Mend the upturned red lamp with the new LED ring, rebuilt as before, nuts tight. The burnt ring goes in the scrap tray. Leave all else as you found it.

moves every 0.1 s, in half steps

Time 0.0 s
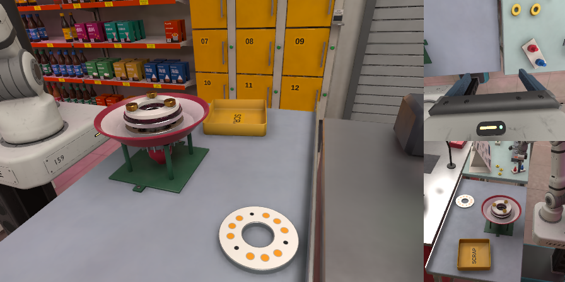C529 R403549306500600500466499406110e381444383

R500500500500500500460
R502490502500506500460
R504476506500518500460
R514462527502540500460
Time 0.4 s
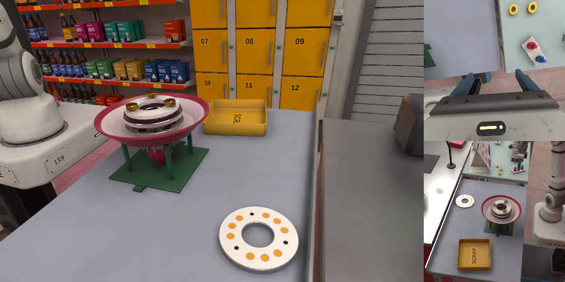C529 R404546308500600500457500410091e381443385

R531450556502566500460
R547452582500582500460
R556466600500586500465
R561480607500584500500
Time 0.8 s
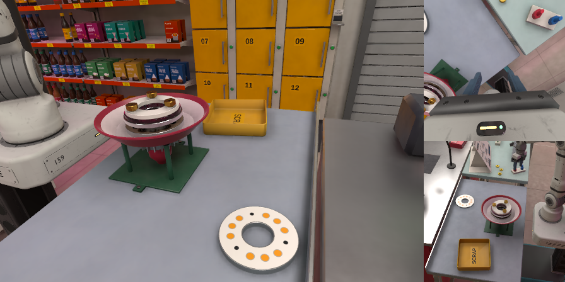C529 R414537326500600499413500450055e379440400

R561490611502582500500
R561496613502580500500
R563498611502578500500
R563500611502576500500
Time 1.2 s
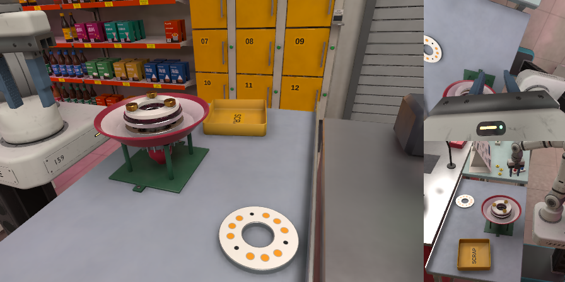C529 R426536347499600499400499501042e373439412

R563500613502576498500
R563500613502576498500
R563502613502576500500
R563504611502576500500
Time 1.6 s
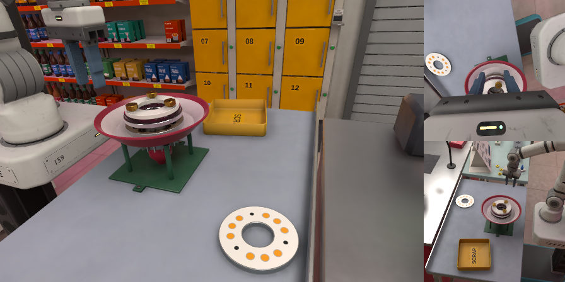C529 R442536375500600499421500561042e368439415

R561506607502576500500
R550508590502566500500
R537512565502552498500
R523516538502532498500
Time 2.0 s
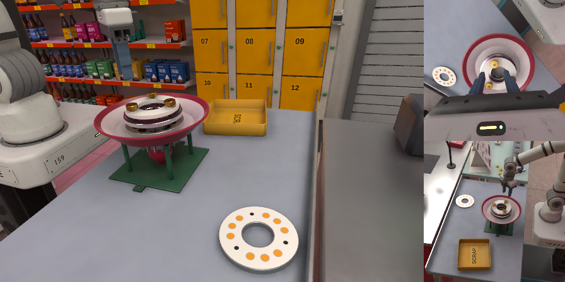C529 R451538392500600500455500589042e371439413

R509518515502514500500
R502514504
hold
hold
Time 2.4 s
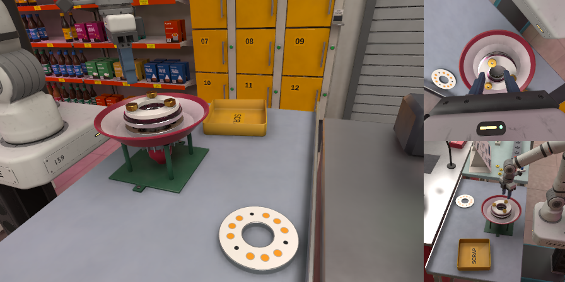C529 R452541393500600500458500591042e373439412

hold
R500502498500500500494
R498514494
R493530491
R491548491
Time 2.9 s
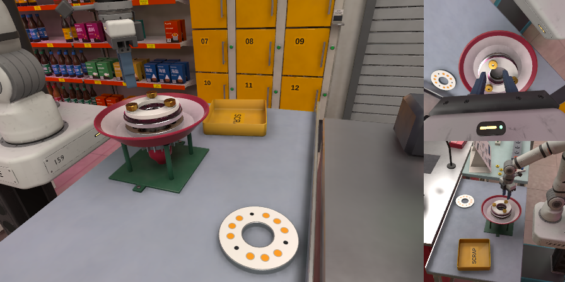C529 R451544392500600500458499591036e374439412

R493558491498498498500
R496550494
R498532498500500500500
R500520500
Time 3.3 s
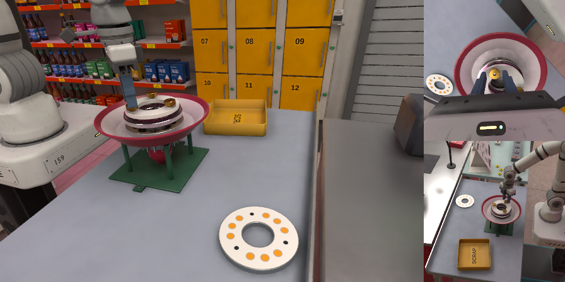C529 R450554390500600500457500590036e380439410

R500516500
R500510500
hold
hold
R500500500500500500464
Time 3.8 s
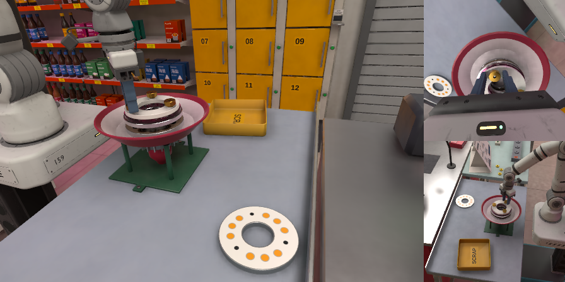C529 R450557390500600500457500590036e381439410

hold
hold
hold
R500498500500492500500
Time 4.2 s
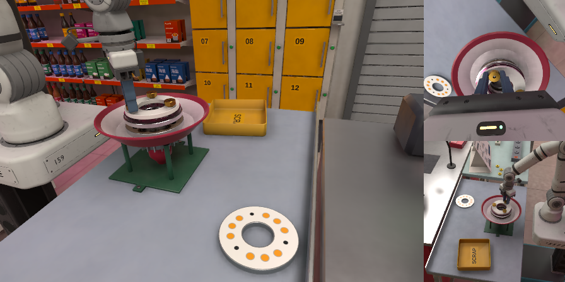C529 R450557391500600500457500590025e382439410

R500498500500450500500
R500498500500406500500
R500498500500386500500
R500498500500384500500
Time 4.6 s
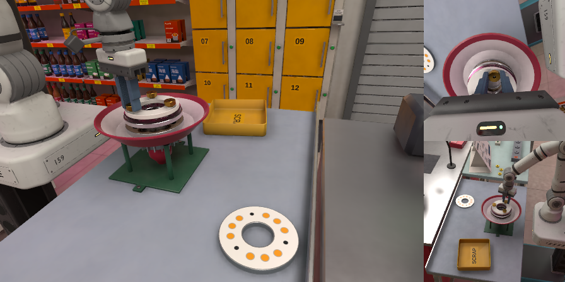C529 R450557391500600500415500552025e382439410

R500498500500382500500
R498498500500382500500
R498498500500382500500
R498498500502382500500
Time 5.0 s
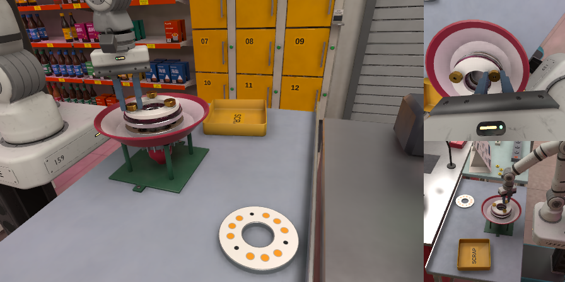C529 R450557391500600499406500466025e382439410

R498498500502382500500
R498498500500384500500
R498498500500384500500
R498498500502382500500
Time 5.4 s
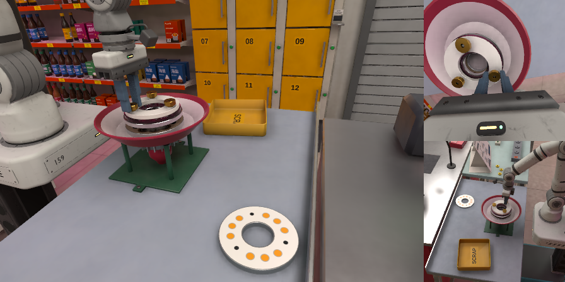C529 R451557391500600500466499406025e382439410

R498498500502382500500
R498498500502382500500
R498498500502382500500
R498498500502382500500
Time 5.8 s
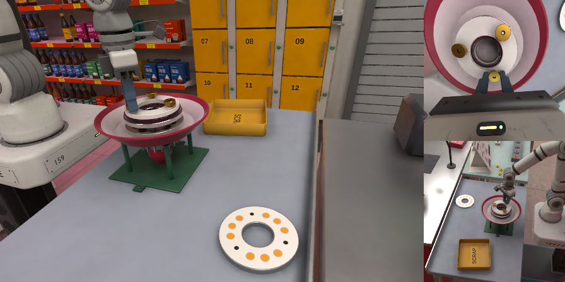C529 R450557391500600500552500415025e381439410

R498498500500382500500
R498498500500382500500
R498498500500384500500
R498498500500384500500
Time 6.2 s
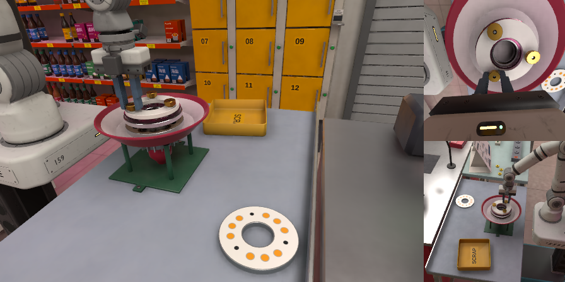C529 R450557391500600500597500476025e381439410

R498498500500382500500
R498498500502382500500
R498498500502382500500
R500498500500390500500
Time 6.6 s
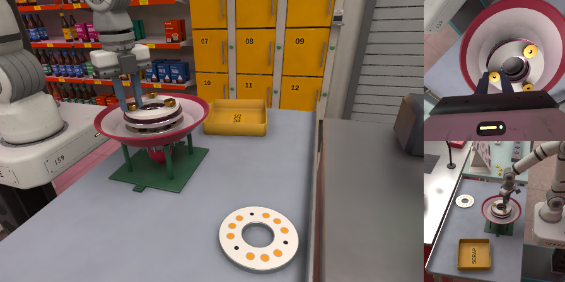C529 R450557391500600500573500568025e381439410

R500498500500432500500
R500498500500476500500
hold
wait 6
R500496500500500500510
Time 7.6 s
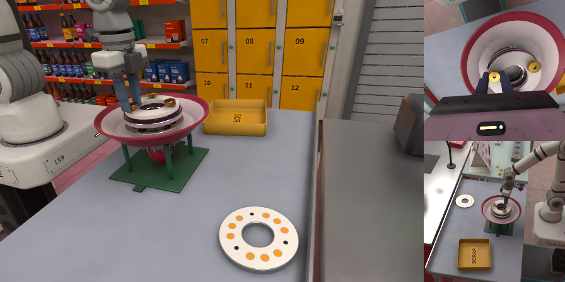C529 R450556391500600500549500587025e381439410

R500496500500500500509
hold
hold
hold
hold
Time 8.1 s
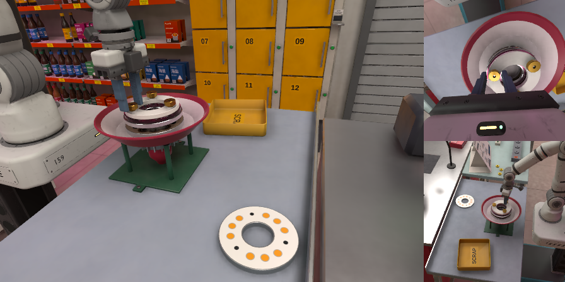C529 R450556391500600500549500587034e381439410

R498502500500526500500
R498500500500574500500
R500500500500606500500
R500500500500616500500
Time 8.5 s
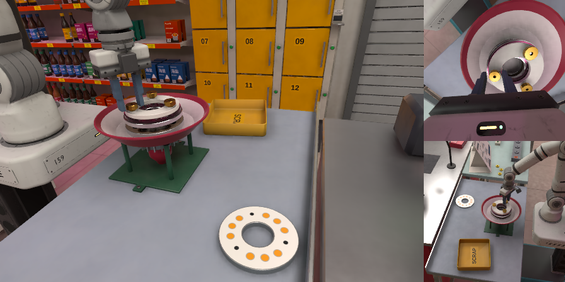C529 R450556391500600500583500555034e381439410

R500500500500616500500
R500498500500616500500
R500500500500618500500
R500500500500618502500
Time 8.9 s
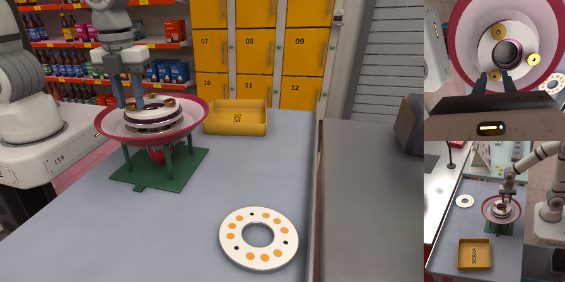C529 R450556391501600500595499470034e381439410

R500500500500618502500
R500500500500616500500
R500500500500616500500
R500498500500618500500
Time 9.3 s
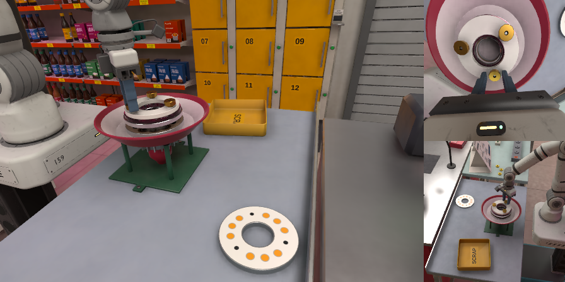C529 R450556391500600500538500407034e381439410

R500500500500618500500
R500500500500616500500
R500500500500616502500
R500500500500618502500
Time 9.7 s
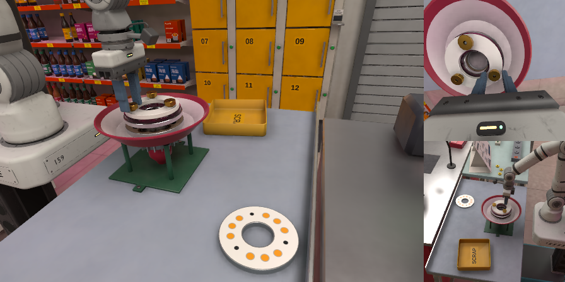C529 R450556391500600500452500412034e381439410

R500500500500618500500
R500498500500618500500
R500498500500618500500
R500500500500616500500
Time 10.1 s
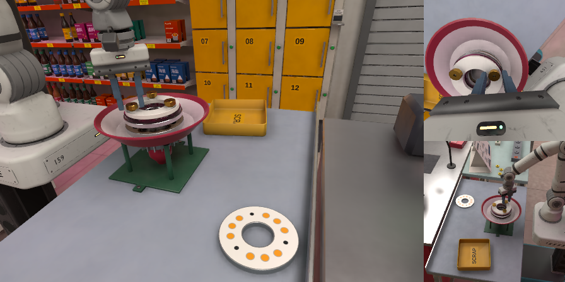C529 R450556391500600500402500482034e381439410

R498500500500616500500
R500500500500618500500
R500500500500618500500
R500500500500616500500
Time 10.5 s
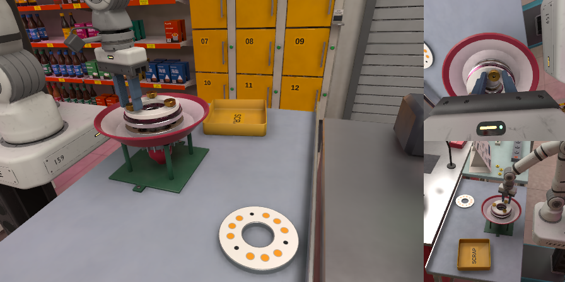C529 R450556391500600500424500565034e381439410

R500500500500616500500
R500500500500618502500
R500500500500592502500
R500498500500544500500
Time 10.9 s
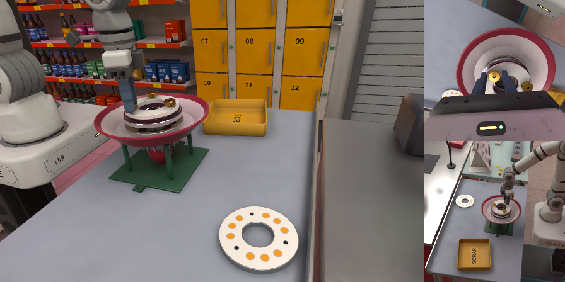C529 R450556391500600500494500600034e381439410

hold
hold
hold
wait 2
R500502500
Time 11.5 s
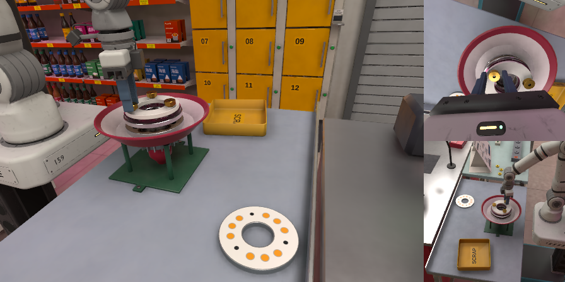C529 R450556391500600500499500600034e381439410

hold
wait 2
R500500500500500500466
hold
hold
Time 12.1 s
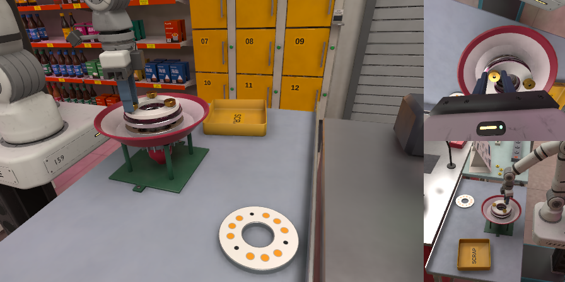C529 R450556391500600500499500600027e381439410

hold
hold
hold
R500500500500474500500
R500500500500426500500
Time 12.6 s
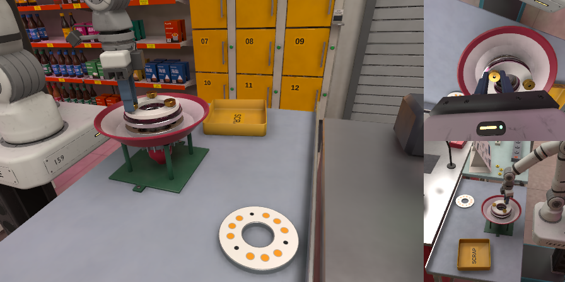C529 R450556391500600500491500600025e381439410

R500500500500394500500
R500500500500384500500
R500500500500384500500
R500500500500384500500
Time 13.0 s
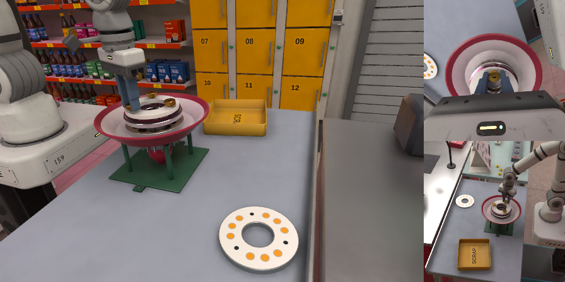C529 R450556390500600500420500560025e381439410

R500500500500382498500
R500500500500382498500
R500498500500382500500
R500498500500382500500
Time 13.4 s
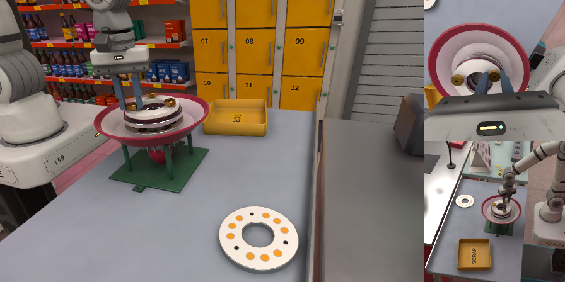C529 R450556390500600500403500476025e381439410

R498498500502384500500
R498500500502384500500
R498500500500382500500
R498500500500382500500
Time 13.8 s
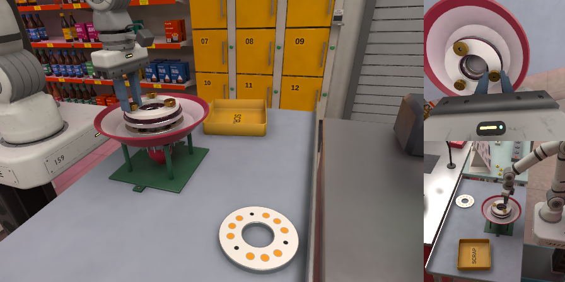C529 R451556391500600500457500410025e381439410

R498498500500382500500
R498498500502382500500
R498498500502384500500
R498500500500384500500
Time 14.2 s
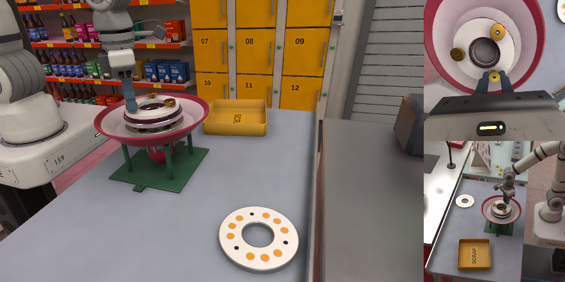C529 R451556391500600500542500409025e381439410

R498500500500382500500
R498500498500382500500
R498500498500382500500
R498500498502382500500
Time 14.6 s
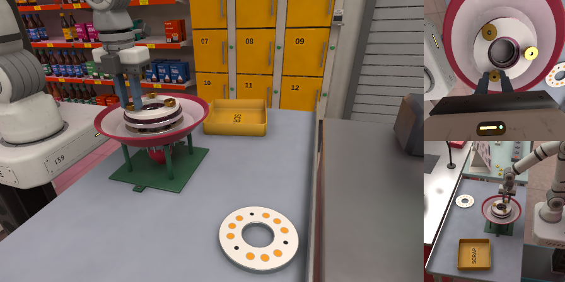C529 R450556391500600500597500476025e381439410

R500500498502382500500
R500500498500384500500
R500500498500384500500
R500500498500382498500
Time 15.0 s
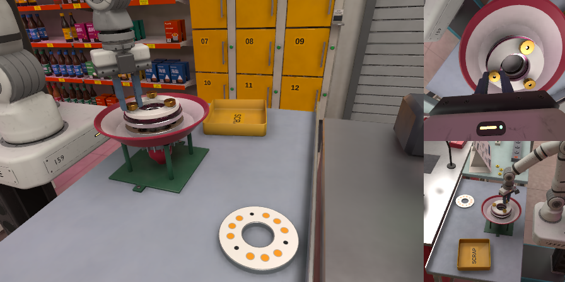C529 R450556391500600500580500559025e381439410

R500500498500408498500
R500500500500456500500
hold
hold
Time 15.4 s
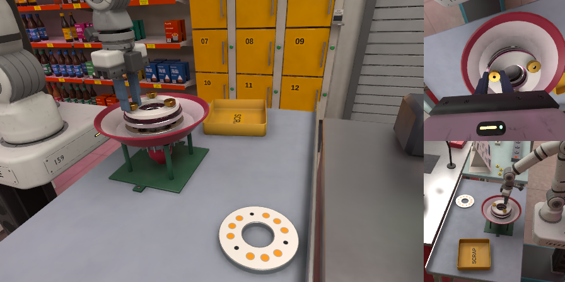C529 R450556391500600500549500587025e381439410

R500500500500500500510
R500500500500500500509
hold
hold
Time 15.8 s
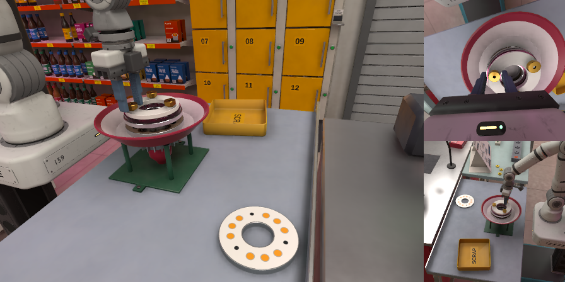C529 R450556391500600500549500587034e381439410

R500498500500508500500
R500500500500550500500
R500500500500594500500
R500500500500612500500
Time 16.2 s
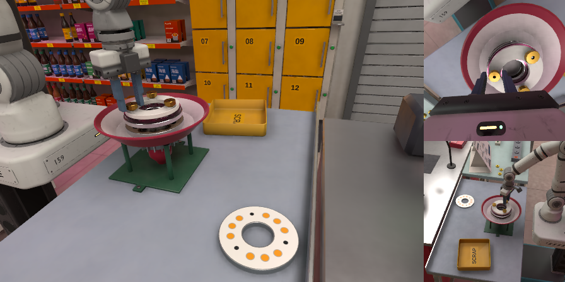C529 R450556391500600500577500564034e381439410

R500500500500616500500
R500500500500618500500
R500500498500618500500
R500500498500616500500
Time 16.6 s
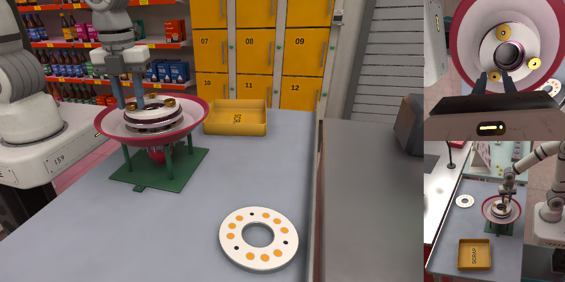C529 R450556391500600500598500481034e381439410

R500500500500616502500
R500500500500618502500
R500502500500618500500
R500500500500618500500
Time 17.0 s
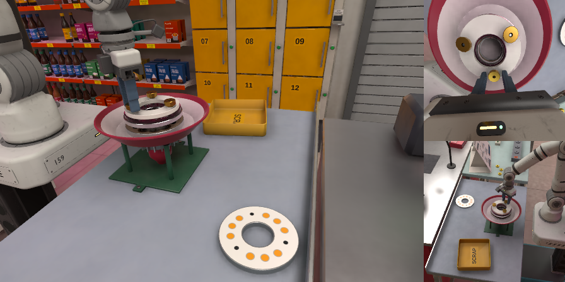C529 R450556390500600500547500412034e381439410

R500500500500616502500
R500500500500616502500
R500500500500618500500
R500500500500618500500
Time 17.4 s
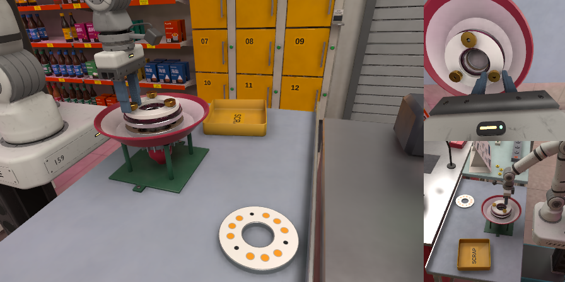C529 R450556390500600500462500408034e381439410

R500500500500616500500
R500500500500616500500
R498500500500618500500
R500500500500618502500
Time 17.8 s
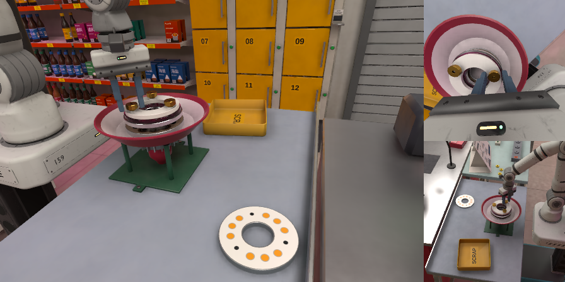C529 R450557391500600500404500471034e381439410

R500500500500618502500
R500502500500616500500
R500500500500616500500
R500500500500618500500
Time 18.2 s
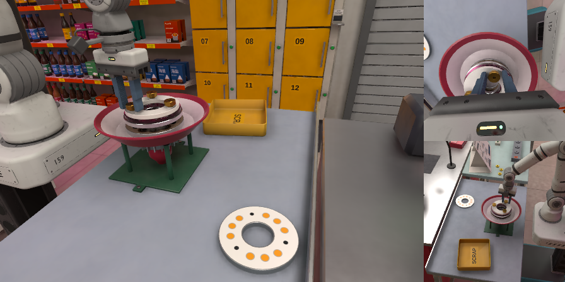C529 R450557391500600500417500556034e382439410

R500500500498618500500
R500500500498618500500
R500500502500608500500
R500500500500568500500
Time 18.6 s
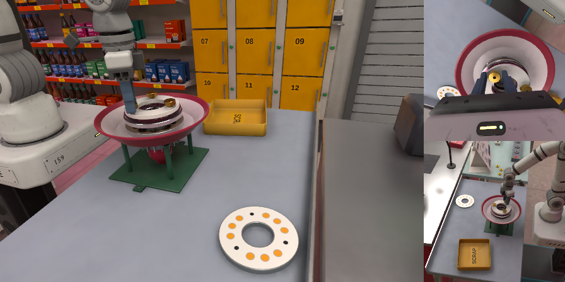C529 R450557391500600500488500599034e382439410

R500500500500524500500
hold
hold
R500500500500500500466
hold
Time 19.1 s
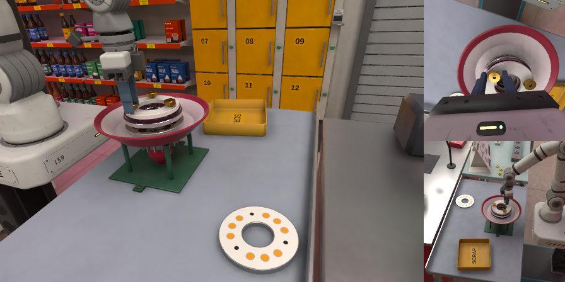C529 R450557391500600500499500600034e382439410

hold
hold
R500500500500492500500
R500500500500450500500
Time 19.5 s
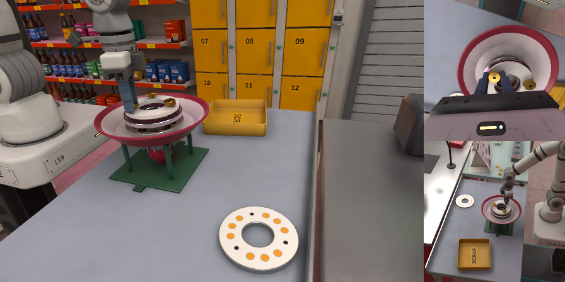C529 R450557391500600500497500600025e382439410

R500500500500406500500
R500500500500388500500
R500500500500384500500
R500500500500382500500
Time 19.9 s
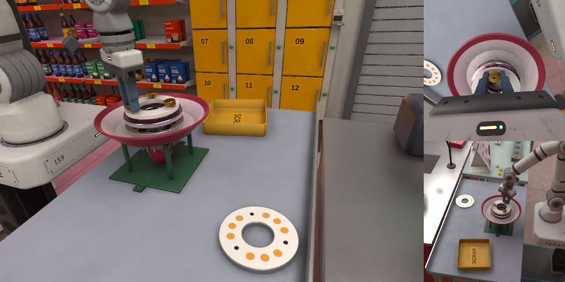C529 R450557391500600500428500569025e382439410

R500500500500382500500
R498500500500382500500
R498500500502382500500
R498500500502382500500
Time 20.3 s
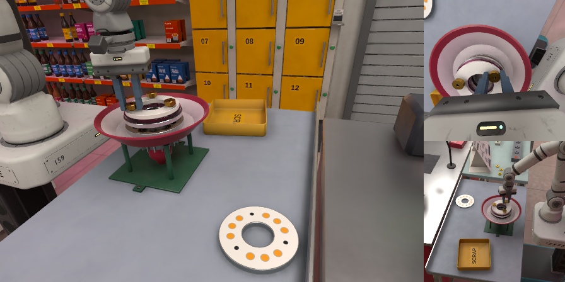C529 R450557391500600500401500487025e382439410

R498500500500384500500
R498500500500384500500
R498500500500382500500
R498500500500382500500
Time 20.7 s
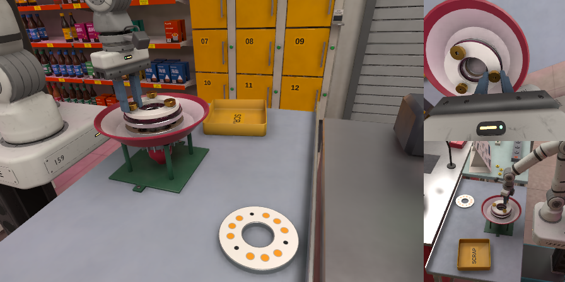C529 R450557391500600500447500415025e382439410

R498500500500382500500
R498500500502382500500
R498500500502384500500
R498500500502384500500
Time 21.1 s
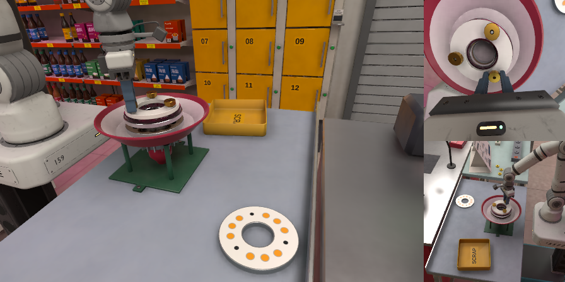C529 R451557391500600500532500405025e382439410

R498500500500382500500
R498500500500382500500
R498500500502382500500
R498500500502382500500
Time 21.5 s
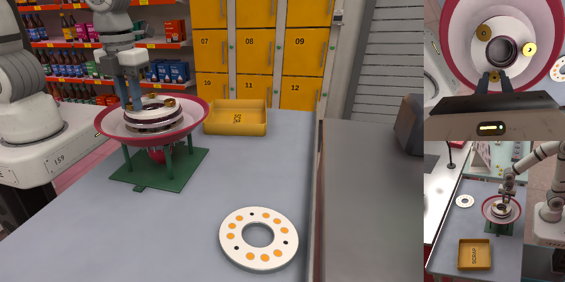C529 R450557391500600500594500465025e382439410

R498500500500384500500
R498500500500384500500
R498500500500382500500
R498500500500382500500
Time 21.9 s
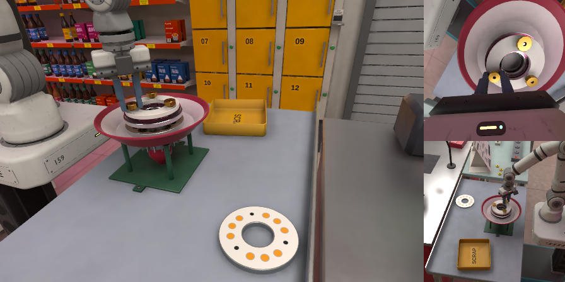C529 R450557391500600500586500551025e382439410

R500500500500390500500
R500500500500432500500
R500500500500476500500
hold
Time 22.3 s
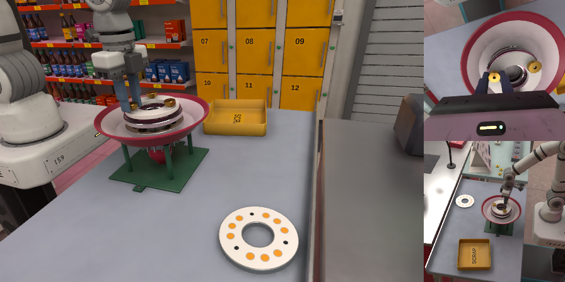C529 R450557391500600500549500587025e382439410

hold
R500500500500500500510
R500500500500500500509
hold
hold
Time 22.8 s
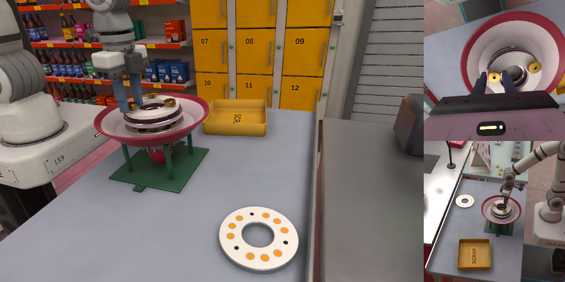C529 R450557391500600500549500587034e382439410

R500500500500508500500
R500498500500550500500
R500498500500594500500
R500500500500612500500
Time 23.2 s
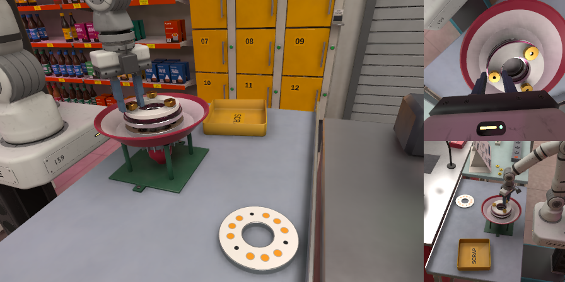C529 R450557391500600500583500555034e382439410

R500500500500616500500
R500500500500618500500
R498500500500618500500
R500500500500616500500
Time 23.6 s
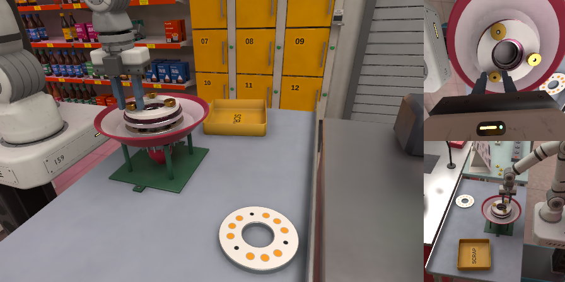C529 R450557391500600500596500470034e381439410

R500498500500616500500
R500498500500618502500
R500500500500618502500
R500500500500618500500
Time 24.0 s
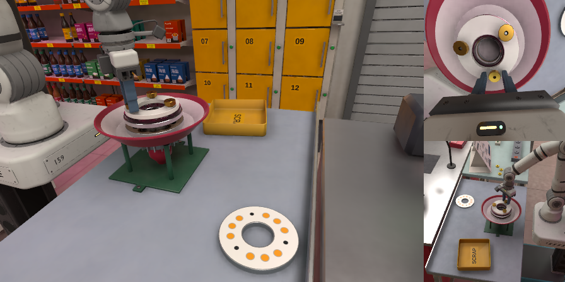C529 R450557391500600500537500407034e381439410

R500500500500616500500
R500500500500616500500
R500500500500618502500
R500500500500618502500
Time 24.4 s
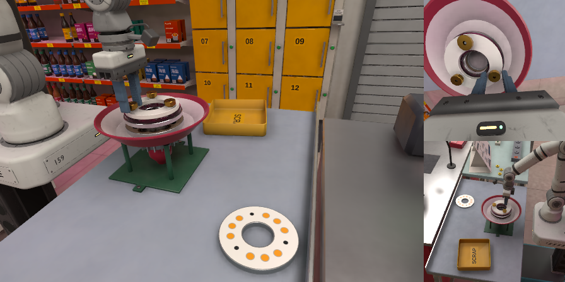C529 R450557391500600500452500412034e381439410

R500498500500618500500
R500500500500616500500
R500500500500616500500
R500500500500618500500
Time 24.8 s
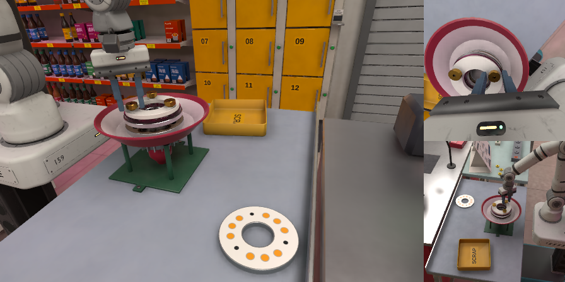C529 R450557391500600500402500482034e381439410

R500498500500618500500
R498498500500618500500
R500500500500616502500
R500500500500616502500
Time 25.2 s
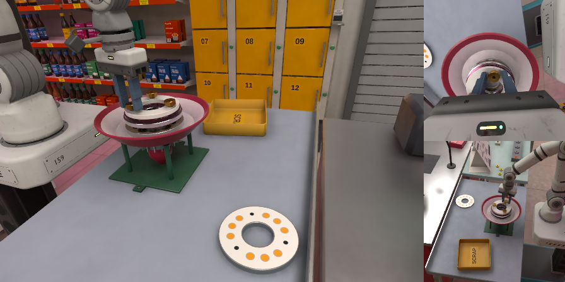C529 R450556391500600500423500564034e381439410

R500500500500618500500
R500500500498618500500
R500500500498608500500
R500500500500568500500
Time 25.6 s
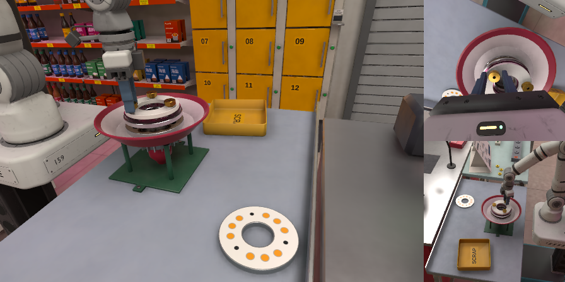C529 R450557391500600500494500600034e381439410

hold
R500498500500504500500
hold
R500500500
R500500500500500500466
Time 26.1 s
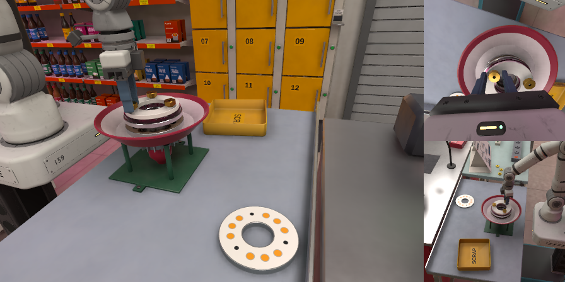C529 R450556391500600500499500600034e381439410

R500500500
hold
hold
R500500500500490500500
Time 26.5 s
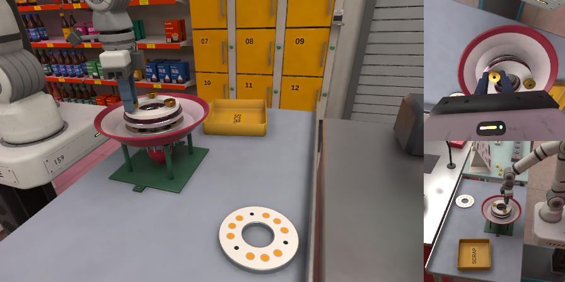C529 R450556391500600500499500600025e381439410

R500500500500450500500
R500500500500408500500
R500500500500388500500
R500500500500382500500
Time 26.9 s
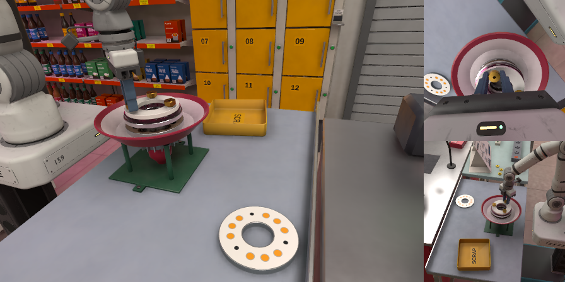C529 R450556391500600500445500583025e381439410

R500500500502382500500
R500500500502382500500
R500500500500382500500
R500500500500384500500
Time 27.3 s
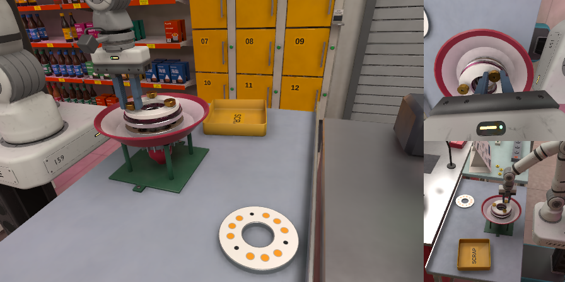C529 R450556391500600500400500509025e381439410

R500500500502384500500
R500500500502382500500
R498500500500382500500
R498500500500382500500
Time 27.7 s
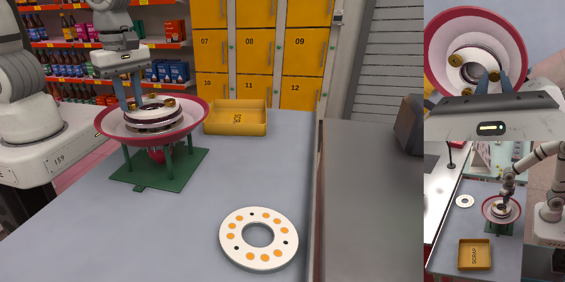C529 R450556391500600500430500429025e381439410

R498500500502382500500
R498500500502384500500
R498500500502384500500
R498500500502382500500
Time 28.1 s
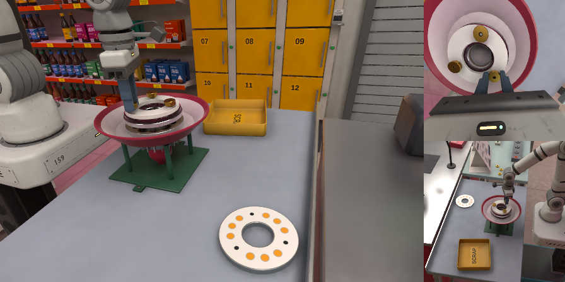C529 R451556391500600500499500400025e381439410

R498500500502382500500
R498500500502382500500
R498500500502382500500
R498500500500384500500
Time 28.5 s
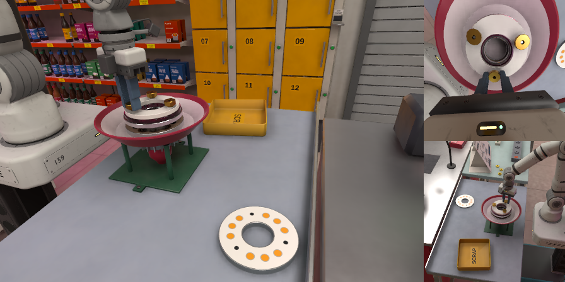C529 R450556391500600500584500446025e381439410

R498500500500384500500
R500500500500382500500
R500500500500382500500
R500500500502382500500
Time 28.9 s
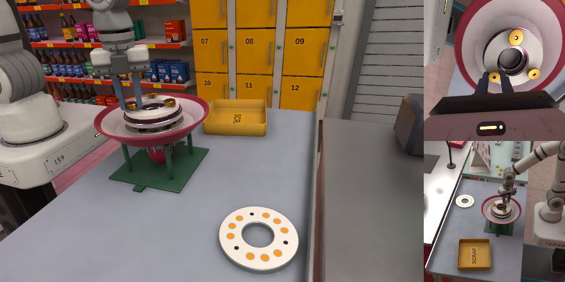C529 R450556391500600500595500530025e381439410

R500500500502382500500
R500500500500390500500
R500500500500432500500
hold
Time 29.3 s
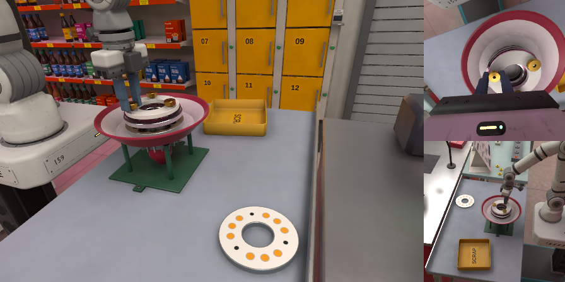C529 R450556391500600500550500586025e381439410

R500500500500496500500
hold
hold
R500500500500500500510
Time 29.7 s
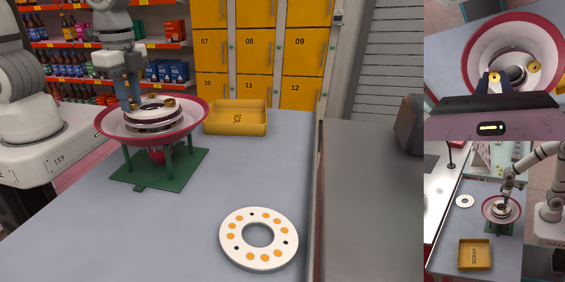C529 R450556391500600500549500587025e381439410

R500500500500500500509
hold
hold
R500500500500508500500
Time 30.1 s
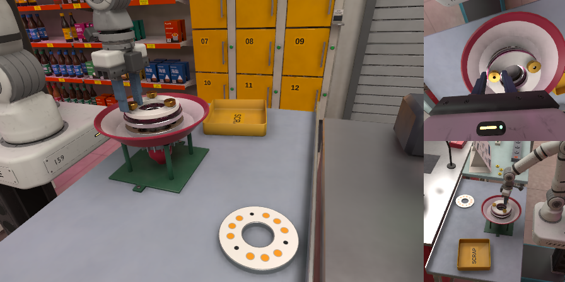C529 R450556391500600500549500587034e381439410

R500500500500548500500
R500500500500588500500
R500500500500606500500
R500500500500610500500
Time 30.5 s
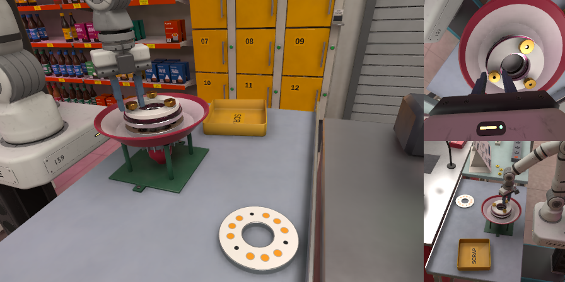C529 R450556391500600500592500540034e381439410

R500500500500612500500
R500498500500612500500
R500498500500610500500
R500500500500610502500
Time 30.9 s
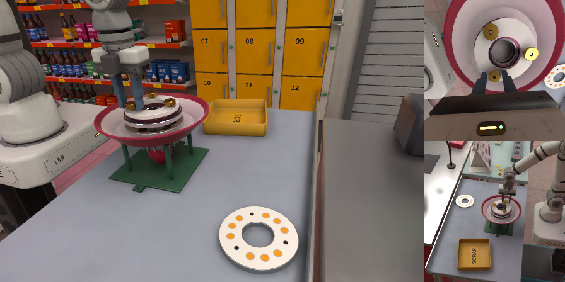C529 R450556391500600500595500468034e381439410

R500500500500610502500
R500500500500610500500
R498500500500612500500
R498500500500612500500
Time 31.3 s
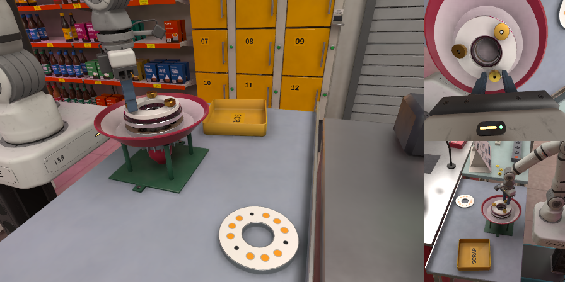C529 R450556391500600500529500404034e381439410

R500500500500610502500
R500498500500610502500
R502498500500610500500
R500500500500610500500
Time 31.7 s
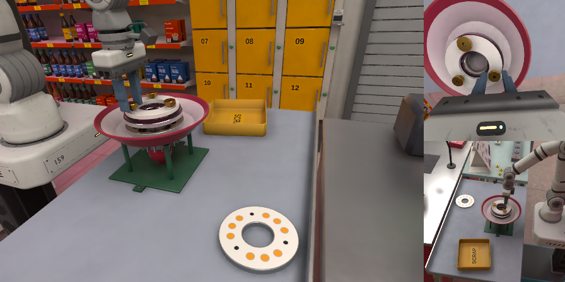C529 R450556391500600500449500414034e381439410

R500500500500612500500
R500500500500612502500
R500500500500610502500
R500500500500602500500
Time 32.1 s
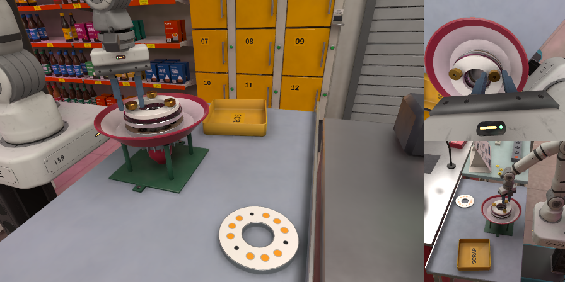C529 R450556391500600500402500480034e381439410

R500498500500564500500
R500498500500524500500
R500500500
hold
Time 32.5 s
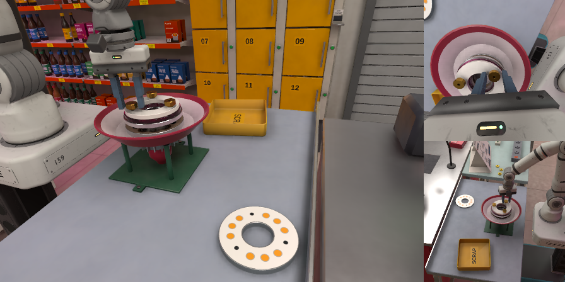C529 R450556391500600500400500499034e381439410

R500500500500498500466
hold
hold
hold
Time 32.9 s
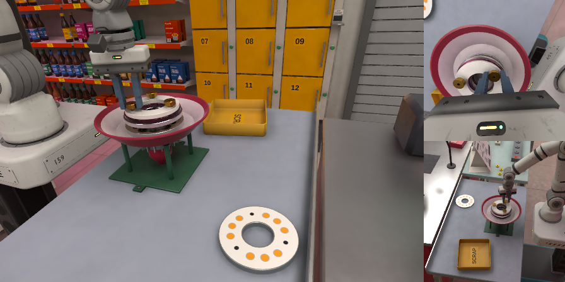C529 R450556391500600500400500499026e381439410

hold
hold
R500500500500492500500
R500500500500454500500
R500500500500412500500
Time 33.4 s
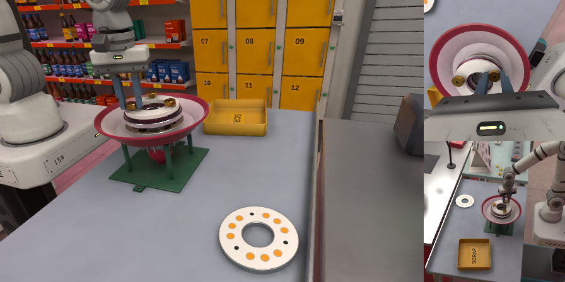C529 R450556391500600500401500484025e381439410

R500500500500392500500
R500500500500388498500
R500500500500386498500
R500500500500386500500
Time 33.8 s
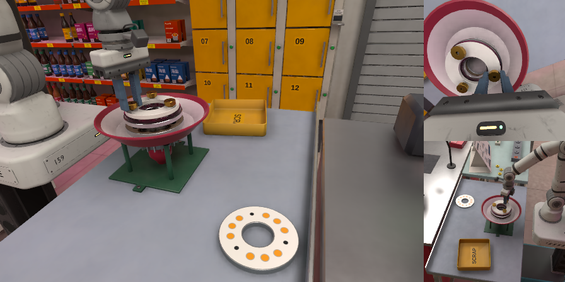C529 R450556391500600500446500416025e381439410

R500500500500388500500
R500500500502388500500
R500500500502386500500
R500500500502386500500
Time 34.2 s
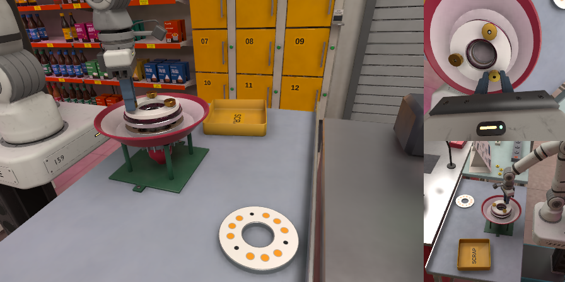C529 R450556391500600500528500404025e381439410

R500500500502388500500
R500500500502388500500
R500500500502388500500
R500500500502388500500
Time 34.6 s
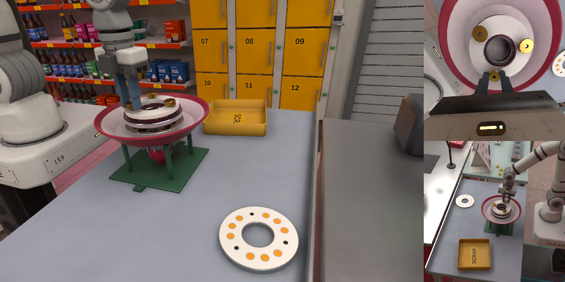C529 R450556391500600500590500457025e381439410

R500500500502388500500
R500500500500386498500
R500496500500386498500
R500494500500396500500
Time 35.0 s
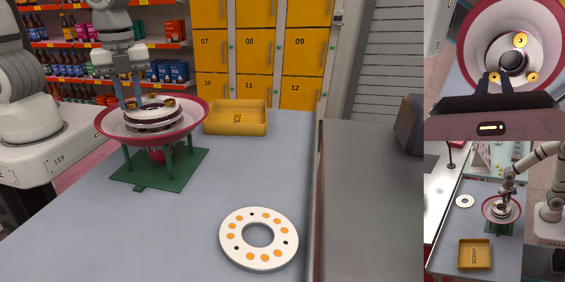C529 R450556391500600500592500540025e381439410

R500496500500436500500
R500498500500476500500
hold
hold
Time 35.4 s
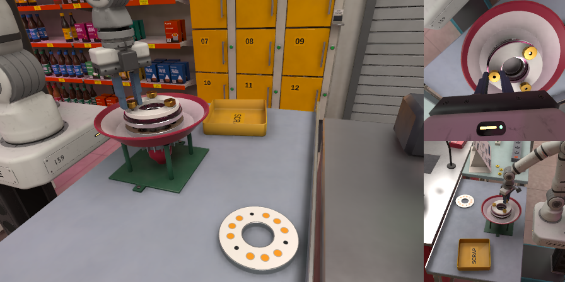C529 R450555391500600500576500565025e381439410

R500486500
R502474498500502500500
R515472489500512500500
R534478473500524500500
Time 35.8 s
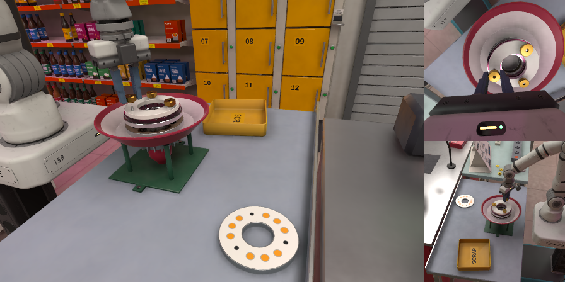C529 R452551390500600500579500562025e379439410

R556488453500538500500
R575496438500546500500
R586506429500554500500
R590516426500558500500
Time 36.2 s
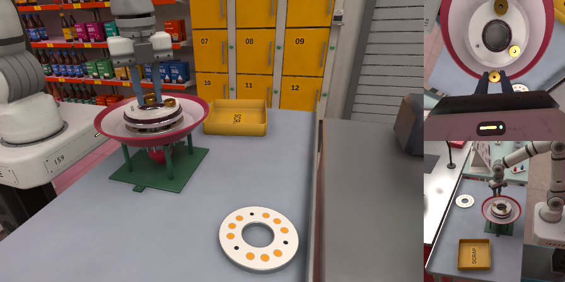C529 R467550377500600501595500532025e394442404

R588532429498562500500
R583548431498568500500
R573568440498572498500
R562586449498572498500
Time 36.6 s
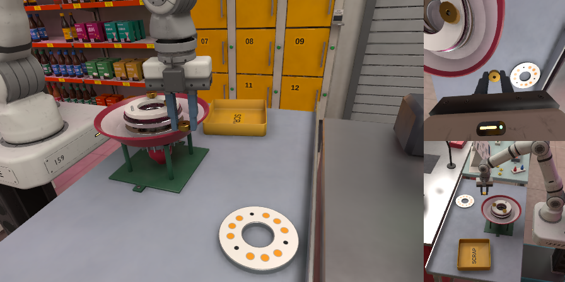C529 R485560362499600501598501482025e415450393

R547600462498570498500
R534608471500568500500
R522612480500564500500
R513608489498558500500
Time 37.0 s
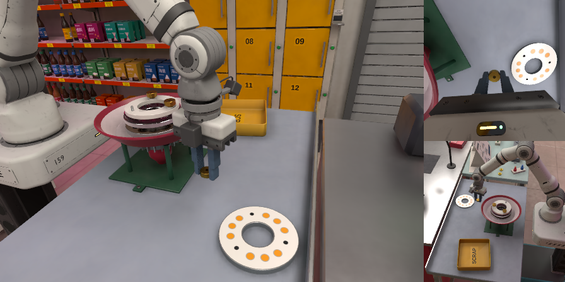C529 R493583355499600501577501436025e431462384

R506588496498544498500
R502564500500530498500
R500544500500516500500
R500530500
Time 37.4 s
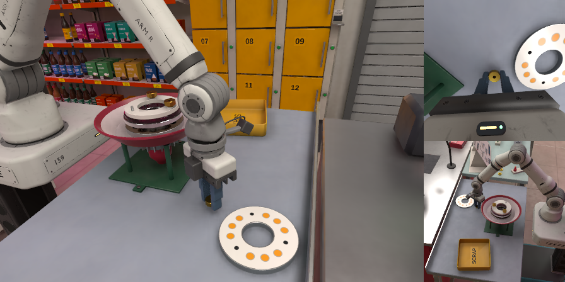C529 R494598354500600500559500419025e439471381

R498514502
hold
hold
R500500500500500500500
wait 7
R500500500500500500511
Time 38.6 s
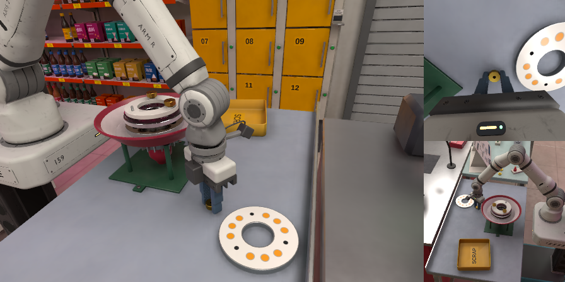C529 R494600354500600500559500419025e440471380

hold
hold
hold
hold
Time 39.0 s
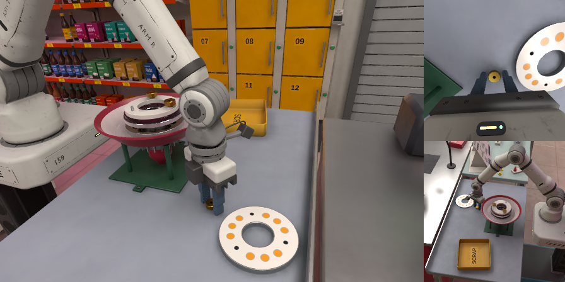C529 R494600354500600500559500419036e440471380

R500488500
R500472500
R500442502500522500500
R500414502500560500500
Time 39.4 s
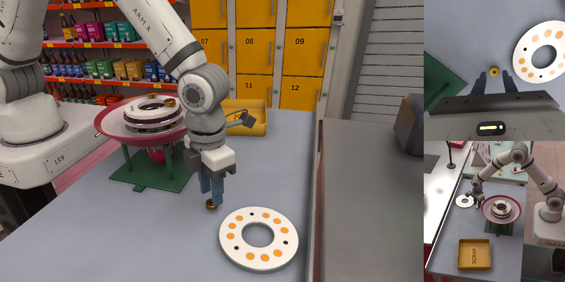C529 R494591355500600500548500412036e437468382

R500392500500588500500
R500382498500600500500
R500382500500604500500
R498384504502606502500
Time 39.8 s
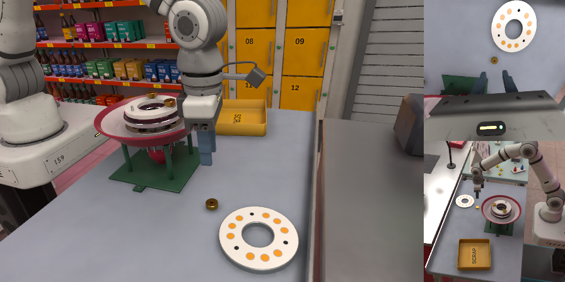C529 R494565355501600500475500403036e425457387

R495390512502606502500
R490400519500606502500
R482412530500606500500
R475428542500606500500
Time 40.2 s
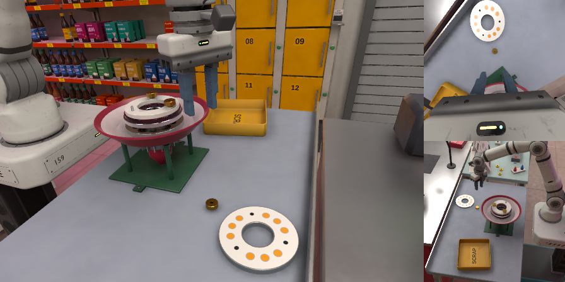C529 R491544360501600500413501451036e415450393

R465450563500606502500
R455472584500606502500
R446490597500606500500
R440498603500606500500
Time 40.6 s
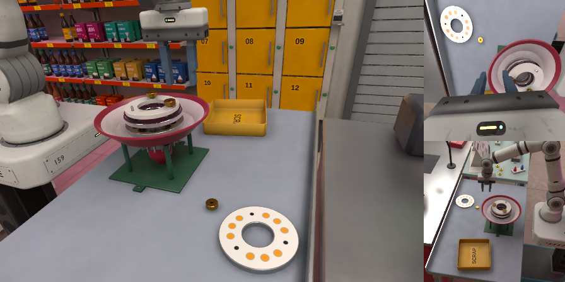C529 R480539379500600499404501528036e402444403

R446512595502604500500
R456528580502602502500
R470540553502590502500
R484544527500570500500
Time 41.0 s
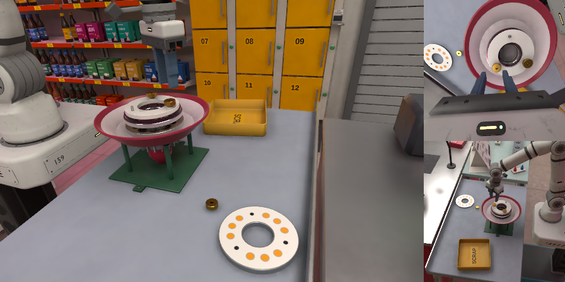C529 R472546394500600500445500584036e393441408

R493538513500544500500
R498524504
R500510500
R500502498500500500500
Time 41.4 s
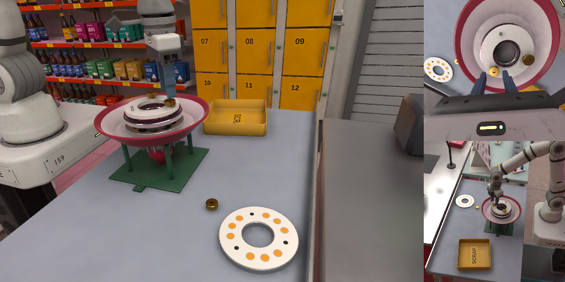C529 R472550395500600500457500590036e395442408

R500500500
hold
hold
R500506500
R500520498
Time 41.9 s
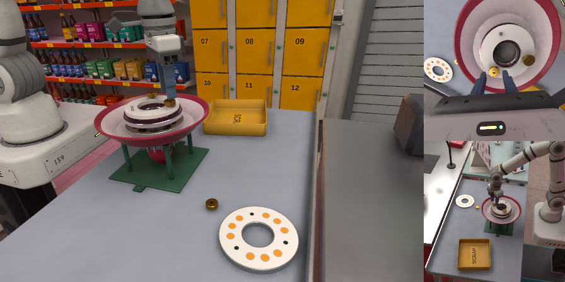C529 R472552395500600500457500590036e396442408

R500528498
R498530500
R498520500
R500508500
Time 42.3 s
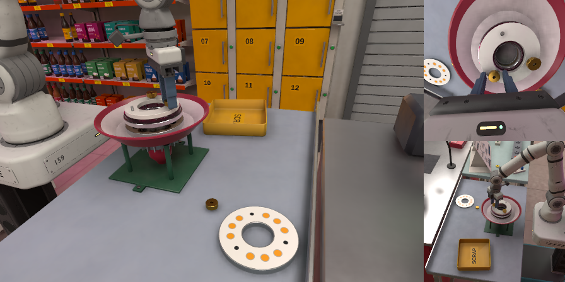C529 R472557394500600500457500590036e399443407

hold
R500500500
R500500500500500500464
hold
hold
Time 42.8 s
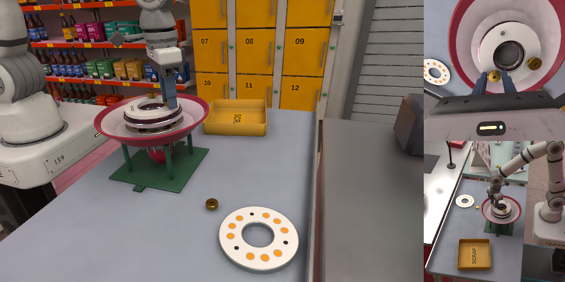C529 R472557394500600500457500590028e399443407

hold
hold
hold
hold
R498498500500472500500
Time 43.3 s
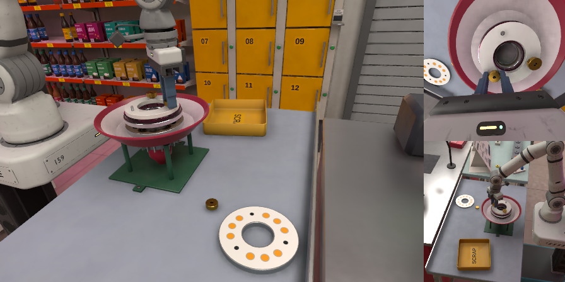C529 R472557394500600500455500589025e399443407

R498498500500426500500
R498498500500398500500
R498498500502390500500
R498498500502390500500
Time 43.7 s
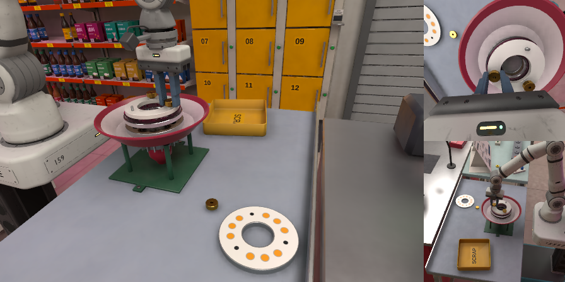C529 R472557394500600500406500535025e399443407

R498498500500390500500
R498498500500390500500
R498498500500390500500
R498498500502388500500
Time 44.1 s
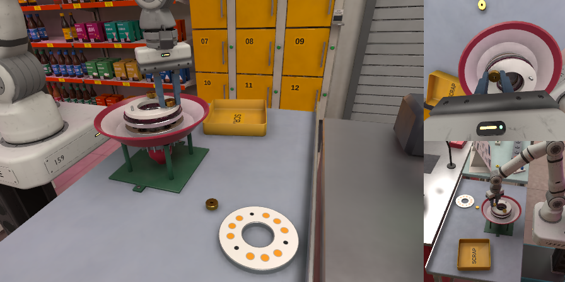C529 R472557394500600500407500464025e399443407

R498498500502388500500
R498498500500390500500
R498498500500390500500
R498498500502390500500
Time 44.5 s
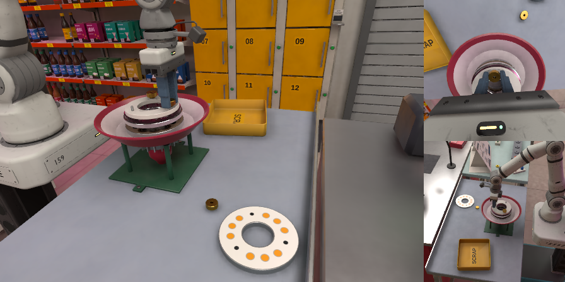C529 R472557394500600500475500403025e399443407

R498498500502390500500
R498498500502390500500
R498498500502390500500
R498498500502390500500
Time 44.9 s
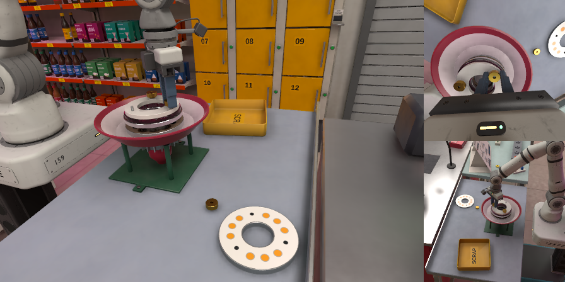C529 R472557394500600500555500416025e399443407

R498498500502390500500
R498498500502390500500
R498498500502390500500
R498498500500388500500
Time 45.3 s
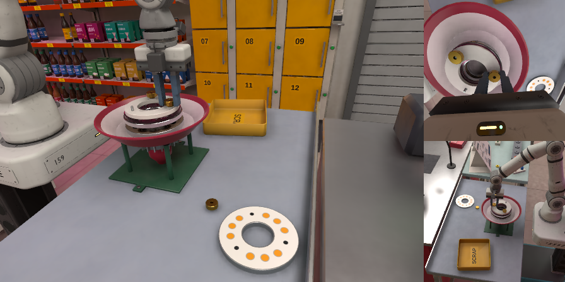C529 R472557394500600500599500484025e399443407

R498498500500388500500
R498498500500390500500
R498498500500390500500
R498498500502390500500
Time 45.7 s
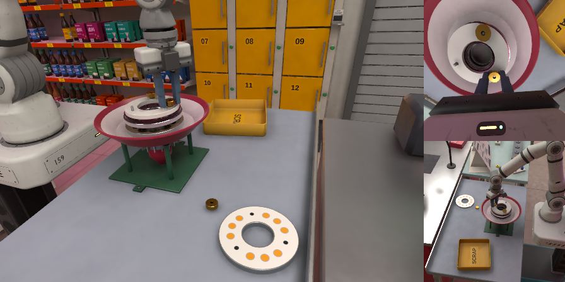C529 R472557394500600500578500563025e399443407

R498498500502390500500
R498498500500418500500
R498498500500462500500
hold
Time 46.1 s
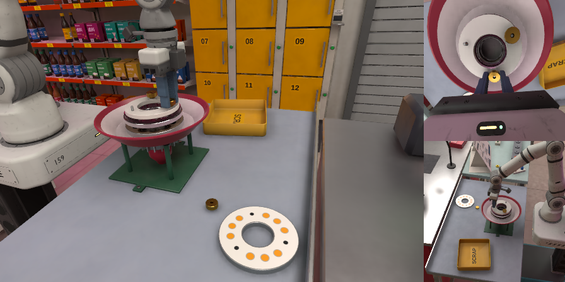C529 R472557394500600500540500592025e399443407

hold
R498500500500502500510
R498500500500502500509
hold
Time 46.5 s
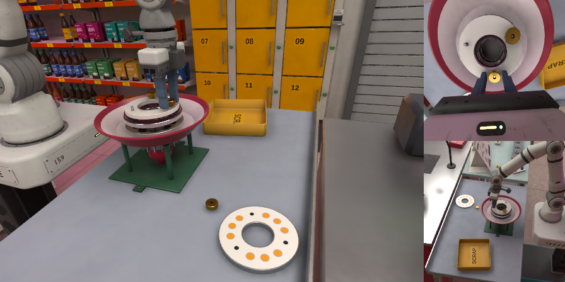C529 R471557394500600500541500591034e399443407

hold
R502498500500512500500
R500498500500554500500
R500500500500596500500
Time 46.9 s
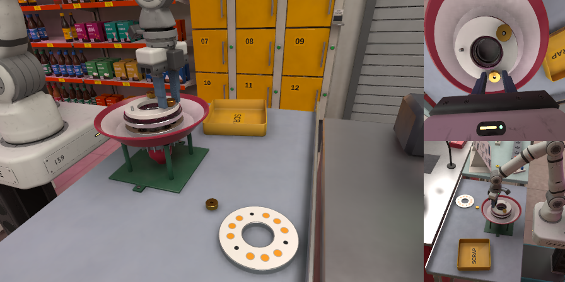C529 R472557394500600500564500577034e399443407

R500500500500614500500
R500500500500616500500
R500500500500618500500
R500500500500618500500
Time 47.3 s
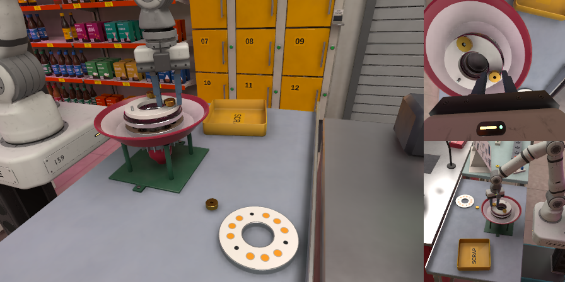C529 R472557394500600500600500499034e399443407

R500500500500618500500
R500498500500616502500
R500498500500616502500
R500500500498618502500
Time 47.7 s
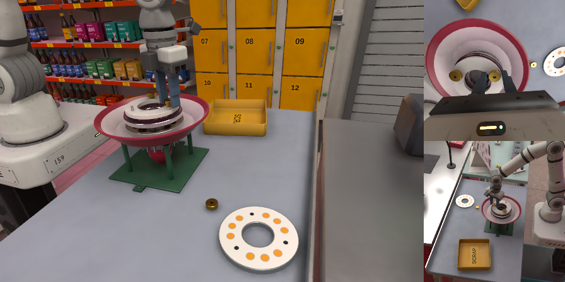C529 R472557394500600500563500422034e399443407

R500500500498618500500
R500500500500616500500
R498500500500616500500
R500500500500618500500
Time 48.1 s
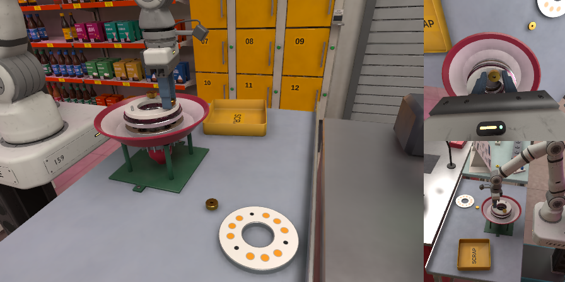C529 R472557394500600500480500402034e399442407

R500500500500618500500
R500500500500618500500
R500500500500618500500
R500498500500616500500
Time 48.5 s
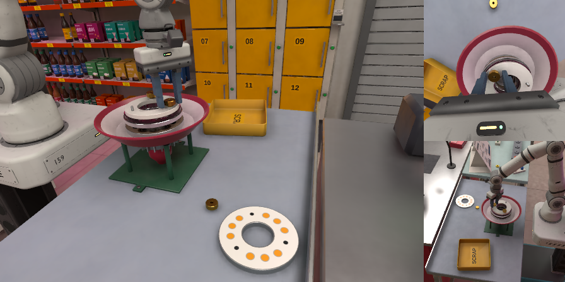C529 R472557394500600500411500454034e399442407

R500498500500616500500
R500500500500618500500
R500500500500618500500
R500500500500616500500
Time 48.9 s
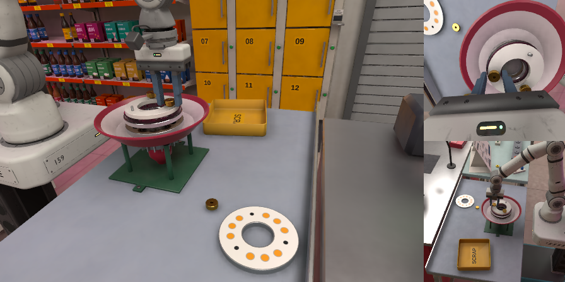C529 R472557394500600500408500540034e399442407

R500500500500616500500
R500500500500618500500
R500500500500618500500
R500500500500606500500
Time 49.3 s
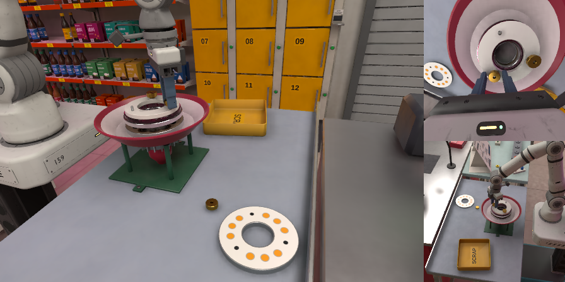C529 R472557394500600500472500596034e399443407

R500500500500564500500
hold
hold
R498498500500500500466
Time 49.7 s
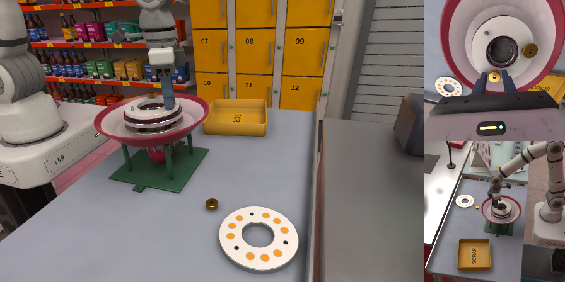C529 R472557394500600500490500599034e399443407

hold
R500500500
hold
R500500500500498500500
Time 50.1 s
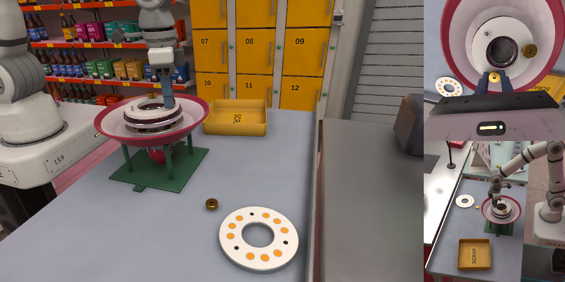C529 R472557394500600500490500600025e399442407

R500500500500468500500
R500500500500422500500
R500500500500392500500
R500500500500384500500
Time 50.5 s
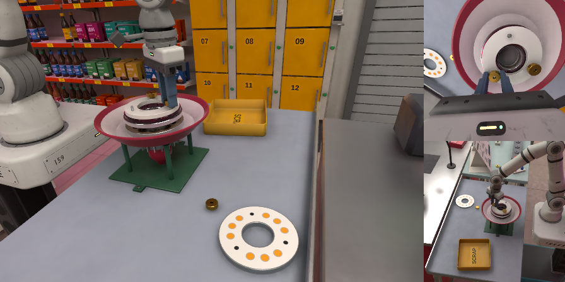C529 R472557394500600500444500583025e399442407

R500500502500384500500
R500500502500382500500
R500500502500382500500
R500500502502382500500
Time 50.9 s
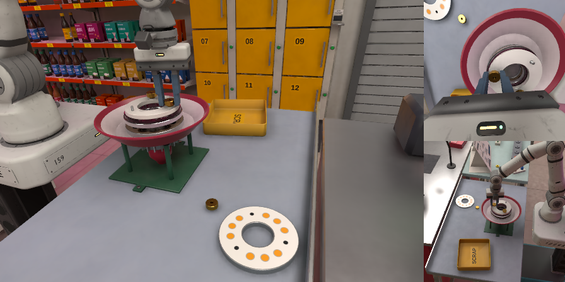C529 R472557394500600500400500498025e399443407

R498500502502382500500
R498500502502384500500
R498500502500384500500
R498500502502382500500
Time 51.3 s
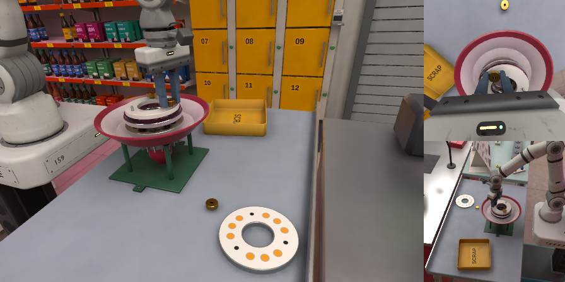C529 R472556394500600500438500421025e399443407

R498500502502382500500
R496500500502382500500
R496500500502382500500
R496500500502384500500
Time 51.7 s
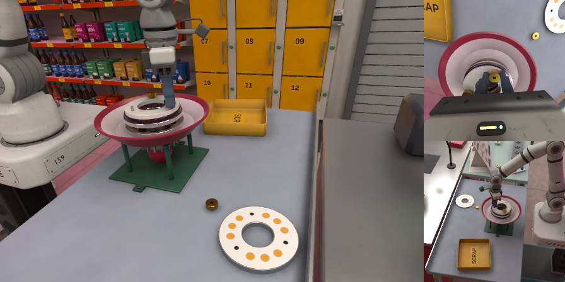C529 R472556394500600500512500401025e399443407

R496500500502384500500
R496500500500382500500
R498500498500382500500
R498500498500382500500
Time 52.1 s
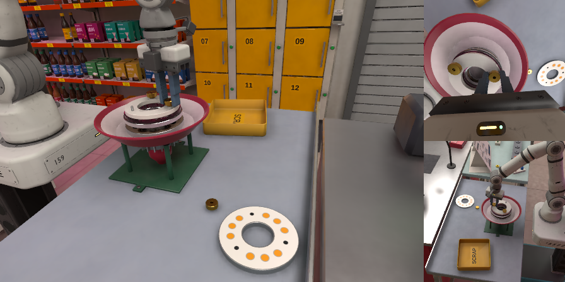C529 R472556395500600500590500456025e399442407

R498500498500382500500
R498500498500384500500
R498500498502384500500
R498500498502382500500
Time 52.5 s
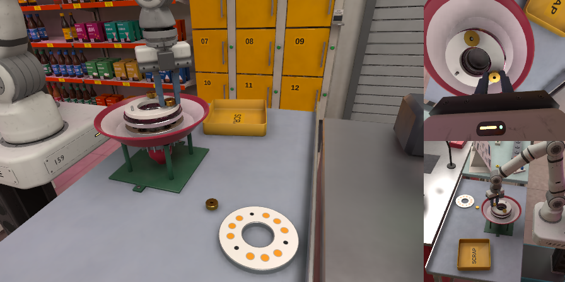C529 R472556395500600500591500541025e399442407

R500500498500382500500
R500500498500384500500
R500500498500414500500
R500500498500460500500
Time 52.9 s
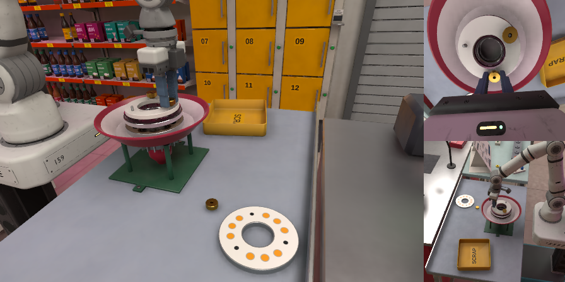C529 R472556394500600500542500591025e399443407

hold
hold
R500500500500500500510
R500500500500500500509
hold
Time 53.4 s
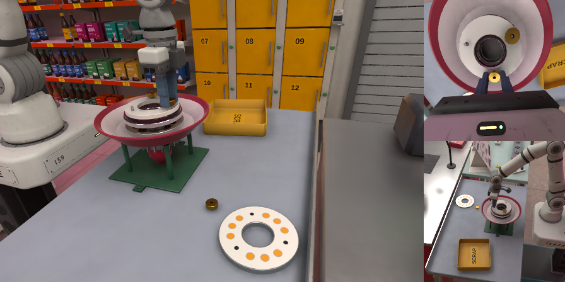C529 R472556394500600500540500592030e399442407

hold
R500500500500512500500
R500500500500556500500
R500500500500596500500
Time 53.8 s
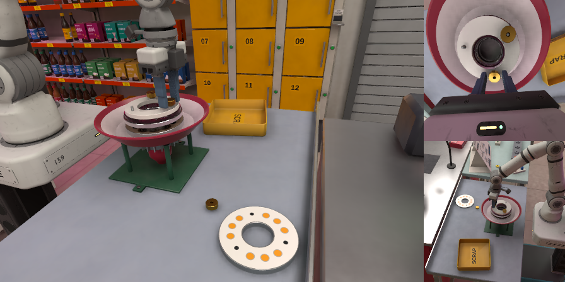C529 R472556394500600500556500583034e399443407

R500500500500614500500
R500500500500618500500
R500500500500618500500
R500498498498616500500
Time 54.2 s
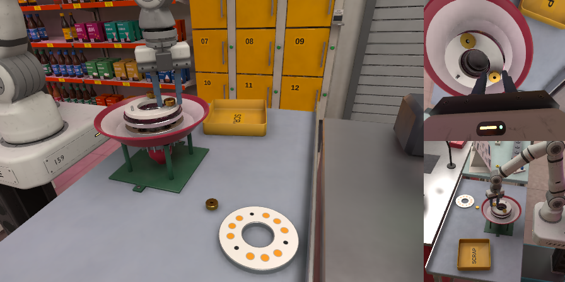C529 R472557394500600500600500510034e399442407

R500498498498616502500
R500500500500618500500
R500500502500618500500
R498500500500616500500
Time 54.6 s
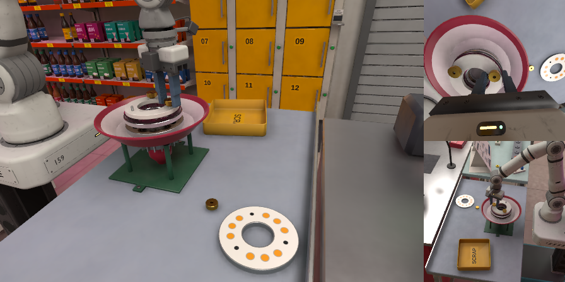C529 R472556394500600500571500429034e399442407

R500500500500616500500
R500500500500618500500
R500498500500618502500
R500498500500618502500
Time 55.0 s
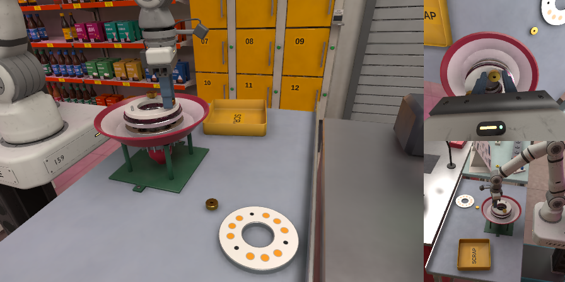C529 R472556394500600500490500400034e399442407

R500500500500618500500
R500500500500616500500
R500500500500616500500
R500500500500618500500
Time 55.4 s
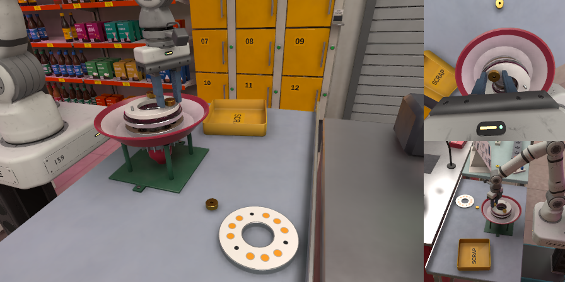C529 R472556394500600500417500445034e399442407

R500500500500618500500
R500500500500616500500
R500500500500616500500
R500500500500618500500
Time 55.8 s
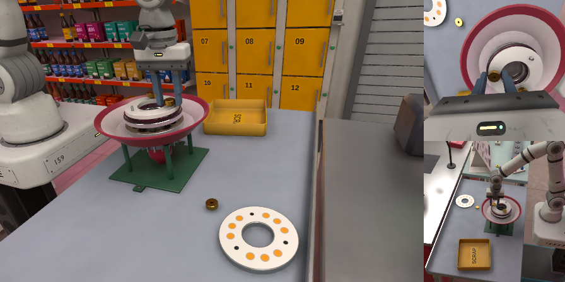C529 R472556394500600500404500529034e399442407

R500500500500618502500
R500500500500616502500
R500500500498616500500
R498498500498606500500
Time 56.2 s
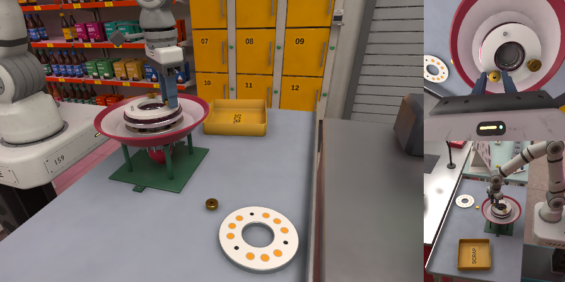C529 R472557394500600500462500593034e399443407

R498498500500564500500
R500500500500522500500
hold
hold
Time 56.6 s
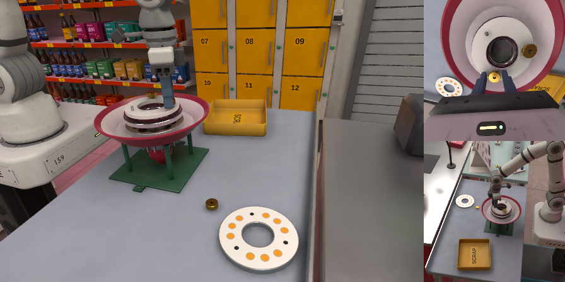C529 R472556394500600500490500600034e399442407

R500500500500498500466
hold
hold
hold
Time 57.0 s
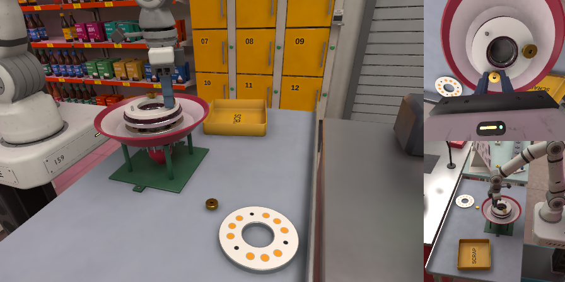C529 R472557394500600500489500599026e399442407

hold
hold
R500498500500490500500
R500498500500446500500
R500498500500404500500
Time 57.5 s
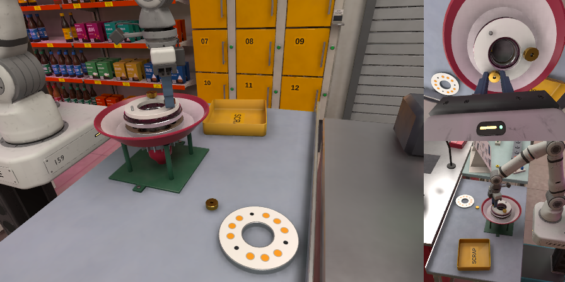C529 R472556394500600500472500596025e399442407

R500498500502386500500
R500498500502384500500
R500498502502384500500
R500498502502382500500
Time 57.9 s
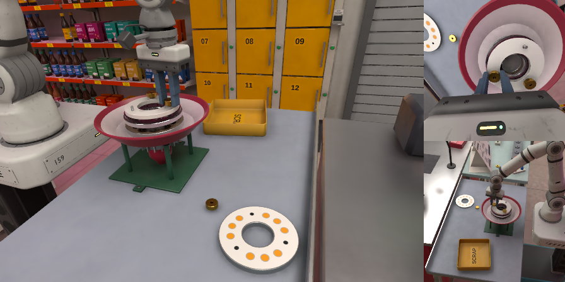C529 R472556394500600500409500541025e399442407

R500498502502382500500
R500498502502384500500
R500498502502384500500
R498498502502382500500
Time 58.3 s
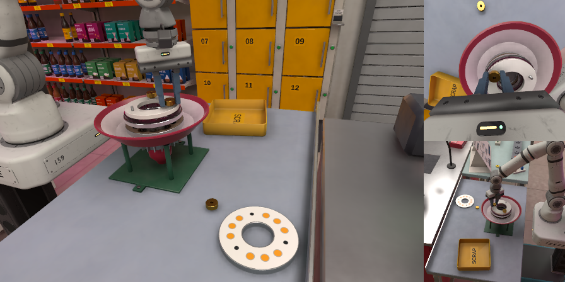C529 R472556394500600500410500455025e399443407

R498498502502382500500
R498498502502382500500
R498498500502382500500
R498498500502384500500
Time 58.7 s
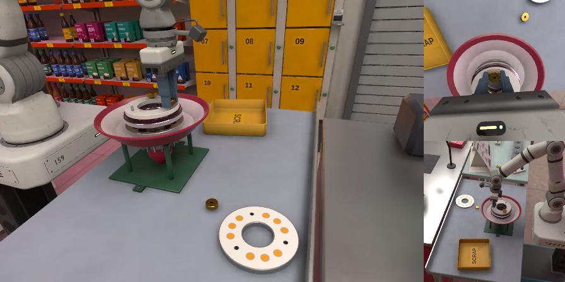C529 R472556394500600500478500402025e399442407

R498498500502384500500
R498498500502382500500
R498498500500382500500
R498498498500382500500
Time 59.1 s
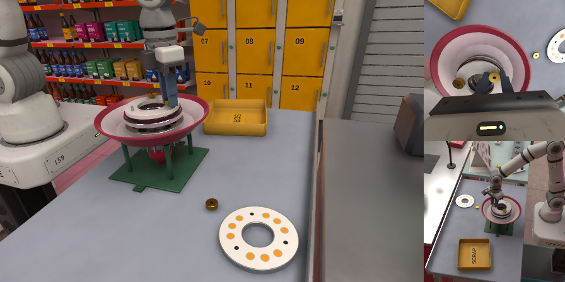C529 R472556394500600500562500421025e399442407

R498498498500382500500
R498498498500384500500
R498498498502384500500
R498498498502382500500
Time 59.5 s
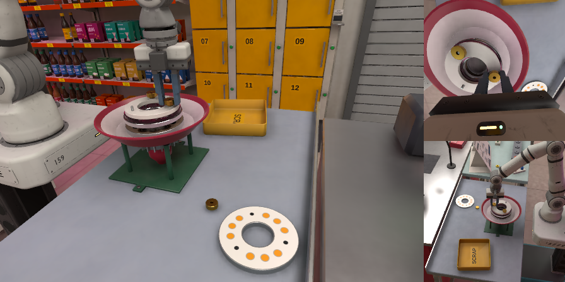C529 R472556395500600500600500498025e399442407

R500498498500382500500
R500498498500382500500
R500498498500382498500
R500498498500394498500
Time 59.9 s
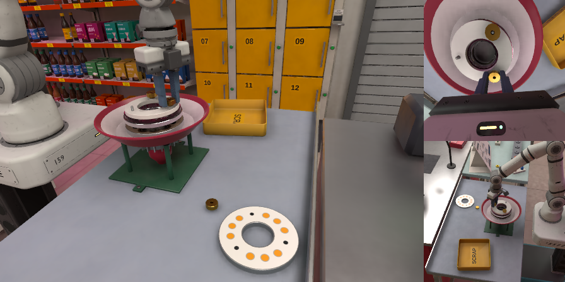C529 R472556394500600500565500576025e399442407

R500498498500436498500
hold
hold
R500500500500500500510
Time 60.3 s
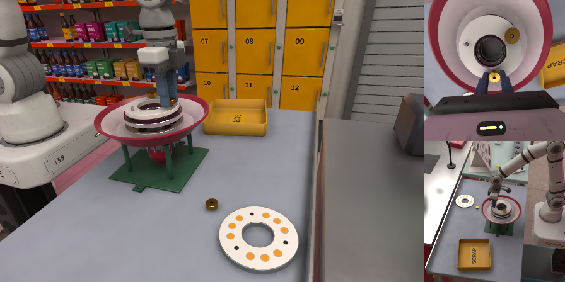C529 R472556394500600500541500591025e399442407

R500500500500500500509
hold
hold
hold
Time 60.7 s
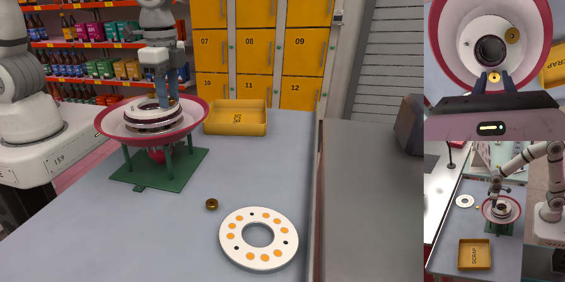C529 R472556394500600500541500591034e399442407

R500498500500532500500
R500498500500578500500
R500500500500608500500
R500500500500616500500
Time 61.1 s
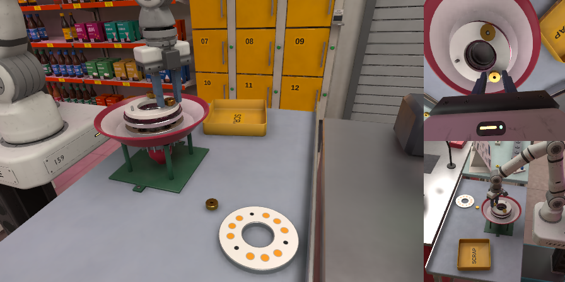C529 R472556394500600500585500552034e399442407

R500500500500618500500
R500500500500618500500
R500500500500616502500
R500500500500616502500
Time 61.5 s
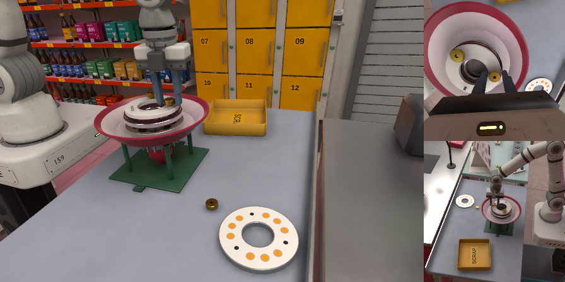C529 R472556394500600500594500467034e399442407

R500500498498618500500
R500498500498618500500
R500498500500616500500
R500500500500616500500
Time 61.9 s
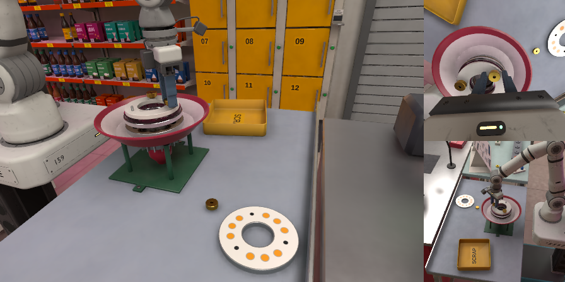C529 R472556394500600500534500406034e399442407

R500500500500618500500
R500500500500618500500
R500500500500618500500
R500500500500618500500
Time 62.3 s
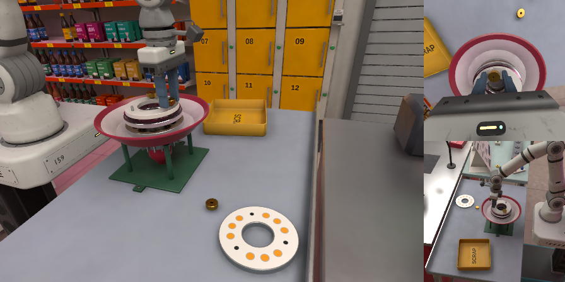C529 R472556394500600500448500414034e399442407

R500500500500616500500
R500500500500616500500
R500500500500618500500
R500498500500618500500
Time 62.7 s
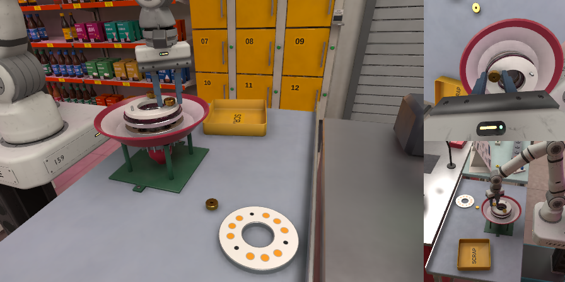C529 R472556394500600500401500486034e399442407

R500498500500616500500
R500500500500616500500
R498500500500618500500
R500500500500618500500
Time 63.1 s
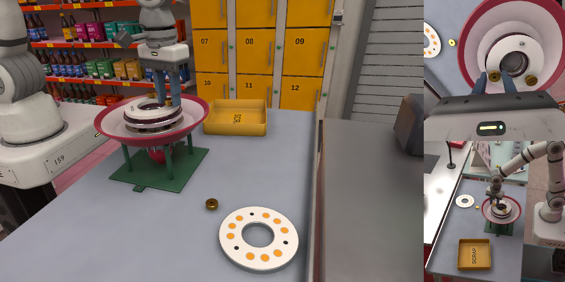C529 R472556394500600500426500568034e399442407

R500500500500618500500
R500500500500616500500
R500500500500586500500
R500500500500540500500
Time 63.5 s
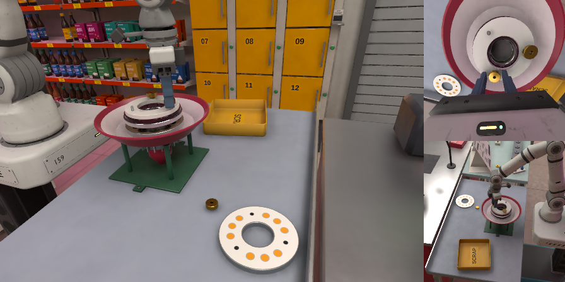C529 R472556394500600500489500599034e399442407

hold
hold
R498498500500498500466
hold
R500500500
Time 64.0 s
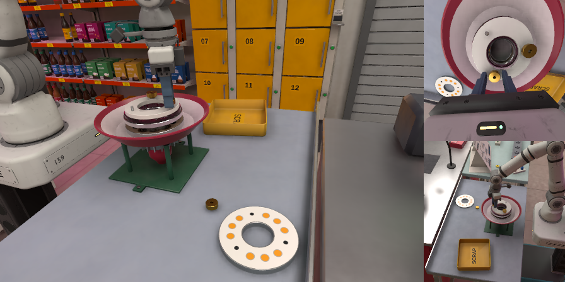C529 R472556394500600500490500599029e399442407

hold
hold
hold
R502500500500488500500
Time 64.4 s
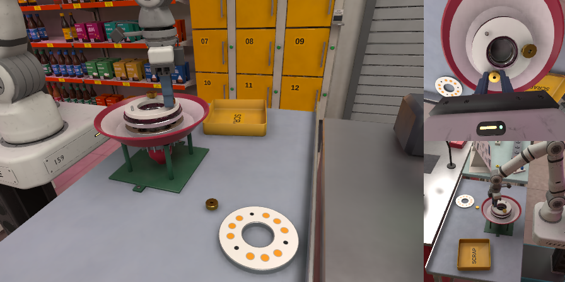C529 R472556394500600500489500599025e399442407

R502500500500446500500
R502500500500404500500
R500500500500386498500
R500500500500382498500
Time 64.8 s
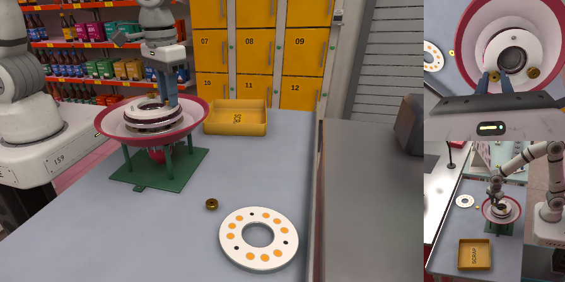C529 R472556394500600500427500568025e399442407

R500500502500382500500
R500500502500382500500
R500500502500382500500
R500500502500384500500
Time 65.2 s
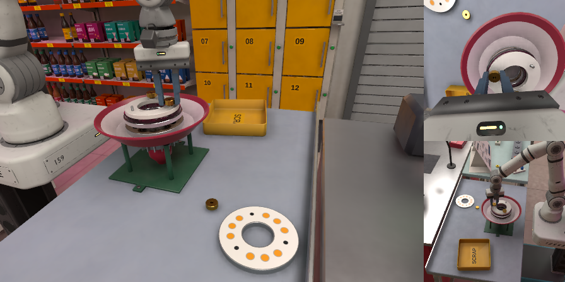C529 R472556394500600500401500487025e399442407

R500500502502384500500
R498500502502382500500
R498500502502382500500
R498500502502382500500
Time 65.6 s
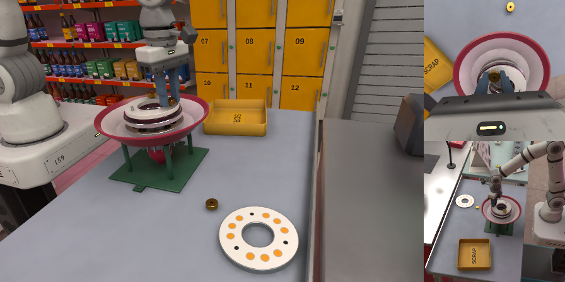C529 R472556394500600500448500415025e399442407

R498500502502382500500
R498500500502384500500
R498500500502384500500
R498500500502382500500
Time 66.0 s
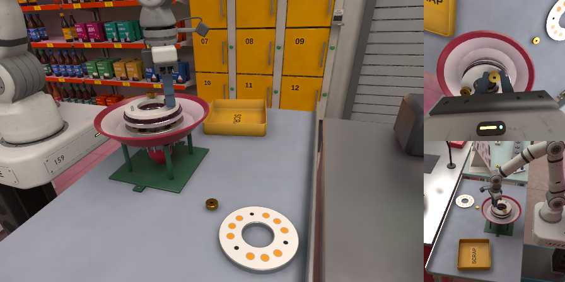C529 R472556394500600500533500405025e399442407

R498500500502382500500
R498500500502382500500
R498500498502382500500
R498500498500384500500
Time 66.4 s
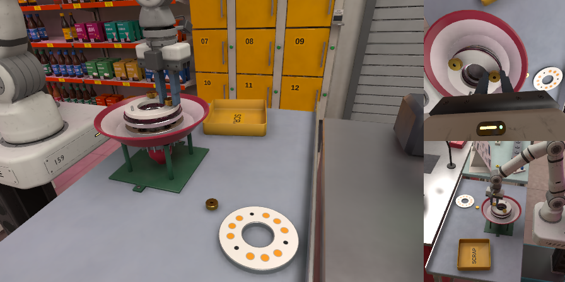C529 R472556395500600500594500466025e399442407

R498500498500384500500
R498500498500382500500
R500500498500382500500
R500500498500382500500
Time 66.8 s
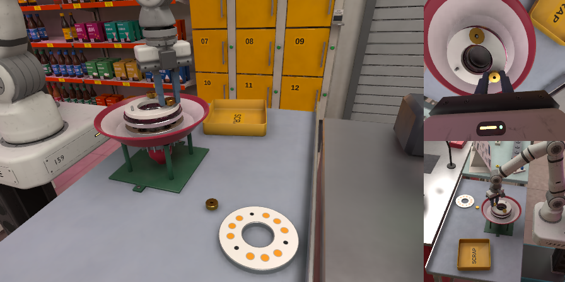C529 R472556395500600500586500551025e399442407

R500500498500382500500
R500500498500394500500
R500500498500438500500
R500500500500480500500
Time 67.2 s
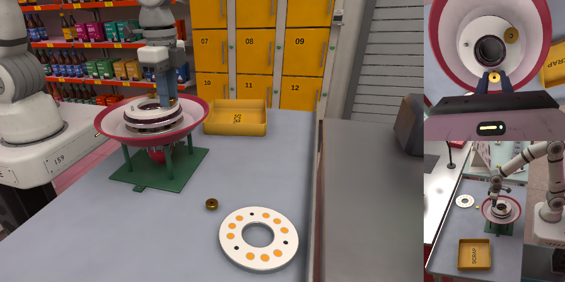C529 R472556394500600500541500591025e399442407

hold
hold
R500500500500500500510
R500500500500500500509
hold
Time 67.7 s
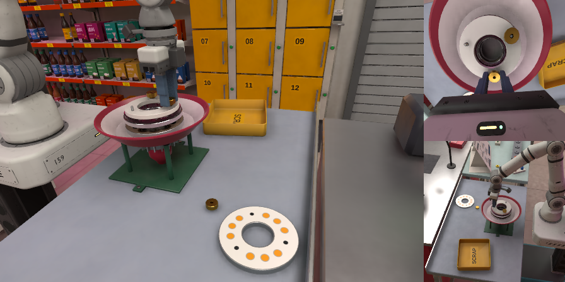C529 R472556394500600500541500591030e399442407

hold
R500500500500510500500
R500500500500550500500
R500500500500590500500
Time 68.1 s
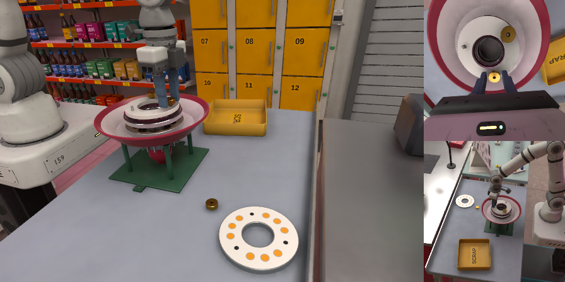C529 R472556394500600500555500583034e399442407

R500500500500608500500
R500500500500610500500
R500500500500610500500
R500498500500612500500
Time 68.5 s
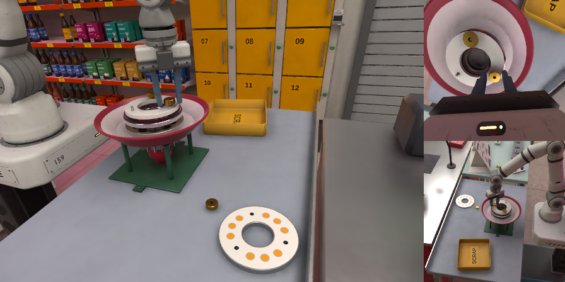C529 R472556394500600500599500516034e399442407

R500498500500612500500
R500500500500610500500
R500500500500610502500
R500500500500610502500
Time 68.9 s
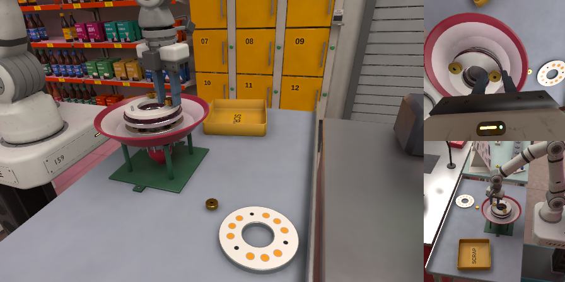C529 R472556394500600500578500437034e399442407

R500500498500612500500
R500500500500612500500
R500500500500610502500
R500500500500610502500
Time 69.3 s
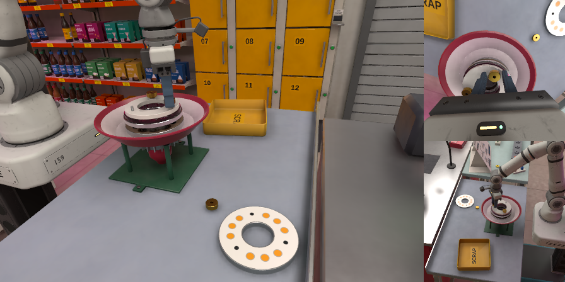C529 R472556394500600500506500400034e399442407

R500500500500610500500
R500498500498610500500
R500498500500612500500
R500500500500612500500
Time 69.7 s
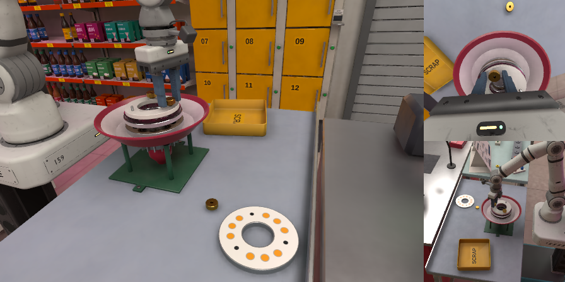C529 R472556394500600500429500429034e399442407

R498500500500610500500
R500500500500600500500
R500500500500560500500
R500500500500520500500
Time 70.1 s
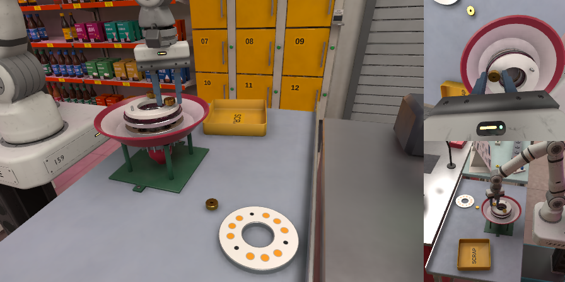C529 R472556394500600500401500489034e399442407

hold
hold
R500500500500500500466
hold
hold
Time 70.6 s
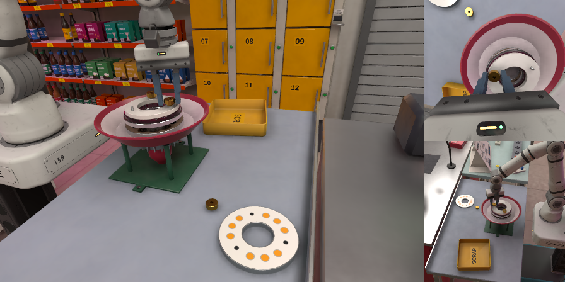C529 R472556394500600500400500490026e399442407

hold
hold
hold
R500500500500488500500
R500498500500448500500
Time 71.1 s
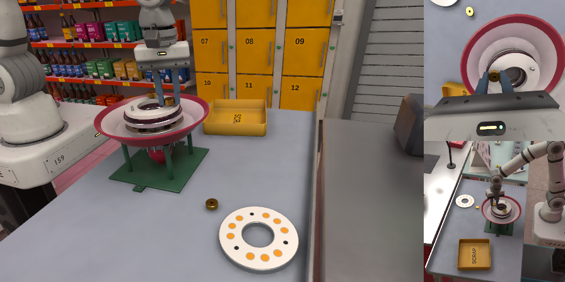C529 R472556394500600500401500487025e399442407

R500498500500410500500
R500498500500394500500
R500498500500390500500
R500498500500390500500
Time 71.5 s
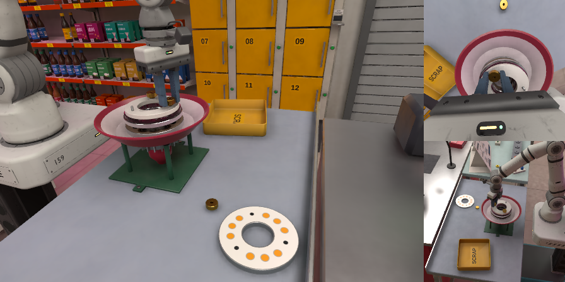C529 R472556394500600500436500423025e399442407

R500498500500390500500
R500498500500390500500
R500498500500390500500
R500498500502390500500
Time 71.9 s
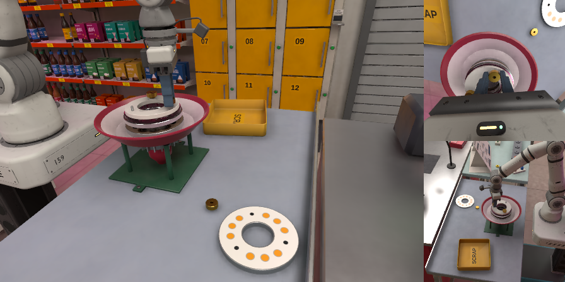C529 R472556394500600500514500401025e399442407

R500498500502390500500
R500498500500390500500
R500498500500390500500
R500498500502390500500
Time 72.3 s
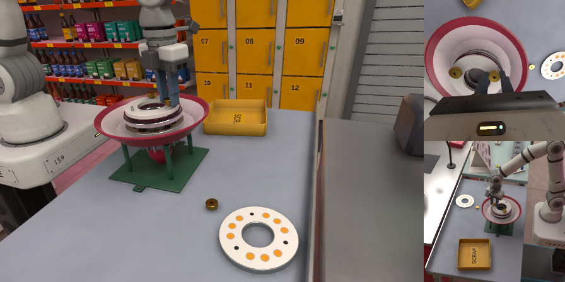C529 R472556394500600500582500443025e399442407

R500498500502390500500
R500498500500390500500
R500498500500390500500
R498498500500390500500
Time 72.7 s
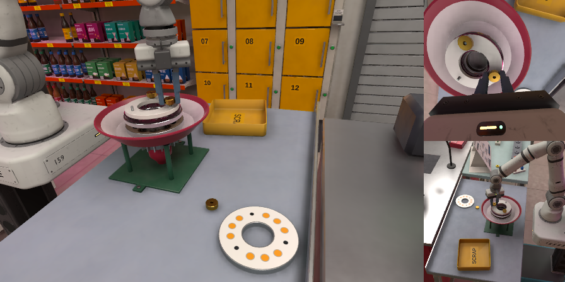C529 R472556394500600500597500523025e399442407

R498496500502400500500
R500496500502440500500
hold
hold
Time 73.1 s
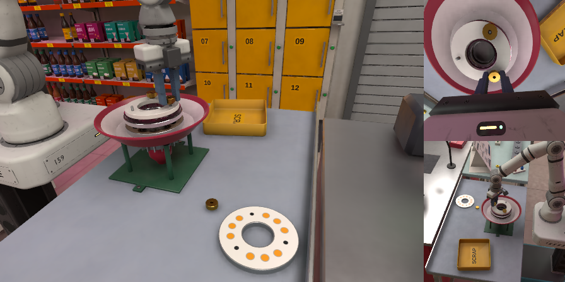C529 R472555394500600500576500565025e398442407

R498496500
R498486500
R502474498500502500500
R517472485500514500500
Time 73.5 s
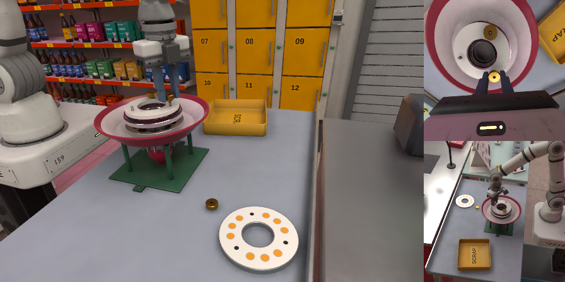C529 R472552394500600500577500564025e397442408

R535478467500530500500
R560490443500546500500
R576498424498556500500
R585510415498564500500
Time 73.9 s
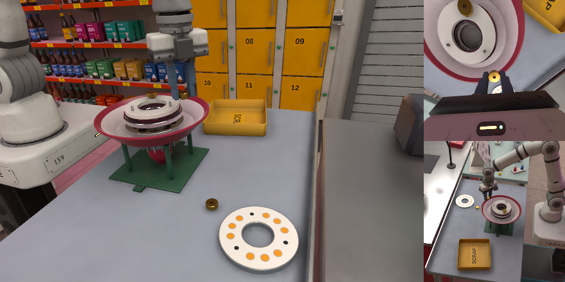C529 R483549383500600500593500537025e406445403

R585526415500572500500
R574558426500580500500
R559588441498584500500
R541610461498582498500
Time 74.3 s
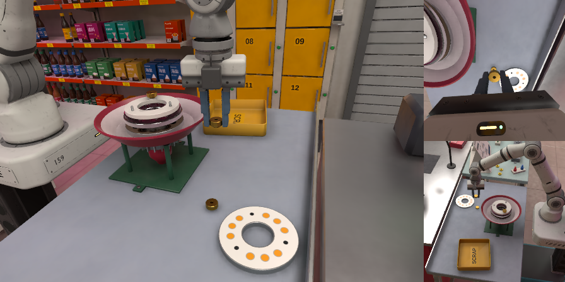C529 R500561366499600501598501479025e425456393

R526622474498578498500
R515624485498572500500
R509620493498566500500
R502598498500552500500
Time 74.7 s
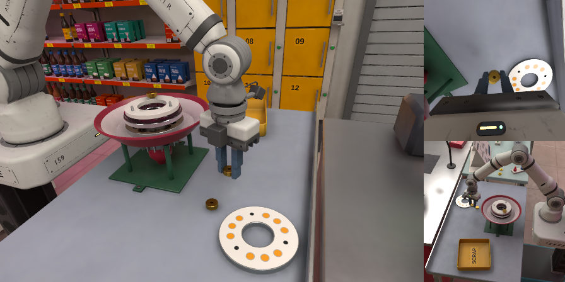C529 R504587362499600500572500431025e439468387

R500572500500536498500
R498548500500520498500
R498530502
R500514500
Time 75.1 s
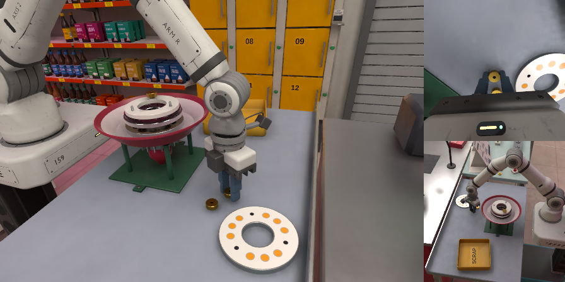C529 R504600362500600500559500419025e444474385

hold
hold
R500500500
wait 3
R500500500500500500511
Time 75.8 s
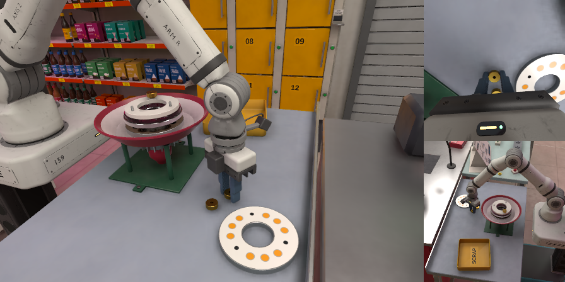C529 R504600362500600500559500419025e445474385

hold
hold
hold
R500492500
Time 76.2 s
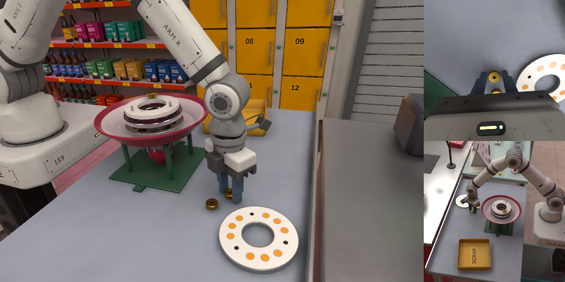C529 R504600362500600500559500419036e445474385

R500476500
R498450500500514500500
R498420502500548500500
R495400506500580500500
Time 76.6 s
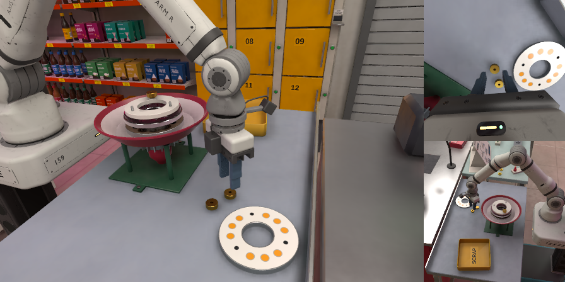C529 R504587362501600500538500407036e440469387

R489394511500598502500
R483396517500604502500
R480402524500606500500
R470412531500606500500
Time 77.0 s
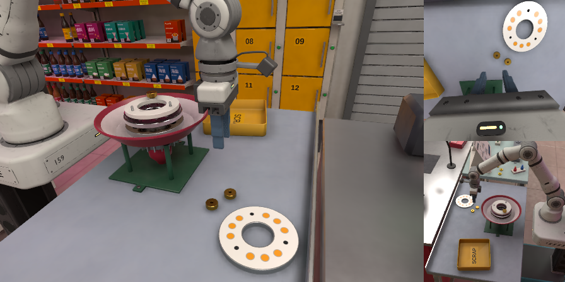C529 R500564367501600500461500408036e428458392

R463422537500606502500
R458432546500606502500
R450444554502606500500
R441454561502606500500
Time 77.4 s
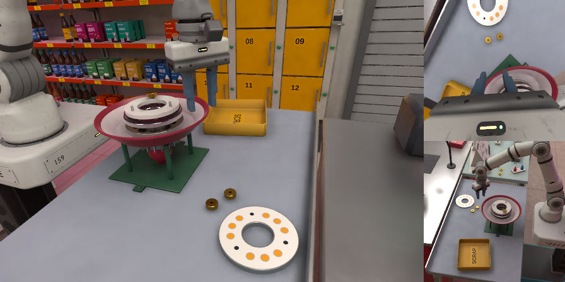C529 R490551377501600500407501464036e414448399

R433466568500606502500
R426478578500606502500
R419488587500606502500
R415494589500606500500
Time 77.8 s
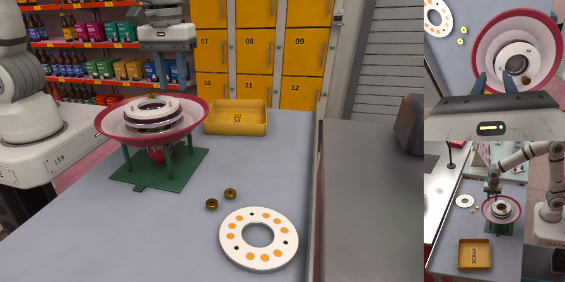C529 R473547395500600499409500542036e397442408

R415500589500604500500
R424506578502594502500
R444512557502574502500
R467516535502552500500
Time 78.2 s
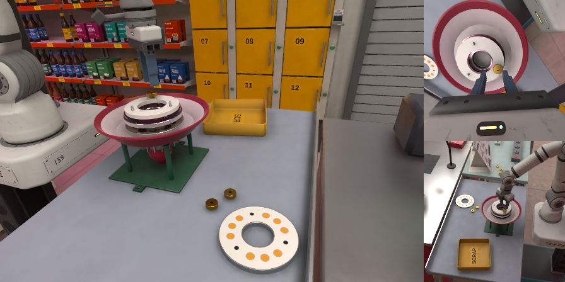C529 R458548410500600500451500587036e382439412

R487514515500526500500
R496510502
R502506500
hold
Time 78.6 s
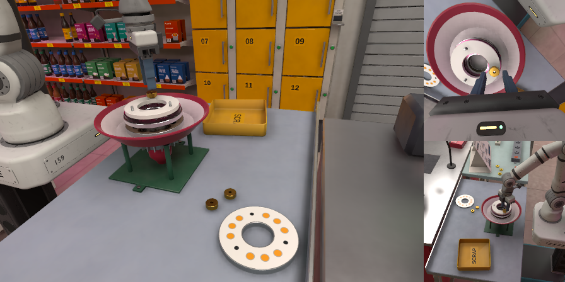C529 R458550411500600500457500590036e381439412

hold
R500512500
R500526500
R500530500
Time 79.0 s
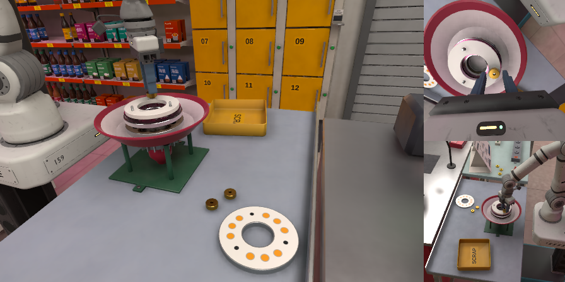C529 R458554411500600500457500590036e383440412

R500526500
R498516500
hold
hold
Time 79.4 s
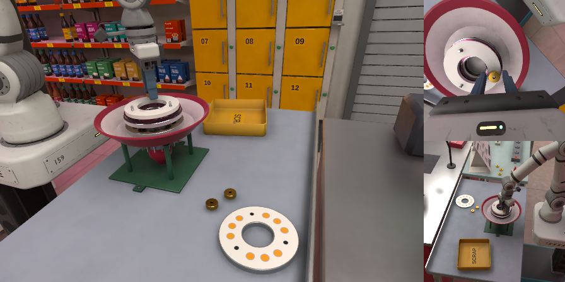C529 R458557411500600500457500590036e386440412

hold
R500500500500500500464
hold
hold
hold
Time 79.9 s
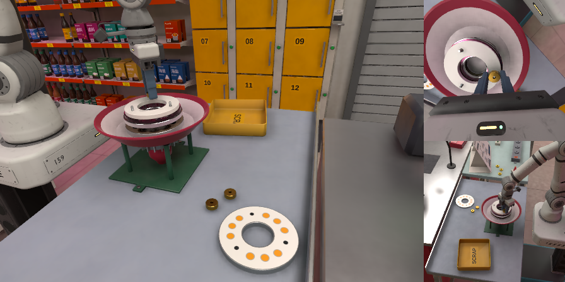C529 R458557411500600500457500590026e386440412

hold
hold
R500500500500492500500
R500500500502452500500
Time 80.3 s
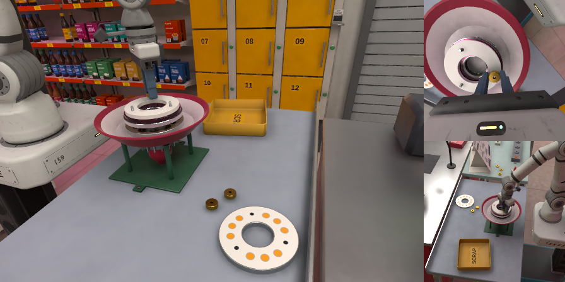C529 R458557411500600500451500587025e386440412

R500500500502410500500
R500500502500390500500
R500500502500386500500
R500500502500386500500
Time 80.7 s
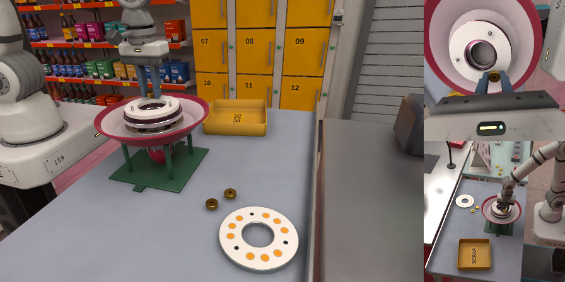C529 R458557411500600500403500524025e386440412

R498500502500386500500
R498500502502386500500
R498500502502386500500
R498500502500386500500
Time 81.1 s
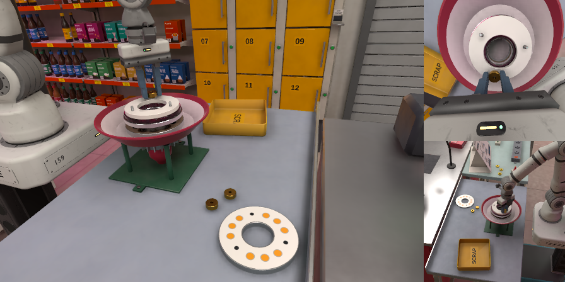C529 R458557411500600500419500442025e386440412

R496500502500386500500
R496500502500388500500
R496500500502388500500
R496500500502386500500
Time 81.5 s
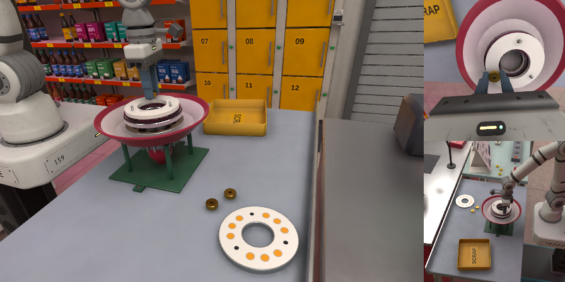C529 R458557411500600500490500400025e386440412

R496500500500386500500
R496500500500386500500
R496500498500386500500
R496500498500386500500
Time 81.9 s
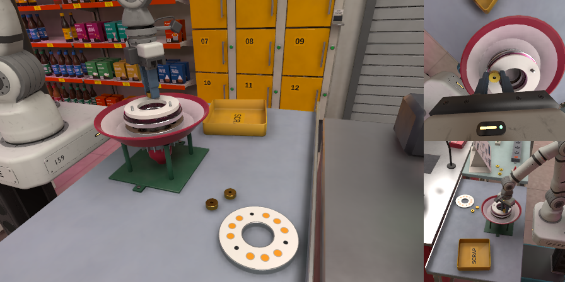C529 R458557411500600500569500428025e386440412

R496500498500386500500
R496500498500386500500
R498500498500386500500
R498498498500386500500
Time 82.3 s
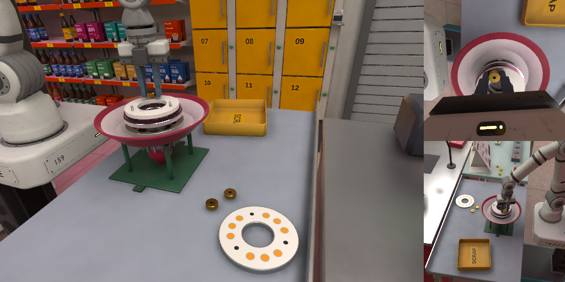C529 R458557411500600500600500505025e386440412

R498498498500386500500
R498500498500386500500
R500500498500386500500
R500500498500386500500
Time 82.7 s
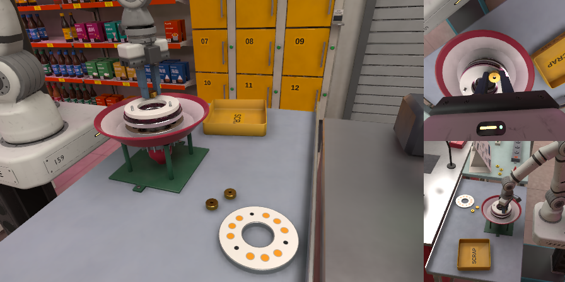C529 R458557411500600500561500579025e386440412

R500500498502394500500
R500500498502434500500
hold
hold
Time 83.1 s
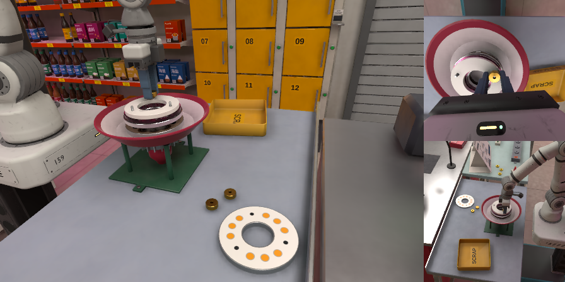C529 R458557411500600500525500597025e386440412

hold
R500500500500500500510
R500500500500500500509
hold
hold
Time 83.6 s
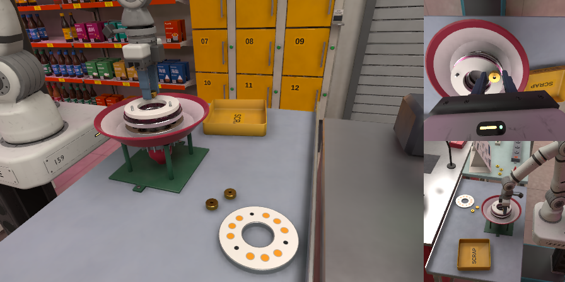C529 R458557411500600500525500597034e386440412

R500498500500528500500
R500498500500574500500
R500500500500606500500
R500500500500616500500
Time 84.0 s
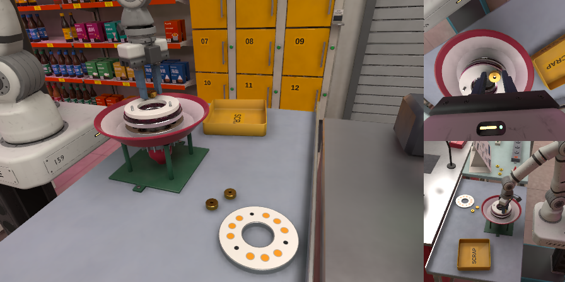C529 R458557411500600500574500567034e386440412

R500500500500618500500
R500500500498618500500
R500500498498616500500
R500500500500616500500
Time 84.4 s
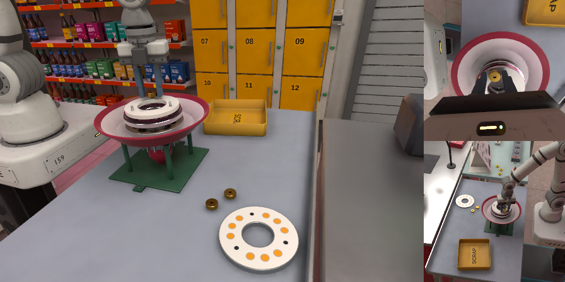C529 R458557411500600500599500485034e386440412

R500500500500618500500
R500500500500618502500
R500500500500616502500
R500500500500616500500
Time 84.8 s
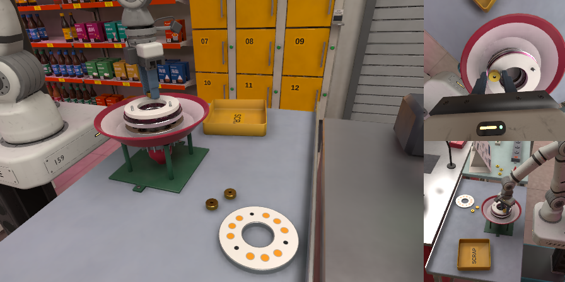C529 R458557411500600500551500414034e386440412

R500498500500618500500
R500498500500618500500
R500500500500618500500
R500500500500616500500
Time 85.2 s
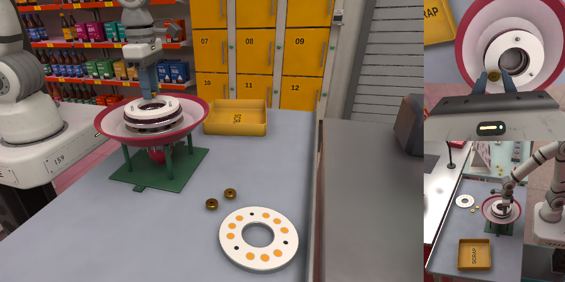C529 R458557411500600500465500406034e386440412

R500500500500616500500
R500500500500618502500
R500500500500618502500
R500500500500618500500
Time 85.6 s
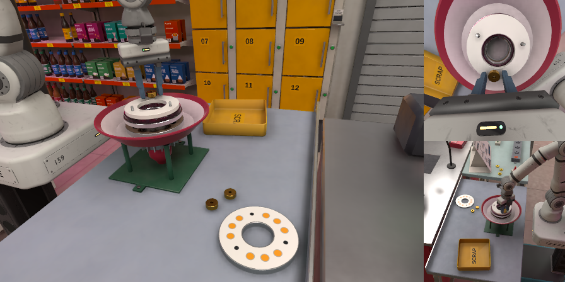C529 R458557411500600500405500468034e386440412

R500500500498616500500
R500498500500616500500
R500500500500618500500
R498500500500618500500
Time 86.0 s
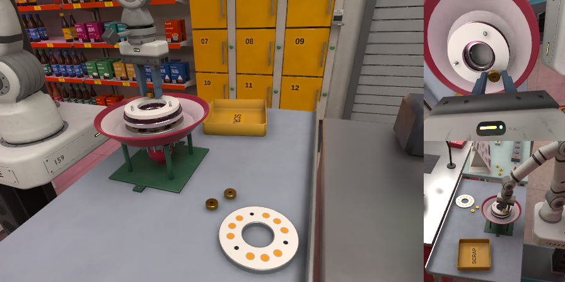C529 R458557411500600500415500553034e386440412

R500500500500616500500
R500500500500616500500
R500500500500592502500
R500498500500544500500
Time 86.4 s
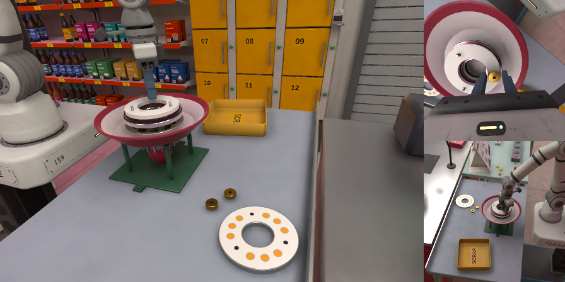C529 R458557411500600501472499596034e386440412

hold
R500500500498500500500
hold
R500500500
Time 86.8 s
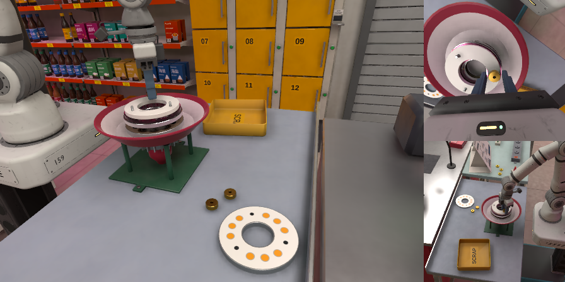C529 R458557411500600500474500596034e386440412

R498500500502500500466
hold
R500500500500500500500
hold
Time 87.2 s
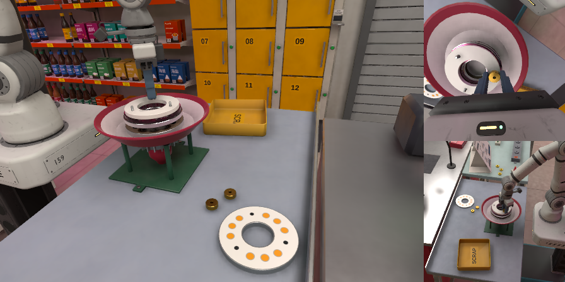C529 R458557411500600500474500596026e386440412

hold
hold
R500498500500474500500
R500498500500426500500
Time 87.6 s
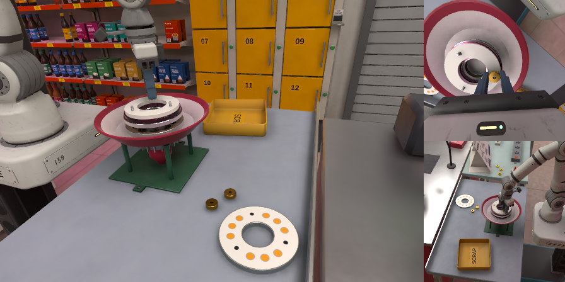C529 R458557411500600500459500591025e386440412

R500498500500394500500
R500498502500384500500
R500498502500382500500
R500498502500384500500
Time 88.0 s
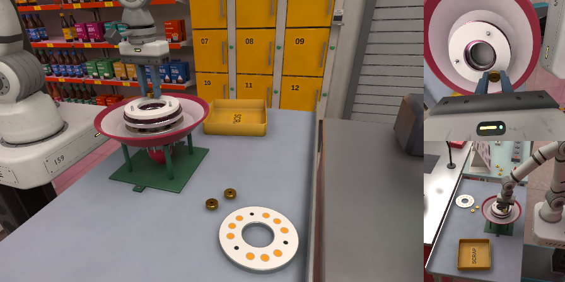C529 R458557411500600500404500527025e386440412

R500498502502384500500
R500498502502382500500
R498498502502382500500
R498498502502382500500
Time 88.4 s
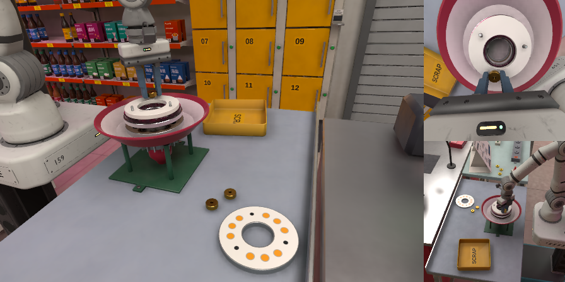C529 R458557411500600500418500443025e386440412

R498498502502382500500
R498498502502384500500
R498498502502384500500
R496498502502382500500
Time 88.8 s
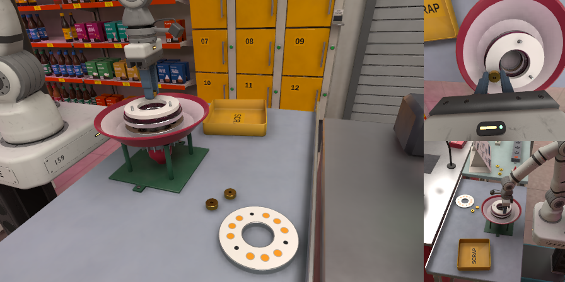C529 R458557411500600499492499400025e386440412

R496498500502382500500
R496498500502382500500
R496498500502384500500
R498498500502384500500
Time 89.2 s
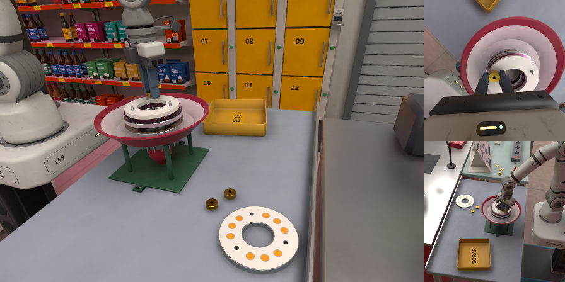C529 R458557411501600500572500431025e386440412

R498498500500382500500
R498498498500382500500
R498498498500382500500
R498498498500382500500
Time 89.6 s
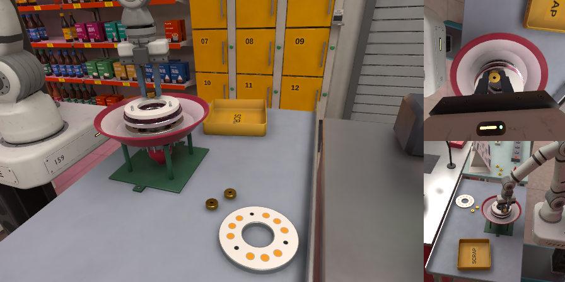C529 R458557411500600500600500502025e386440412

R500498498500384500500
R500498498500384500500
R500498498500382500500
R500498498500382500500
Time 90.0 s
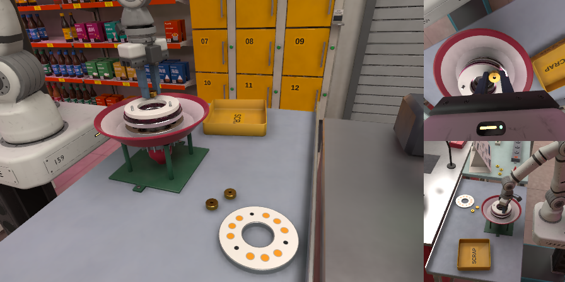C529 R458557411500600500553500585025e386440412

R500498500500410500500
R500498500500456500500
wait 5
R502498500
hold
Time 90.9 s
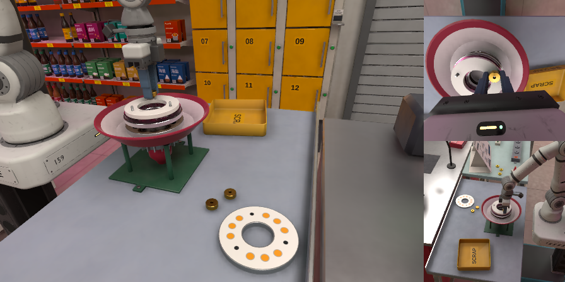C529 R458557411500600500525500597025e386440412

hold
R502498500500500500510
R502498500500500500509
hold
hold
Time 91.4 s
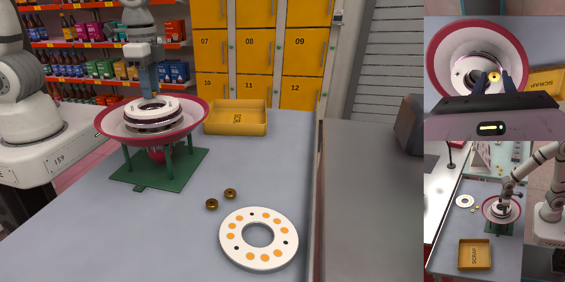C529 R458556411500600500525500597034e386440412

R498500500500526500500
R498500500500574500500
R500498500500606500500
R500498500500616500500
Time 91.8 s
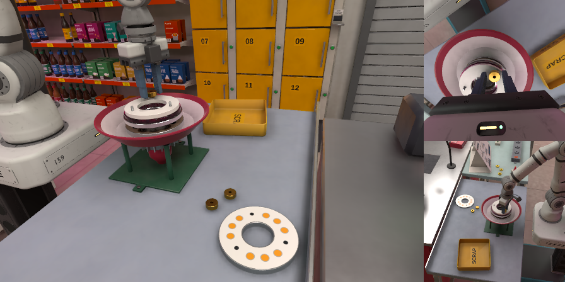C529 R458556411500600500574500567034e386440412

R500500500500616500500
R500500500500616500500
R500500500500618502500
R500500500500618502500
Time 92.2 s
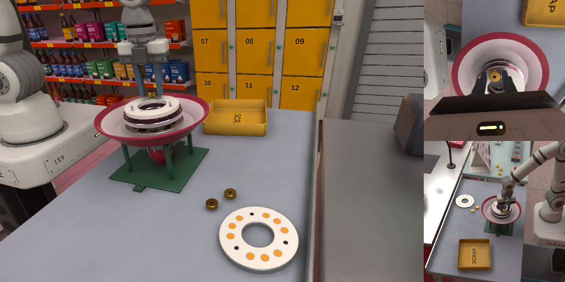C529 R458556411500600500599500485034e386440412

R500500500500618500500
R500500500498616500500
R500500500500616502500
R500500500500618500500
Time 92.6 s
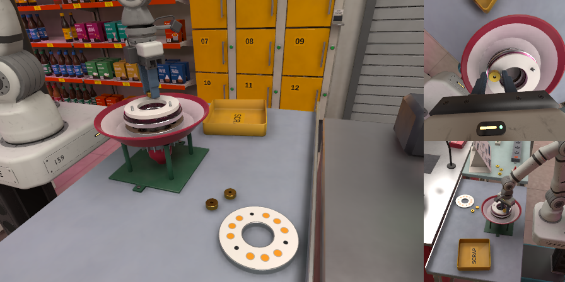C529 R458556411500600500551500414034e386440412

R500500500500618500500
R500498500500616500500
R500500500500618502500
R500500500500618502500
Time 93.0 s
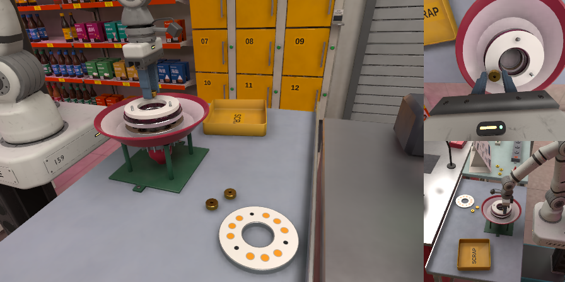C529 R458556411500600500465500406034e386440412

R500500500500616500500
R500498500498616500500
R500498500500618500500
R500500500500618500500
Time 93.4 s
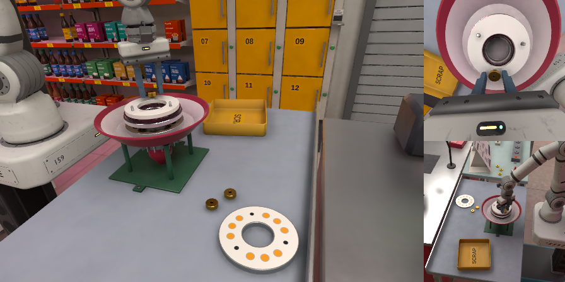C529 R458556411500600500405500468034e386440412

R500500500500618500500
R500500500500616500500
R500500500500616500500
R500500500500618502500
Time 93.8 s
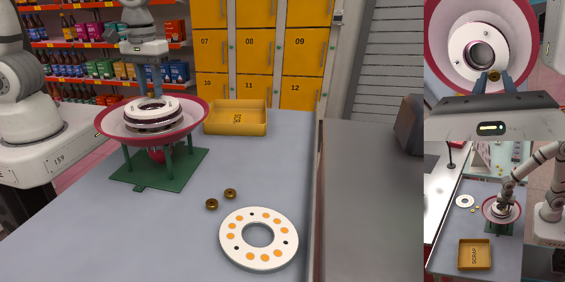C529 R458556411500600500415500553034e386440412

R500500500500618502500
R500500500498616500500
R498500500498590500500
R500498500500544500500
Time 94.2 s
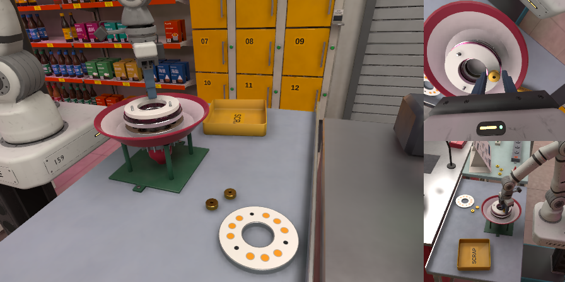C529 R458556411500600500472500596034e386440412

hold
R500500500
hold
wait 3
R500502500
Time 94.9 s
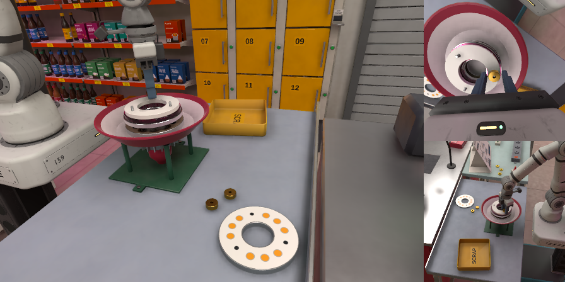C529 R458556411500600500473500596034e386440412

hold
R500500500
hold
R500498500500500500466
hold
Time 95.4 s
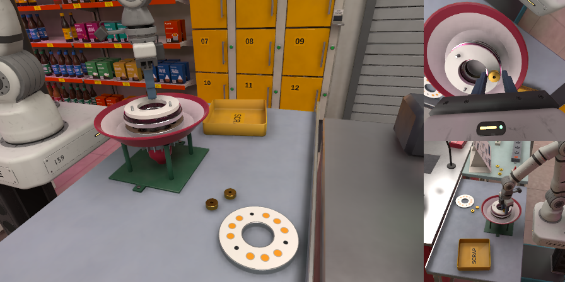C529 R458556411500600500473500596032e386440412

R500500500
hold
R500500500500492500500
R500500500500452500500
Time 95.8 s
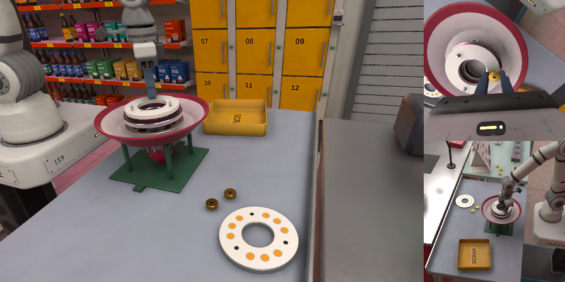C529 R458556411500600500473500596025e386440412

R500500500500408500500
R500500500500388500500
R500500500502384498500
R500500500502382500500
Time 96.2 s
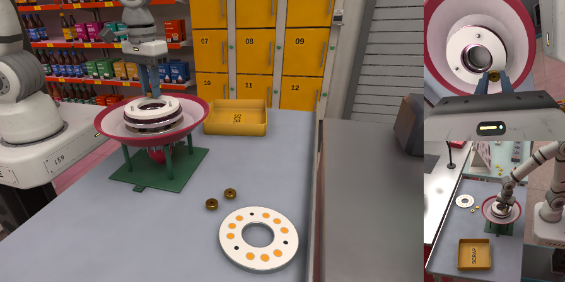C529 R458556411500600500412500548025e386440412

R500500500500382500500
R500500500500382500500
R500500500500382500500
R500500500500382500500
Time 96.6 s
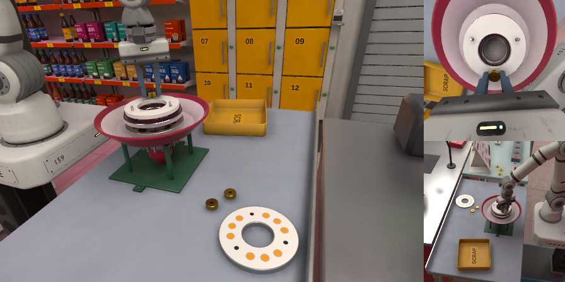C529 R458556411500600500407500462025e386440412

R500500500502382500500
R500500500502384500500
R500500500502384500500
R500500500502382498500
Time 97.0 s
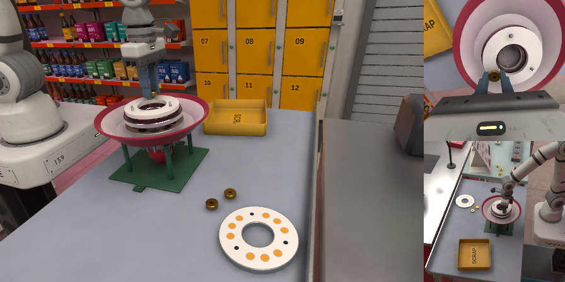C529 R458556411500600500470500404025e386440412

R500500500502382498500
R500500500502384500500
R500500500500382500500
R500500500500382500500
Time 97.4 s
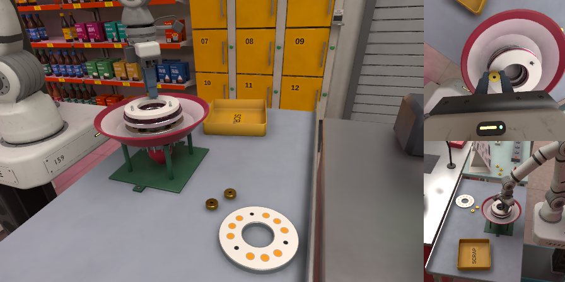C529 R458556411500600500556500417025e386440412

R500500500502382500500
R500500500502382500500
R500500500500384500500
R500500500500384500500
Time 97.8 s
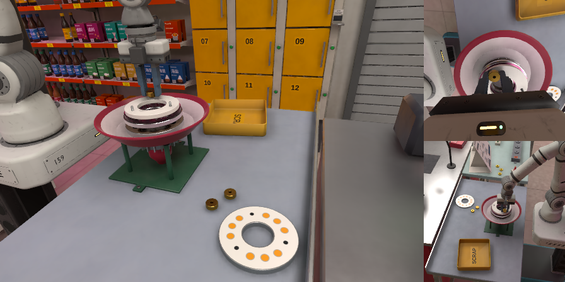C529 R458556411500600500600500490025e386440412

R500500500500382500500
R500500500500382500500
R500500500502382500500
R500500500502382500500
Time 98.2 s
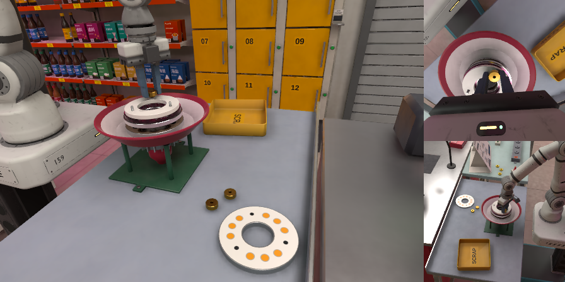C529 R458556411500600500570500571025e386440412

R500500500502392500500
R500500500502432500500
hold
R500500500500496500500
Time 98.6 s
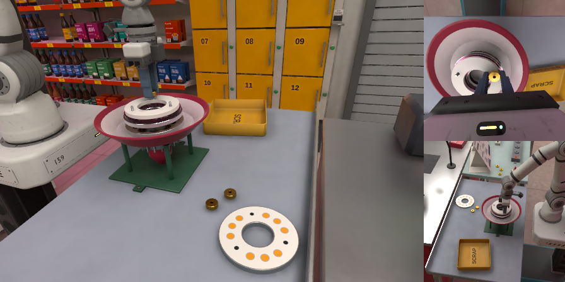C529 R458556411500600500525500597025e386440412

hold
hold
R500500500500500500510
R500500500500500500509
hold
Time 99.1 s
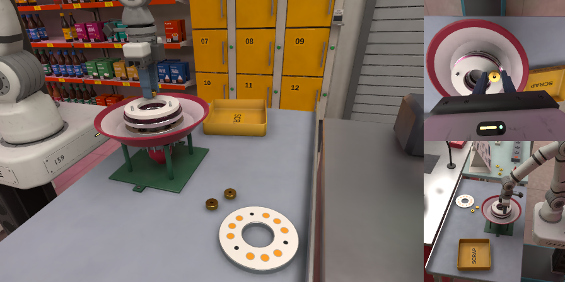C529 R458556411500600500525500597035e386440412

hold
R500500500500508500500
R500500500500550500500
R500500500500594500500
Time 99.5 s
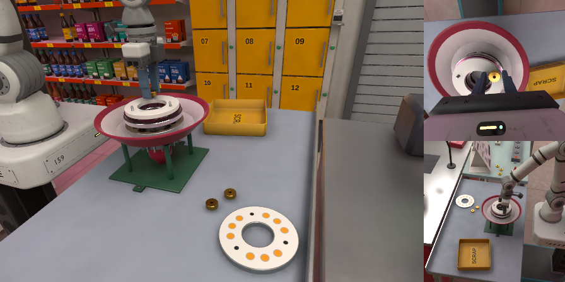C529 R458556411500600500540500592034e386440412

R500500500500612500500
R500500500500616500500
R500500500500618500500
R500500500498618500500
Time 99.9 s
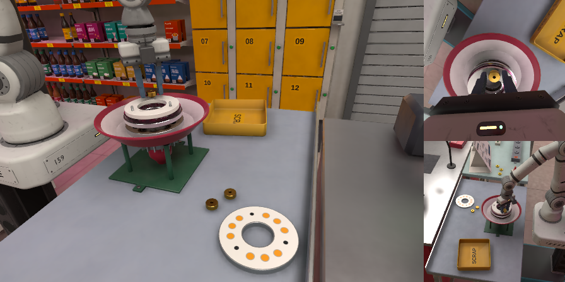C529 R458556411500600501596500529034e386440412

R500498500498618500500
R500498500500616500500
R498500500500616500500
R498500500500618502500
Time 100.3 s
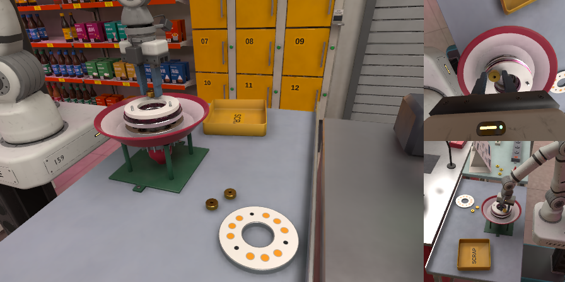C529 R458556411500600500583500444034e386440412

R500500500500618502500
R500500500500618500500
R500500500500616500500
R500500500500616500500
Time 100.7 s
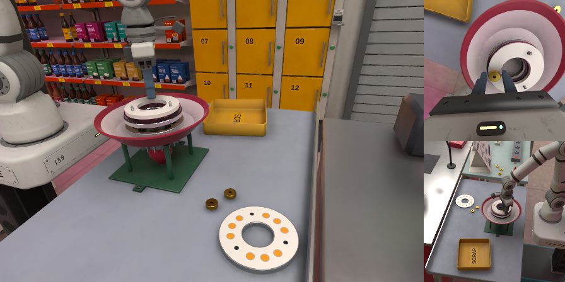C529 R458556411500600500509500400034e386440412

R500500500500618500500
R500500500500618500500
R500498500500616502500
R500500500500616502500
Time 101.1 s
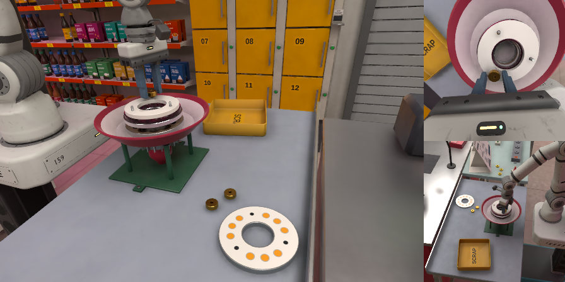C529 R458556411500600500429500430034e386440412

R500500500500618500500
R500500500498618500500
R500500500500618500500
R500500500500616500500
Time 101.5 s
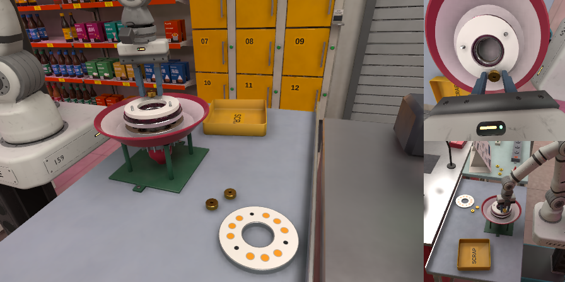C529 R458556411500600500401500511034e386440412

R500498500500616500500
R500498500500618500500
R500500500500618500500
R500500500500608500500
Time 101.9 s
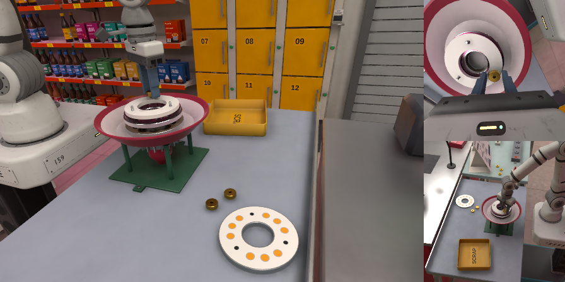C529 R458556411500600500446500584034e386440412

R500500500500568500500
hold
R500500500500504502500
hold
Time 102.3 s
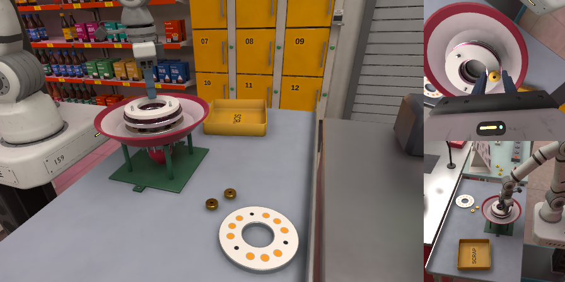C529 R458556411500600500474500596034e386440412

hold
R500500500500498498466
hold
R500500500500500500500
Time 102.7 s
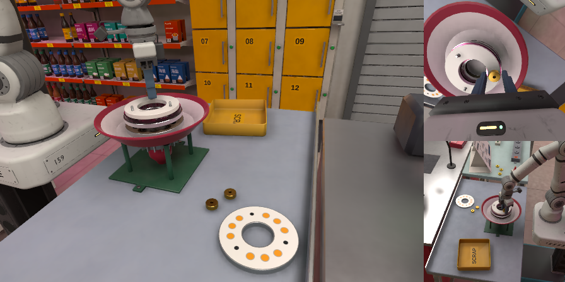C529 R458556411500600500473500596033e386440412

hold
hold
hold
R500500500500492500500
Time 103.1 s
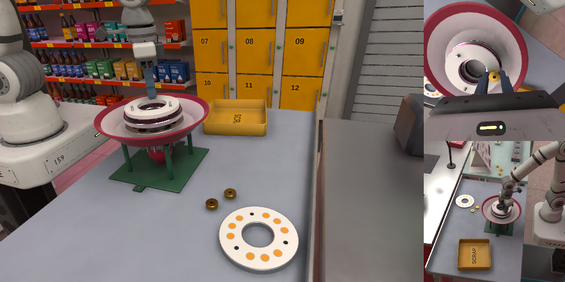C529 R458556411500600500473500596025e386440412

R500498500500452500500
R500498500500408500500
R500498500500386500500
R500498500500382500500
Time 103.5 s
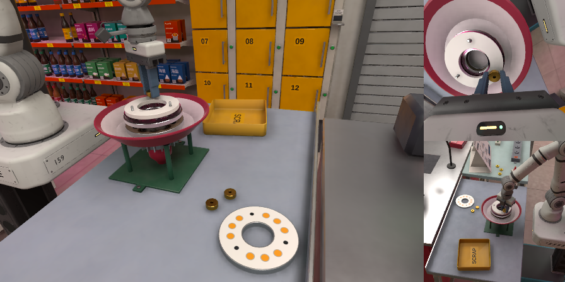C529 R458556411500600500425500566025e386440412

R500498500500382500500
R500498500500384498500
R500498500500384498500
R500498500500382500500
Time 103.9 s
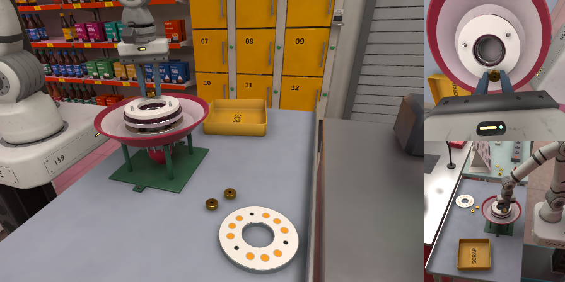C529 R458556411500600500401500484025e386440412

R500498500502382500500
R500498500502382500500
R500498500500382500500
R500498500500382498500
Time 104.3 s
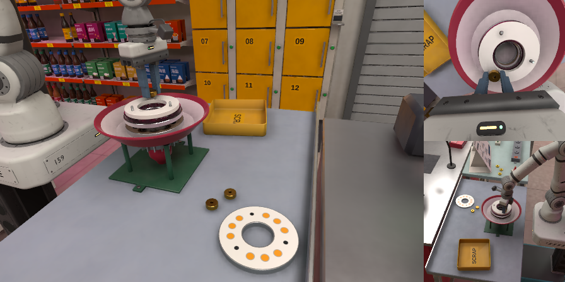C529 R458556411500600500451500413025e386440412

R500498500502384500500
R500498500502384500500
R500498500502382500500
R500498500502382500500
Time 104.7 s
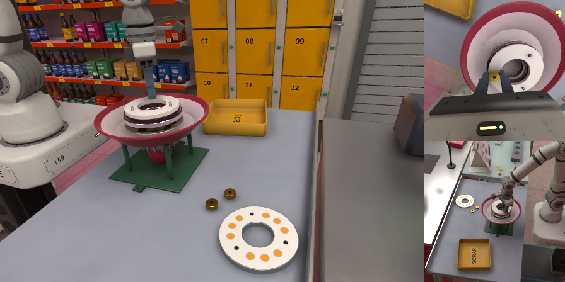C529 R458556411500600500536500407025e386440412

R500500500502382500500
R500500500502384500500
R500500500502384500500
R500500500502382500500
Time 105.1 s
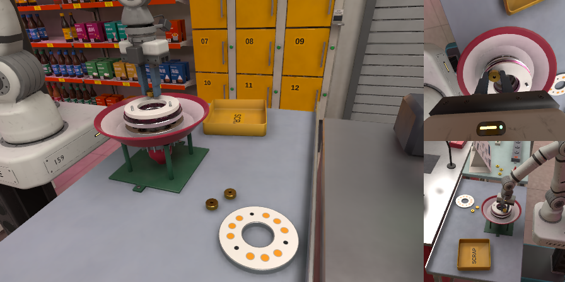C529 R458556411500600500595500468025e386440412

R500498500500382500500
R500498500500382500500
R500500500502382500500
R500500500502384500500
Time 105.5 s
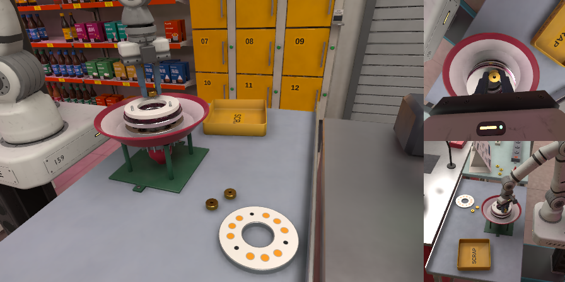C529 R458556411500600500584500554025e386440412

R500500500500384500500
R500500500500390500500
R500500500502430500500
hold
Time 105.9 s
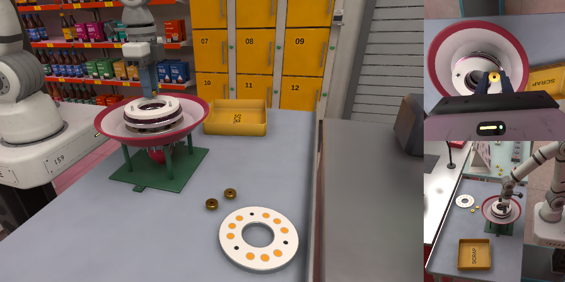C529 R458556411500600500527500596025e386440412

hold
hold
R500500500500500500510
R500500500500500500509
hold
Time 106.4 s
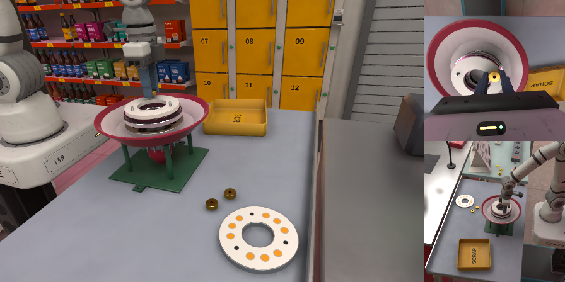C529 R458556411500600500525500597030e386440412

hold
R500498500500524500500
R500498500500568500500
R500500500500598500500
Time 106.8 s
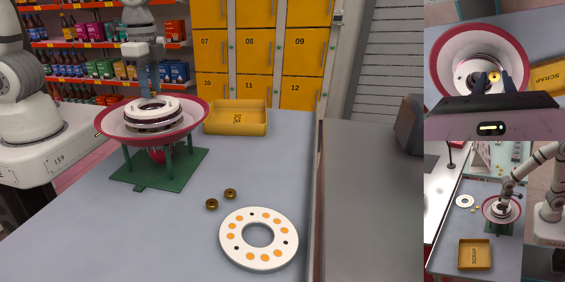C529 R458556411500600500539500592034e386440412

R500500500500606500500
R500500500500606500500
R498500500500608500500
R498500500500608500500
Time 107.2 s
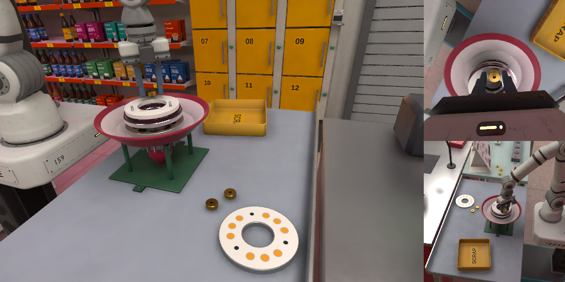C529 R458556411500600500596500527034e386440412

R500500500498608500500
R500500500498608502500
R500500500500608502500
R500498500500608500500
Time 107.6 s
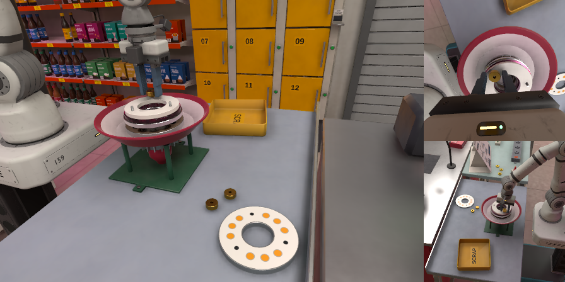C529 R458556411500600500586500448034e386440412

R500498500500608500500
R500500500500606500500
R500500500500606500500
R500500500500608500500
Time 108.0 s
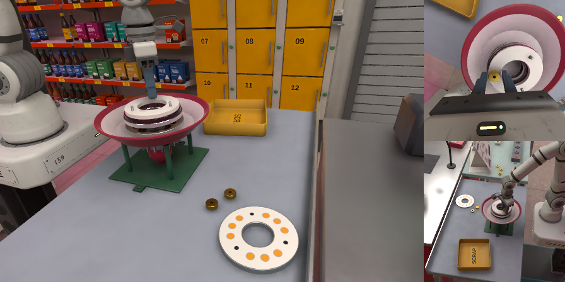C529 R458556411500600500521500402034e385440412

R500500500500608500500
R500500500500608500500
R500500500500608502500
R500500500500584502500
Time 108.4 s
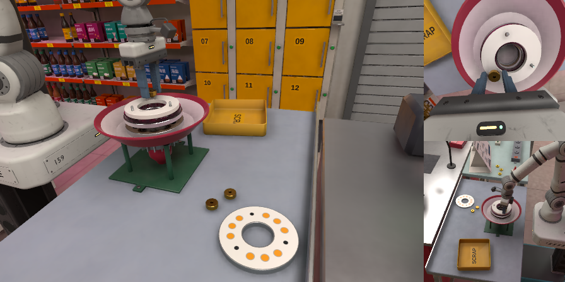C529 R458556411500600500443500418034e386440412

R500500500500540500500
hold
hold
hold
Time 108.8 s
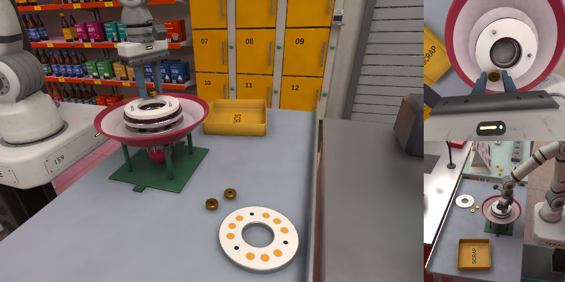C529 R458556411500600500430500429034e386440412

R500500500500500500466
hold
hold
hold
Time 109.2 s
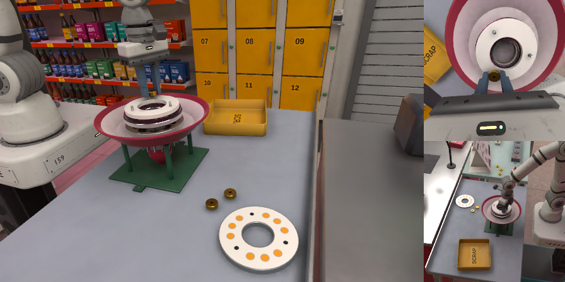C529 R458556411500600500430500429025e386440412

hold
hold
R500498500500476500500
R500498500500434500500
R500498500500404500500
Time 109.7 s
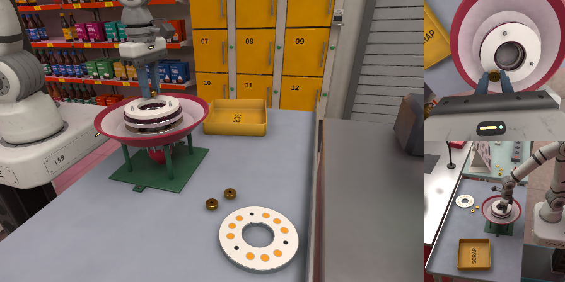C529 R458556411500600500456500410025e386440412

R500498500500396500500
R500498500500396500500
R500498500500396500500
R500498500500394500500
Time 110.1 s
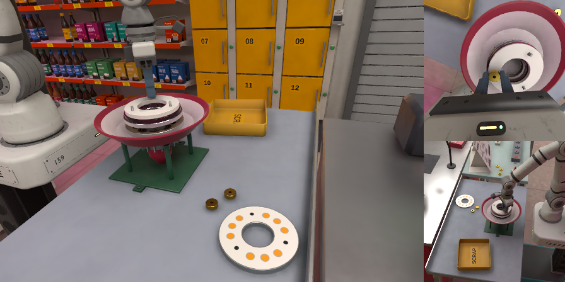C529 R458556411500600500533500406025e386440412

R500498500502394500500
R500498500502394500500
R500498500502396500500
R500498500502396500500
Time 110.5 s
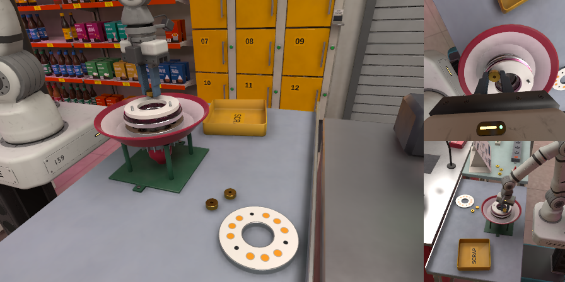C529 R458556411500600500591500457025e386440412

R500498500502394500500
R500498500500394500500
R500498500500396500500
R500498500502396500500
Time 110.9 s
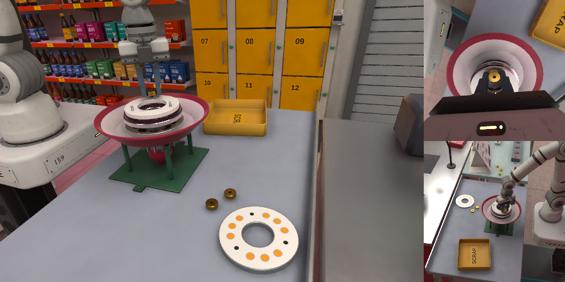C529 R458556411500600500594500535025e386440412

R500500500502394500500
R500498500500394498500
R500496500500394498500
R498494500500418500500
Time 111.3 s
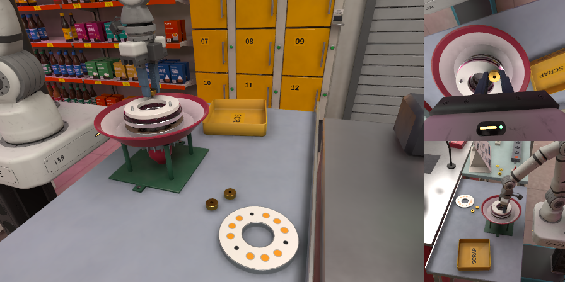C529 R458555411500600500542500591025e385440412

R500496500500462500500
hold
hold
R500486500
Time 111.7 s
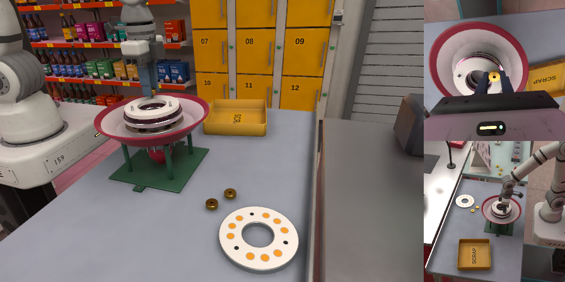C529 R458555411500600500534500594025e385440412

R502474498500502500500
R517472487500516500500
R538480473500534502500
R568488452500550502500
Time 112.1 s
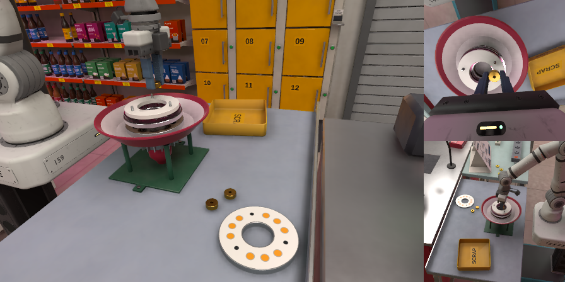C529 R464549407500600500550500587025e385440411

R589496437500562500500
R600502428500568500500
R602508425498572500500
R602522425498580500500
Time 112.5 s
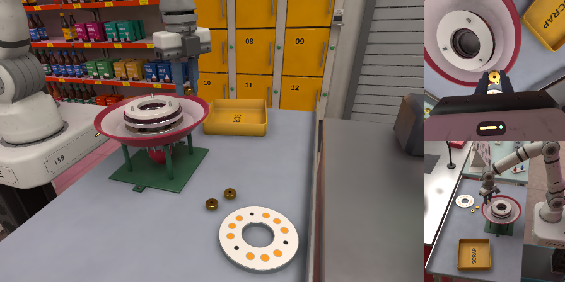C529 R485550391499600501587500550025e405444406

R598538428498586498500
R589562435498592498500
R578582445498596500500
R561600457498594500500
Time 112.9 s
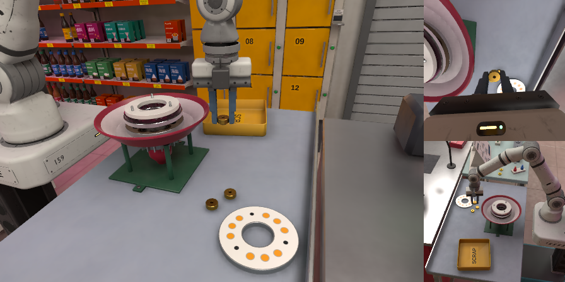C529 R504565378499600500598501482025e426455398

R545614466498592498500
R528620480500586498500
R517618489500578498500
R509598493498560500500
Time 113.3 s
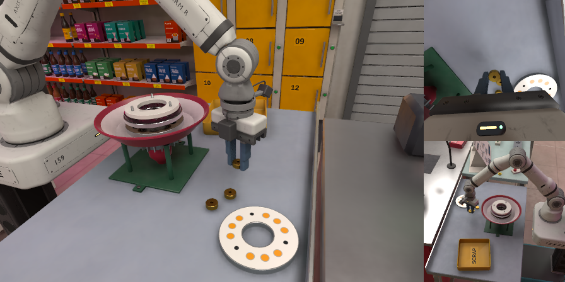C529 R510590373500600500570500428025e442469392

R502572498498542500500
R500548500500522498500
R498530500
R498516500
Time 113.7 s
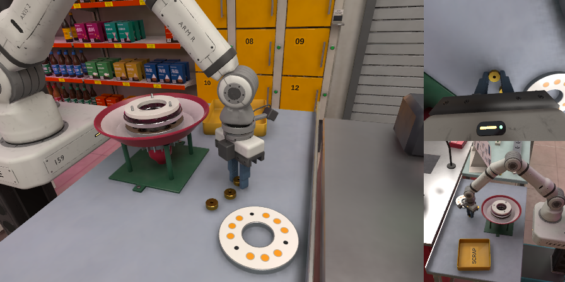C529 R510600373500600500559500419025e447475391

hold
hold
R500500500500500500500
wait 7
R500500500500500500519
hold
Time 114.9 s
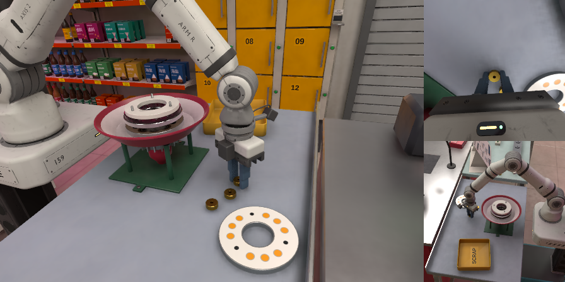C529 R510600373500600500559500419025e448475391

hold
hold
hold
hold
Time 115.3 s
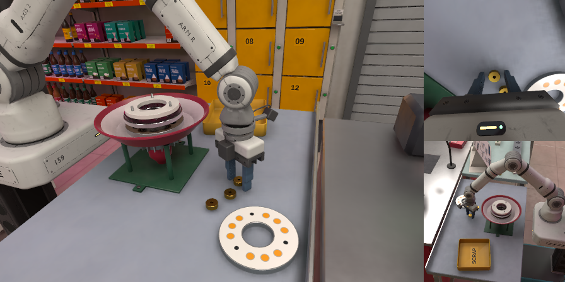C529 R510600373500600500559500419044e448475391

R500494500
R500480500
R500458502
R498428502500506502500
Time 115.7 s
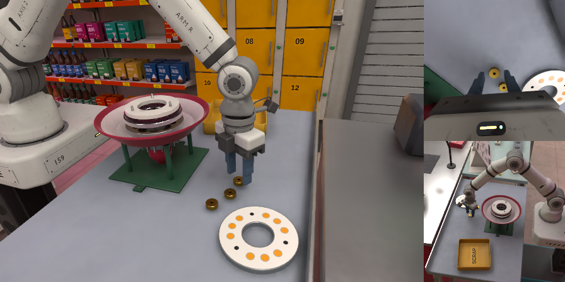C529 R510593373500600500559500419044e446473391

R494404502500514502500
R488388503500518500500
R480384506500518500500
R469384509500520500500
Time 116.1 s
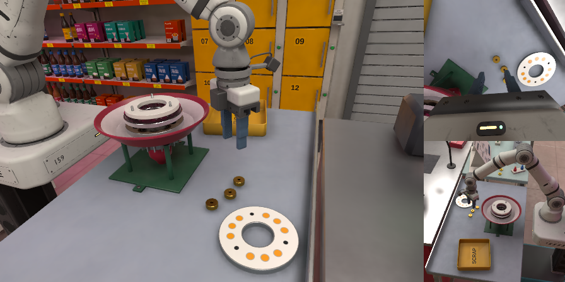C529 R508572374500600500549500413044e434461395

R453392512500522500500
R429410520500522502500
R410432525500522502500
R396460529500520500500
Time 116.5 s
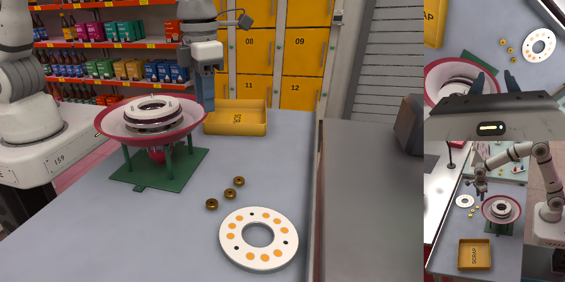C529 R490551379500600500532499405044e415449400

R388484531500518500500
R386498531502516502500
R396504529502514502500
R420510523500512502500
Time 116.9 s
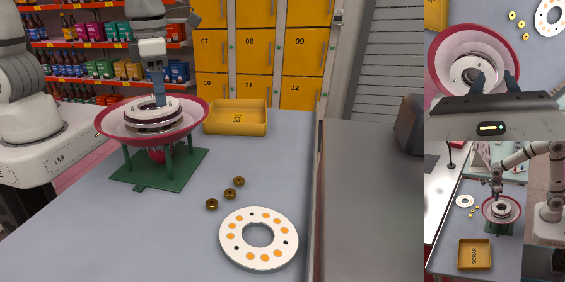C529 R467551385501600500520500402044e395442406

R449516514500510502500
R476518506
R494516500
hold
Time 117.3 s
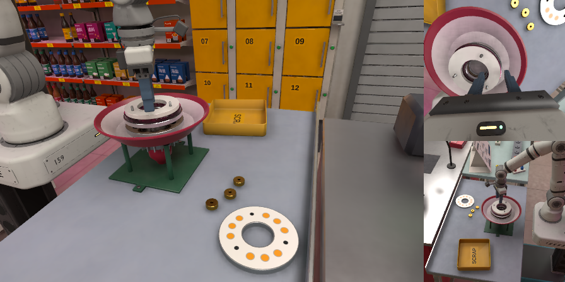C529 R462554386500600500517500401044e391441407

hold
hold
R500502500
R500510500
R500518500
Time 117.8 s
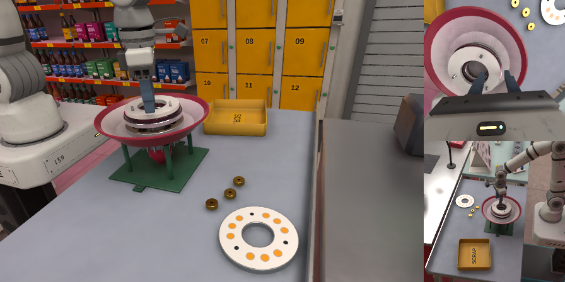C529 R462555386500600500517500402044e392441407

R500522500
R500522500
R500514500
hold
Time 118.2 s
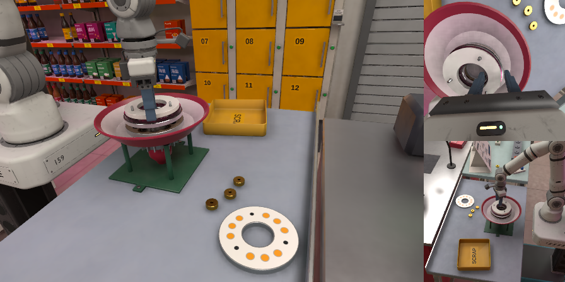C529 R462560386500600500517501402044e395442406

hold
R500500500500500500460
R500500500500500500460
R500500500500500500460
R500500500500500500460
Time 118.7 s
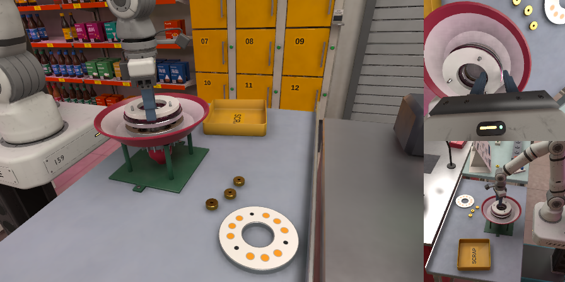C529 R462560386500600500517501402034e395442406

R500500500500500500466
hold
R500498500
R500490500
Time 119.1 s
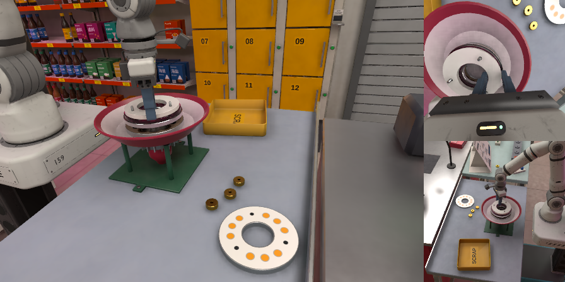C529 R462560386500600500517500402032e395442406

R500480500
R500466500
R500456504
R502452520500502500500
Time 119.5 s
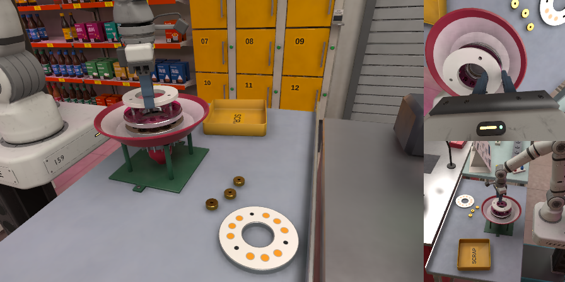C529 R462552387500600500517500401032e390441407

R504456544500506500500
R504472576500506500500
R506486602500506500500
R507496616500506500500
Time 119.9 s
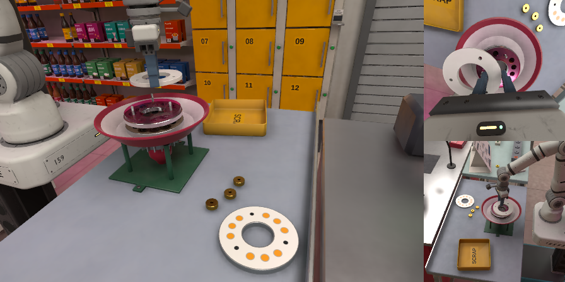C529 R464546405500600499512499401032e385440411

R508500620502508500500
R508510620502508500500
R506522618502508500500
R507540612502508500500
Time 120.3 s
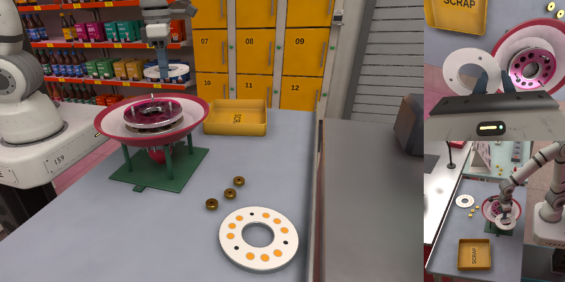C529 R465550431500600499506499400032e388440415

R506558604502510500500
R505578590502510500500
R504592574502510500500
R502604554502508500500
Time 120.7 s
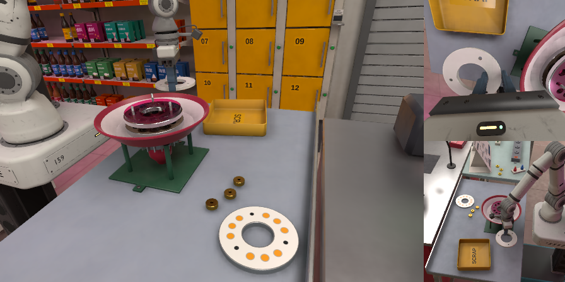C529 R466567449500600499499499400032e402444423

R501612540502508500500
R500614526502508500500
R499610514502508500500
R500590506502506500500
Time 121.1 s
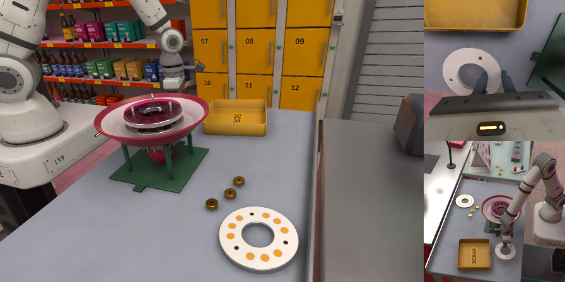C529 R467591454500600500493500400032e420453433

R500566502500504500500
R500544500
R498530500
R500516500
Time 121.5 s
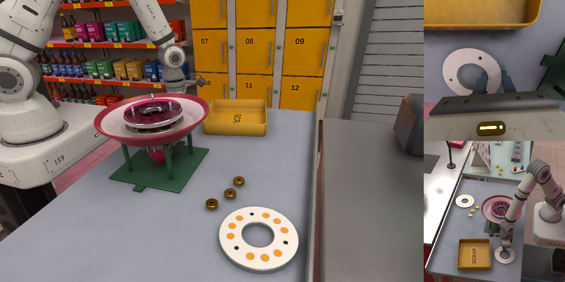C529 R467600454500600500492500400032e428459437

hold
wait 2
R500500498498500500519
hold
hold
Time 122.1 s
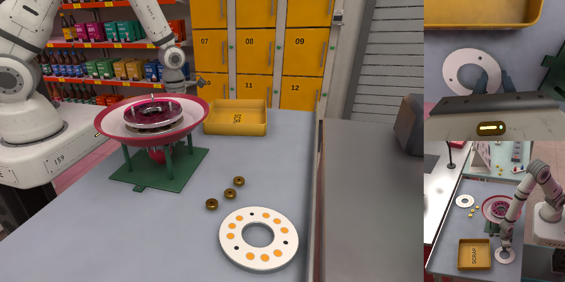C529 R467600454500600500492500400034e429460437

hold
R500500500500500500500
hold
R500492500
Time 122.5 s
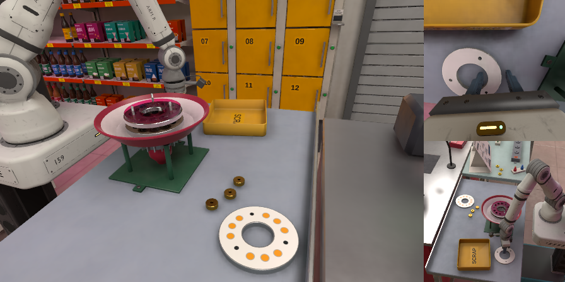C529 R467601454500600500492500400051e429460437

R500476500
R500450500
R500418498500496500500
R499392492500492500500
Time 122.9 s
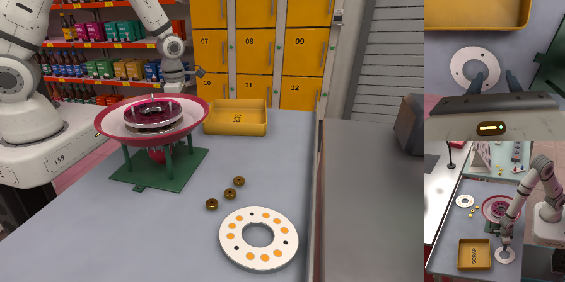C529 R467590454500600500493500400051e421454433

R499380484500492500500
R500378472500490500500
R498382456500490500500
R495396434500490500500
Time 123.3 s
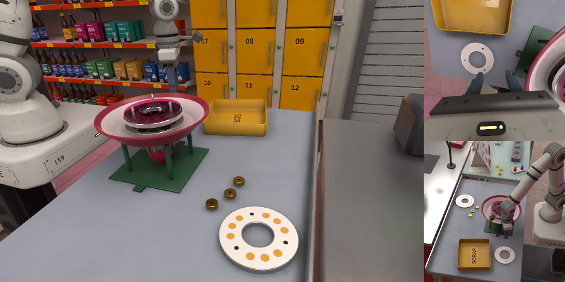C529 R466563448501600500500500400051e401444423

R495416412500488502500
R495444392500488502500
R494472378498492500500
R492492372498492500500
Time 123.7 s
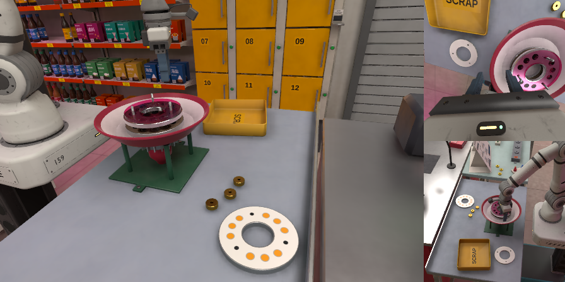C529 R465550426500600501508501400051e389440414

R491500370498492500500
R494504372498492500500
R492504374498492500500
R493510392498492500500
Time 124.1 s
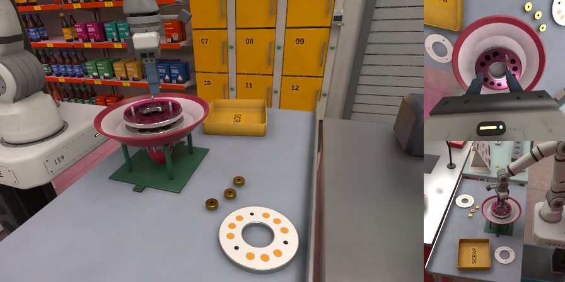C529 R463550398500600501514501401051e387440410

R495516420498494500500
R498522452
R498524478
R500522494
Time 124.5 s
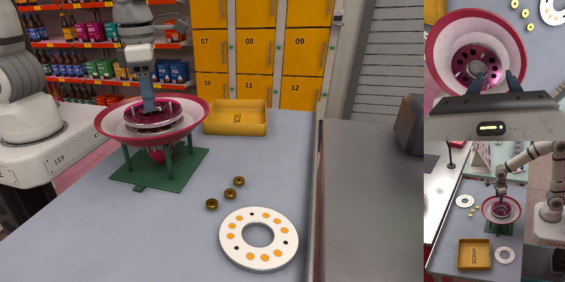C529 R462554387500600500517500401051e390441407

R500520500
R500514500
hold
hold
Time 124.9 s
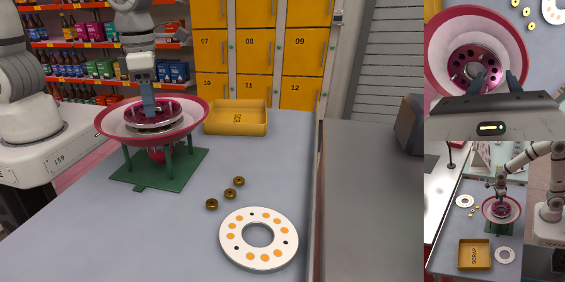C529 R462557386500600500517500401051e392441406

hold
R500510500
R500520500
R500524500
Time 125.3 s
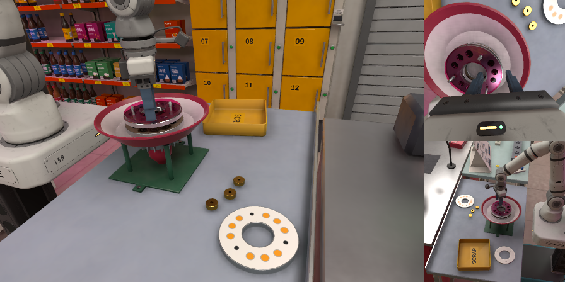C529 R462560386500600500517500401051e394441406

R500520500
R500512500
hold
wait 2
R498500500500500500460
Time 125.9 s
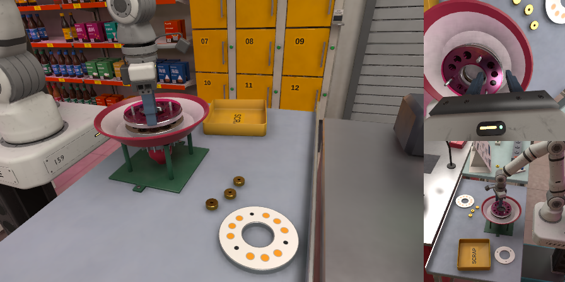C529 R462562386500600500517500401051e396442405

R500500500500500500460
R500498500500500500460
hold
R500500500500500500460
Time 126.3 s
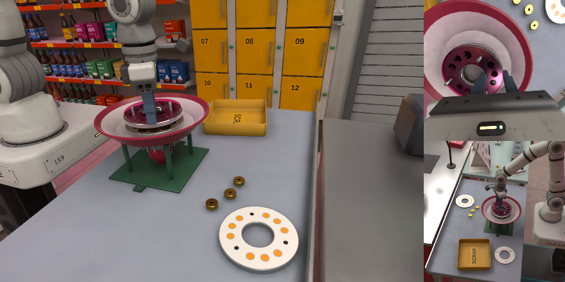C529 R462562386500600500517500401038e396442405

hold
R500494500
R500482500
R500464500
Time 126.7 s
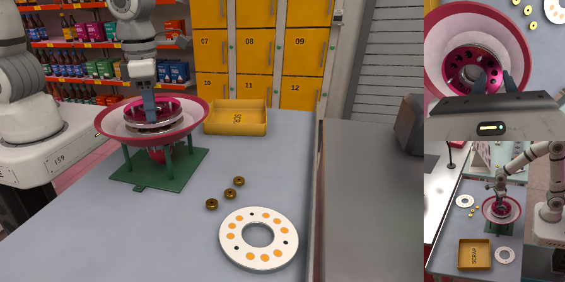C529 R462559386500600500517500401038e395442406

R500446502
R512442503500504500500
R533448507500516500500
R563464515500526502500
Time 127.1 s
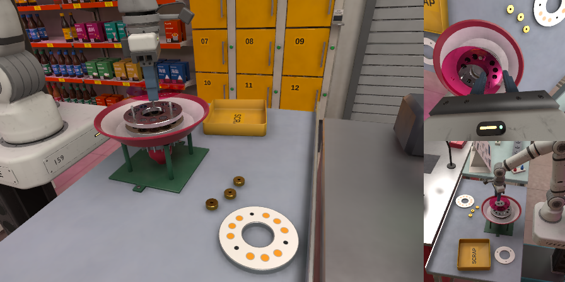C529 R467548388500600499509499400038e390441407

R594482524502530502500
R617494529502532500500
R623500530500534498500
R617514531500536498500
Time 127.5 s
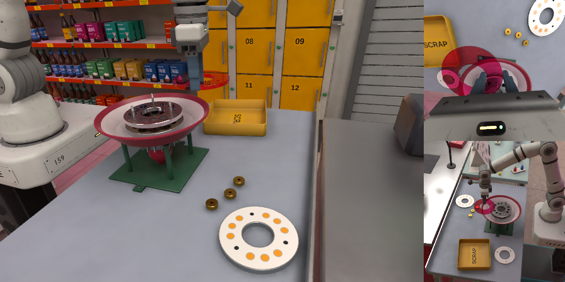C529 R492546394500600500484500401038e408445406

R611536529500540498500
R598564524500542498500
R580590520500544498500
R557608515502544498500
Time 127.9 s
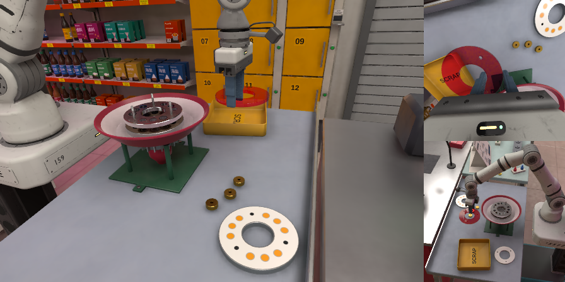C529 R512562399500600499453499412038e429456406

R539618511502542498500
R525620506500540500500
R514620503500536500500
R506608502500530498500
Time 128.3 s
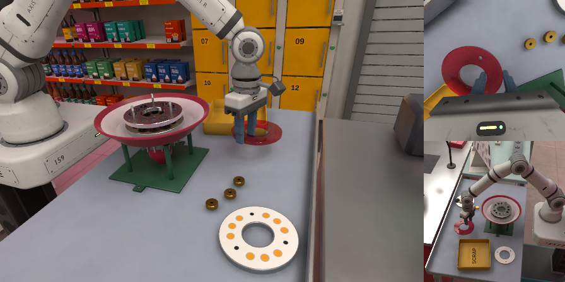C529 R517588400499600500430499429038e445469406

R502584500500522498500
R500556500500514498500
R498536500
R498522500
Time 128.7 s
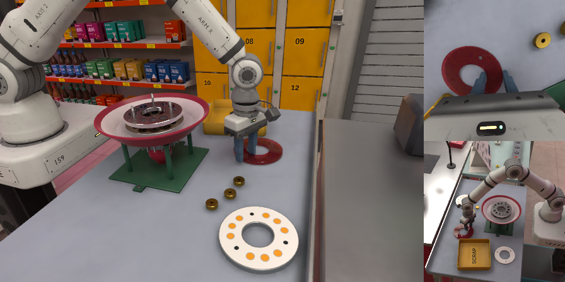C529 R517600400500600500424500435038e451476406

hold
hold
R500500500
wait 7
R500498500500500500519
R500500500
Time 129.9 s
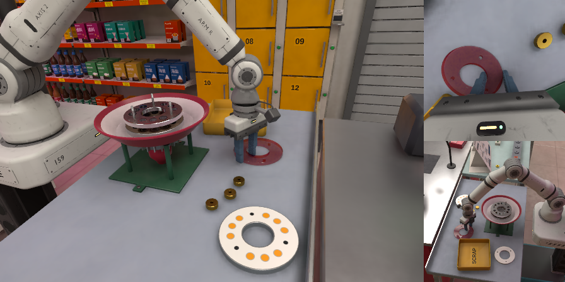C529 R517600400500600500424500435038e451477406

hold
hold
hold
hold
hold
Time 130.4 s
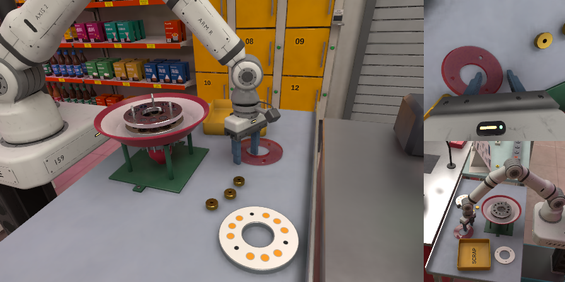C529 R517600400500600500424500435057e451477406

R500490500
R498476500
R496448498500492500500
R496414498500478500500
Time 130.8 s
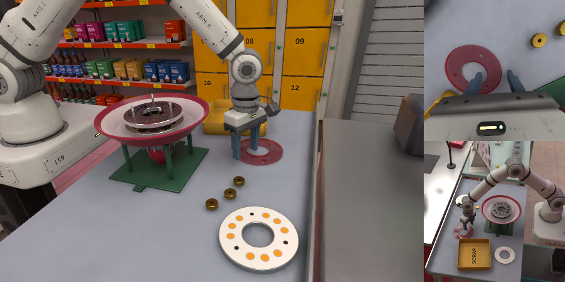C529 R517594400500600500426500433057e449474406

R488390497500466500500
R475382494500460500500
R459384489500456502500
R445390484500452502500
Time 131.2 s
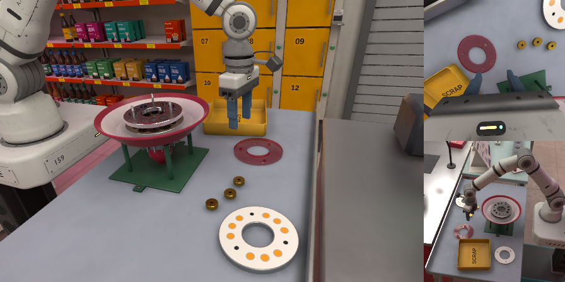C529 R512570399500600500448500415057e435460406

R424404480500450500500
R406422478500450500500
R391444473500452502500
R383466471500456502500
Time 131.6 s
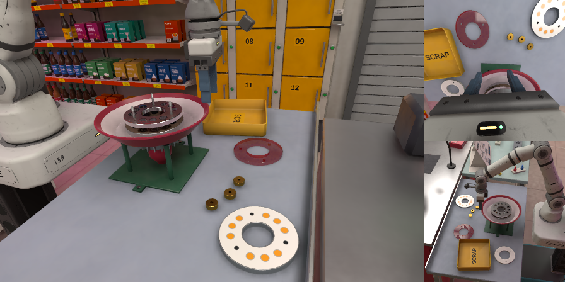C529 R492552394501600500483500401057e413447406

R381484470500460502500
R381496470500464500500
R400506474500470500500
R428514482500476502500
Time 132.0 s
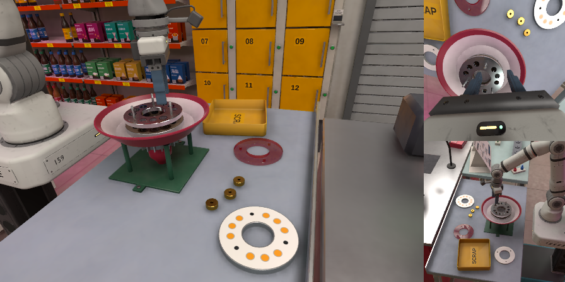C529 R467551388501600500510500401057e392441407

R461520489498484502500
R486522495
R496522500
R500522500
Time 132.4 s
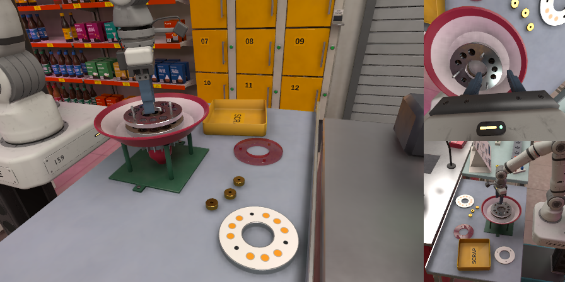C529 R462555387500600500518500402057e391441407

R500520500
R500518500
R500512500
hold
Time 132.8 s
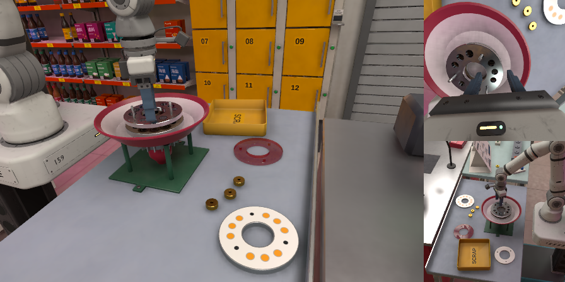C529 R462559387500600500517500402057e394441406

R500500500
hold
hold
R500506500
R500516500
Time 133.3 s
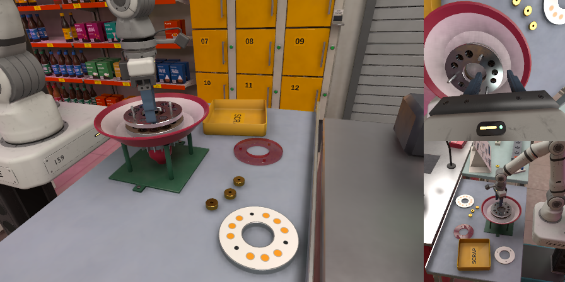C529 R462560387500600500517500402057e394441406

R500522500
R500524500
R500518500
hold
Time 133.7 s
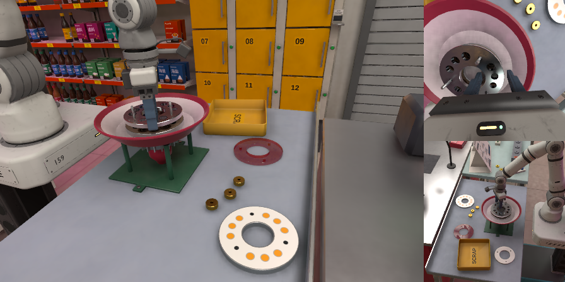C529 R462565387500600500517500402057e398442405

hold
R498500500500500500460
R500500500500500500460
R500500500500500500460
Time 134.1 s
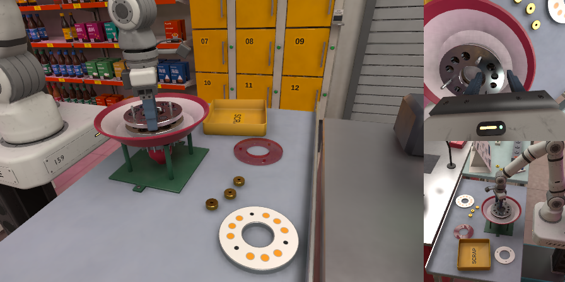C529 R462565387500600500517500402051e398442405

hold
R500498500500500500460
R500498500500500500490
R500500500500500500490
R500490500500500500490
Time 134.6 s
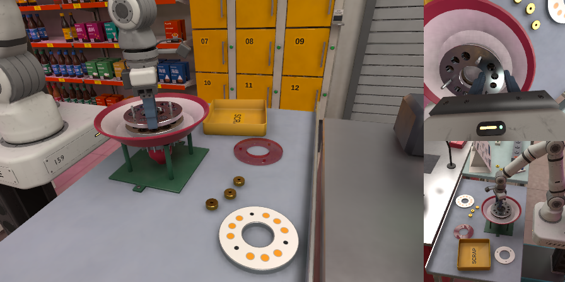C529 R462565387500600500517500402044e398442405

R500474500
R500452500
R500434500
R497434488502482500500
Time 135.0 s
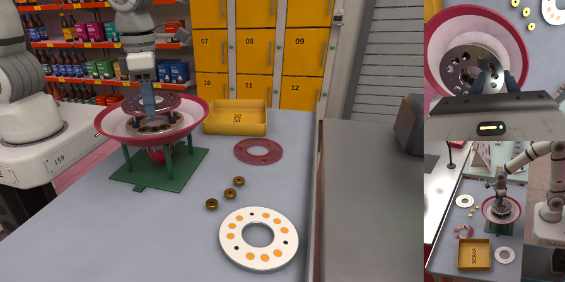C529 R462555386500600499517499402044e391441407

R487448469502452500500
R477466440500428500500
R465480413500414500500
R459492395500408500500
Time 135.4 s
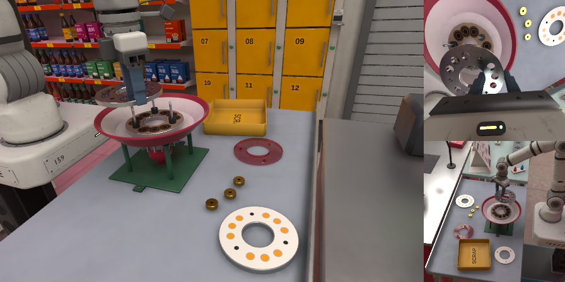C529 R457547374500600501562500421044e385440406

R457500389498408500500
R459518397498416500500
R465542413498428500500
R472572432498446500500
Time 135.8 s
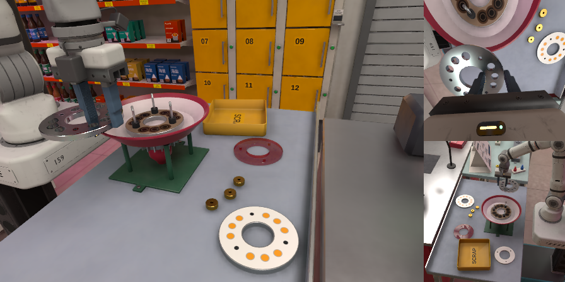C529 R449551353500600501596500473044e388441400

R480600455498464500500
R488614475498478500500
R495620488500490500500
R498618498500496500500
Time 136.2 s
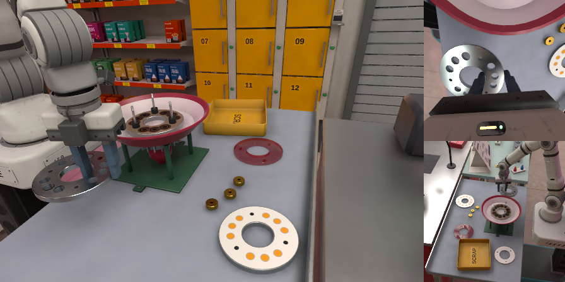C529 R446574346500600500600500491044e401446387

R498614500
R498598500
R498574502
R498550502
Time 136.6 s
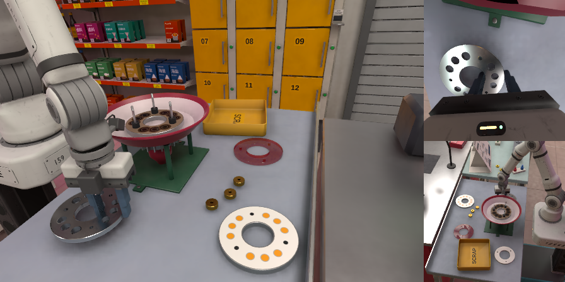C529 R446595346500600500600500492044e414455375

R498534502
R500520500
R500508500
hold
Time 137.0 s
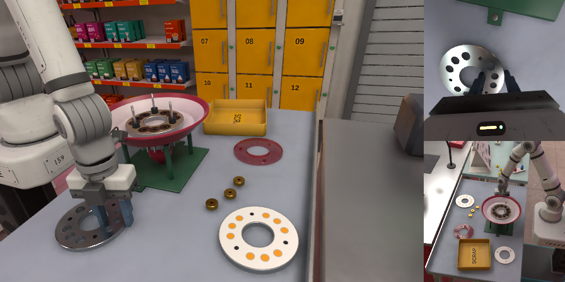C529 R446601346500600500600500492044e417458372

hold
R500500500500500500513
hold
hold
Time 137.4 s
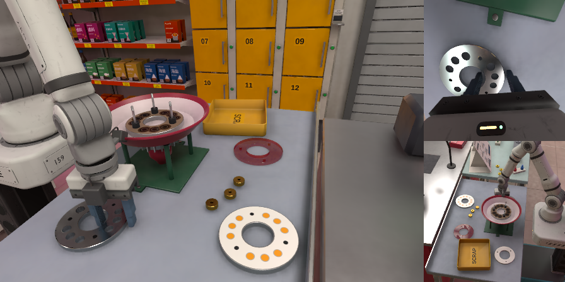C529 R446601346500600500600500492057e417458372

hold
R500496500
R500482500
R500462500500504500500
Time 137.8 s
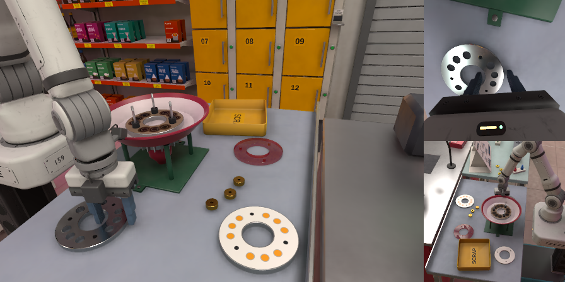C529 R446598346500600500600500492057e416457373

R500436502500518500500
R500412504500534500500
R501396510500546500500
R504390520500552500500
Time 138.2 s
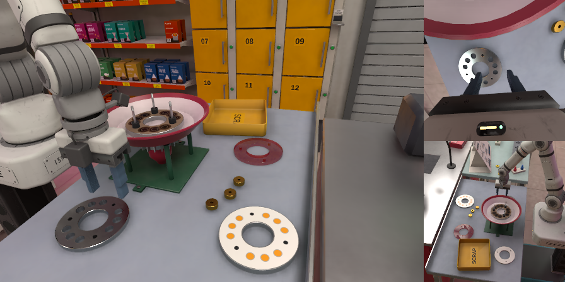C529 R446578347501600500594499465057e405448384

R505390532500556502500
R506396544502560502500
R507408562502562500500
R508422578500564500500
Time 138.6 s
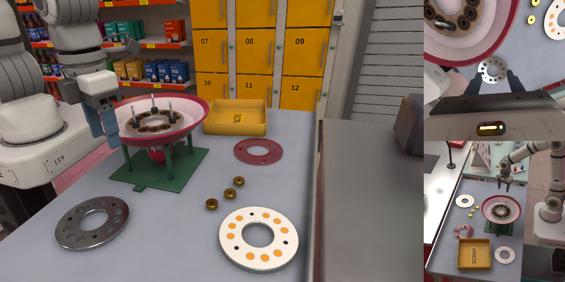C529 R447556359500600500568499427057e390441399

R510446596500560500500
R511468607502556500500
R511488609502552502500
R510502600502544502500
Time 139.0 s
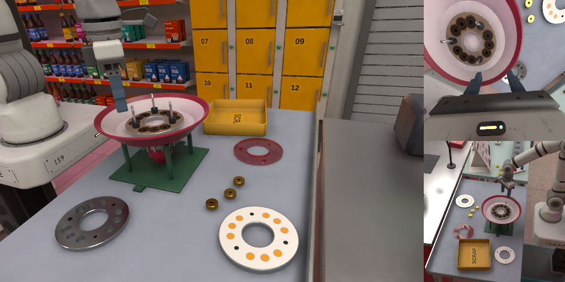C529 R449550381500600499533499406057e379439409

R508512576502534500500
R506518550502526500500
R502526526502514500500
R503530508
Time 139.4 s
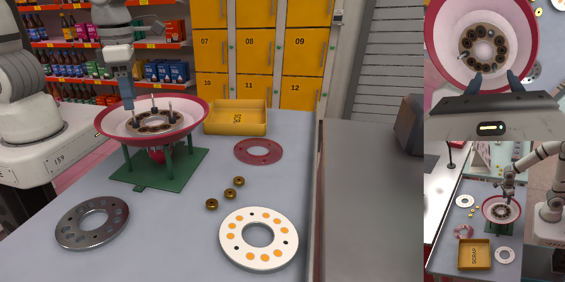C529 R450555391500600500518500402057e379439410

R500530500
R500530500
R500526500
R500522500
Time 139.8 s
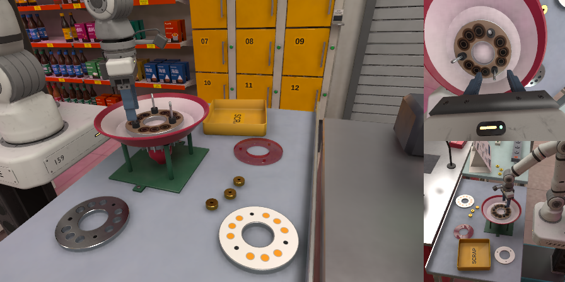C529 R450561391500600500518500402057e384440409

hold
hold
R500502500500500500472
R500512500
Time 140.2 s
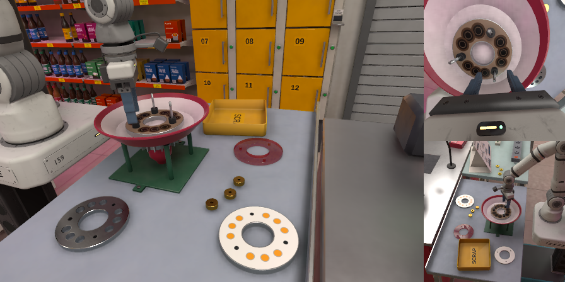C529 R450562391500600500518500402057e386440408

R500524500
R500528500
R500526498
R500514498
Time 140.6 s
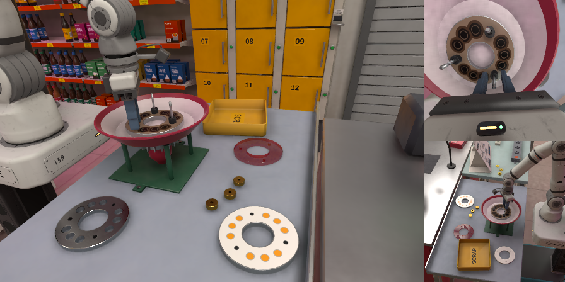C529 R450568390500600500518500402029e390441407

R498504500
hold
hold
R500500500500500500472
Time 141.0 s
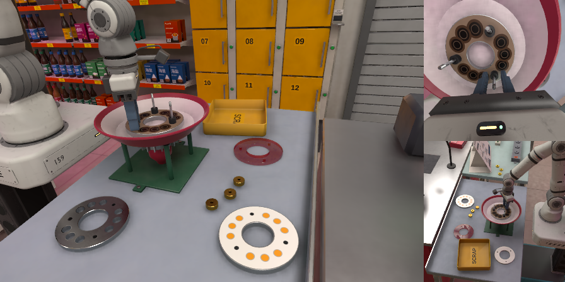C529 R450568391500600500518500402029e391441407

hold
R500500500
hold
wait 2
R500498500
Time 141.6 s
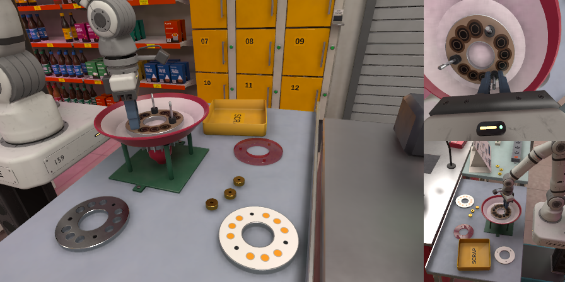C529 R450568391500600500518500402016e391441407

R500490500
R500478500
R500460500
R500446500
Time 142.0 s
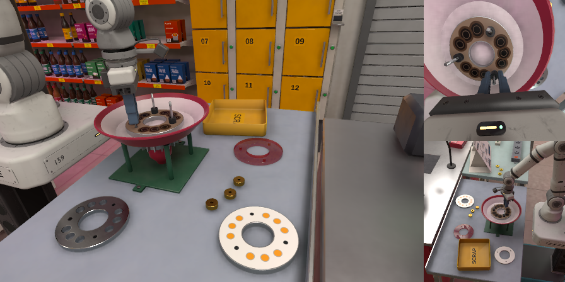C529 R450563391500600500518500402016e386440408

R500440500
R502440496
R509446481
R515458459
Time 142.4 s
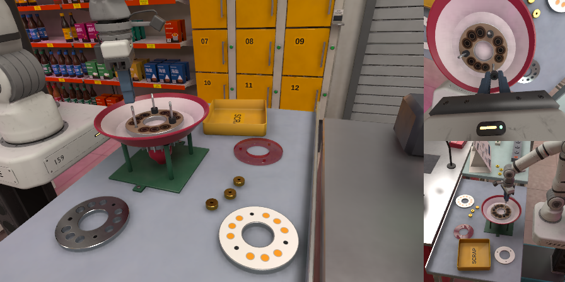C529 R451550389500600500518500402016e378439410

R524474428
R532488403
R535500391
R535510389
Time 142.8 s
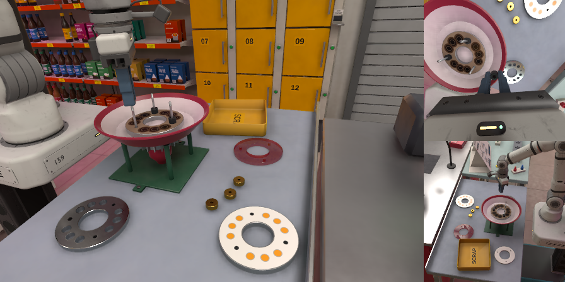C529 R457547370500600501518501402016e387440405

R532534395
R528560405
R524584426
R518602446
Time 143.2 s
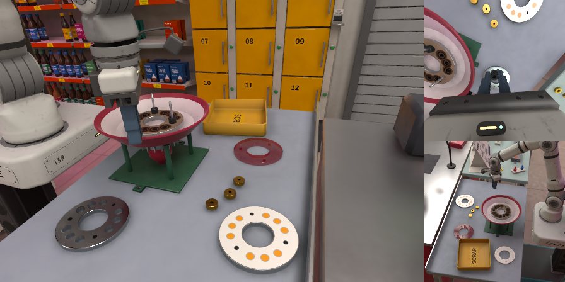C529 R463558350499600501518501402016e402445392

R513612463
R508616475
R503616486
R501608492
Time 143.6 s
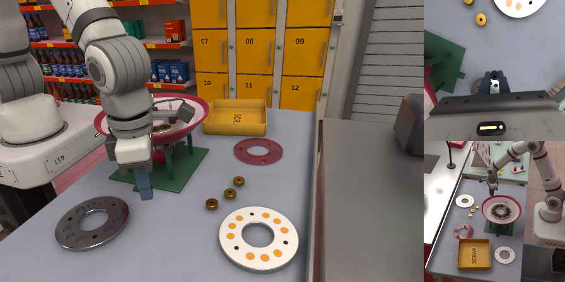C529 R465583343500600501518501402016e417455379

R502586498
R500564500
R498544500
R498530500
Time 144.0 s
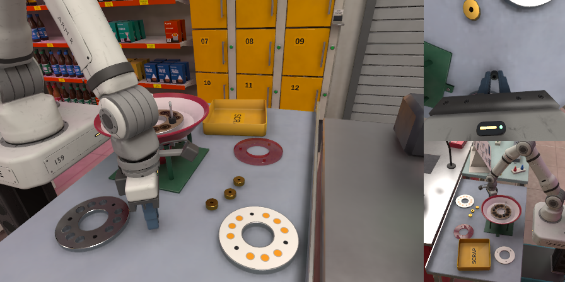C529 R465598343500600500518500402016e425463373

R500514500
R500504502
hold
hold
R500502500500500500512
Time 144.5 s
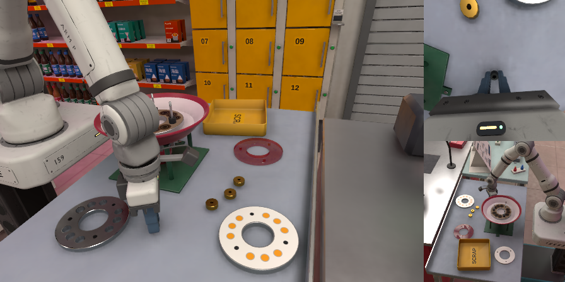C529 R465600343500600500518500402016e426464372

hold
hold
hold
R500494500
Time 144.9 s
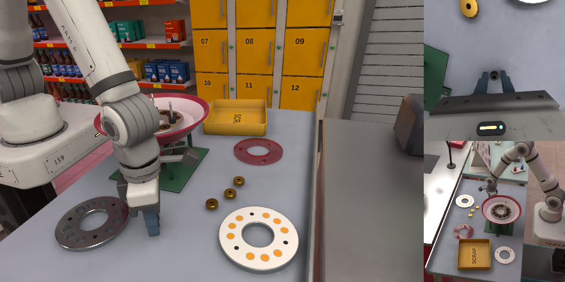C529 R465601343500600500518500402028e426464372

R500478500
R500458500
R500430502
R502406506
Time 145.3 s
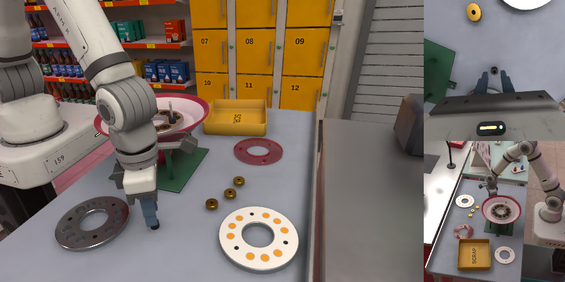C529 R466592343500600500518500402028e421459376

R503392516
R504386528
R505390542
R507398558
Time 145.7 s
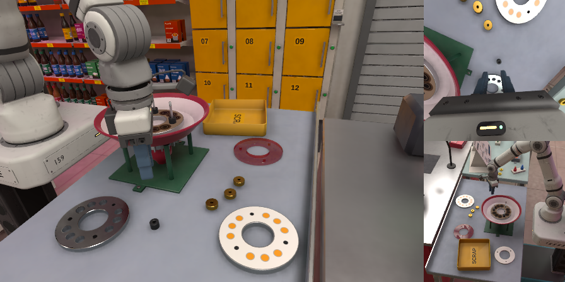C529 R466567349500600500518500402028e408448388

R510414577
R512430595
R513454607
R513472613
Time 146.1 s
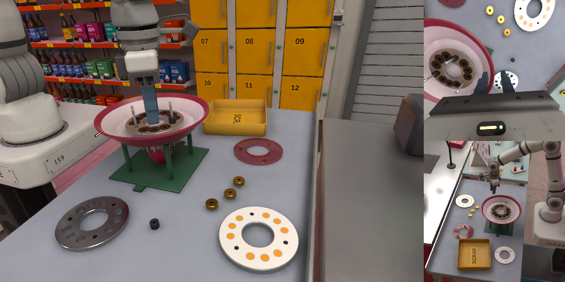C529 R469552368500600499518499402028e398443401

R513490615
R513502609
R511512585
R507520556
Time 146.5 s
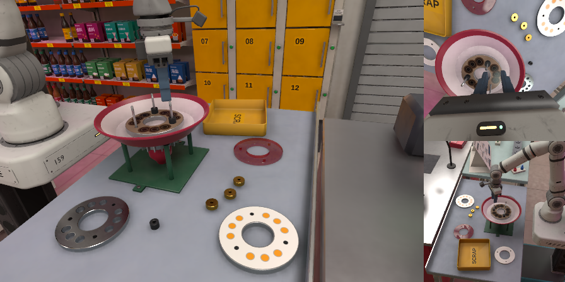C529 R471551391500600499518499402028e396442407

R504528528
R501534510
R500538500
R500538498
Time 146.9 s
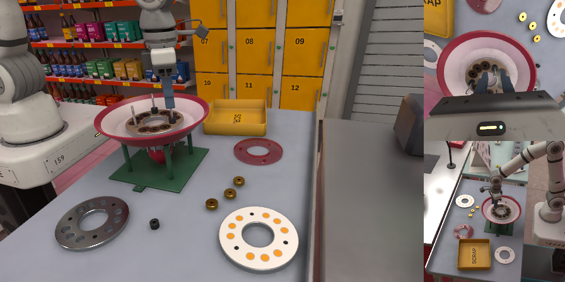C529 R472558394500600500518500402028e400443407

R500538500
R500536500
R498532500
R498526500
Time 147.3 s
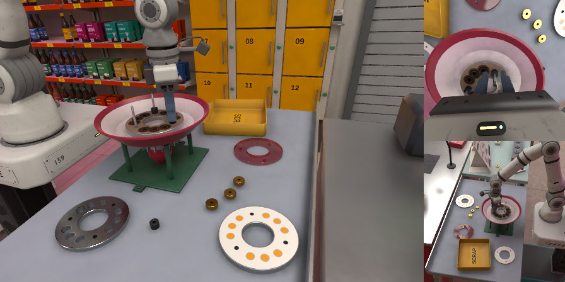C529 R472566394500600500518500402028e405444406

R500516500
hold
hold
hold
R500498500500500500472
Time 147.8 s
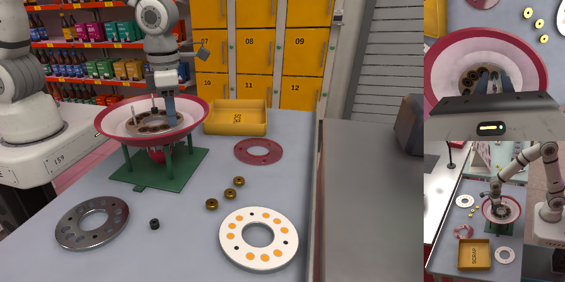C529 R472568394500600500518500402028e407445406

hold
hold
hold
hold
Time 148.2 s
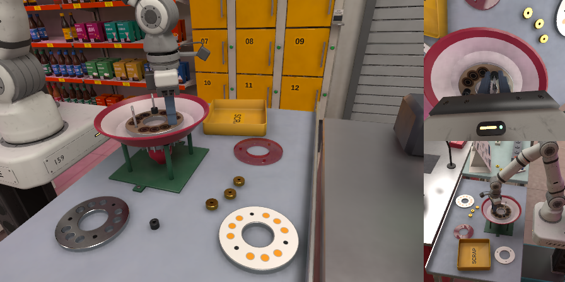C529 R472568394500600500518500402016e407445406

hold
R500494500
R500486500
R500470500
R500452500
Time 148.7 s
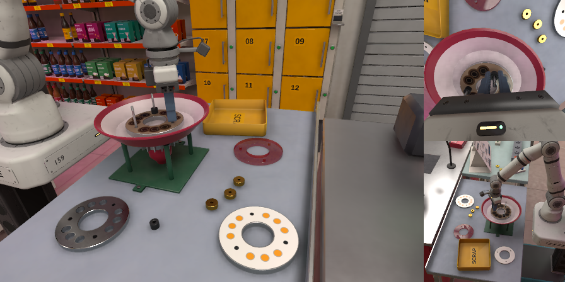C529 R472565394500600500518500402016e404444406

R500442500
R500438500
R501442488
R502452470
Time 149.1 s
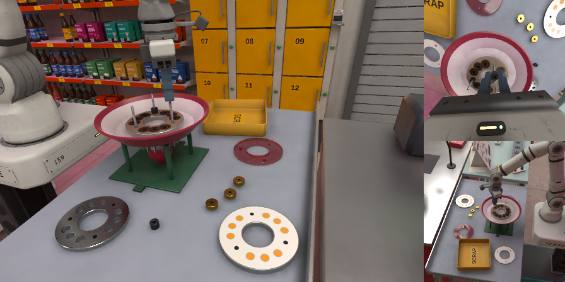C529 R472552393500600500518500402016e396442408

R505466441
R509482411
R511494391
R509502383
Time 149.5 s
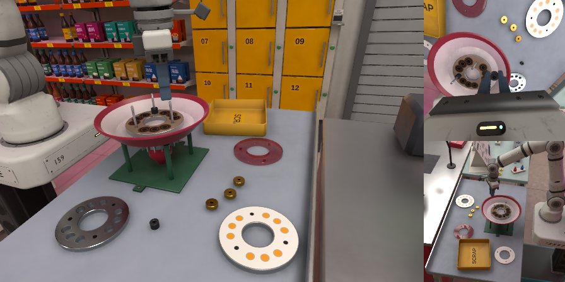C529 R473547376500600501518501402016e398443403

R509520387
R507546395
R507574413
R505594433
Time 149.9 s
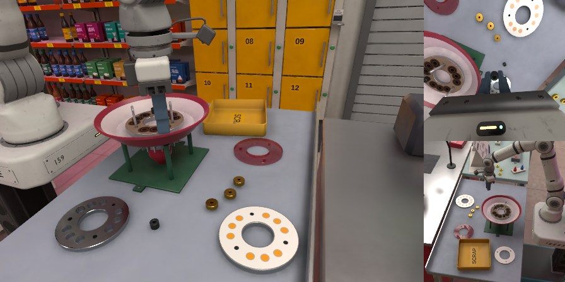C529 R475556354500600501518501402016e408447392

R504608454
R502614470
R500616480
R499614488
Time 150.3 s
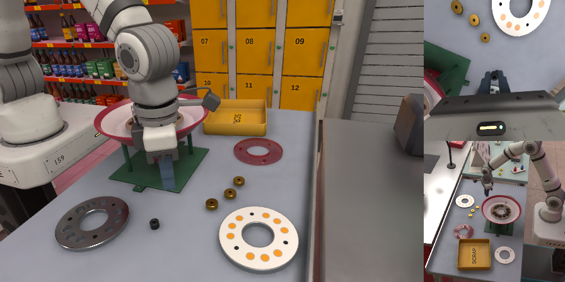C529 R475580345500600500518501402016e421457381

R500600494
R500576498
R500552500
R498536500
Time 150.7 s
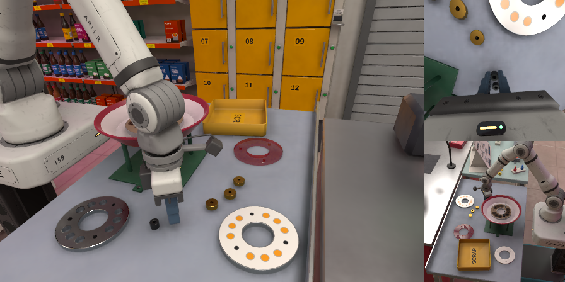C529 R476598345500600500518500402016e430465375

R500522500
hold
hold
R500502500500500500512
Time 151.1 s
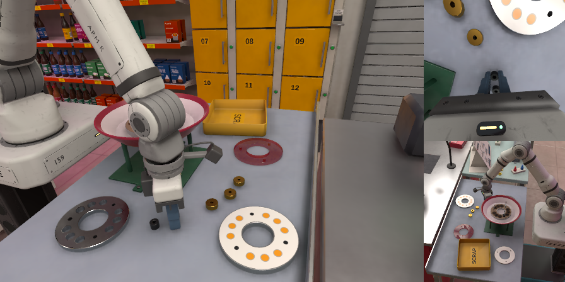C529 R476600344500600500518500402016e431467374

hold
hold
hold
R500496500
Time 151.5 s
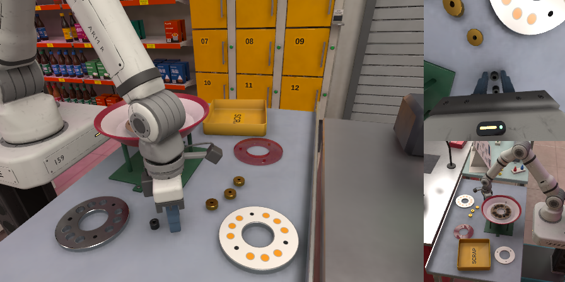C529 R476601345500600500518500402028e431467374

R500480500
R500458500
R500426502
R498400506
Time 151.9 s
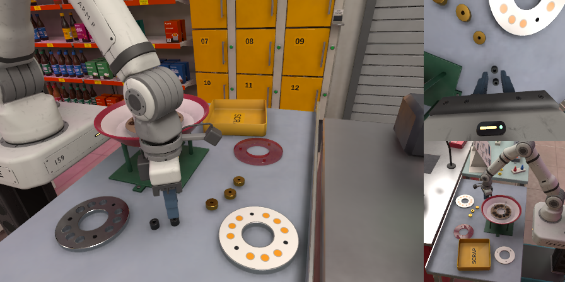C529 R476589345500600500518500402028e426462377

R495384516
R494380527
R489384543
R485392557
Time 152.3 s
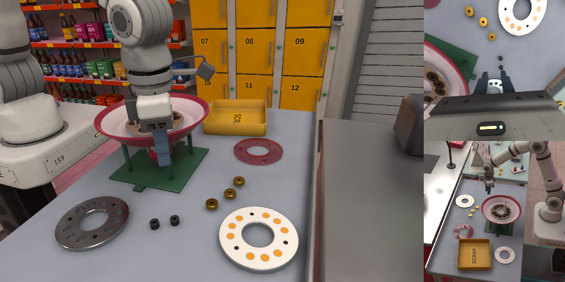C529 R473563352500600500518500402028e412450388

R478408578
R476426594
R473448609
R469466617
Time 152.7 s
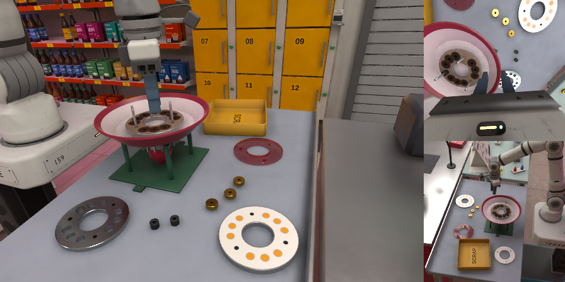C529 R468548374500600499518499402028e396442402

R468484621
R466496621
R468504621
R469510615
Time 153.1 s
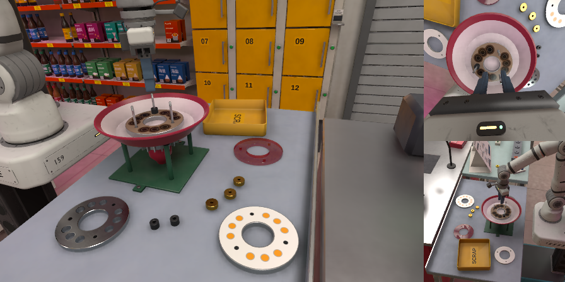C529 R461547400500600499518499402028e384440410

R475524590
R483538560
R492542531
R499540510
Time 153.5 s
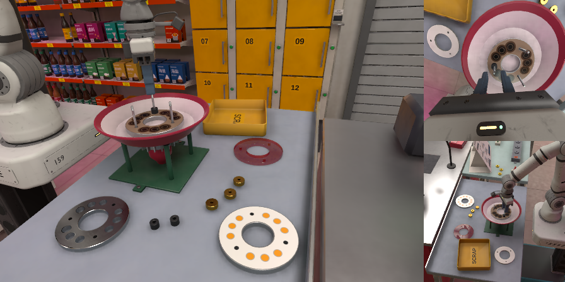C529 R458555411500600500518500402028e384440412

R500538500
R500538500
R500538500
R500536500
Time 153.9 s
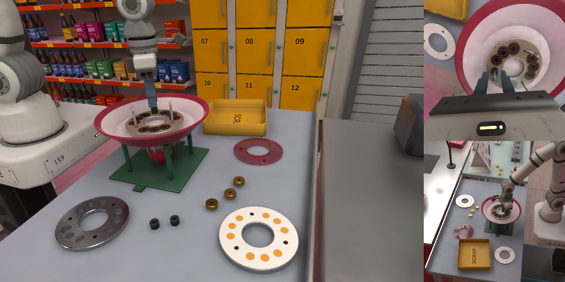C529 R458563411500600500518500402028e391441412

R500532500
R498526500
R498514500
hold
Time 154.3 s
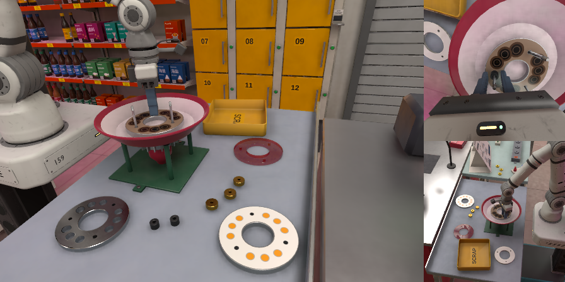C529 R458568411500600500518500402028e395441412

hold
R502500500500500500472
hold
hold
hold
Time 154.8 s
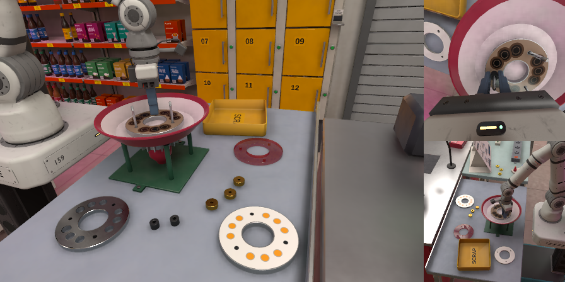C529 R458568411500600500518500402017e395441412

R498496500
R500488500
R500478500
R500462500
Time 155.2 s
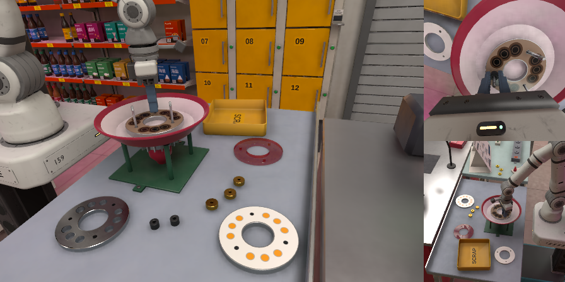C529 R458565411500600500518500402016e393441412

R500446500
R500438500
R502440496
R509448481
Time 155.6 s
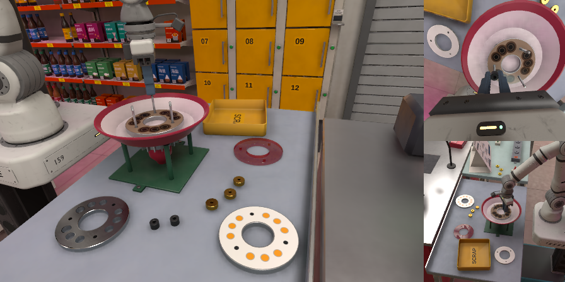C529 R458553411500600500518500402016e384440412

R519458458
R532474427
R544488402
R549496392
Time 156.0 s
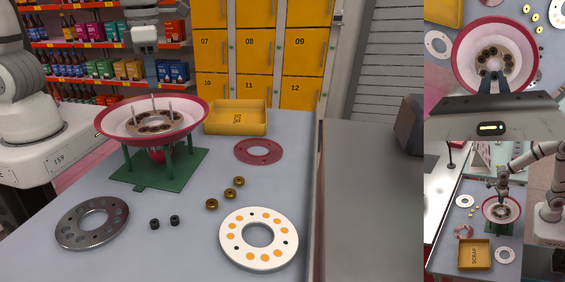C529 R464546396500600501518501402016e387440409

R549502388
R547510388
R547520390
R546538396
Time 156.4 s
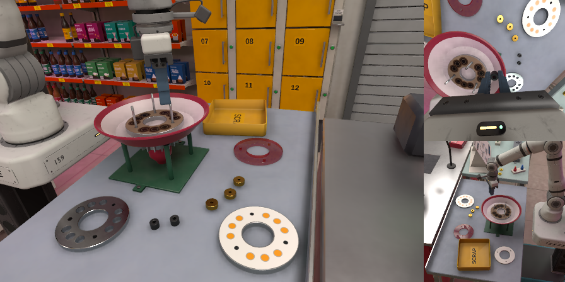C529 R474548372499600501518501402016e401443401

R542558402
R537578415
R532594429498500498500
R524606448
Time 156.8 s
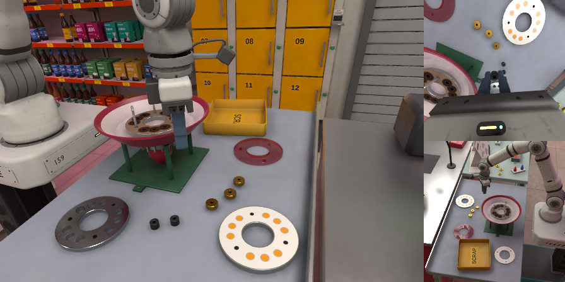C529 R483564353499600501518501402016e416452389

R517614462
R510618475
R505612486
R502592494
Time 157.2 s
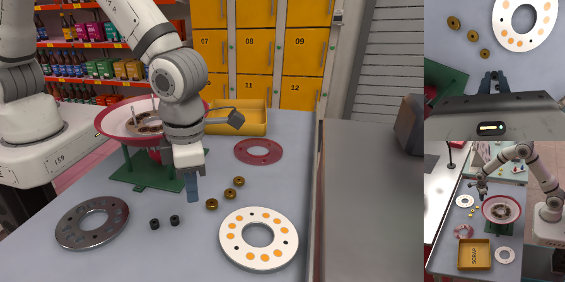C529 R485588347500600500518500402016e430463379

R500568498
R500546500
R500530500
R500514500
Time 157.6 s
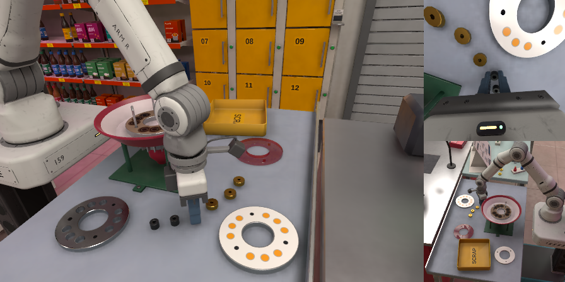C529 R486600346500600500518500402016e435469376

hold
hold
R498502500500500500540
R498502500500500500540
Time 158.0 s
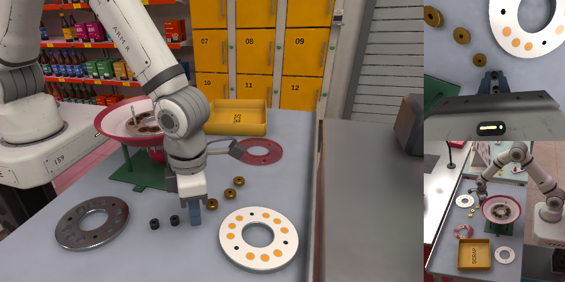C529 R486600346500600500518500402019e436470376

R498502500500500500540
R500500500500500500535
hold
hold
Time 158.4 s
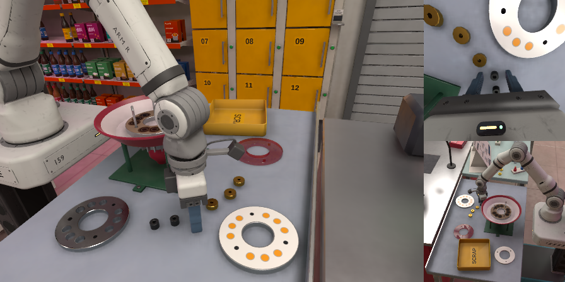C529 R485600346500600500518500402055e436470376

hold
hold
R500488500
R500470500
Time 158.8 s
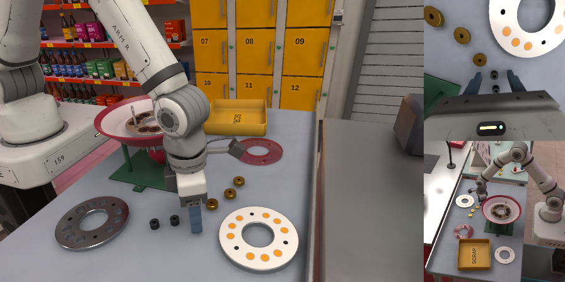C529 R485599346500600500518500402058e435469376

R500446502
R500420502
R497402506
R493392513
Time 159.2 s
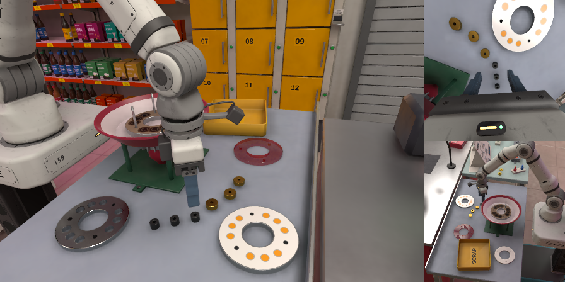C529 R485584347500600500518500402058e427461381

R486390523
R481392534
R472402548
R463416565
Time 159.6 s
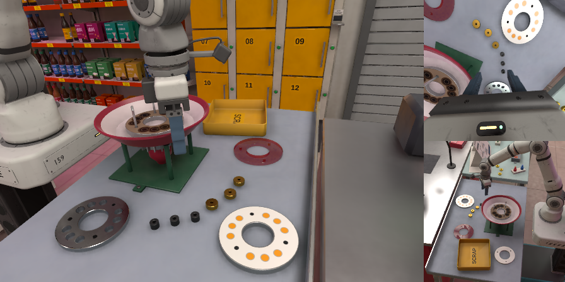C529 R480558356501600500518499402058e413450391

R454436578
R447458589
R445478593
R447494593
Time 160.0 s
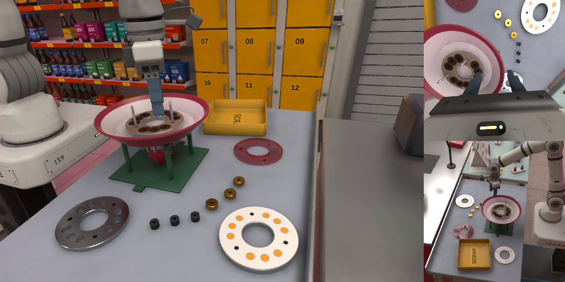C529 R468550376501600499518499402058e397442402

R454506580
R467514557
R481520532
R493524513
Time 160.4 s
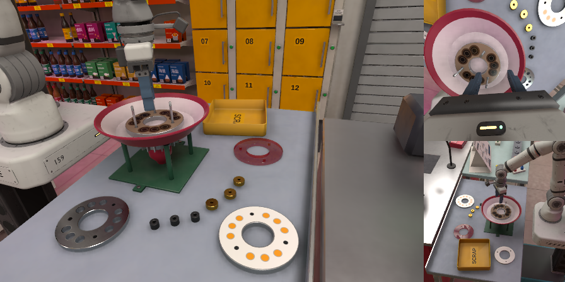C529 R462553386500600500518499402058e390441407

R498524504
R500524500
R500524500
R500524500
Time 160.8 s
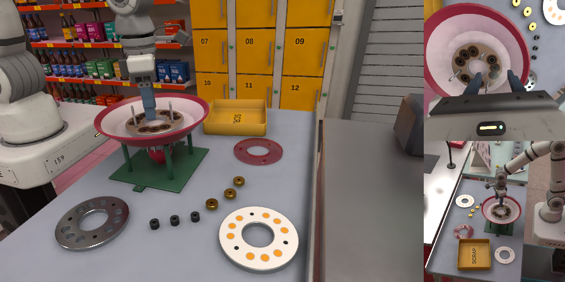C529 R462559387500600500518500402058e393441406

R500524500
R500522498
R500522498
R500520500
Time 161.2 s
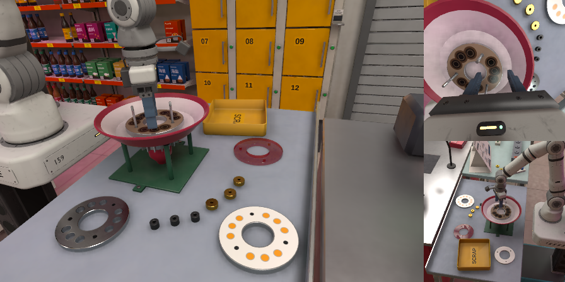C529 R462564386500600500518500402058e397442405

R500514502
hold
hold
hold
R500510500
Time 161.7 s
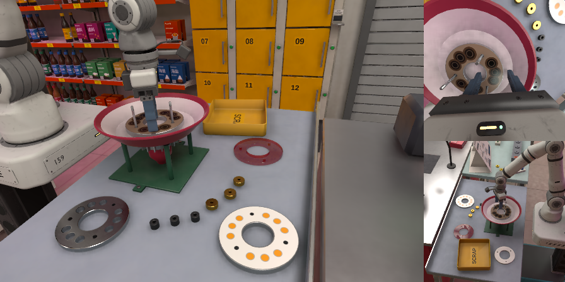C529 R462565387500600500518500402058e398442405

R500522500
R500528500
R500524500
R500514500
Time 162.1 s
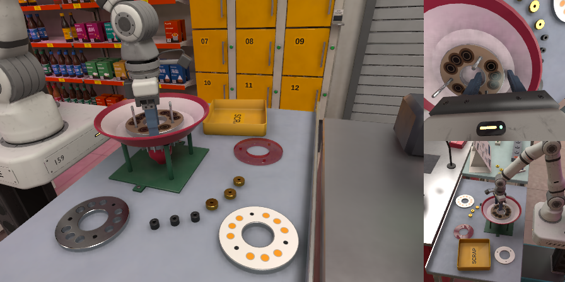C529 R462570387500600500518500402058e402444404

R500504500
hold
hold
R500500500500502500460
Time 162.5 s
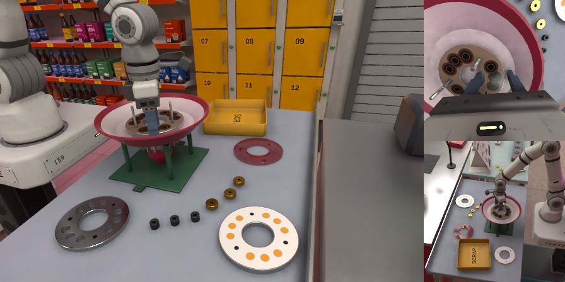C529 R462571387500600500518500402058e403444404

R500500500500502500460
R500500500500500500460
hold
hold
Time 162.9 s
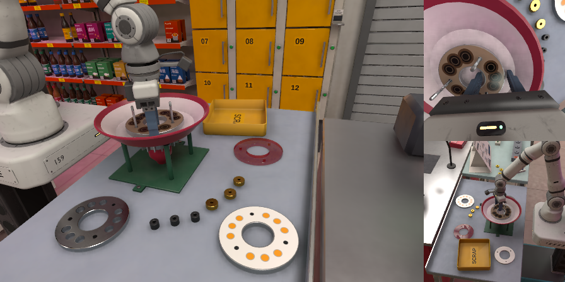C529 R462571387500600500517500402051e403444404

R500500500500500500460
R500500500500500500490
R500500500500500500490
R500492500500500500490
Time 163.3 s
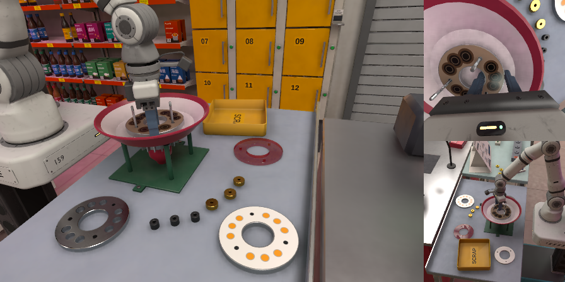C529 R462571387500600500517500402046e403444404

R500480500
R500460500
R500440500
R500428500
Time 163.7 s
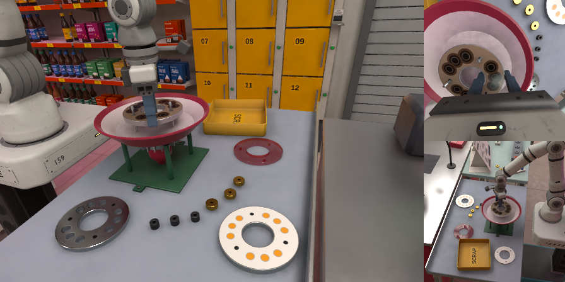C529 R462561387500600500518499402046e397442405

R500428502
R509436509500498500500
R522448522500494502500
R544464543502492502500
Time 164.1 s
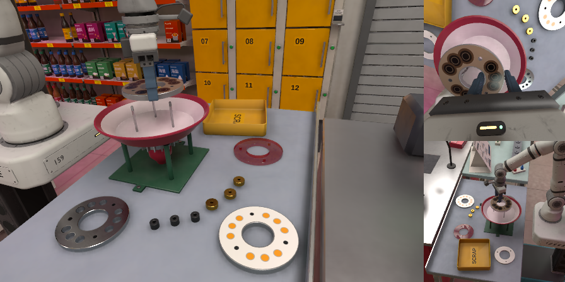C529 R466548390500600499520499402046e389440408

R565480565502490500500
R579492580500488500500
R581496586500488500500
R583500588502488500500
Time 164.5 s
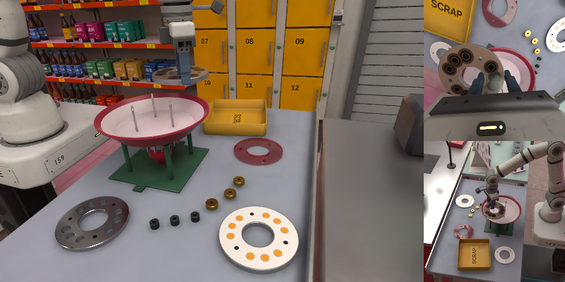C529 R482546407499600499529499404046e400443410

R583500588502488498500
R583502588502488498500
R583506586502488500500
R583516584502486500500
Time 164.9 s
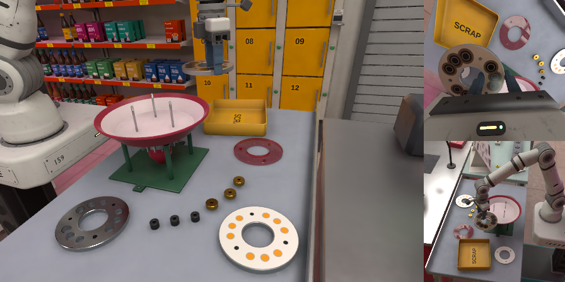C529 R501547426500600499537500407046e416449416

R581528584502486500500
R575544578502486500500
R568564571502484498500
R557584558502484498500
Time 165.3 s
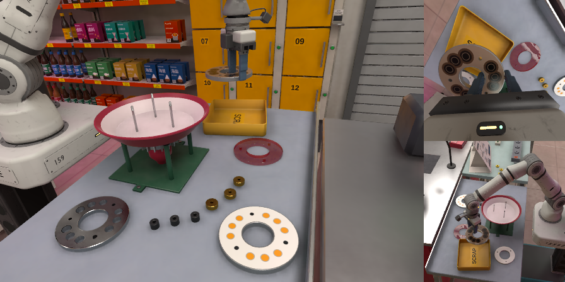C529 R517558442500600500548500412046e433460424

R544598545502484498500
R531604532502486500500
R517600517500488500500
R507582507500490500500
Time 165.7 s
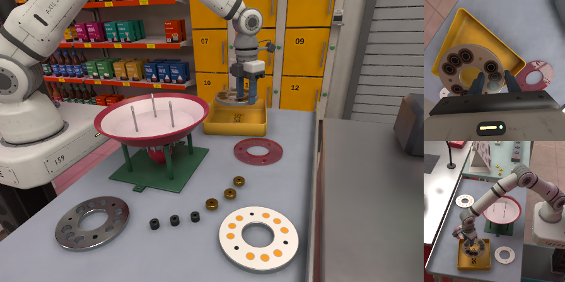C529 R522578448500600499555500417046e445472430

R500554502
R500528500502498500500
R500510498
hold
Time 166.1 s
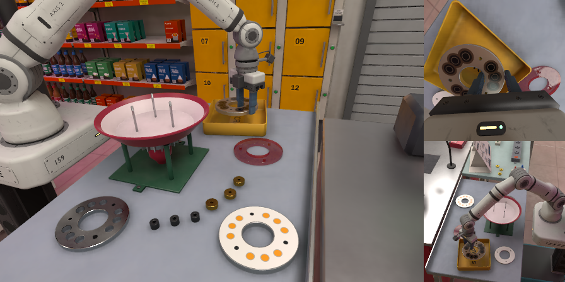C529 R523586448500600500558500418046e449476430

hold
hold
R498514500
R498532500500498500500
R498548500
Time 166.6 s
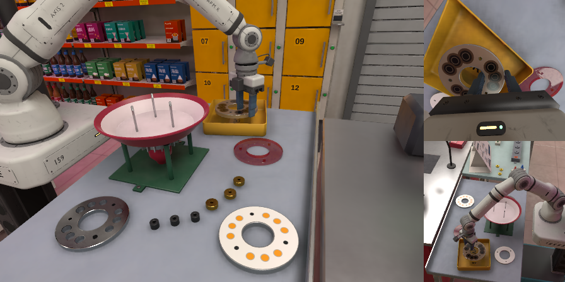C529 R523590448500600500558500419046e450477431

R498552500
R500542500
R500530500
R498514500
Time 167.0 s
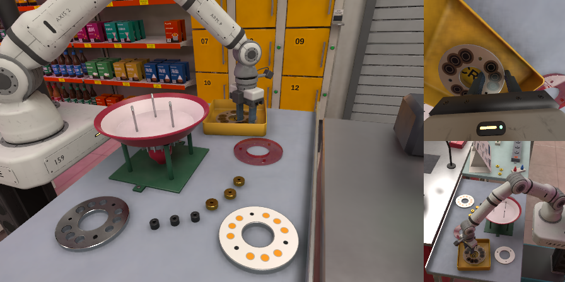C529 R523599448500600500558500419046e453482432

R498504500
hold
hold
R500498500
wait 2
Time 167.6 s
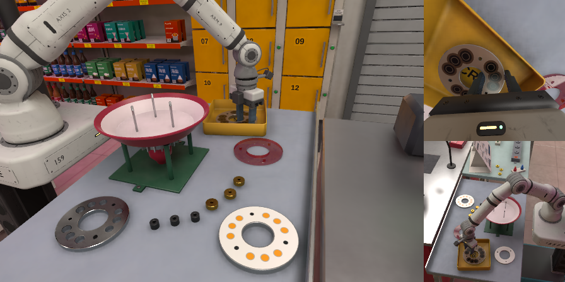C529 R523599448500600500558500419046e453482432

hold
R500500500500500500512
hold
hold
hold
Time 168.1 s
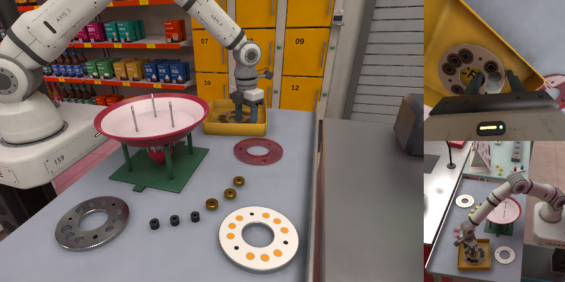C529 R523599448500600500558500419058e453482432

R498494500
R498482500
R498466500
R500444500
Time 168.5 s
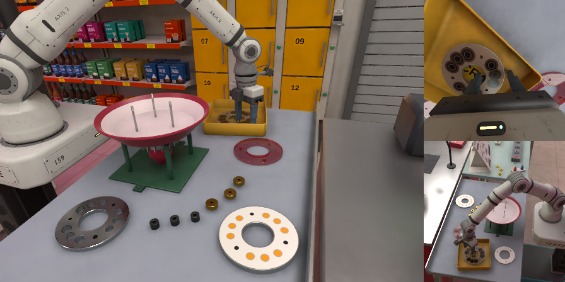C529 R522595448500600500558500419058e452480431

R502434494500502500500
R498442474500506500500
R497458444500510500500
R497476410500512500500
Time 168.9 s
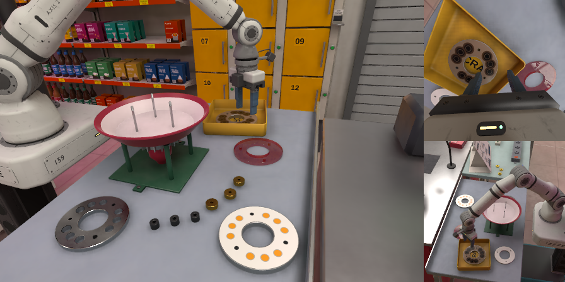C529 R522583442500600500555500416058e447473427

R495490388500512500500
R494496380500512500500
R494500378500514500500
R494500378500514500500
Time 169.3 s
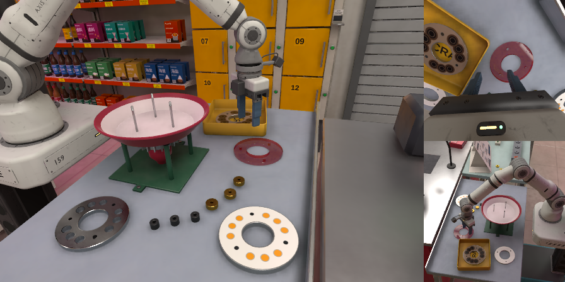C529 R521582417500600500546500411058e446470414

R494500378500512500500
R494500378498512500500
R494500378498514500500
R494500378500514500500
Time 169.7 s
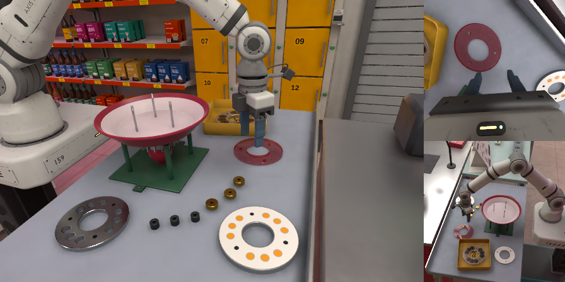C529 R520582390500600500537500407058e445470401

R494500378500512500500
R494500378498512500500
R494500378498514500500
R494502378500514500500
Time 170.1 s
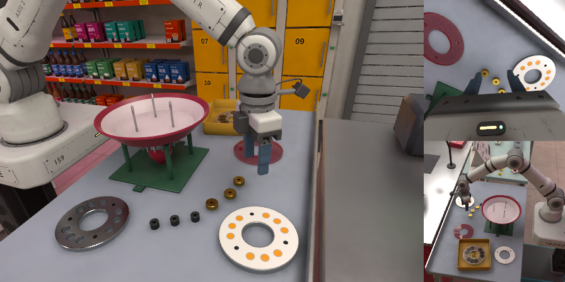C529 R518582363500600500528500404058e445473388

R494504378500514500500
R494508378498514500500
R494514380498514500500
R493526386500514500500
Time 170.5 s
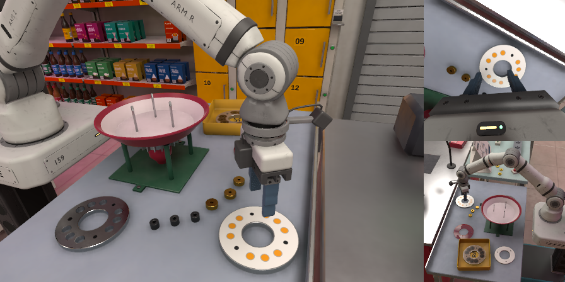C529 R517584336500600500517500402058e445481374

R494538404500514500500
R497546438498512500500
R499542468498508500500
R499528488
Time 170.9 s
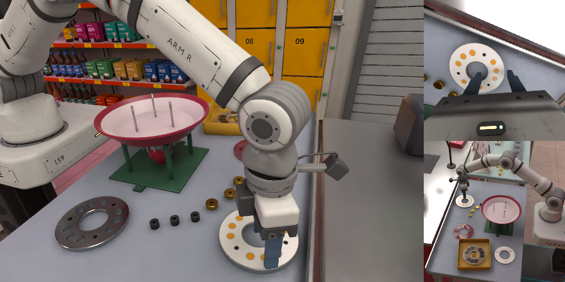C529 R516593321500600500509501400058e447491365

R500514498
hold
hold
hold
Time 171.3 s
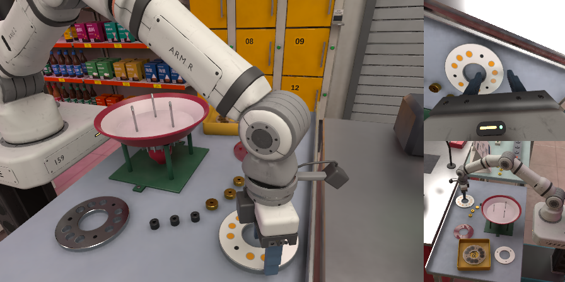C529 R516595321500600500509500400058e448492364

R500510500
R500522500
R502526500
R502524502
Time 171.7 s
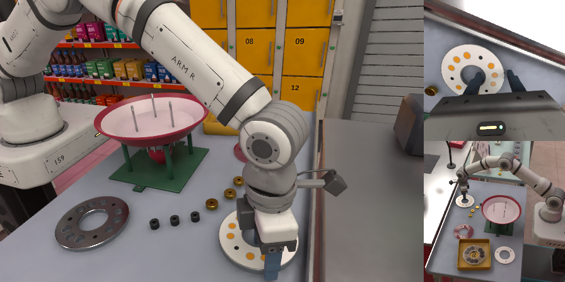C529 R516599321500600500509500400058e449494364

R500514502
hold
hold
R498502500500500500460
R500502500500500500460
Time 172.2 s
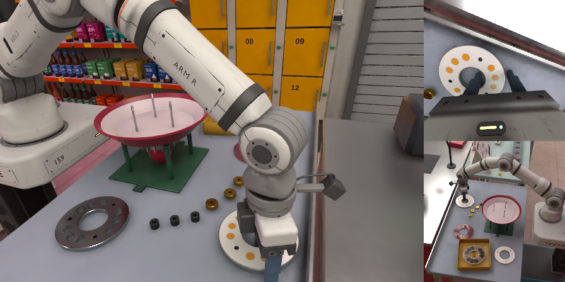C529 R516600321500600500509500400057e449495364

R500502500500500500460
R500502502502500500460
R500502502502500500490
R500502502500500500490
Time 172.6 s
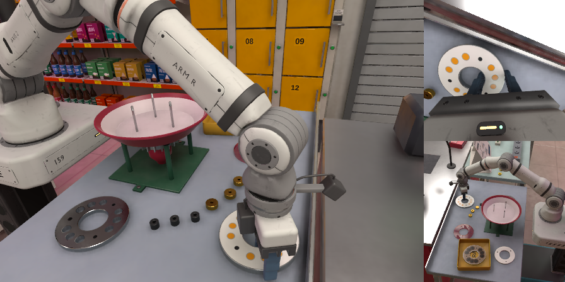C529 R516600321500600500509500400046e449495364

R500498502500500500490
R500492500
R500470500
R498440502
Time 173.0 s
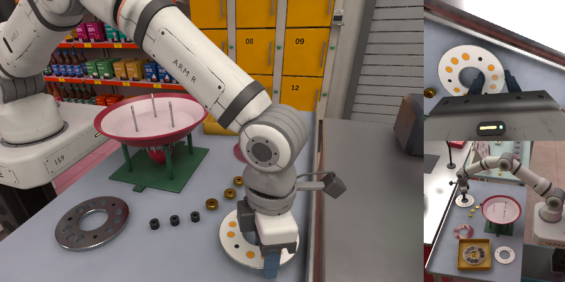C529 R516598321500600500509500400046e448493364

R495412506502498500500
R493392511
R485384517500498500500
R476384528500498500500
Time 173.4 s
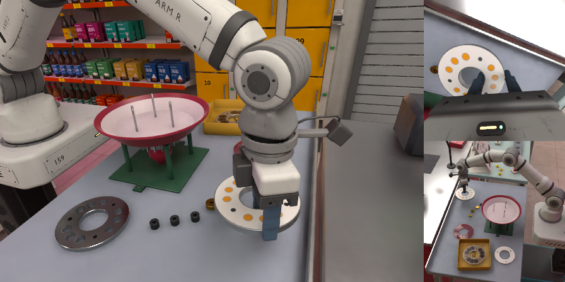C529 R515576323501600500510500401046e442481369

R465392539500496502500
R456404552
R447420567502498500500
R436436577502498500500
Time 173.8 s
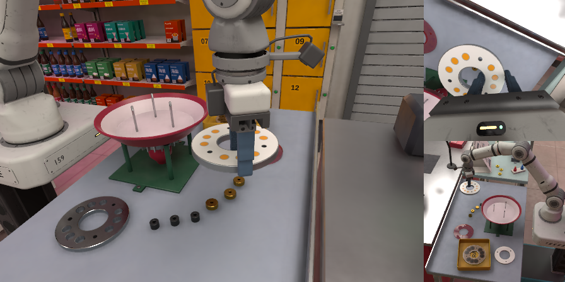C529 R505556334500600500512499401046e430464378

R429454584502496502500
R425474590
R423488593
R423494593500498500500
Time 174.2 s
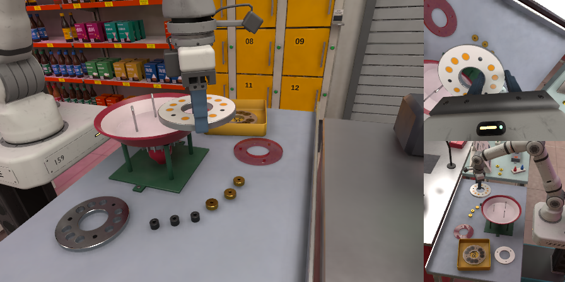C529 R489549354500600500514500401046e415451391

R423498593
R421500595502498502500
R423502593502498502500
R427502588502498500500
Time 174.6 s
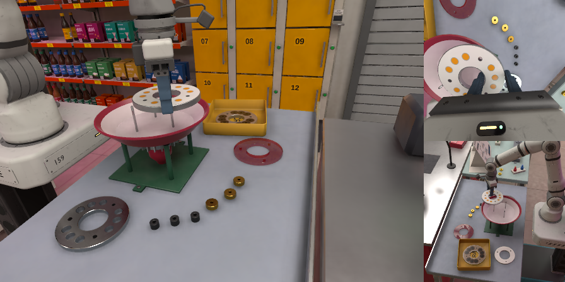C529 R473549374500600499516499401046e399443402

R438506573502498500500
R454510554502498502500
R475512532
R491510513
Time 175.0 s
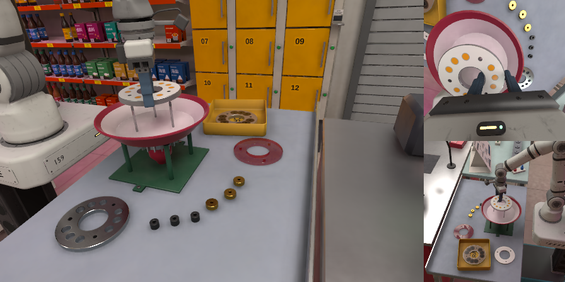C529 R462552386500600500517500401046e389440407

R498506502
hold
hold
hold
R502502500500498500500
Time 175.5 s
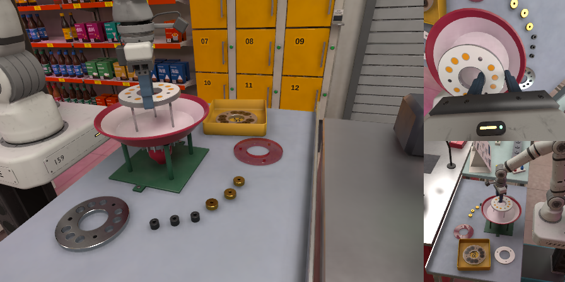C529 R462552386500600500517500401046e390440407

R502506502
R502510502502498500500
R500510500
R500510500
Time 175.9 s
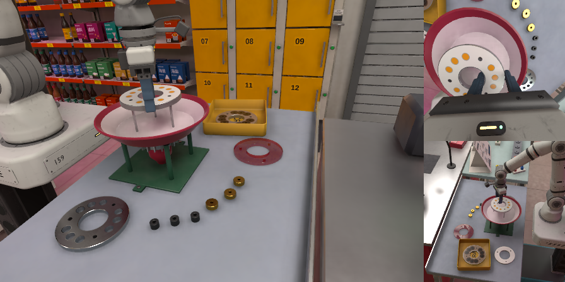C529 R462555387500600500518500402046e391441407

R500510500
R500506500
hold
R498500500500500500500
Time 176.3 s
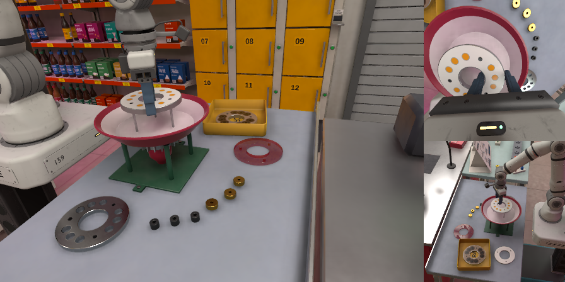C529 R463556387500600500519500402046e392441406

hold
R500498500
R500504500
R500516500
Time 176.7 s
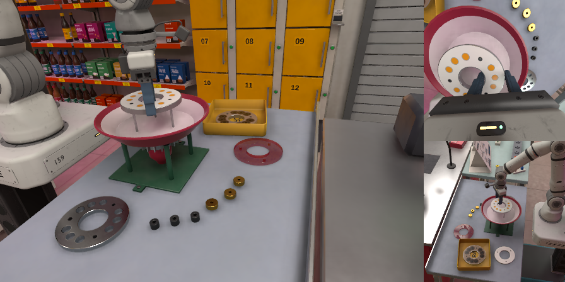C529 R462557387500600500519500402046e393441406

R500528500
R500540500
R500544500
R498542500
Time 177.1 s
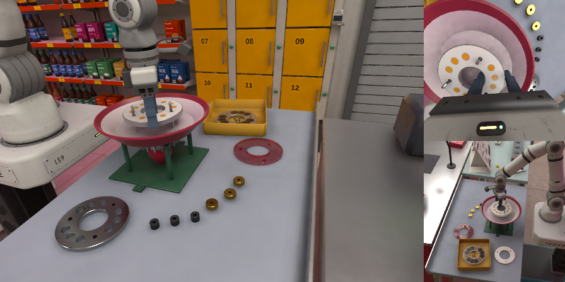C529 R463565386500600500518500402046e399443405

R498534500
R500524500
R500514502
hold
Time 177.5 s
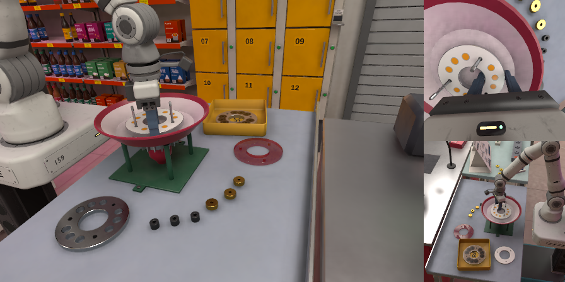C529 R463571387500600500519500402046e403444403

R498498500
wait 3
R500500500
R500502500
R500498500
hold
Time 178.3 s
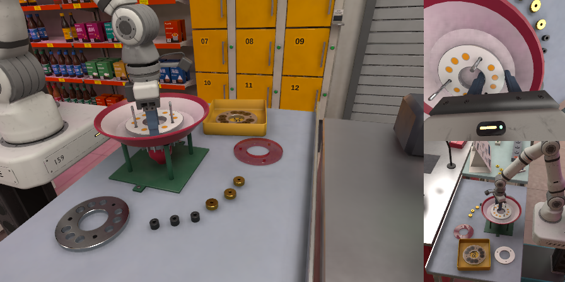C529 R462571387500600500519500402046e403444403

hold
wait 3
R500498500500500500512
R500500500
hold
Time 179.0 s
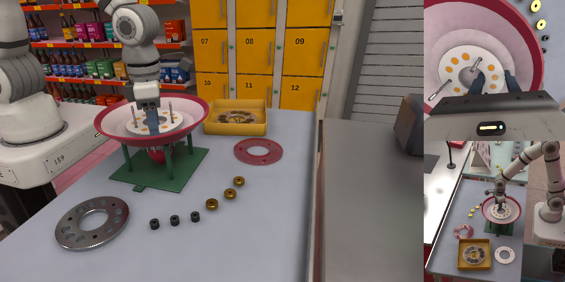C529 R463571387500600500519500402051e403444403

hold
hold
R500492500
R500478500
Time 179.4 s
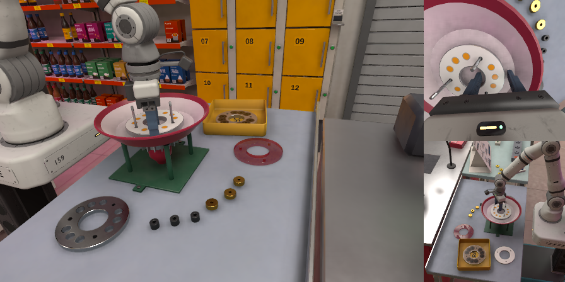C529 R463570386500600500519500402058e403444403

R500458500
R500442500
R500432500
R500430500
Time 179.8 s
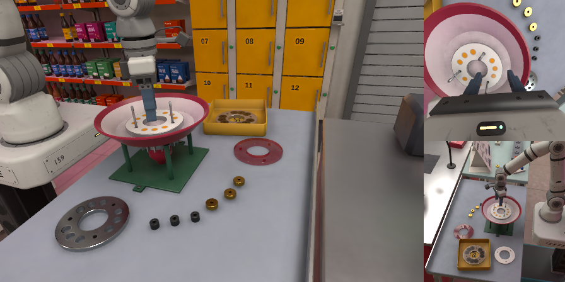C529 R462557386500600500519500402058e394441406

R509436489
R520448470
R535466441
R551484414
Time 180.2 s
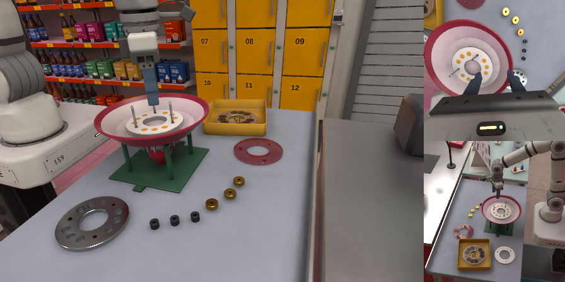C529 R468547377500600500518500402058e392441405

R560502397
R561516393
R556540403
R548572420
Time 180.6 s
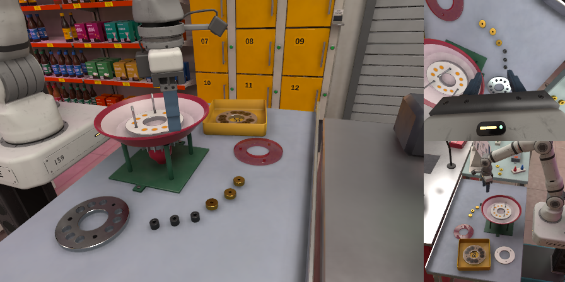C529 R480553356500600501518501402058e408447394

R535600441
R523616458
R514620475
R509620485
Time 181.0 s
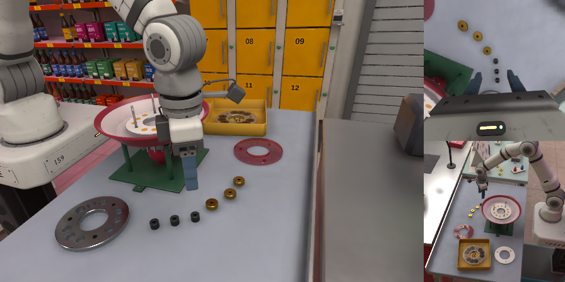C529 R485578347500600501519501402058e423457383

R503604494
R500580498
R500552500
R500528500
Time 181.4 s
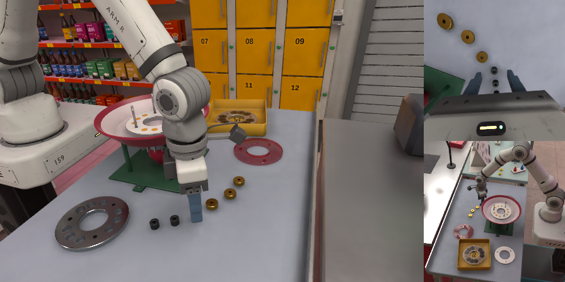C529 R486593346500600500519500402058e432466378

R500510500
R498502500500502500500
hold
hold
R500500502500500500470
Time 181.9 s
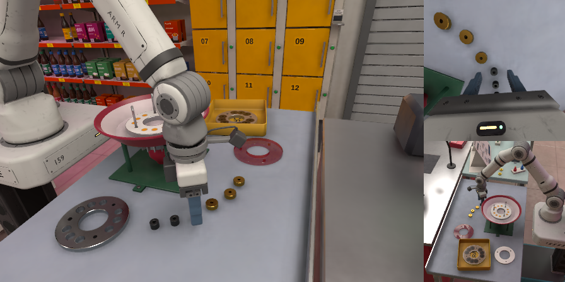C529 R486594346500600500518500402058e433467377

R500510502
R500522500
R498528500
R498526500
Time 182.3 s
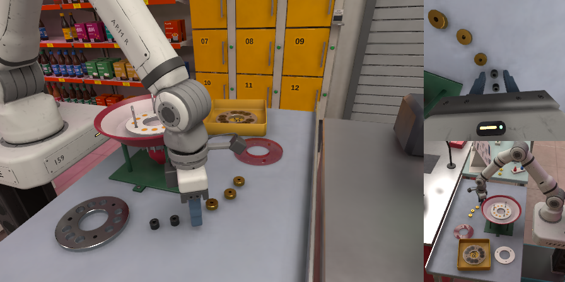C529 R486598346500600500518500402036e435469376

R500514500
R500504500
R500500500
hold
R500500500500500500472
hold
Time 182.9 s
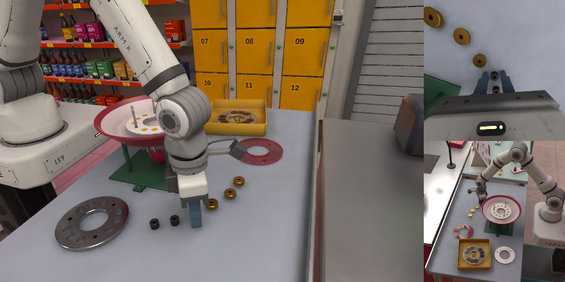C529 R486600346500600500518500402028e436470375

hold
hold
hold
hold
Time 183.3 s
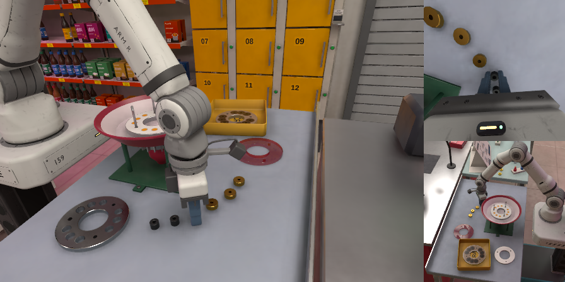C529 R486600346500600500518500402016e436470376

R500498500
R500492500
R500482500
R500458500
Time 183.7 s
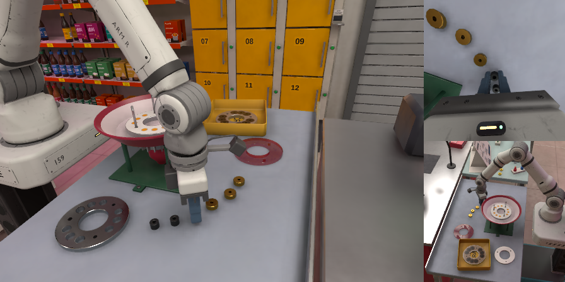C529 R486597346500600500518500402016e435469376

R498432502
R497406508
R493392517
R488388527
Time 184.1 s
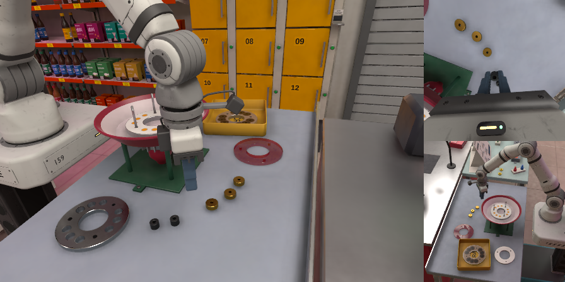C529 R485576349500600500518500402016e425459382

R483390540
R478400554
R471412569
R465430583
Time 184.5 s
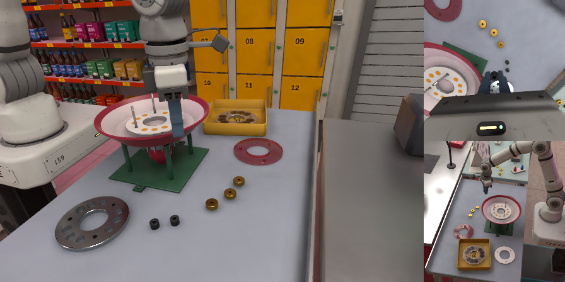C529 R479556362500600500518500402016e411448394

R457446594
R454466602
R454482606
R455492608
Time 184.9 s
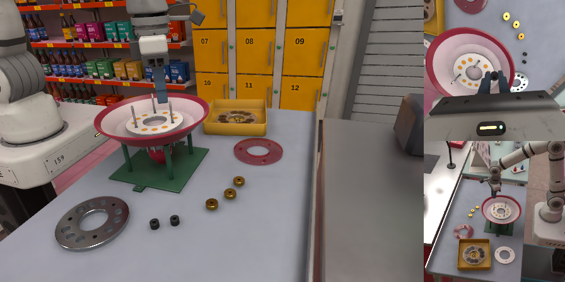C529 R469549384500600499518499402016e396442405

R453498608
R452502606
R458506598
R468512575
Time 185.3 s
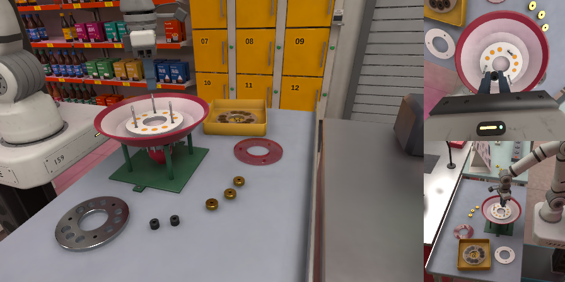C529 R460550406500600500518499402016e384440411

R478516550
R490516525
R499512508500500500500
hold
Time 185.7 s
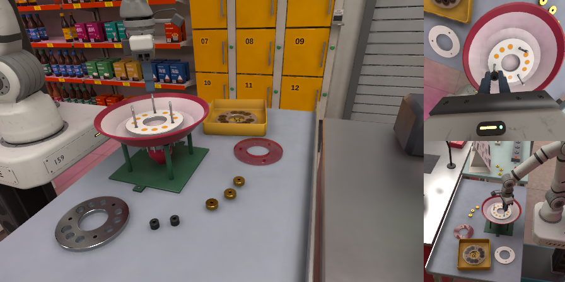C529 R458553411500600500518500402016e383439412

hold
hold
R500502500
R500506500
R500510500
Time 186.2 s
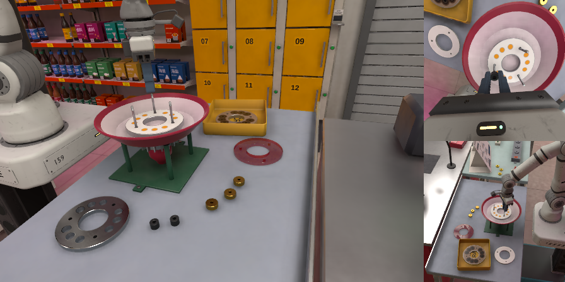C529 R458553411500600500518500402016e384440412

R500510500
R500510500
R500510500
R500508500
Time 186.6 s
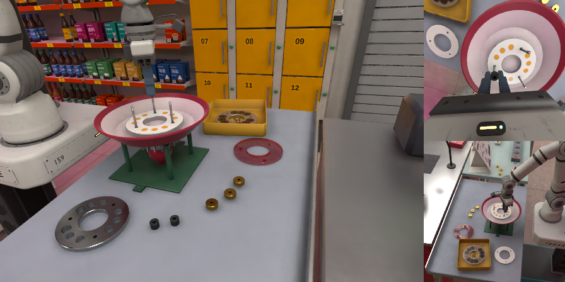C529 R458556411500600500518500402016e385440412

R500504500
hold
hold
R500516500
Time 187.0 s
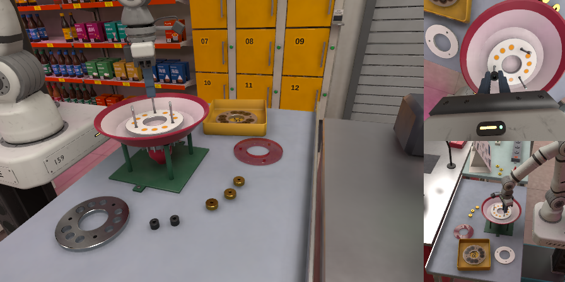C529 R458556411500600500518500402016e386440412

R500534500
R500546500
R498548500
R498538500
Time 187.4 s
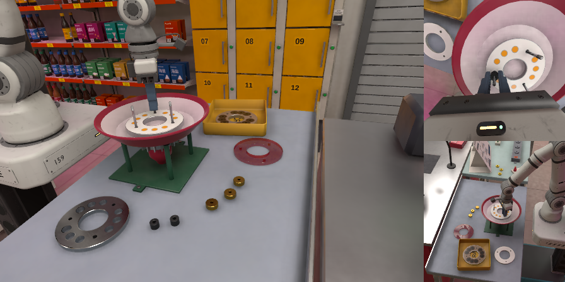C529 R458566411500600500518500402016e393441412

R500522500
R500510500
hold
hold
R500500500
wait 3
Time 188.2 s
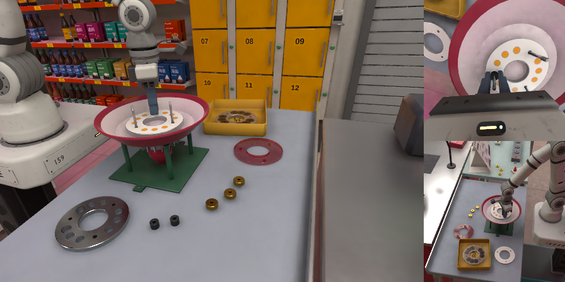C529 R458568411500600500518500402016e395441412

R500500500500500500512
hold
hold
hold
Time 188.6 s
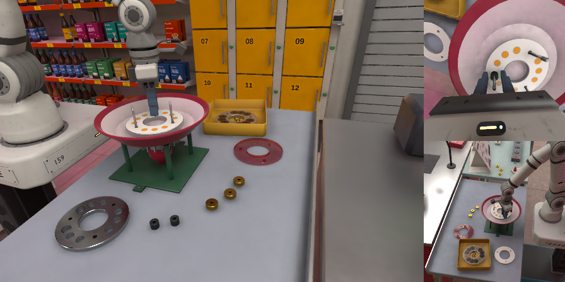C529 R458568411500600500518500402028e395442412

R500496500
R500486500
R500474500
R500456500
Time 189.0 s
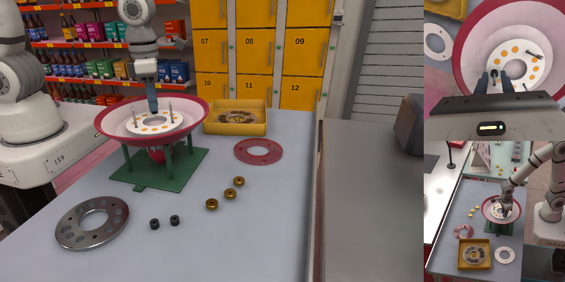C529 R458565411500600500518500402028e393441412

R500444500
R500440500
R502442494
R508450475
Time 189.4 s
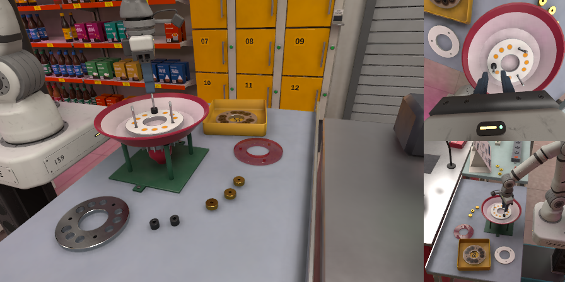C529 R458551410500600500518500402028e383440412

R514462451
R522478422
R528490399
R531498389
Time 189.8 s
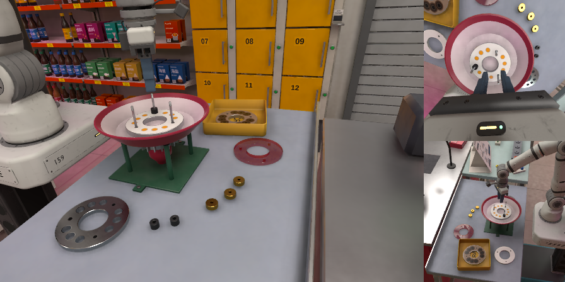C529 R463547392500600500518500402028e385440410

R531502387
R531510387
R529520389
R529536393
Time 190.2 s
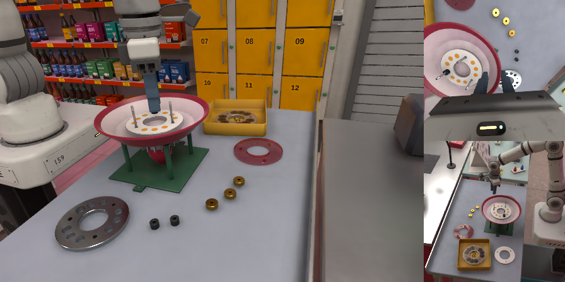C529 R469549368500600501518501402028e396442402

R528552401
R525572414
R518588428
R514600445
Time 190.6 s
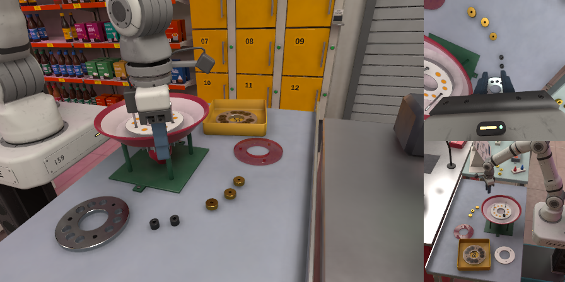C529 R474563351499600500518501402028e411449389

R511606459
R508610473
R503602486
R500578496
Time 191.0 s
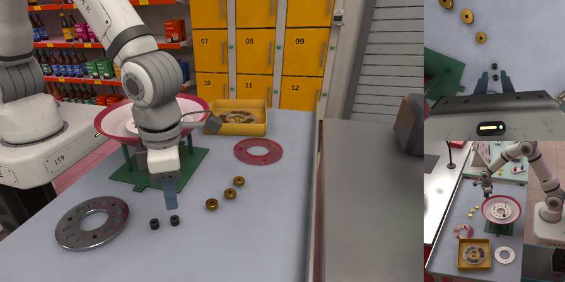C529 R476588345499600500518500402028e424459379

R500552500
R500530500
R500514500
R500504500
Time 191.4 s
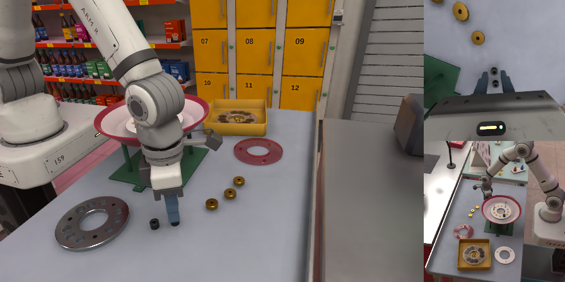C529 R476594344500600500518500402028e428463376

hold
hold
R500512500
R498524500
R500528500
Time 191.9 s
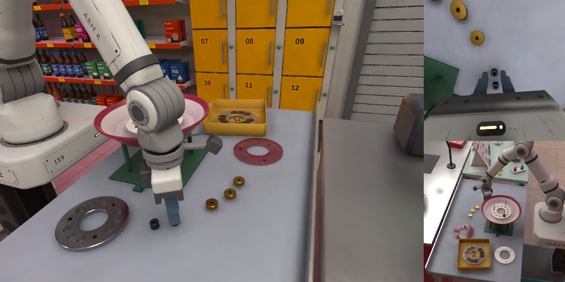C529 R476597344500600500518500402028e429465375

R500526500
R500516500
hold
hold
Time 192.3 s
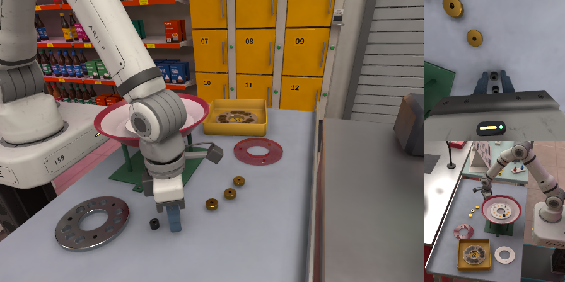C529 R476600344500600500518500402028e431467374

hold
R500500500500500500472
hold
hold
hold
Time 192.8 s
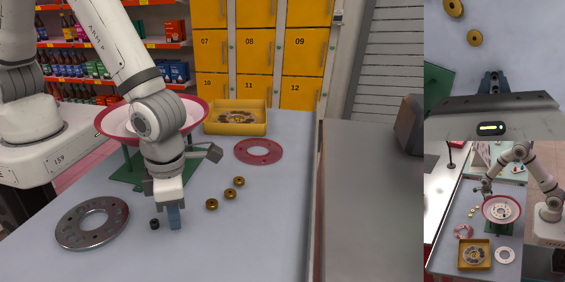C529 R476600344500600500518500402017e431467374

R500498500
R500492500
R500482502
R498454502
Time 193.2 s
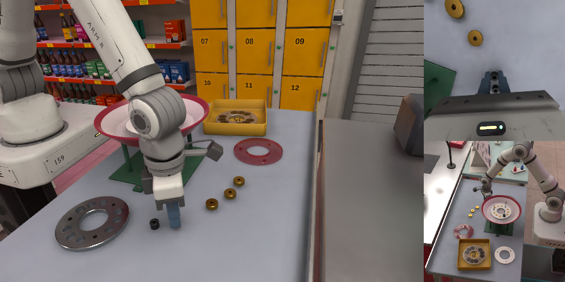C529 R476598344500600500518500402016e430466375

R498426504
R499398510
R499382518
R499378532
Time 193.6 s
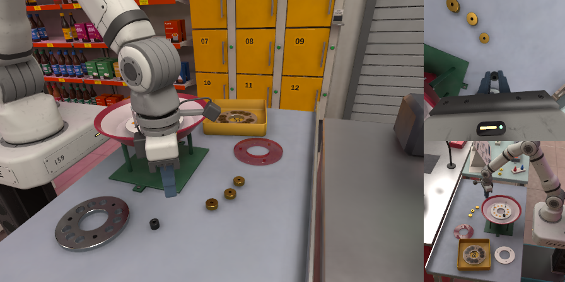C529 R476578347500600500518500402016e419455383

R498384546
R495396567
R493412585
R492436603
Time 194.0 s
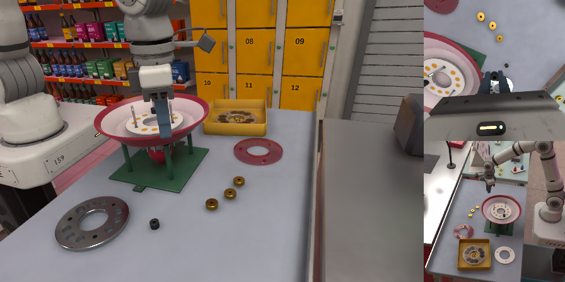C529 R474555361500600499518499402016e405446396

R491460615502500500500
R490482621
R490498617
R493510591
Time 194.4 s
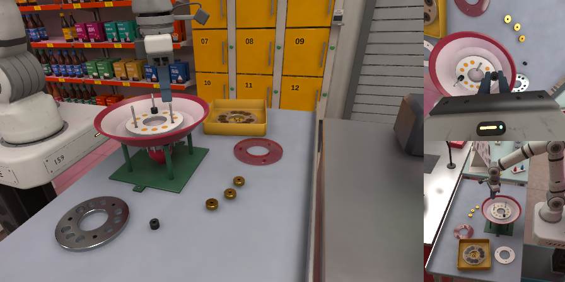C529 R472549386500600499518499402016e396442406

R495518561
R498518530
R499512510
hold
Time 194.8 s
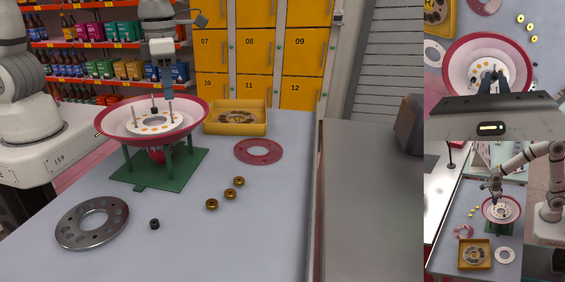C529 R472552395500600500518500402016e397442408

hold
hold
hold
R502504500
R502508500
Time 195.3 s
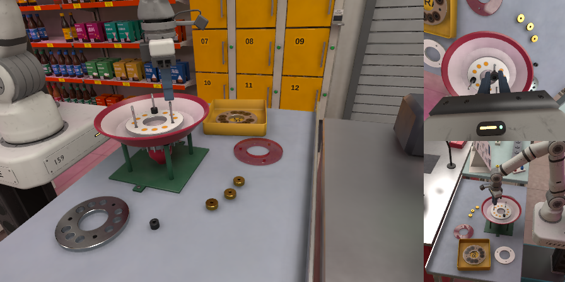C529 R472553394500600500518500402016e397442408

R500510500
R500510500
R500512500
R500512500
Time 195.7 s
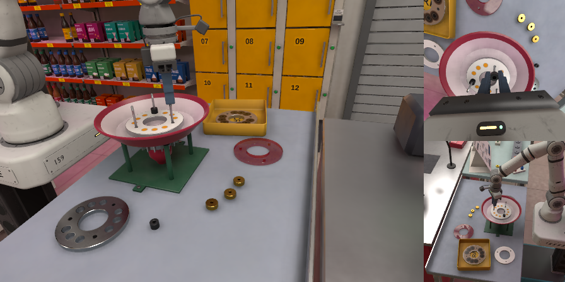C529 R472555394500600500518500402016e398442407

hold
hold
hold
R498516500
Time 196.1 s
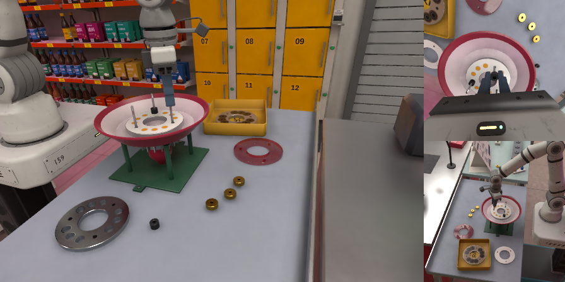C529 R472556394500600500518500402016e399442407

R498534500
R500546500
R500548500
R500538500
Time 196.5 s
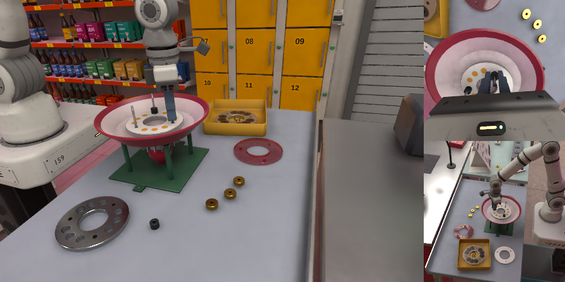C529 R472566394500600500518500402016e405444406

R500522500
hold
R500502500
hold
hold
R500500500
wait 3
R500500500500500500512
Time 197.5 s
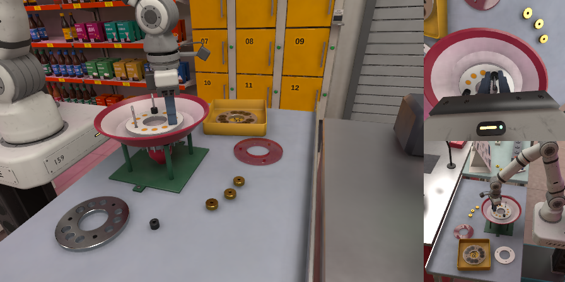C529 R472568394500600500518500402016e407445406

hold
hold
hold
hold
hold
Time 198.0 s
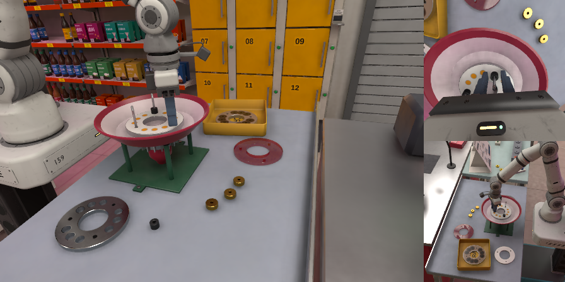C529 R472568394500600500518500402028e407445406

R500496500
R500488500
R500474500
R500456500
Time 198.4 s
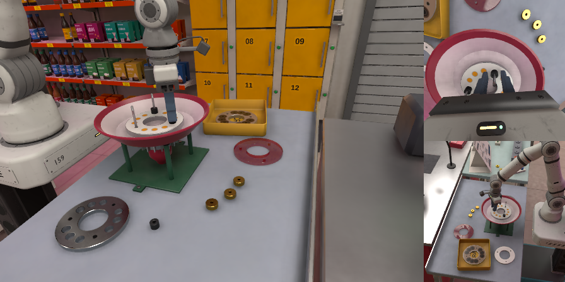C529 R472564394500600500518500402028e405444406

R500444500
R500440500
R499442492
R498450476
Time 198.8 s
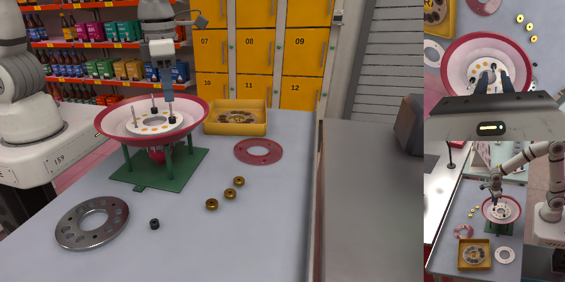C529 R472551393500600500518500402028e397442408

R494462450
R491478420
R490490397
R489498387
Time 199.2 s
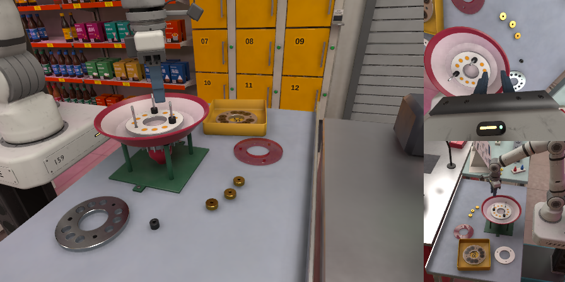C529 R470547375500600501518500402028e395442404

R487510387
R487528393
R488550403
R489576419
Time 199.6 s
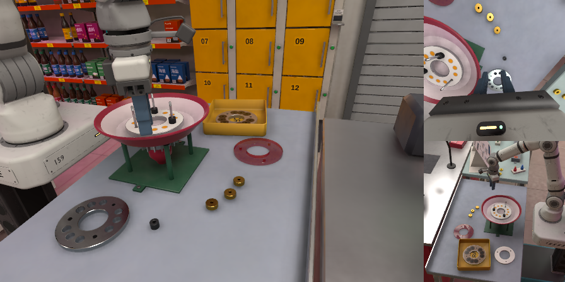C529 R467554352500600501518501402028e401444395

R493596438
R494606456
R496610472
R497610482
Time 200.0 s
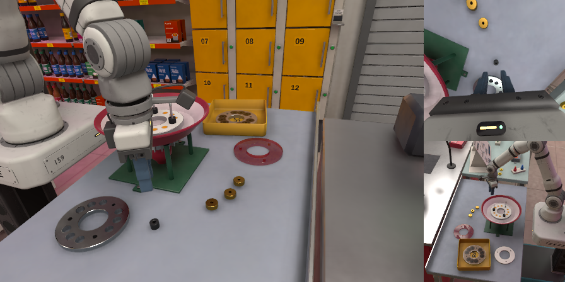C529 R466577344500600501518501402028e413452383

R497600490
R498578496
R498552500
R500530502
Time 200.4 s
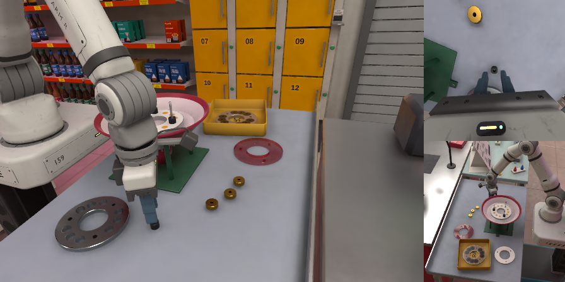C529 R466593343500600500518500402028e422459376

R500514500
R500504500
hold
hold
R500510500
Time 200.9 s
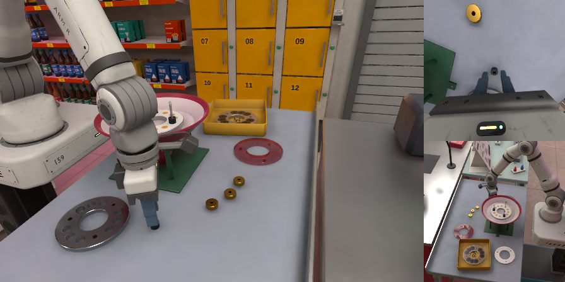C529 R466594343500600500518500402028e423460375

R500522500
R500528500
R500526500
R500516500
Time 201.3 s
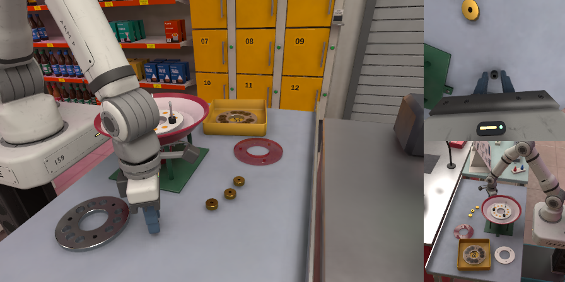C529 R466599343500600500518500402028e426463373

hold
hold
hold
R500500500500500500472
hold
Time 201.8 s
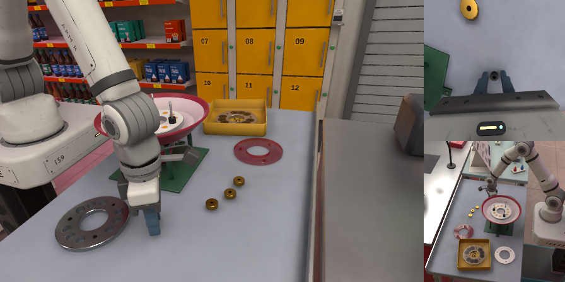C529 R466600343500600500518500402028e426464372

hold
hold
hold
hold
R498496500
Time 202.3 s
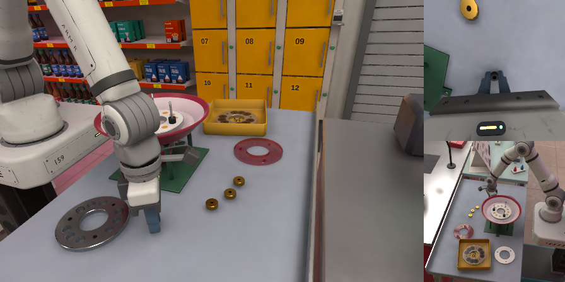C529 R466600343500600500518500402016e426464372

R498490500
R500470500
R500442502
R498414506
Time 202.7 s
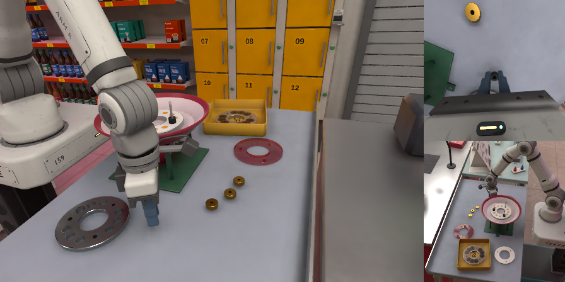C529 R466593343500600500518500402016e422460375

R495390512
R494378523
R489378537
R482388556
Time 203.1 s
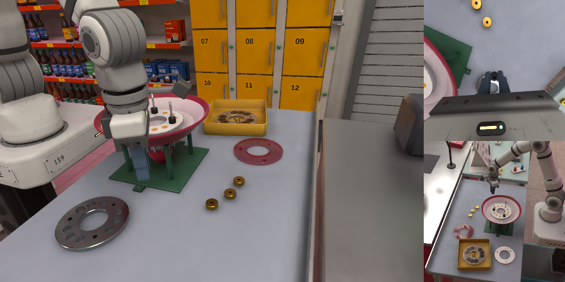C529 R464568348500600500518500402016e407448388

R478402572
R471422591
R467446607
R463470615
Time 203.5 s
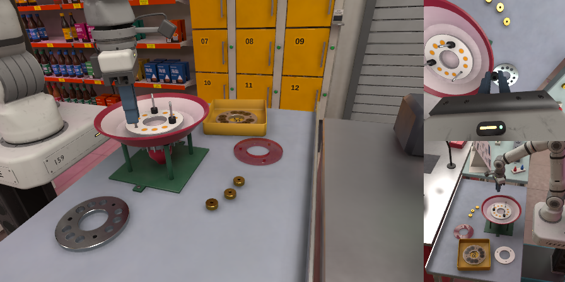C529 R458551367500600499518499402016e390441403

R461490618
R466504601
R476514574
R487518543
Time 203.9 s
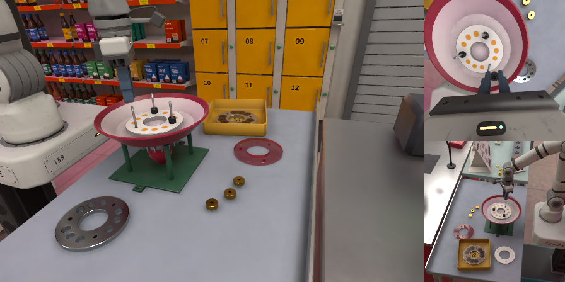C529 R451550388500600499518499402016e378439410

R495516518
R498510504
hold
hold
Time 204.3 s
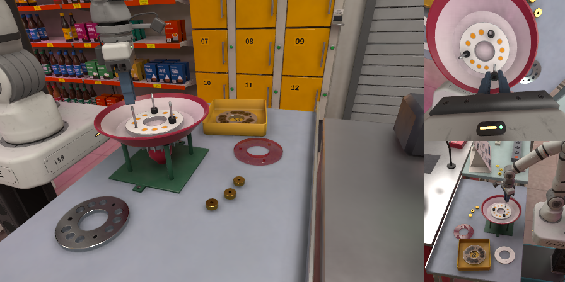C529 R450553391500600500518500402016e379439410

hold
R500502500
R502506500
R502508502
R500510500
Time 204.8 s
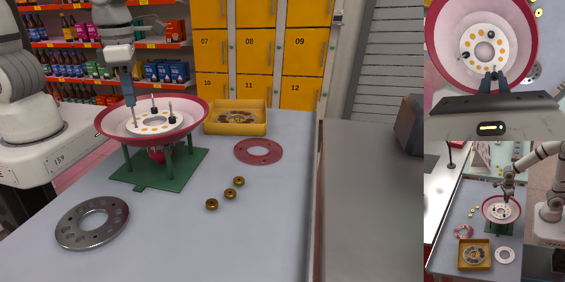C529 R451554391500600500518500402016e380439410

R498512500
R498512500
R500508500
hold
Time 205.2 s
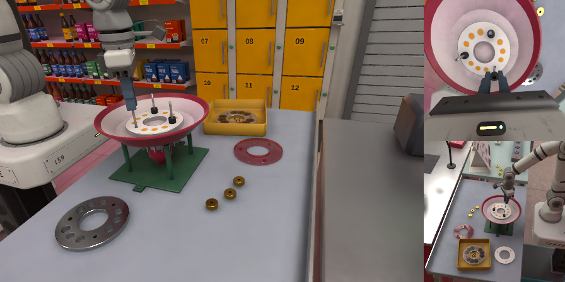C529 R451556391500600500518500402016e381439410

R500500500
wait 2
R500516500
R500534500
R500546500
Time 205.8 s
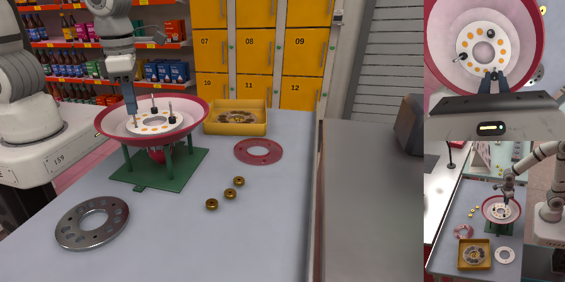C529 R451560391500600500518500402016e384440409

R498548500
R498538500
R500522500
R500510500
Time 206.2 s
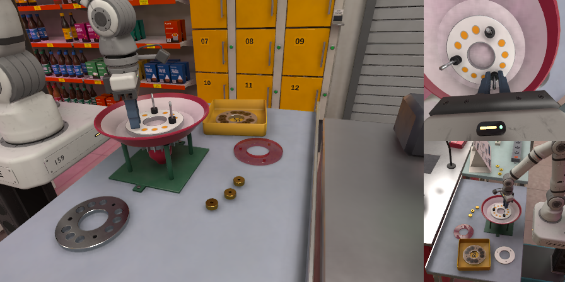C529 R451568391500600500518500402016e391441407

hold
hold
R500500500
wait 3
R500500500500500500540
hold
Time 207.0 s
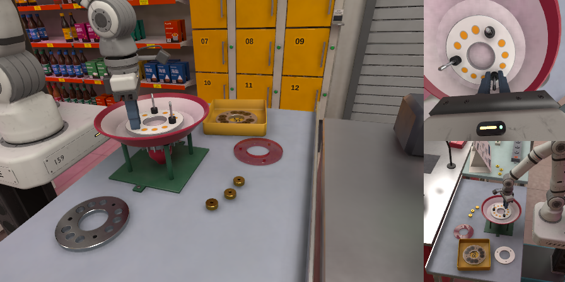C529 R451568391500600500518500402018e391441407

hold
hold
hold
hold
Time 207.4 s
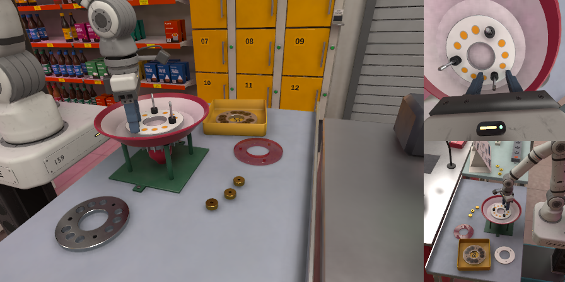C529 R451568391500600500518500402054e391441407

hold
hold
R500496500
R500488500
R500474500
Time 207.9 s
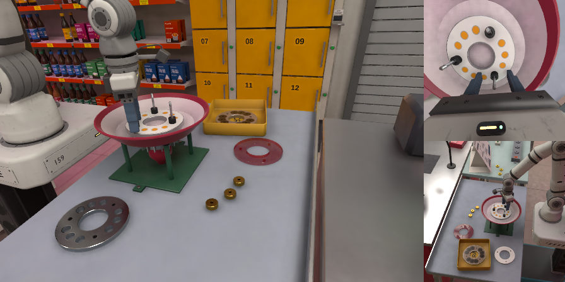C529 R451567391500600500518500402056e390441407

R500456500
R500444500
R500440500
R499442492500494500500
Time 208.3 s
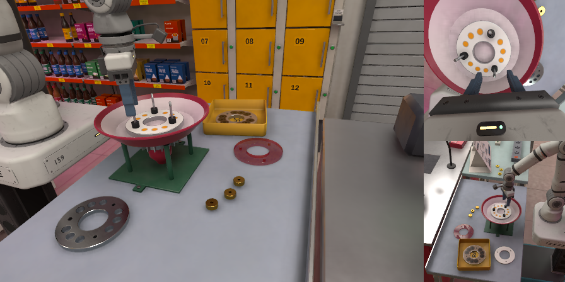C529 R451556391500600500518500402056e381439410

R498448470500480500500
R495460442500466500500
R493478410500456500500
R491496386500450500500
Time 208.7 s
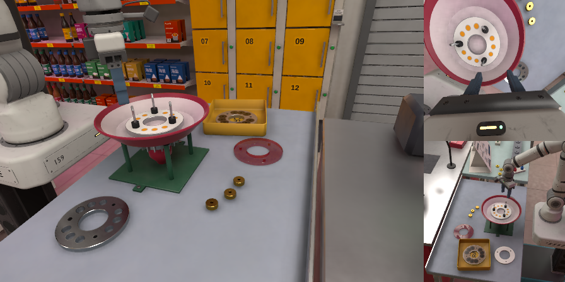C529 R449547379501600500540500408056e378439410

R488514379500446500500
R489536387498442500500
R490568404498438500500
R492596426498434500500
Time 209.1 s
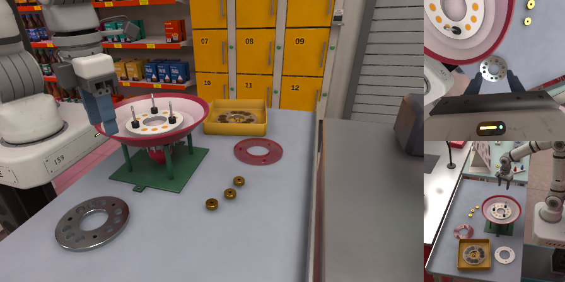C529 R447555355500600501575500434056e389441400

R494614450498436500500
R495622468498442500500
R497622482498446500500
R497612490498452498500
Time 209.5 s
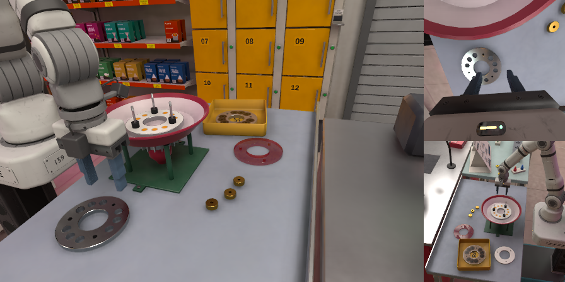C529 R446580347499600501596501473056e404448384

R498588496498462498500
R498560500498476500500
R500534500500490500500
R500516500
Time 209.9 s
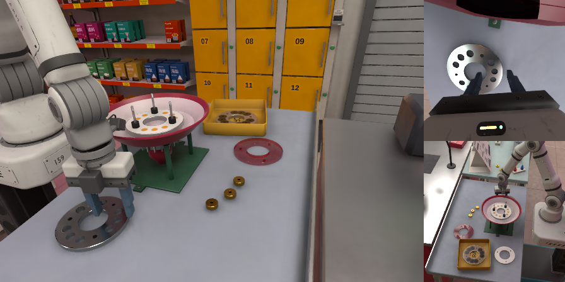C529 R446595346500600500600500492056e413455376

hold
hold
hold
R500510500
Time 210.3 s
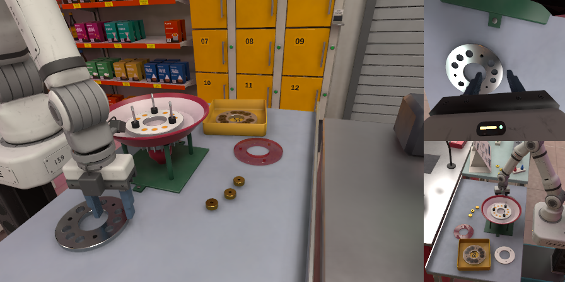C529 R446595346500600500600500492056e414455375

R498520500
R498524500
R498522500
hold
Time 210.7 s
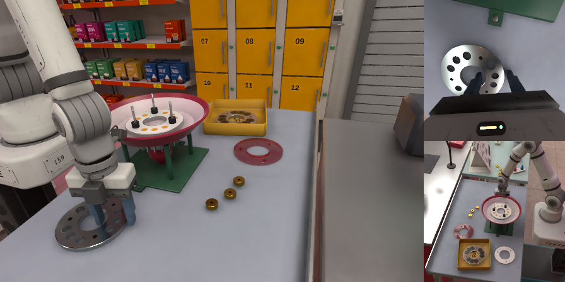C529 R446600346500600500600500492056e416458372

R500504500
hold
hold
R500498500500500500460
R500498500500500500460
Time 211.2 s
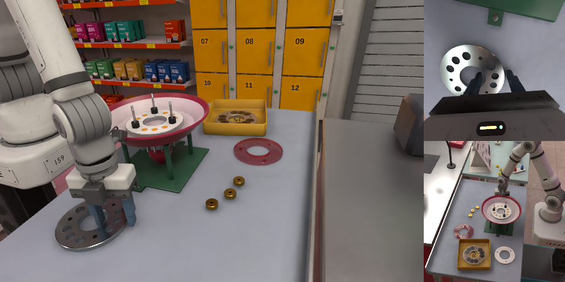C529 R446600346500600500600500492056e417458372

R500500500500500500460
R500500500500500500460
R500500500500500500460
R500500500500500500490
R500498500500500500490
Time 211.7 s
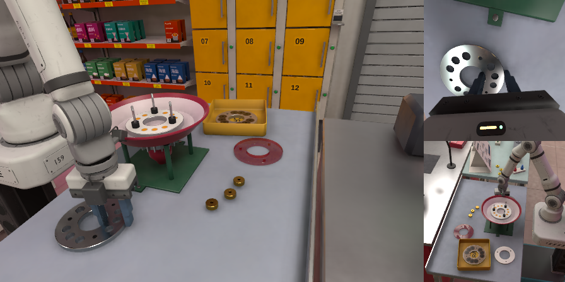C529 R446600346500600500600500492044e417458372

R500494500500500500490
R500482500
R500456500
R500430500
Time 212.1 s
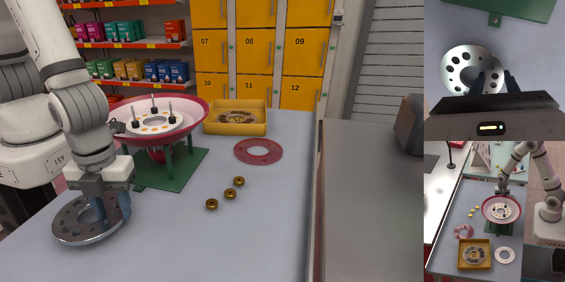C529 R446594346500600500600500492044e414455375

R500402500
R500386500
R502380504500502500500
R505380508500506500500
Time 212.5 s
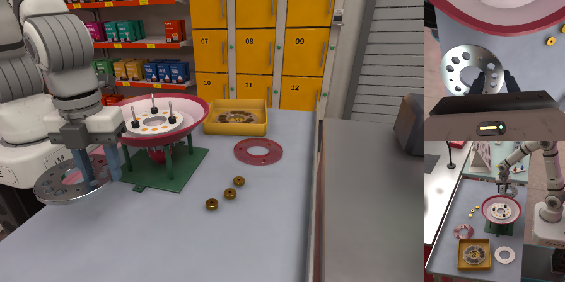C529 R446569346500600500600500491044e399445388

R510382519500516500500
R515390535500528500500
R525418558500548502500
R533448580502566502500
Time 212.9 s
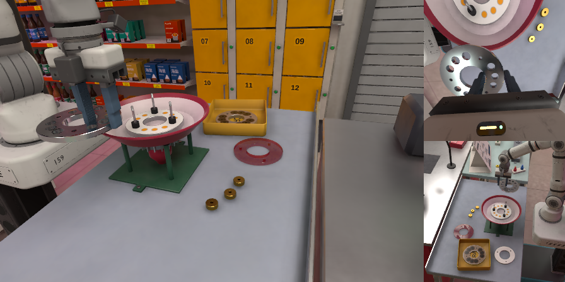C529 R450548356500600499593500463044e387441401

R540476597502580500500
R543494609502590500500
R543508609502594500500
R540516599502592500500
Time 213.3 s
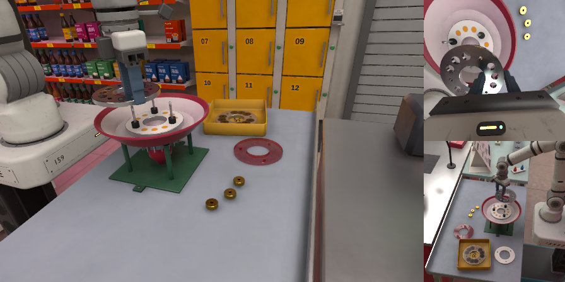C529 R458546376500600499557499418044e385440407

R530526570502576500500
R515532539502556500500
R507526515502530500500
R502514506
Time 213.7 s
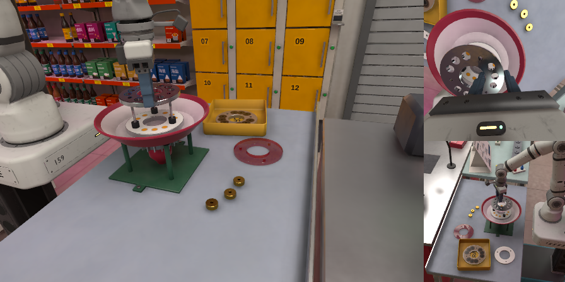C529 R462552387500600500517500401044e389440407

R500506502
R500502500500500500500
hold
R500500500
hold
R498504500
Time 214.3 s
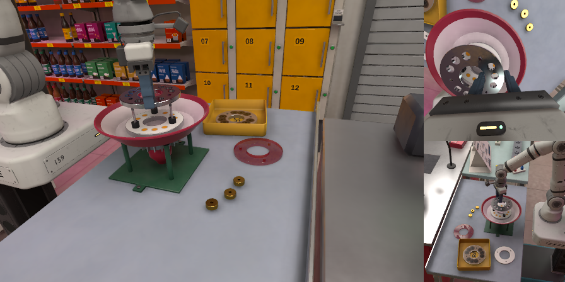C529 R462553387500600500517500401044e390441407

R498506500
R500508500
R500510500
R500512500
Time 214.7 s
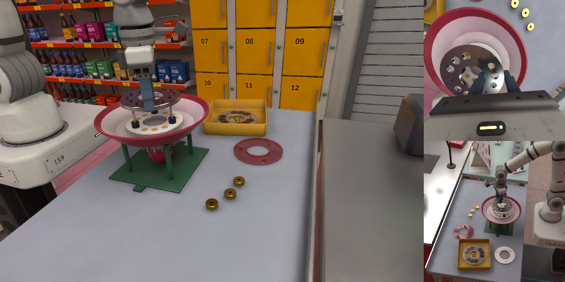C529 R462555387500600500517500401044e391441407

R500510500
hold
hold
hold
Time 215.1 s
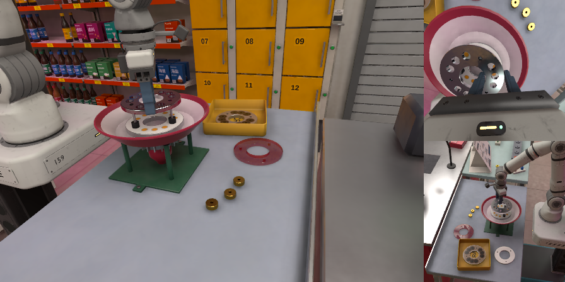C529 R462556387500600500517500401044e392441407

R498510500
R498520500
R500528500
R500530500
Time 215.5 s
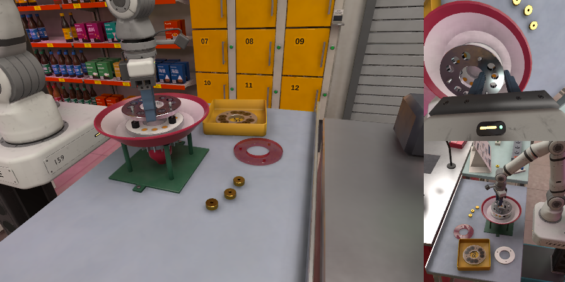C529 R462561387500600500517500401044e394441406

R500526500
R500520500
R500510500
hold
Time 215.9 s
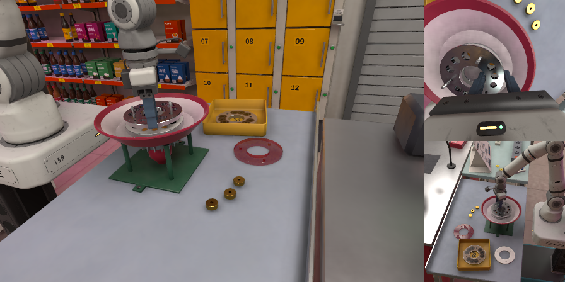C529 R462564387500600500517500401044e397442405

hold
hold
R500502500500500500513
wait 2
R500500500
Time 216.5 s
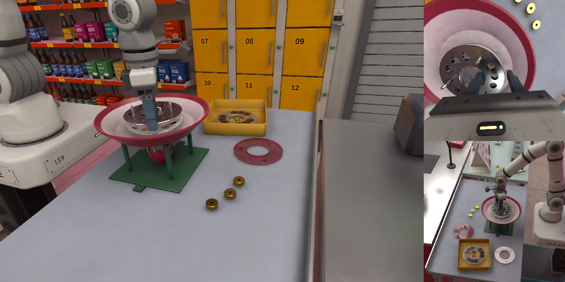C529 R462565387500600500517500401057e398442405

hold
hold
R500492500
R500476500
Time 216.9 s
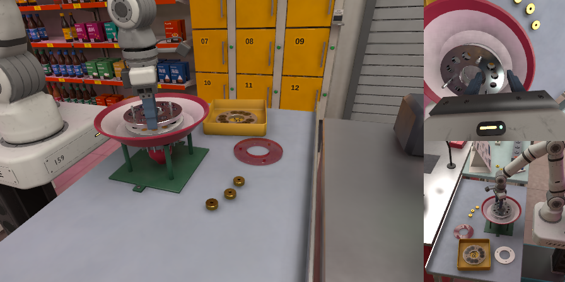C529 R462563387500600500517500401057e397442405

R500456500
R500438500
R510436503500506500500
R529448508500516502500
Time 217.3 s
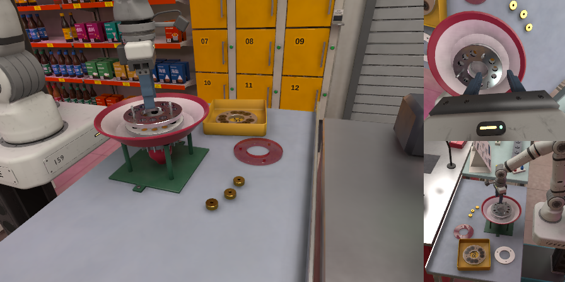C529 R464551387501600500514500401057e390441407

R557466513500524502500
R588482521500530500500
R607496527500532500500
R613508529500534500500
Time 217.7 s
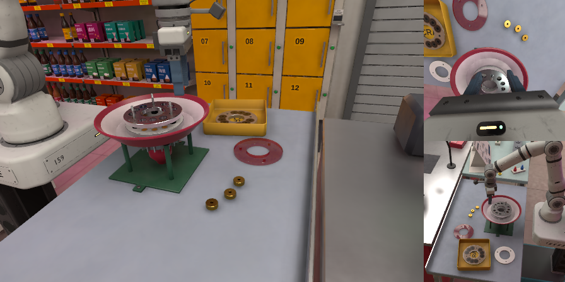C529 R483547392500600500491500400057e401443406

R611522527500536500500
R604538526500540500500
R596558524500542498500
R586576521500544498500
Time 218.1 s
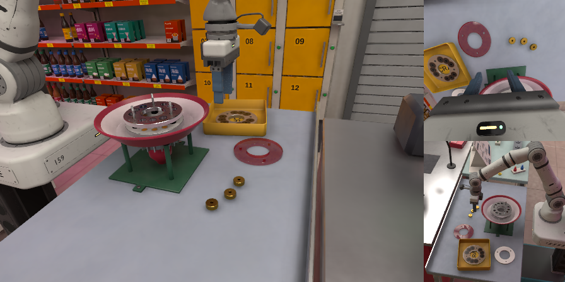C529 R505557397499600500461499408057e423452406

R570590516500544498500
R551604514500542498500
R535610509500540498500
R522610504500536498500
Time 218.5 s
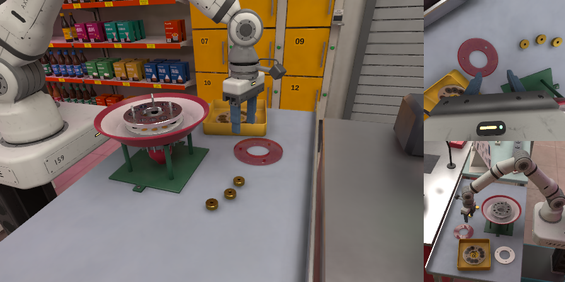C529 R516579400499600500435499424057e440465406

R512596501500530498500
R504576502500522498500
R500550502500514498500
R498526500
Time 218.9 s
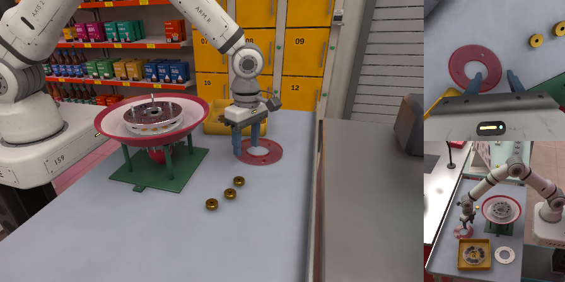C529 R517594400500600499424500435057e449474406

R500510498
hold
R500500500
hold
hold
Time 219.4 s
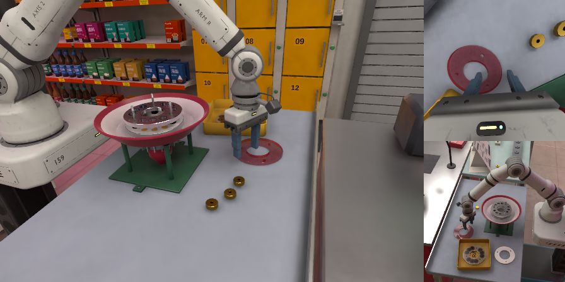C529 R517595400500600500424500435057e449474406

R500510500500500500494
R500518500
R500522500
R500520500
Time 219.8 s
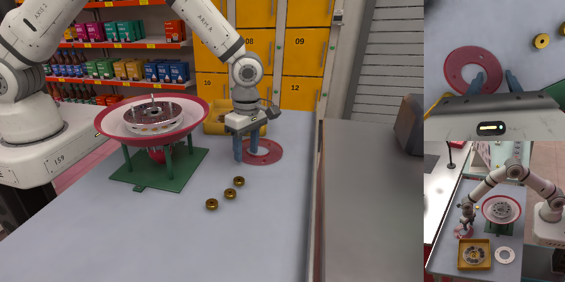C529 R517599400500600500424500435051e451476406

R500512500
hold
hold
R498500500500500500460
R500500500500500500460
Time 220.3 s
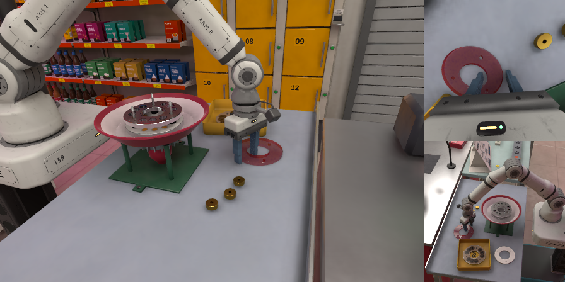C529 R517600400500600500424500435049e451477406

R500500500500500500460
R500500500500500500460
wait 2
R498498500
R500494500
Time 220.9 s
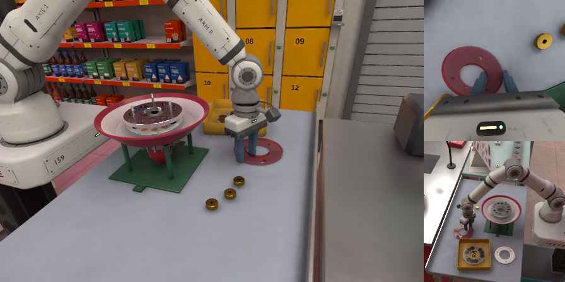C529 R517600400500600499424500435038e451477406

R500486500502498500500
R500462500502490500500
R498434500500482500500
R494404498500474500500
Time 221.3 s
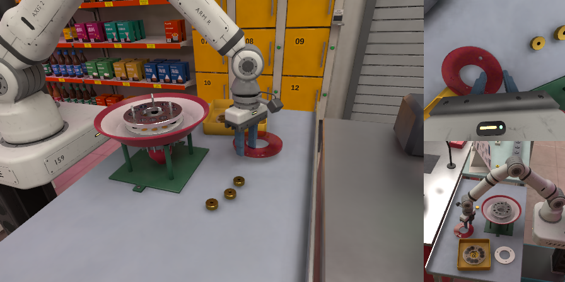C529 R517592400500600500429500429038e448473406

R488386497500468500500
R479380494500462500500
R469382492500460500500
R453390488500458500500
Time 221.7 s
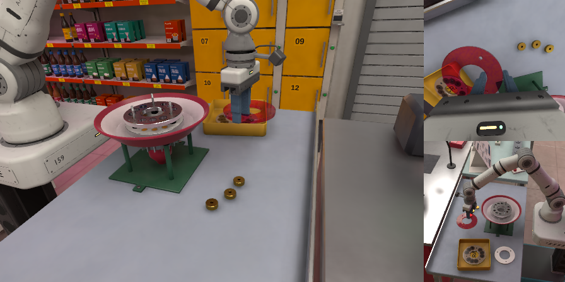C529 R513567399500600500451500413038e434460406

R434402483500456500500
R414424479500456502500
R398448474500458502500
R385474471500462500500
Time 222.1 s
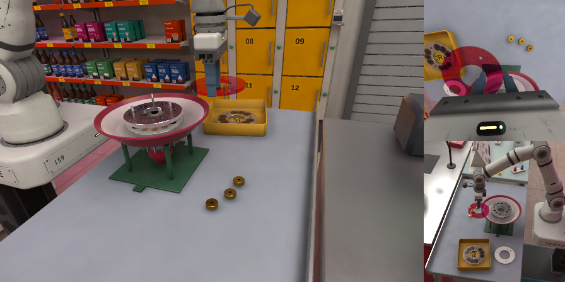C529 R495550394500600500483500402038e414448406

R381492472500466500500
R383500471500468502500
R391504473500470502500
R416510479500476502500
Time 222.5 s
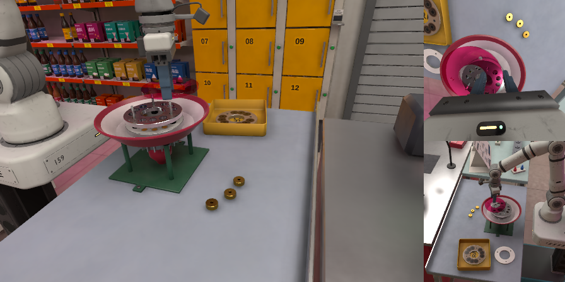C529 R470549388500600500508500400038e394441407

R445516486500482500500
R473516492500490500500
R492510497
R500504500
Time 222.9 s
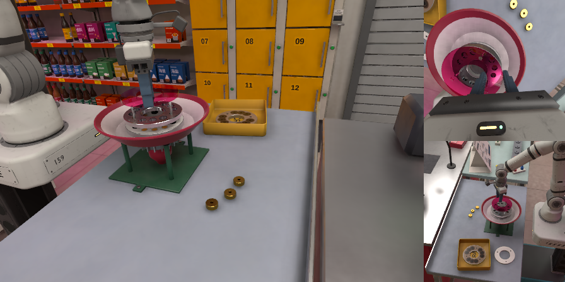C529 R462552386500600500516500401038e389440407

hold
R500500500
hold
R500500500
R500504500500498500500
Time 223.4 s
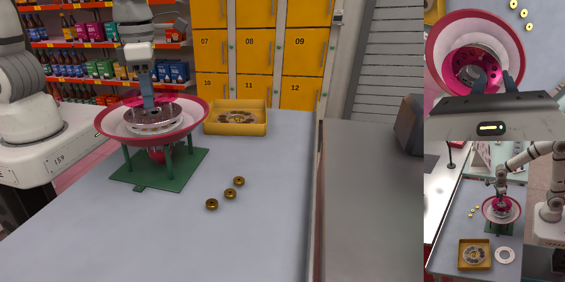C529 R462553386500600500516500401038e390440407

R500508502
R500508502
R500508500
R500510500
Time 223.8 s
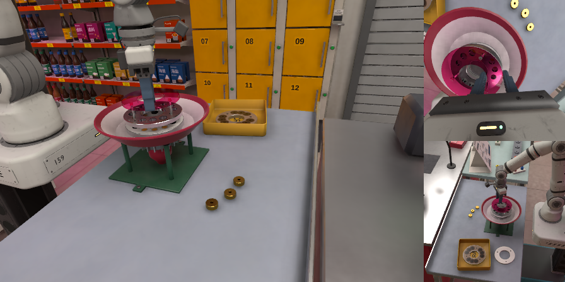C529 R462555387500600500517500401038e391441407

R500510500
R500510500
R498510500
R498510500
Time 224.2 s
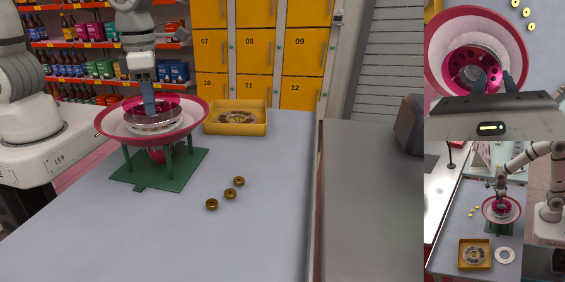C529 R462557387500600500517500401038e392441406

R500510500
R500510500
R500510500
R500508500
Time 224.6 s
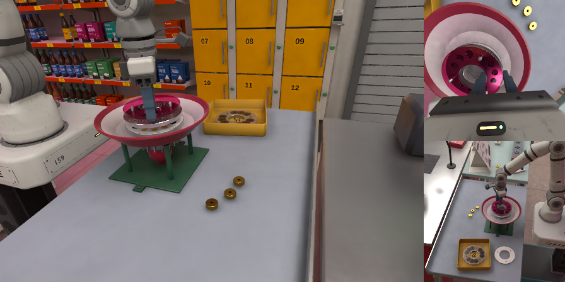C529 R462560387500600500517500401038e394441406

R500508500
R500510500
R500510500
hold
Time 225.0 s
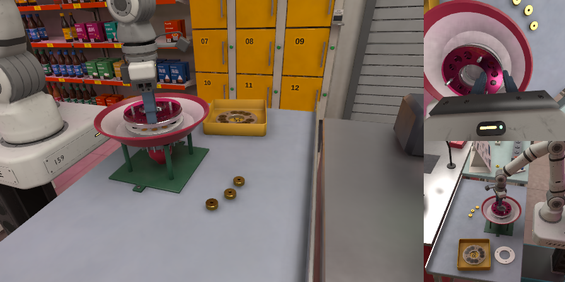C529 R462562387500600500517500401038e396442406

hold
R500502500500500500513
hold
hold
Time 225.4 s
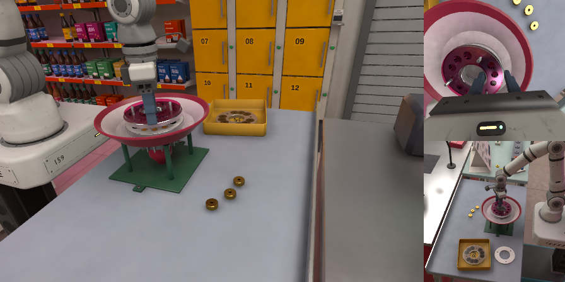C529 R462562387500600500517500401049e396442405

hold
R498496500
R498488500
R500476500
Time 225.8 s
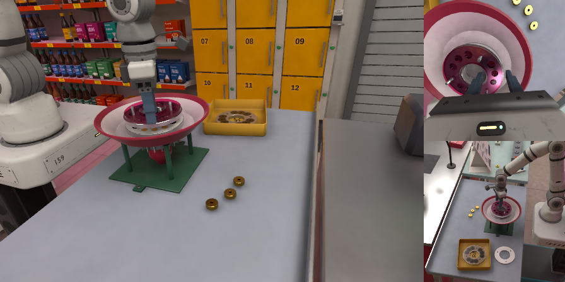C529 R462560387500600500517500401051e395442406

R500458500
R502444504
R502446520500502500500
R503458542500504502500
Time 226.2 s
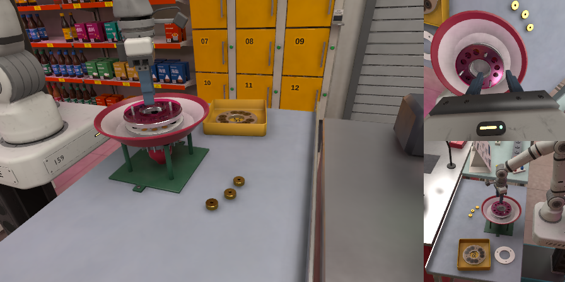C529 R462550390500600500516499401051e388440408

R506472572500506502500
R506486598500506500500
R507496612502506500500
R507500616502508500500
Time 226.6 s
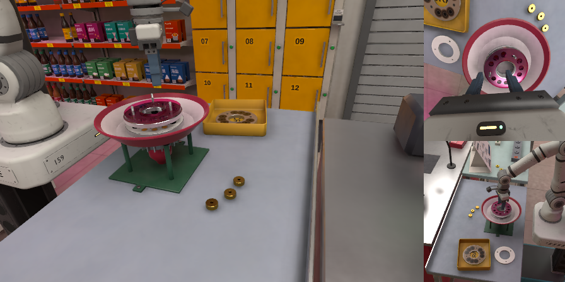C529 R464547411500600500511500401051e385440411

R507508616502508500500
R507518616502508500500
R507534612500508500500
R506550604500508500500
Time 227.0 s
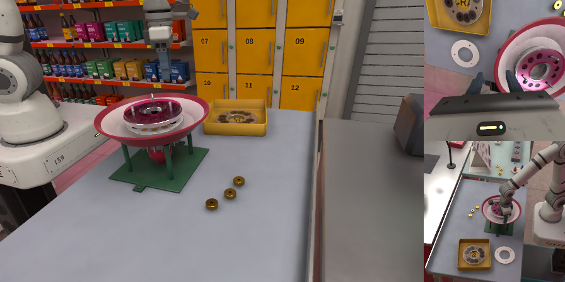C529 R466552435500600499505499400051e391441416

R505568592502510500500
R504584578502510500500
R503598560502510500500
R502608544502510500500
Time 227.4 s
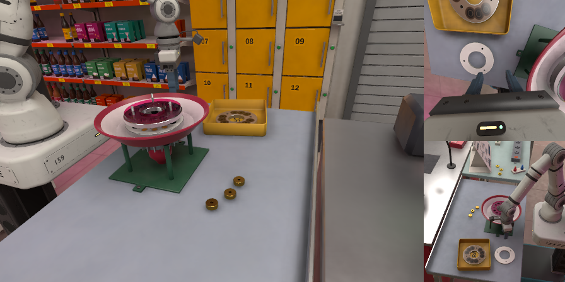C529 R467571451500600499498499400051e405445425

R500610528502508500500
R501606516502506500500
R501586508500506500500
R498560502500504498500
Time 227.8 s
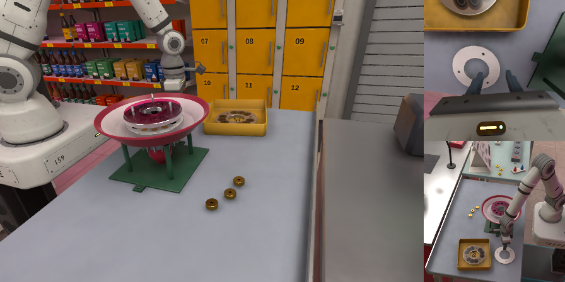C529 R467592454499600499493499400051e421454434

R498534500
R500518500
hold
hold
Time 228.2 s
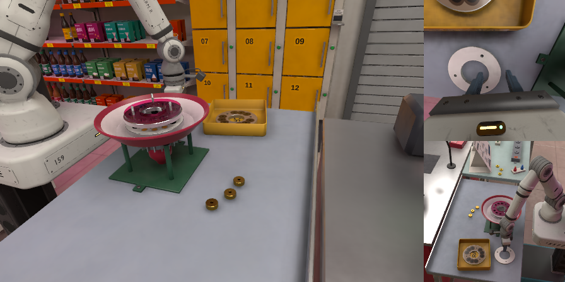C529 R467595454500600500493500400051e425457435

hold
hold
R500510500500500500493
R498520500
R498524500
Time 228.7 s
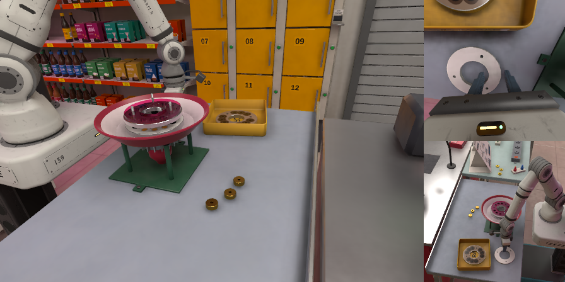C529 R467597454500600500493500400044e426458436

R500522498
R500514498
R500504500
hold
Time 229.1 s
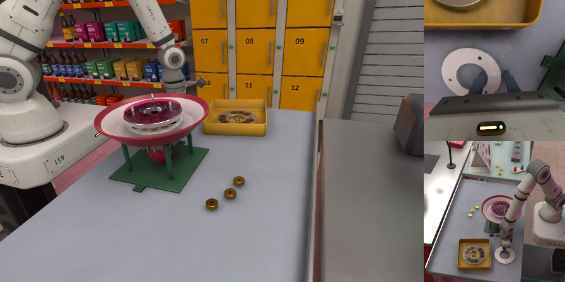C529 R467600454500600500493500400044e429460437

hold
R500500500500500500460
R500500500500500500460
R500500500500500500460
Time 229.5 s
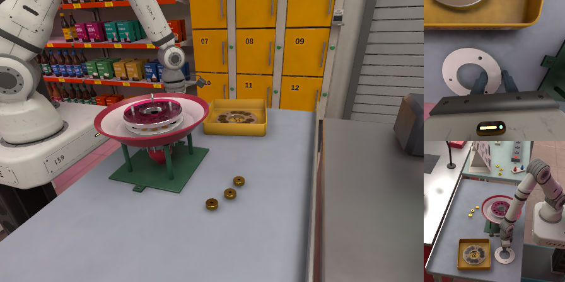C529 R467600454500600500493500400033e428459437

R500500500500500500463
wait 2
R500498500
R500492500
R500482500
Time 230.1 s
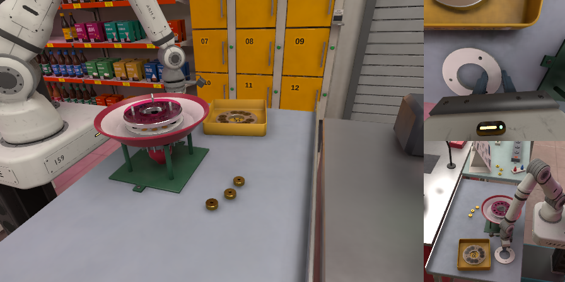C529 R467600454500600500493500400032e428459437

R500458500
R500432498500496500500
R499406492500494502500
R499390486500492502500
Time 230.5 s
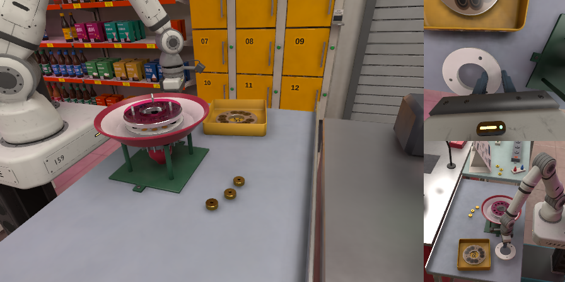C529 R467586453500600500495500400032e418452432

R500386478502492500500
R499388468500492500500
R498396450500490500500
R497406434500490500500
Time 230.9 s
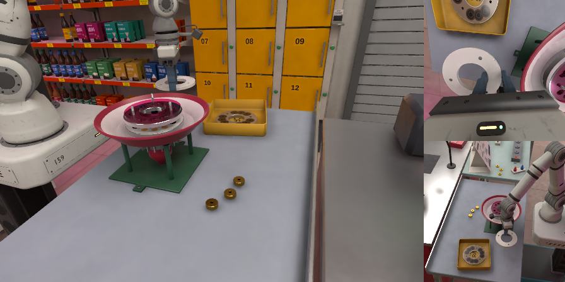C529 R466562446500600500502500400032e400443422

R495426414500492500500
R494446400500492500500
R493472388498492500500
R492490382498492500500
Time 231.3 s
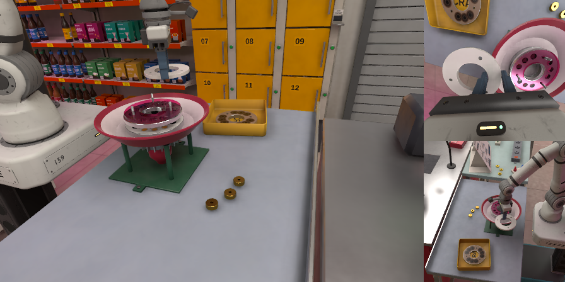C529 R465549425500600501508501400032e388440414

R494500382498492500500
R494504382498494500500
R493506384498494500500
R493508392498494500500
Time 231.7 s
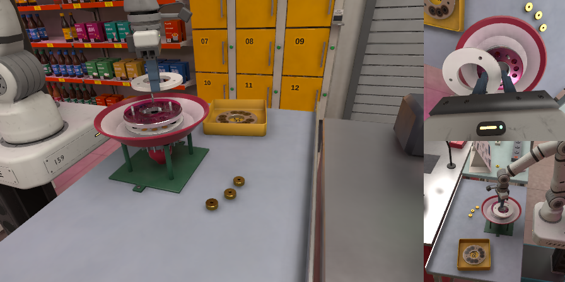C529 R463549403500600501513501401032e387440410

R495512416498494500500
R497514444
R500514472500498500500
R499510492
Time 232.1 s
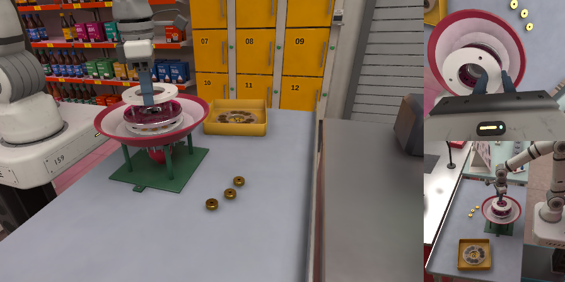C529 R462552387500600500517500401032e389440407

R500506500
R500502500
hold
hold
hold
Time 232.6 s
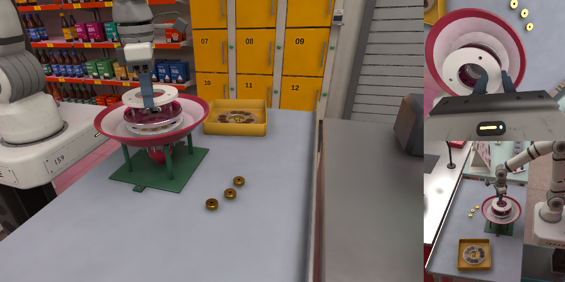C529 R462553386500600500517500401032e390441407

R500502500
R500506500
R500510502
R498510502
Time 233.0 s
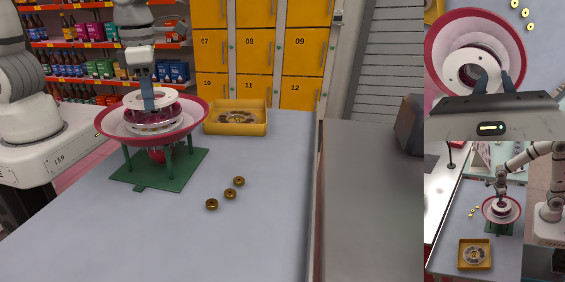C529 R462554387500600500517500401032e391441407

R498510500
R500510500
R500510500
R500510500
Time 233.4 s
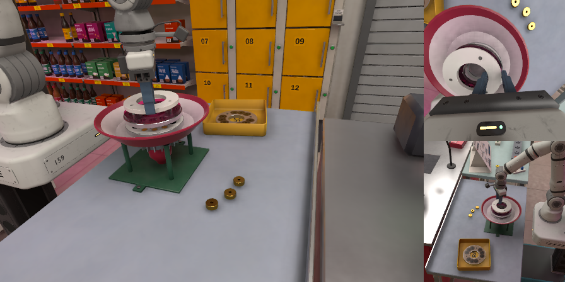C529 R462557387500600500517500401032e392441407

R500510500
R500510500
R500510500
R498510500
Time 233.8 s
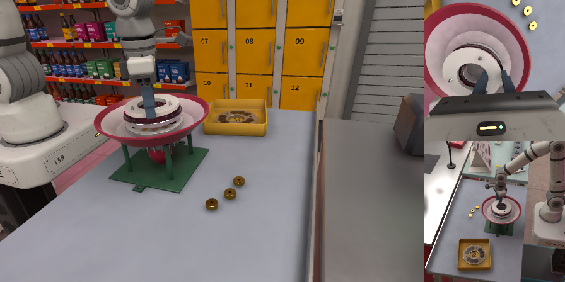C529 R462559387500600500517500401032e394441406

hold
R500500500
hold
hold
R500500500500500500513
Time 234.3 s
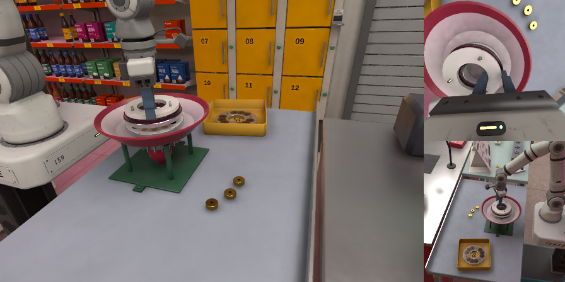C529 R462560387500600500517500401032e394441406

hold
hold
hold
R500496500
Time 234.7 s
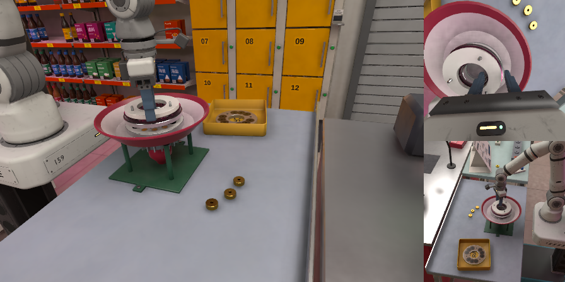C529 R462560387500600500517500401045e394441406

R500488500
R500476500
R500462500
R514454497500496500500
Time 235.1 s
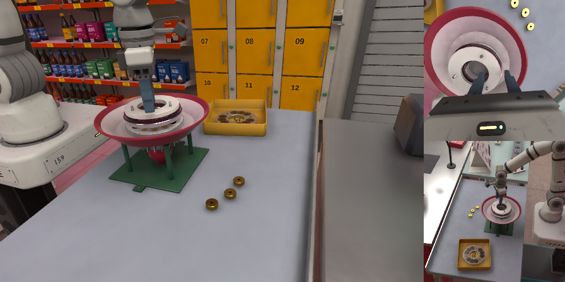C529 R462553387500600500517500401045e391441407

R533454491500492500500
R565466481500488500500
R598482472500484502500
R618498466500482502500
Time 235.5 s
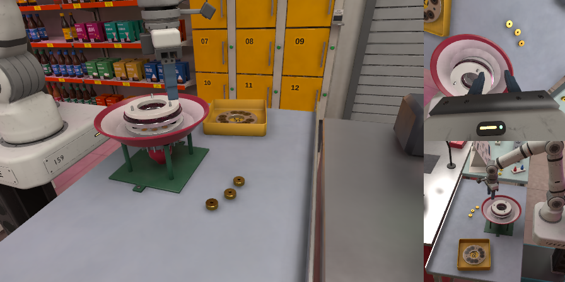C529 R479547382499600500527500404045e399443405

R624510466500482500500
R614532469500480498500
R600564472500478498500
R578592478500478498500
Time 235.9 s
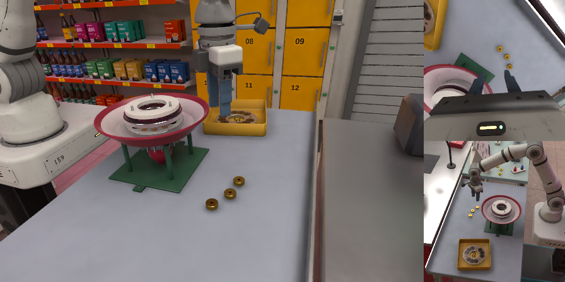C529 R502557375499600500542501409045e422453398

R555612485500478498500
R535620491500478498500
R522624494500480498500
R510612497500484498500
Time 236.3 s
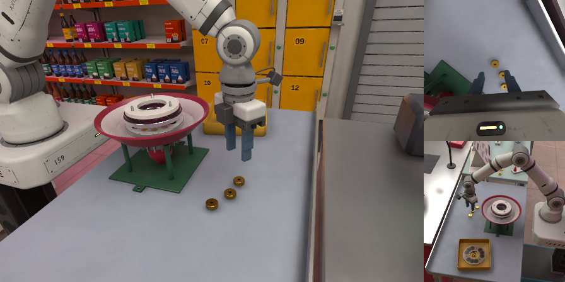C529 R510583373499600500555501417045e439466393

R502586498500488498500
R500554500500492498500
R498530500
R498512500
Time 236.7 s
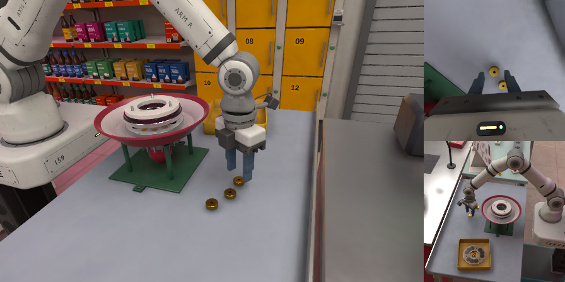C529 R510593373500600500559500420045e445472391

hold
hold
R500512500500500500492
R500524500
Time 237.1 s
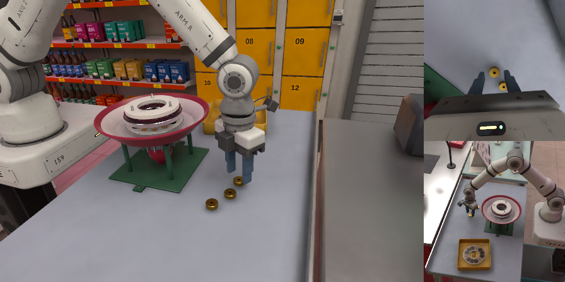C529 R510595373500600500559500420039e445473391

R500530500
R500526500
R498516500
hold
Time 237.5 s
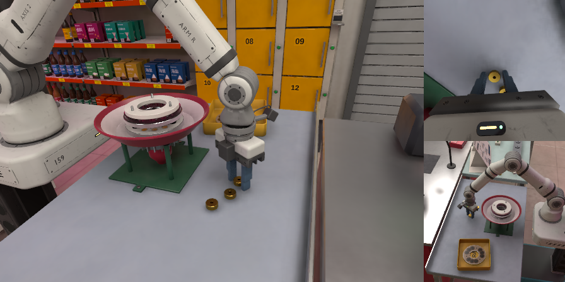C529 R510600373500600500559500420037e448476391

hold
R500498500500500500464
hold
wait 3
R500500500
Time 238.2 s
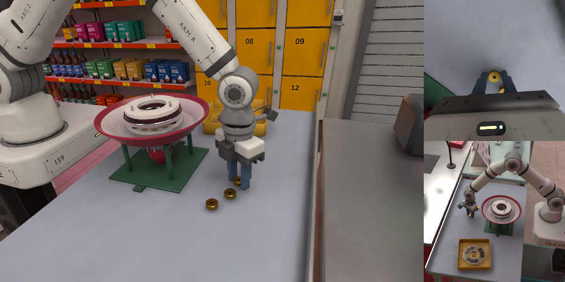C529 R510600373500600500559500420029e448476391

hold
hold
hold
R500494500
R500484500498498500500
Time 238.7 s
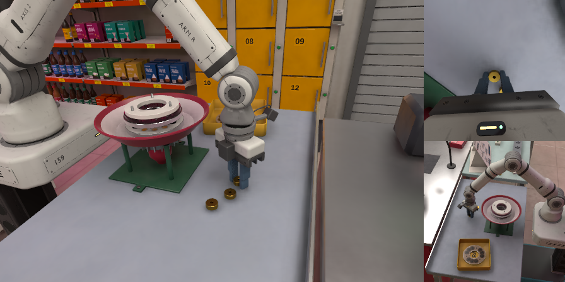C529 R510599373500600500559500420025e447475391

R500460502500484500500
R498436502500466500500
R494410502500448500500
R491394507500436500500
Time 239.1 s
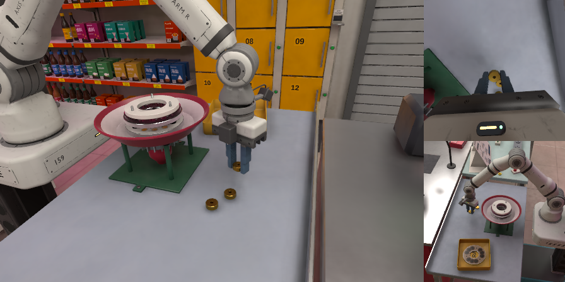C529 R510586373500600500577500436026e441468393

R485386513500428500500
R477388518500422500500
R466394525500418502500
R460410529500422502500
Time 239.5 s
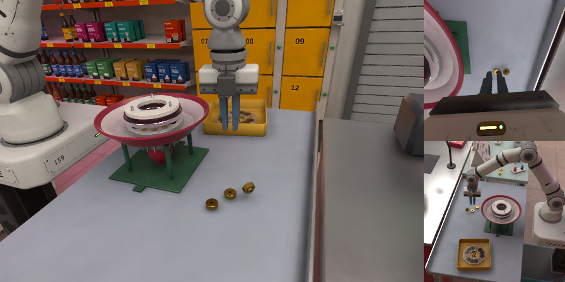C529 R504562377500600500599500489006e428456398

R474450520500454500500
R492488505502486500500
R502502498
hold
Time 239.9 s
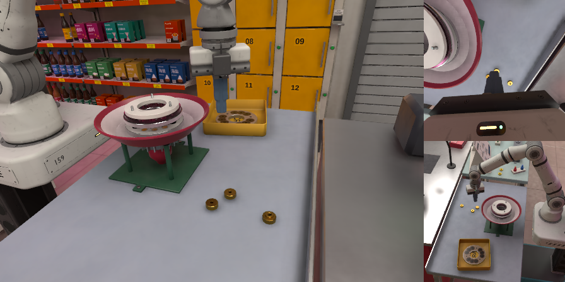C529 R501556379500600500600500509000e423453399

hold
R509514485490500499540
R517530468482502499500
R523540462476504498500
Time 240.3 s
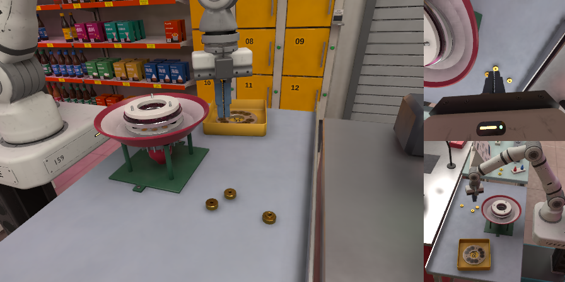C529 R503559376500600494600500509007e425454399

R524544456472504498500
R528548452470502498500
R532554447468502497500
R533558443464504497500
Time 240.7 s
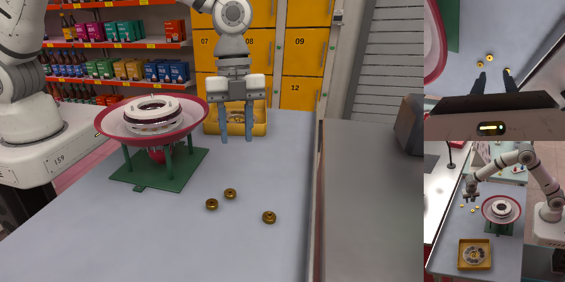C529 R509569366501596472600500506040e434461399

R533558441462504497500
R533558441462504497500
R534554445464504497500
R530550449468504499500
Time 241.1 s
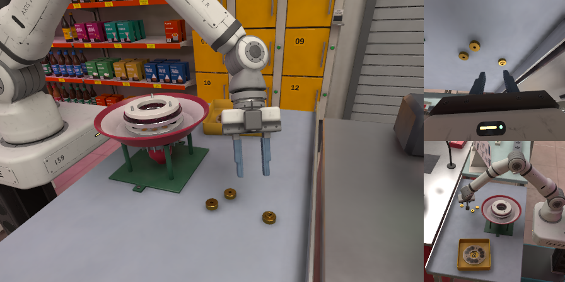C529 R517582353501584446600500503040e447473398

R526546454470504498500
R523540460474502500500
R519532466478502500500
R510518479486502499500
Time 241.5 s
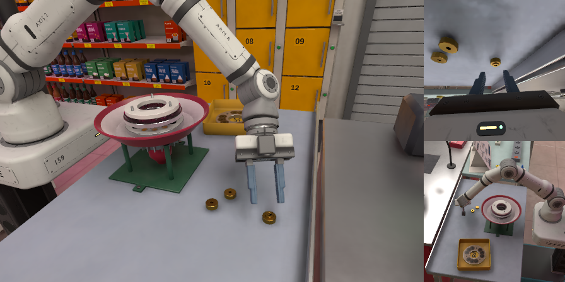C529 R522591344500572431600500500040e456485397

hold
hold
hold
R500508500500496500497
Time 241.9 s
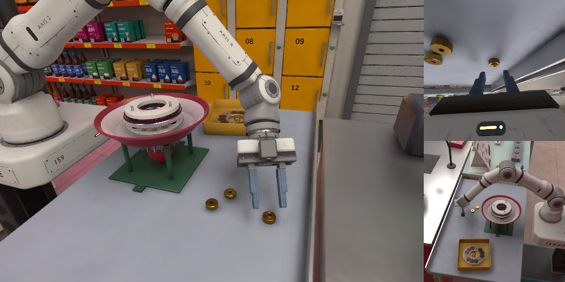C529 R522591343500571429600500500040e457486397

R500516500500492500497
R500522500500488500500
R500524498500488500500
R500524498500488500500
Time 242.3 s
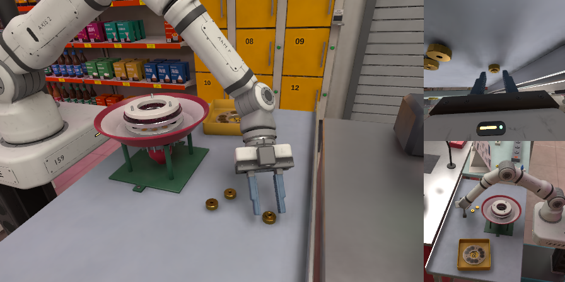C529 R523596343505571429600500507037e457487396

R500520500500490500500
hold
R500502502
hold
hold
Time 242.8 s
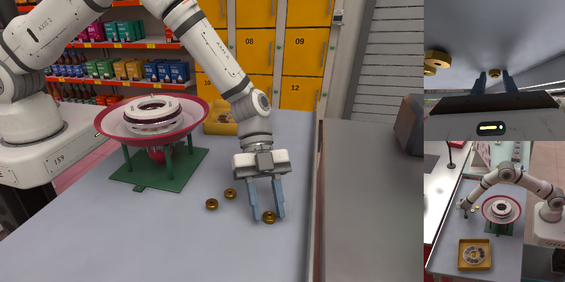C529 R523598343508570429599500512037e458488396

R500502502502498500463
hold
hold
hold
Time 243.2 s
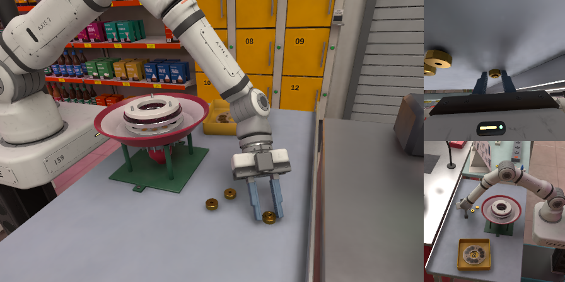C529 R523598343509571430599500513027e458487396

hold
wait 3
R500496500
R500486498504500502500
R500476498506500502500
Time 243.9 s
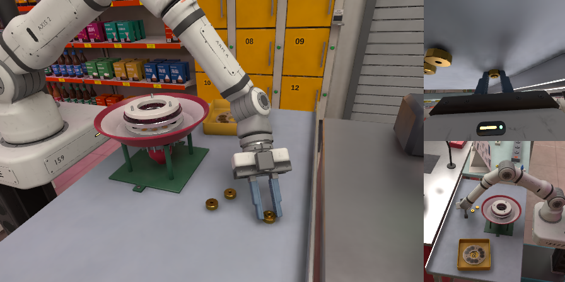C529 R523597343509572431599500513025e457487395

R500472500506500500500
R498478500512504501500
R494490498522506504500
R494496497530508504500
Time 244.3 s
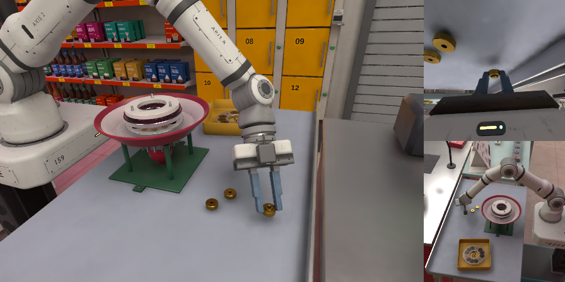C529 R522593343506579438599500510025e454483394

R492496497534510501500
R490498497538510501500
R490498497542510503500
R490498495546512502500
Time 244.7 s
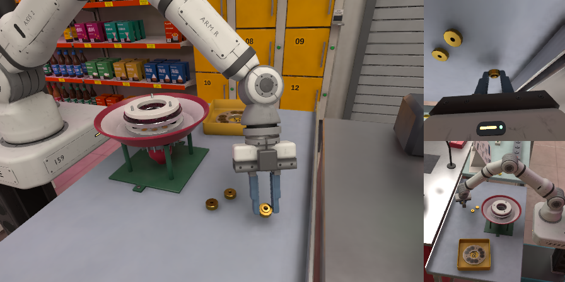C529 R520593342501593463600500503025e451481386

R488498497550514500500
R486500497552514498500
R486498497554514498500
R486498499556514495500
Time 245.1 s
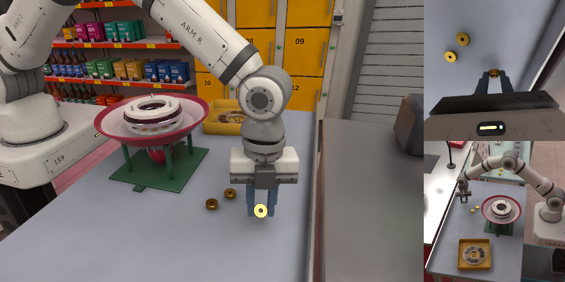C529 R517593341500600501600500493025e448483375

R488498499554514494500
R488498499552514494500
R488498499548514492500
R488498499544512492500
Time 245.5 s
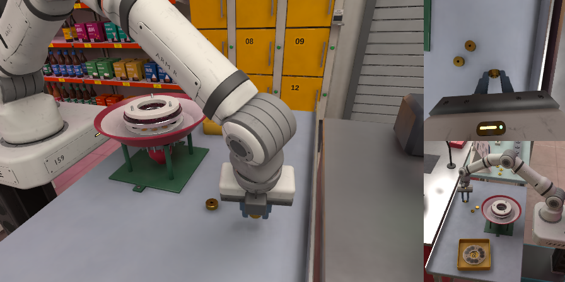C529 R514592341507592538598500482025e445490363

R490498499540510493500
R492498499536510493500
R492500499534510493500
R494504500526506494500
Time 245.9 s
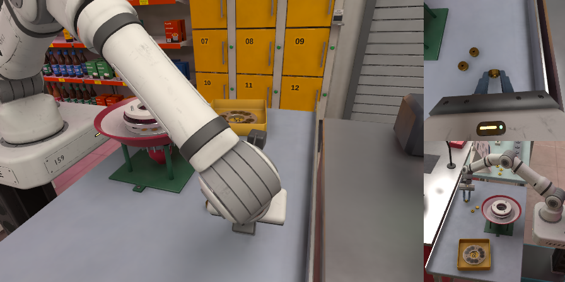C529 R512592341516578561597500475025e443497354

R496512500516502495500
R498518502508500497500
R500520502506500500500
R500516500504500500500
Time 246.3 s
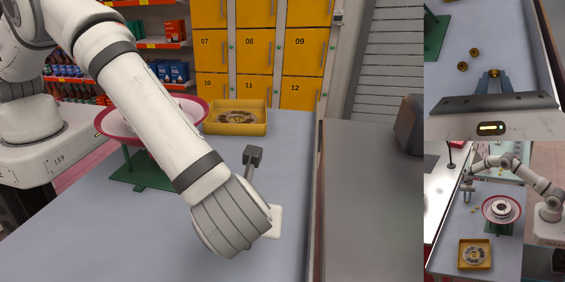C529 R512595341518571568597500474025e444502351

hold
hold
hold
hold
R500502500
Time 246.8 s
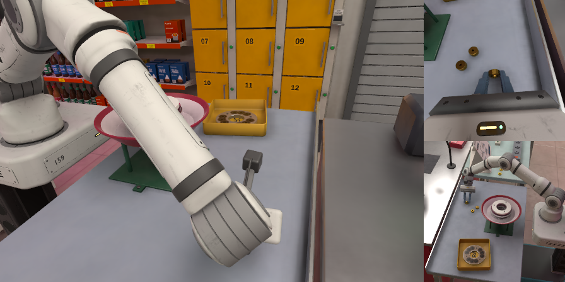C529 R512596341518571568597500474025e444503351

R500504500
R500506500
R500506500
R498506500
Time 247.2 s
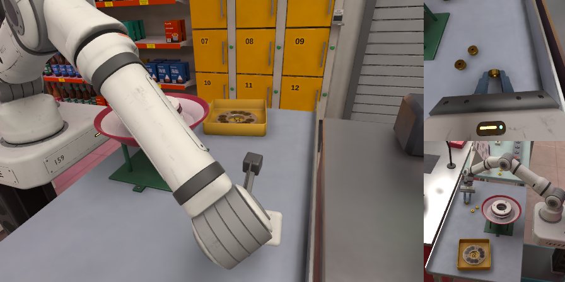C529 R512598341518571568597500474025e444504351

R498508500
R500508500
R500500500
hold
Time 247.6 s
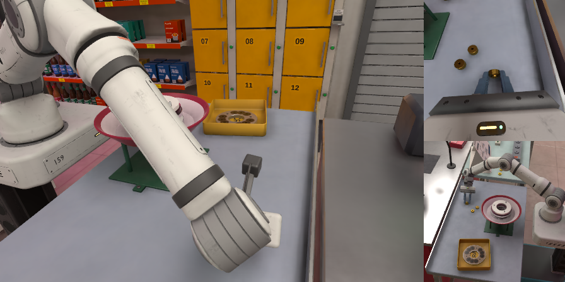C529 R512598341518571568597500474025e444504350

hold
hold
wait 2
R500500500500500500515
hold
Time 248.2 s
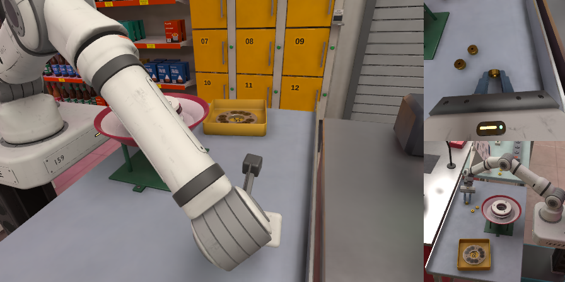C529 R512598341518571568597500474028e444504350

hold
hold
hold
hold
R500496500
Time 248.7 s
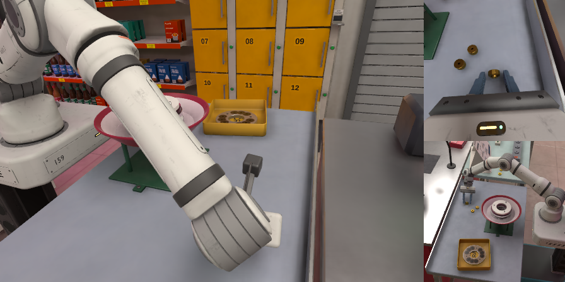C529 R512598341518571568597500474040e444504350

R500490500496500500500
R498486500490502501500
R498482500488502501500
R500484500486500503500
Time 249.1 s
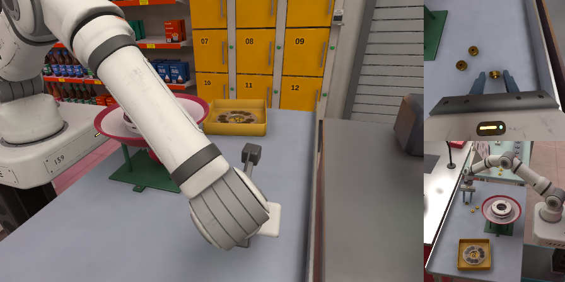C529 R512595341518576563596499473040e443499352

R502492500478498506500
R500498502469500509500
R500498502463500511500
R498498502457500514500
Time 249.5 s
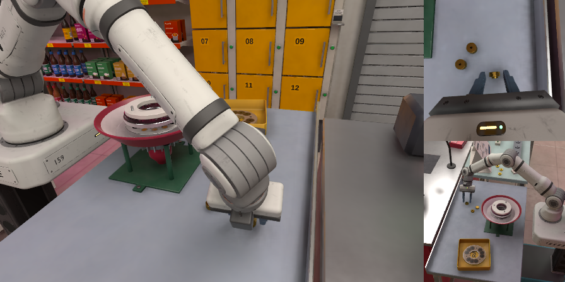C529 R512595341512590543596500474040e444491359

R500500500453500514500
R500500500449500514500
R498500500443500515500
R498498502441498517500
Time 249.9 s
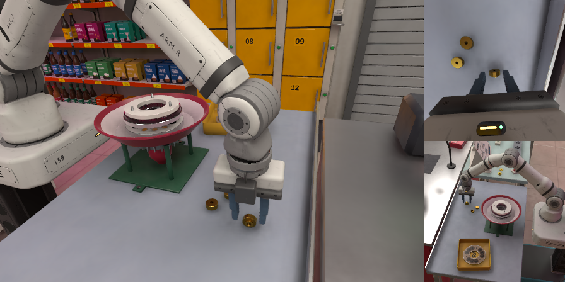C529 R512595341501600504596500474040e445482372

R500498502439498517500
R500500500441500517500
R500498500443500515500
R500498500447500514500
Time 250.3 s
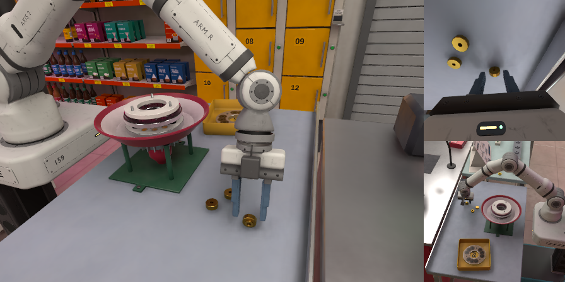C529 R512594341490592462597500474040e450481385

R498500500451500514500
R498500498457500512500
R500498498461500509500
R500498500469500509500
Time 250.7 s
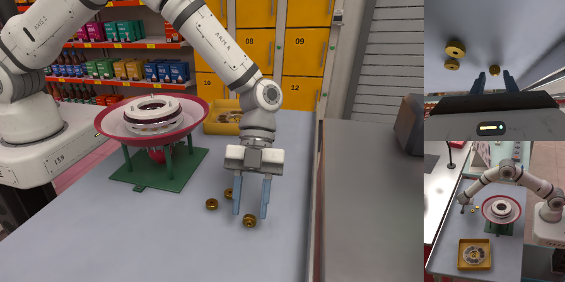C529 R512594341483575436597499474040e456486393

R500498500482500505500
hold
hold
hold
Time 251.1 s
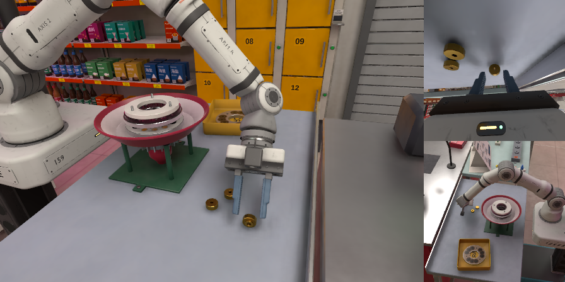C529 R512594341482571432596500474040e458488394

R500508498500500500497
R500516496
R500520494
R500518496
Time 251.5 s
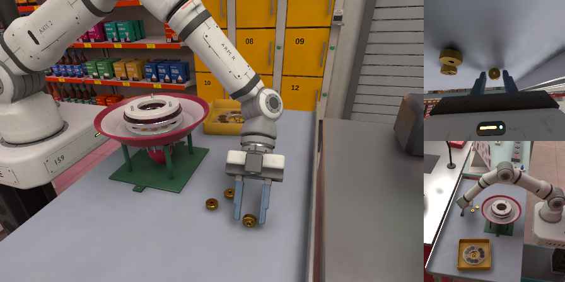C529 R512597340482571432596500474037e459490394

R500510498
hold
hold
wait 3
R500498504
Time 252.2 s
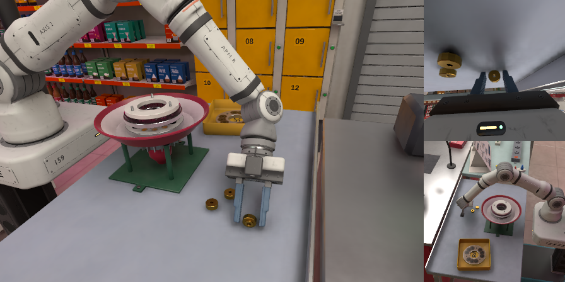C529 R512598340482571432596500474037e459491394

hold
hold
hold
R500500500500500500463
hold
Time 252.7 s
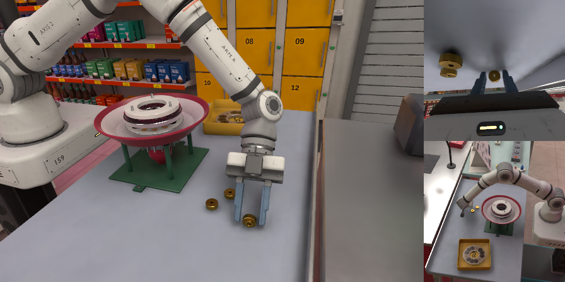C529 R512598340482571432596500474032e459491394

hold
hold
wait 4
R500498500
R500492500504500500500
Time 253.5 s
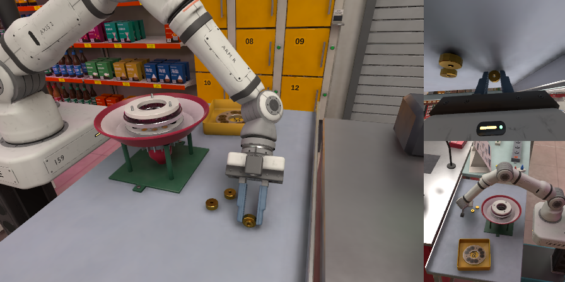C529 R512598340482571432596500474025e459491394

R500486500510500497500
R500482500512500497500
R498484500512500497500
R500492502520500494500
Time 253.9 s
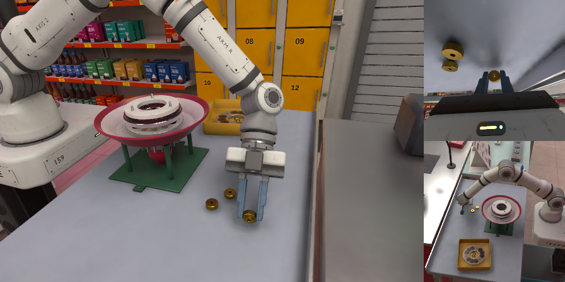C529 R512595340483576438596500474025e457487392

R500498502530500494500
R500498500535500491500
R500498502539500489500
R500498502545500488500
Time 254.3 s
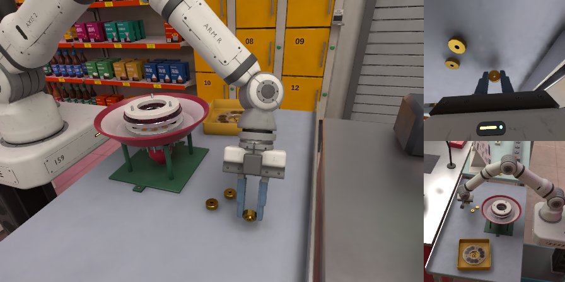C529 R512595341489591459597500474025e452482387

R500498500549500486500
R500500500553502486500
R500498502557502485500
R502498502559500483500
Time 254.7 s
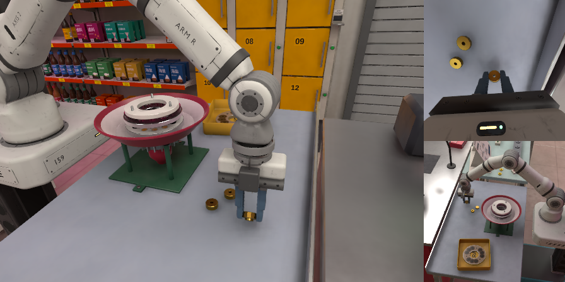C529 R512595341499600497596501474025e447481376

R502498502559500483500
R500498502555500485500
R500498502553500486500
R500498502549500486500
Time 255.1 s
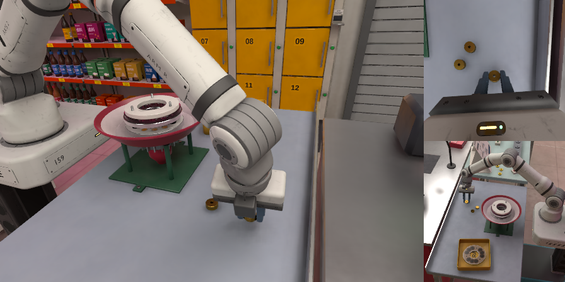C529 R513594341510592538597500474025e444488363

R500498502543500488500
R500498502537500491500
R498500502533500491500
R498506502522500494500
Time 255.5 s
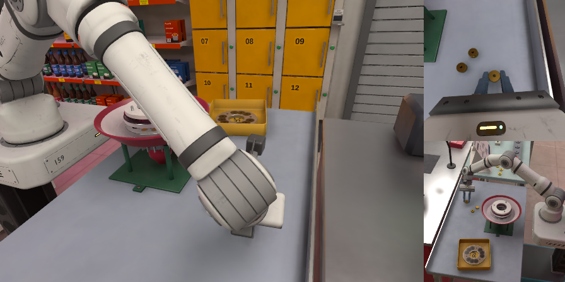C529 R513594342517576563597500474025e444498354

R500512500512502497500
R500514502508500497500
R498514500506500498500
R498508500504500500500
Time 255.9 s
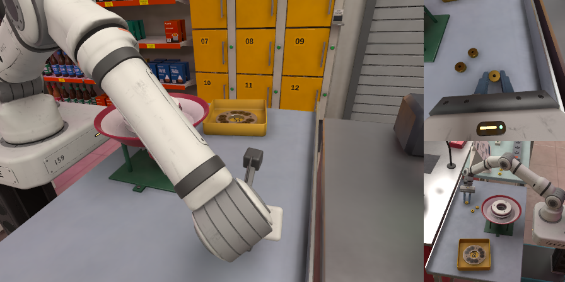C529 R513597342519571568597500474025e444503351

hold
hold
R500500500
R500502500
R500506500
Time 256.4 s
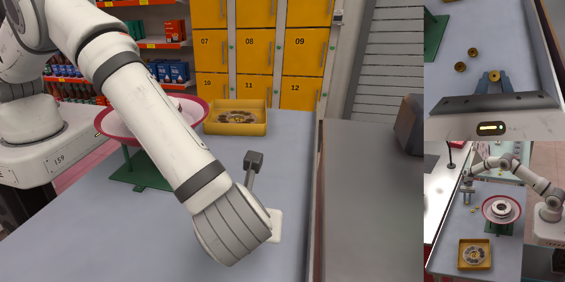C529 R513597342518570569597500474025e444503351

R500506500
R500506500
R500506500
R500506500
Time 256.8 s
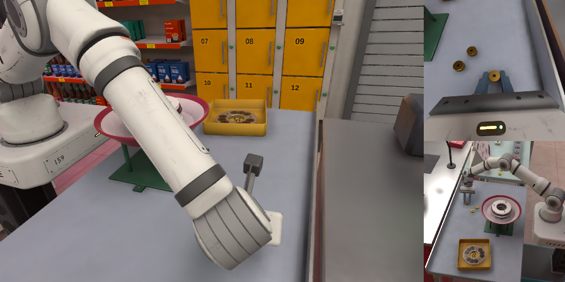C529 R513598342518570569597500474025e445504351

R500500500
hold
hold
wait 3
R500500500500500500511
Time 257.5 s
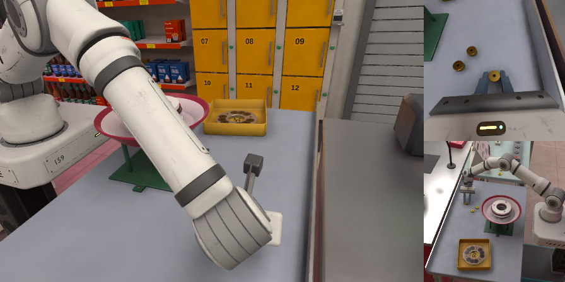C529 R513598342519570569597500474025e445504351

hold
hold
hold
hold
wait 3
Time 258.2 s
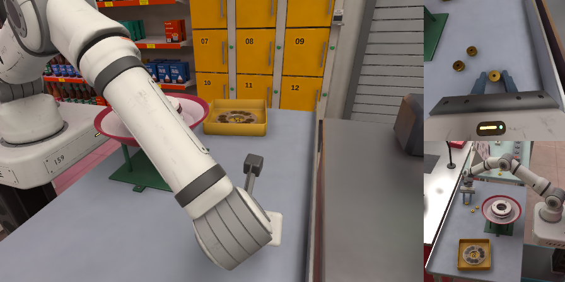C529 R513598342518570569597500474036e445504351

R500498500496500500500
R498492500490500503500
R498486500486500505500
R500484500484500505500
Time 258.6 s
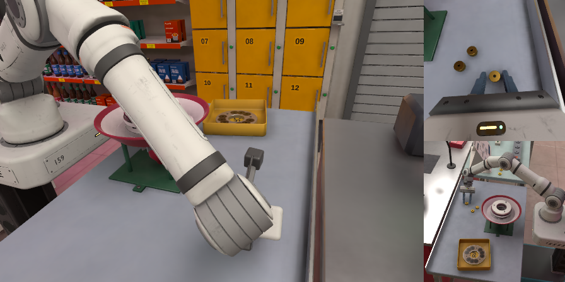C529 R513597342517575564597500474036e444501353

R500488500480500506500
R500492500474500506500
R498496500467500509500
R498498500457498514500
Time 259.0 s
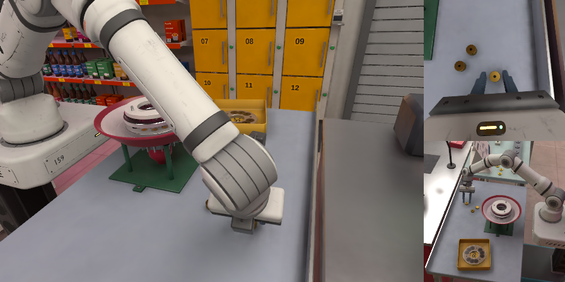C529 R513595342513586549596500474036e444492359

R500496498451498514500
R500494498449500514500
R498494498451500512500
R500496500459498511500
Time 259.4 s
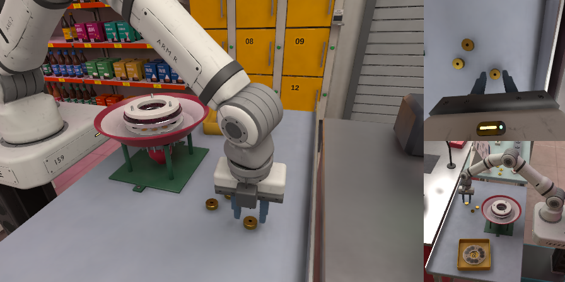C529 R512594341503599514596500474036e445483371

R500496500471500508500
R500498498484500503500
hold
R500500500
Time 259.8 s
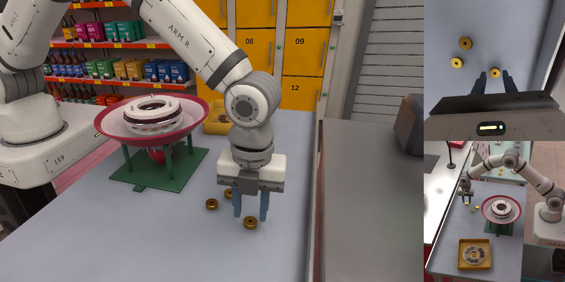C529 R512594341500600500597500474036e446481375

hold
R500504500
R498514500
R498522500
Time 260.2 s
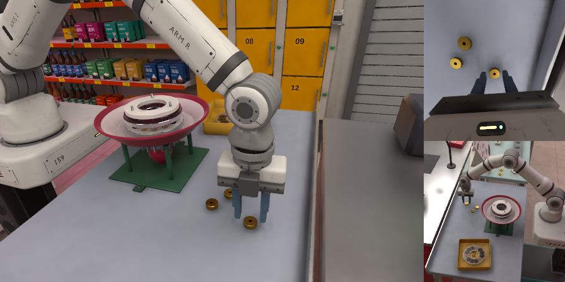C529 R513595341500600500597500474036e447482375

R500526500
R500522498
hold
R500502500
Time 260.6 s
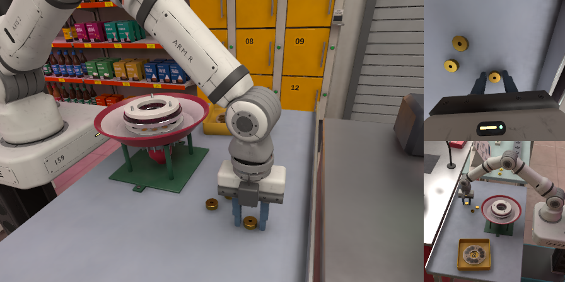C529 R513600341500600500597500474036e448484374

hold
hold
R498500500500500500464
hold
hold
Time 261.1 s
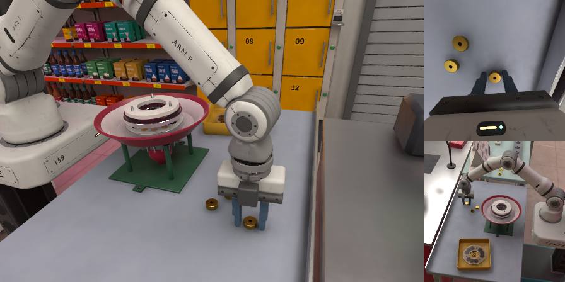C529 R512600341500600500597500474031e448484374

hold
hold
hold
R500498500
R500492500
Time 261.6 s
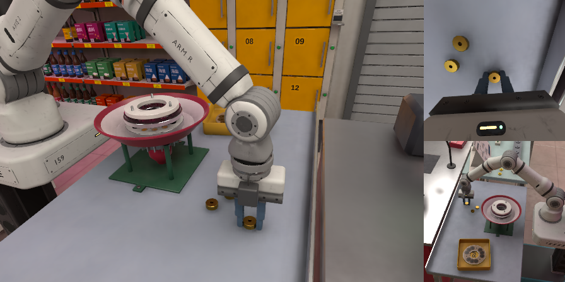C529 R512600341500600500597500474025e448484374

R500476500500496500500
R500450502500486500500
R498422504500474500500
R493396511500464500500
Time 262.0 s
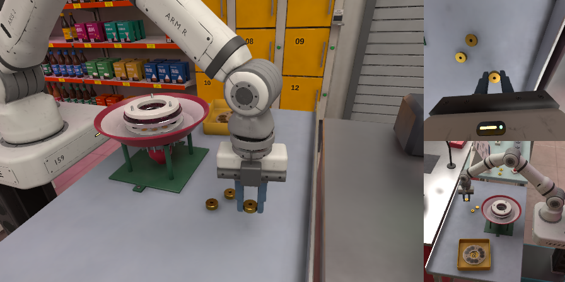C529 R512587342500600500599500488025e445479376

R486382519500456500500
R478380528500452500500
R469390541500450500500
R458402556500446502500
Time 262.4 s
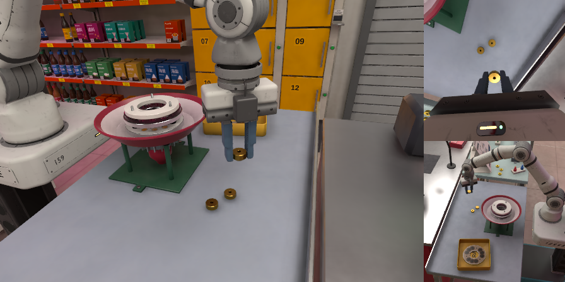C529 R506562349500600499597500525025e433464383

R447416569502446502500
R436434579502448500500
R429456590500450500500
R426476596500454502500
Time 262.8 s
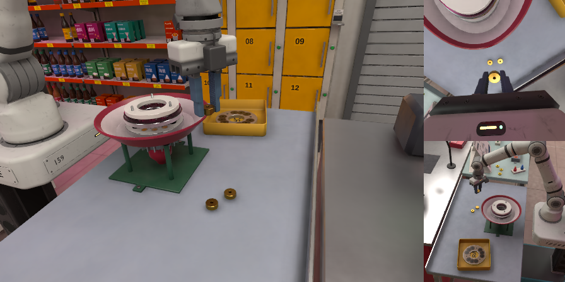C529 R492549367500600499580500560025e417451395

R426488596502458502500
R424496597502460500500
R422500599502460500500
R422500599500460502500
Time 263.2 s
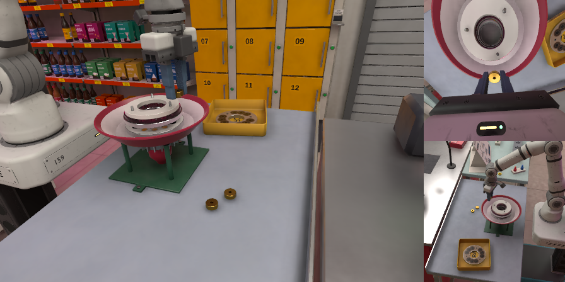C529 R476549389500600499557500582025e400443405

R426502596500462502500
R427504594502462500500
R435506584502464500500
R451510562502472502500
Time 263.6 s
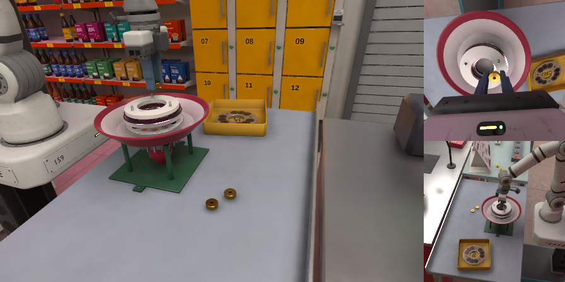C529 R461550408500600499532501595025e385440411

R469514541502482502500
R488512519
R498508504500498500500
hold
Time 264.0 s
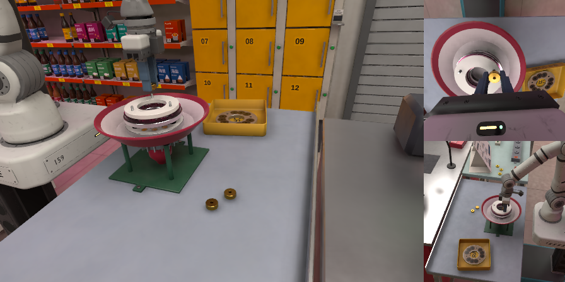C529 R458552411500600500527500596025e383440412

hold
hold
hold
R498502500
R498506500
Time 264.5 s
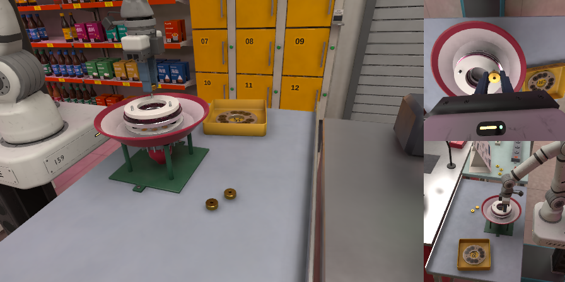C529 R458553411500600500527500596025e383440412

R498508500
R498510500
R500510500
R500508500
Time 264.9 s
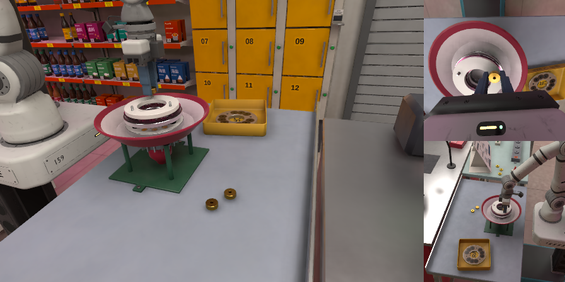C529 R458555411500600500527500596025e385440412

R500508500
R500508500
hold
R500502500
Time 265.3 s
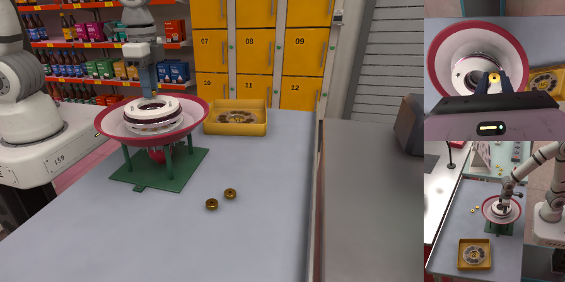C529 R458556411499600500527500596025e386440412

hold
hold
R502500500500550498500
R502500500500600500500
R502500500500616500500
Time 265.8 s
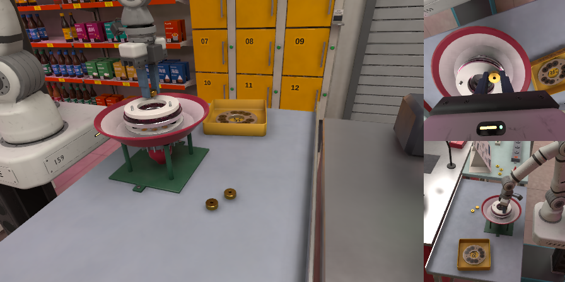C529 R458556411499600500560500580025e386440412

R502500500500616500500
R502500500498618500500
R502500500498618500500
R500500498500618500500
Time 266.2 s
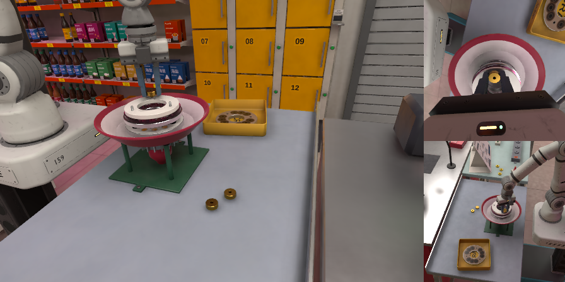C529 R458556411500600500600500505025e386440412

R500500498500618500500
R500500498498616500500
R500500498498616502500
R498500498500618502500
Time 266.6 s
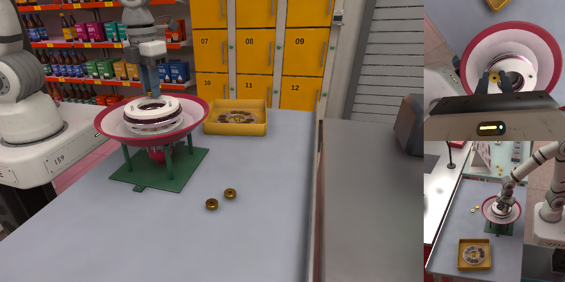C529 R458556411500600500575500434025e386440412

R498500498500618500500
R498500500500618502500
R498500500500618502500
R498500500500618502500
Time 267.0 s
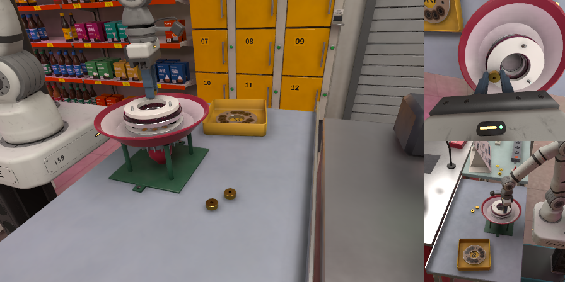C529 R458556411500600500484500401025e386440412

R498500500500618502500
R498500500500618502500
R498500502500618502500
R498500502500618502500
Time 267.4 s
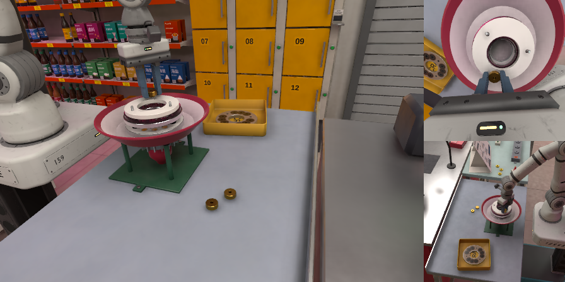C529 R458556411500600500419500441025e386440412

R498500502500616502500
R498500502500616502500
R498500502500618502500
R500500502500618502500
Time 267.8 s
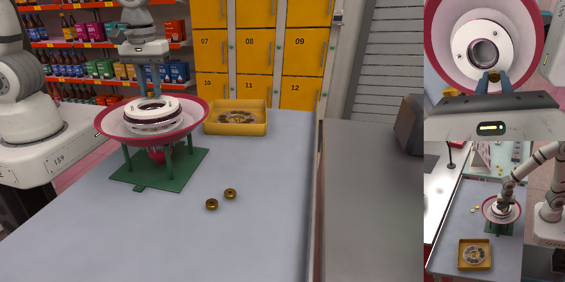C529 R458556411501600500406501535025e386440412

R500500502500618502500
R500500502500618502500
R500500502500610502500
R500500502500568500500
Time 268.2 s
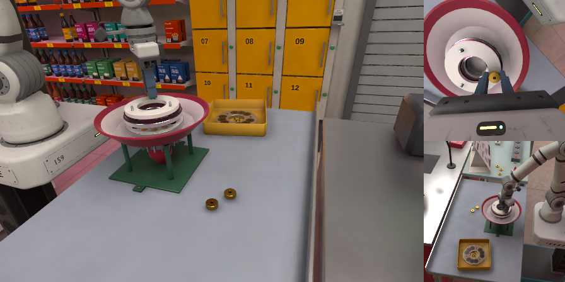C529 R458556411500600500466500594025e386440412

R502500502500524500500
hold
hold
R500500500500500500500
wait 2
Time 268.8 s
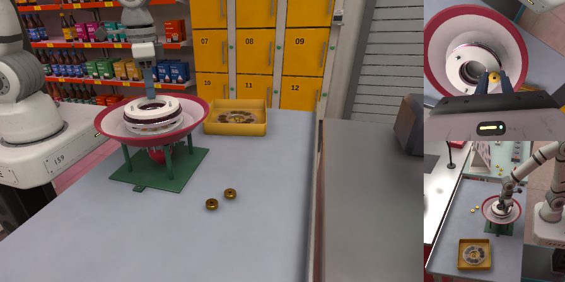C529 R458556411500600500477500597025e386440412

hold
R500500500500500500510
R500500500500500500509
hold
hold
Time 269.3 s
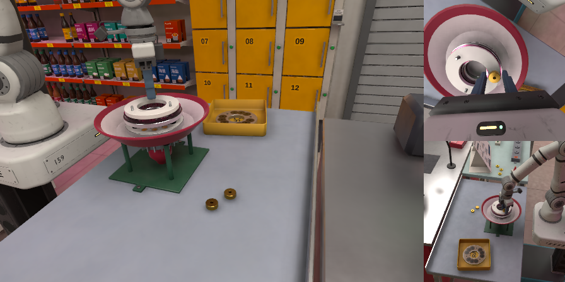C529 R458556411500600500477500597035e386440412

R500500500500496500500
R500500500500460500500
R502498502500414500500
R502498502502388500500
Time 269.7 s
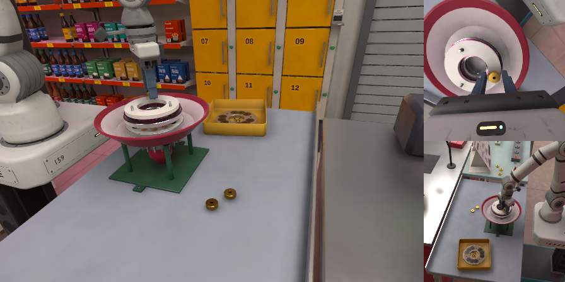C529 R458556411500600500448500585034e386440412

R500500500502384500500
R500500498500384500500
R500500500500382500500
R500500502500382500500
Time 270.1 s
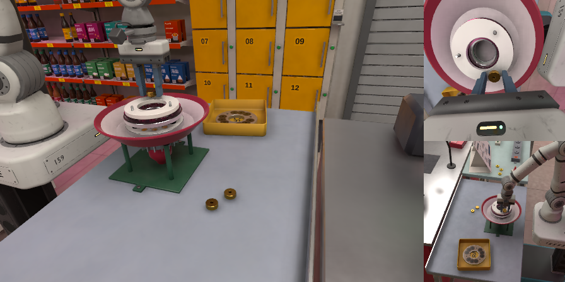C529 R458556411500600500401500513034e386440412

R500500500502382500500
R500498500502382500500
R500498500500384500500
R500500500500384500500
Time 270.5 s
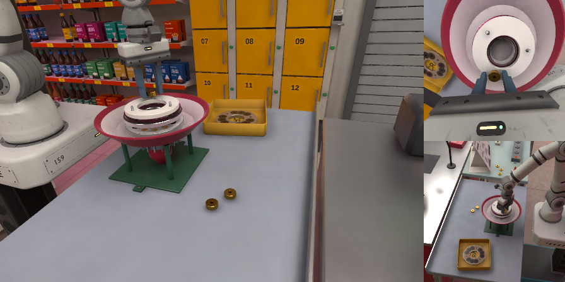C529 R458556411500600500427500432034e386440412

R500500500500382500500
R500500500500382500500
R500500500502384500500
R500500500502384500500
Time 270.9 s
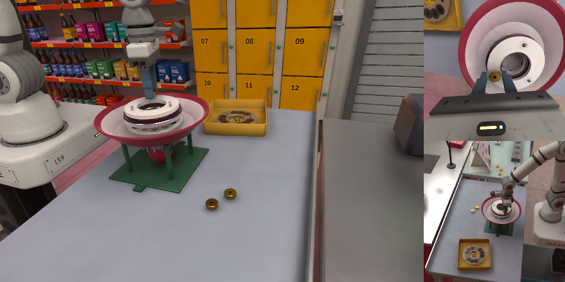C529 R458556411500600500506500400034e386440412

R500500498500382500500
R500500500500382500500
R500500500500382500500
R500498500500382498500
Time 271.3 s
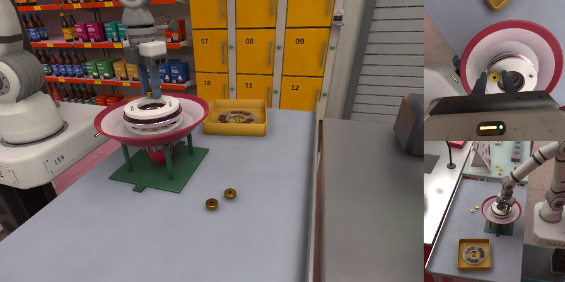C529 R458556411500600500582500442034e386440412

R500498500502384500500
R500500500502384500500
R500500500500382500500
R500500500500382498500
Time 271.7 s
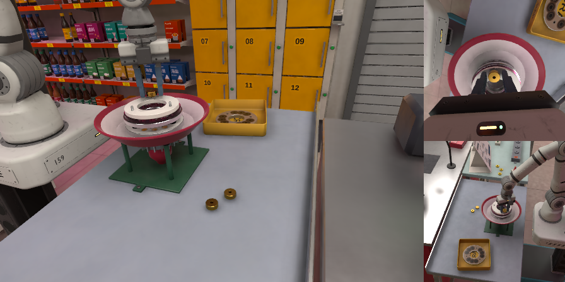C529 R458556411500600500596500527034e386440412

R500500500500384500500
R500500500500384500500
R500500500502386500500
R498498500502422500500
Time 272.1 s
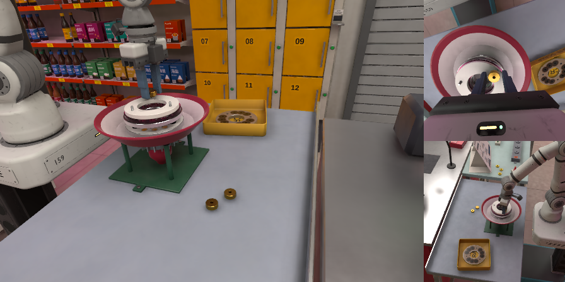C529 R458556411500600500541500591034e386440412

R500498500500468500500
hold
hold
R500500500500502500466
hold
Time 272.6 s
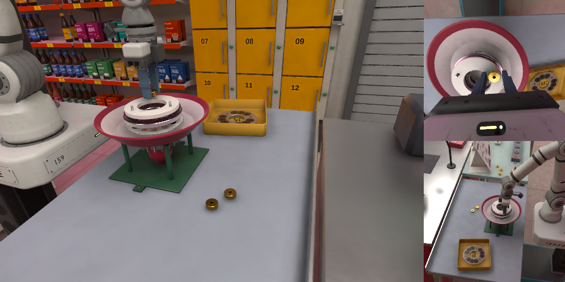C529 R458556411500600500528500596034e386440412

hold
hold
hold
hold
R500500500500502500500
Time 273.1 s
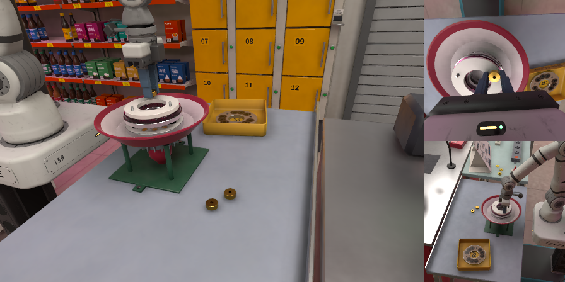C529 R458556411500600500529500596025e386440412

R500500500500540500500
R500500500500586500500
R500500500500610500500
R500500500500616500500
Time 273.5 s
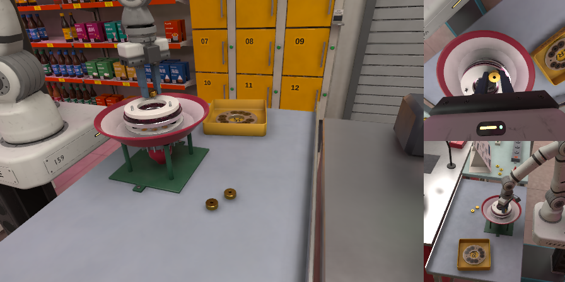C529 R458556411500600500580500560025e386440412

R500500500498618500500
R500500500498618500500
R500500500500618500500
R500500500500618500500
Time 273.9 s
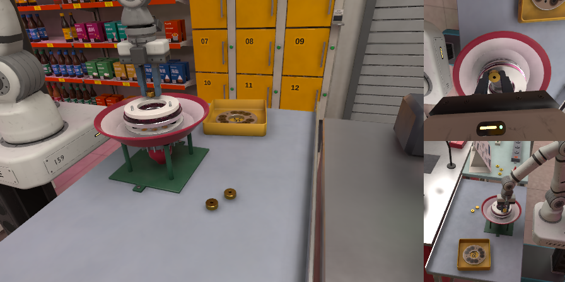C529 R458556411500600500597500475025e386440412

R500500500498618502500
R500500500500616502500
R500500500500616500500
R500500500500618500500
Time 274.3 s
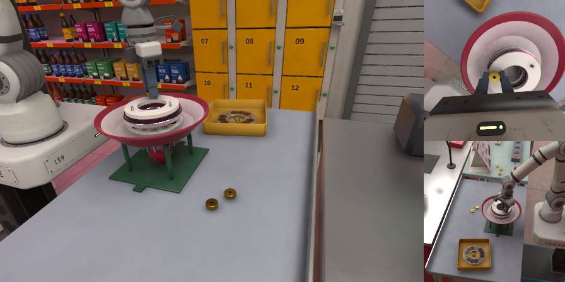C529 R458556411500600500542500409025e386440412

R498500500500618500500
R498500500500618500500
R498500500500618502500
R498500500500618502500
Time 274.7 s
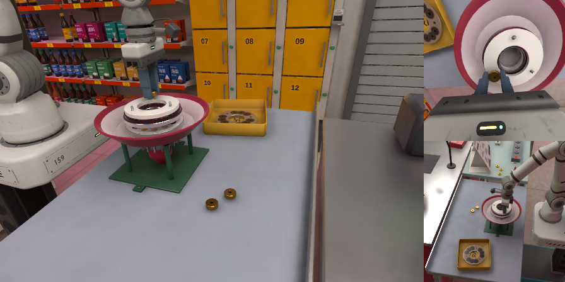C529 R458556411500600500456500410025e386440412

R498500500500616502500
R498500500500616500500
R500500500500618502500
R500500500500618502500
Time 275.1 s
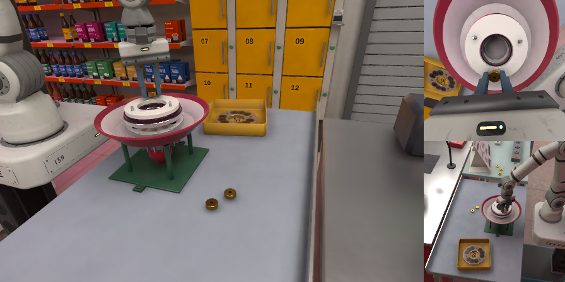C529 R458556411500600500403500477025e386440412

R500500500500618500500
R500500500498618502500
R500500500498616502500
R500500500500616500500
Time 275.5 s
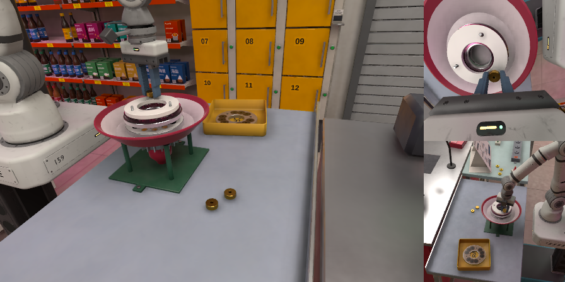C529 R458556411500600500420500561025e386440412

R500500500500618500500
R500500500500614500500
R500500500500578500500
R500500500500532500500
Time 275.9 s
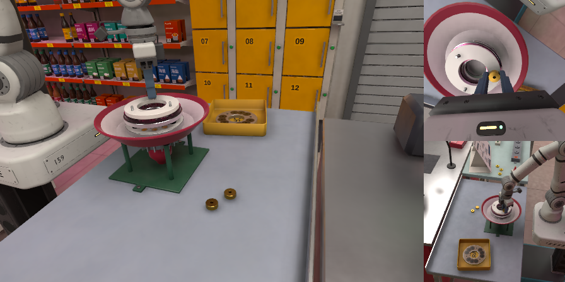C529 R458556411500600500476500597025e386440412

hold
hold
R500500500500500500510
R500500500500500500509
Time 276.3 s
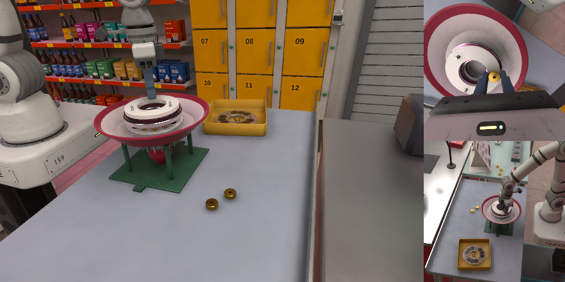C529 R458556411500600500477500597032e386440412

hold
hold
R500500500500496500500
R500500500500460500500
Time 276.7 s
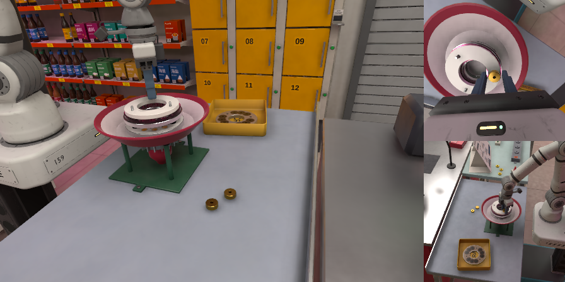C529 R458557411500600500472500596034e386440412

R500500500500414500500
R500500500500388500500
R500500500500382500500
R500500500500384500500
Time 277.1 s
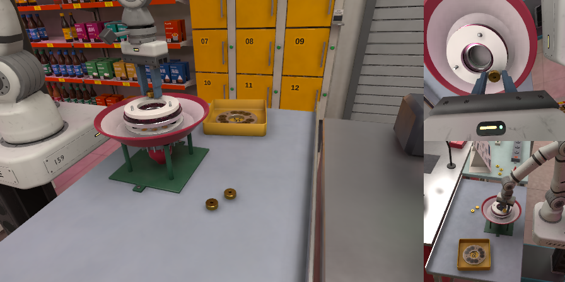C529 R458557411500600500411500545034e386440412

R500498500500384500500
R500498500502382500500
R500500500502382500500
R500500500500384500500
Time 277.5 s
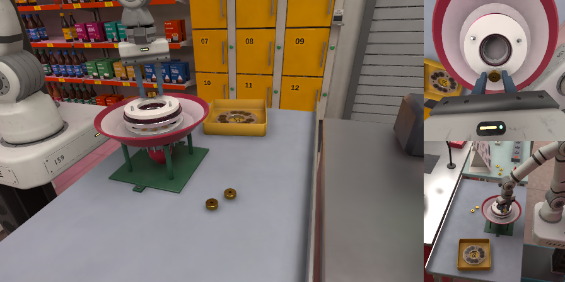C529 R458557411500600500409500459034e386440412

R500500500500382500500
R500500500500382500500
R500500500500384500500
R500500500500384500500
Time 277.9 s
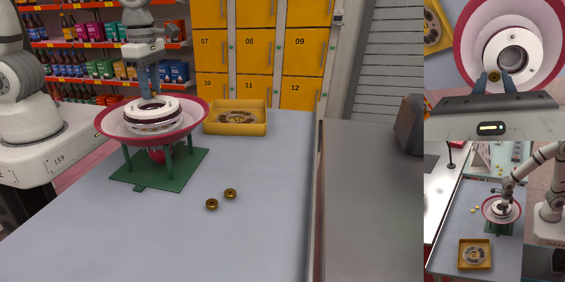C529 R458557411500600500473500404034e386440412

R500500500500382500500
R500500500500382500500
R498500500502382500500
R498500500502382500500
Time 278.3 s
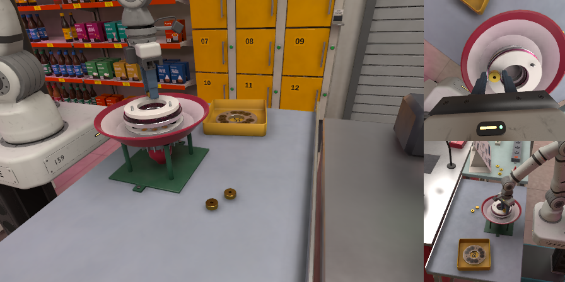C529 R458557411500600500558500419034e386440412

R500498500500384500500
R500498500500384500500
R500500500500382500500
R500500500500382498500
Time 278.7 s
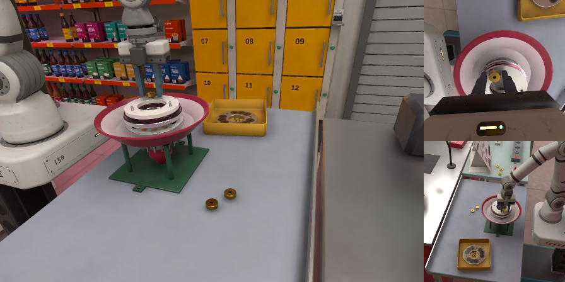C529 R458557411500600500600500494034e386440412

R500500500500384498500
R500500500500384500500
R500500500500382500500
R500500500502382500500
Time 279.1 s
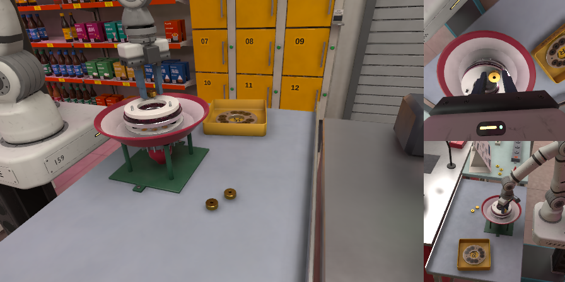C529 R458557411500600500568500573034e386440412

R500500500502386500500
R500500500500422500500
hold
R500498500500494500500
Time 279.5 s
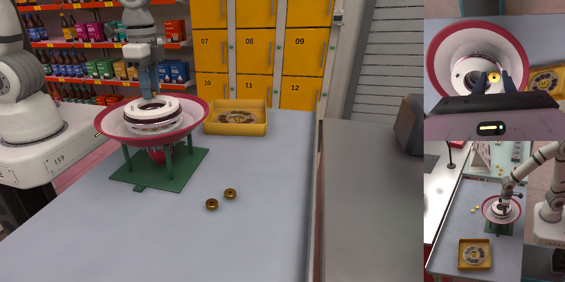C529 R458557411500600500528500596034e386440412

hold
R500500500
R500500500500502500466
hold
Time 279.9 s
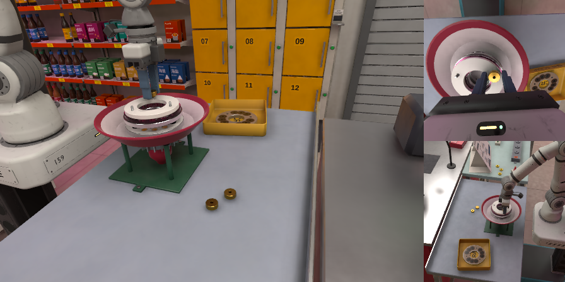C529 R458556411500600500529500596028e386440412

hold
hold
R500500500500502500500
R500500500500540500500
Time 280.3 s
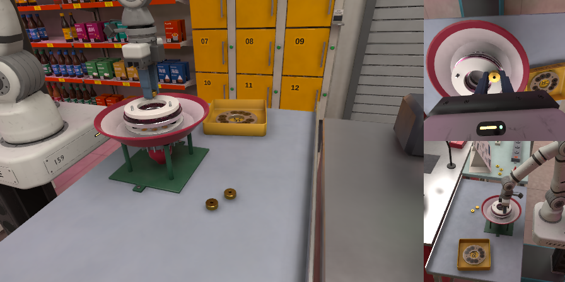C529 R458556411500600500533500594025e386440412

R500500500500586500500
R500500500500610500500
R500500500500616500500
R500500500498618500500
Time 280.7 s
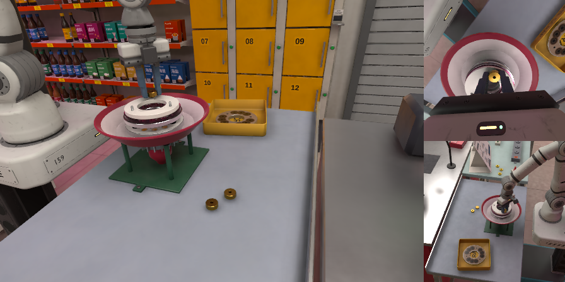C529 R458557411500600500592500540025e386440412

R500500500498618500500
R500500500500618500500
R500500500500618502500
R500500500500618502500
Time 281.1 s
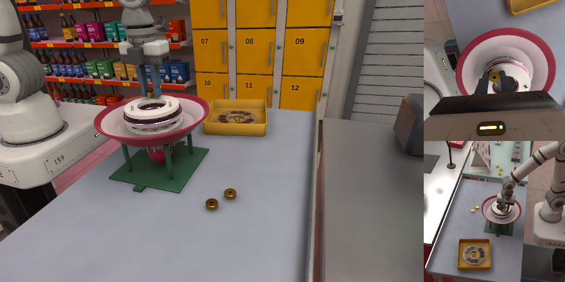C529 R458557411500600500589500454025e386440412

R500500500500616502500
R500500500500616502500
R500500500500618502500
R498500500500618502500
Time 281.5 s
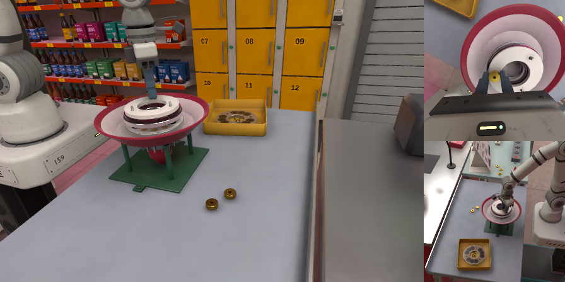C529 R458557411500600500521500402025e386440412

R498500500500618500500
R498500500500618500500
R498500500500618502500
R498500500500616502500
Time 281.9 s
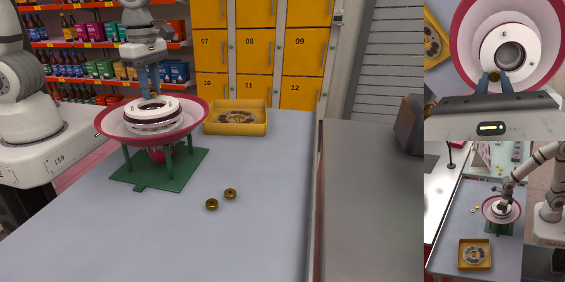C529 R458557411500600500437500422025e386440412

R500500500500616500500
R500500500500618500500
R500500500500618500500
R500500500500618502500
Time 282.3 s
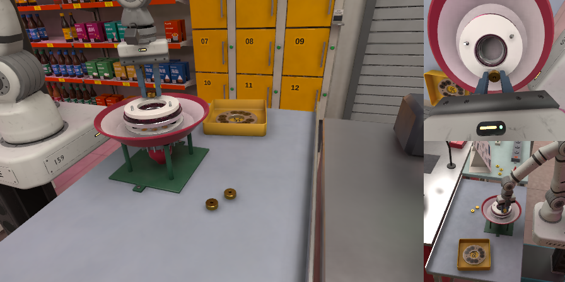C529 R458557411500600500400500499025e386440412

R500500502500618502500
R500500502500616502500
R500500502500616502500
R500500500500618502500
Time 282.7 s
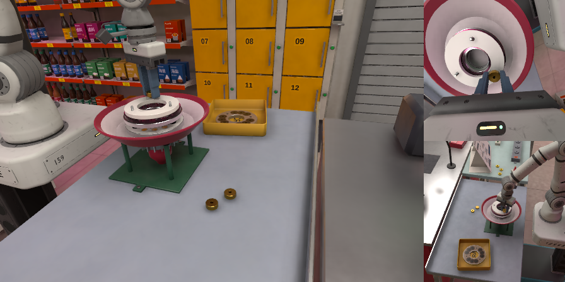C529 R458557411500600500436500577025e386440412

R500500500500614502500
R500500500500578500500
R500500500500532500500
hold
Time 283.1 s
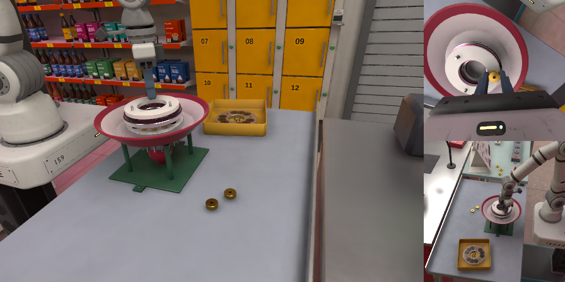C529 R458557411500600500477500597025e386440412

hold
R500500500500500500510
R500500500500500500509
hold
hold
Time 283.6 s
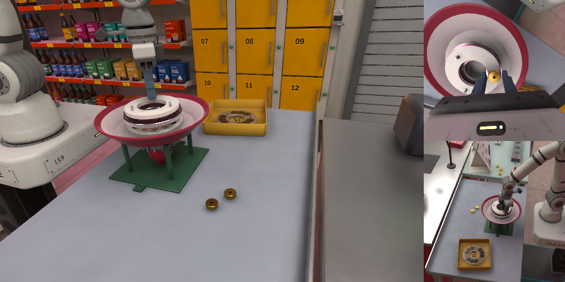C529 R458557411500600500477500597034e386440412

R500500500500496500500
R500500500500460500500
R500500500500414500500
R500500500500388500500
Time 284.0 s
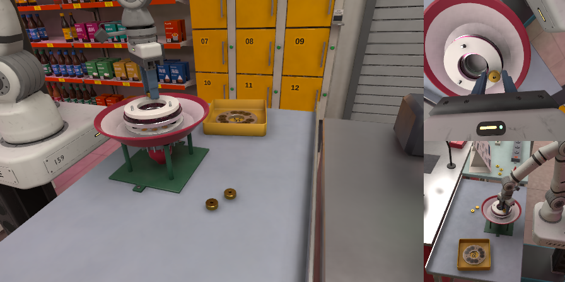C529 R458557411500600500439500579034e386440412

R500500500500384500500
R500500500500384500500
R500498500500382500500
R500498500500382500500
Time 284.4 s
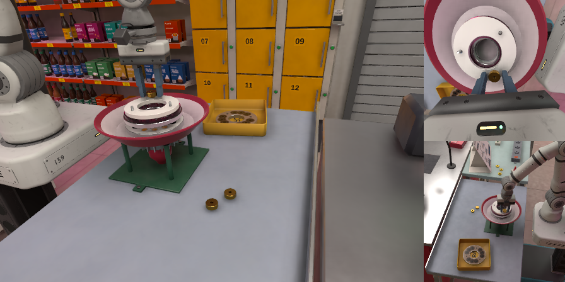C529 R458557411500600500400500502034e386440412

R500500500502382500500
R500500500502382500500
R500500500500384500500
R498500500500384500500
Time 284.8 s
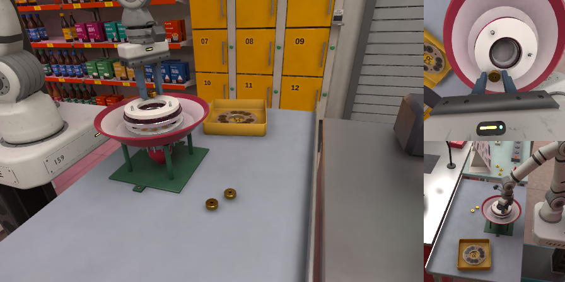C529 R458557411500600500435500424034e386440412

R500500500500382500500
R500500500500382500500
R500500500500382500500
R500500500500384500500
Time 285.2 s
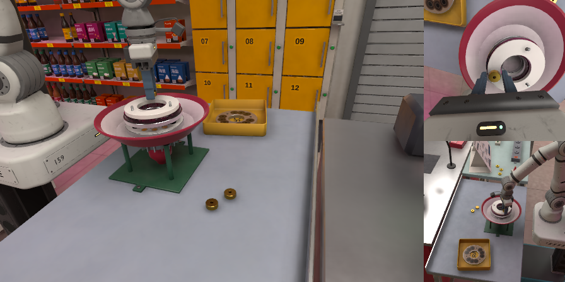C529 R458557411500600500518500402034e386440412

R500500500500384500500
R500500500500382500500
R500500500500382500500
R500500500502384500500
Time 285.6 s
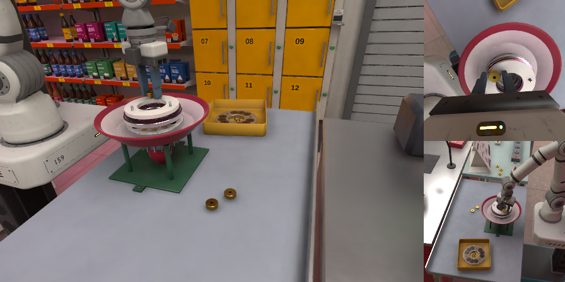C529 R458557411500600500582500442034e386440412

R500498500502384500500
R500498500500382500500
R500500500500382498500
R500500500500382498500
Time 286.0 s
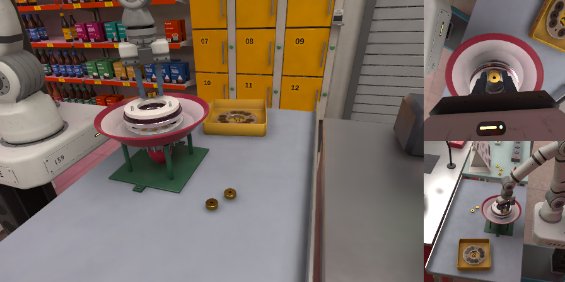C529 R458557411500600500593500537034e386440412

R500500500500384500500
R500500500500384500500
R500500500502386500500
R498500500500422500500
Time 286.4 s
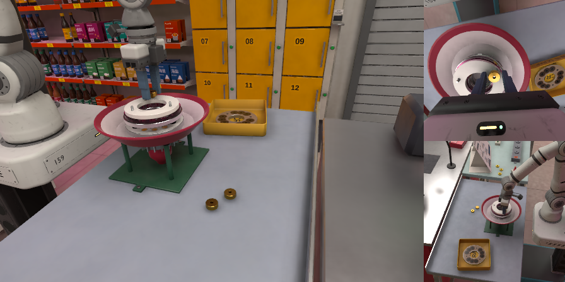C529 R458557411500600500535500594034e386440412

R500500500500468500500
hold
hold
R500498500500502500466
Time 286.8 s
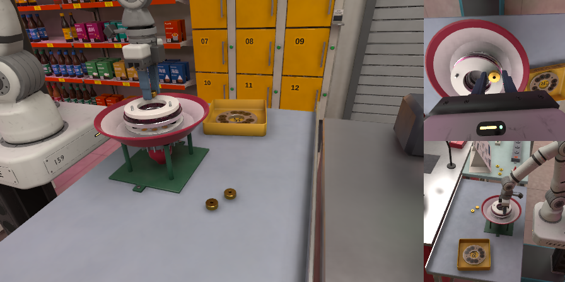C529 R458557411500600500528500596034e386440412

hold
R500500500
hold
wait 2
R500500500500502500500
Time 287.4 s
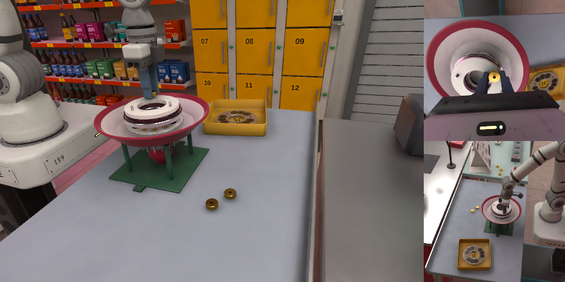C529 R458557411500600500529500596025e386440412

R500500500500540500500
R500500500500586500500
R500500500500610500500
R500500500500616500500
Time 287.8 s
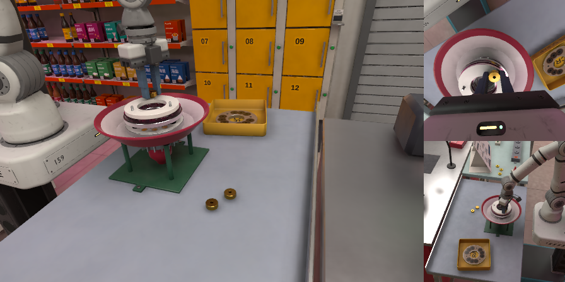C529 R458557411500600500573500568025e386440412

R500500500500618500500
R500500500498618500500
R500500500498618502500
R500500500500618502500
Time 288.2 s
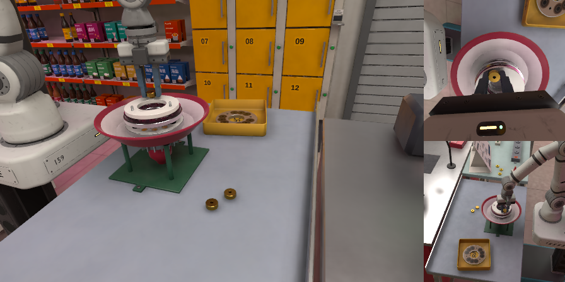C529 R458557411500600500599500486025e386440412

R500500500500618500500
R500500500500616502500
R500500500500616502500
R500500500500618500500
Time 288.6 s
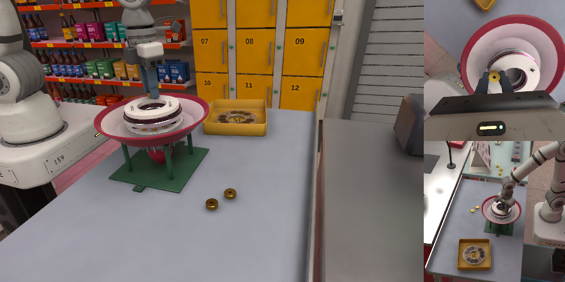C529 R458557411500600500552500415025e386440412

R500500500500618500500
R500500500500618500500
R500500500500618500500
R500500500500616500500
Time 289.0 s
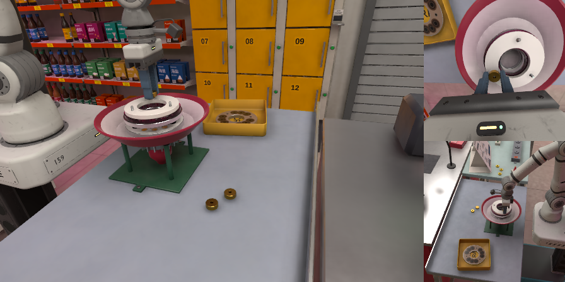C529 R458557411500600500466500406025e386440412

R500500500500616502500
R500500500500618502500
R500500500500618500500
R500500500500618500500
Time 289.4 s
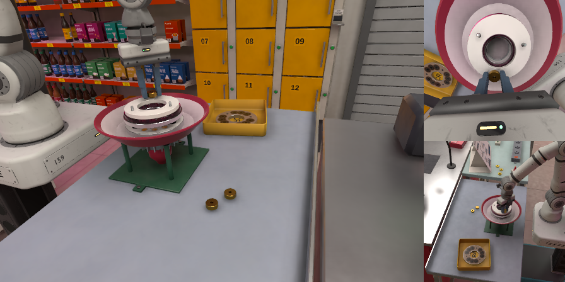C529 R458557411500600500406500467025e386440412

R500500500500618500500
R500500500500616502500
R500500500500616502500
R500500500498618502500
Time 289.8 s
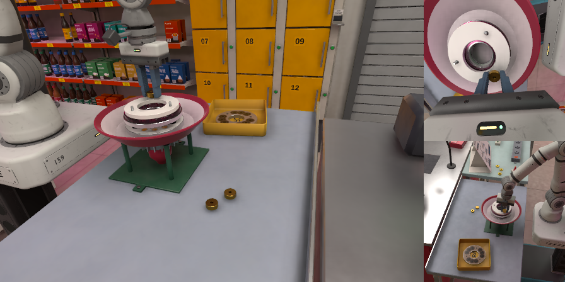C529 R458557411500600500409500542025e386440412

R500500500500618502500
R500500500500614500500
R500500500500578500500
R500500500500532500500
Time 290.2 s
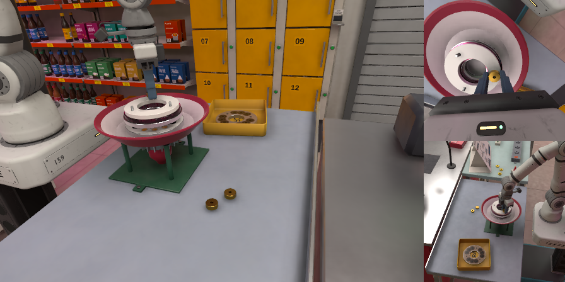C529 R458557411500600500474500597025e386440412

hold
hold
R500500500500500500510
R500500500500500500509
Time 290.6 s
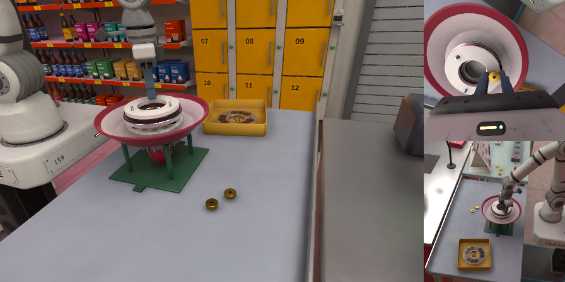C529 R458557411500600500477500597027e386440412

hold
hold
R500500500500496500500
R500500500500462500500
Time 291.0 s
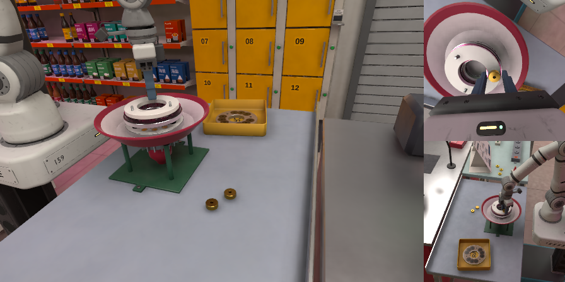C529 R458557411500600500473500596034e386440412

R500500500500420500500
R498500500500398500500
R498500500500394500500
R500500500500392500500
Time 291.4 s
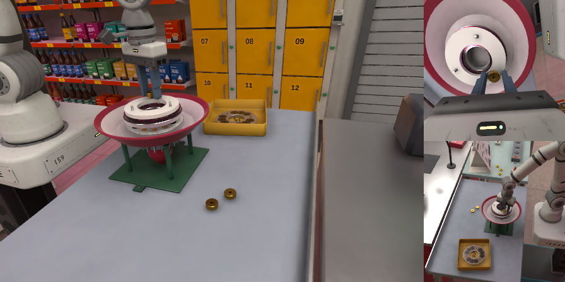C529 R458557411500600500414500551034e386440412

R500500500500392500500
R500500500502392500500
R500498500502392500500
R500498500500392500500
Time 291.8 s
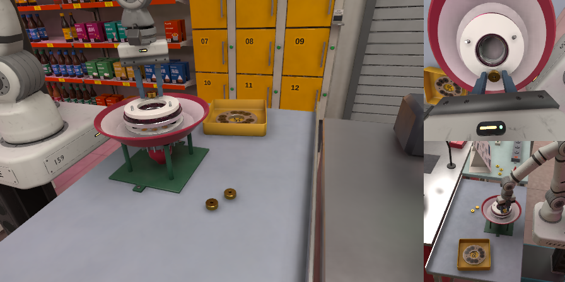C529 R458557411500600500404500472034e386440412

R500500500500392500500
R500500500500394500500
R500500500500394500500
R500500500500392500500
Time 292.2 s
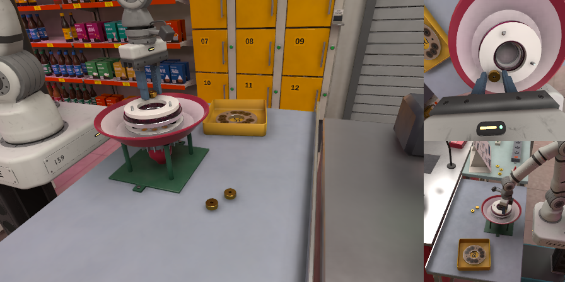C529 R458557411500600500454500411034e386440412

R500500500500392500500
R500500500500392500500
R500500500500392500500
R500500500500392500500
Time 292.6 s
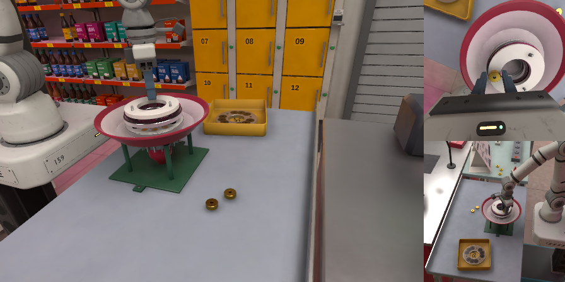C529 R458557411500600500533500406034e386440412

R500500500502396500500
R500500500502430500500
R500498500500472500500
hold
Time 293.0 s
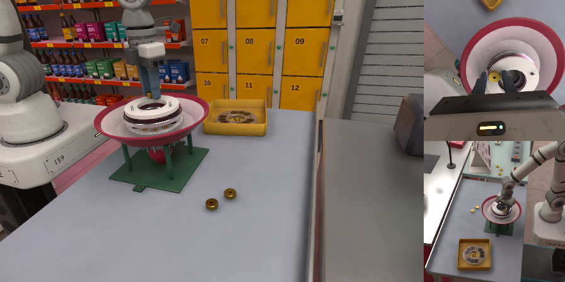C529 R458557411500600500569500427034e386440412

hold
R500500500500500500466
hold
hold
hold
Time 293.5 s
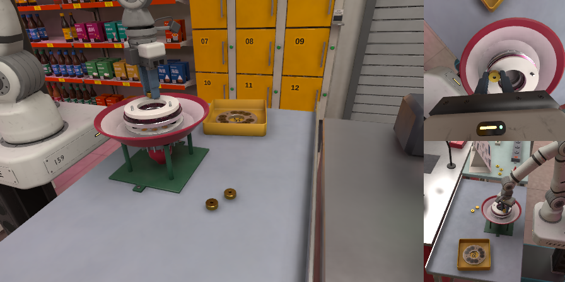C529 R458557411500600500569500427026e386440412

R498500500500504500500
R498500500500536500500
R498500500500578500500
R498500500500600500500
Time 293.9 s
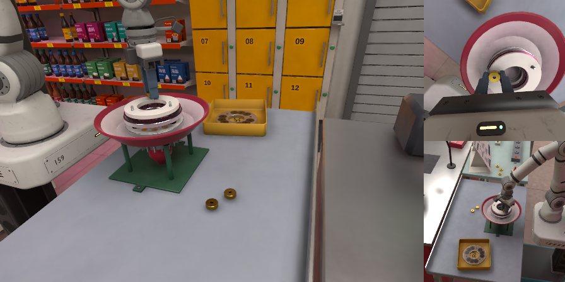C529 R458557411500600500545500411025e386440412

R498500500500606500500
R498500500500608500500
R498500500500608502500
R498500500500606502500
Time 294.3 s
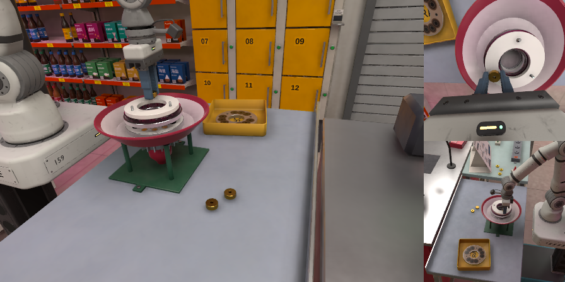C529 R458557411500600500467500406025e386440412

R498500500498606502500
R498500500498606502500
R498500500500606500500
R498500500500598500500
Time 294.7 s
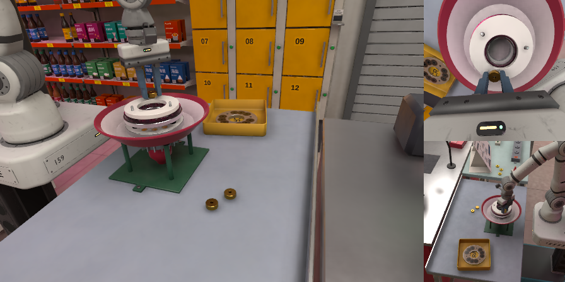C529 R458557411500600500409500458025e386440412

R498500500500588502500
R498500500500578502500
R500500500500566502500
R500500500500554502500
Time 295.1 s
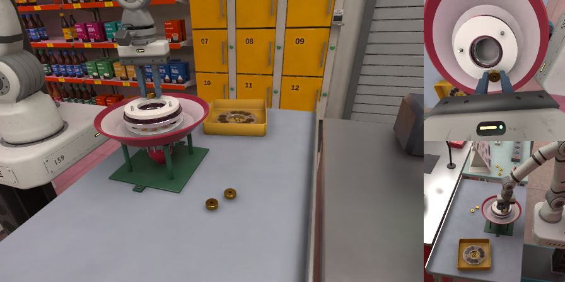C529 R458557411500600500401500514025e386440412

R500500500500544500500
R500500500500528500500
hold
hold
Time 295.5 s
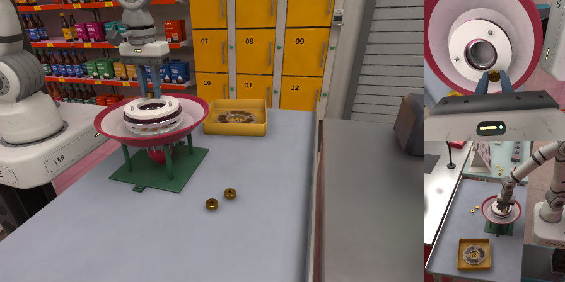C529 R458557411500600500406500534025e386440412

R500500500500504500511
hold
hold
hold
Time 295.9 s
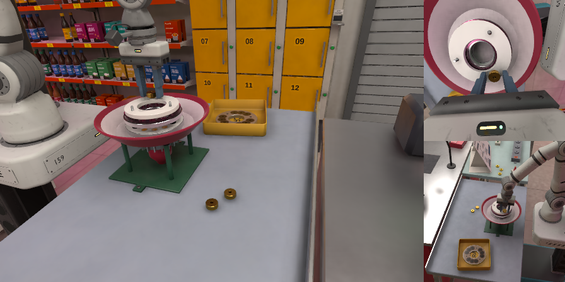C529 R458557411500600500407500536036e386440412

hold
R500486500
R500466500500498500500
R513456487500478500500
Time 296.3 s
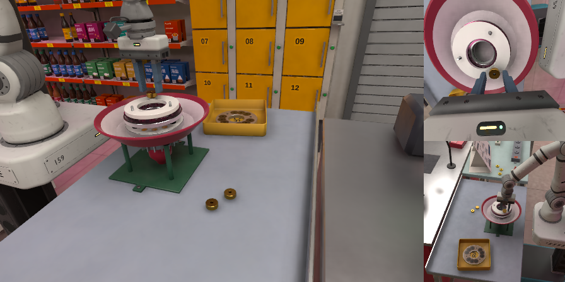C529 R458552411500600500406500533036e384440412

R531458467500452500500
R557472441500432500500
R578486419500422500500
R589496408500418500500
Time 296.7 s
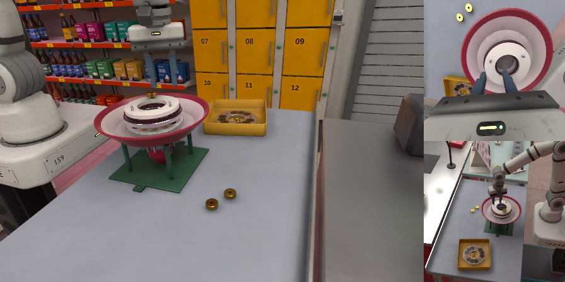C529 R472547397500600501402500482036e391441409

R591504406500416500500
R587516409498410498500
R585530411498404498500
R580548417500398498500
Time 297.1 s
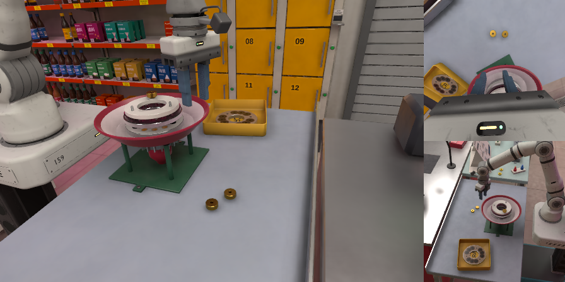C529 R490551377500600500436500423036e411447401

R570568426500394498500
R557588439500392498500
R546604454500394498500
R531616467498400498500
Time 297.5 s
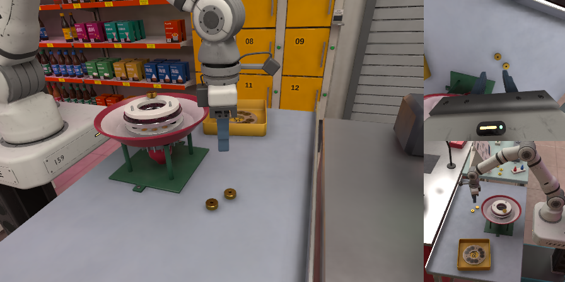C529 R502571364499600501510501401036e429459391

R518620480498406498500
R509604491500424498500
R504578496500446498500
R500548500500470498500
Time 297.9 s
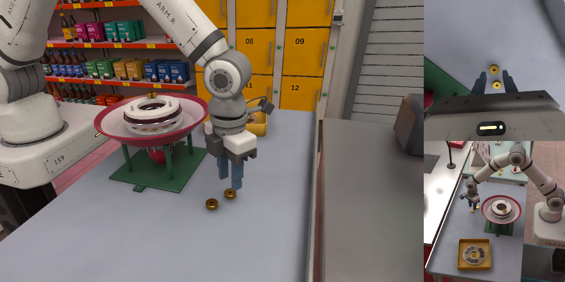C529 R504591362500600500557500418036e440470386

R500524502
R500508500498498500500
hold
hold
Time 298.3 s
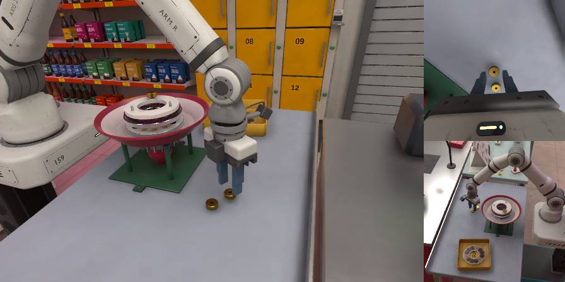C529 R504593362500600500559500419036e442471386

R500512502
R500524500
R500530500
R500526500
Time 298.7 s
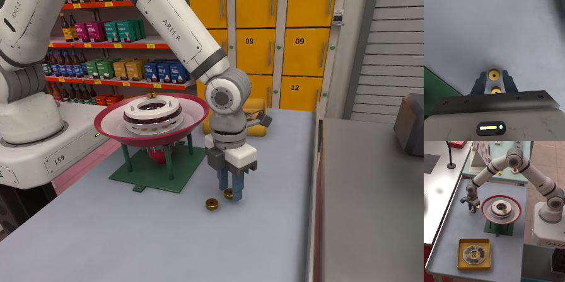C529 R504599362500600500559500419036e444473385

R500516500
hold
hold
hold
R500500500502500500464
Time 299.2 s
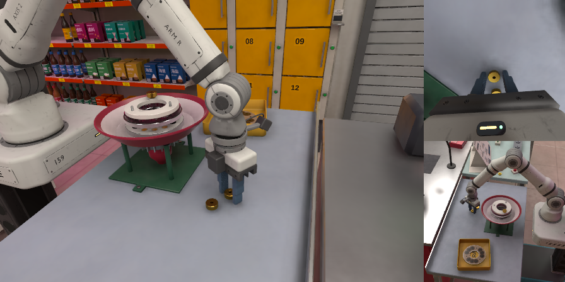C529 R504600362500600500559500419036e445475385

hold
R498500500500500500500
hold
R500498500
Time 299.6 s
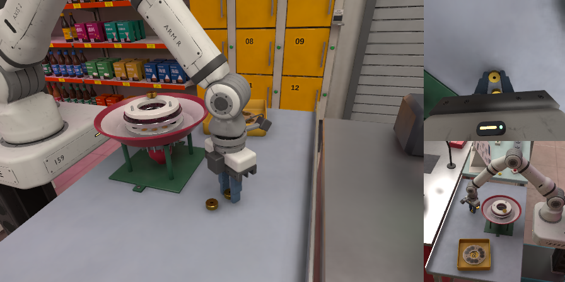C529 R504600362500600500559500419025e445475385

hold
R500496500
R500490500
R500472500500488500500
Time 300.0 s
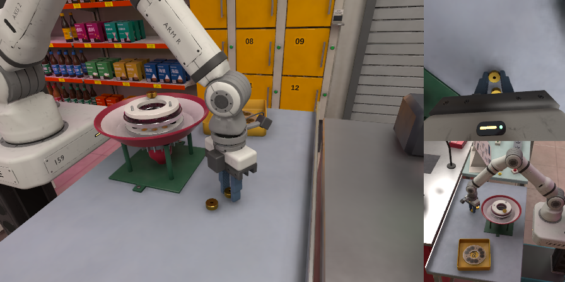C529 R504598362500600500560500420025e444474385

R500444502500468500500
R496414504500448500500
R491392509500430500500
R485382515500416500500
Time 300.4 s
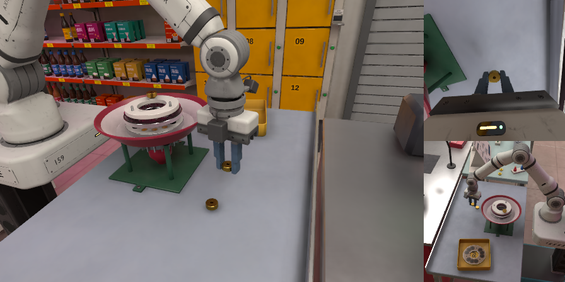C529 R503579363500600500588500453025e436465388

R478380522500408500500
R467388533502404500500
R456398546502400500500
R441418559500398500500
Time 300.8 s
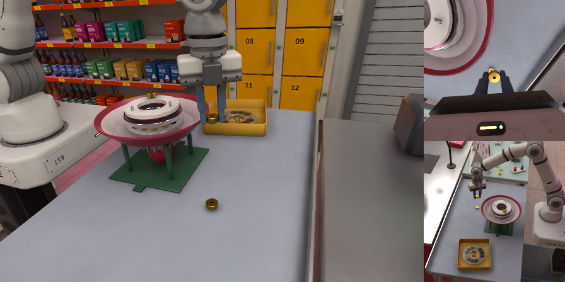C529 R495555372501600500597499525025e421452396

R426440572500400500500
R418464579500408500500
R418486581500418500500
R427504570502432502500
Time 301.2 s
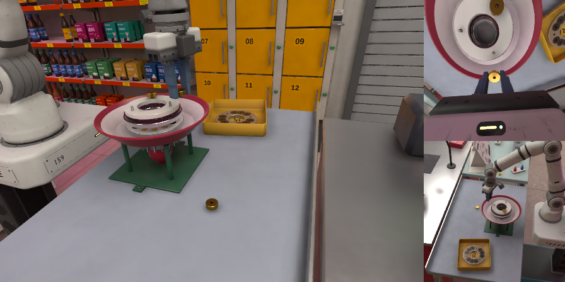C529 R477549389501600499561500580025e402443405

R448514552502448502500
R470518531500466502500
R489514513500484500500
R496508502
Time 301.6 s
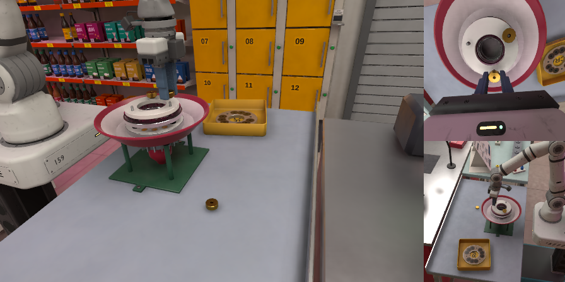C529 R472552395500600500542500591025e396442408

hold
hold
hold
R502502500
R502506498
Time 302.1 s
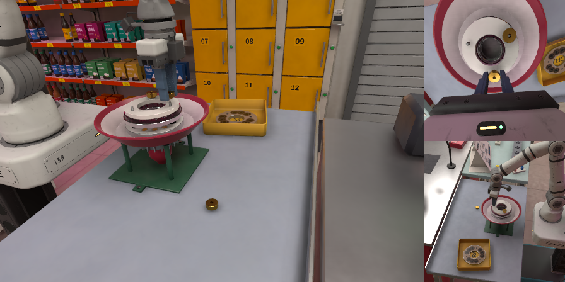C529 R472553394500600500542500591025e396442408

R502508498
R500508500
R500508500
R500508500
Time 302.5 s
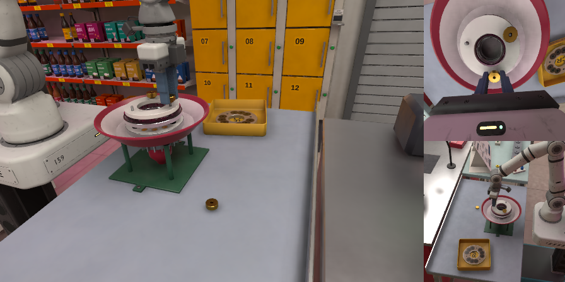C529 R472555394500600500542500591025e398442407

R498508500
R500510500
R500508500
hold
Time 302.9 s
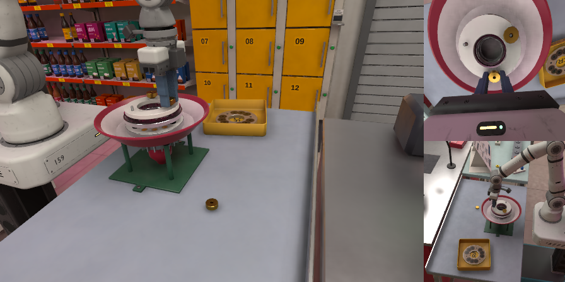C529 R472556394500600500542500591025e399442407

hold
R500500498500550500500
R500500498500598500500
R500500498500616500500
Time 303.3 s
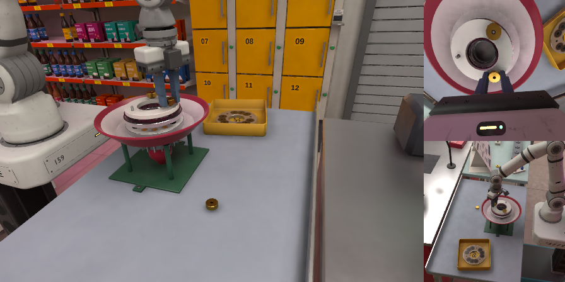C529 R472556394500600500579500562025e399442407

R500500498500618500500
R500500498500618500500
R500500498500618502500
R500500498500620502500
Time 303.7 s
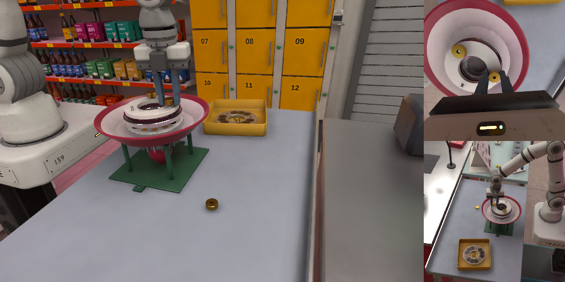C529 R472556394500600500599500489025e399442407

R498500498500620500500
R498500498500618502500
R498500498500618502500
R498500500500618502500
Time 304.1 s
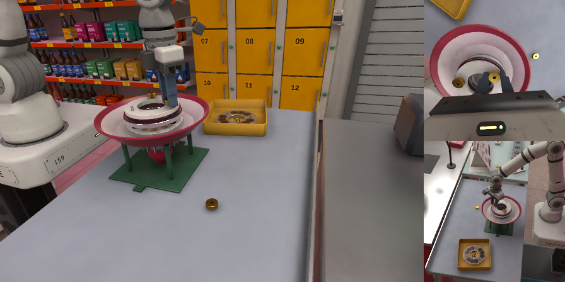C529 R472556394501600500544500410025e399442407

R498500500500618502500
R498500500500618502500
R498500500500618502500
R498500500500618502500
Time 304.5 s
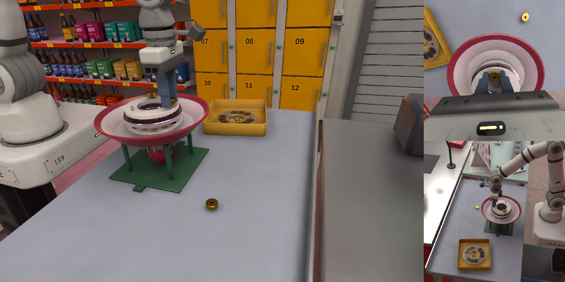C529 R472556394501600500458500409025e399442407

R498500500500618502500
R498500500500618502500
R498500502500618502500
R500500502500618500500
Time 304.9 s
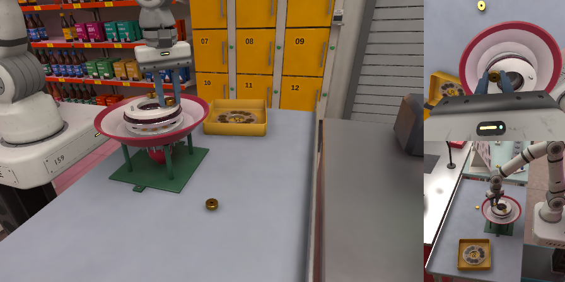C529 R472556394500600500403500476025e399442407

R500500502500618500500
R500500502500618502500
R500500502500618500500
R500500500500618500500
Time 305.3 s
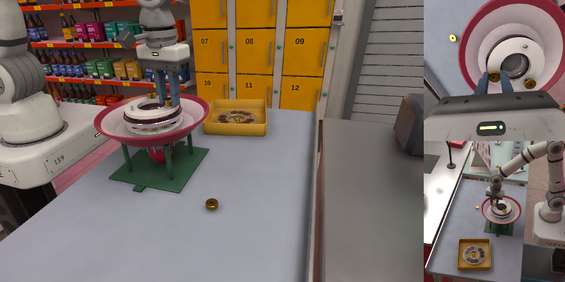C529 R472556394500600500420500560025e399442407

R500500500502618500500
R500500500500618500500
R500500500500608502500
R500500500500568500500
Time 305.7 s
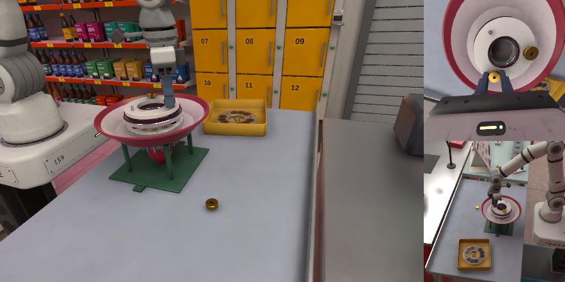C529 R472556394500600500489500599025e399442407

R500500500500524500500
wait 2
R500500500500500500510
R500500500500500500509
hold
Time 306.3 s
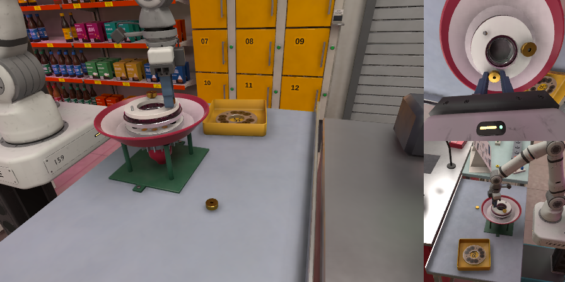C529 R472556394500600500493500600029e399442407

hold
hold
hold
R500500500500474500500
R500500500500426500500
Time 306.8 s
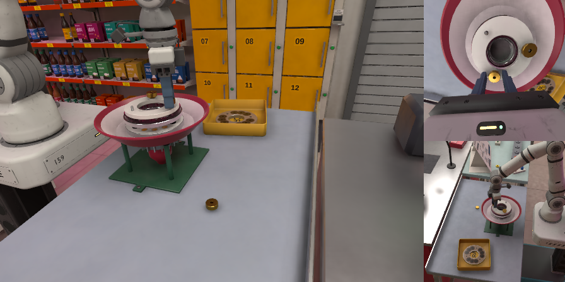C529 R472556394500600500486500599034e399442407

R500500500500394500500
R500500500502384500500
R500500500502384500500
R500500500500384500500
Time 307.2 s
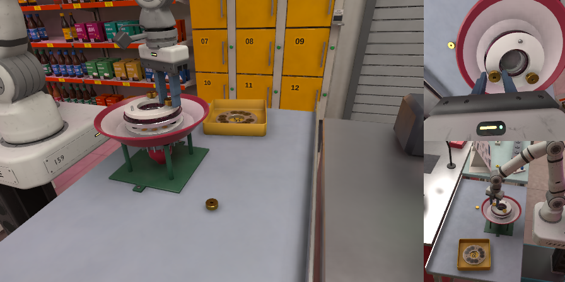C529 R472557394500600500417500556034e399443407

R500498500500382500500
R500498500500382500500
R500500500500384498500
R498500500502384500500
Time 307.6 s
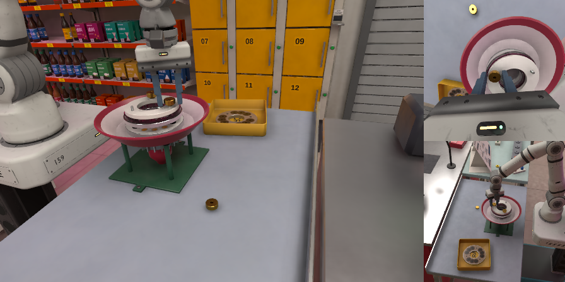C529 R472556394500600500404500471034e399442407

R498500500500382500500
R500500500500382500500
R500500500500382500500
R500500500500382500500
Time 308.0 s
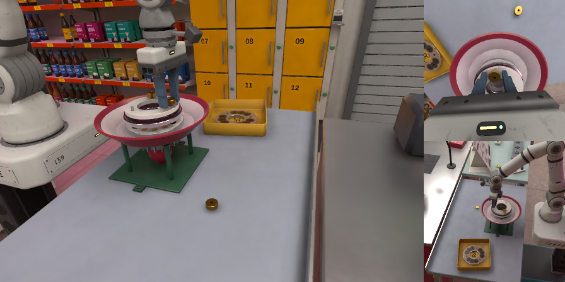C529 R472556394500600500462500407034e399442407

R500500500500384500500
R500498500500384500500
R500498500502382500500
R500500500502382500500
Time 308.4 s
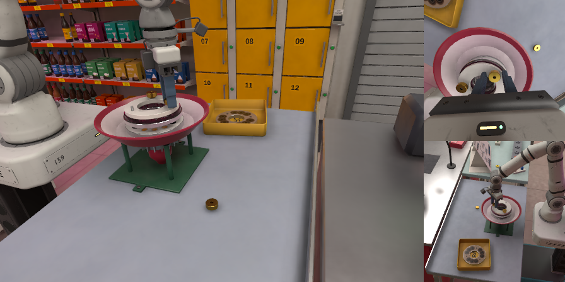C529 R472556394500600500548500412034e399442407

R500500500500384500500
R500500500500384498500
R500500500500382498500
R500500498500382500500
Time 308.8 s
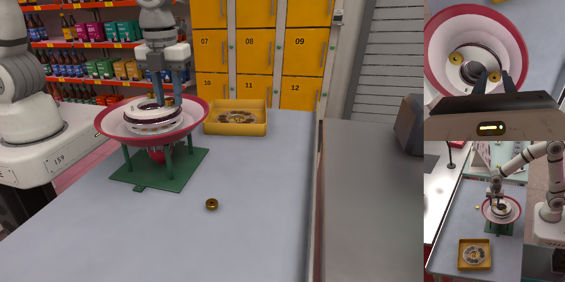C529 R472556394500600500598500481034e399442407

R500498500500382500500
R500498500500384500500
R498500500500384498500
R500500500500382498500
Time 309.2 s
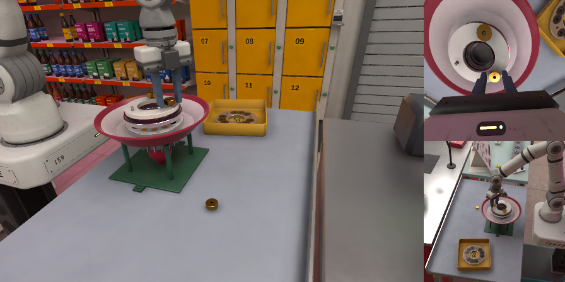C529 R472556394500600500577500564034e399442407

R500500500500408500500
R500500500500456500500
R500500500
hold
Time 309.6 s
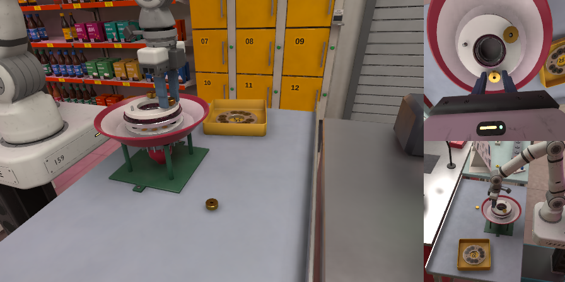C529 R472556394500600500544500590034e399442407

hold
R500500500500500500466
hold
hold
hold
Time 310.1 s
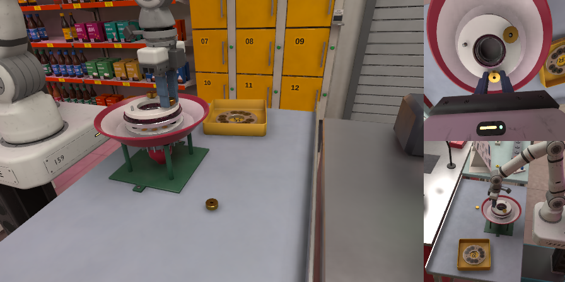C529 R472556394500600500544500590026e399442407

hold
hold
R500500500500528500500
R500500500500574502500
R500500500500606502500
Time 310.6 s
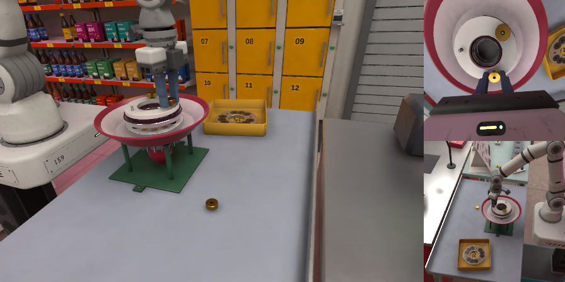C529 R472556394500600500565500576025e399442407

R500500500500616500500
R500500500500616500500
R500500500500616500500
R500500500500618500500
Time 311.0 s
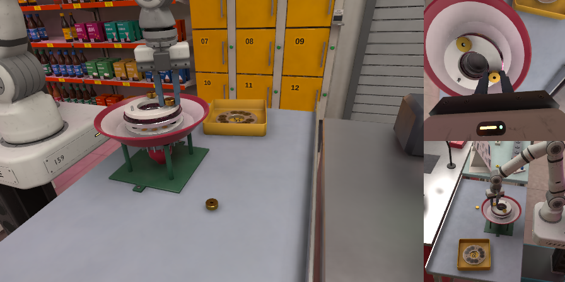C529 R472556394500600500600500498025e399442407

R500500500500618502500
R500500500500618502500
R500500500500618502500
R500500500500618502500
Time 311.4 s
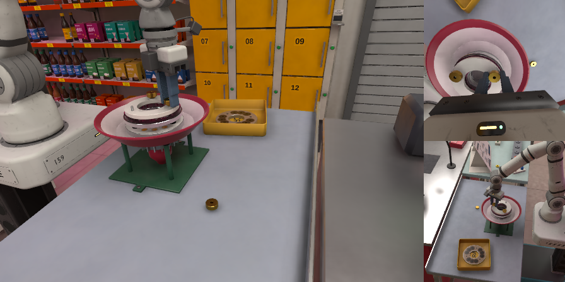C529 R472556394500600500561500421025e399442407

R500500500500616502500
R500500500500616502500
R500500500500618500500
R500500500500618500500
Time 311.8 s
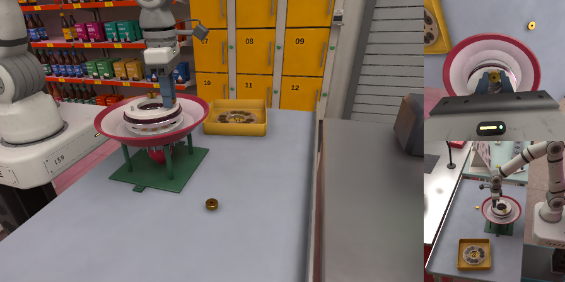C529 R472556394500600500478500402025e399442407

R500500500500618500500
R500500500500618500500
R500500500500616502500
R500500500500616502500
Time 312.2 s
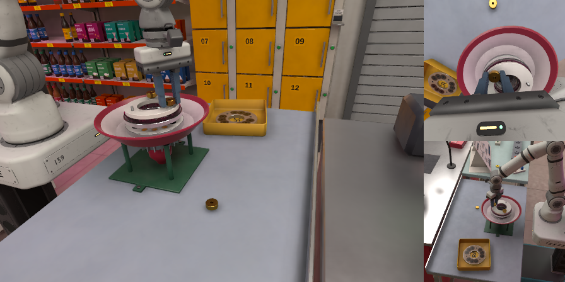C529 R472557394500600500411500455025e399443407

R500500500500618500500
R500500500500618500500
R500500500500618502500
R500500500500618502500
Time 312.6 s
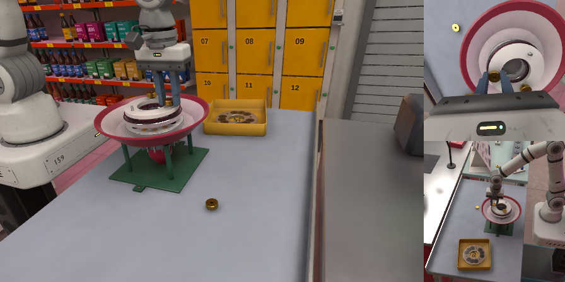C529 R472557394500600500409500541025e399443407

R500500500500616502500
R500500500500616502500
R500500500500618502500
R500500500500592502500
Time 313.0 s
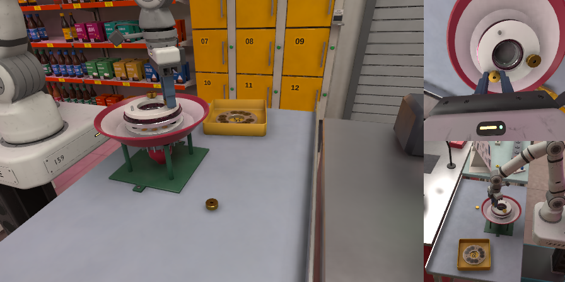C529 R472557394500600500474500597025e399443407

R500498500500544500500
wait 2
R500498500500500500500
hold
R500498500500500500510
R500498500500500500509
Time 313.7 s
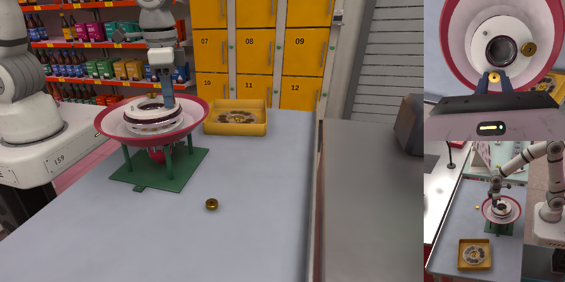C529 R472557394500600500493500600025e399443407

hold
hold
R500500500
hold
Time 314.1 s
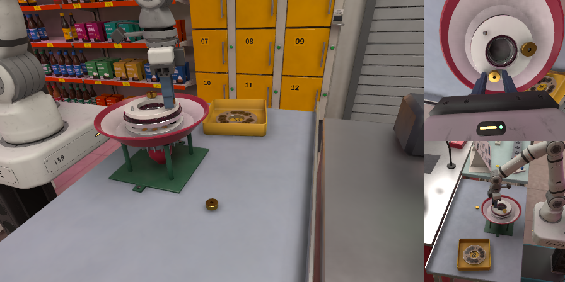C529 R472556394500600500493500600034e399442407

R500500500500474500500
R500500500500426500500
R500500500500394500500
R500500500500384500500
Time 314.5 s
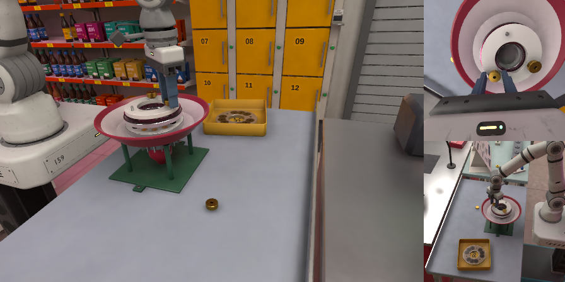C529 R472556394500600500440500580034e399443407

R498500500500382500500
R498500500502382500500
R500500500502384500500
R502500500500384500500
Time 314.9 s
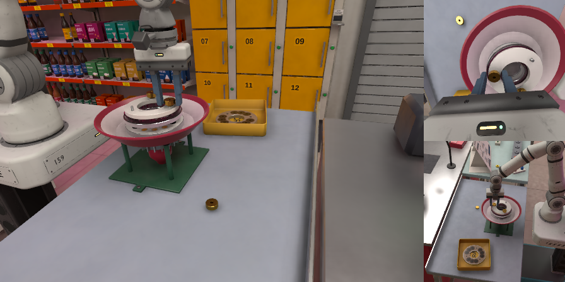C529 R472557394500600500400500504034e399443407

R500500500500382500500
R500500500500382500500
R500498500500384498500
R500498500502384500500
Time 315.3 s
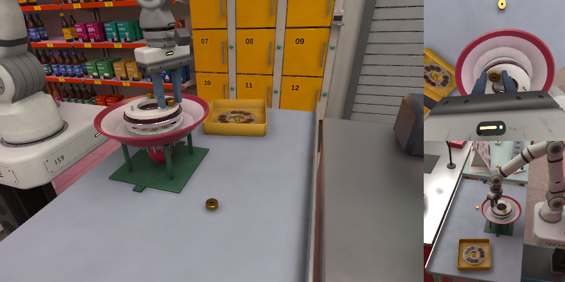C529 R472556394500600500434500425034e399442407

R498500500500382500500
R500500500500382500500
R500500500500382500500
R500500500500384500500
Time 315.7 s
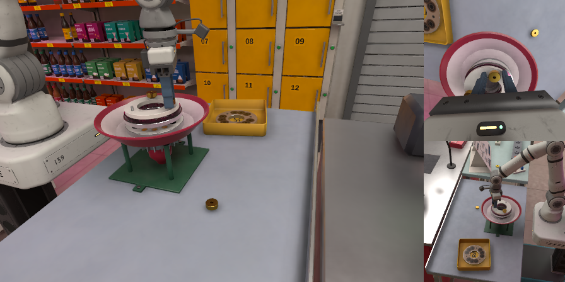C529 R472557394500600500517500401034e399443407

R500500500500384500500
R500500500500382500500
R500500500502382500500
R500500500502382500500
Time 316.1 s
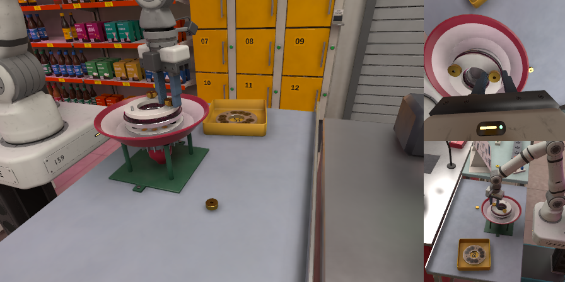C529 R472557394500600500587501450034e399443407

R500498500500384498500
R500498500500384498500
R498500500500382500500
R500500498500382500500
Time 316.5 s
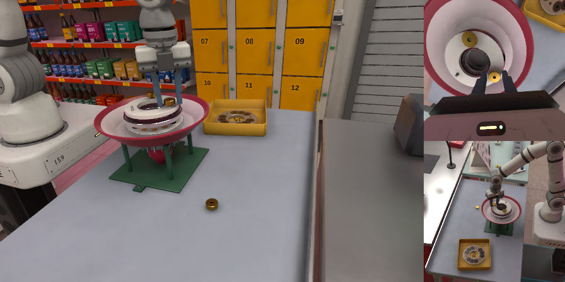C529 R472557394500600500593500536034e399443407

R500500500500382500500
R500500500500384500500
R500500500500410500500
R500500500502456500500
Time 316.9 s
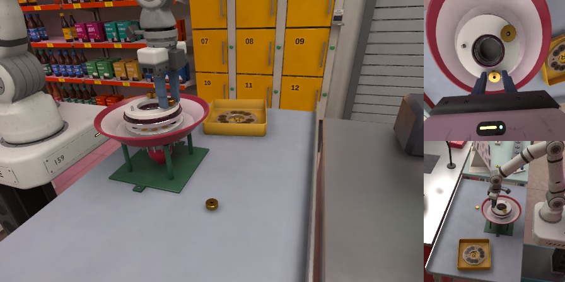C529 R472557394500600500545500589034e399443407

hold
hold
hold
R500498500500500498466
hold
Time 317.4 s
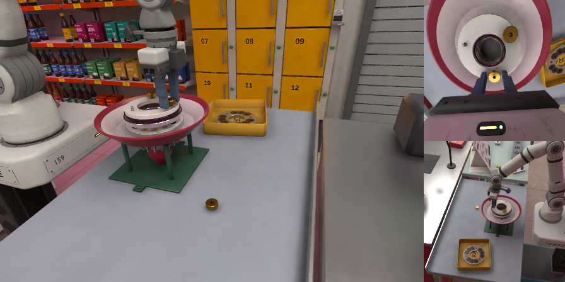C529 R472556394500600500544500590034e399443407

hold
hold
hold
hold
R500500500500526502500
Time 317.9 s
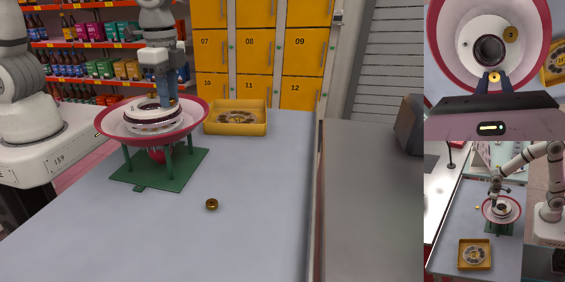C529 R472556394500600500544499590025e399442407

R500500500500574502500
R500500500498606500500
R500500500498616500500
R500500500500618502500
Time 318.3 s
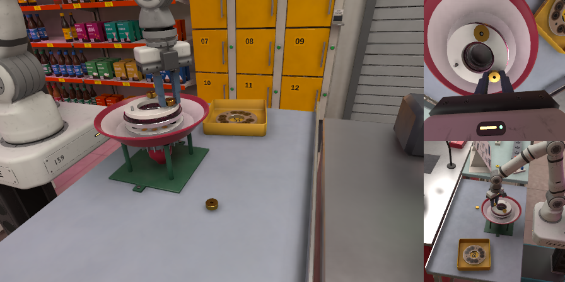C529 R472556394501600500591499541025e399442407

R500500500500618502500
R500500500500616502500
R500500500500616502500
R500500500500618502500
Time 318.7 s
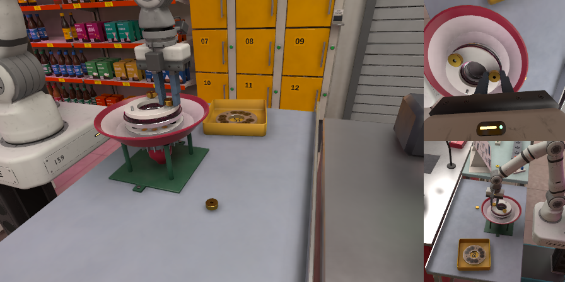C529 R472556394501600500590499456025e399442407

R500500500500618502500
R500500500500618502500
R500500500500618502500
R500500500500618502500
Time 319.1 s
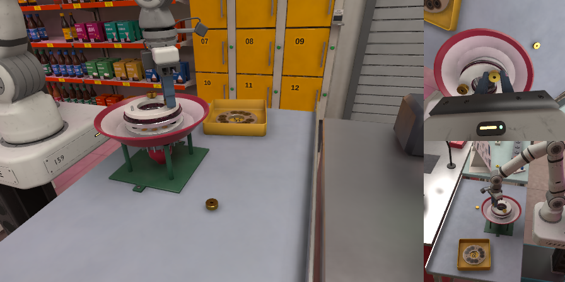C529 R472556394500600500522499402025e399442407

R500500500500616502500
R500500500500616500500
R500500500500618500500
R500500500500618500500
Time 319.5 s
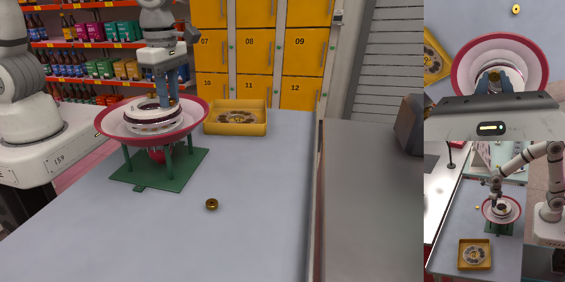C529 R472556394500600500438500421025e399443407

R500500500500618500500
R500500500500618500500
R500500500500618500500
R500500500500616500500
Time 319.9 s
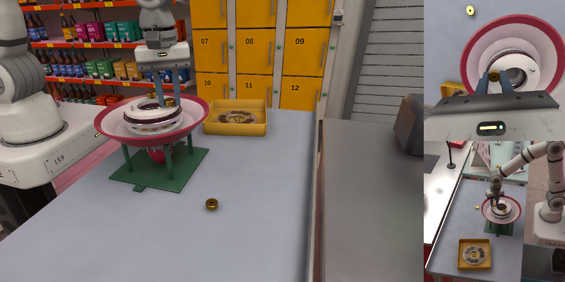C529 R472557394500600500400500498025e399443407

R500500500500616500500
R500500500500618502500
R500500500500618502500
R500500500500618500500
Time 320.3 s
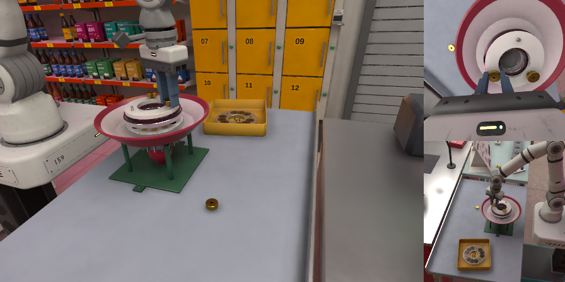C529 R472557394500600500435500576025e399443407

R500500500500618500500
R500500500500590502500
R500500500500544502500
hold
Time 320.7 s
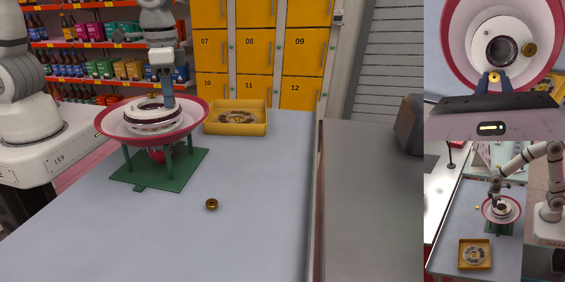C529 R472557394500600500493500600025e399443407

hold
R500500500500500500510
R500500500500500500509
hold
hold
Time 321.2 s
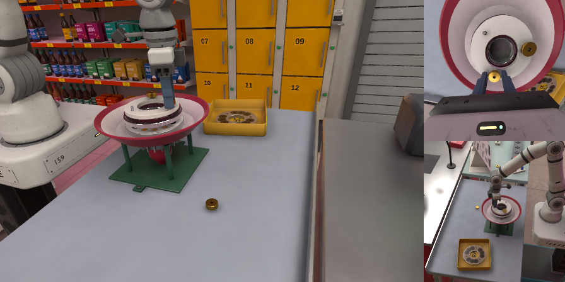C529 R472557394500600500494500600034e399443407

R500500500500490500500
R500500500500450500500
R500500500500408500500
R500500500500388500500
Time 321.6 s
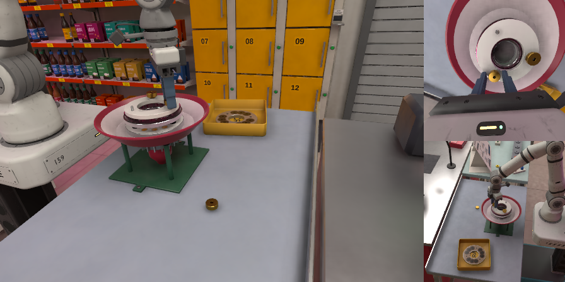C529 R472557394500600500459500591034e399443407

R498500500502382500500
R498500500502382500500
R500500500500384498500
R500500500500382498500
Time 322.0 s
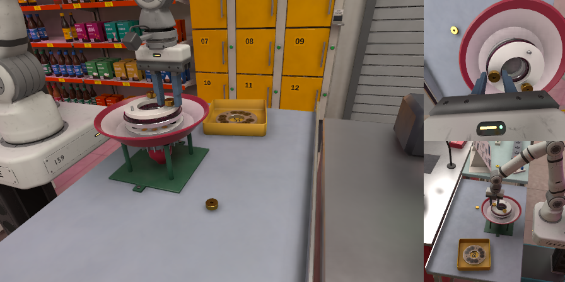C529 R472557394500600500403500526034e399443407

R500498500500382500500
R500498500500384500500
R500500500500384500500
R500500500500382500500
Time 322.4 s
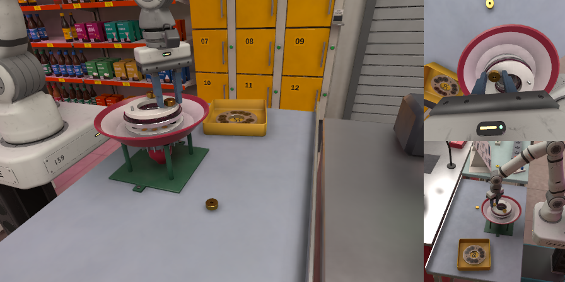C529 R472557394500600500419500441034e399442407

R500500500500382500500
R500500500500382500500
R500500500500382500500
R500500500500384500500
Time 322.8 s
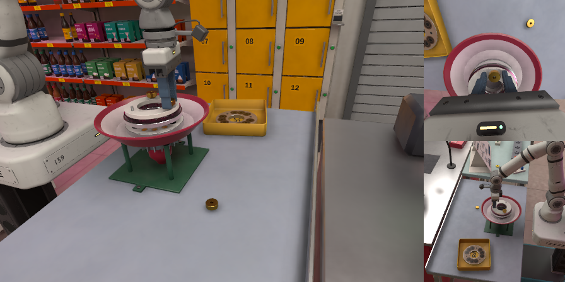C529 R472557394500600500495500400034e399443407

R500500500500384500500
R500500500500382500500
R500500500500382500500
R500500500500384500500
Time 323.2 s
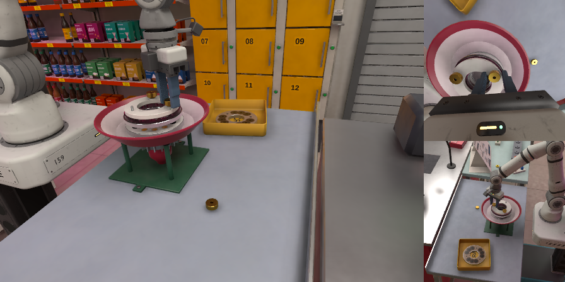C529 R472557394500600500574500433034e399443407

R500498500500384500500
R500498500500382500500
R500500500502382500500
R500500500502384500500
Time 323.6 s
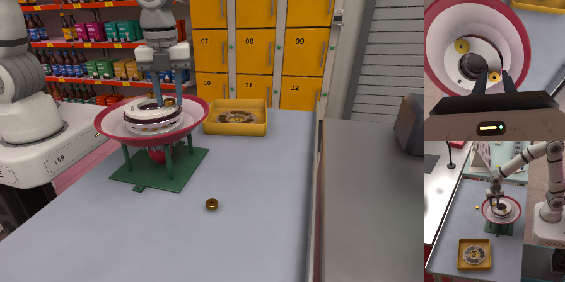C529 R472557394500600500599500515034e399443407

R500500498500384498500
R498500500500382498500
R498500500500390500500
R500500500500432500500
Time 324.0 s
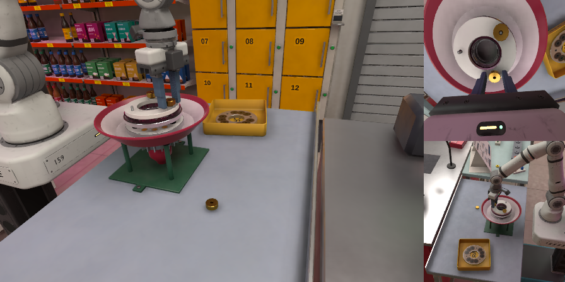C529 R472557394500600500553500585034e399443407

R500500500500476500500
hold
hold
R500498500500500500466
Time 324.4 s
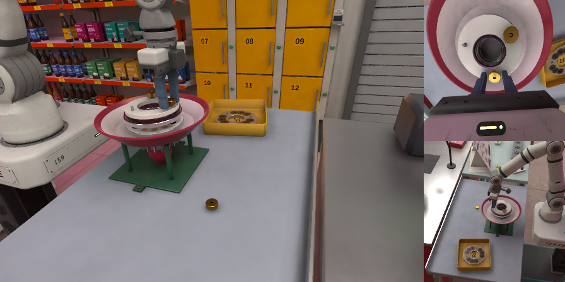C529 R472557394500600500544500590034e399443407

hold
R500500500
hold
hold
hold
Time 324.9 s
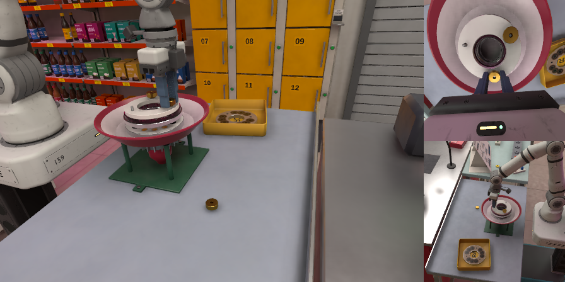C529 R472557394500600500544500590025e399443407

R500500500500508500500
R500500500500550500500
R500500500500594500500
R500500498500614500500
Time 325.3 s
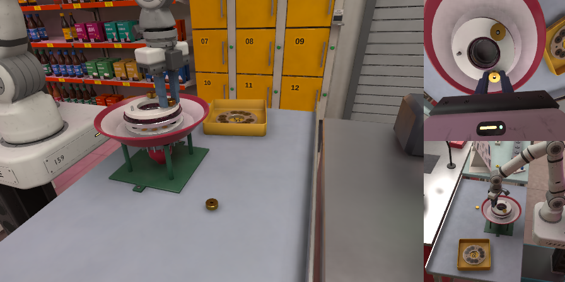C529 R472557394500600500573500568025e399443407

R500500498500616500500
R500500498500616500500
R500500498500618500500
R500500498500618500500
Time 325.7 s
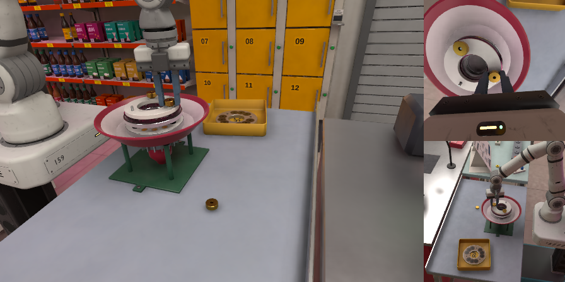C529 R472557395500600500599500487025e399443407

R500500498500618502500
R500500498500618502500
R498500498500616502500
R498500498500616502500
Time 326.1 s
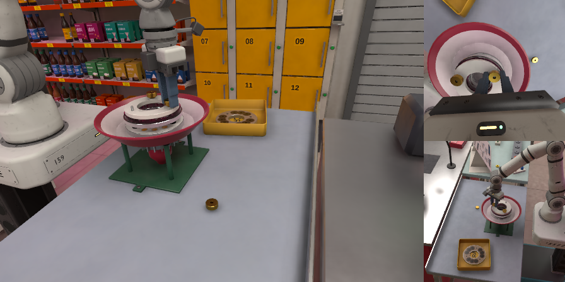C529 R472557394501600500553500415025e399442407

R498500498500618502500
R498500498500618502500
R498500500500618502500
R498500500500618502500
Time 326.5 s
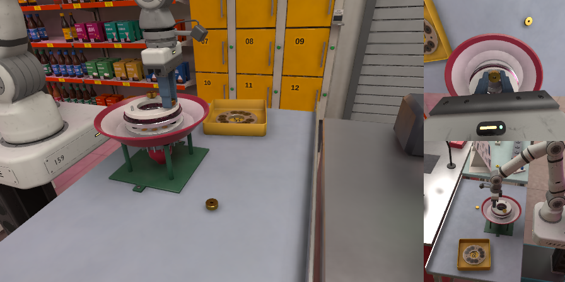C529 R472557394501600500467500406025e399442407

R498500500500616502500
R498500500500616502500
R498500500500618502500
R498500500500618500500
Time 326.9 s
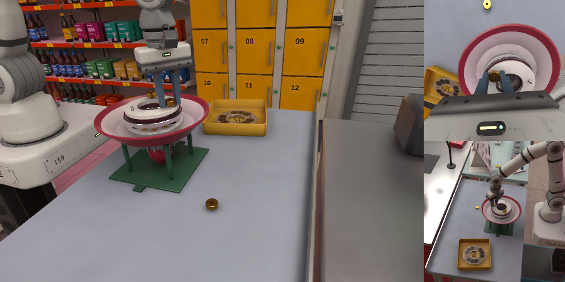C529 R472557394500600500406500465025e399443407

R500500500500618500500
R500500500500618500500
R500500500500616500500
R500500500500616502500
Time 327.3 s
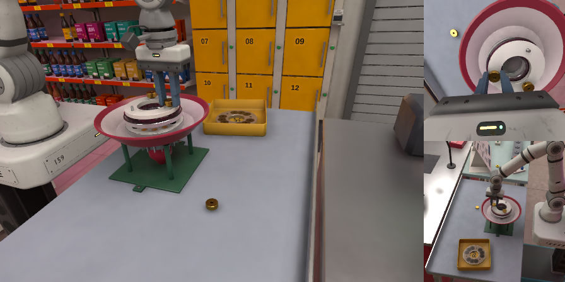C529 R472557394500600500414500551025e399443407

R500500500500618502500
R500500500500618500500
R500500500500610500500
R500500500500568500500
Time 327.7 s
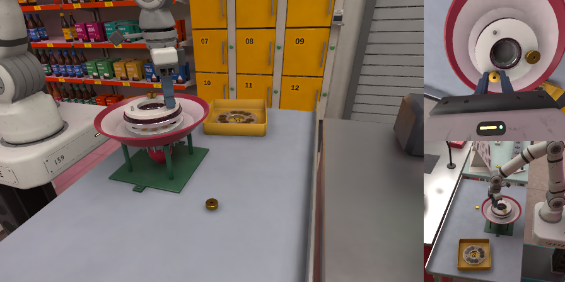C529 R472557394500600500483500599025e399443407

R500500500500524500500
hold
hold
R500500500500500500510
R500500500500500500509
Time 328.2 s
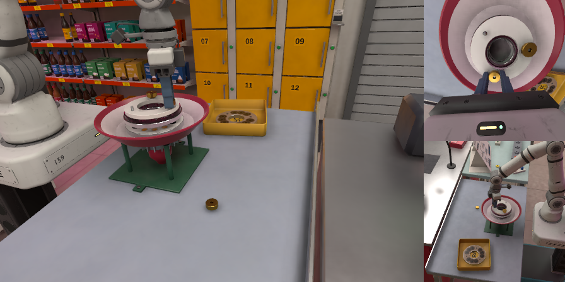C529 R472557394500600500494500600025e399443407

hold
hold
R500500500500492500500
R500500500500454500500
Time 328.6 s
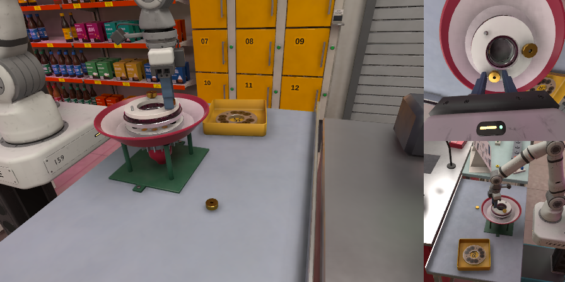C529 R472557394500600500487500599034e399443407

R500500500500412500500
R500500500500392500500
R500500500500390500500
R500500500502390500500
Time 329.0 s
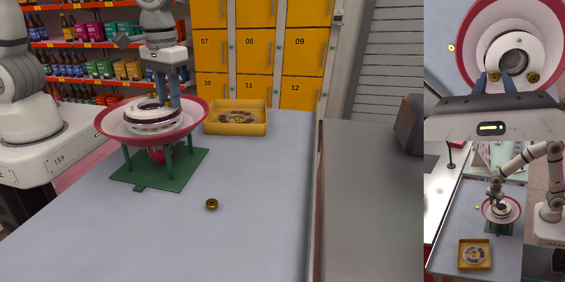C529 R472557394500600500420500560034e399443407

R500500500502388500500
R500500500500388500500
R500500500500390500500
R500498500500390500500
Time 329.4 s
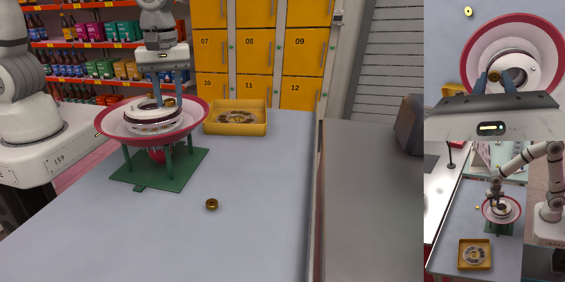C529 R472557394500600500402500480034e399443407

R500498498500390500500
R500500500500390500500
R500500500502388500500
R500500500502388500500
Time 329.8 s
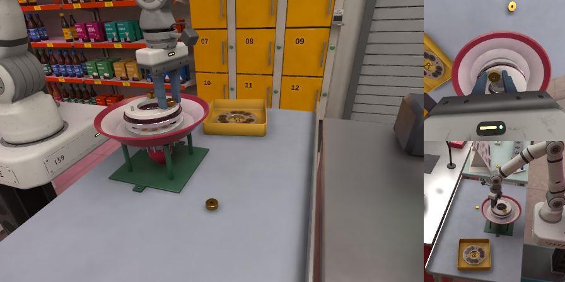C529 R472557394500600500449500414034e399443407

R500500500500390498500
R500500500500390498500
R500500500500390500500
R500500500500390500500
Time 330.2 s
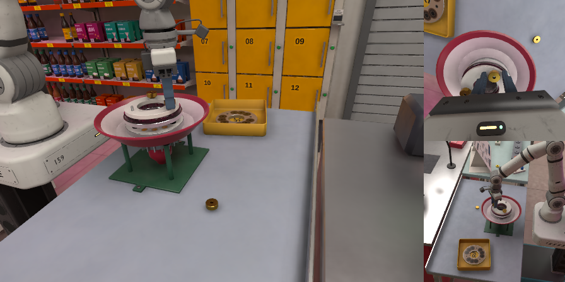C529 R472557394500600500530500404034e399443407

R500500500500388500500
R498498500500388500500
R500498500500396500500
R500500500500436500500
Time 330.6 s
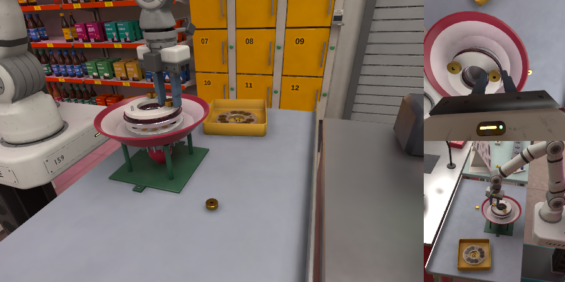C529 R472557394500600500588500453034e399443407

R500500500500478500500
hold
hold
R500500500500500500466
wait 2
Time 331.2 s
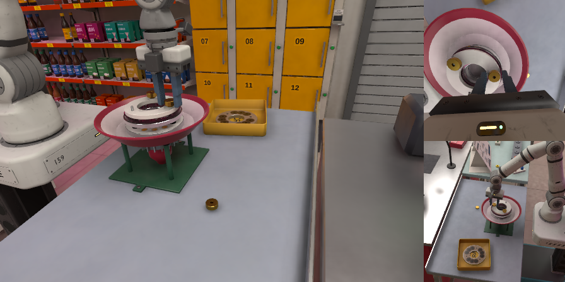C529 R472557394500600500590500456034e399443407

hold
hold
hold
R500500500500508500500
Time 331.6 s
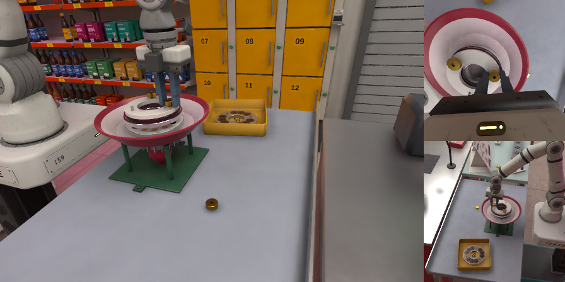C529 R472557394500600500590500456025e399443407

R500500500500548500500
R500500500500590500500
R500500500500608500500
R500500500500612500500
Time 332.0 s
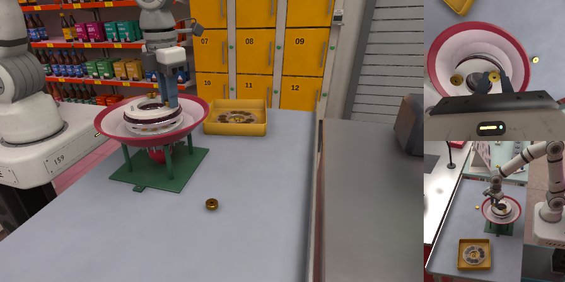C529 R472557394500600500553500415025e399443407

R500500500498614500500
R500500500498614500500
R500500500500612500500
R500500500500612500500
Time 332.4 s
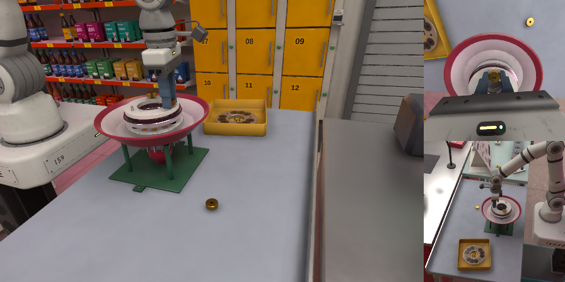C529 R472557394500600500471500404025e399443407

R500500500500612502500
R500500500500610502500
R500500500500600500500
R500500500500588500500
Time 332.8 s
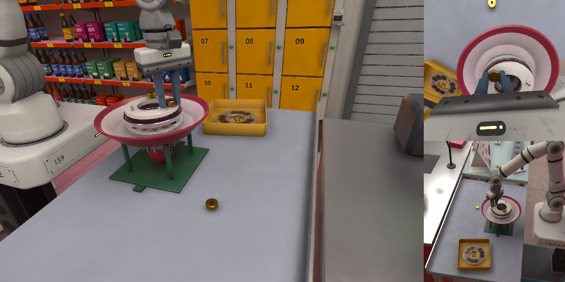C529 R472557394500600500411500455025e399443407

R500500500500576500500
R500500500500564502500
R500500498500552502500
R500500498500542500500
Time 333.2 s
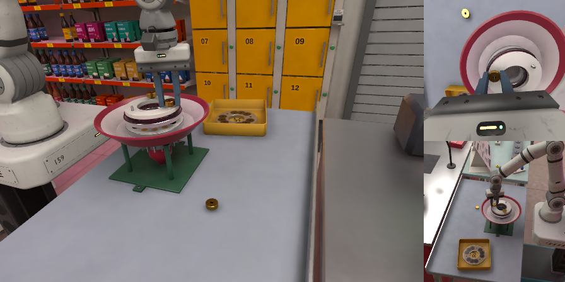C529 R472557394500600500400500501025e399443407

R500500500500524500500
hold
R500500500500504500500
hold
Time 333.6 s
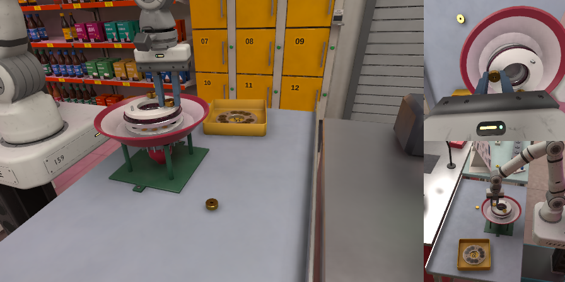C529 R472557394500600500401500511025e399443407

R500500500500502500511
hold
hold
hold
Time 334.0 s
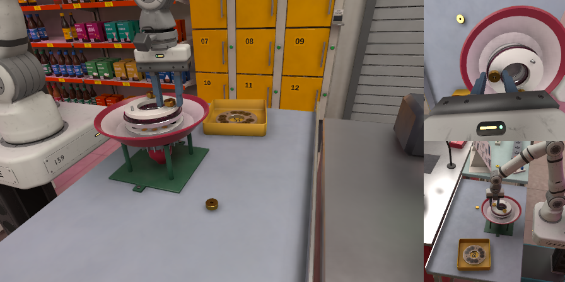C529 R472557394500600500401500512036e399443407

R500496500
R500482500
R502464496500496500500
R510456479500472500500
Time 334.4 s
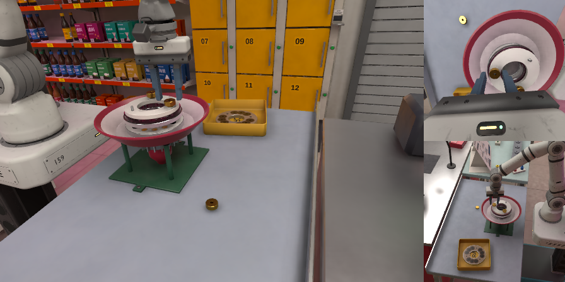C529 R472553394500600500401500511036e397442407

R524458456500442500500
R544474426500422500500
R558490401500412500500
R561510393500404500500
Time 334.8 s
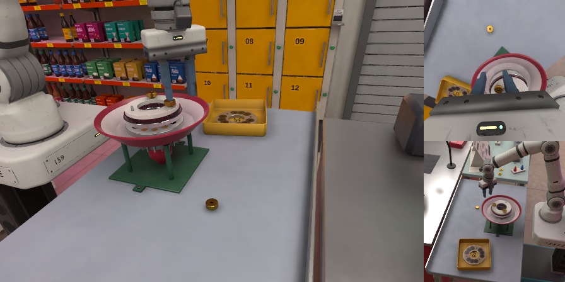C529 R482547376500600501413500450036e403444403

R556526399500400498500
R547552416500398498500
R537576435498396498500
R526598454498394498500
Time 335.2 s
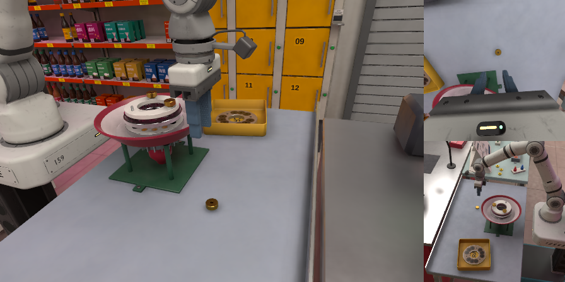C529 R492560359500600500473500404036e418452392

R517612468500394498500
R510620479500398498500
R507618487498406498500
R502596496498426498500
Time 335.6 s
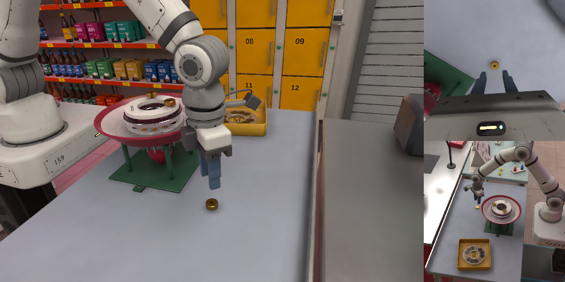C529 R494585355500600500544500410036e432463384

R500570500500448500500
R500540500500472500500
R500520500
hold
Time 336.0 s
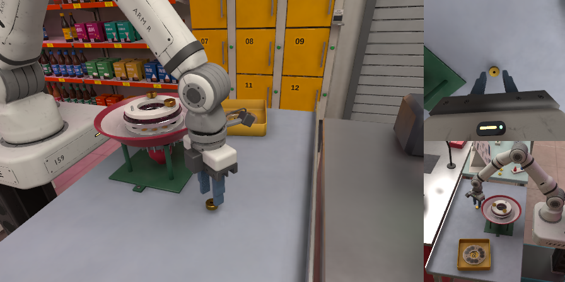C529 R494593354500600500559500420036e437468382

hold
hold
hold
R500512500
R500524500
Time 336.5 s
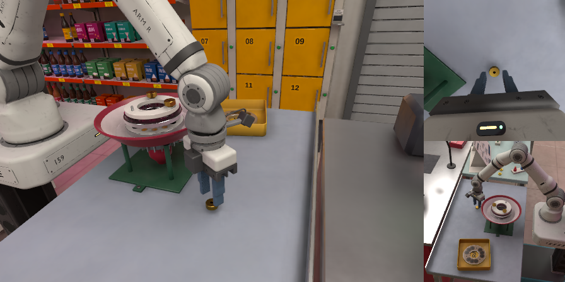C529 R494594354500600500559500419036e437468381

R500530500
R500528500
R500516500
R500504500
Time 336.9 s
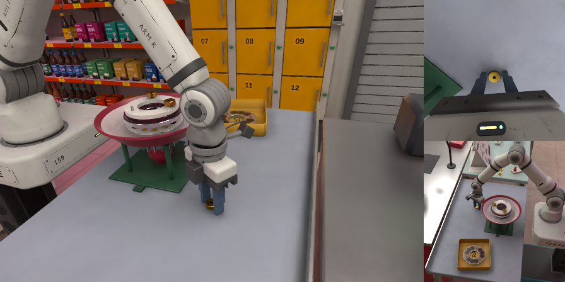C529 R494600354500600500559500419036e440471380

hold
hold
R500500500500500500464
hold
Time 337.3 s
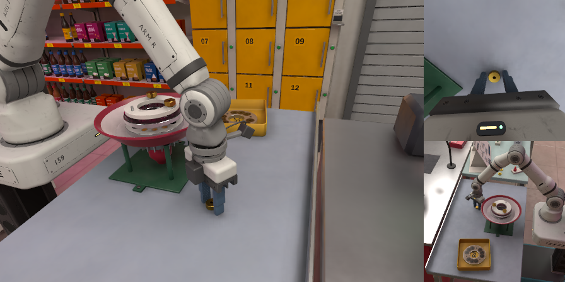C529 R494600354500600500559500419034e440471380

hold
hold
R500498500
R500494500
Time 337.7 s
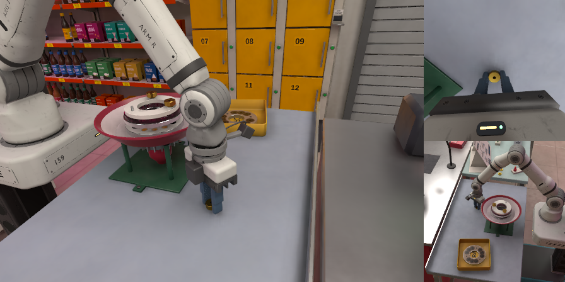C529 R494600354500600500559500419025e440471380

R500484500500496500500
R498460500500484498500
R498434502500466498500
R492408505500448500500
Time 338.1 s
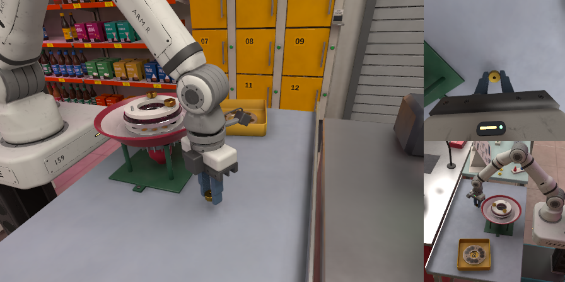C529 R494592355501600500569500428025e436467382

R487392511500436502500
R477386518500428500500
R470390527500422500500
R457398536500416500500
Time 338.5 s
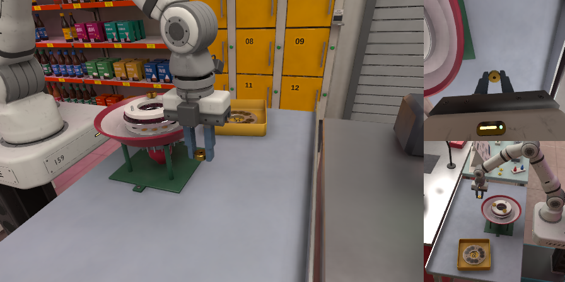C529 R489568358501600500596499473025e422454390

R443410545500414500500
R430426558500416502500
R421444567500418502500
R415464569502424500500
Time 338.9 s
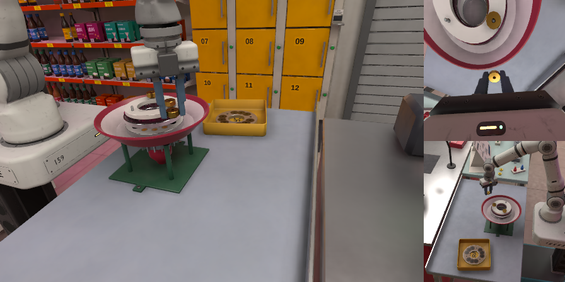C529 R475551371500600499593500536025e402444400

R410480572502430500500
R412494571500434502500
R419502569500440502500
R438510553502452502500
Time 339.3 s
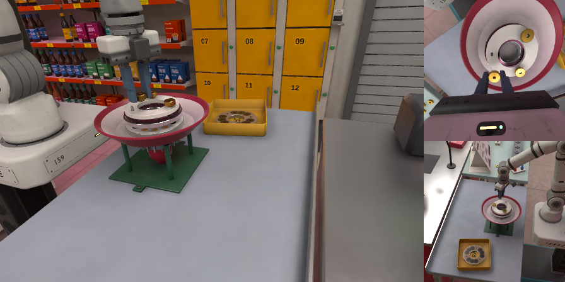C529 R456549386500600499564500576025e382439409

R457516534502464500500
R479516516500480500500
R494510504
R500506500
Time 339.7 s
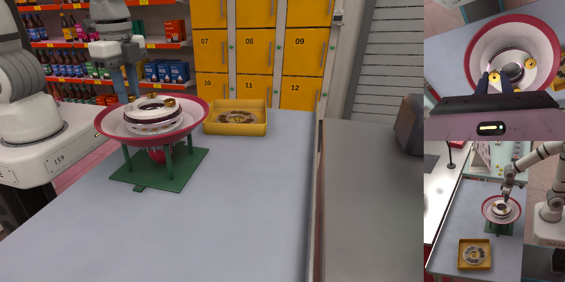C529 R450552391500600500550500586025e378439411

hold
hold
hold
R502502500
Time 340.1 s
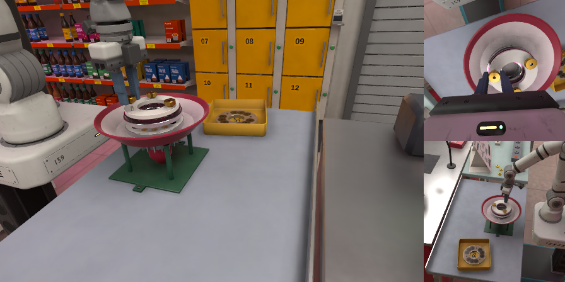C529 R450552391500600500551500586025e378439410

R500504500
R500506502
R500508500
R500510500
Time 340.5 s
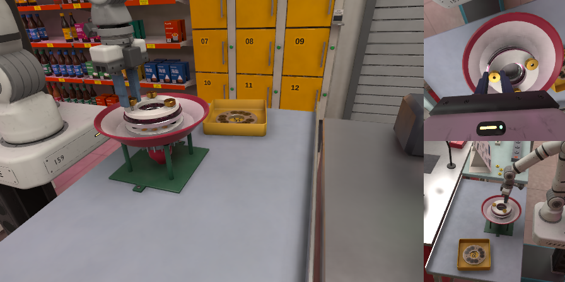C529 R450554391500600500551500586025e379439410

R500508500
R498508500
R500508500
R500508500
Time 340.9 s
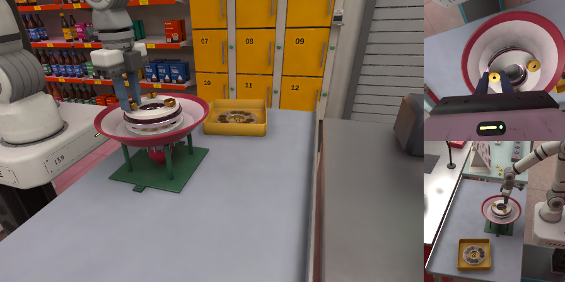C529 R450556391500600500551500586025e381439410

hold
hold
R500500500500550500500
R500500500500598500500
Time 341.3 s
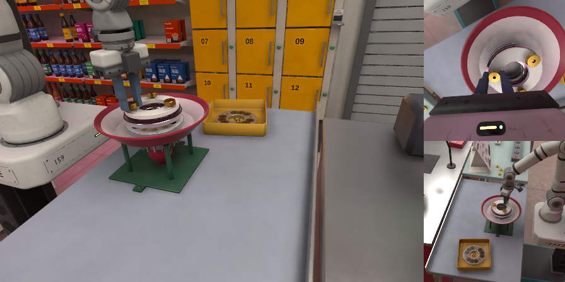C529 R450556391500600500571500571025e381439410

R500500500500616500500
R500500500500618500500
R500500500500618500500
R500500500500616500500
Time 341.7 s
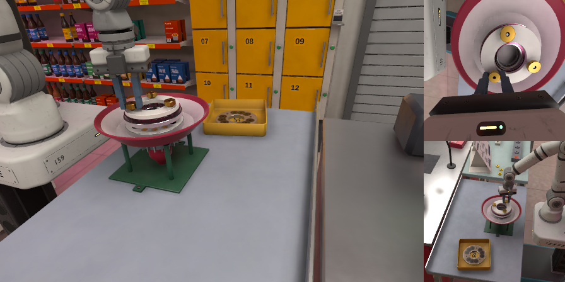C529 R450556391500600500600500490025e381439410

R500500500500616500500
R500500500500618500500
R500500500500618500500
R500500500500618502500
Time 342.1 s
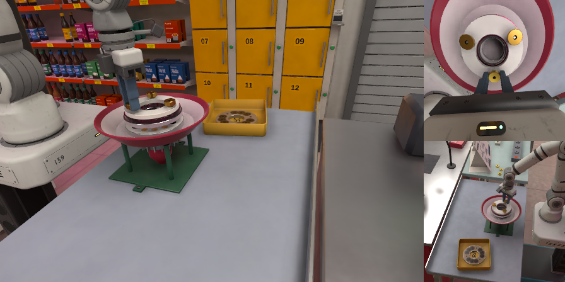C529 R451556391500600500564500423025e381439410

R500500500500618502500
R500500500500618500500
R500500500500618500500
R500500500500618500500
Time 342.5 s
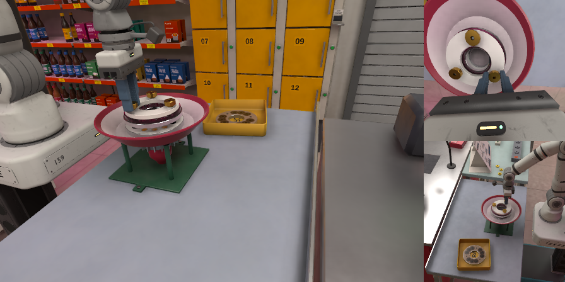C529 R451556391500600500470500405025e381439410

R498500500500618500500
R498500500500618502500
R498500500500618502500
R500500500500618500500
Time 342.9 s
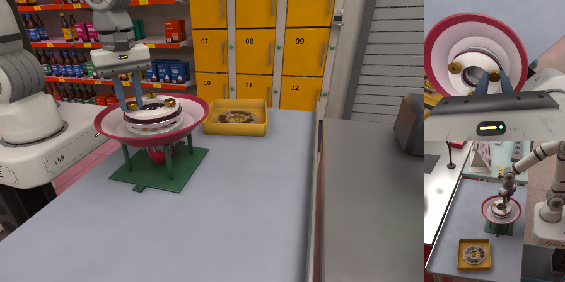C529 R450556390500600500407500463025e381439410

R500500500500618500500
R500500500500618500500
R500500500500616500500
R500500500500616502500
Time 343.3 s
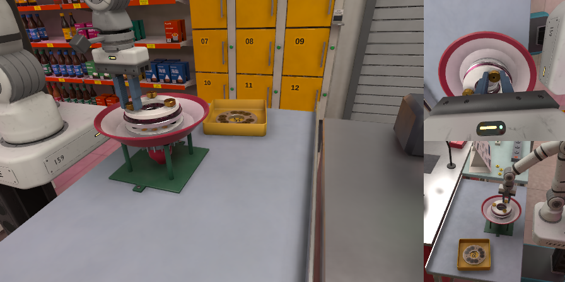C529 R450556390500600500413500549025e381439410

R500500500500618502500
R500500500500618500500
R500500500500618500500
R500500500500610502500
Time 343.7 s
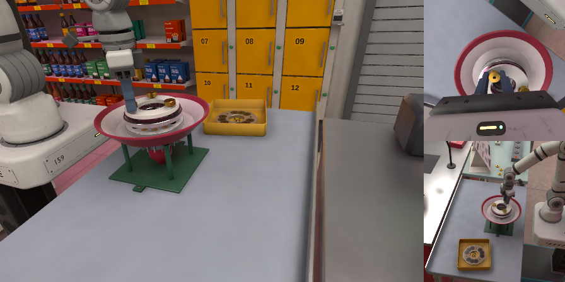C529 R450556391500600500482500598025e381439410

R500500500500568500500
R500500500500524500500
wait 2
R500500500500500500510
R500500500500500500509
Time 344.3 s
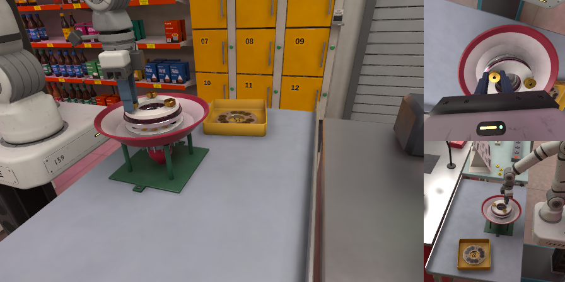C529 R450556391500600500502500600025e381439410

hold
hold
R500500500500492500500
R500500500500452500500
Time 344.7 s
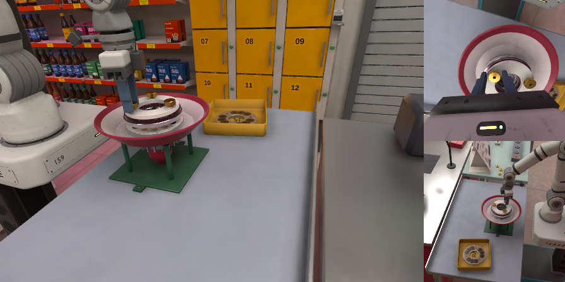C529 R450556391500600500502500600034e381439410

R500500500500408500500
R500500500500386500500
R500500500500382500500
R500500500502384500500
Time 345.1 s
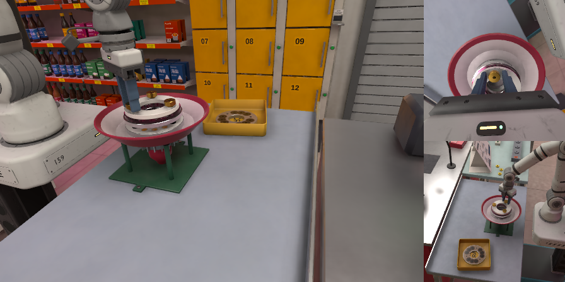C529 R450556391500600500430500571034e381439410

R500498500502384500500
R500498500500382500500
R500500500500382500500
R500500500500382500500
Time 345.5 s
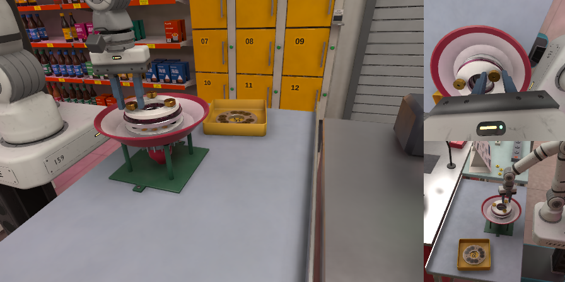C529 R450556391500600500400500491034e381439410

R500500500500384500500
R500500500500384498500
R500500500502382500500
R500500500500382500500
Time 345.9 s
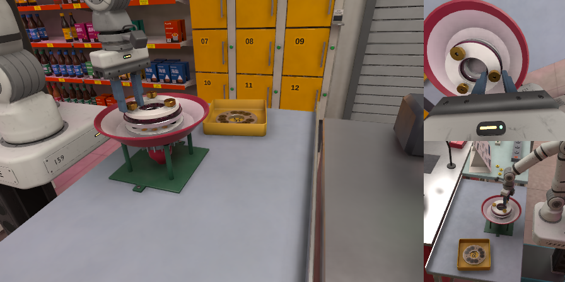C529 R450556391500600500444500417034e381439410

R500500500500382500500
R500498500500382500500
R500498500500384500500
R500500500500384500500
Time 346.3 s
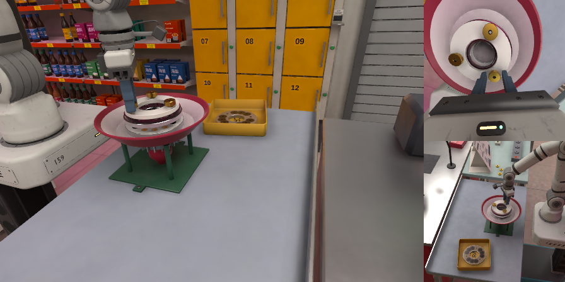C529 R450556391500600500529500404034e381439410

R500500500500382500500
R500500500500382500500
R500500500502384500500
R500500500502384498500
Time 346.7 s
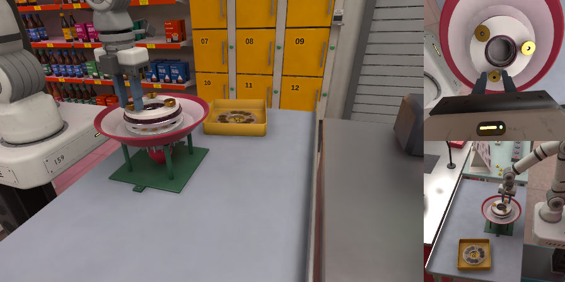C529 R450556391500600500592500462034e382439410

R500500500500382498500
R500498500500382500500
R500498500500384500500
R500500498500384498500
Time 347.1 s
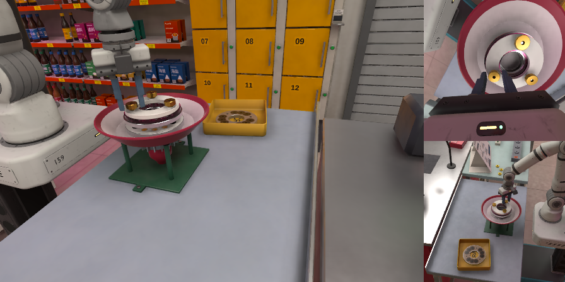C529 R451556391500600500588500547034e381439410

R498500500500390498500
R500500500500432500500
R500500500500476500500
R500500500
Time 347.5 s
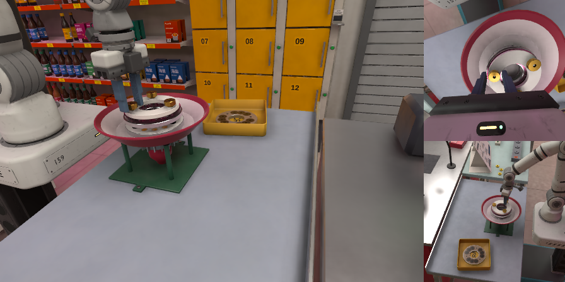C529 R450556391500600500552500585034e381439410

hold
R500500500500500500466
hold
hold
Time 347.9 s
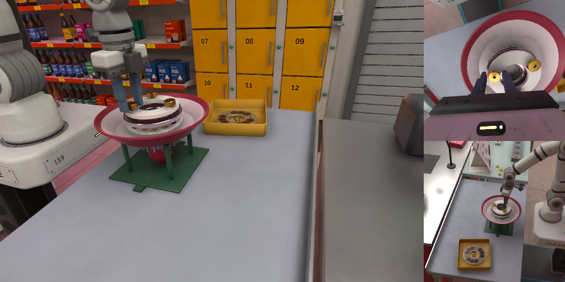C529 R450556391500600500552500586032e381439410

hold
hold
hold
R500500500500508500500
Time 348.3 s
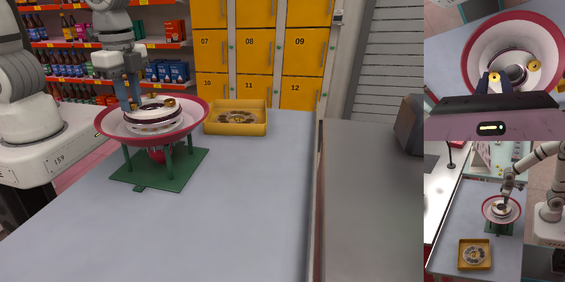C529 R450556391500600500552500586025e381439410

R500500500500550500500
R500500500500594500500
R500500500500614502500
R500500500500616502500
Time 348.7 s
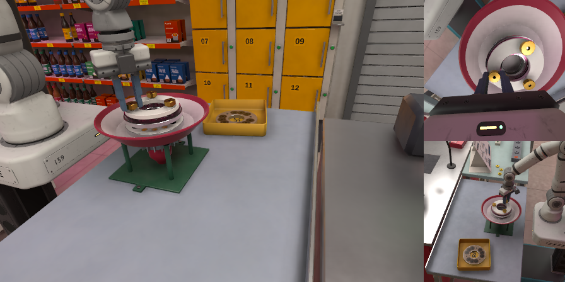C529 R450556391500600500591500542025e381439410

R500500500500616500500
R500500500500618500500
R500500500500618502500
R500500500500618502500
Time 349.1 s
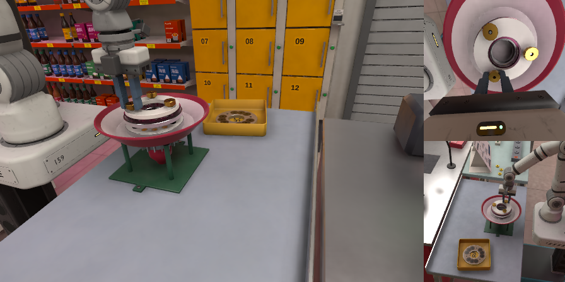C529 R450556391500600500590500457025e381439410

R500500500500618502500
R500500500500616502500
R500500500500616502500
R500500500500618502500
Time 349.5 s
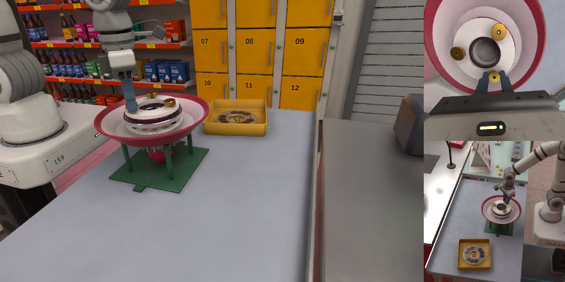C529 R450556391500600500524500403025e381439410

R500500500500618500500
R500500500500618500500
R500500500500618500500
R500500500500618500500
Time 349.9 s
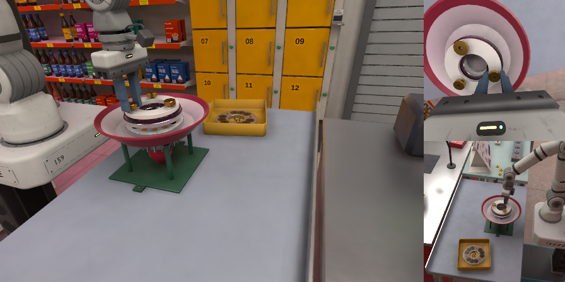C529 R450556391500600500440500420025e381439410

R500500500500616500500
R500500500500616500500
R500500500500618500500
R500500500500618500500
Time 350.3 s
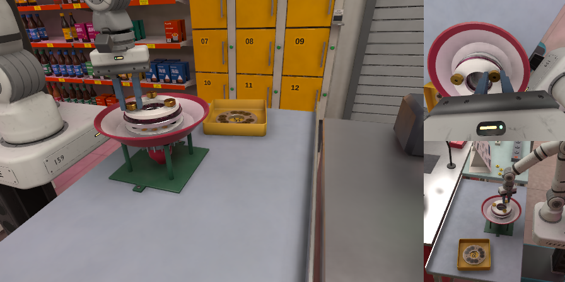C529 R450556391500600500400500496025e381439410

R500500500500618500500
R500500500500618502500
R500500500500616502500
R500500500500616500500
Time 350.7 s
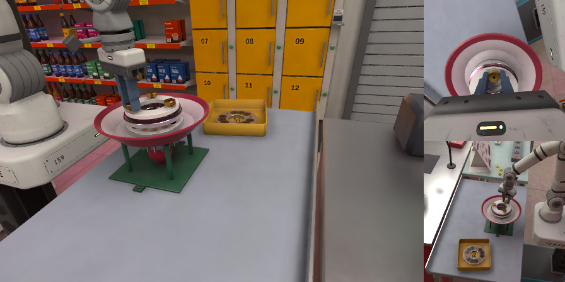C529 R450557391500600500434500575025e381439410

R500500500500618500500
R500500500500610500500
R500500500500568500500
R500500500500524500500
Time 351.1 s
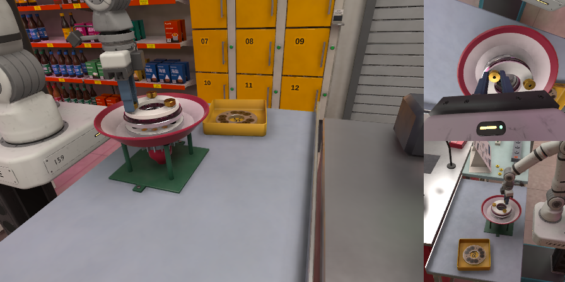C529 R450557391500600500501500600025e381439410

hold
hold
R500500500500500500510
R500500500500500500509
hold
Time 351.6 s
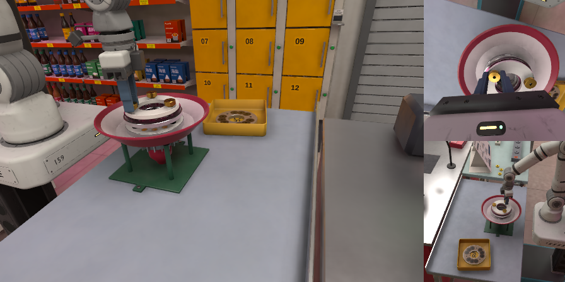C529 R450557391500600500503500600031e381439410

hold
R500500500500492500500
R500498500500450500500
R500498500500406500500
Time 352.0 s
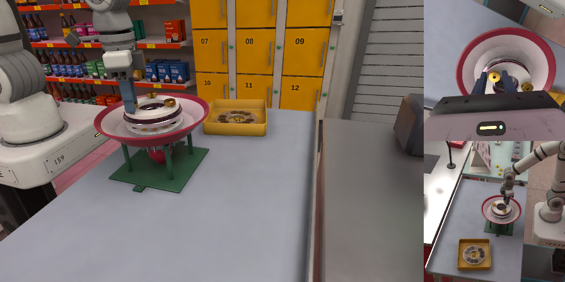C529 R450556391500600500477500597034e381439410

R500500500500388500500
R500500500502384500500
R500500500502382500500
R500500500500382500500
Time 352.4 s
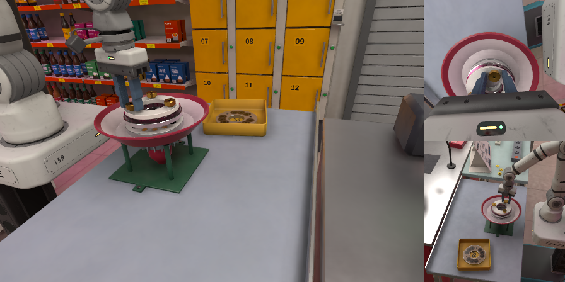C529 R450556391500600500410500544034e381439410

R500500500500384500500
R500500500500384500500
R500500500500382498500
R500500500500382500500
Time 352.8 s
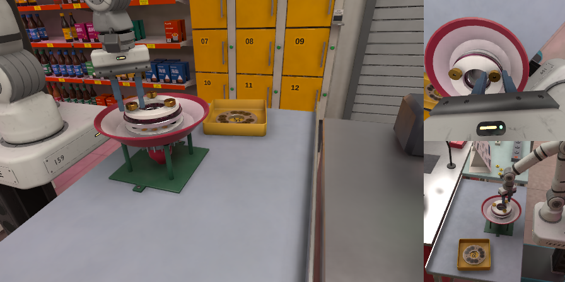C529 R450557391500600500409500459034e381439410

R500498500500382500500
R500500500500382500500
R498500500500384500500
R500500500500384500500
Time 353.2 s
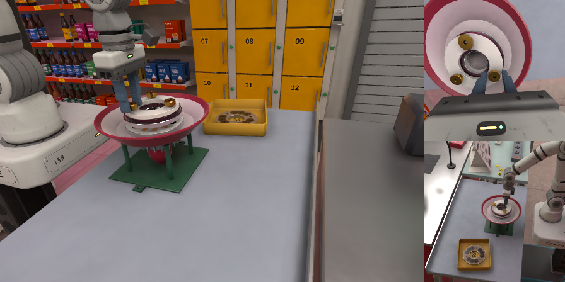C529 R450557391500600500474500403034e381439410

R500500500502382500500
R500500500502382500500
R500498500500384500500
R500498500500384498500
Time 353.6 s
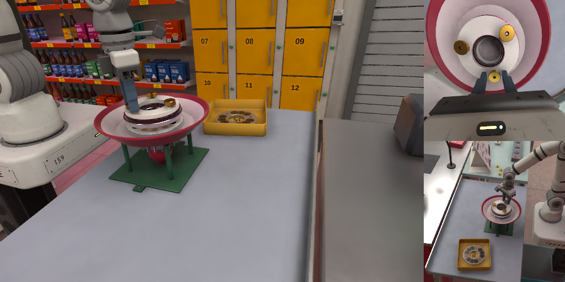C529 R450556391500600500558500419034e382439410

R500500500500382498500
R500500500500382500500
R500500500500382500500
R500500500500384500500
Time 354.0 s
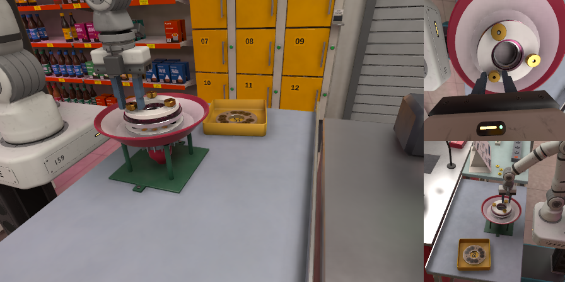C529 R450556391500600500600500494034e382439410

R500500500500384498500
R500500500500382498500
R500500500500382500500
R500500500500390500500
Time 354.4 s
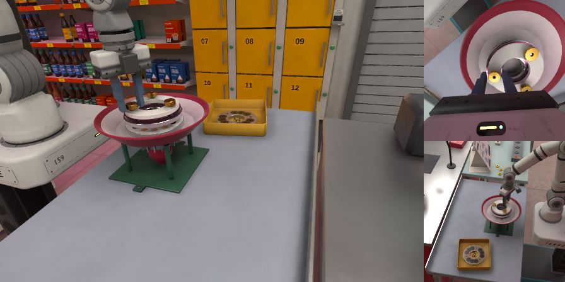C529 R450557391500600500568500573034e382439410

R500500500500432500500
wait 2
R500500500500500500500
hold
R500500500500500500466
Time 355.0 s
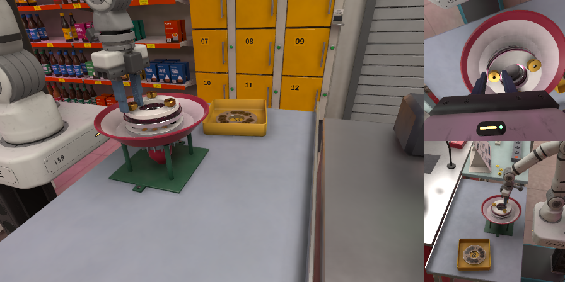C529 R450557391500600500552500585034e382439410

hold
hold
hold
R500498500
hold
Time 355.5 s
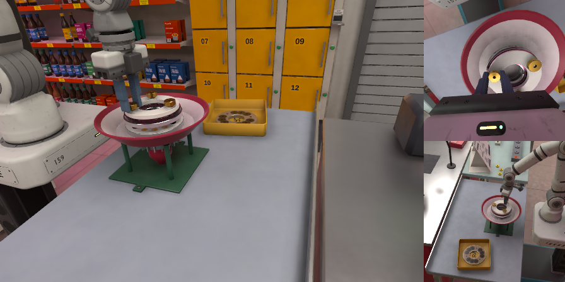C529 R450557391500600500552500585025e382439410

R500498500500508500500
R500498500500550500500
R500498500500594500500
R500498500500612500500
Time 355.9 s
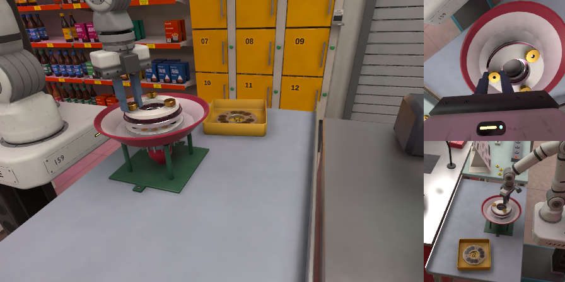C529 R450557391500600500579500561025e382439410

R500498500500616500500
R500498500500618500500
R500498500500618500500
R500498500500616500500
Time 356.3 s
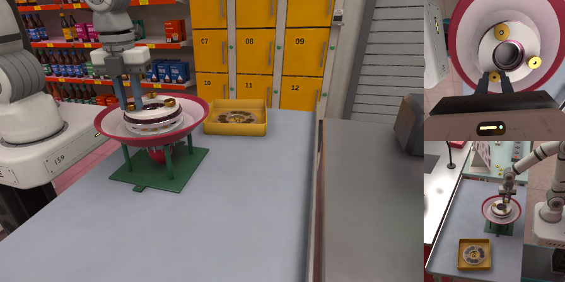C529 R450557391500600500597500478025e381439410

R500498500500616500500
R500498500500618502500
R500498500500618502500
R500498500500618502500
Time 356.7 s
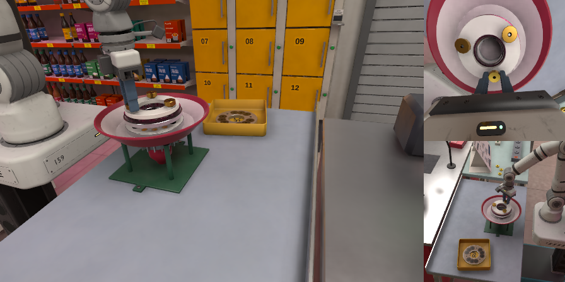C529 R450557391500600500545500410025e381439410

R500498500500618502500
R500498500500616502500
R500498500500616500500
R500498500500618500500
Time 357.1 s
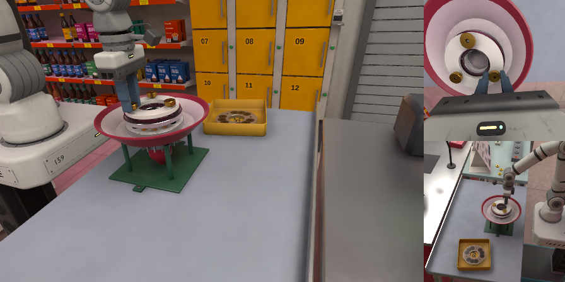C529 R450557391500600500459500409025e382439410

R500498500500618500500
R500498500500618500500
R500498500500618502500
R500498500500618502500
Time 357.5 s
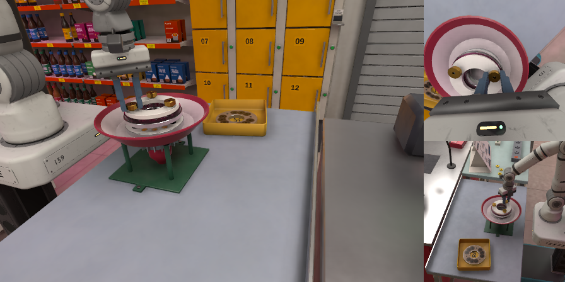C529 R450557391500600500403500474025e382439410

R500498500500616500500
R500498500500616500500
R500498500500618502500
R500498500500618502500
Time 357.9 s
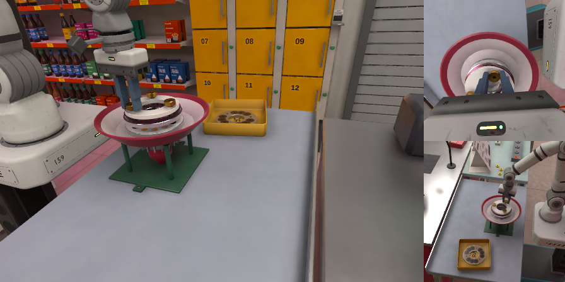C529 R450557391500600500419500559025e382439410

R500498500500618502500
R500498500500618502500
R500498500500608502500
R500498500500568500500
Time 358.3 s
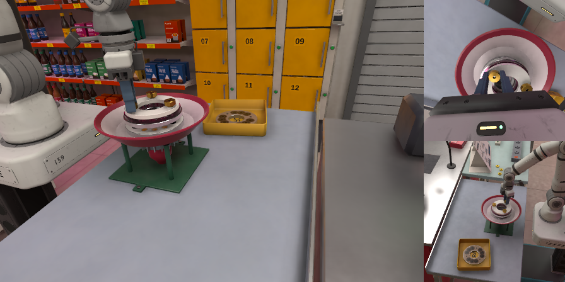C529 R450557391500600500492500600025e382439410

R500498500500524500500
hold
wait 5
R500496500500500500510
R500496500500500500509
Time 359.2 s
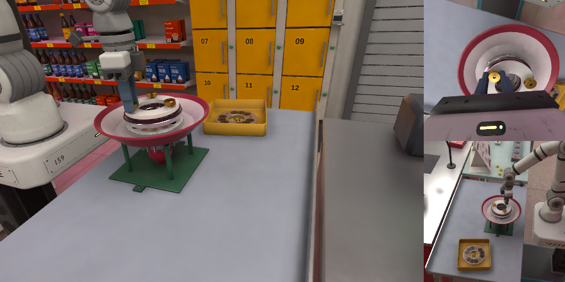C529 R450557391500600500502500600025e382439410

hold
hold
hold
hold
R500502500500474500500
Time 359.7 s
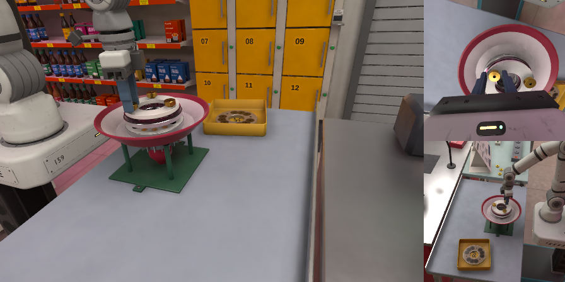C529 R450556391500600500502500600034e381439410

R500500500500428500500
R500500500500394500500
R500500500500384500500
R500500500500382500500
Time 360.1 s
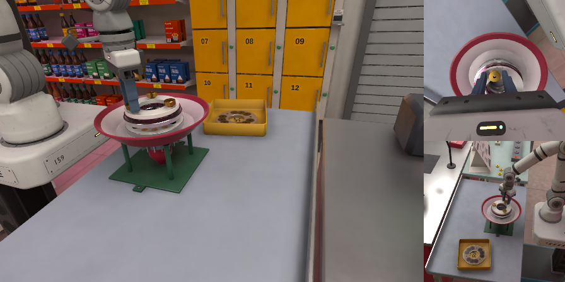C529 R450557391500600500438500579034e382439410

R500500500500382500500
R500500500502384500500
R498500500502384500500
R500498500500382500500
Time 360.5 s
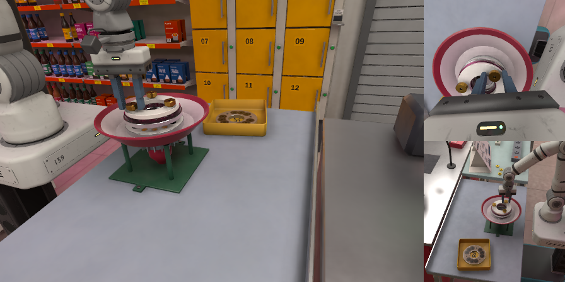C529 R450557391500600500400500502034e382439410

R500498500500382500500
R500500500500384500500
R500500500500384498500
R500500500500382498500
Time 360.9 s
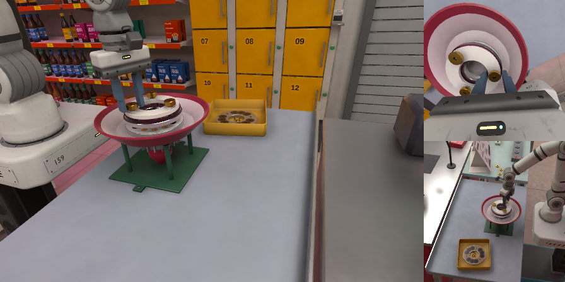C529 R451556391500600500435500424034e381439410

R500500500500382500500
R500500500500382500500
R500500500500382500500
R498500500500384500500
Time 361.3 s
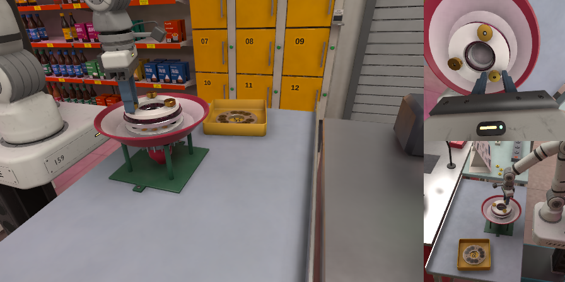C529 R450557391500600500519500402034e381439410

R500500500500384500500
R500500500500382500500
R500498500500382500500
R500498500500384500500
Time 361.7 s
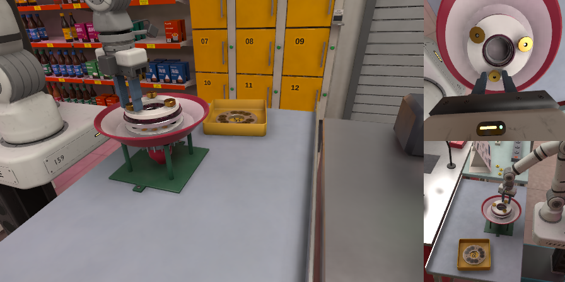C529 R450556391500600500588500452034e382439410

R500500500500384500500
R500500500500382498500
R500500500502382498500
R500500500500384500500
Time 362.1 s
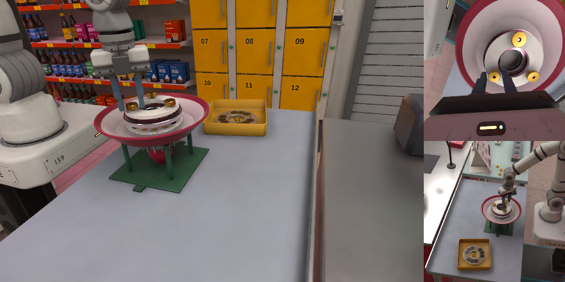C529 R450556391500600500596500527034e381439410

R500500498500384500500
R500500500500408500500
R500498500500456500500
hold
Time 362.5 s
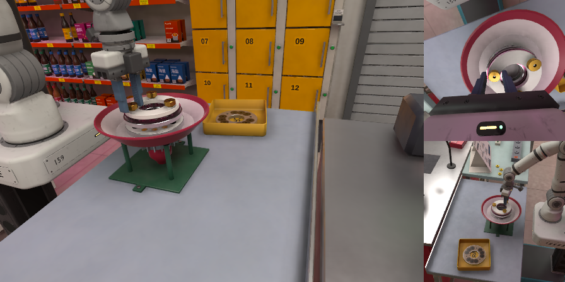C529 R450556391500600500552500585034e382439410

R500500500
hold
R500500500500500500500
R500500500500500500466
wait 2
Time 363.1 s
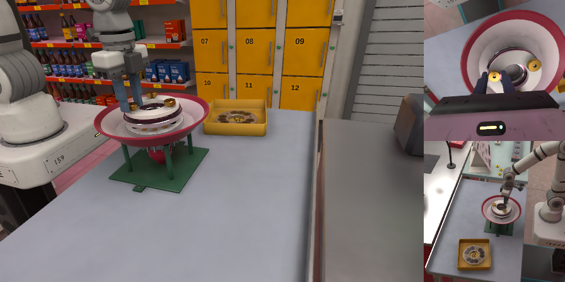C529 R450557391500600500552500585026e382439410

hold
R500500500500508500500
R500500500500548500500
R500500500500592500500
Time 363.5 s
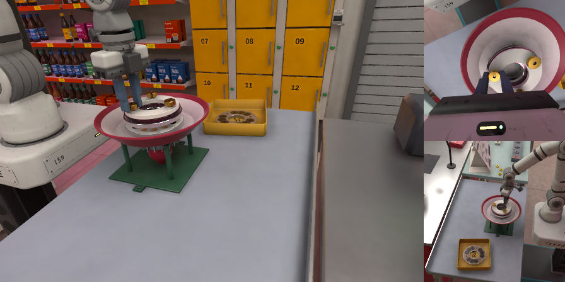C529 R450557391500600500565500576025e382439410

R500500500500614500500
R500500500500618500500
R500500500500618500500
R500500500500616500500
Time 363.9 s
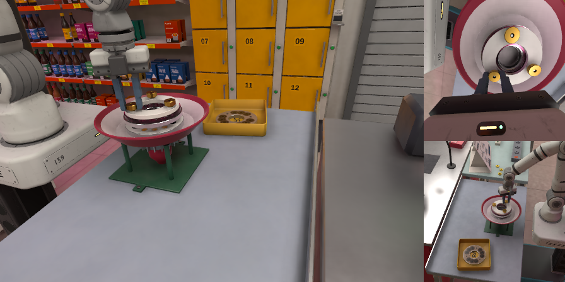C529 R450557391500600500600500500025e381439410

R500500500500616502500
R500500500500618502500
R500500500500618502500
R500500500500618502500
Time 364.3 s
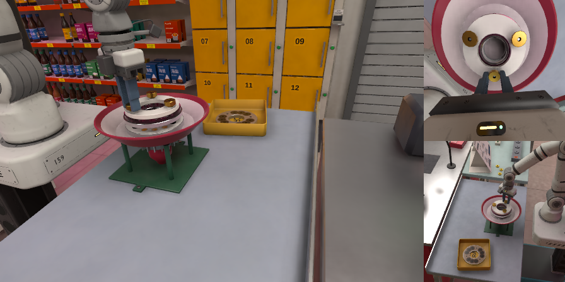C529 R450557391501600500563500422025e381439410

R500500500500618502500
R500500500500616502500
R500500500500616502500
R500500500500618500500
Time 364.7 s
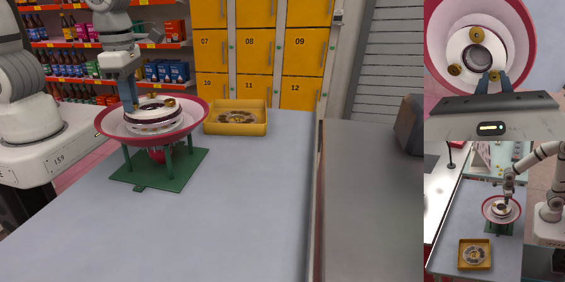C529 R450557391500600500480500402025e382439410

R500500500500618500500
R500500500500618500500
R500500500500618500500
R500500500500616500500
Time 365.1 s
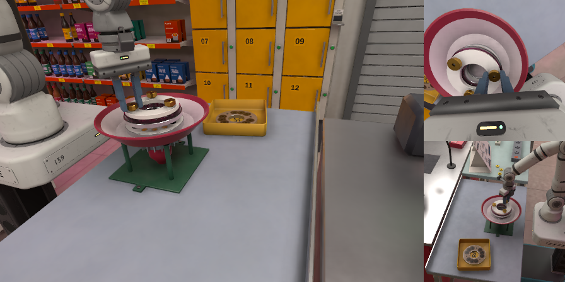C529 R450557391500600500411500454025e381439410

R500500500500616500500
R500500500500618502500
R500500500500618502500
R500500500500618500500
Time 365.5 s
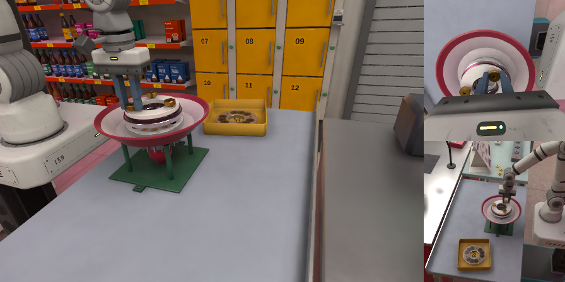C529 R450557391500600500408500539025e382439410

R500500500500618500500
R500500500500618502500
R500500500500616502500
R500500500500608500500
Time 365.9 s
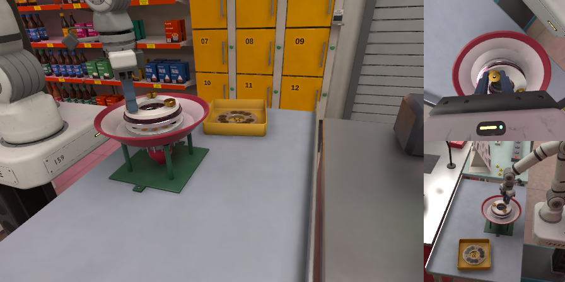C529 R450557391500600500472500596025e382439410

R500500500500568500500
R500500500500526500500
hold
hold
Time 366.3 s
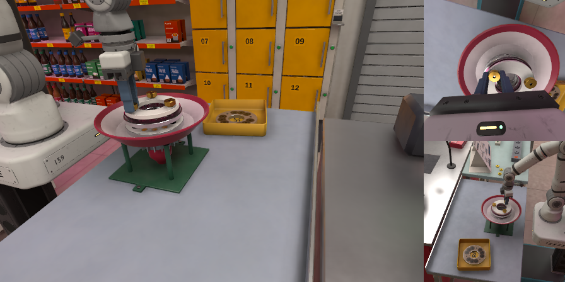C529 R450557391500600500503500600025e382439410

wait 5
R500502500500498500510
R500502500500498500509
R500500500500500500500
hold
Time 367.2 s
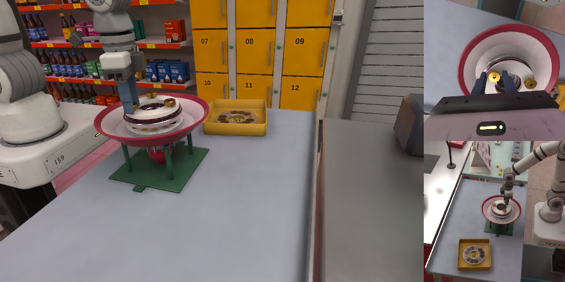C529 R451557391500600500502500600034e382439410

R500500500500476500500
R500500500500430500500
R500500500500400500500
R498500500502390500500
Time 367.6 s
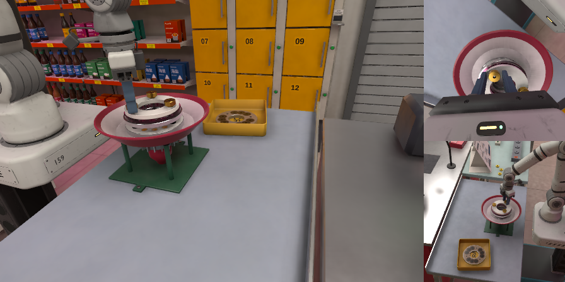C529 R450557391500600500459500591034e382439410

R500500500502390500500
R500500500500390500500
R500500500500388498500
R500500500500388498500
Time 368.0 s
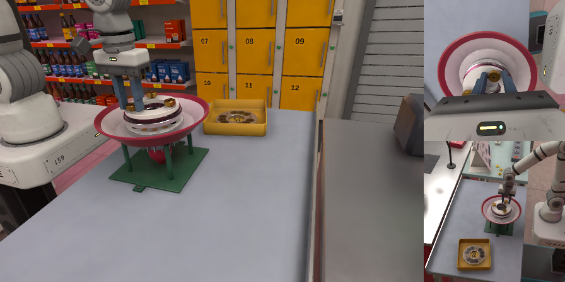C529 R450557391500600500405500531034e382439410

R500498500500390500500
R500500500500390500500
R500500500500390500500
R500500500500390500500
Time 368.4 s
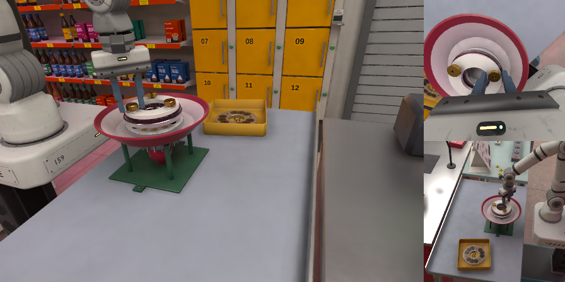C529 R450557391500600500413500450034e382439410

R500500500500388500500
R500500500500388500500
R500500500500390500500
R500500500500390500500
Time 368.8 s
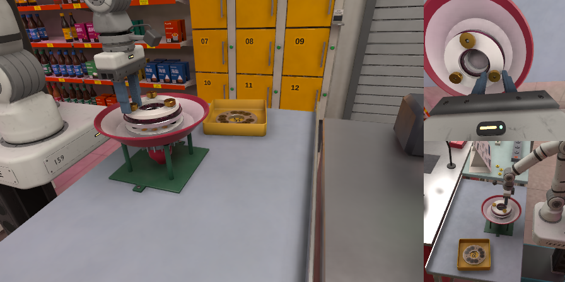C529 R450557391500600500479500402034e382439410

R500500500500390500500
R500498500500390500500
R500498500500388500500
R500500500500388500500
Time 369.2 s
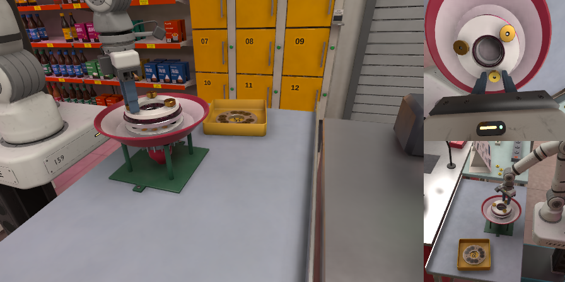C529 R450557391500600500559500419034e382439410

R500500500500414500500
R500500500500460500500
R500500500500490500500
hold
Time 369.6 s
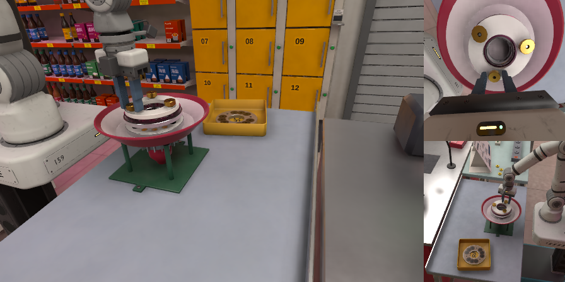C529 R450557391500600500585500448034e382439409

hold
R500500500500500500466
hold
hold
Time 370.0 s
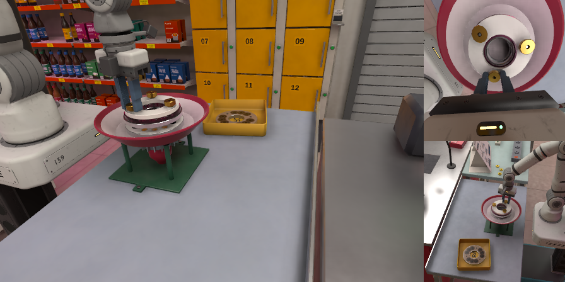C529 R450557391500600500586500448026e382439409

hold
hold
hold
R500498500500526500500
R500500500500572500500
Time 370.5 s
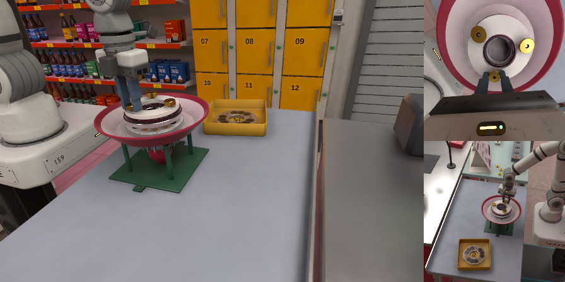C529 R450557391500600500581500442025e382439409

R500500500500602500500
R500500500500610500500
R498500500500612500500
R498500500500614500500
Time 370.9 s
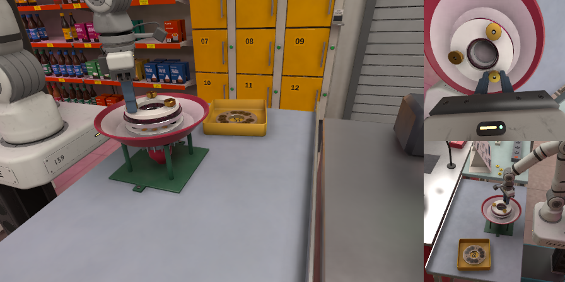C529 R451557391500600500525500403025e382439409

R498500500500614500500
R498500500500612500500
R498500500500612502500
R498500500500612502500
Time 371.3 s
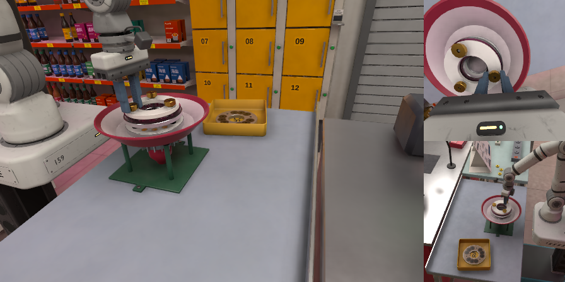C529 R451557391500600500435500424025e382439409

R498498500500606502500
R500500500500594502500
R500500500500582502500
R500500500500570500500
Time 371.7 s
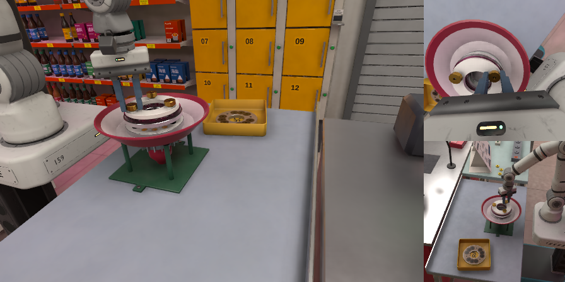C529 R450557391500600500401500485025e382439409

R500500500500558500500
R500498500500548500500
R500498500500534500500
hold
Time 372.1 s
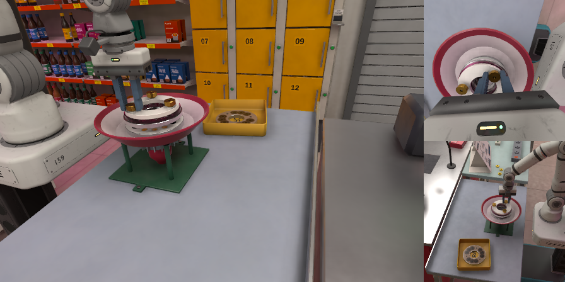C529 R450557391500600500402500519026e382439409

R500500500500506500500
hold
hold
R500500500500502500534
hold
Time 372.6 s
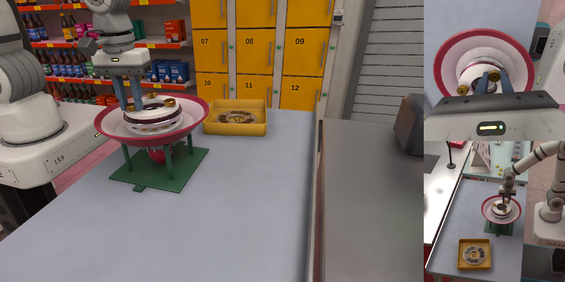C529 R450557391500600500402500521026e382439409

hold
hold
hold
hold
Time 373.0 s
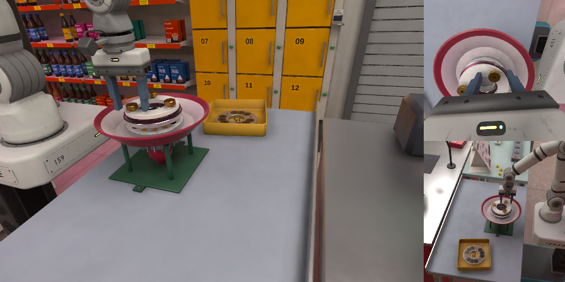C529 R450557391500600500402500521060e382439409

hold
hold
R500494500
R500488500
R500478500
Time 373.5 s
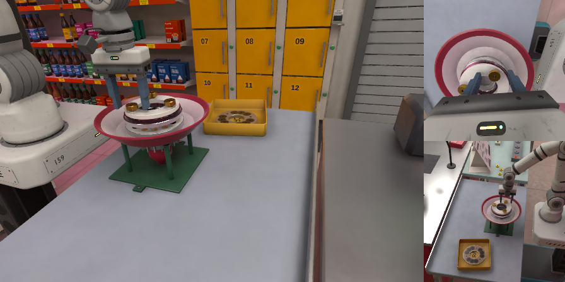C529 R450556391500600500402500521060e381439410

R500464500
R497446510
R494424531
R493426543
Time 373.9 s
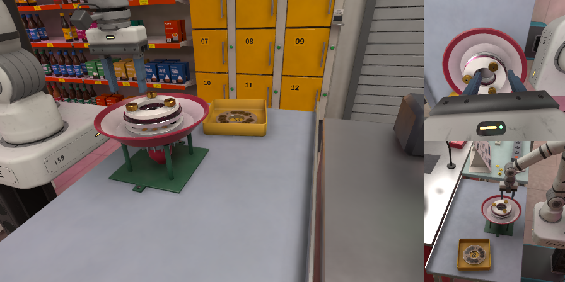C529 R450544394500600500402500521060e372439412

R493452543
R497480532
R499494516
hold
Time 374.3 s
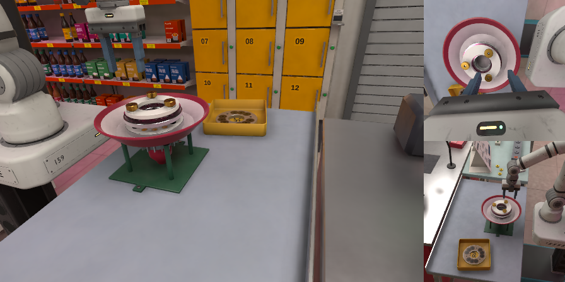C529 R449538400500600500402500521060e366439413

hold
hold
hold
hold
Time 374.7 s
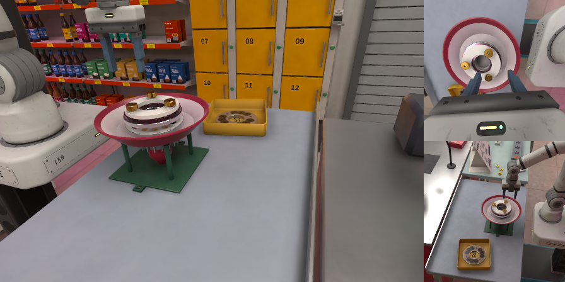C529 R449538400500600500402500521060e366439413

hold
hold
hold
hold
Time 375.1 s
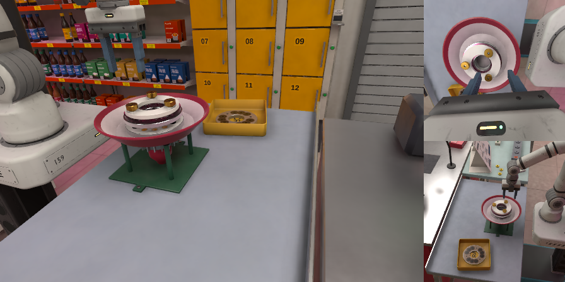C529 R449538400500600500402500521060e366439413

done
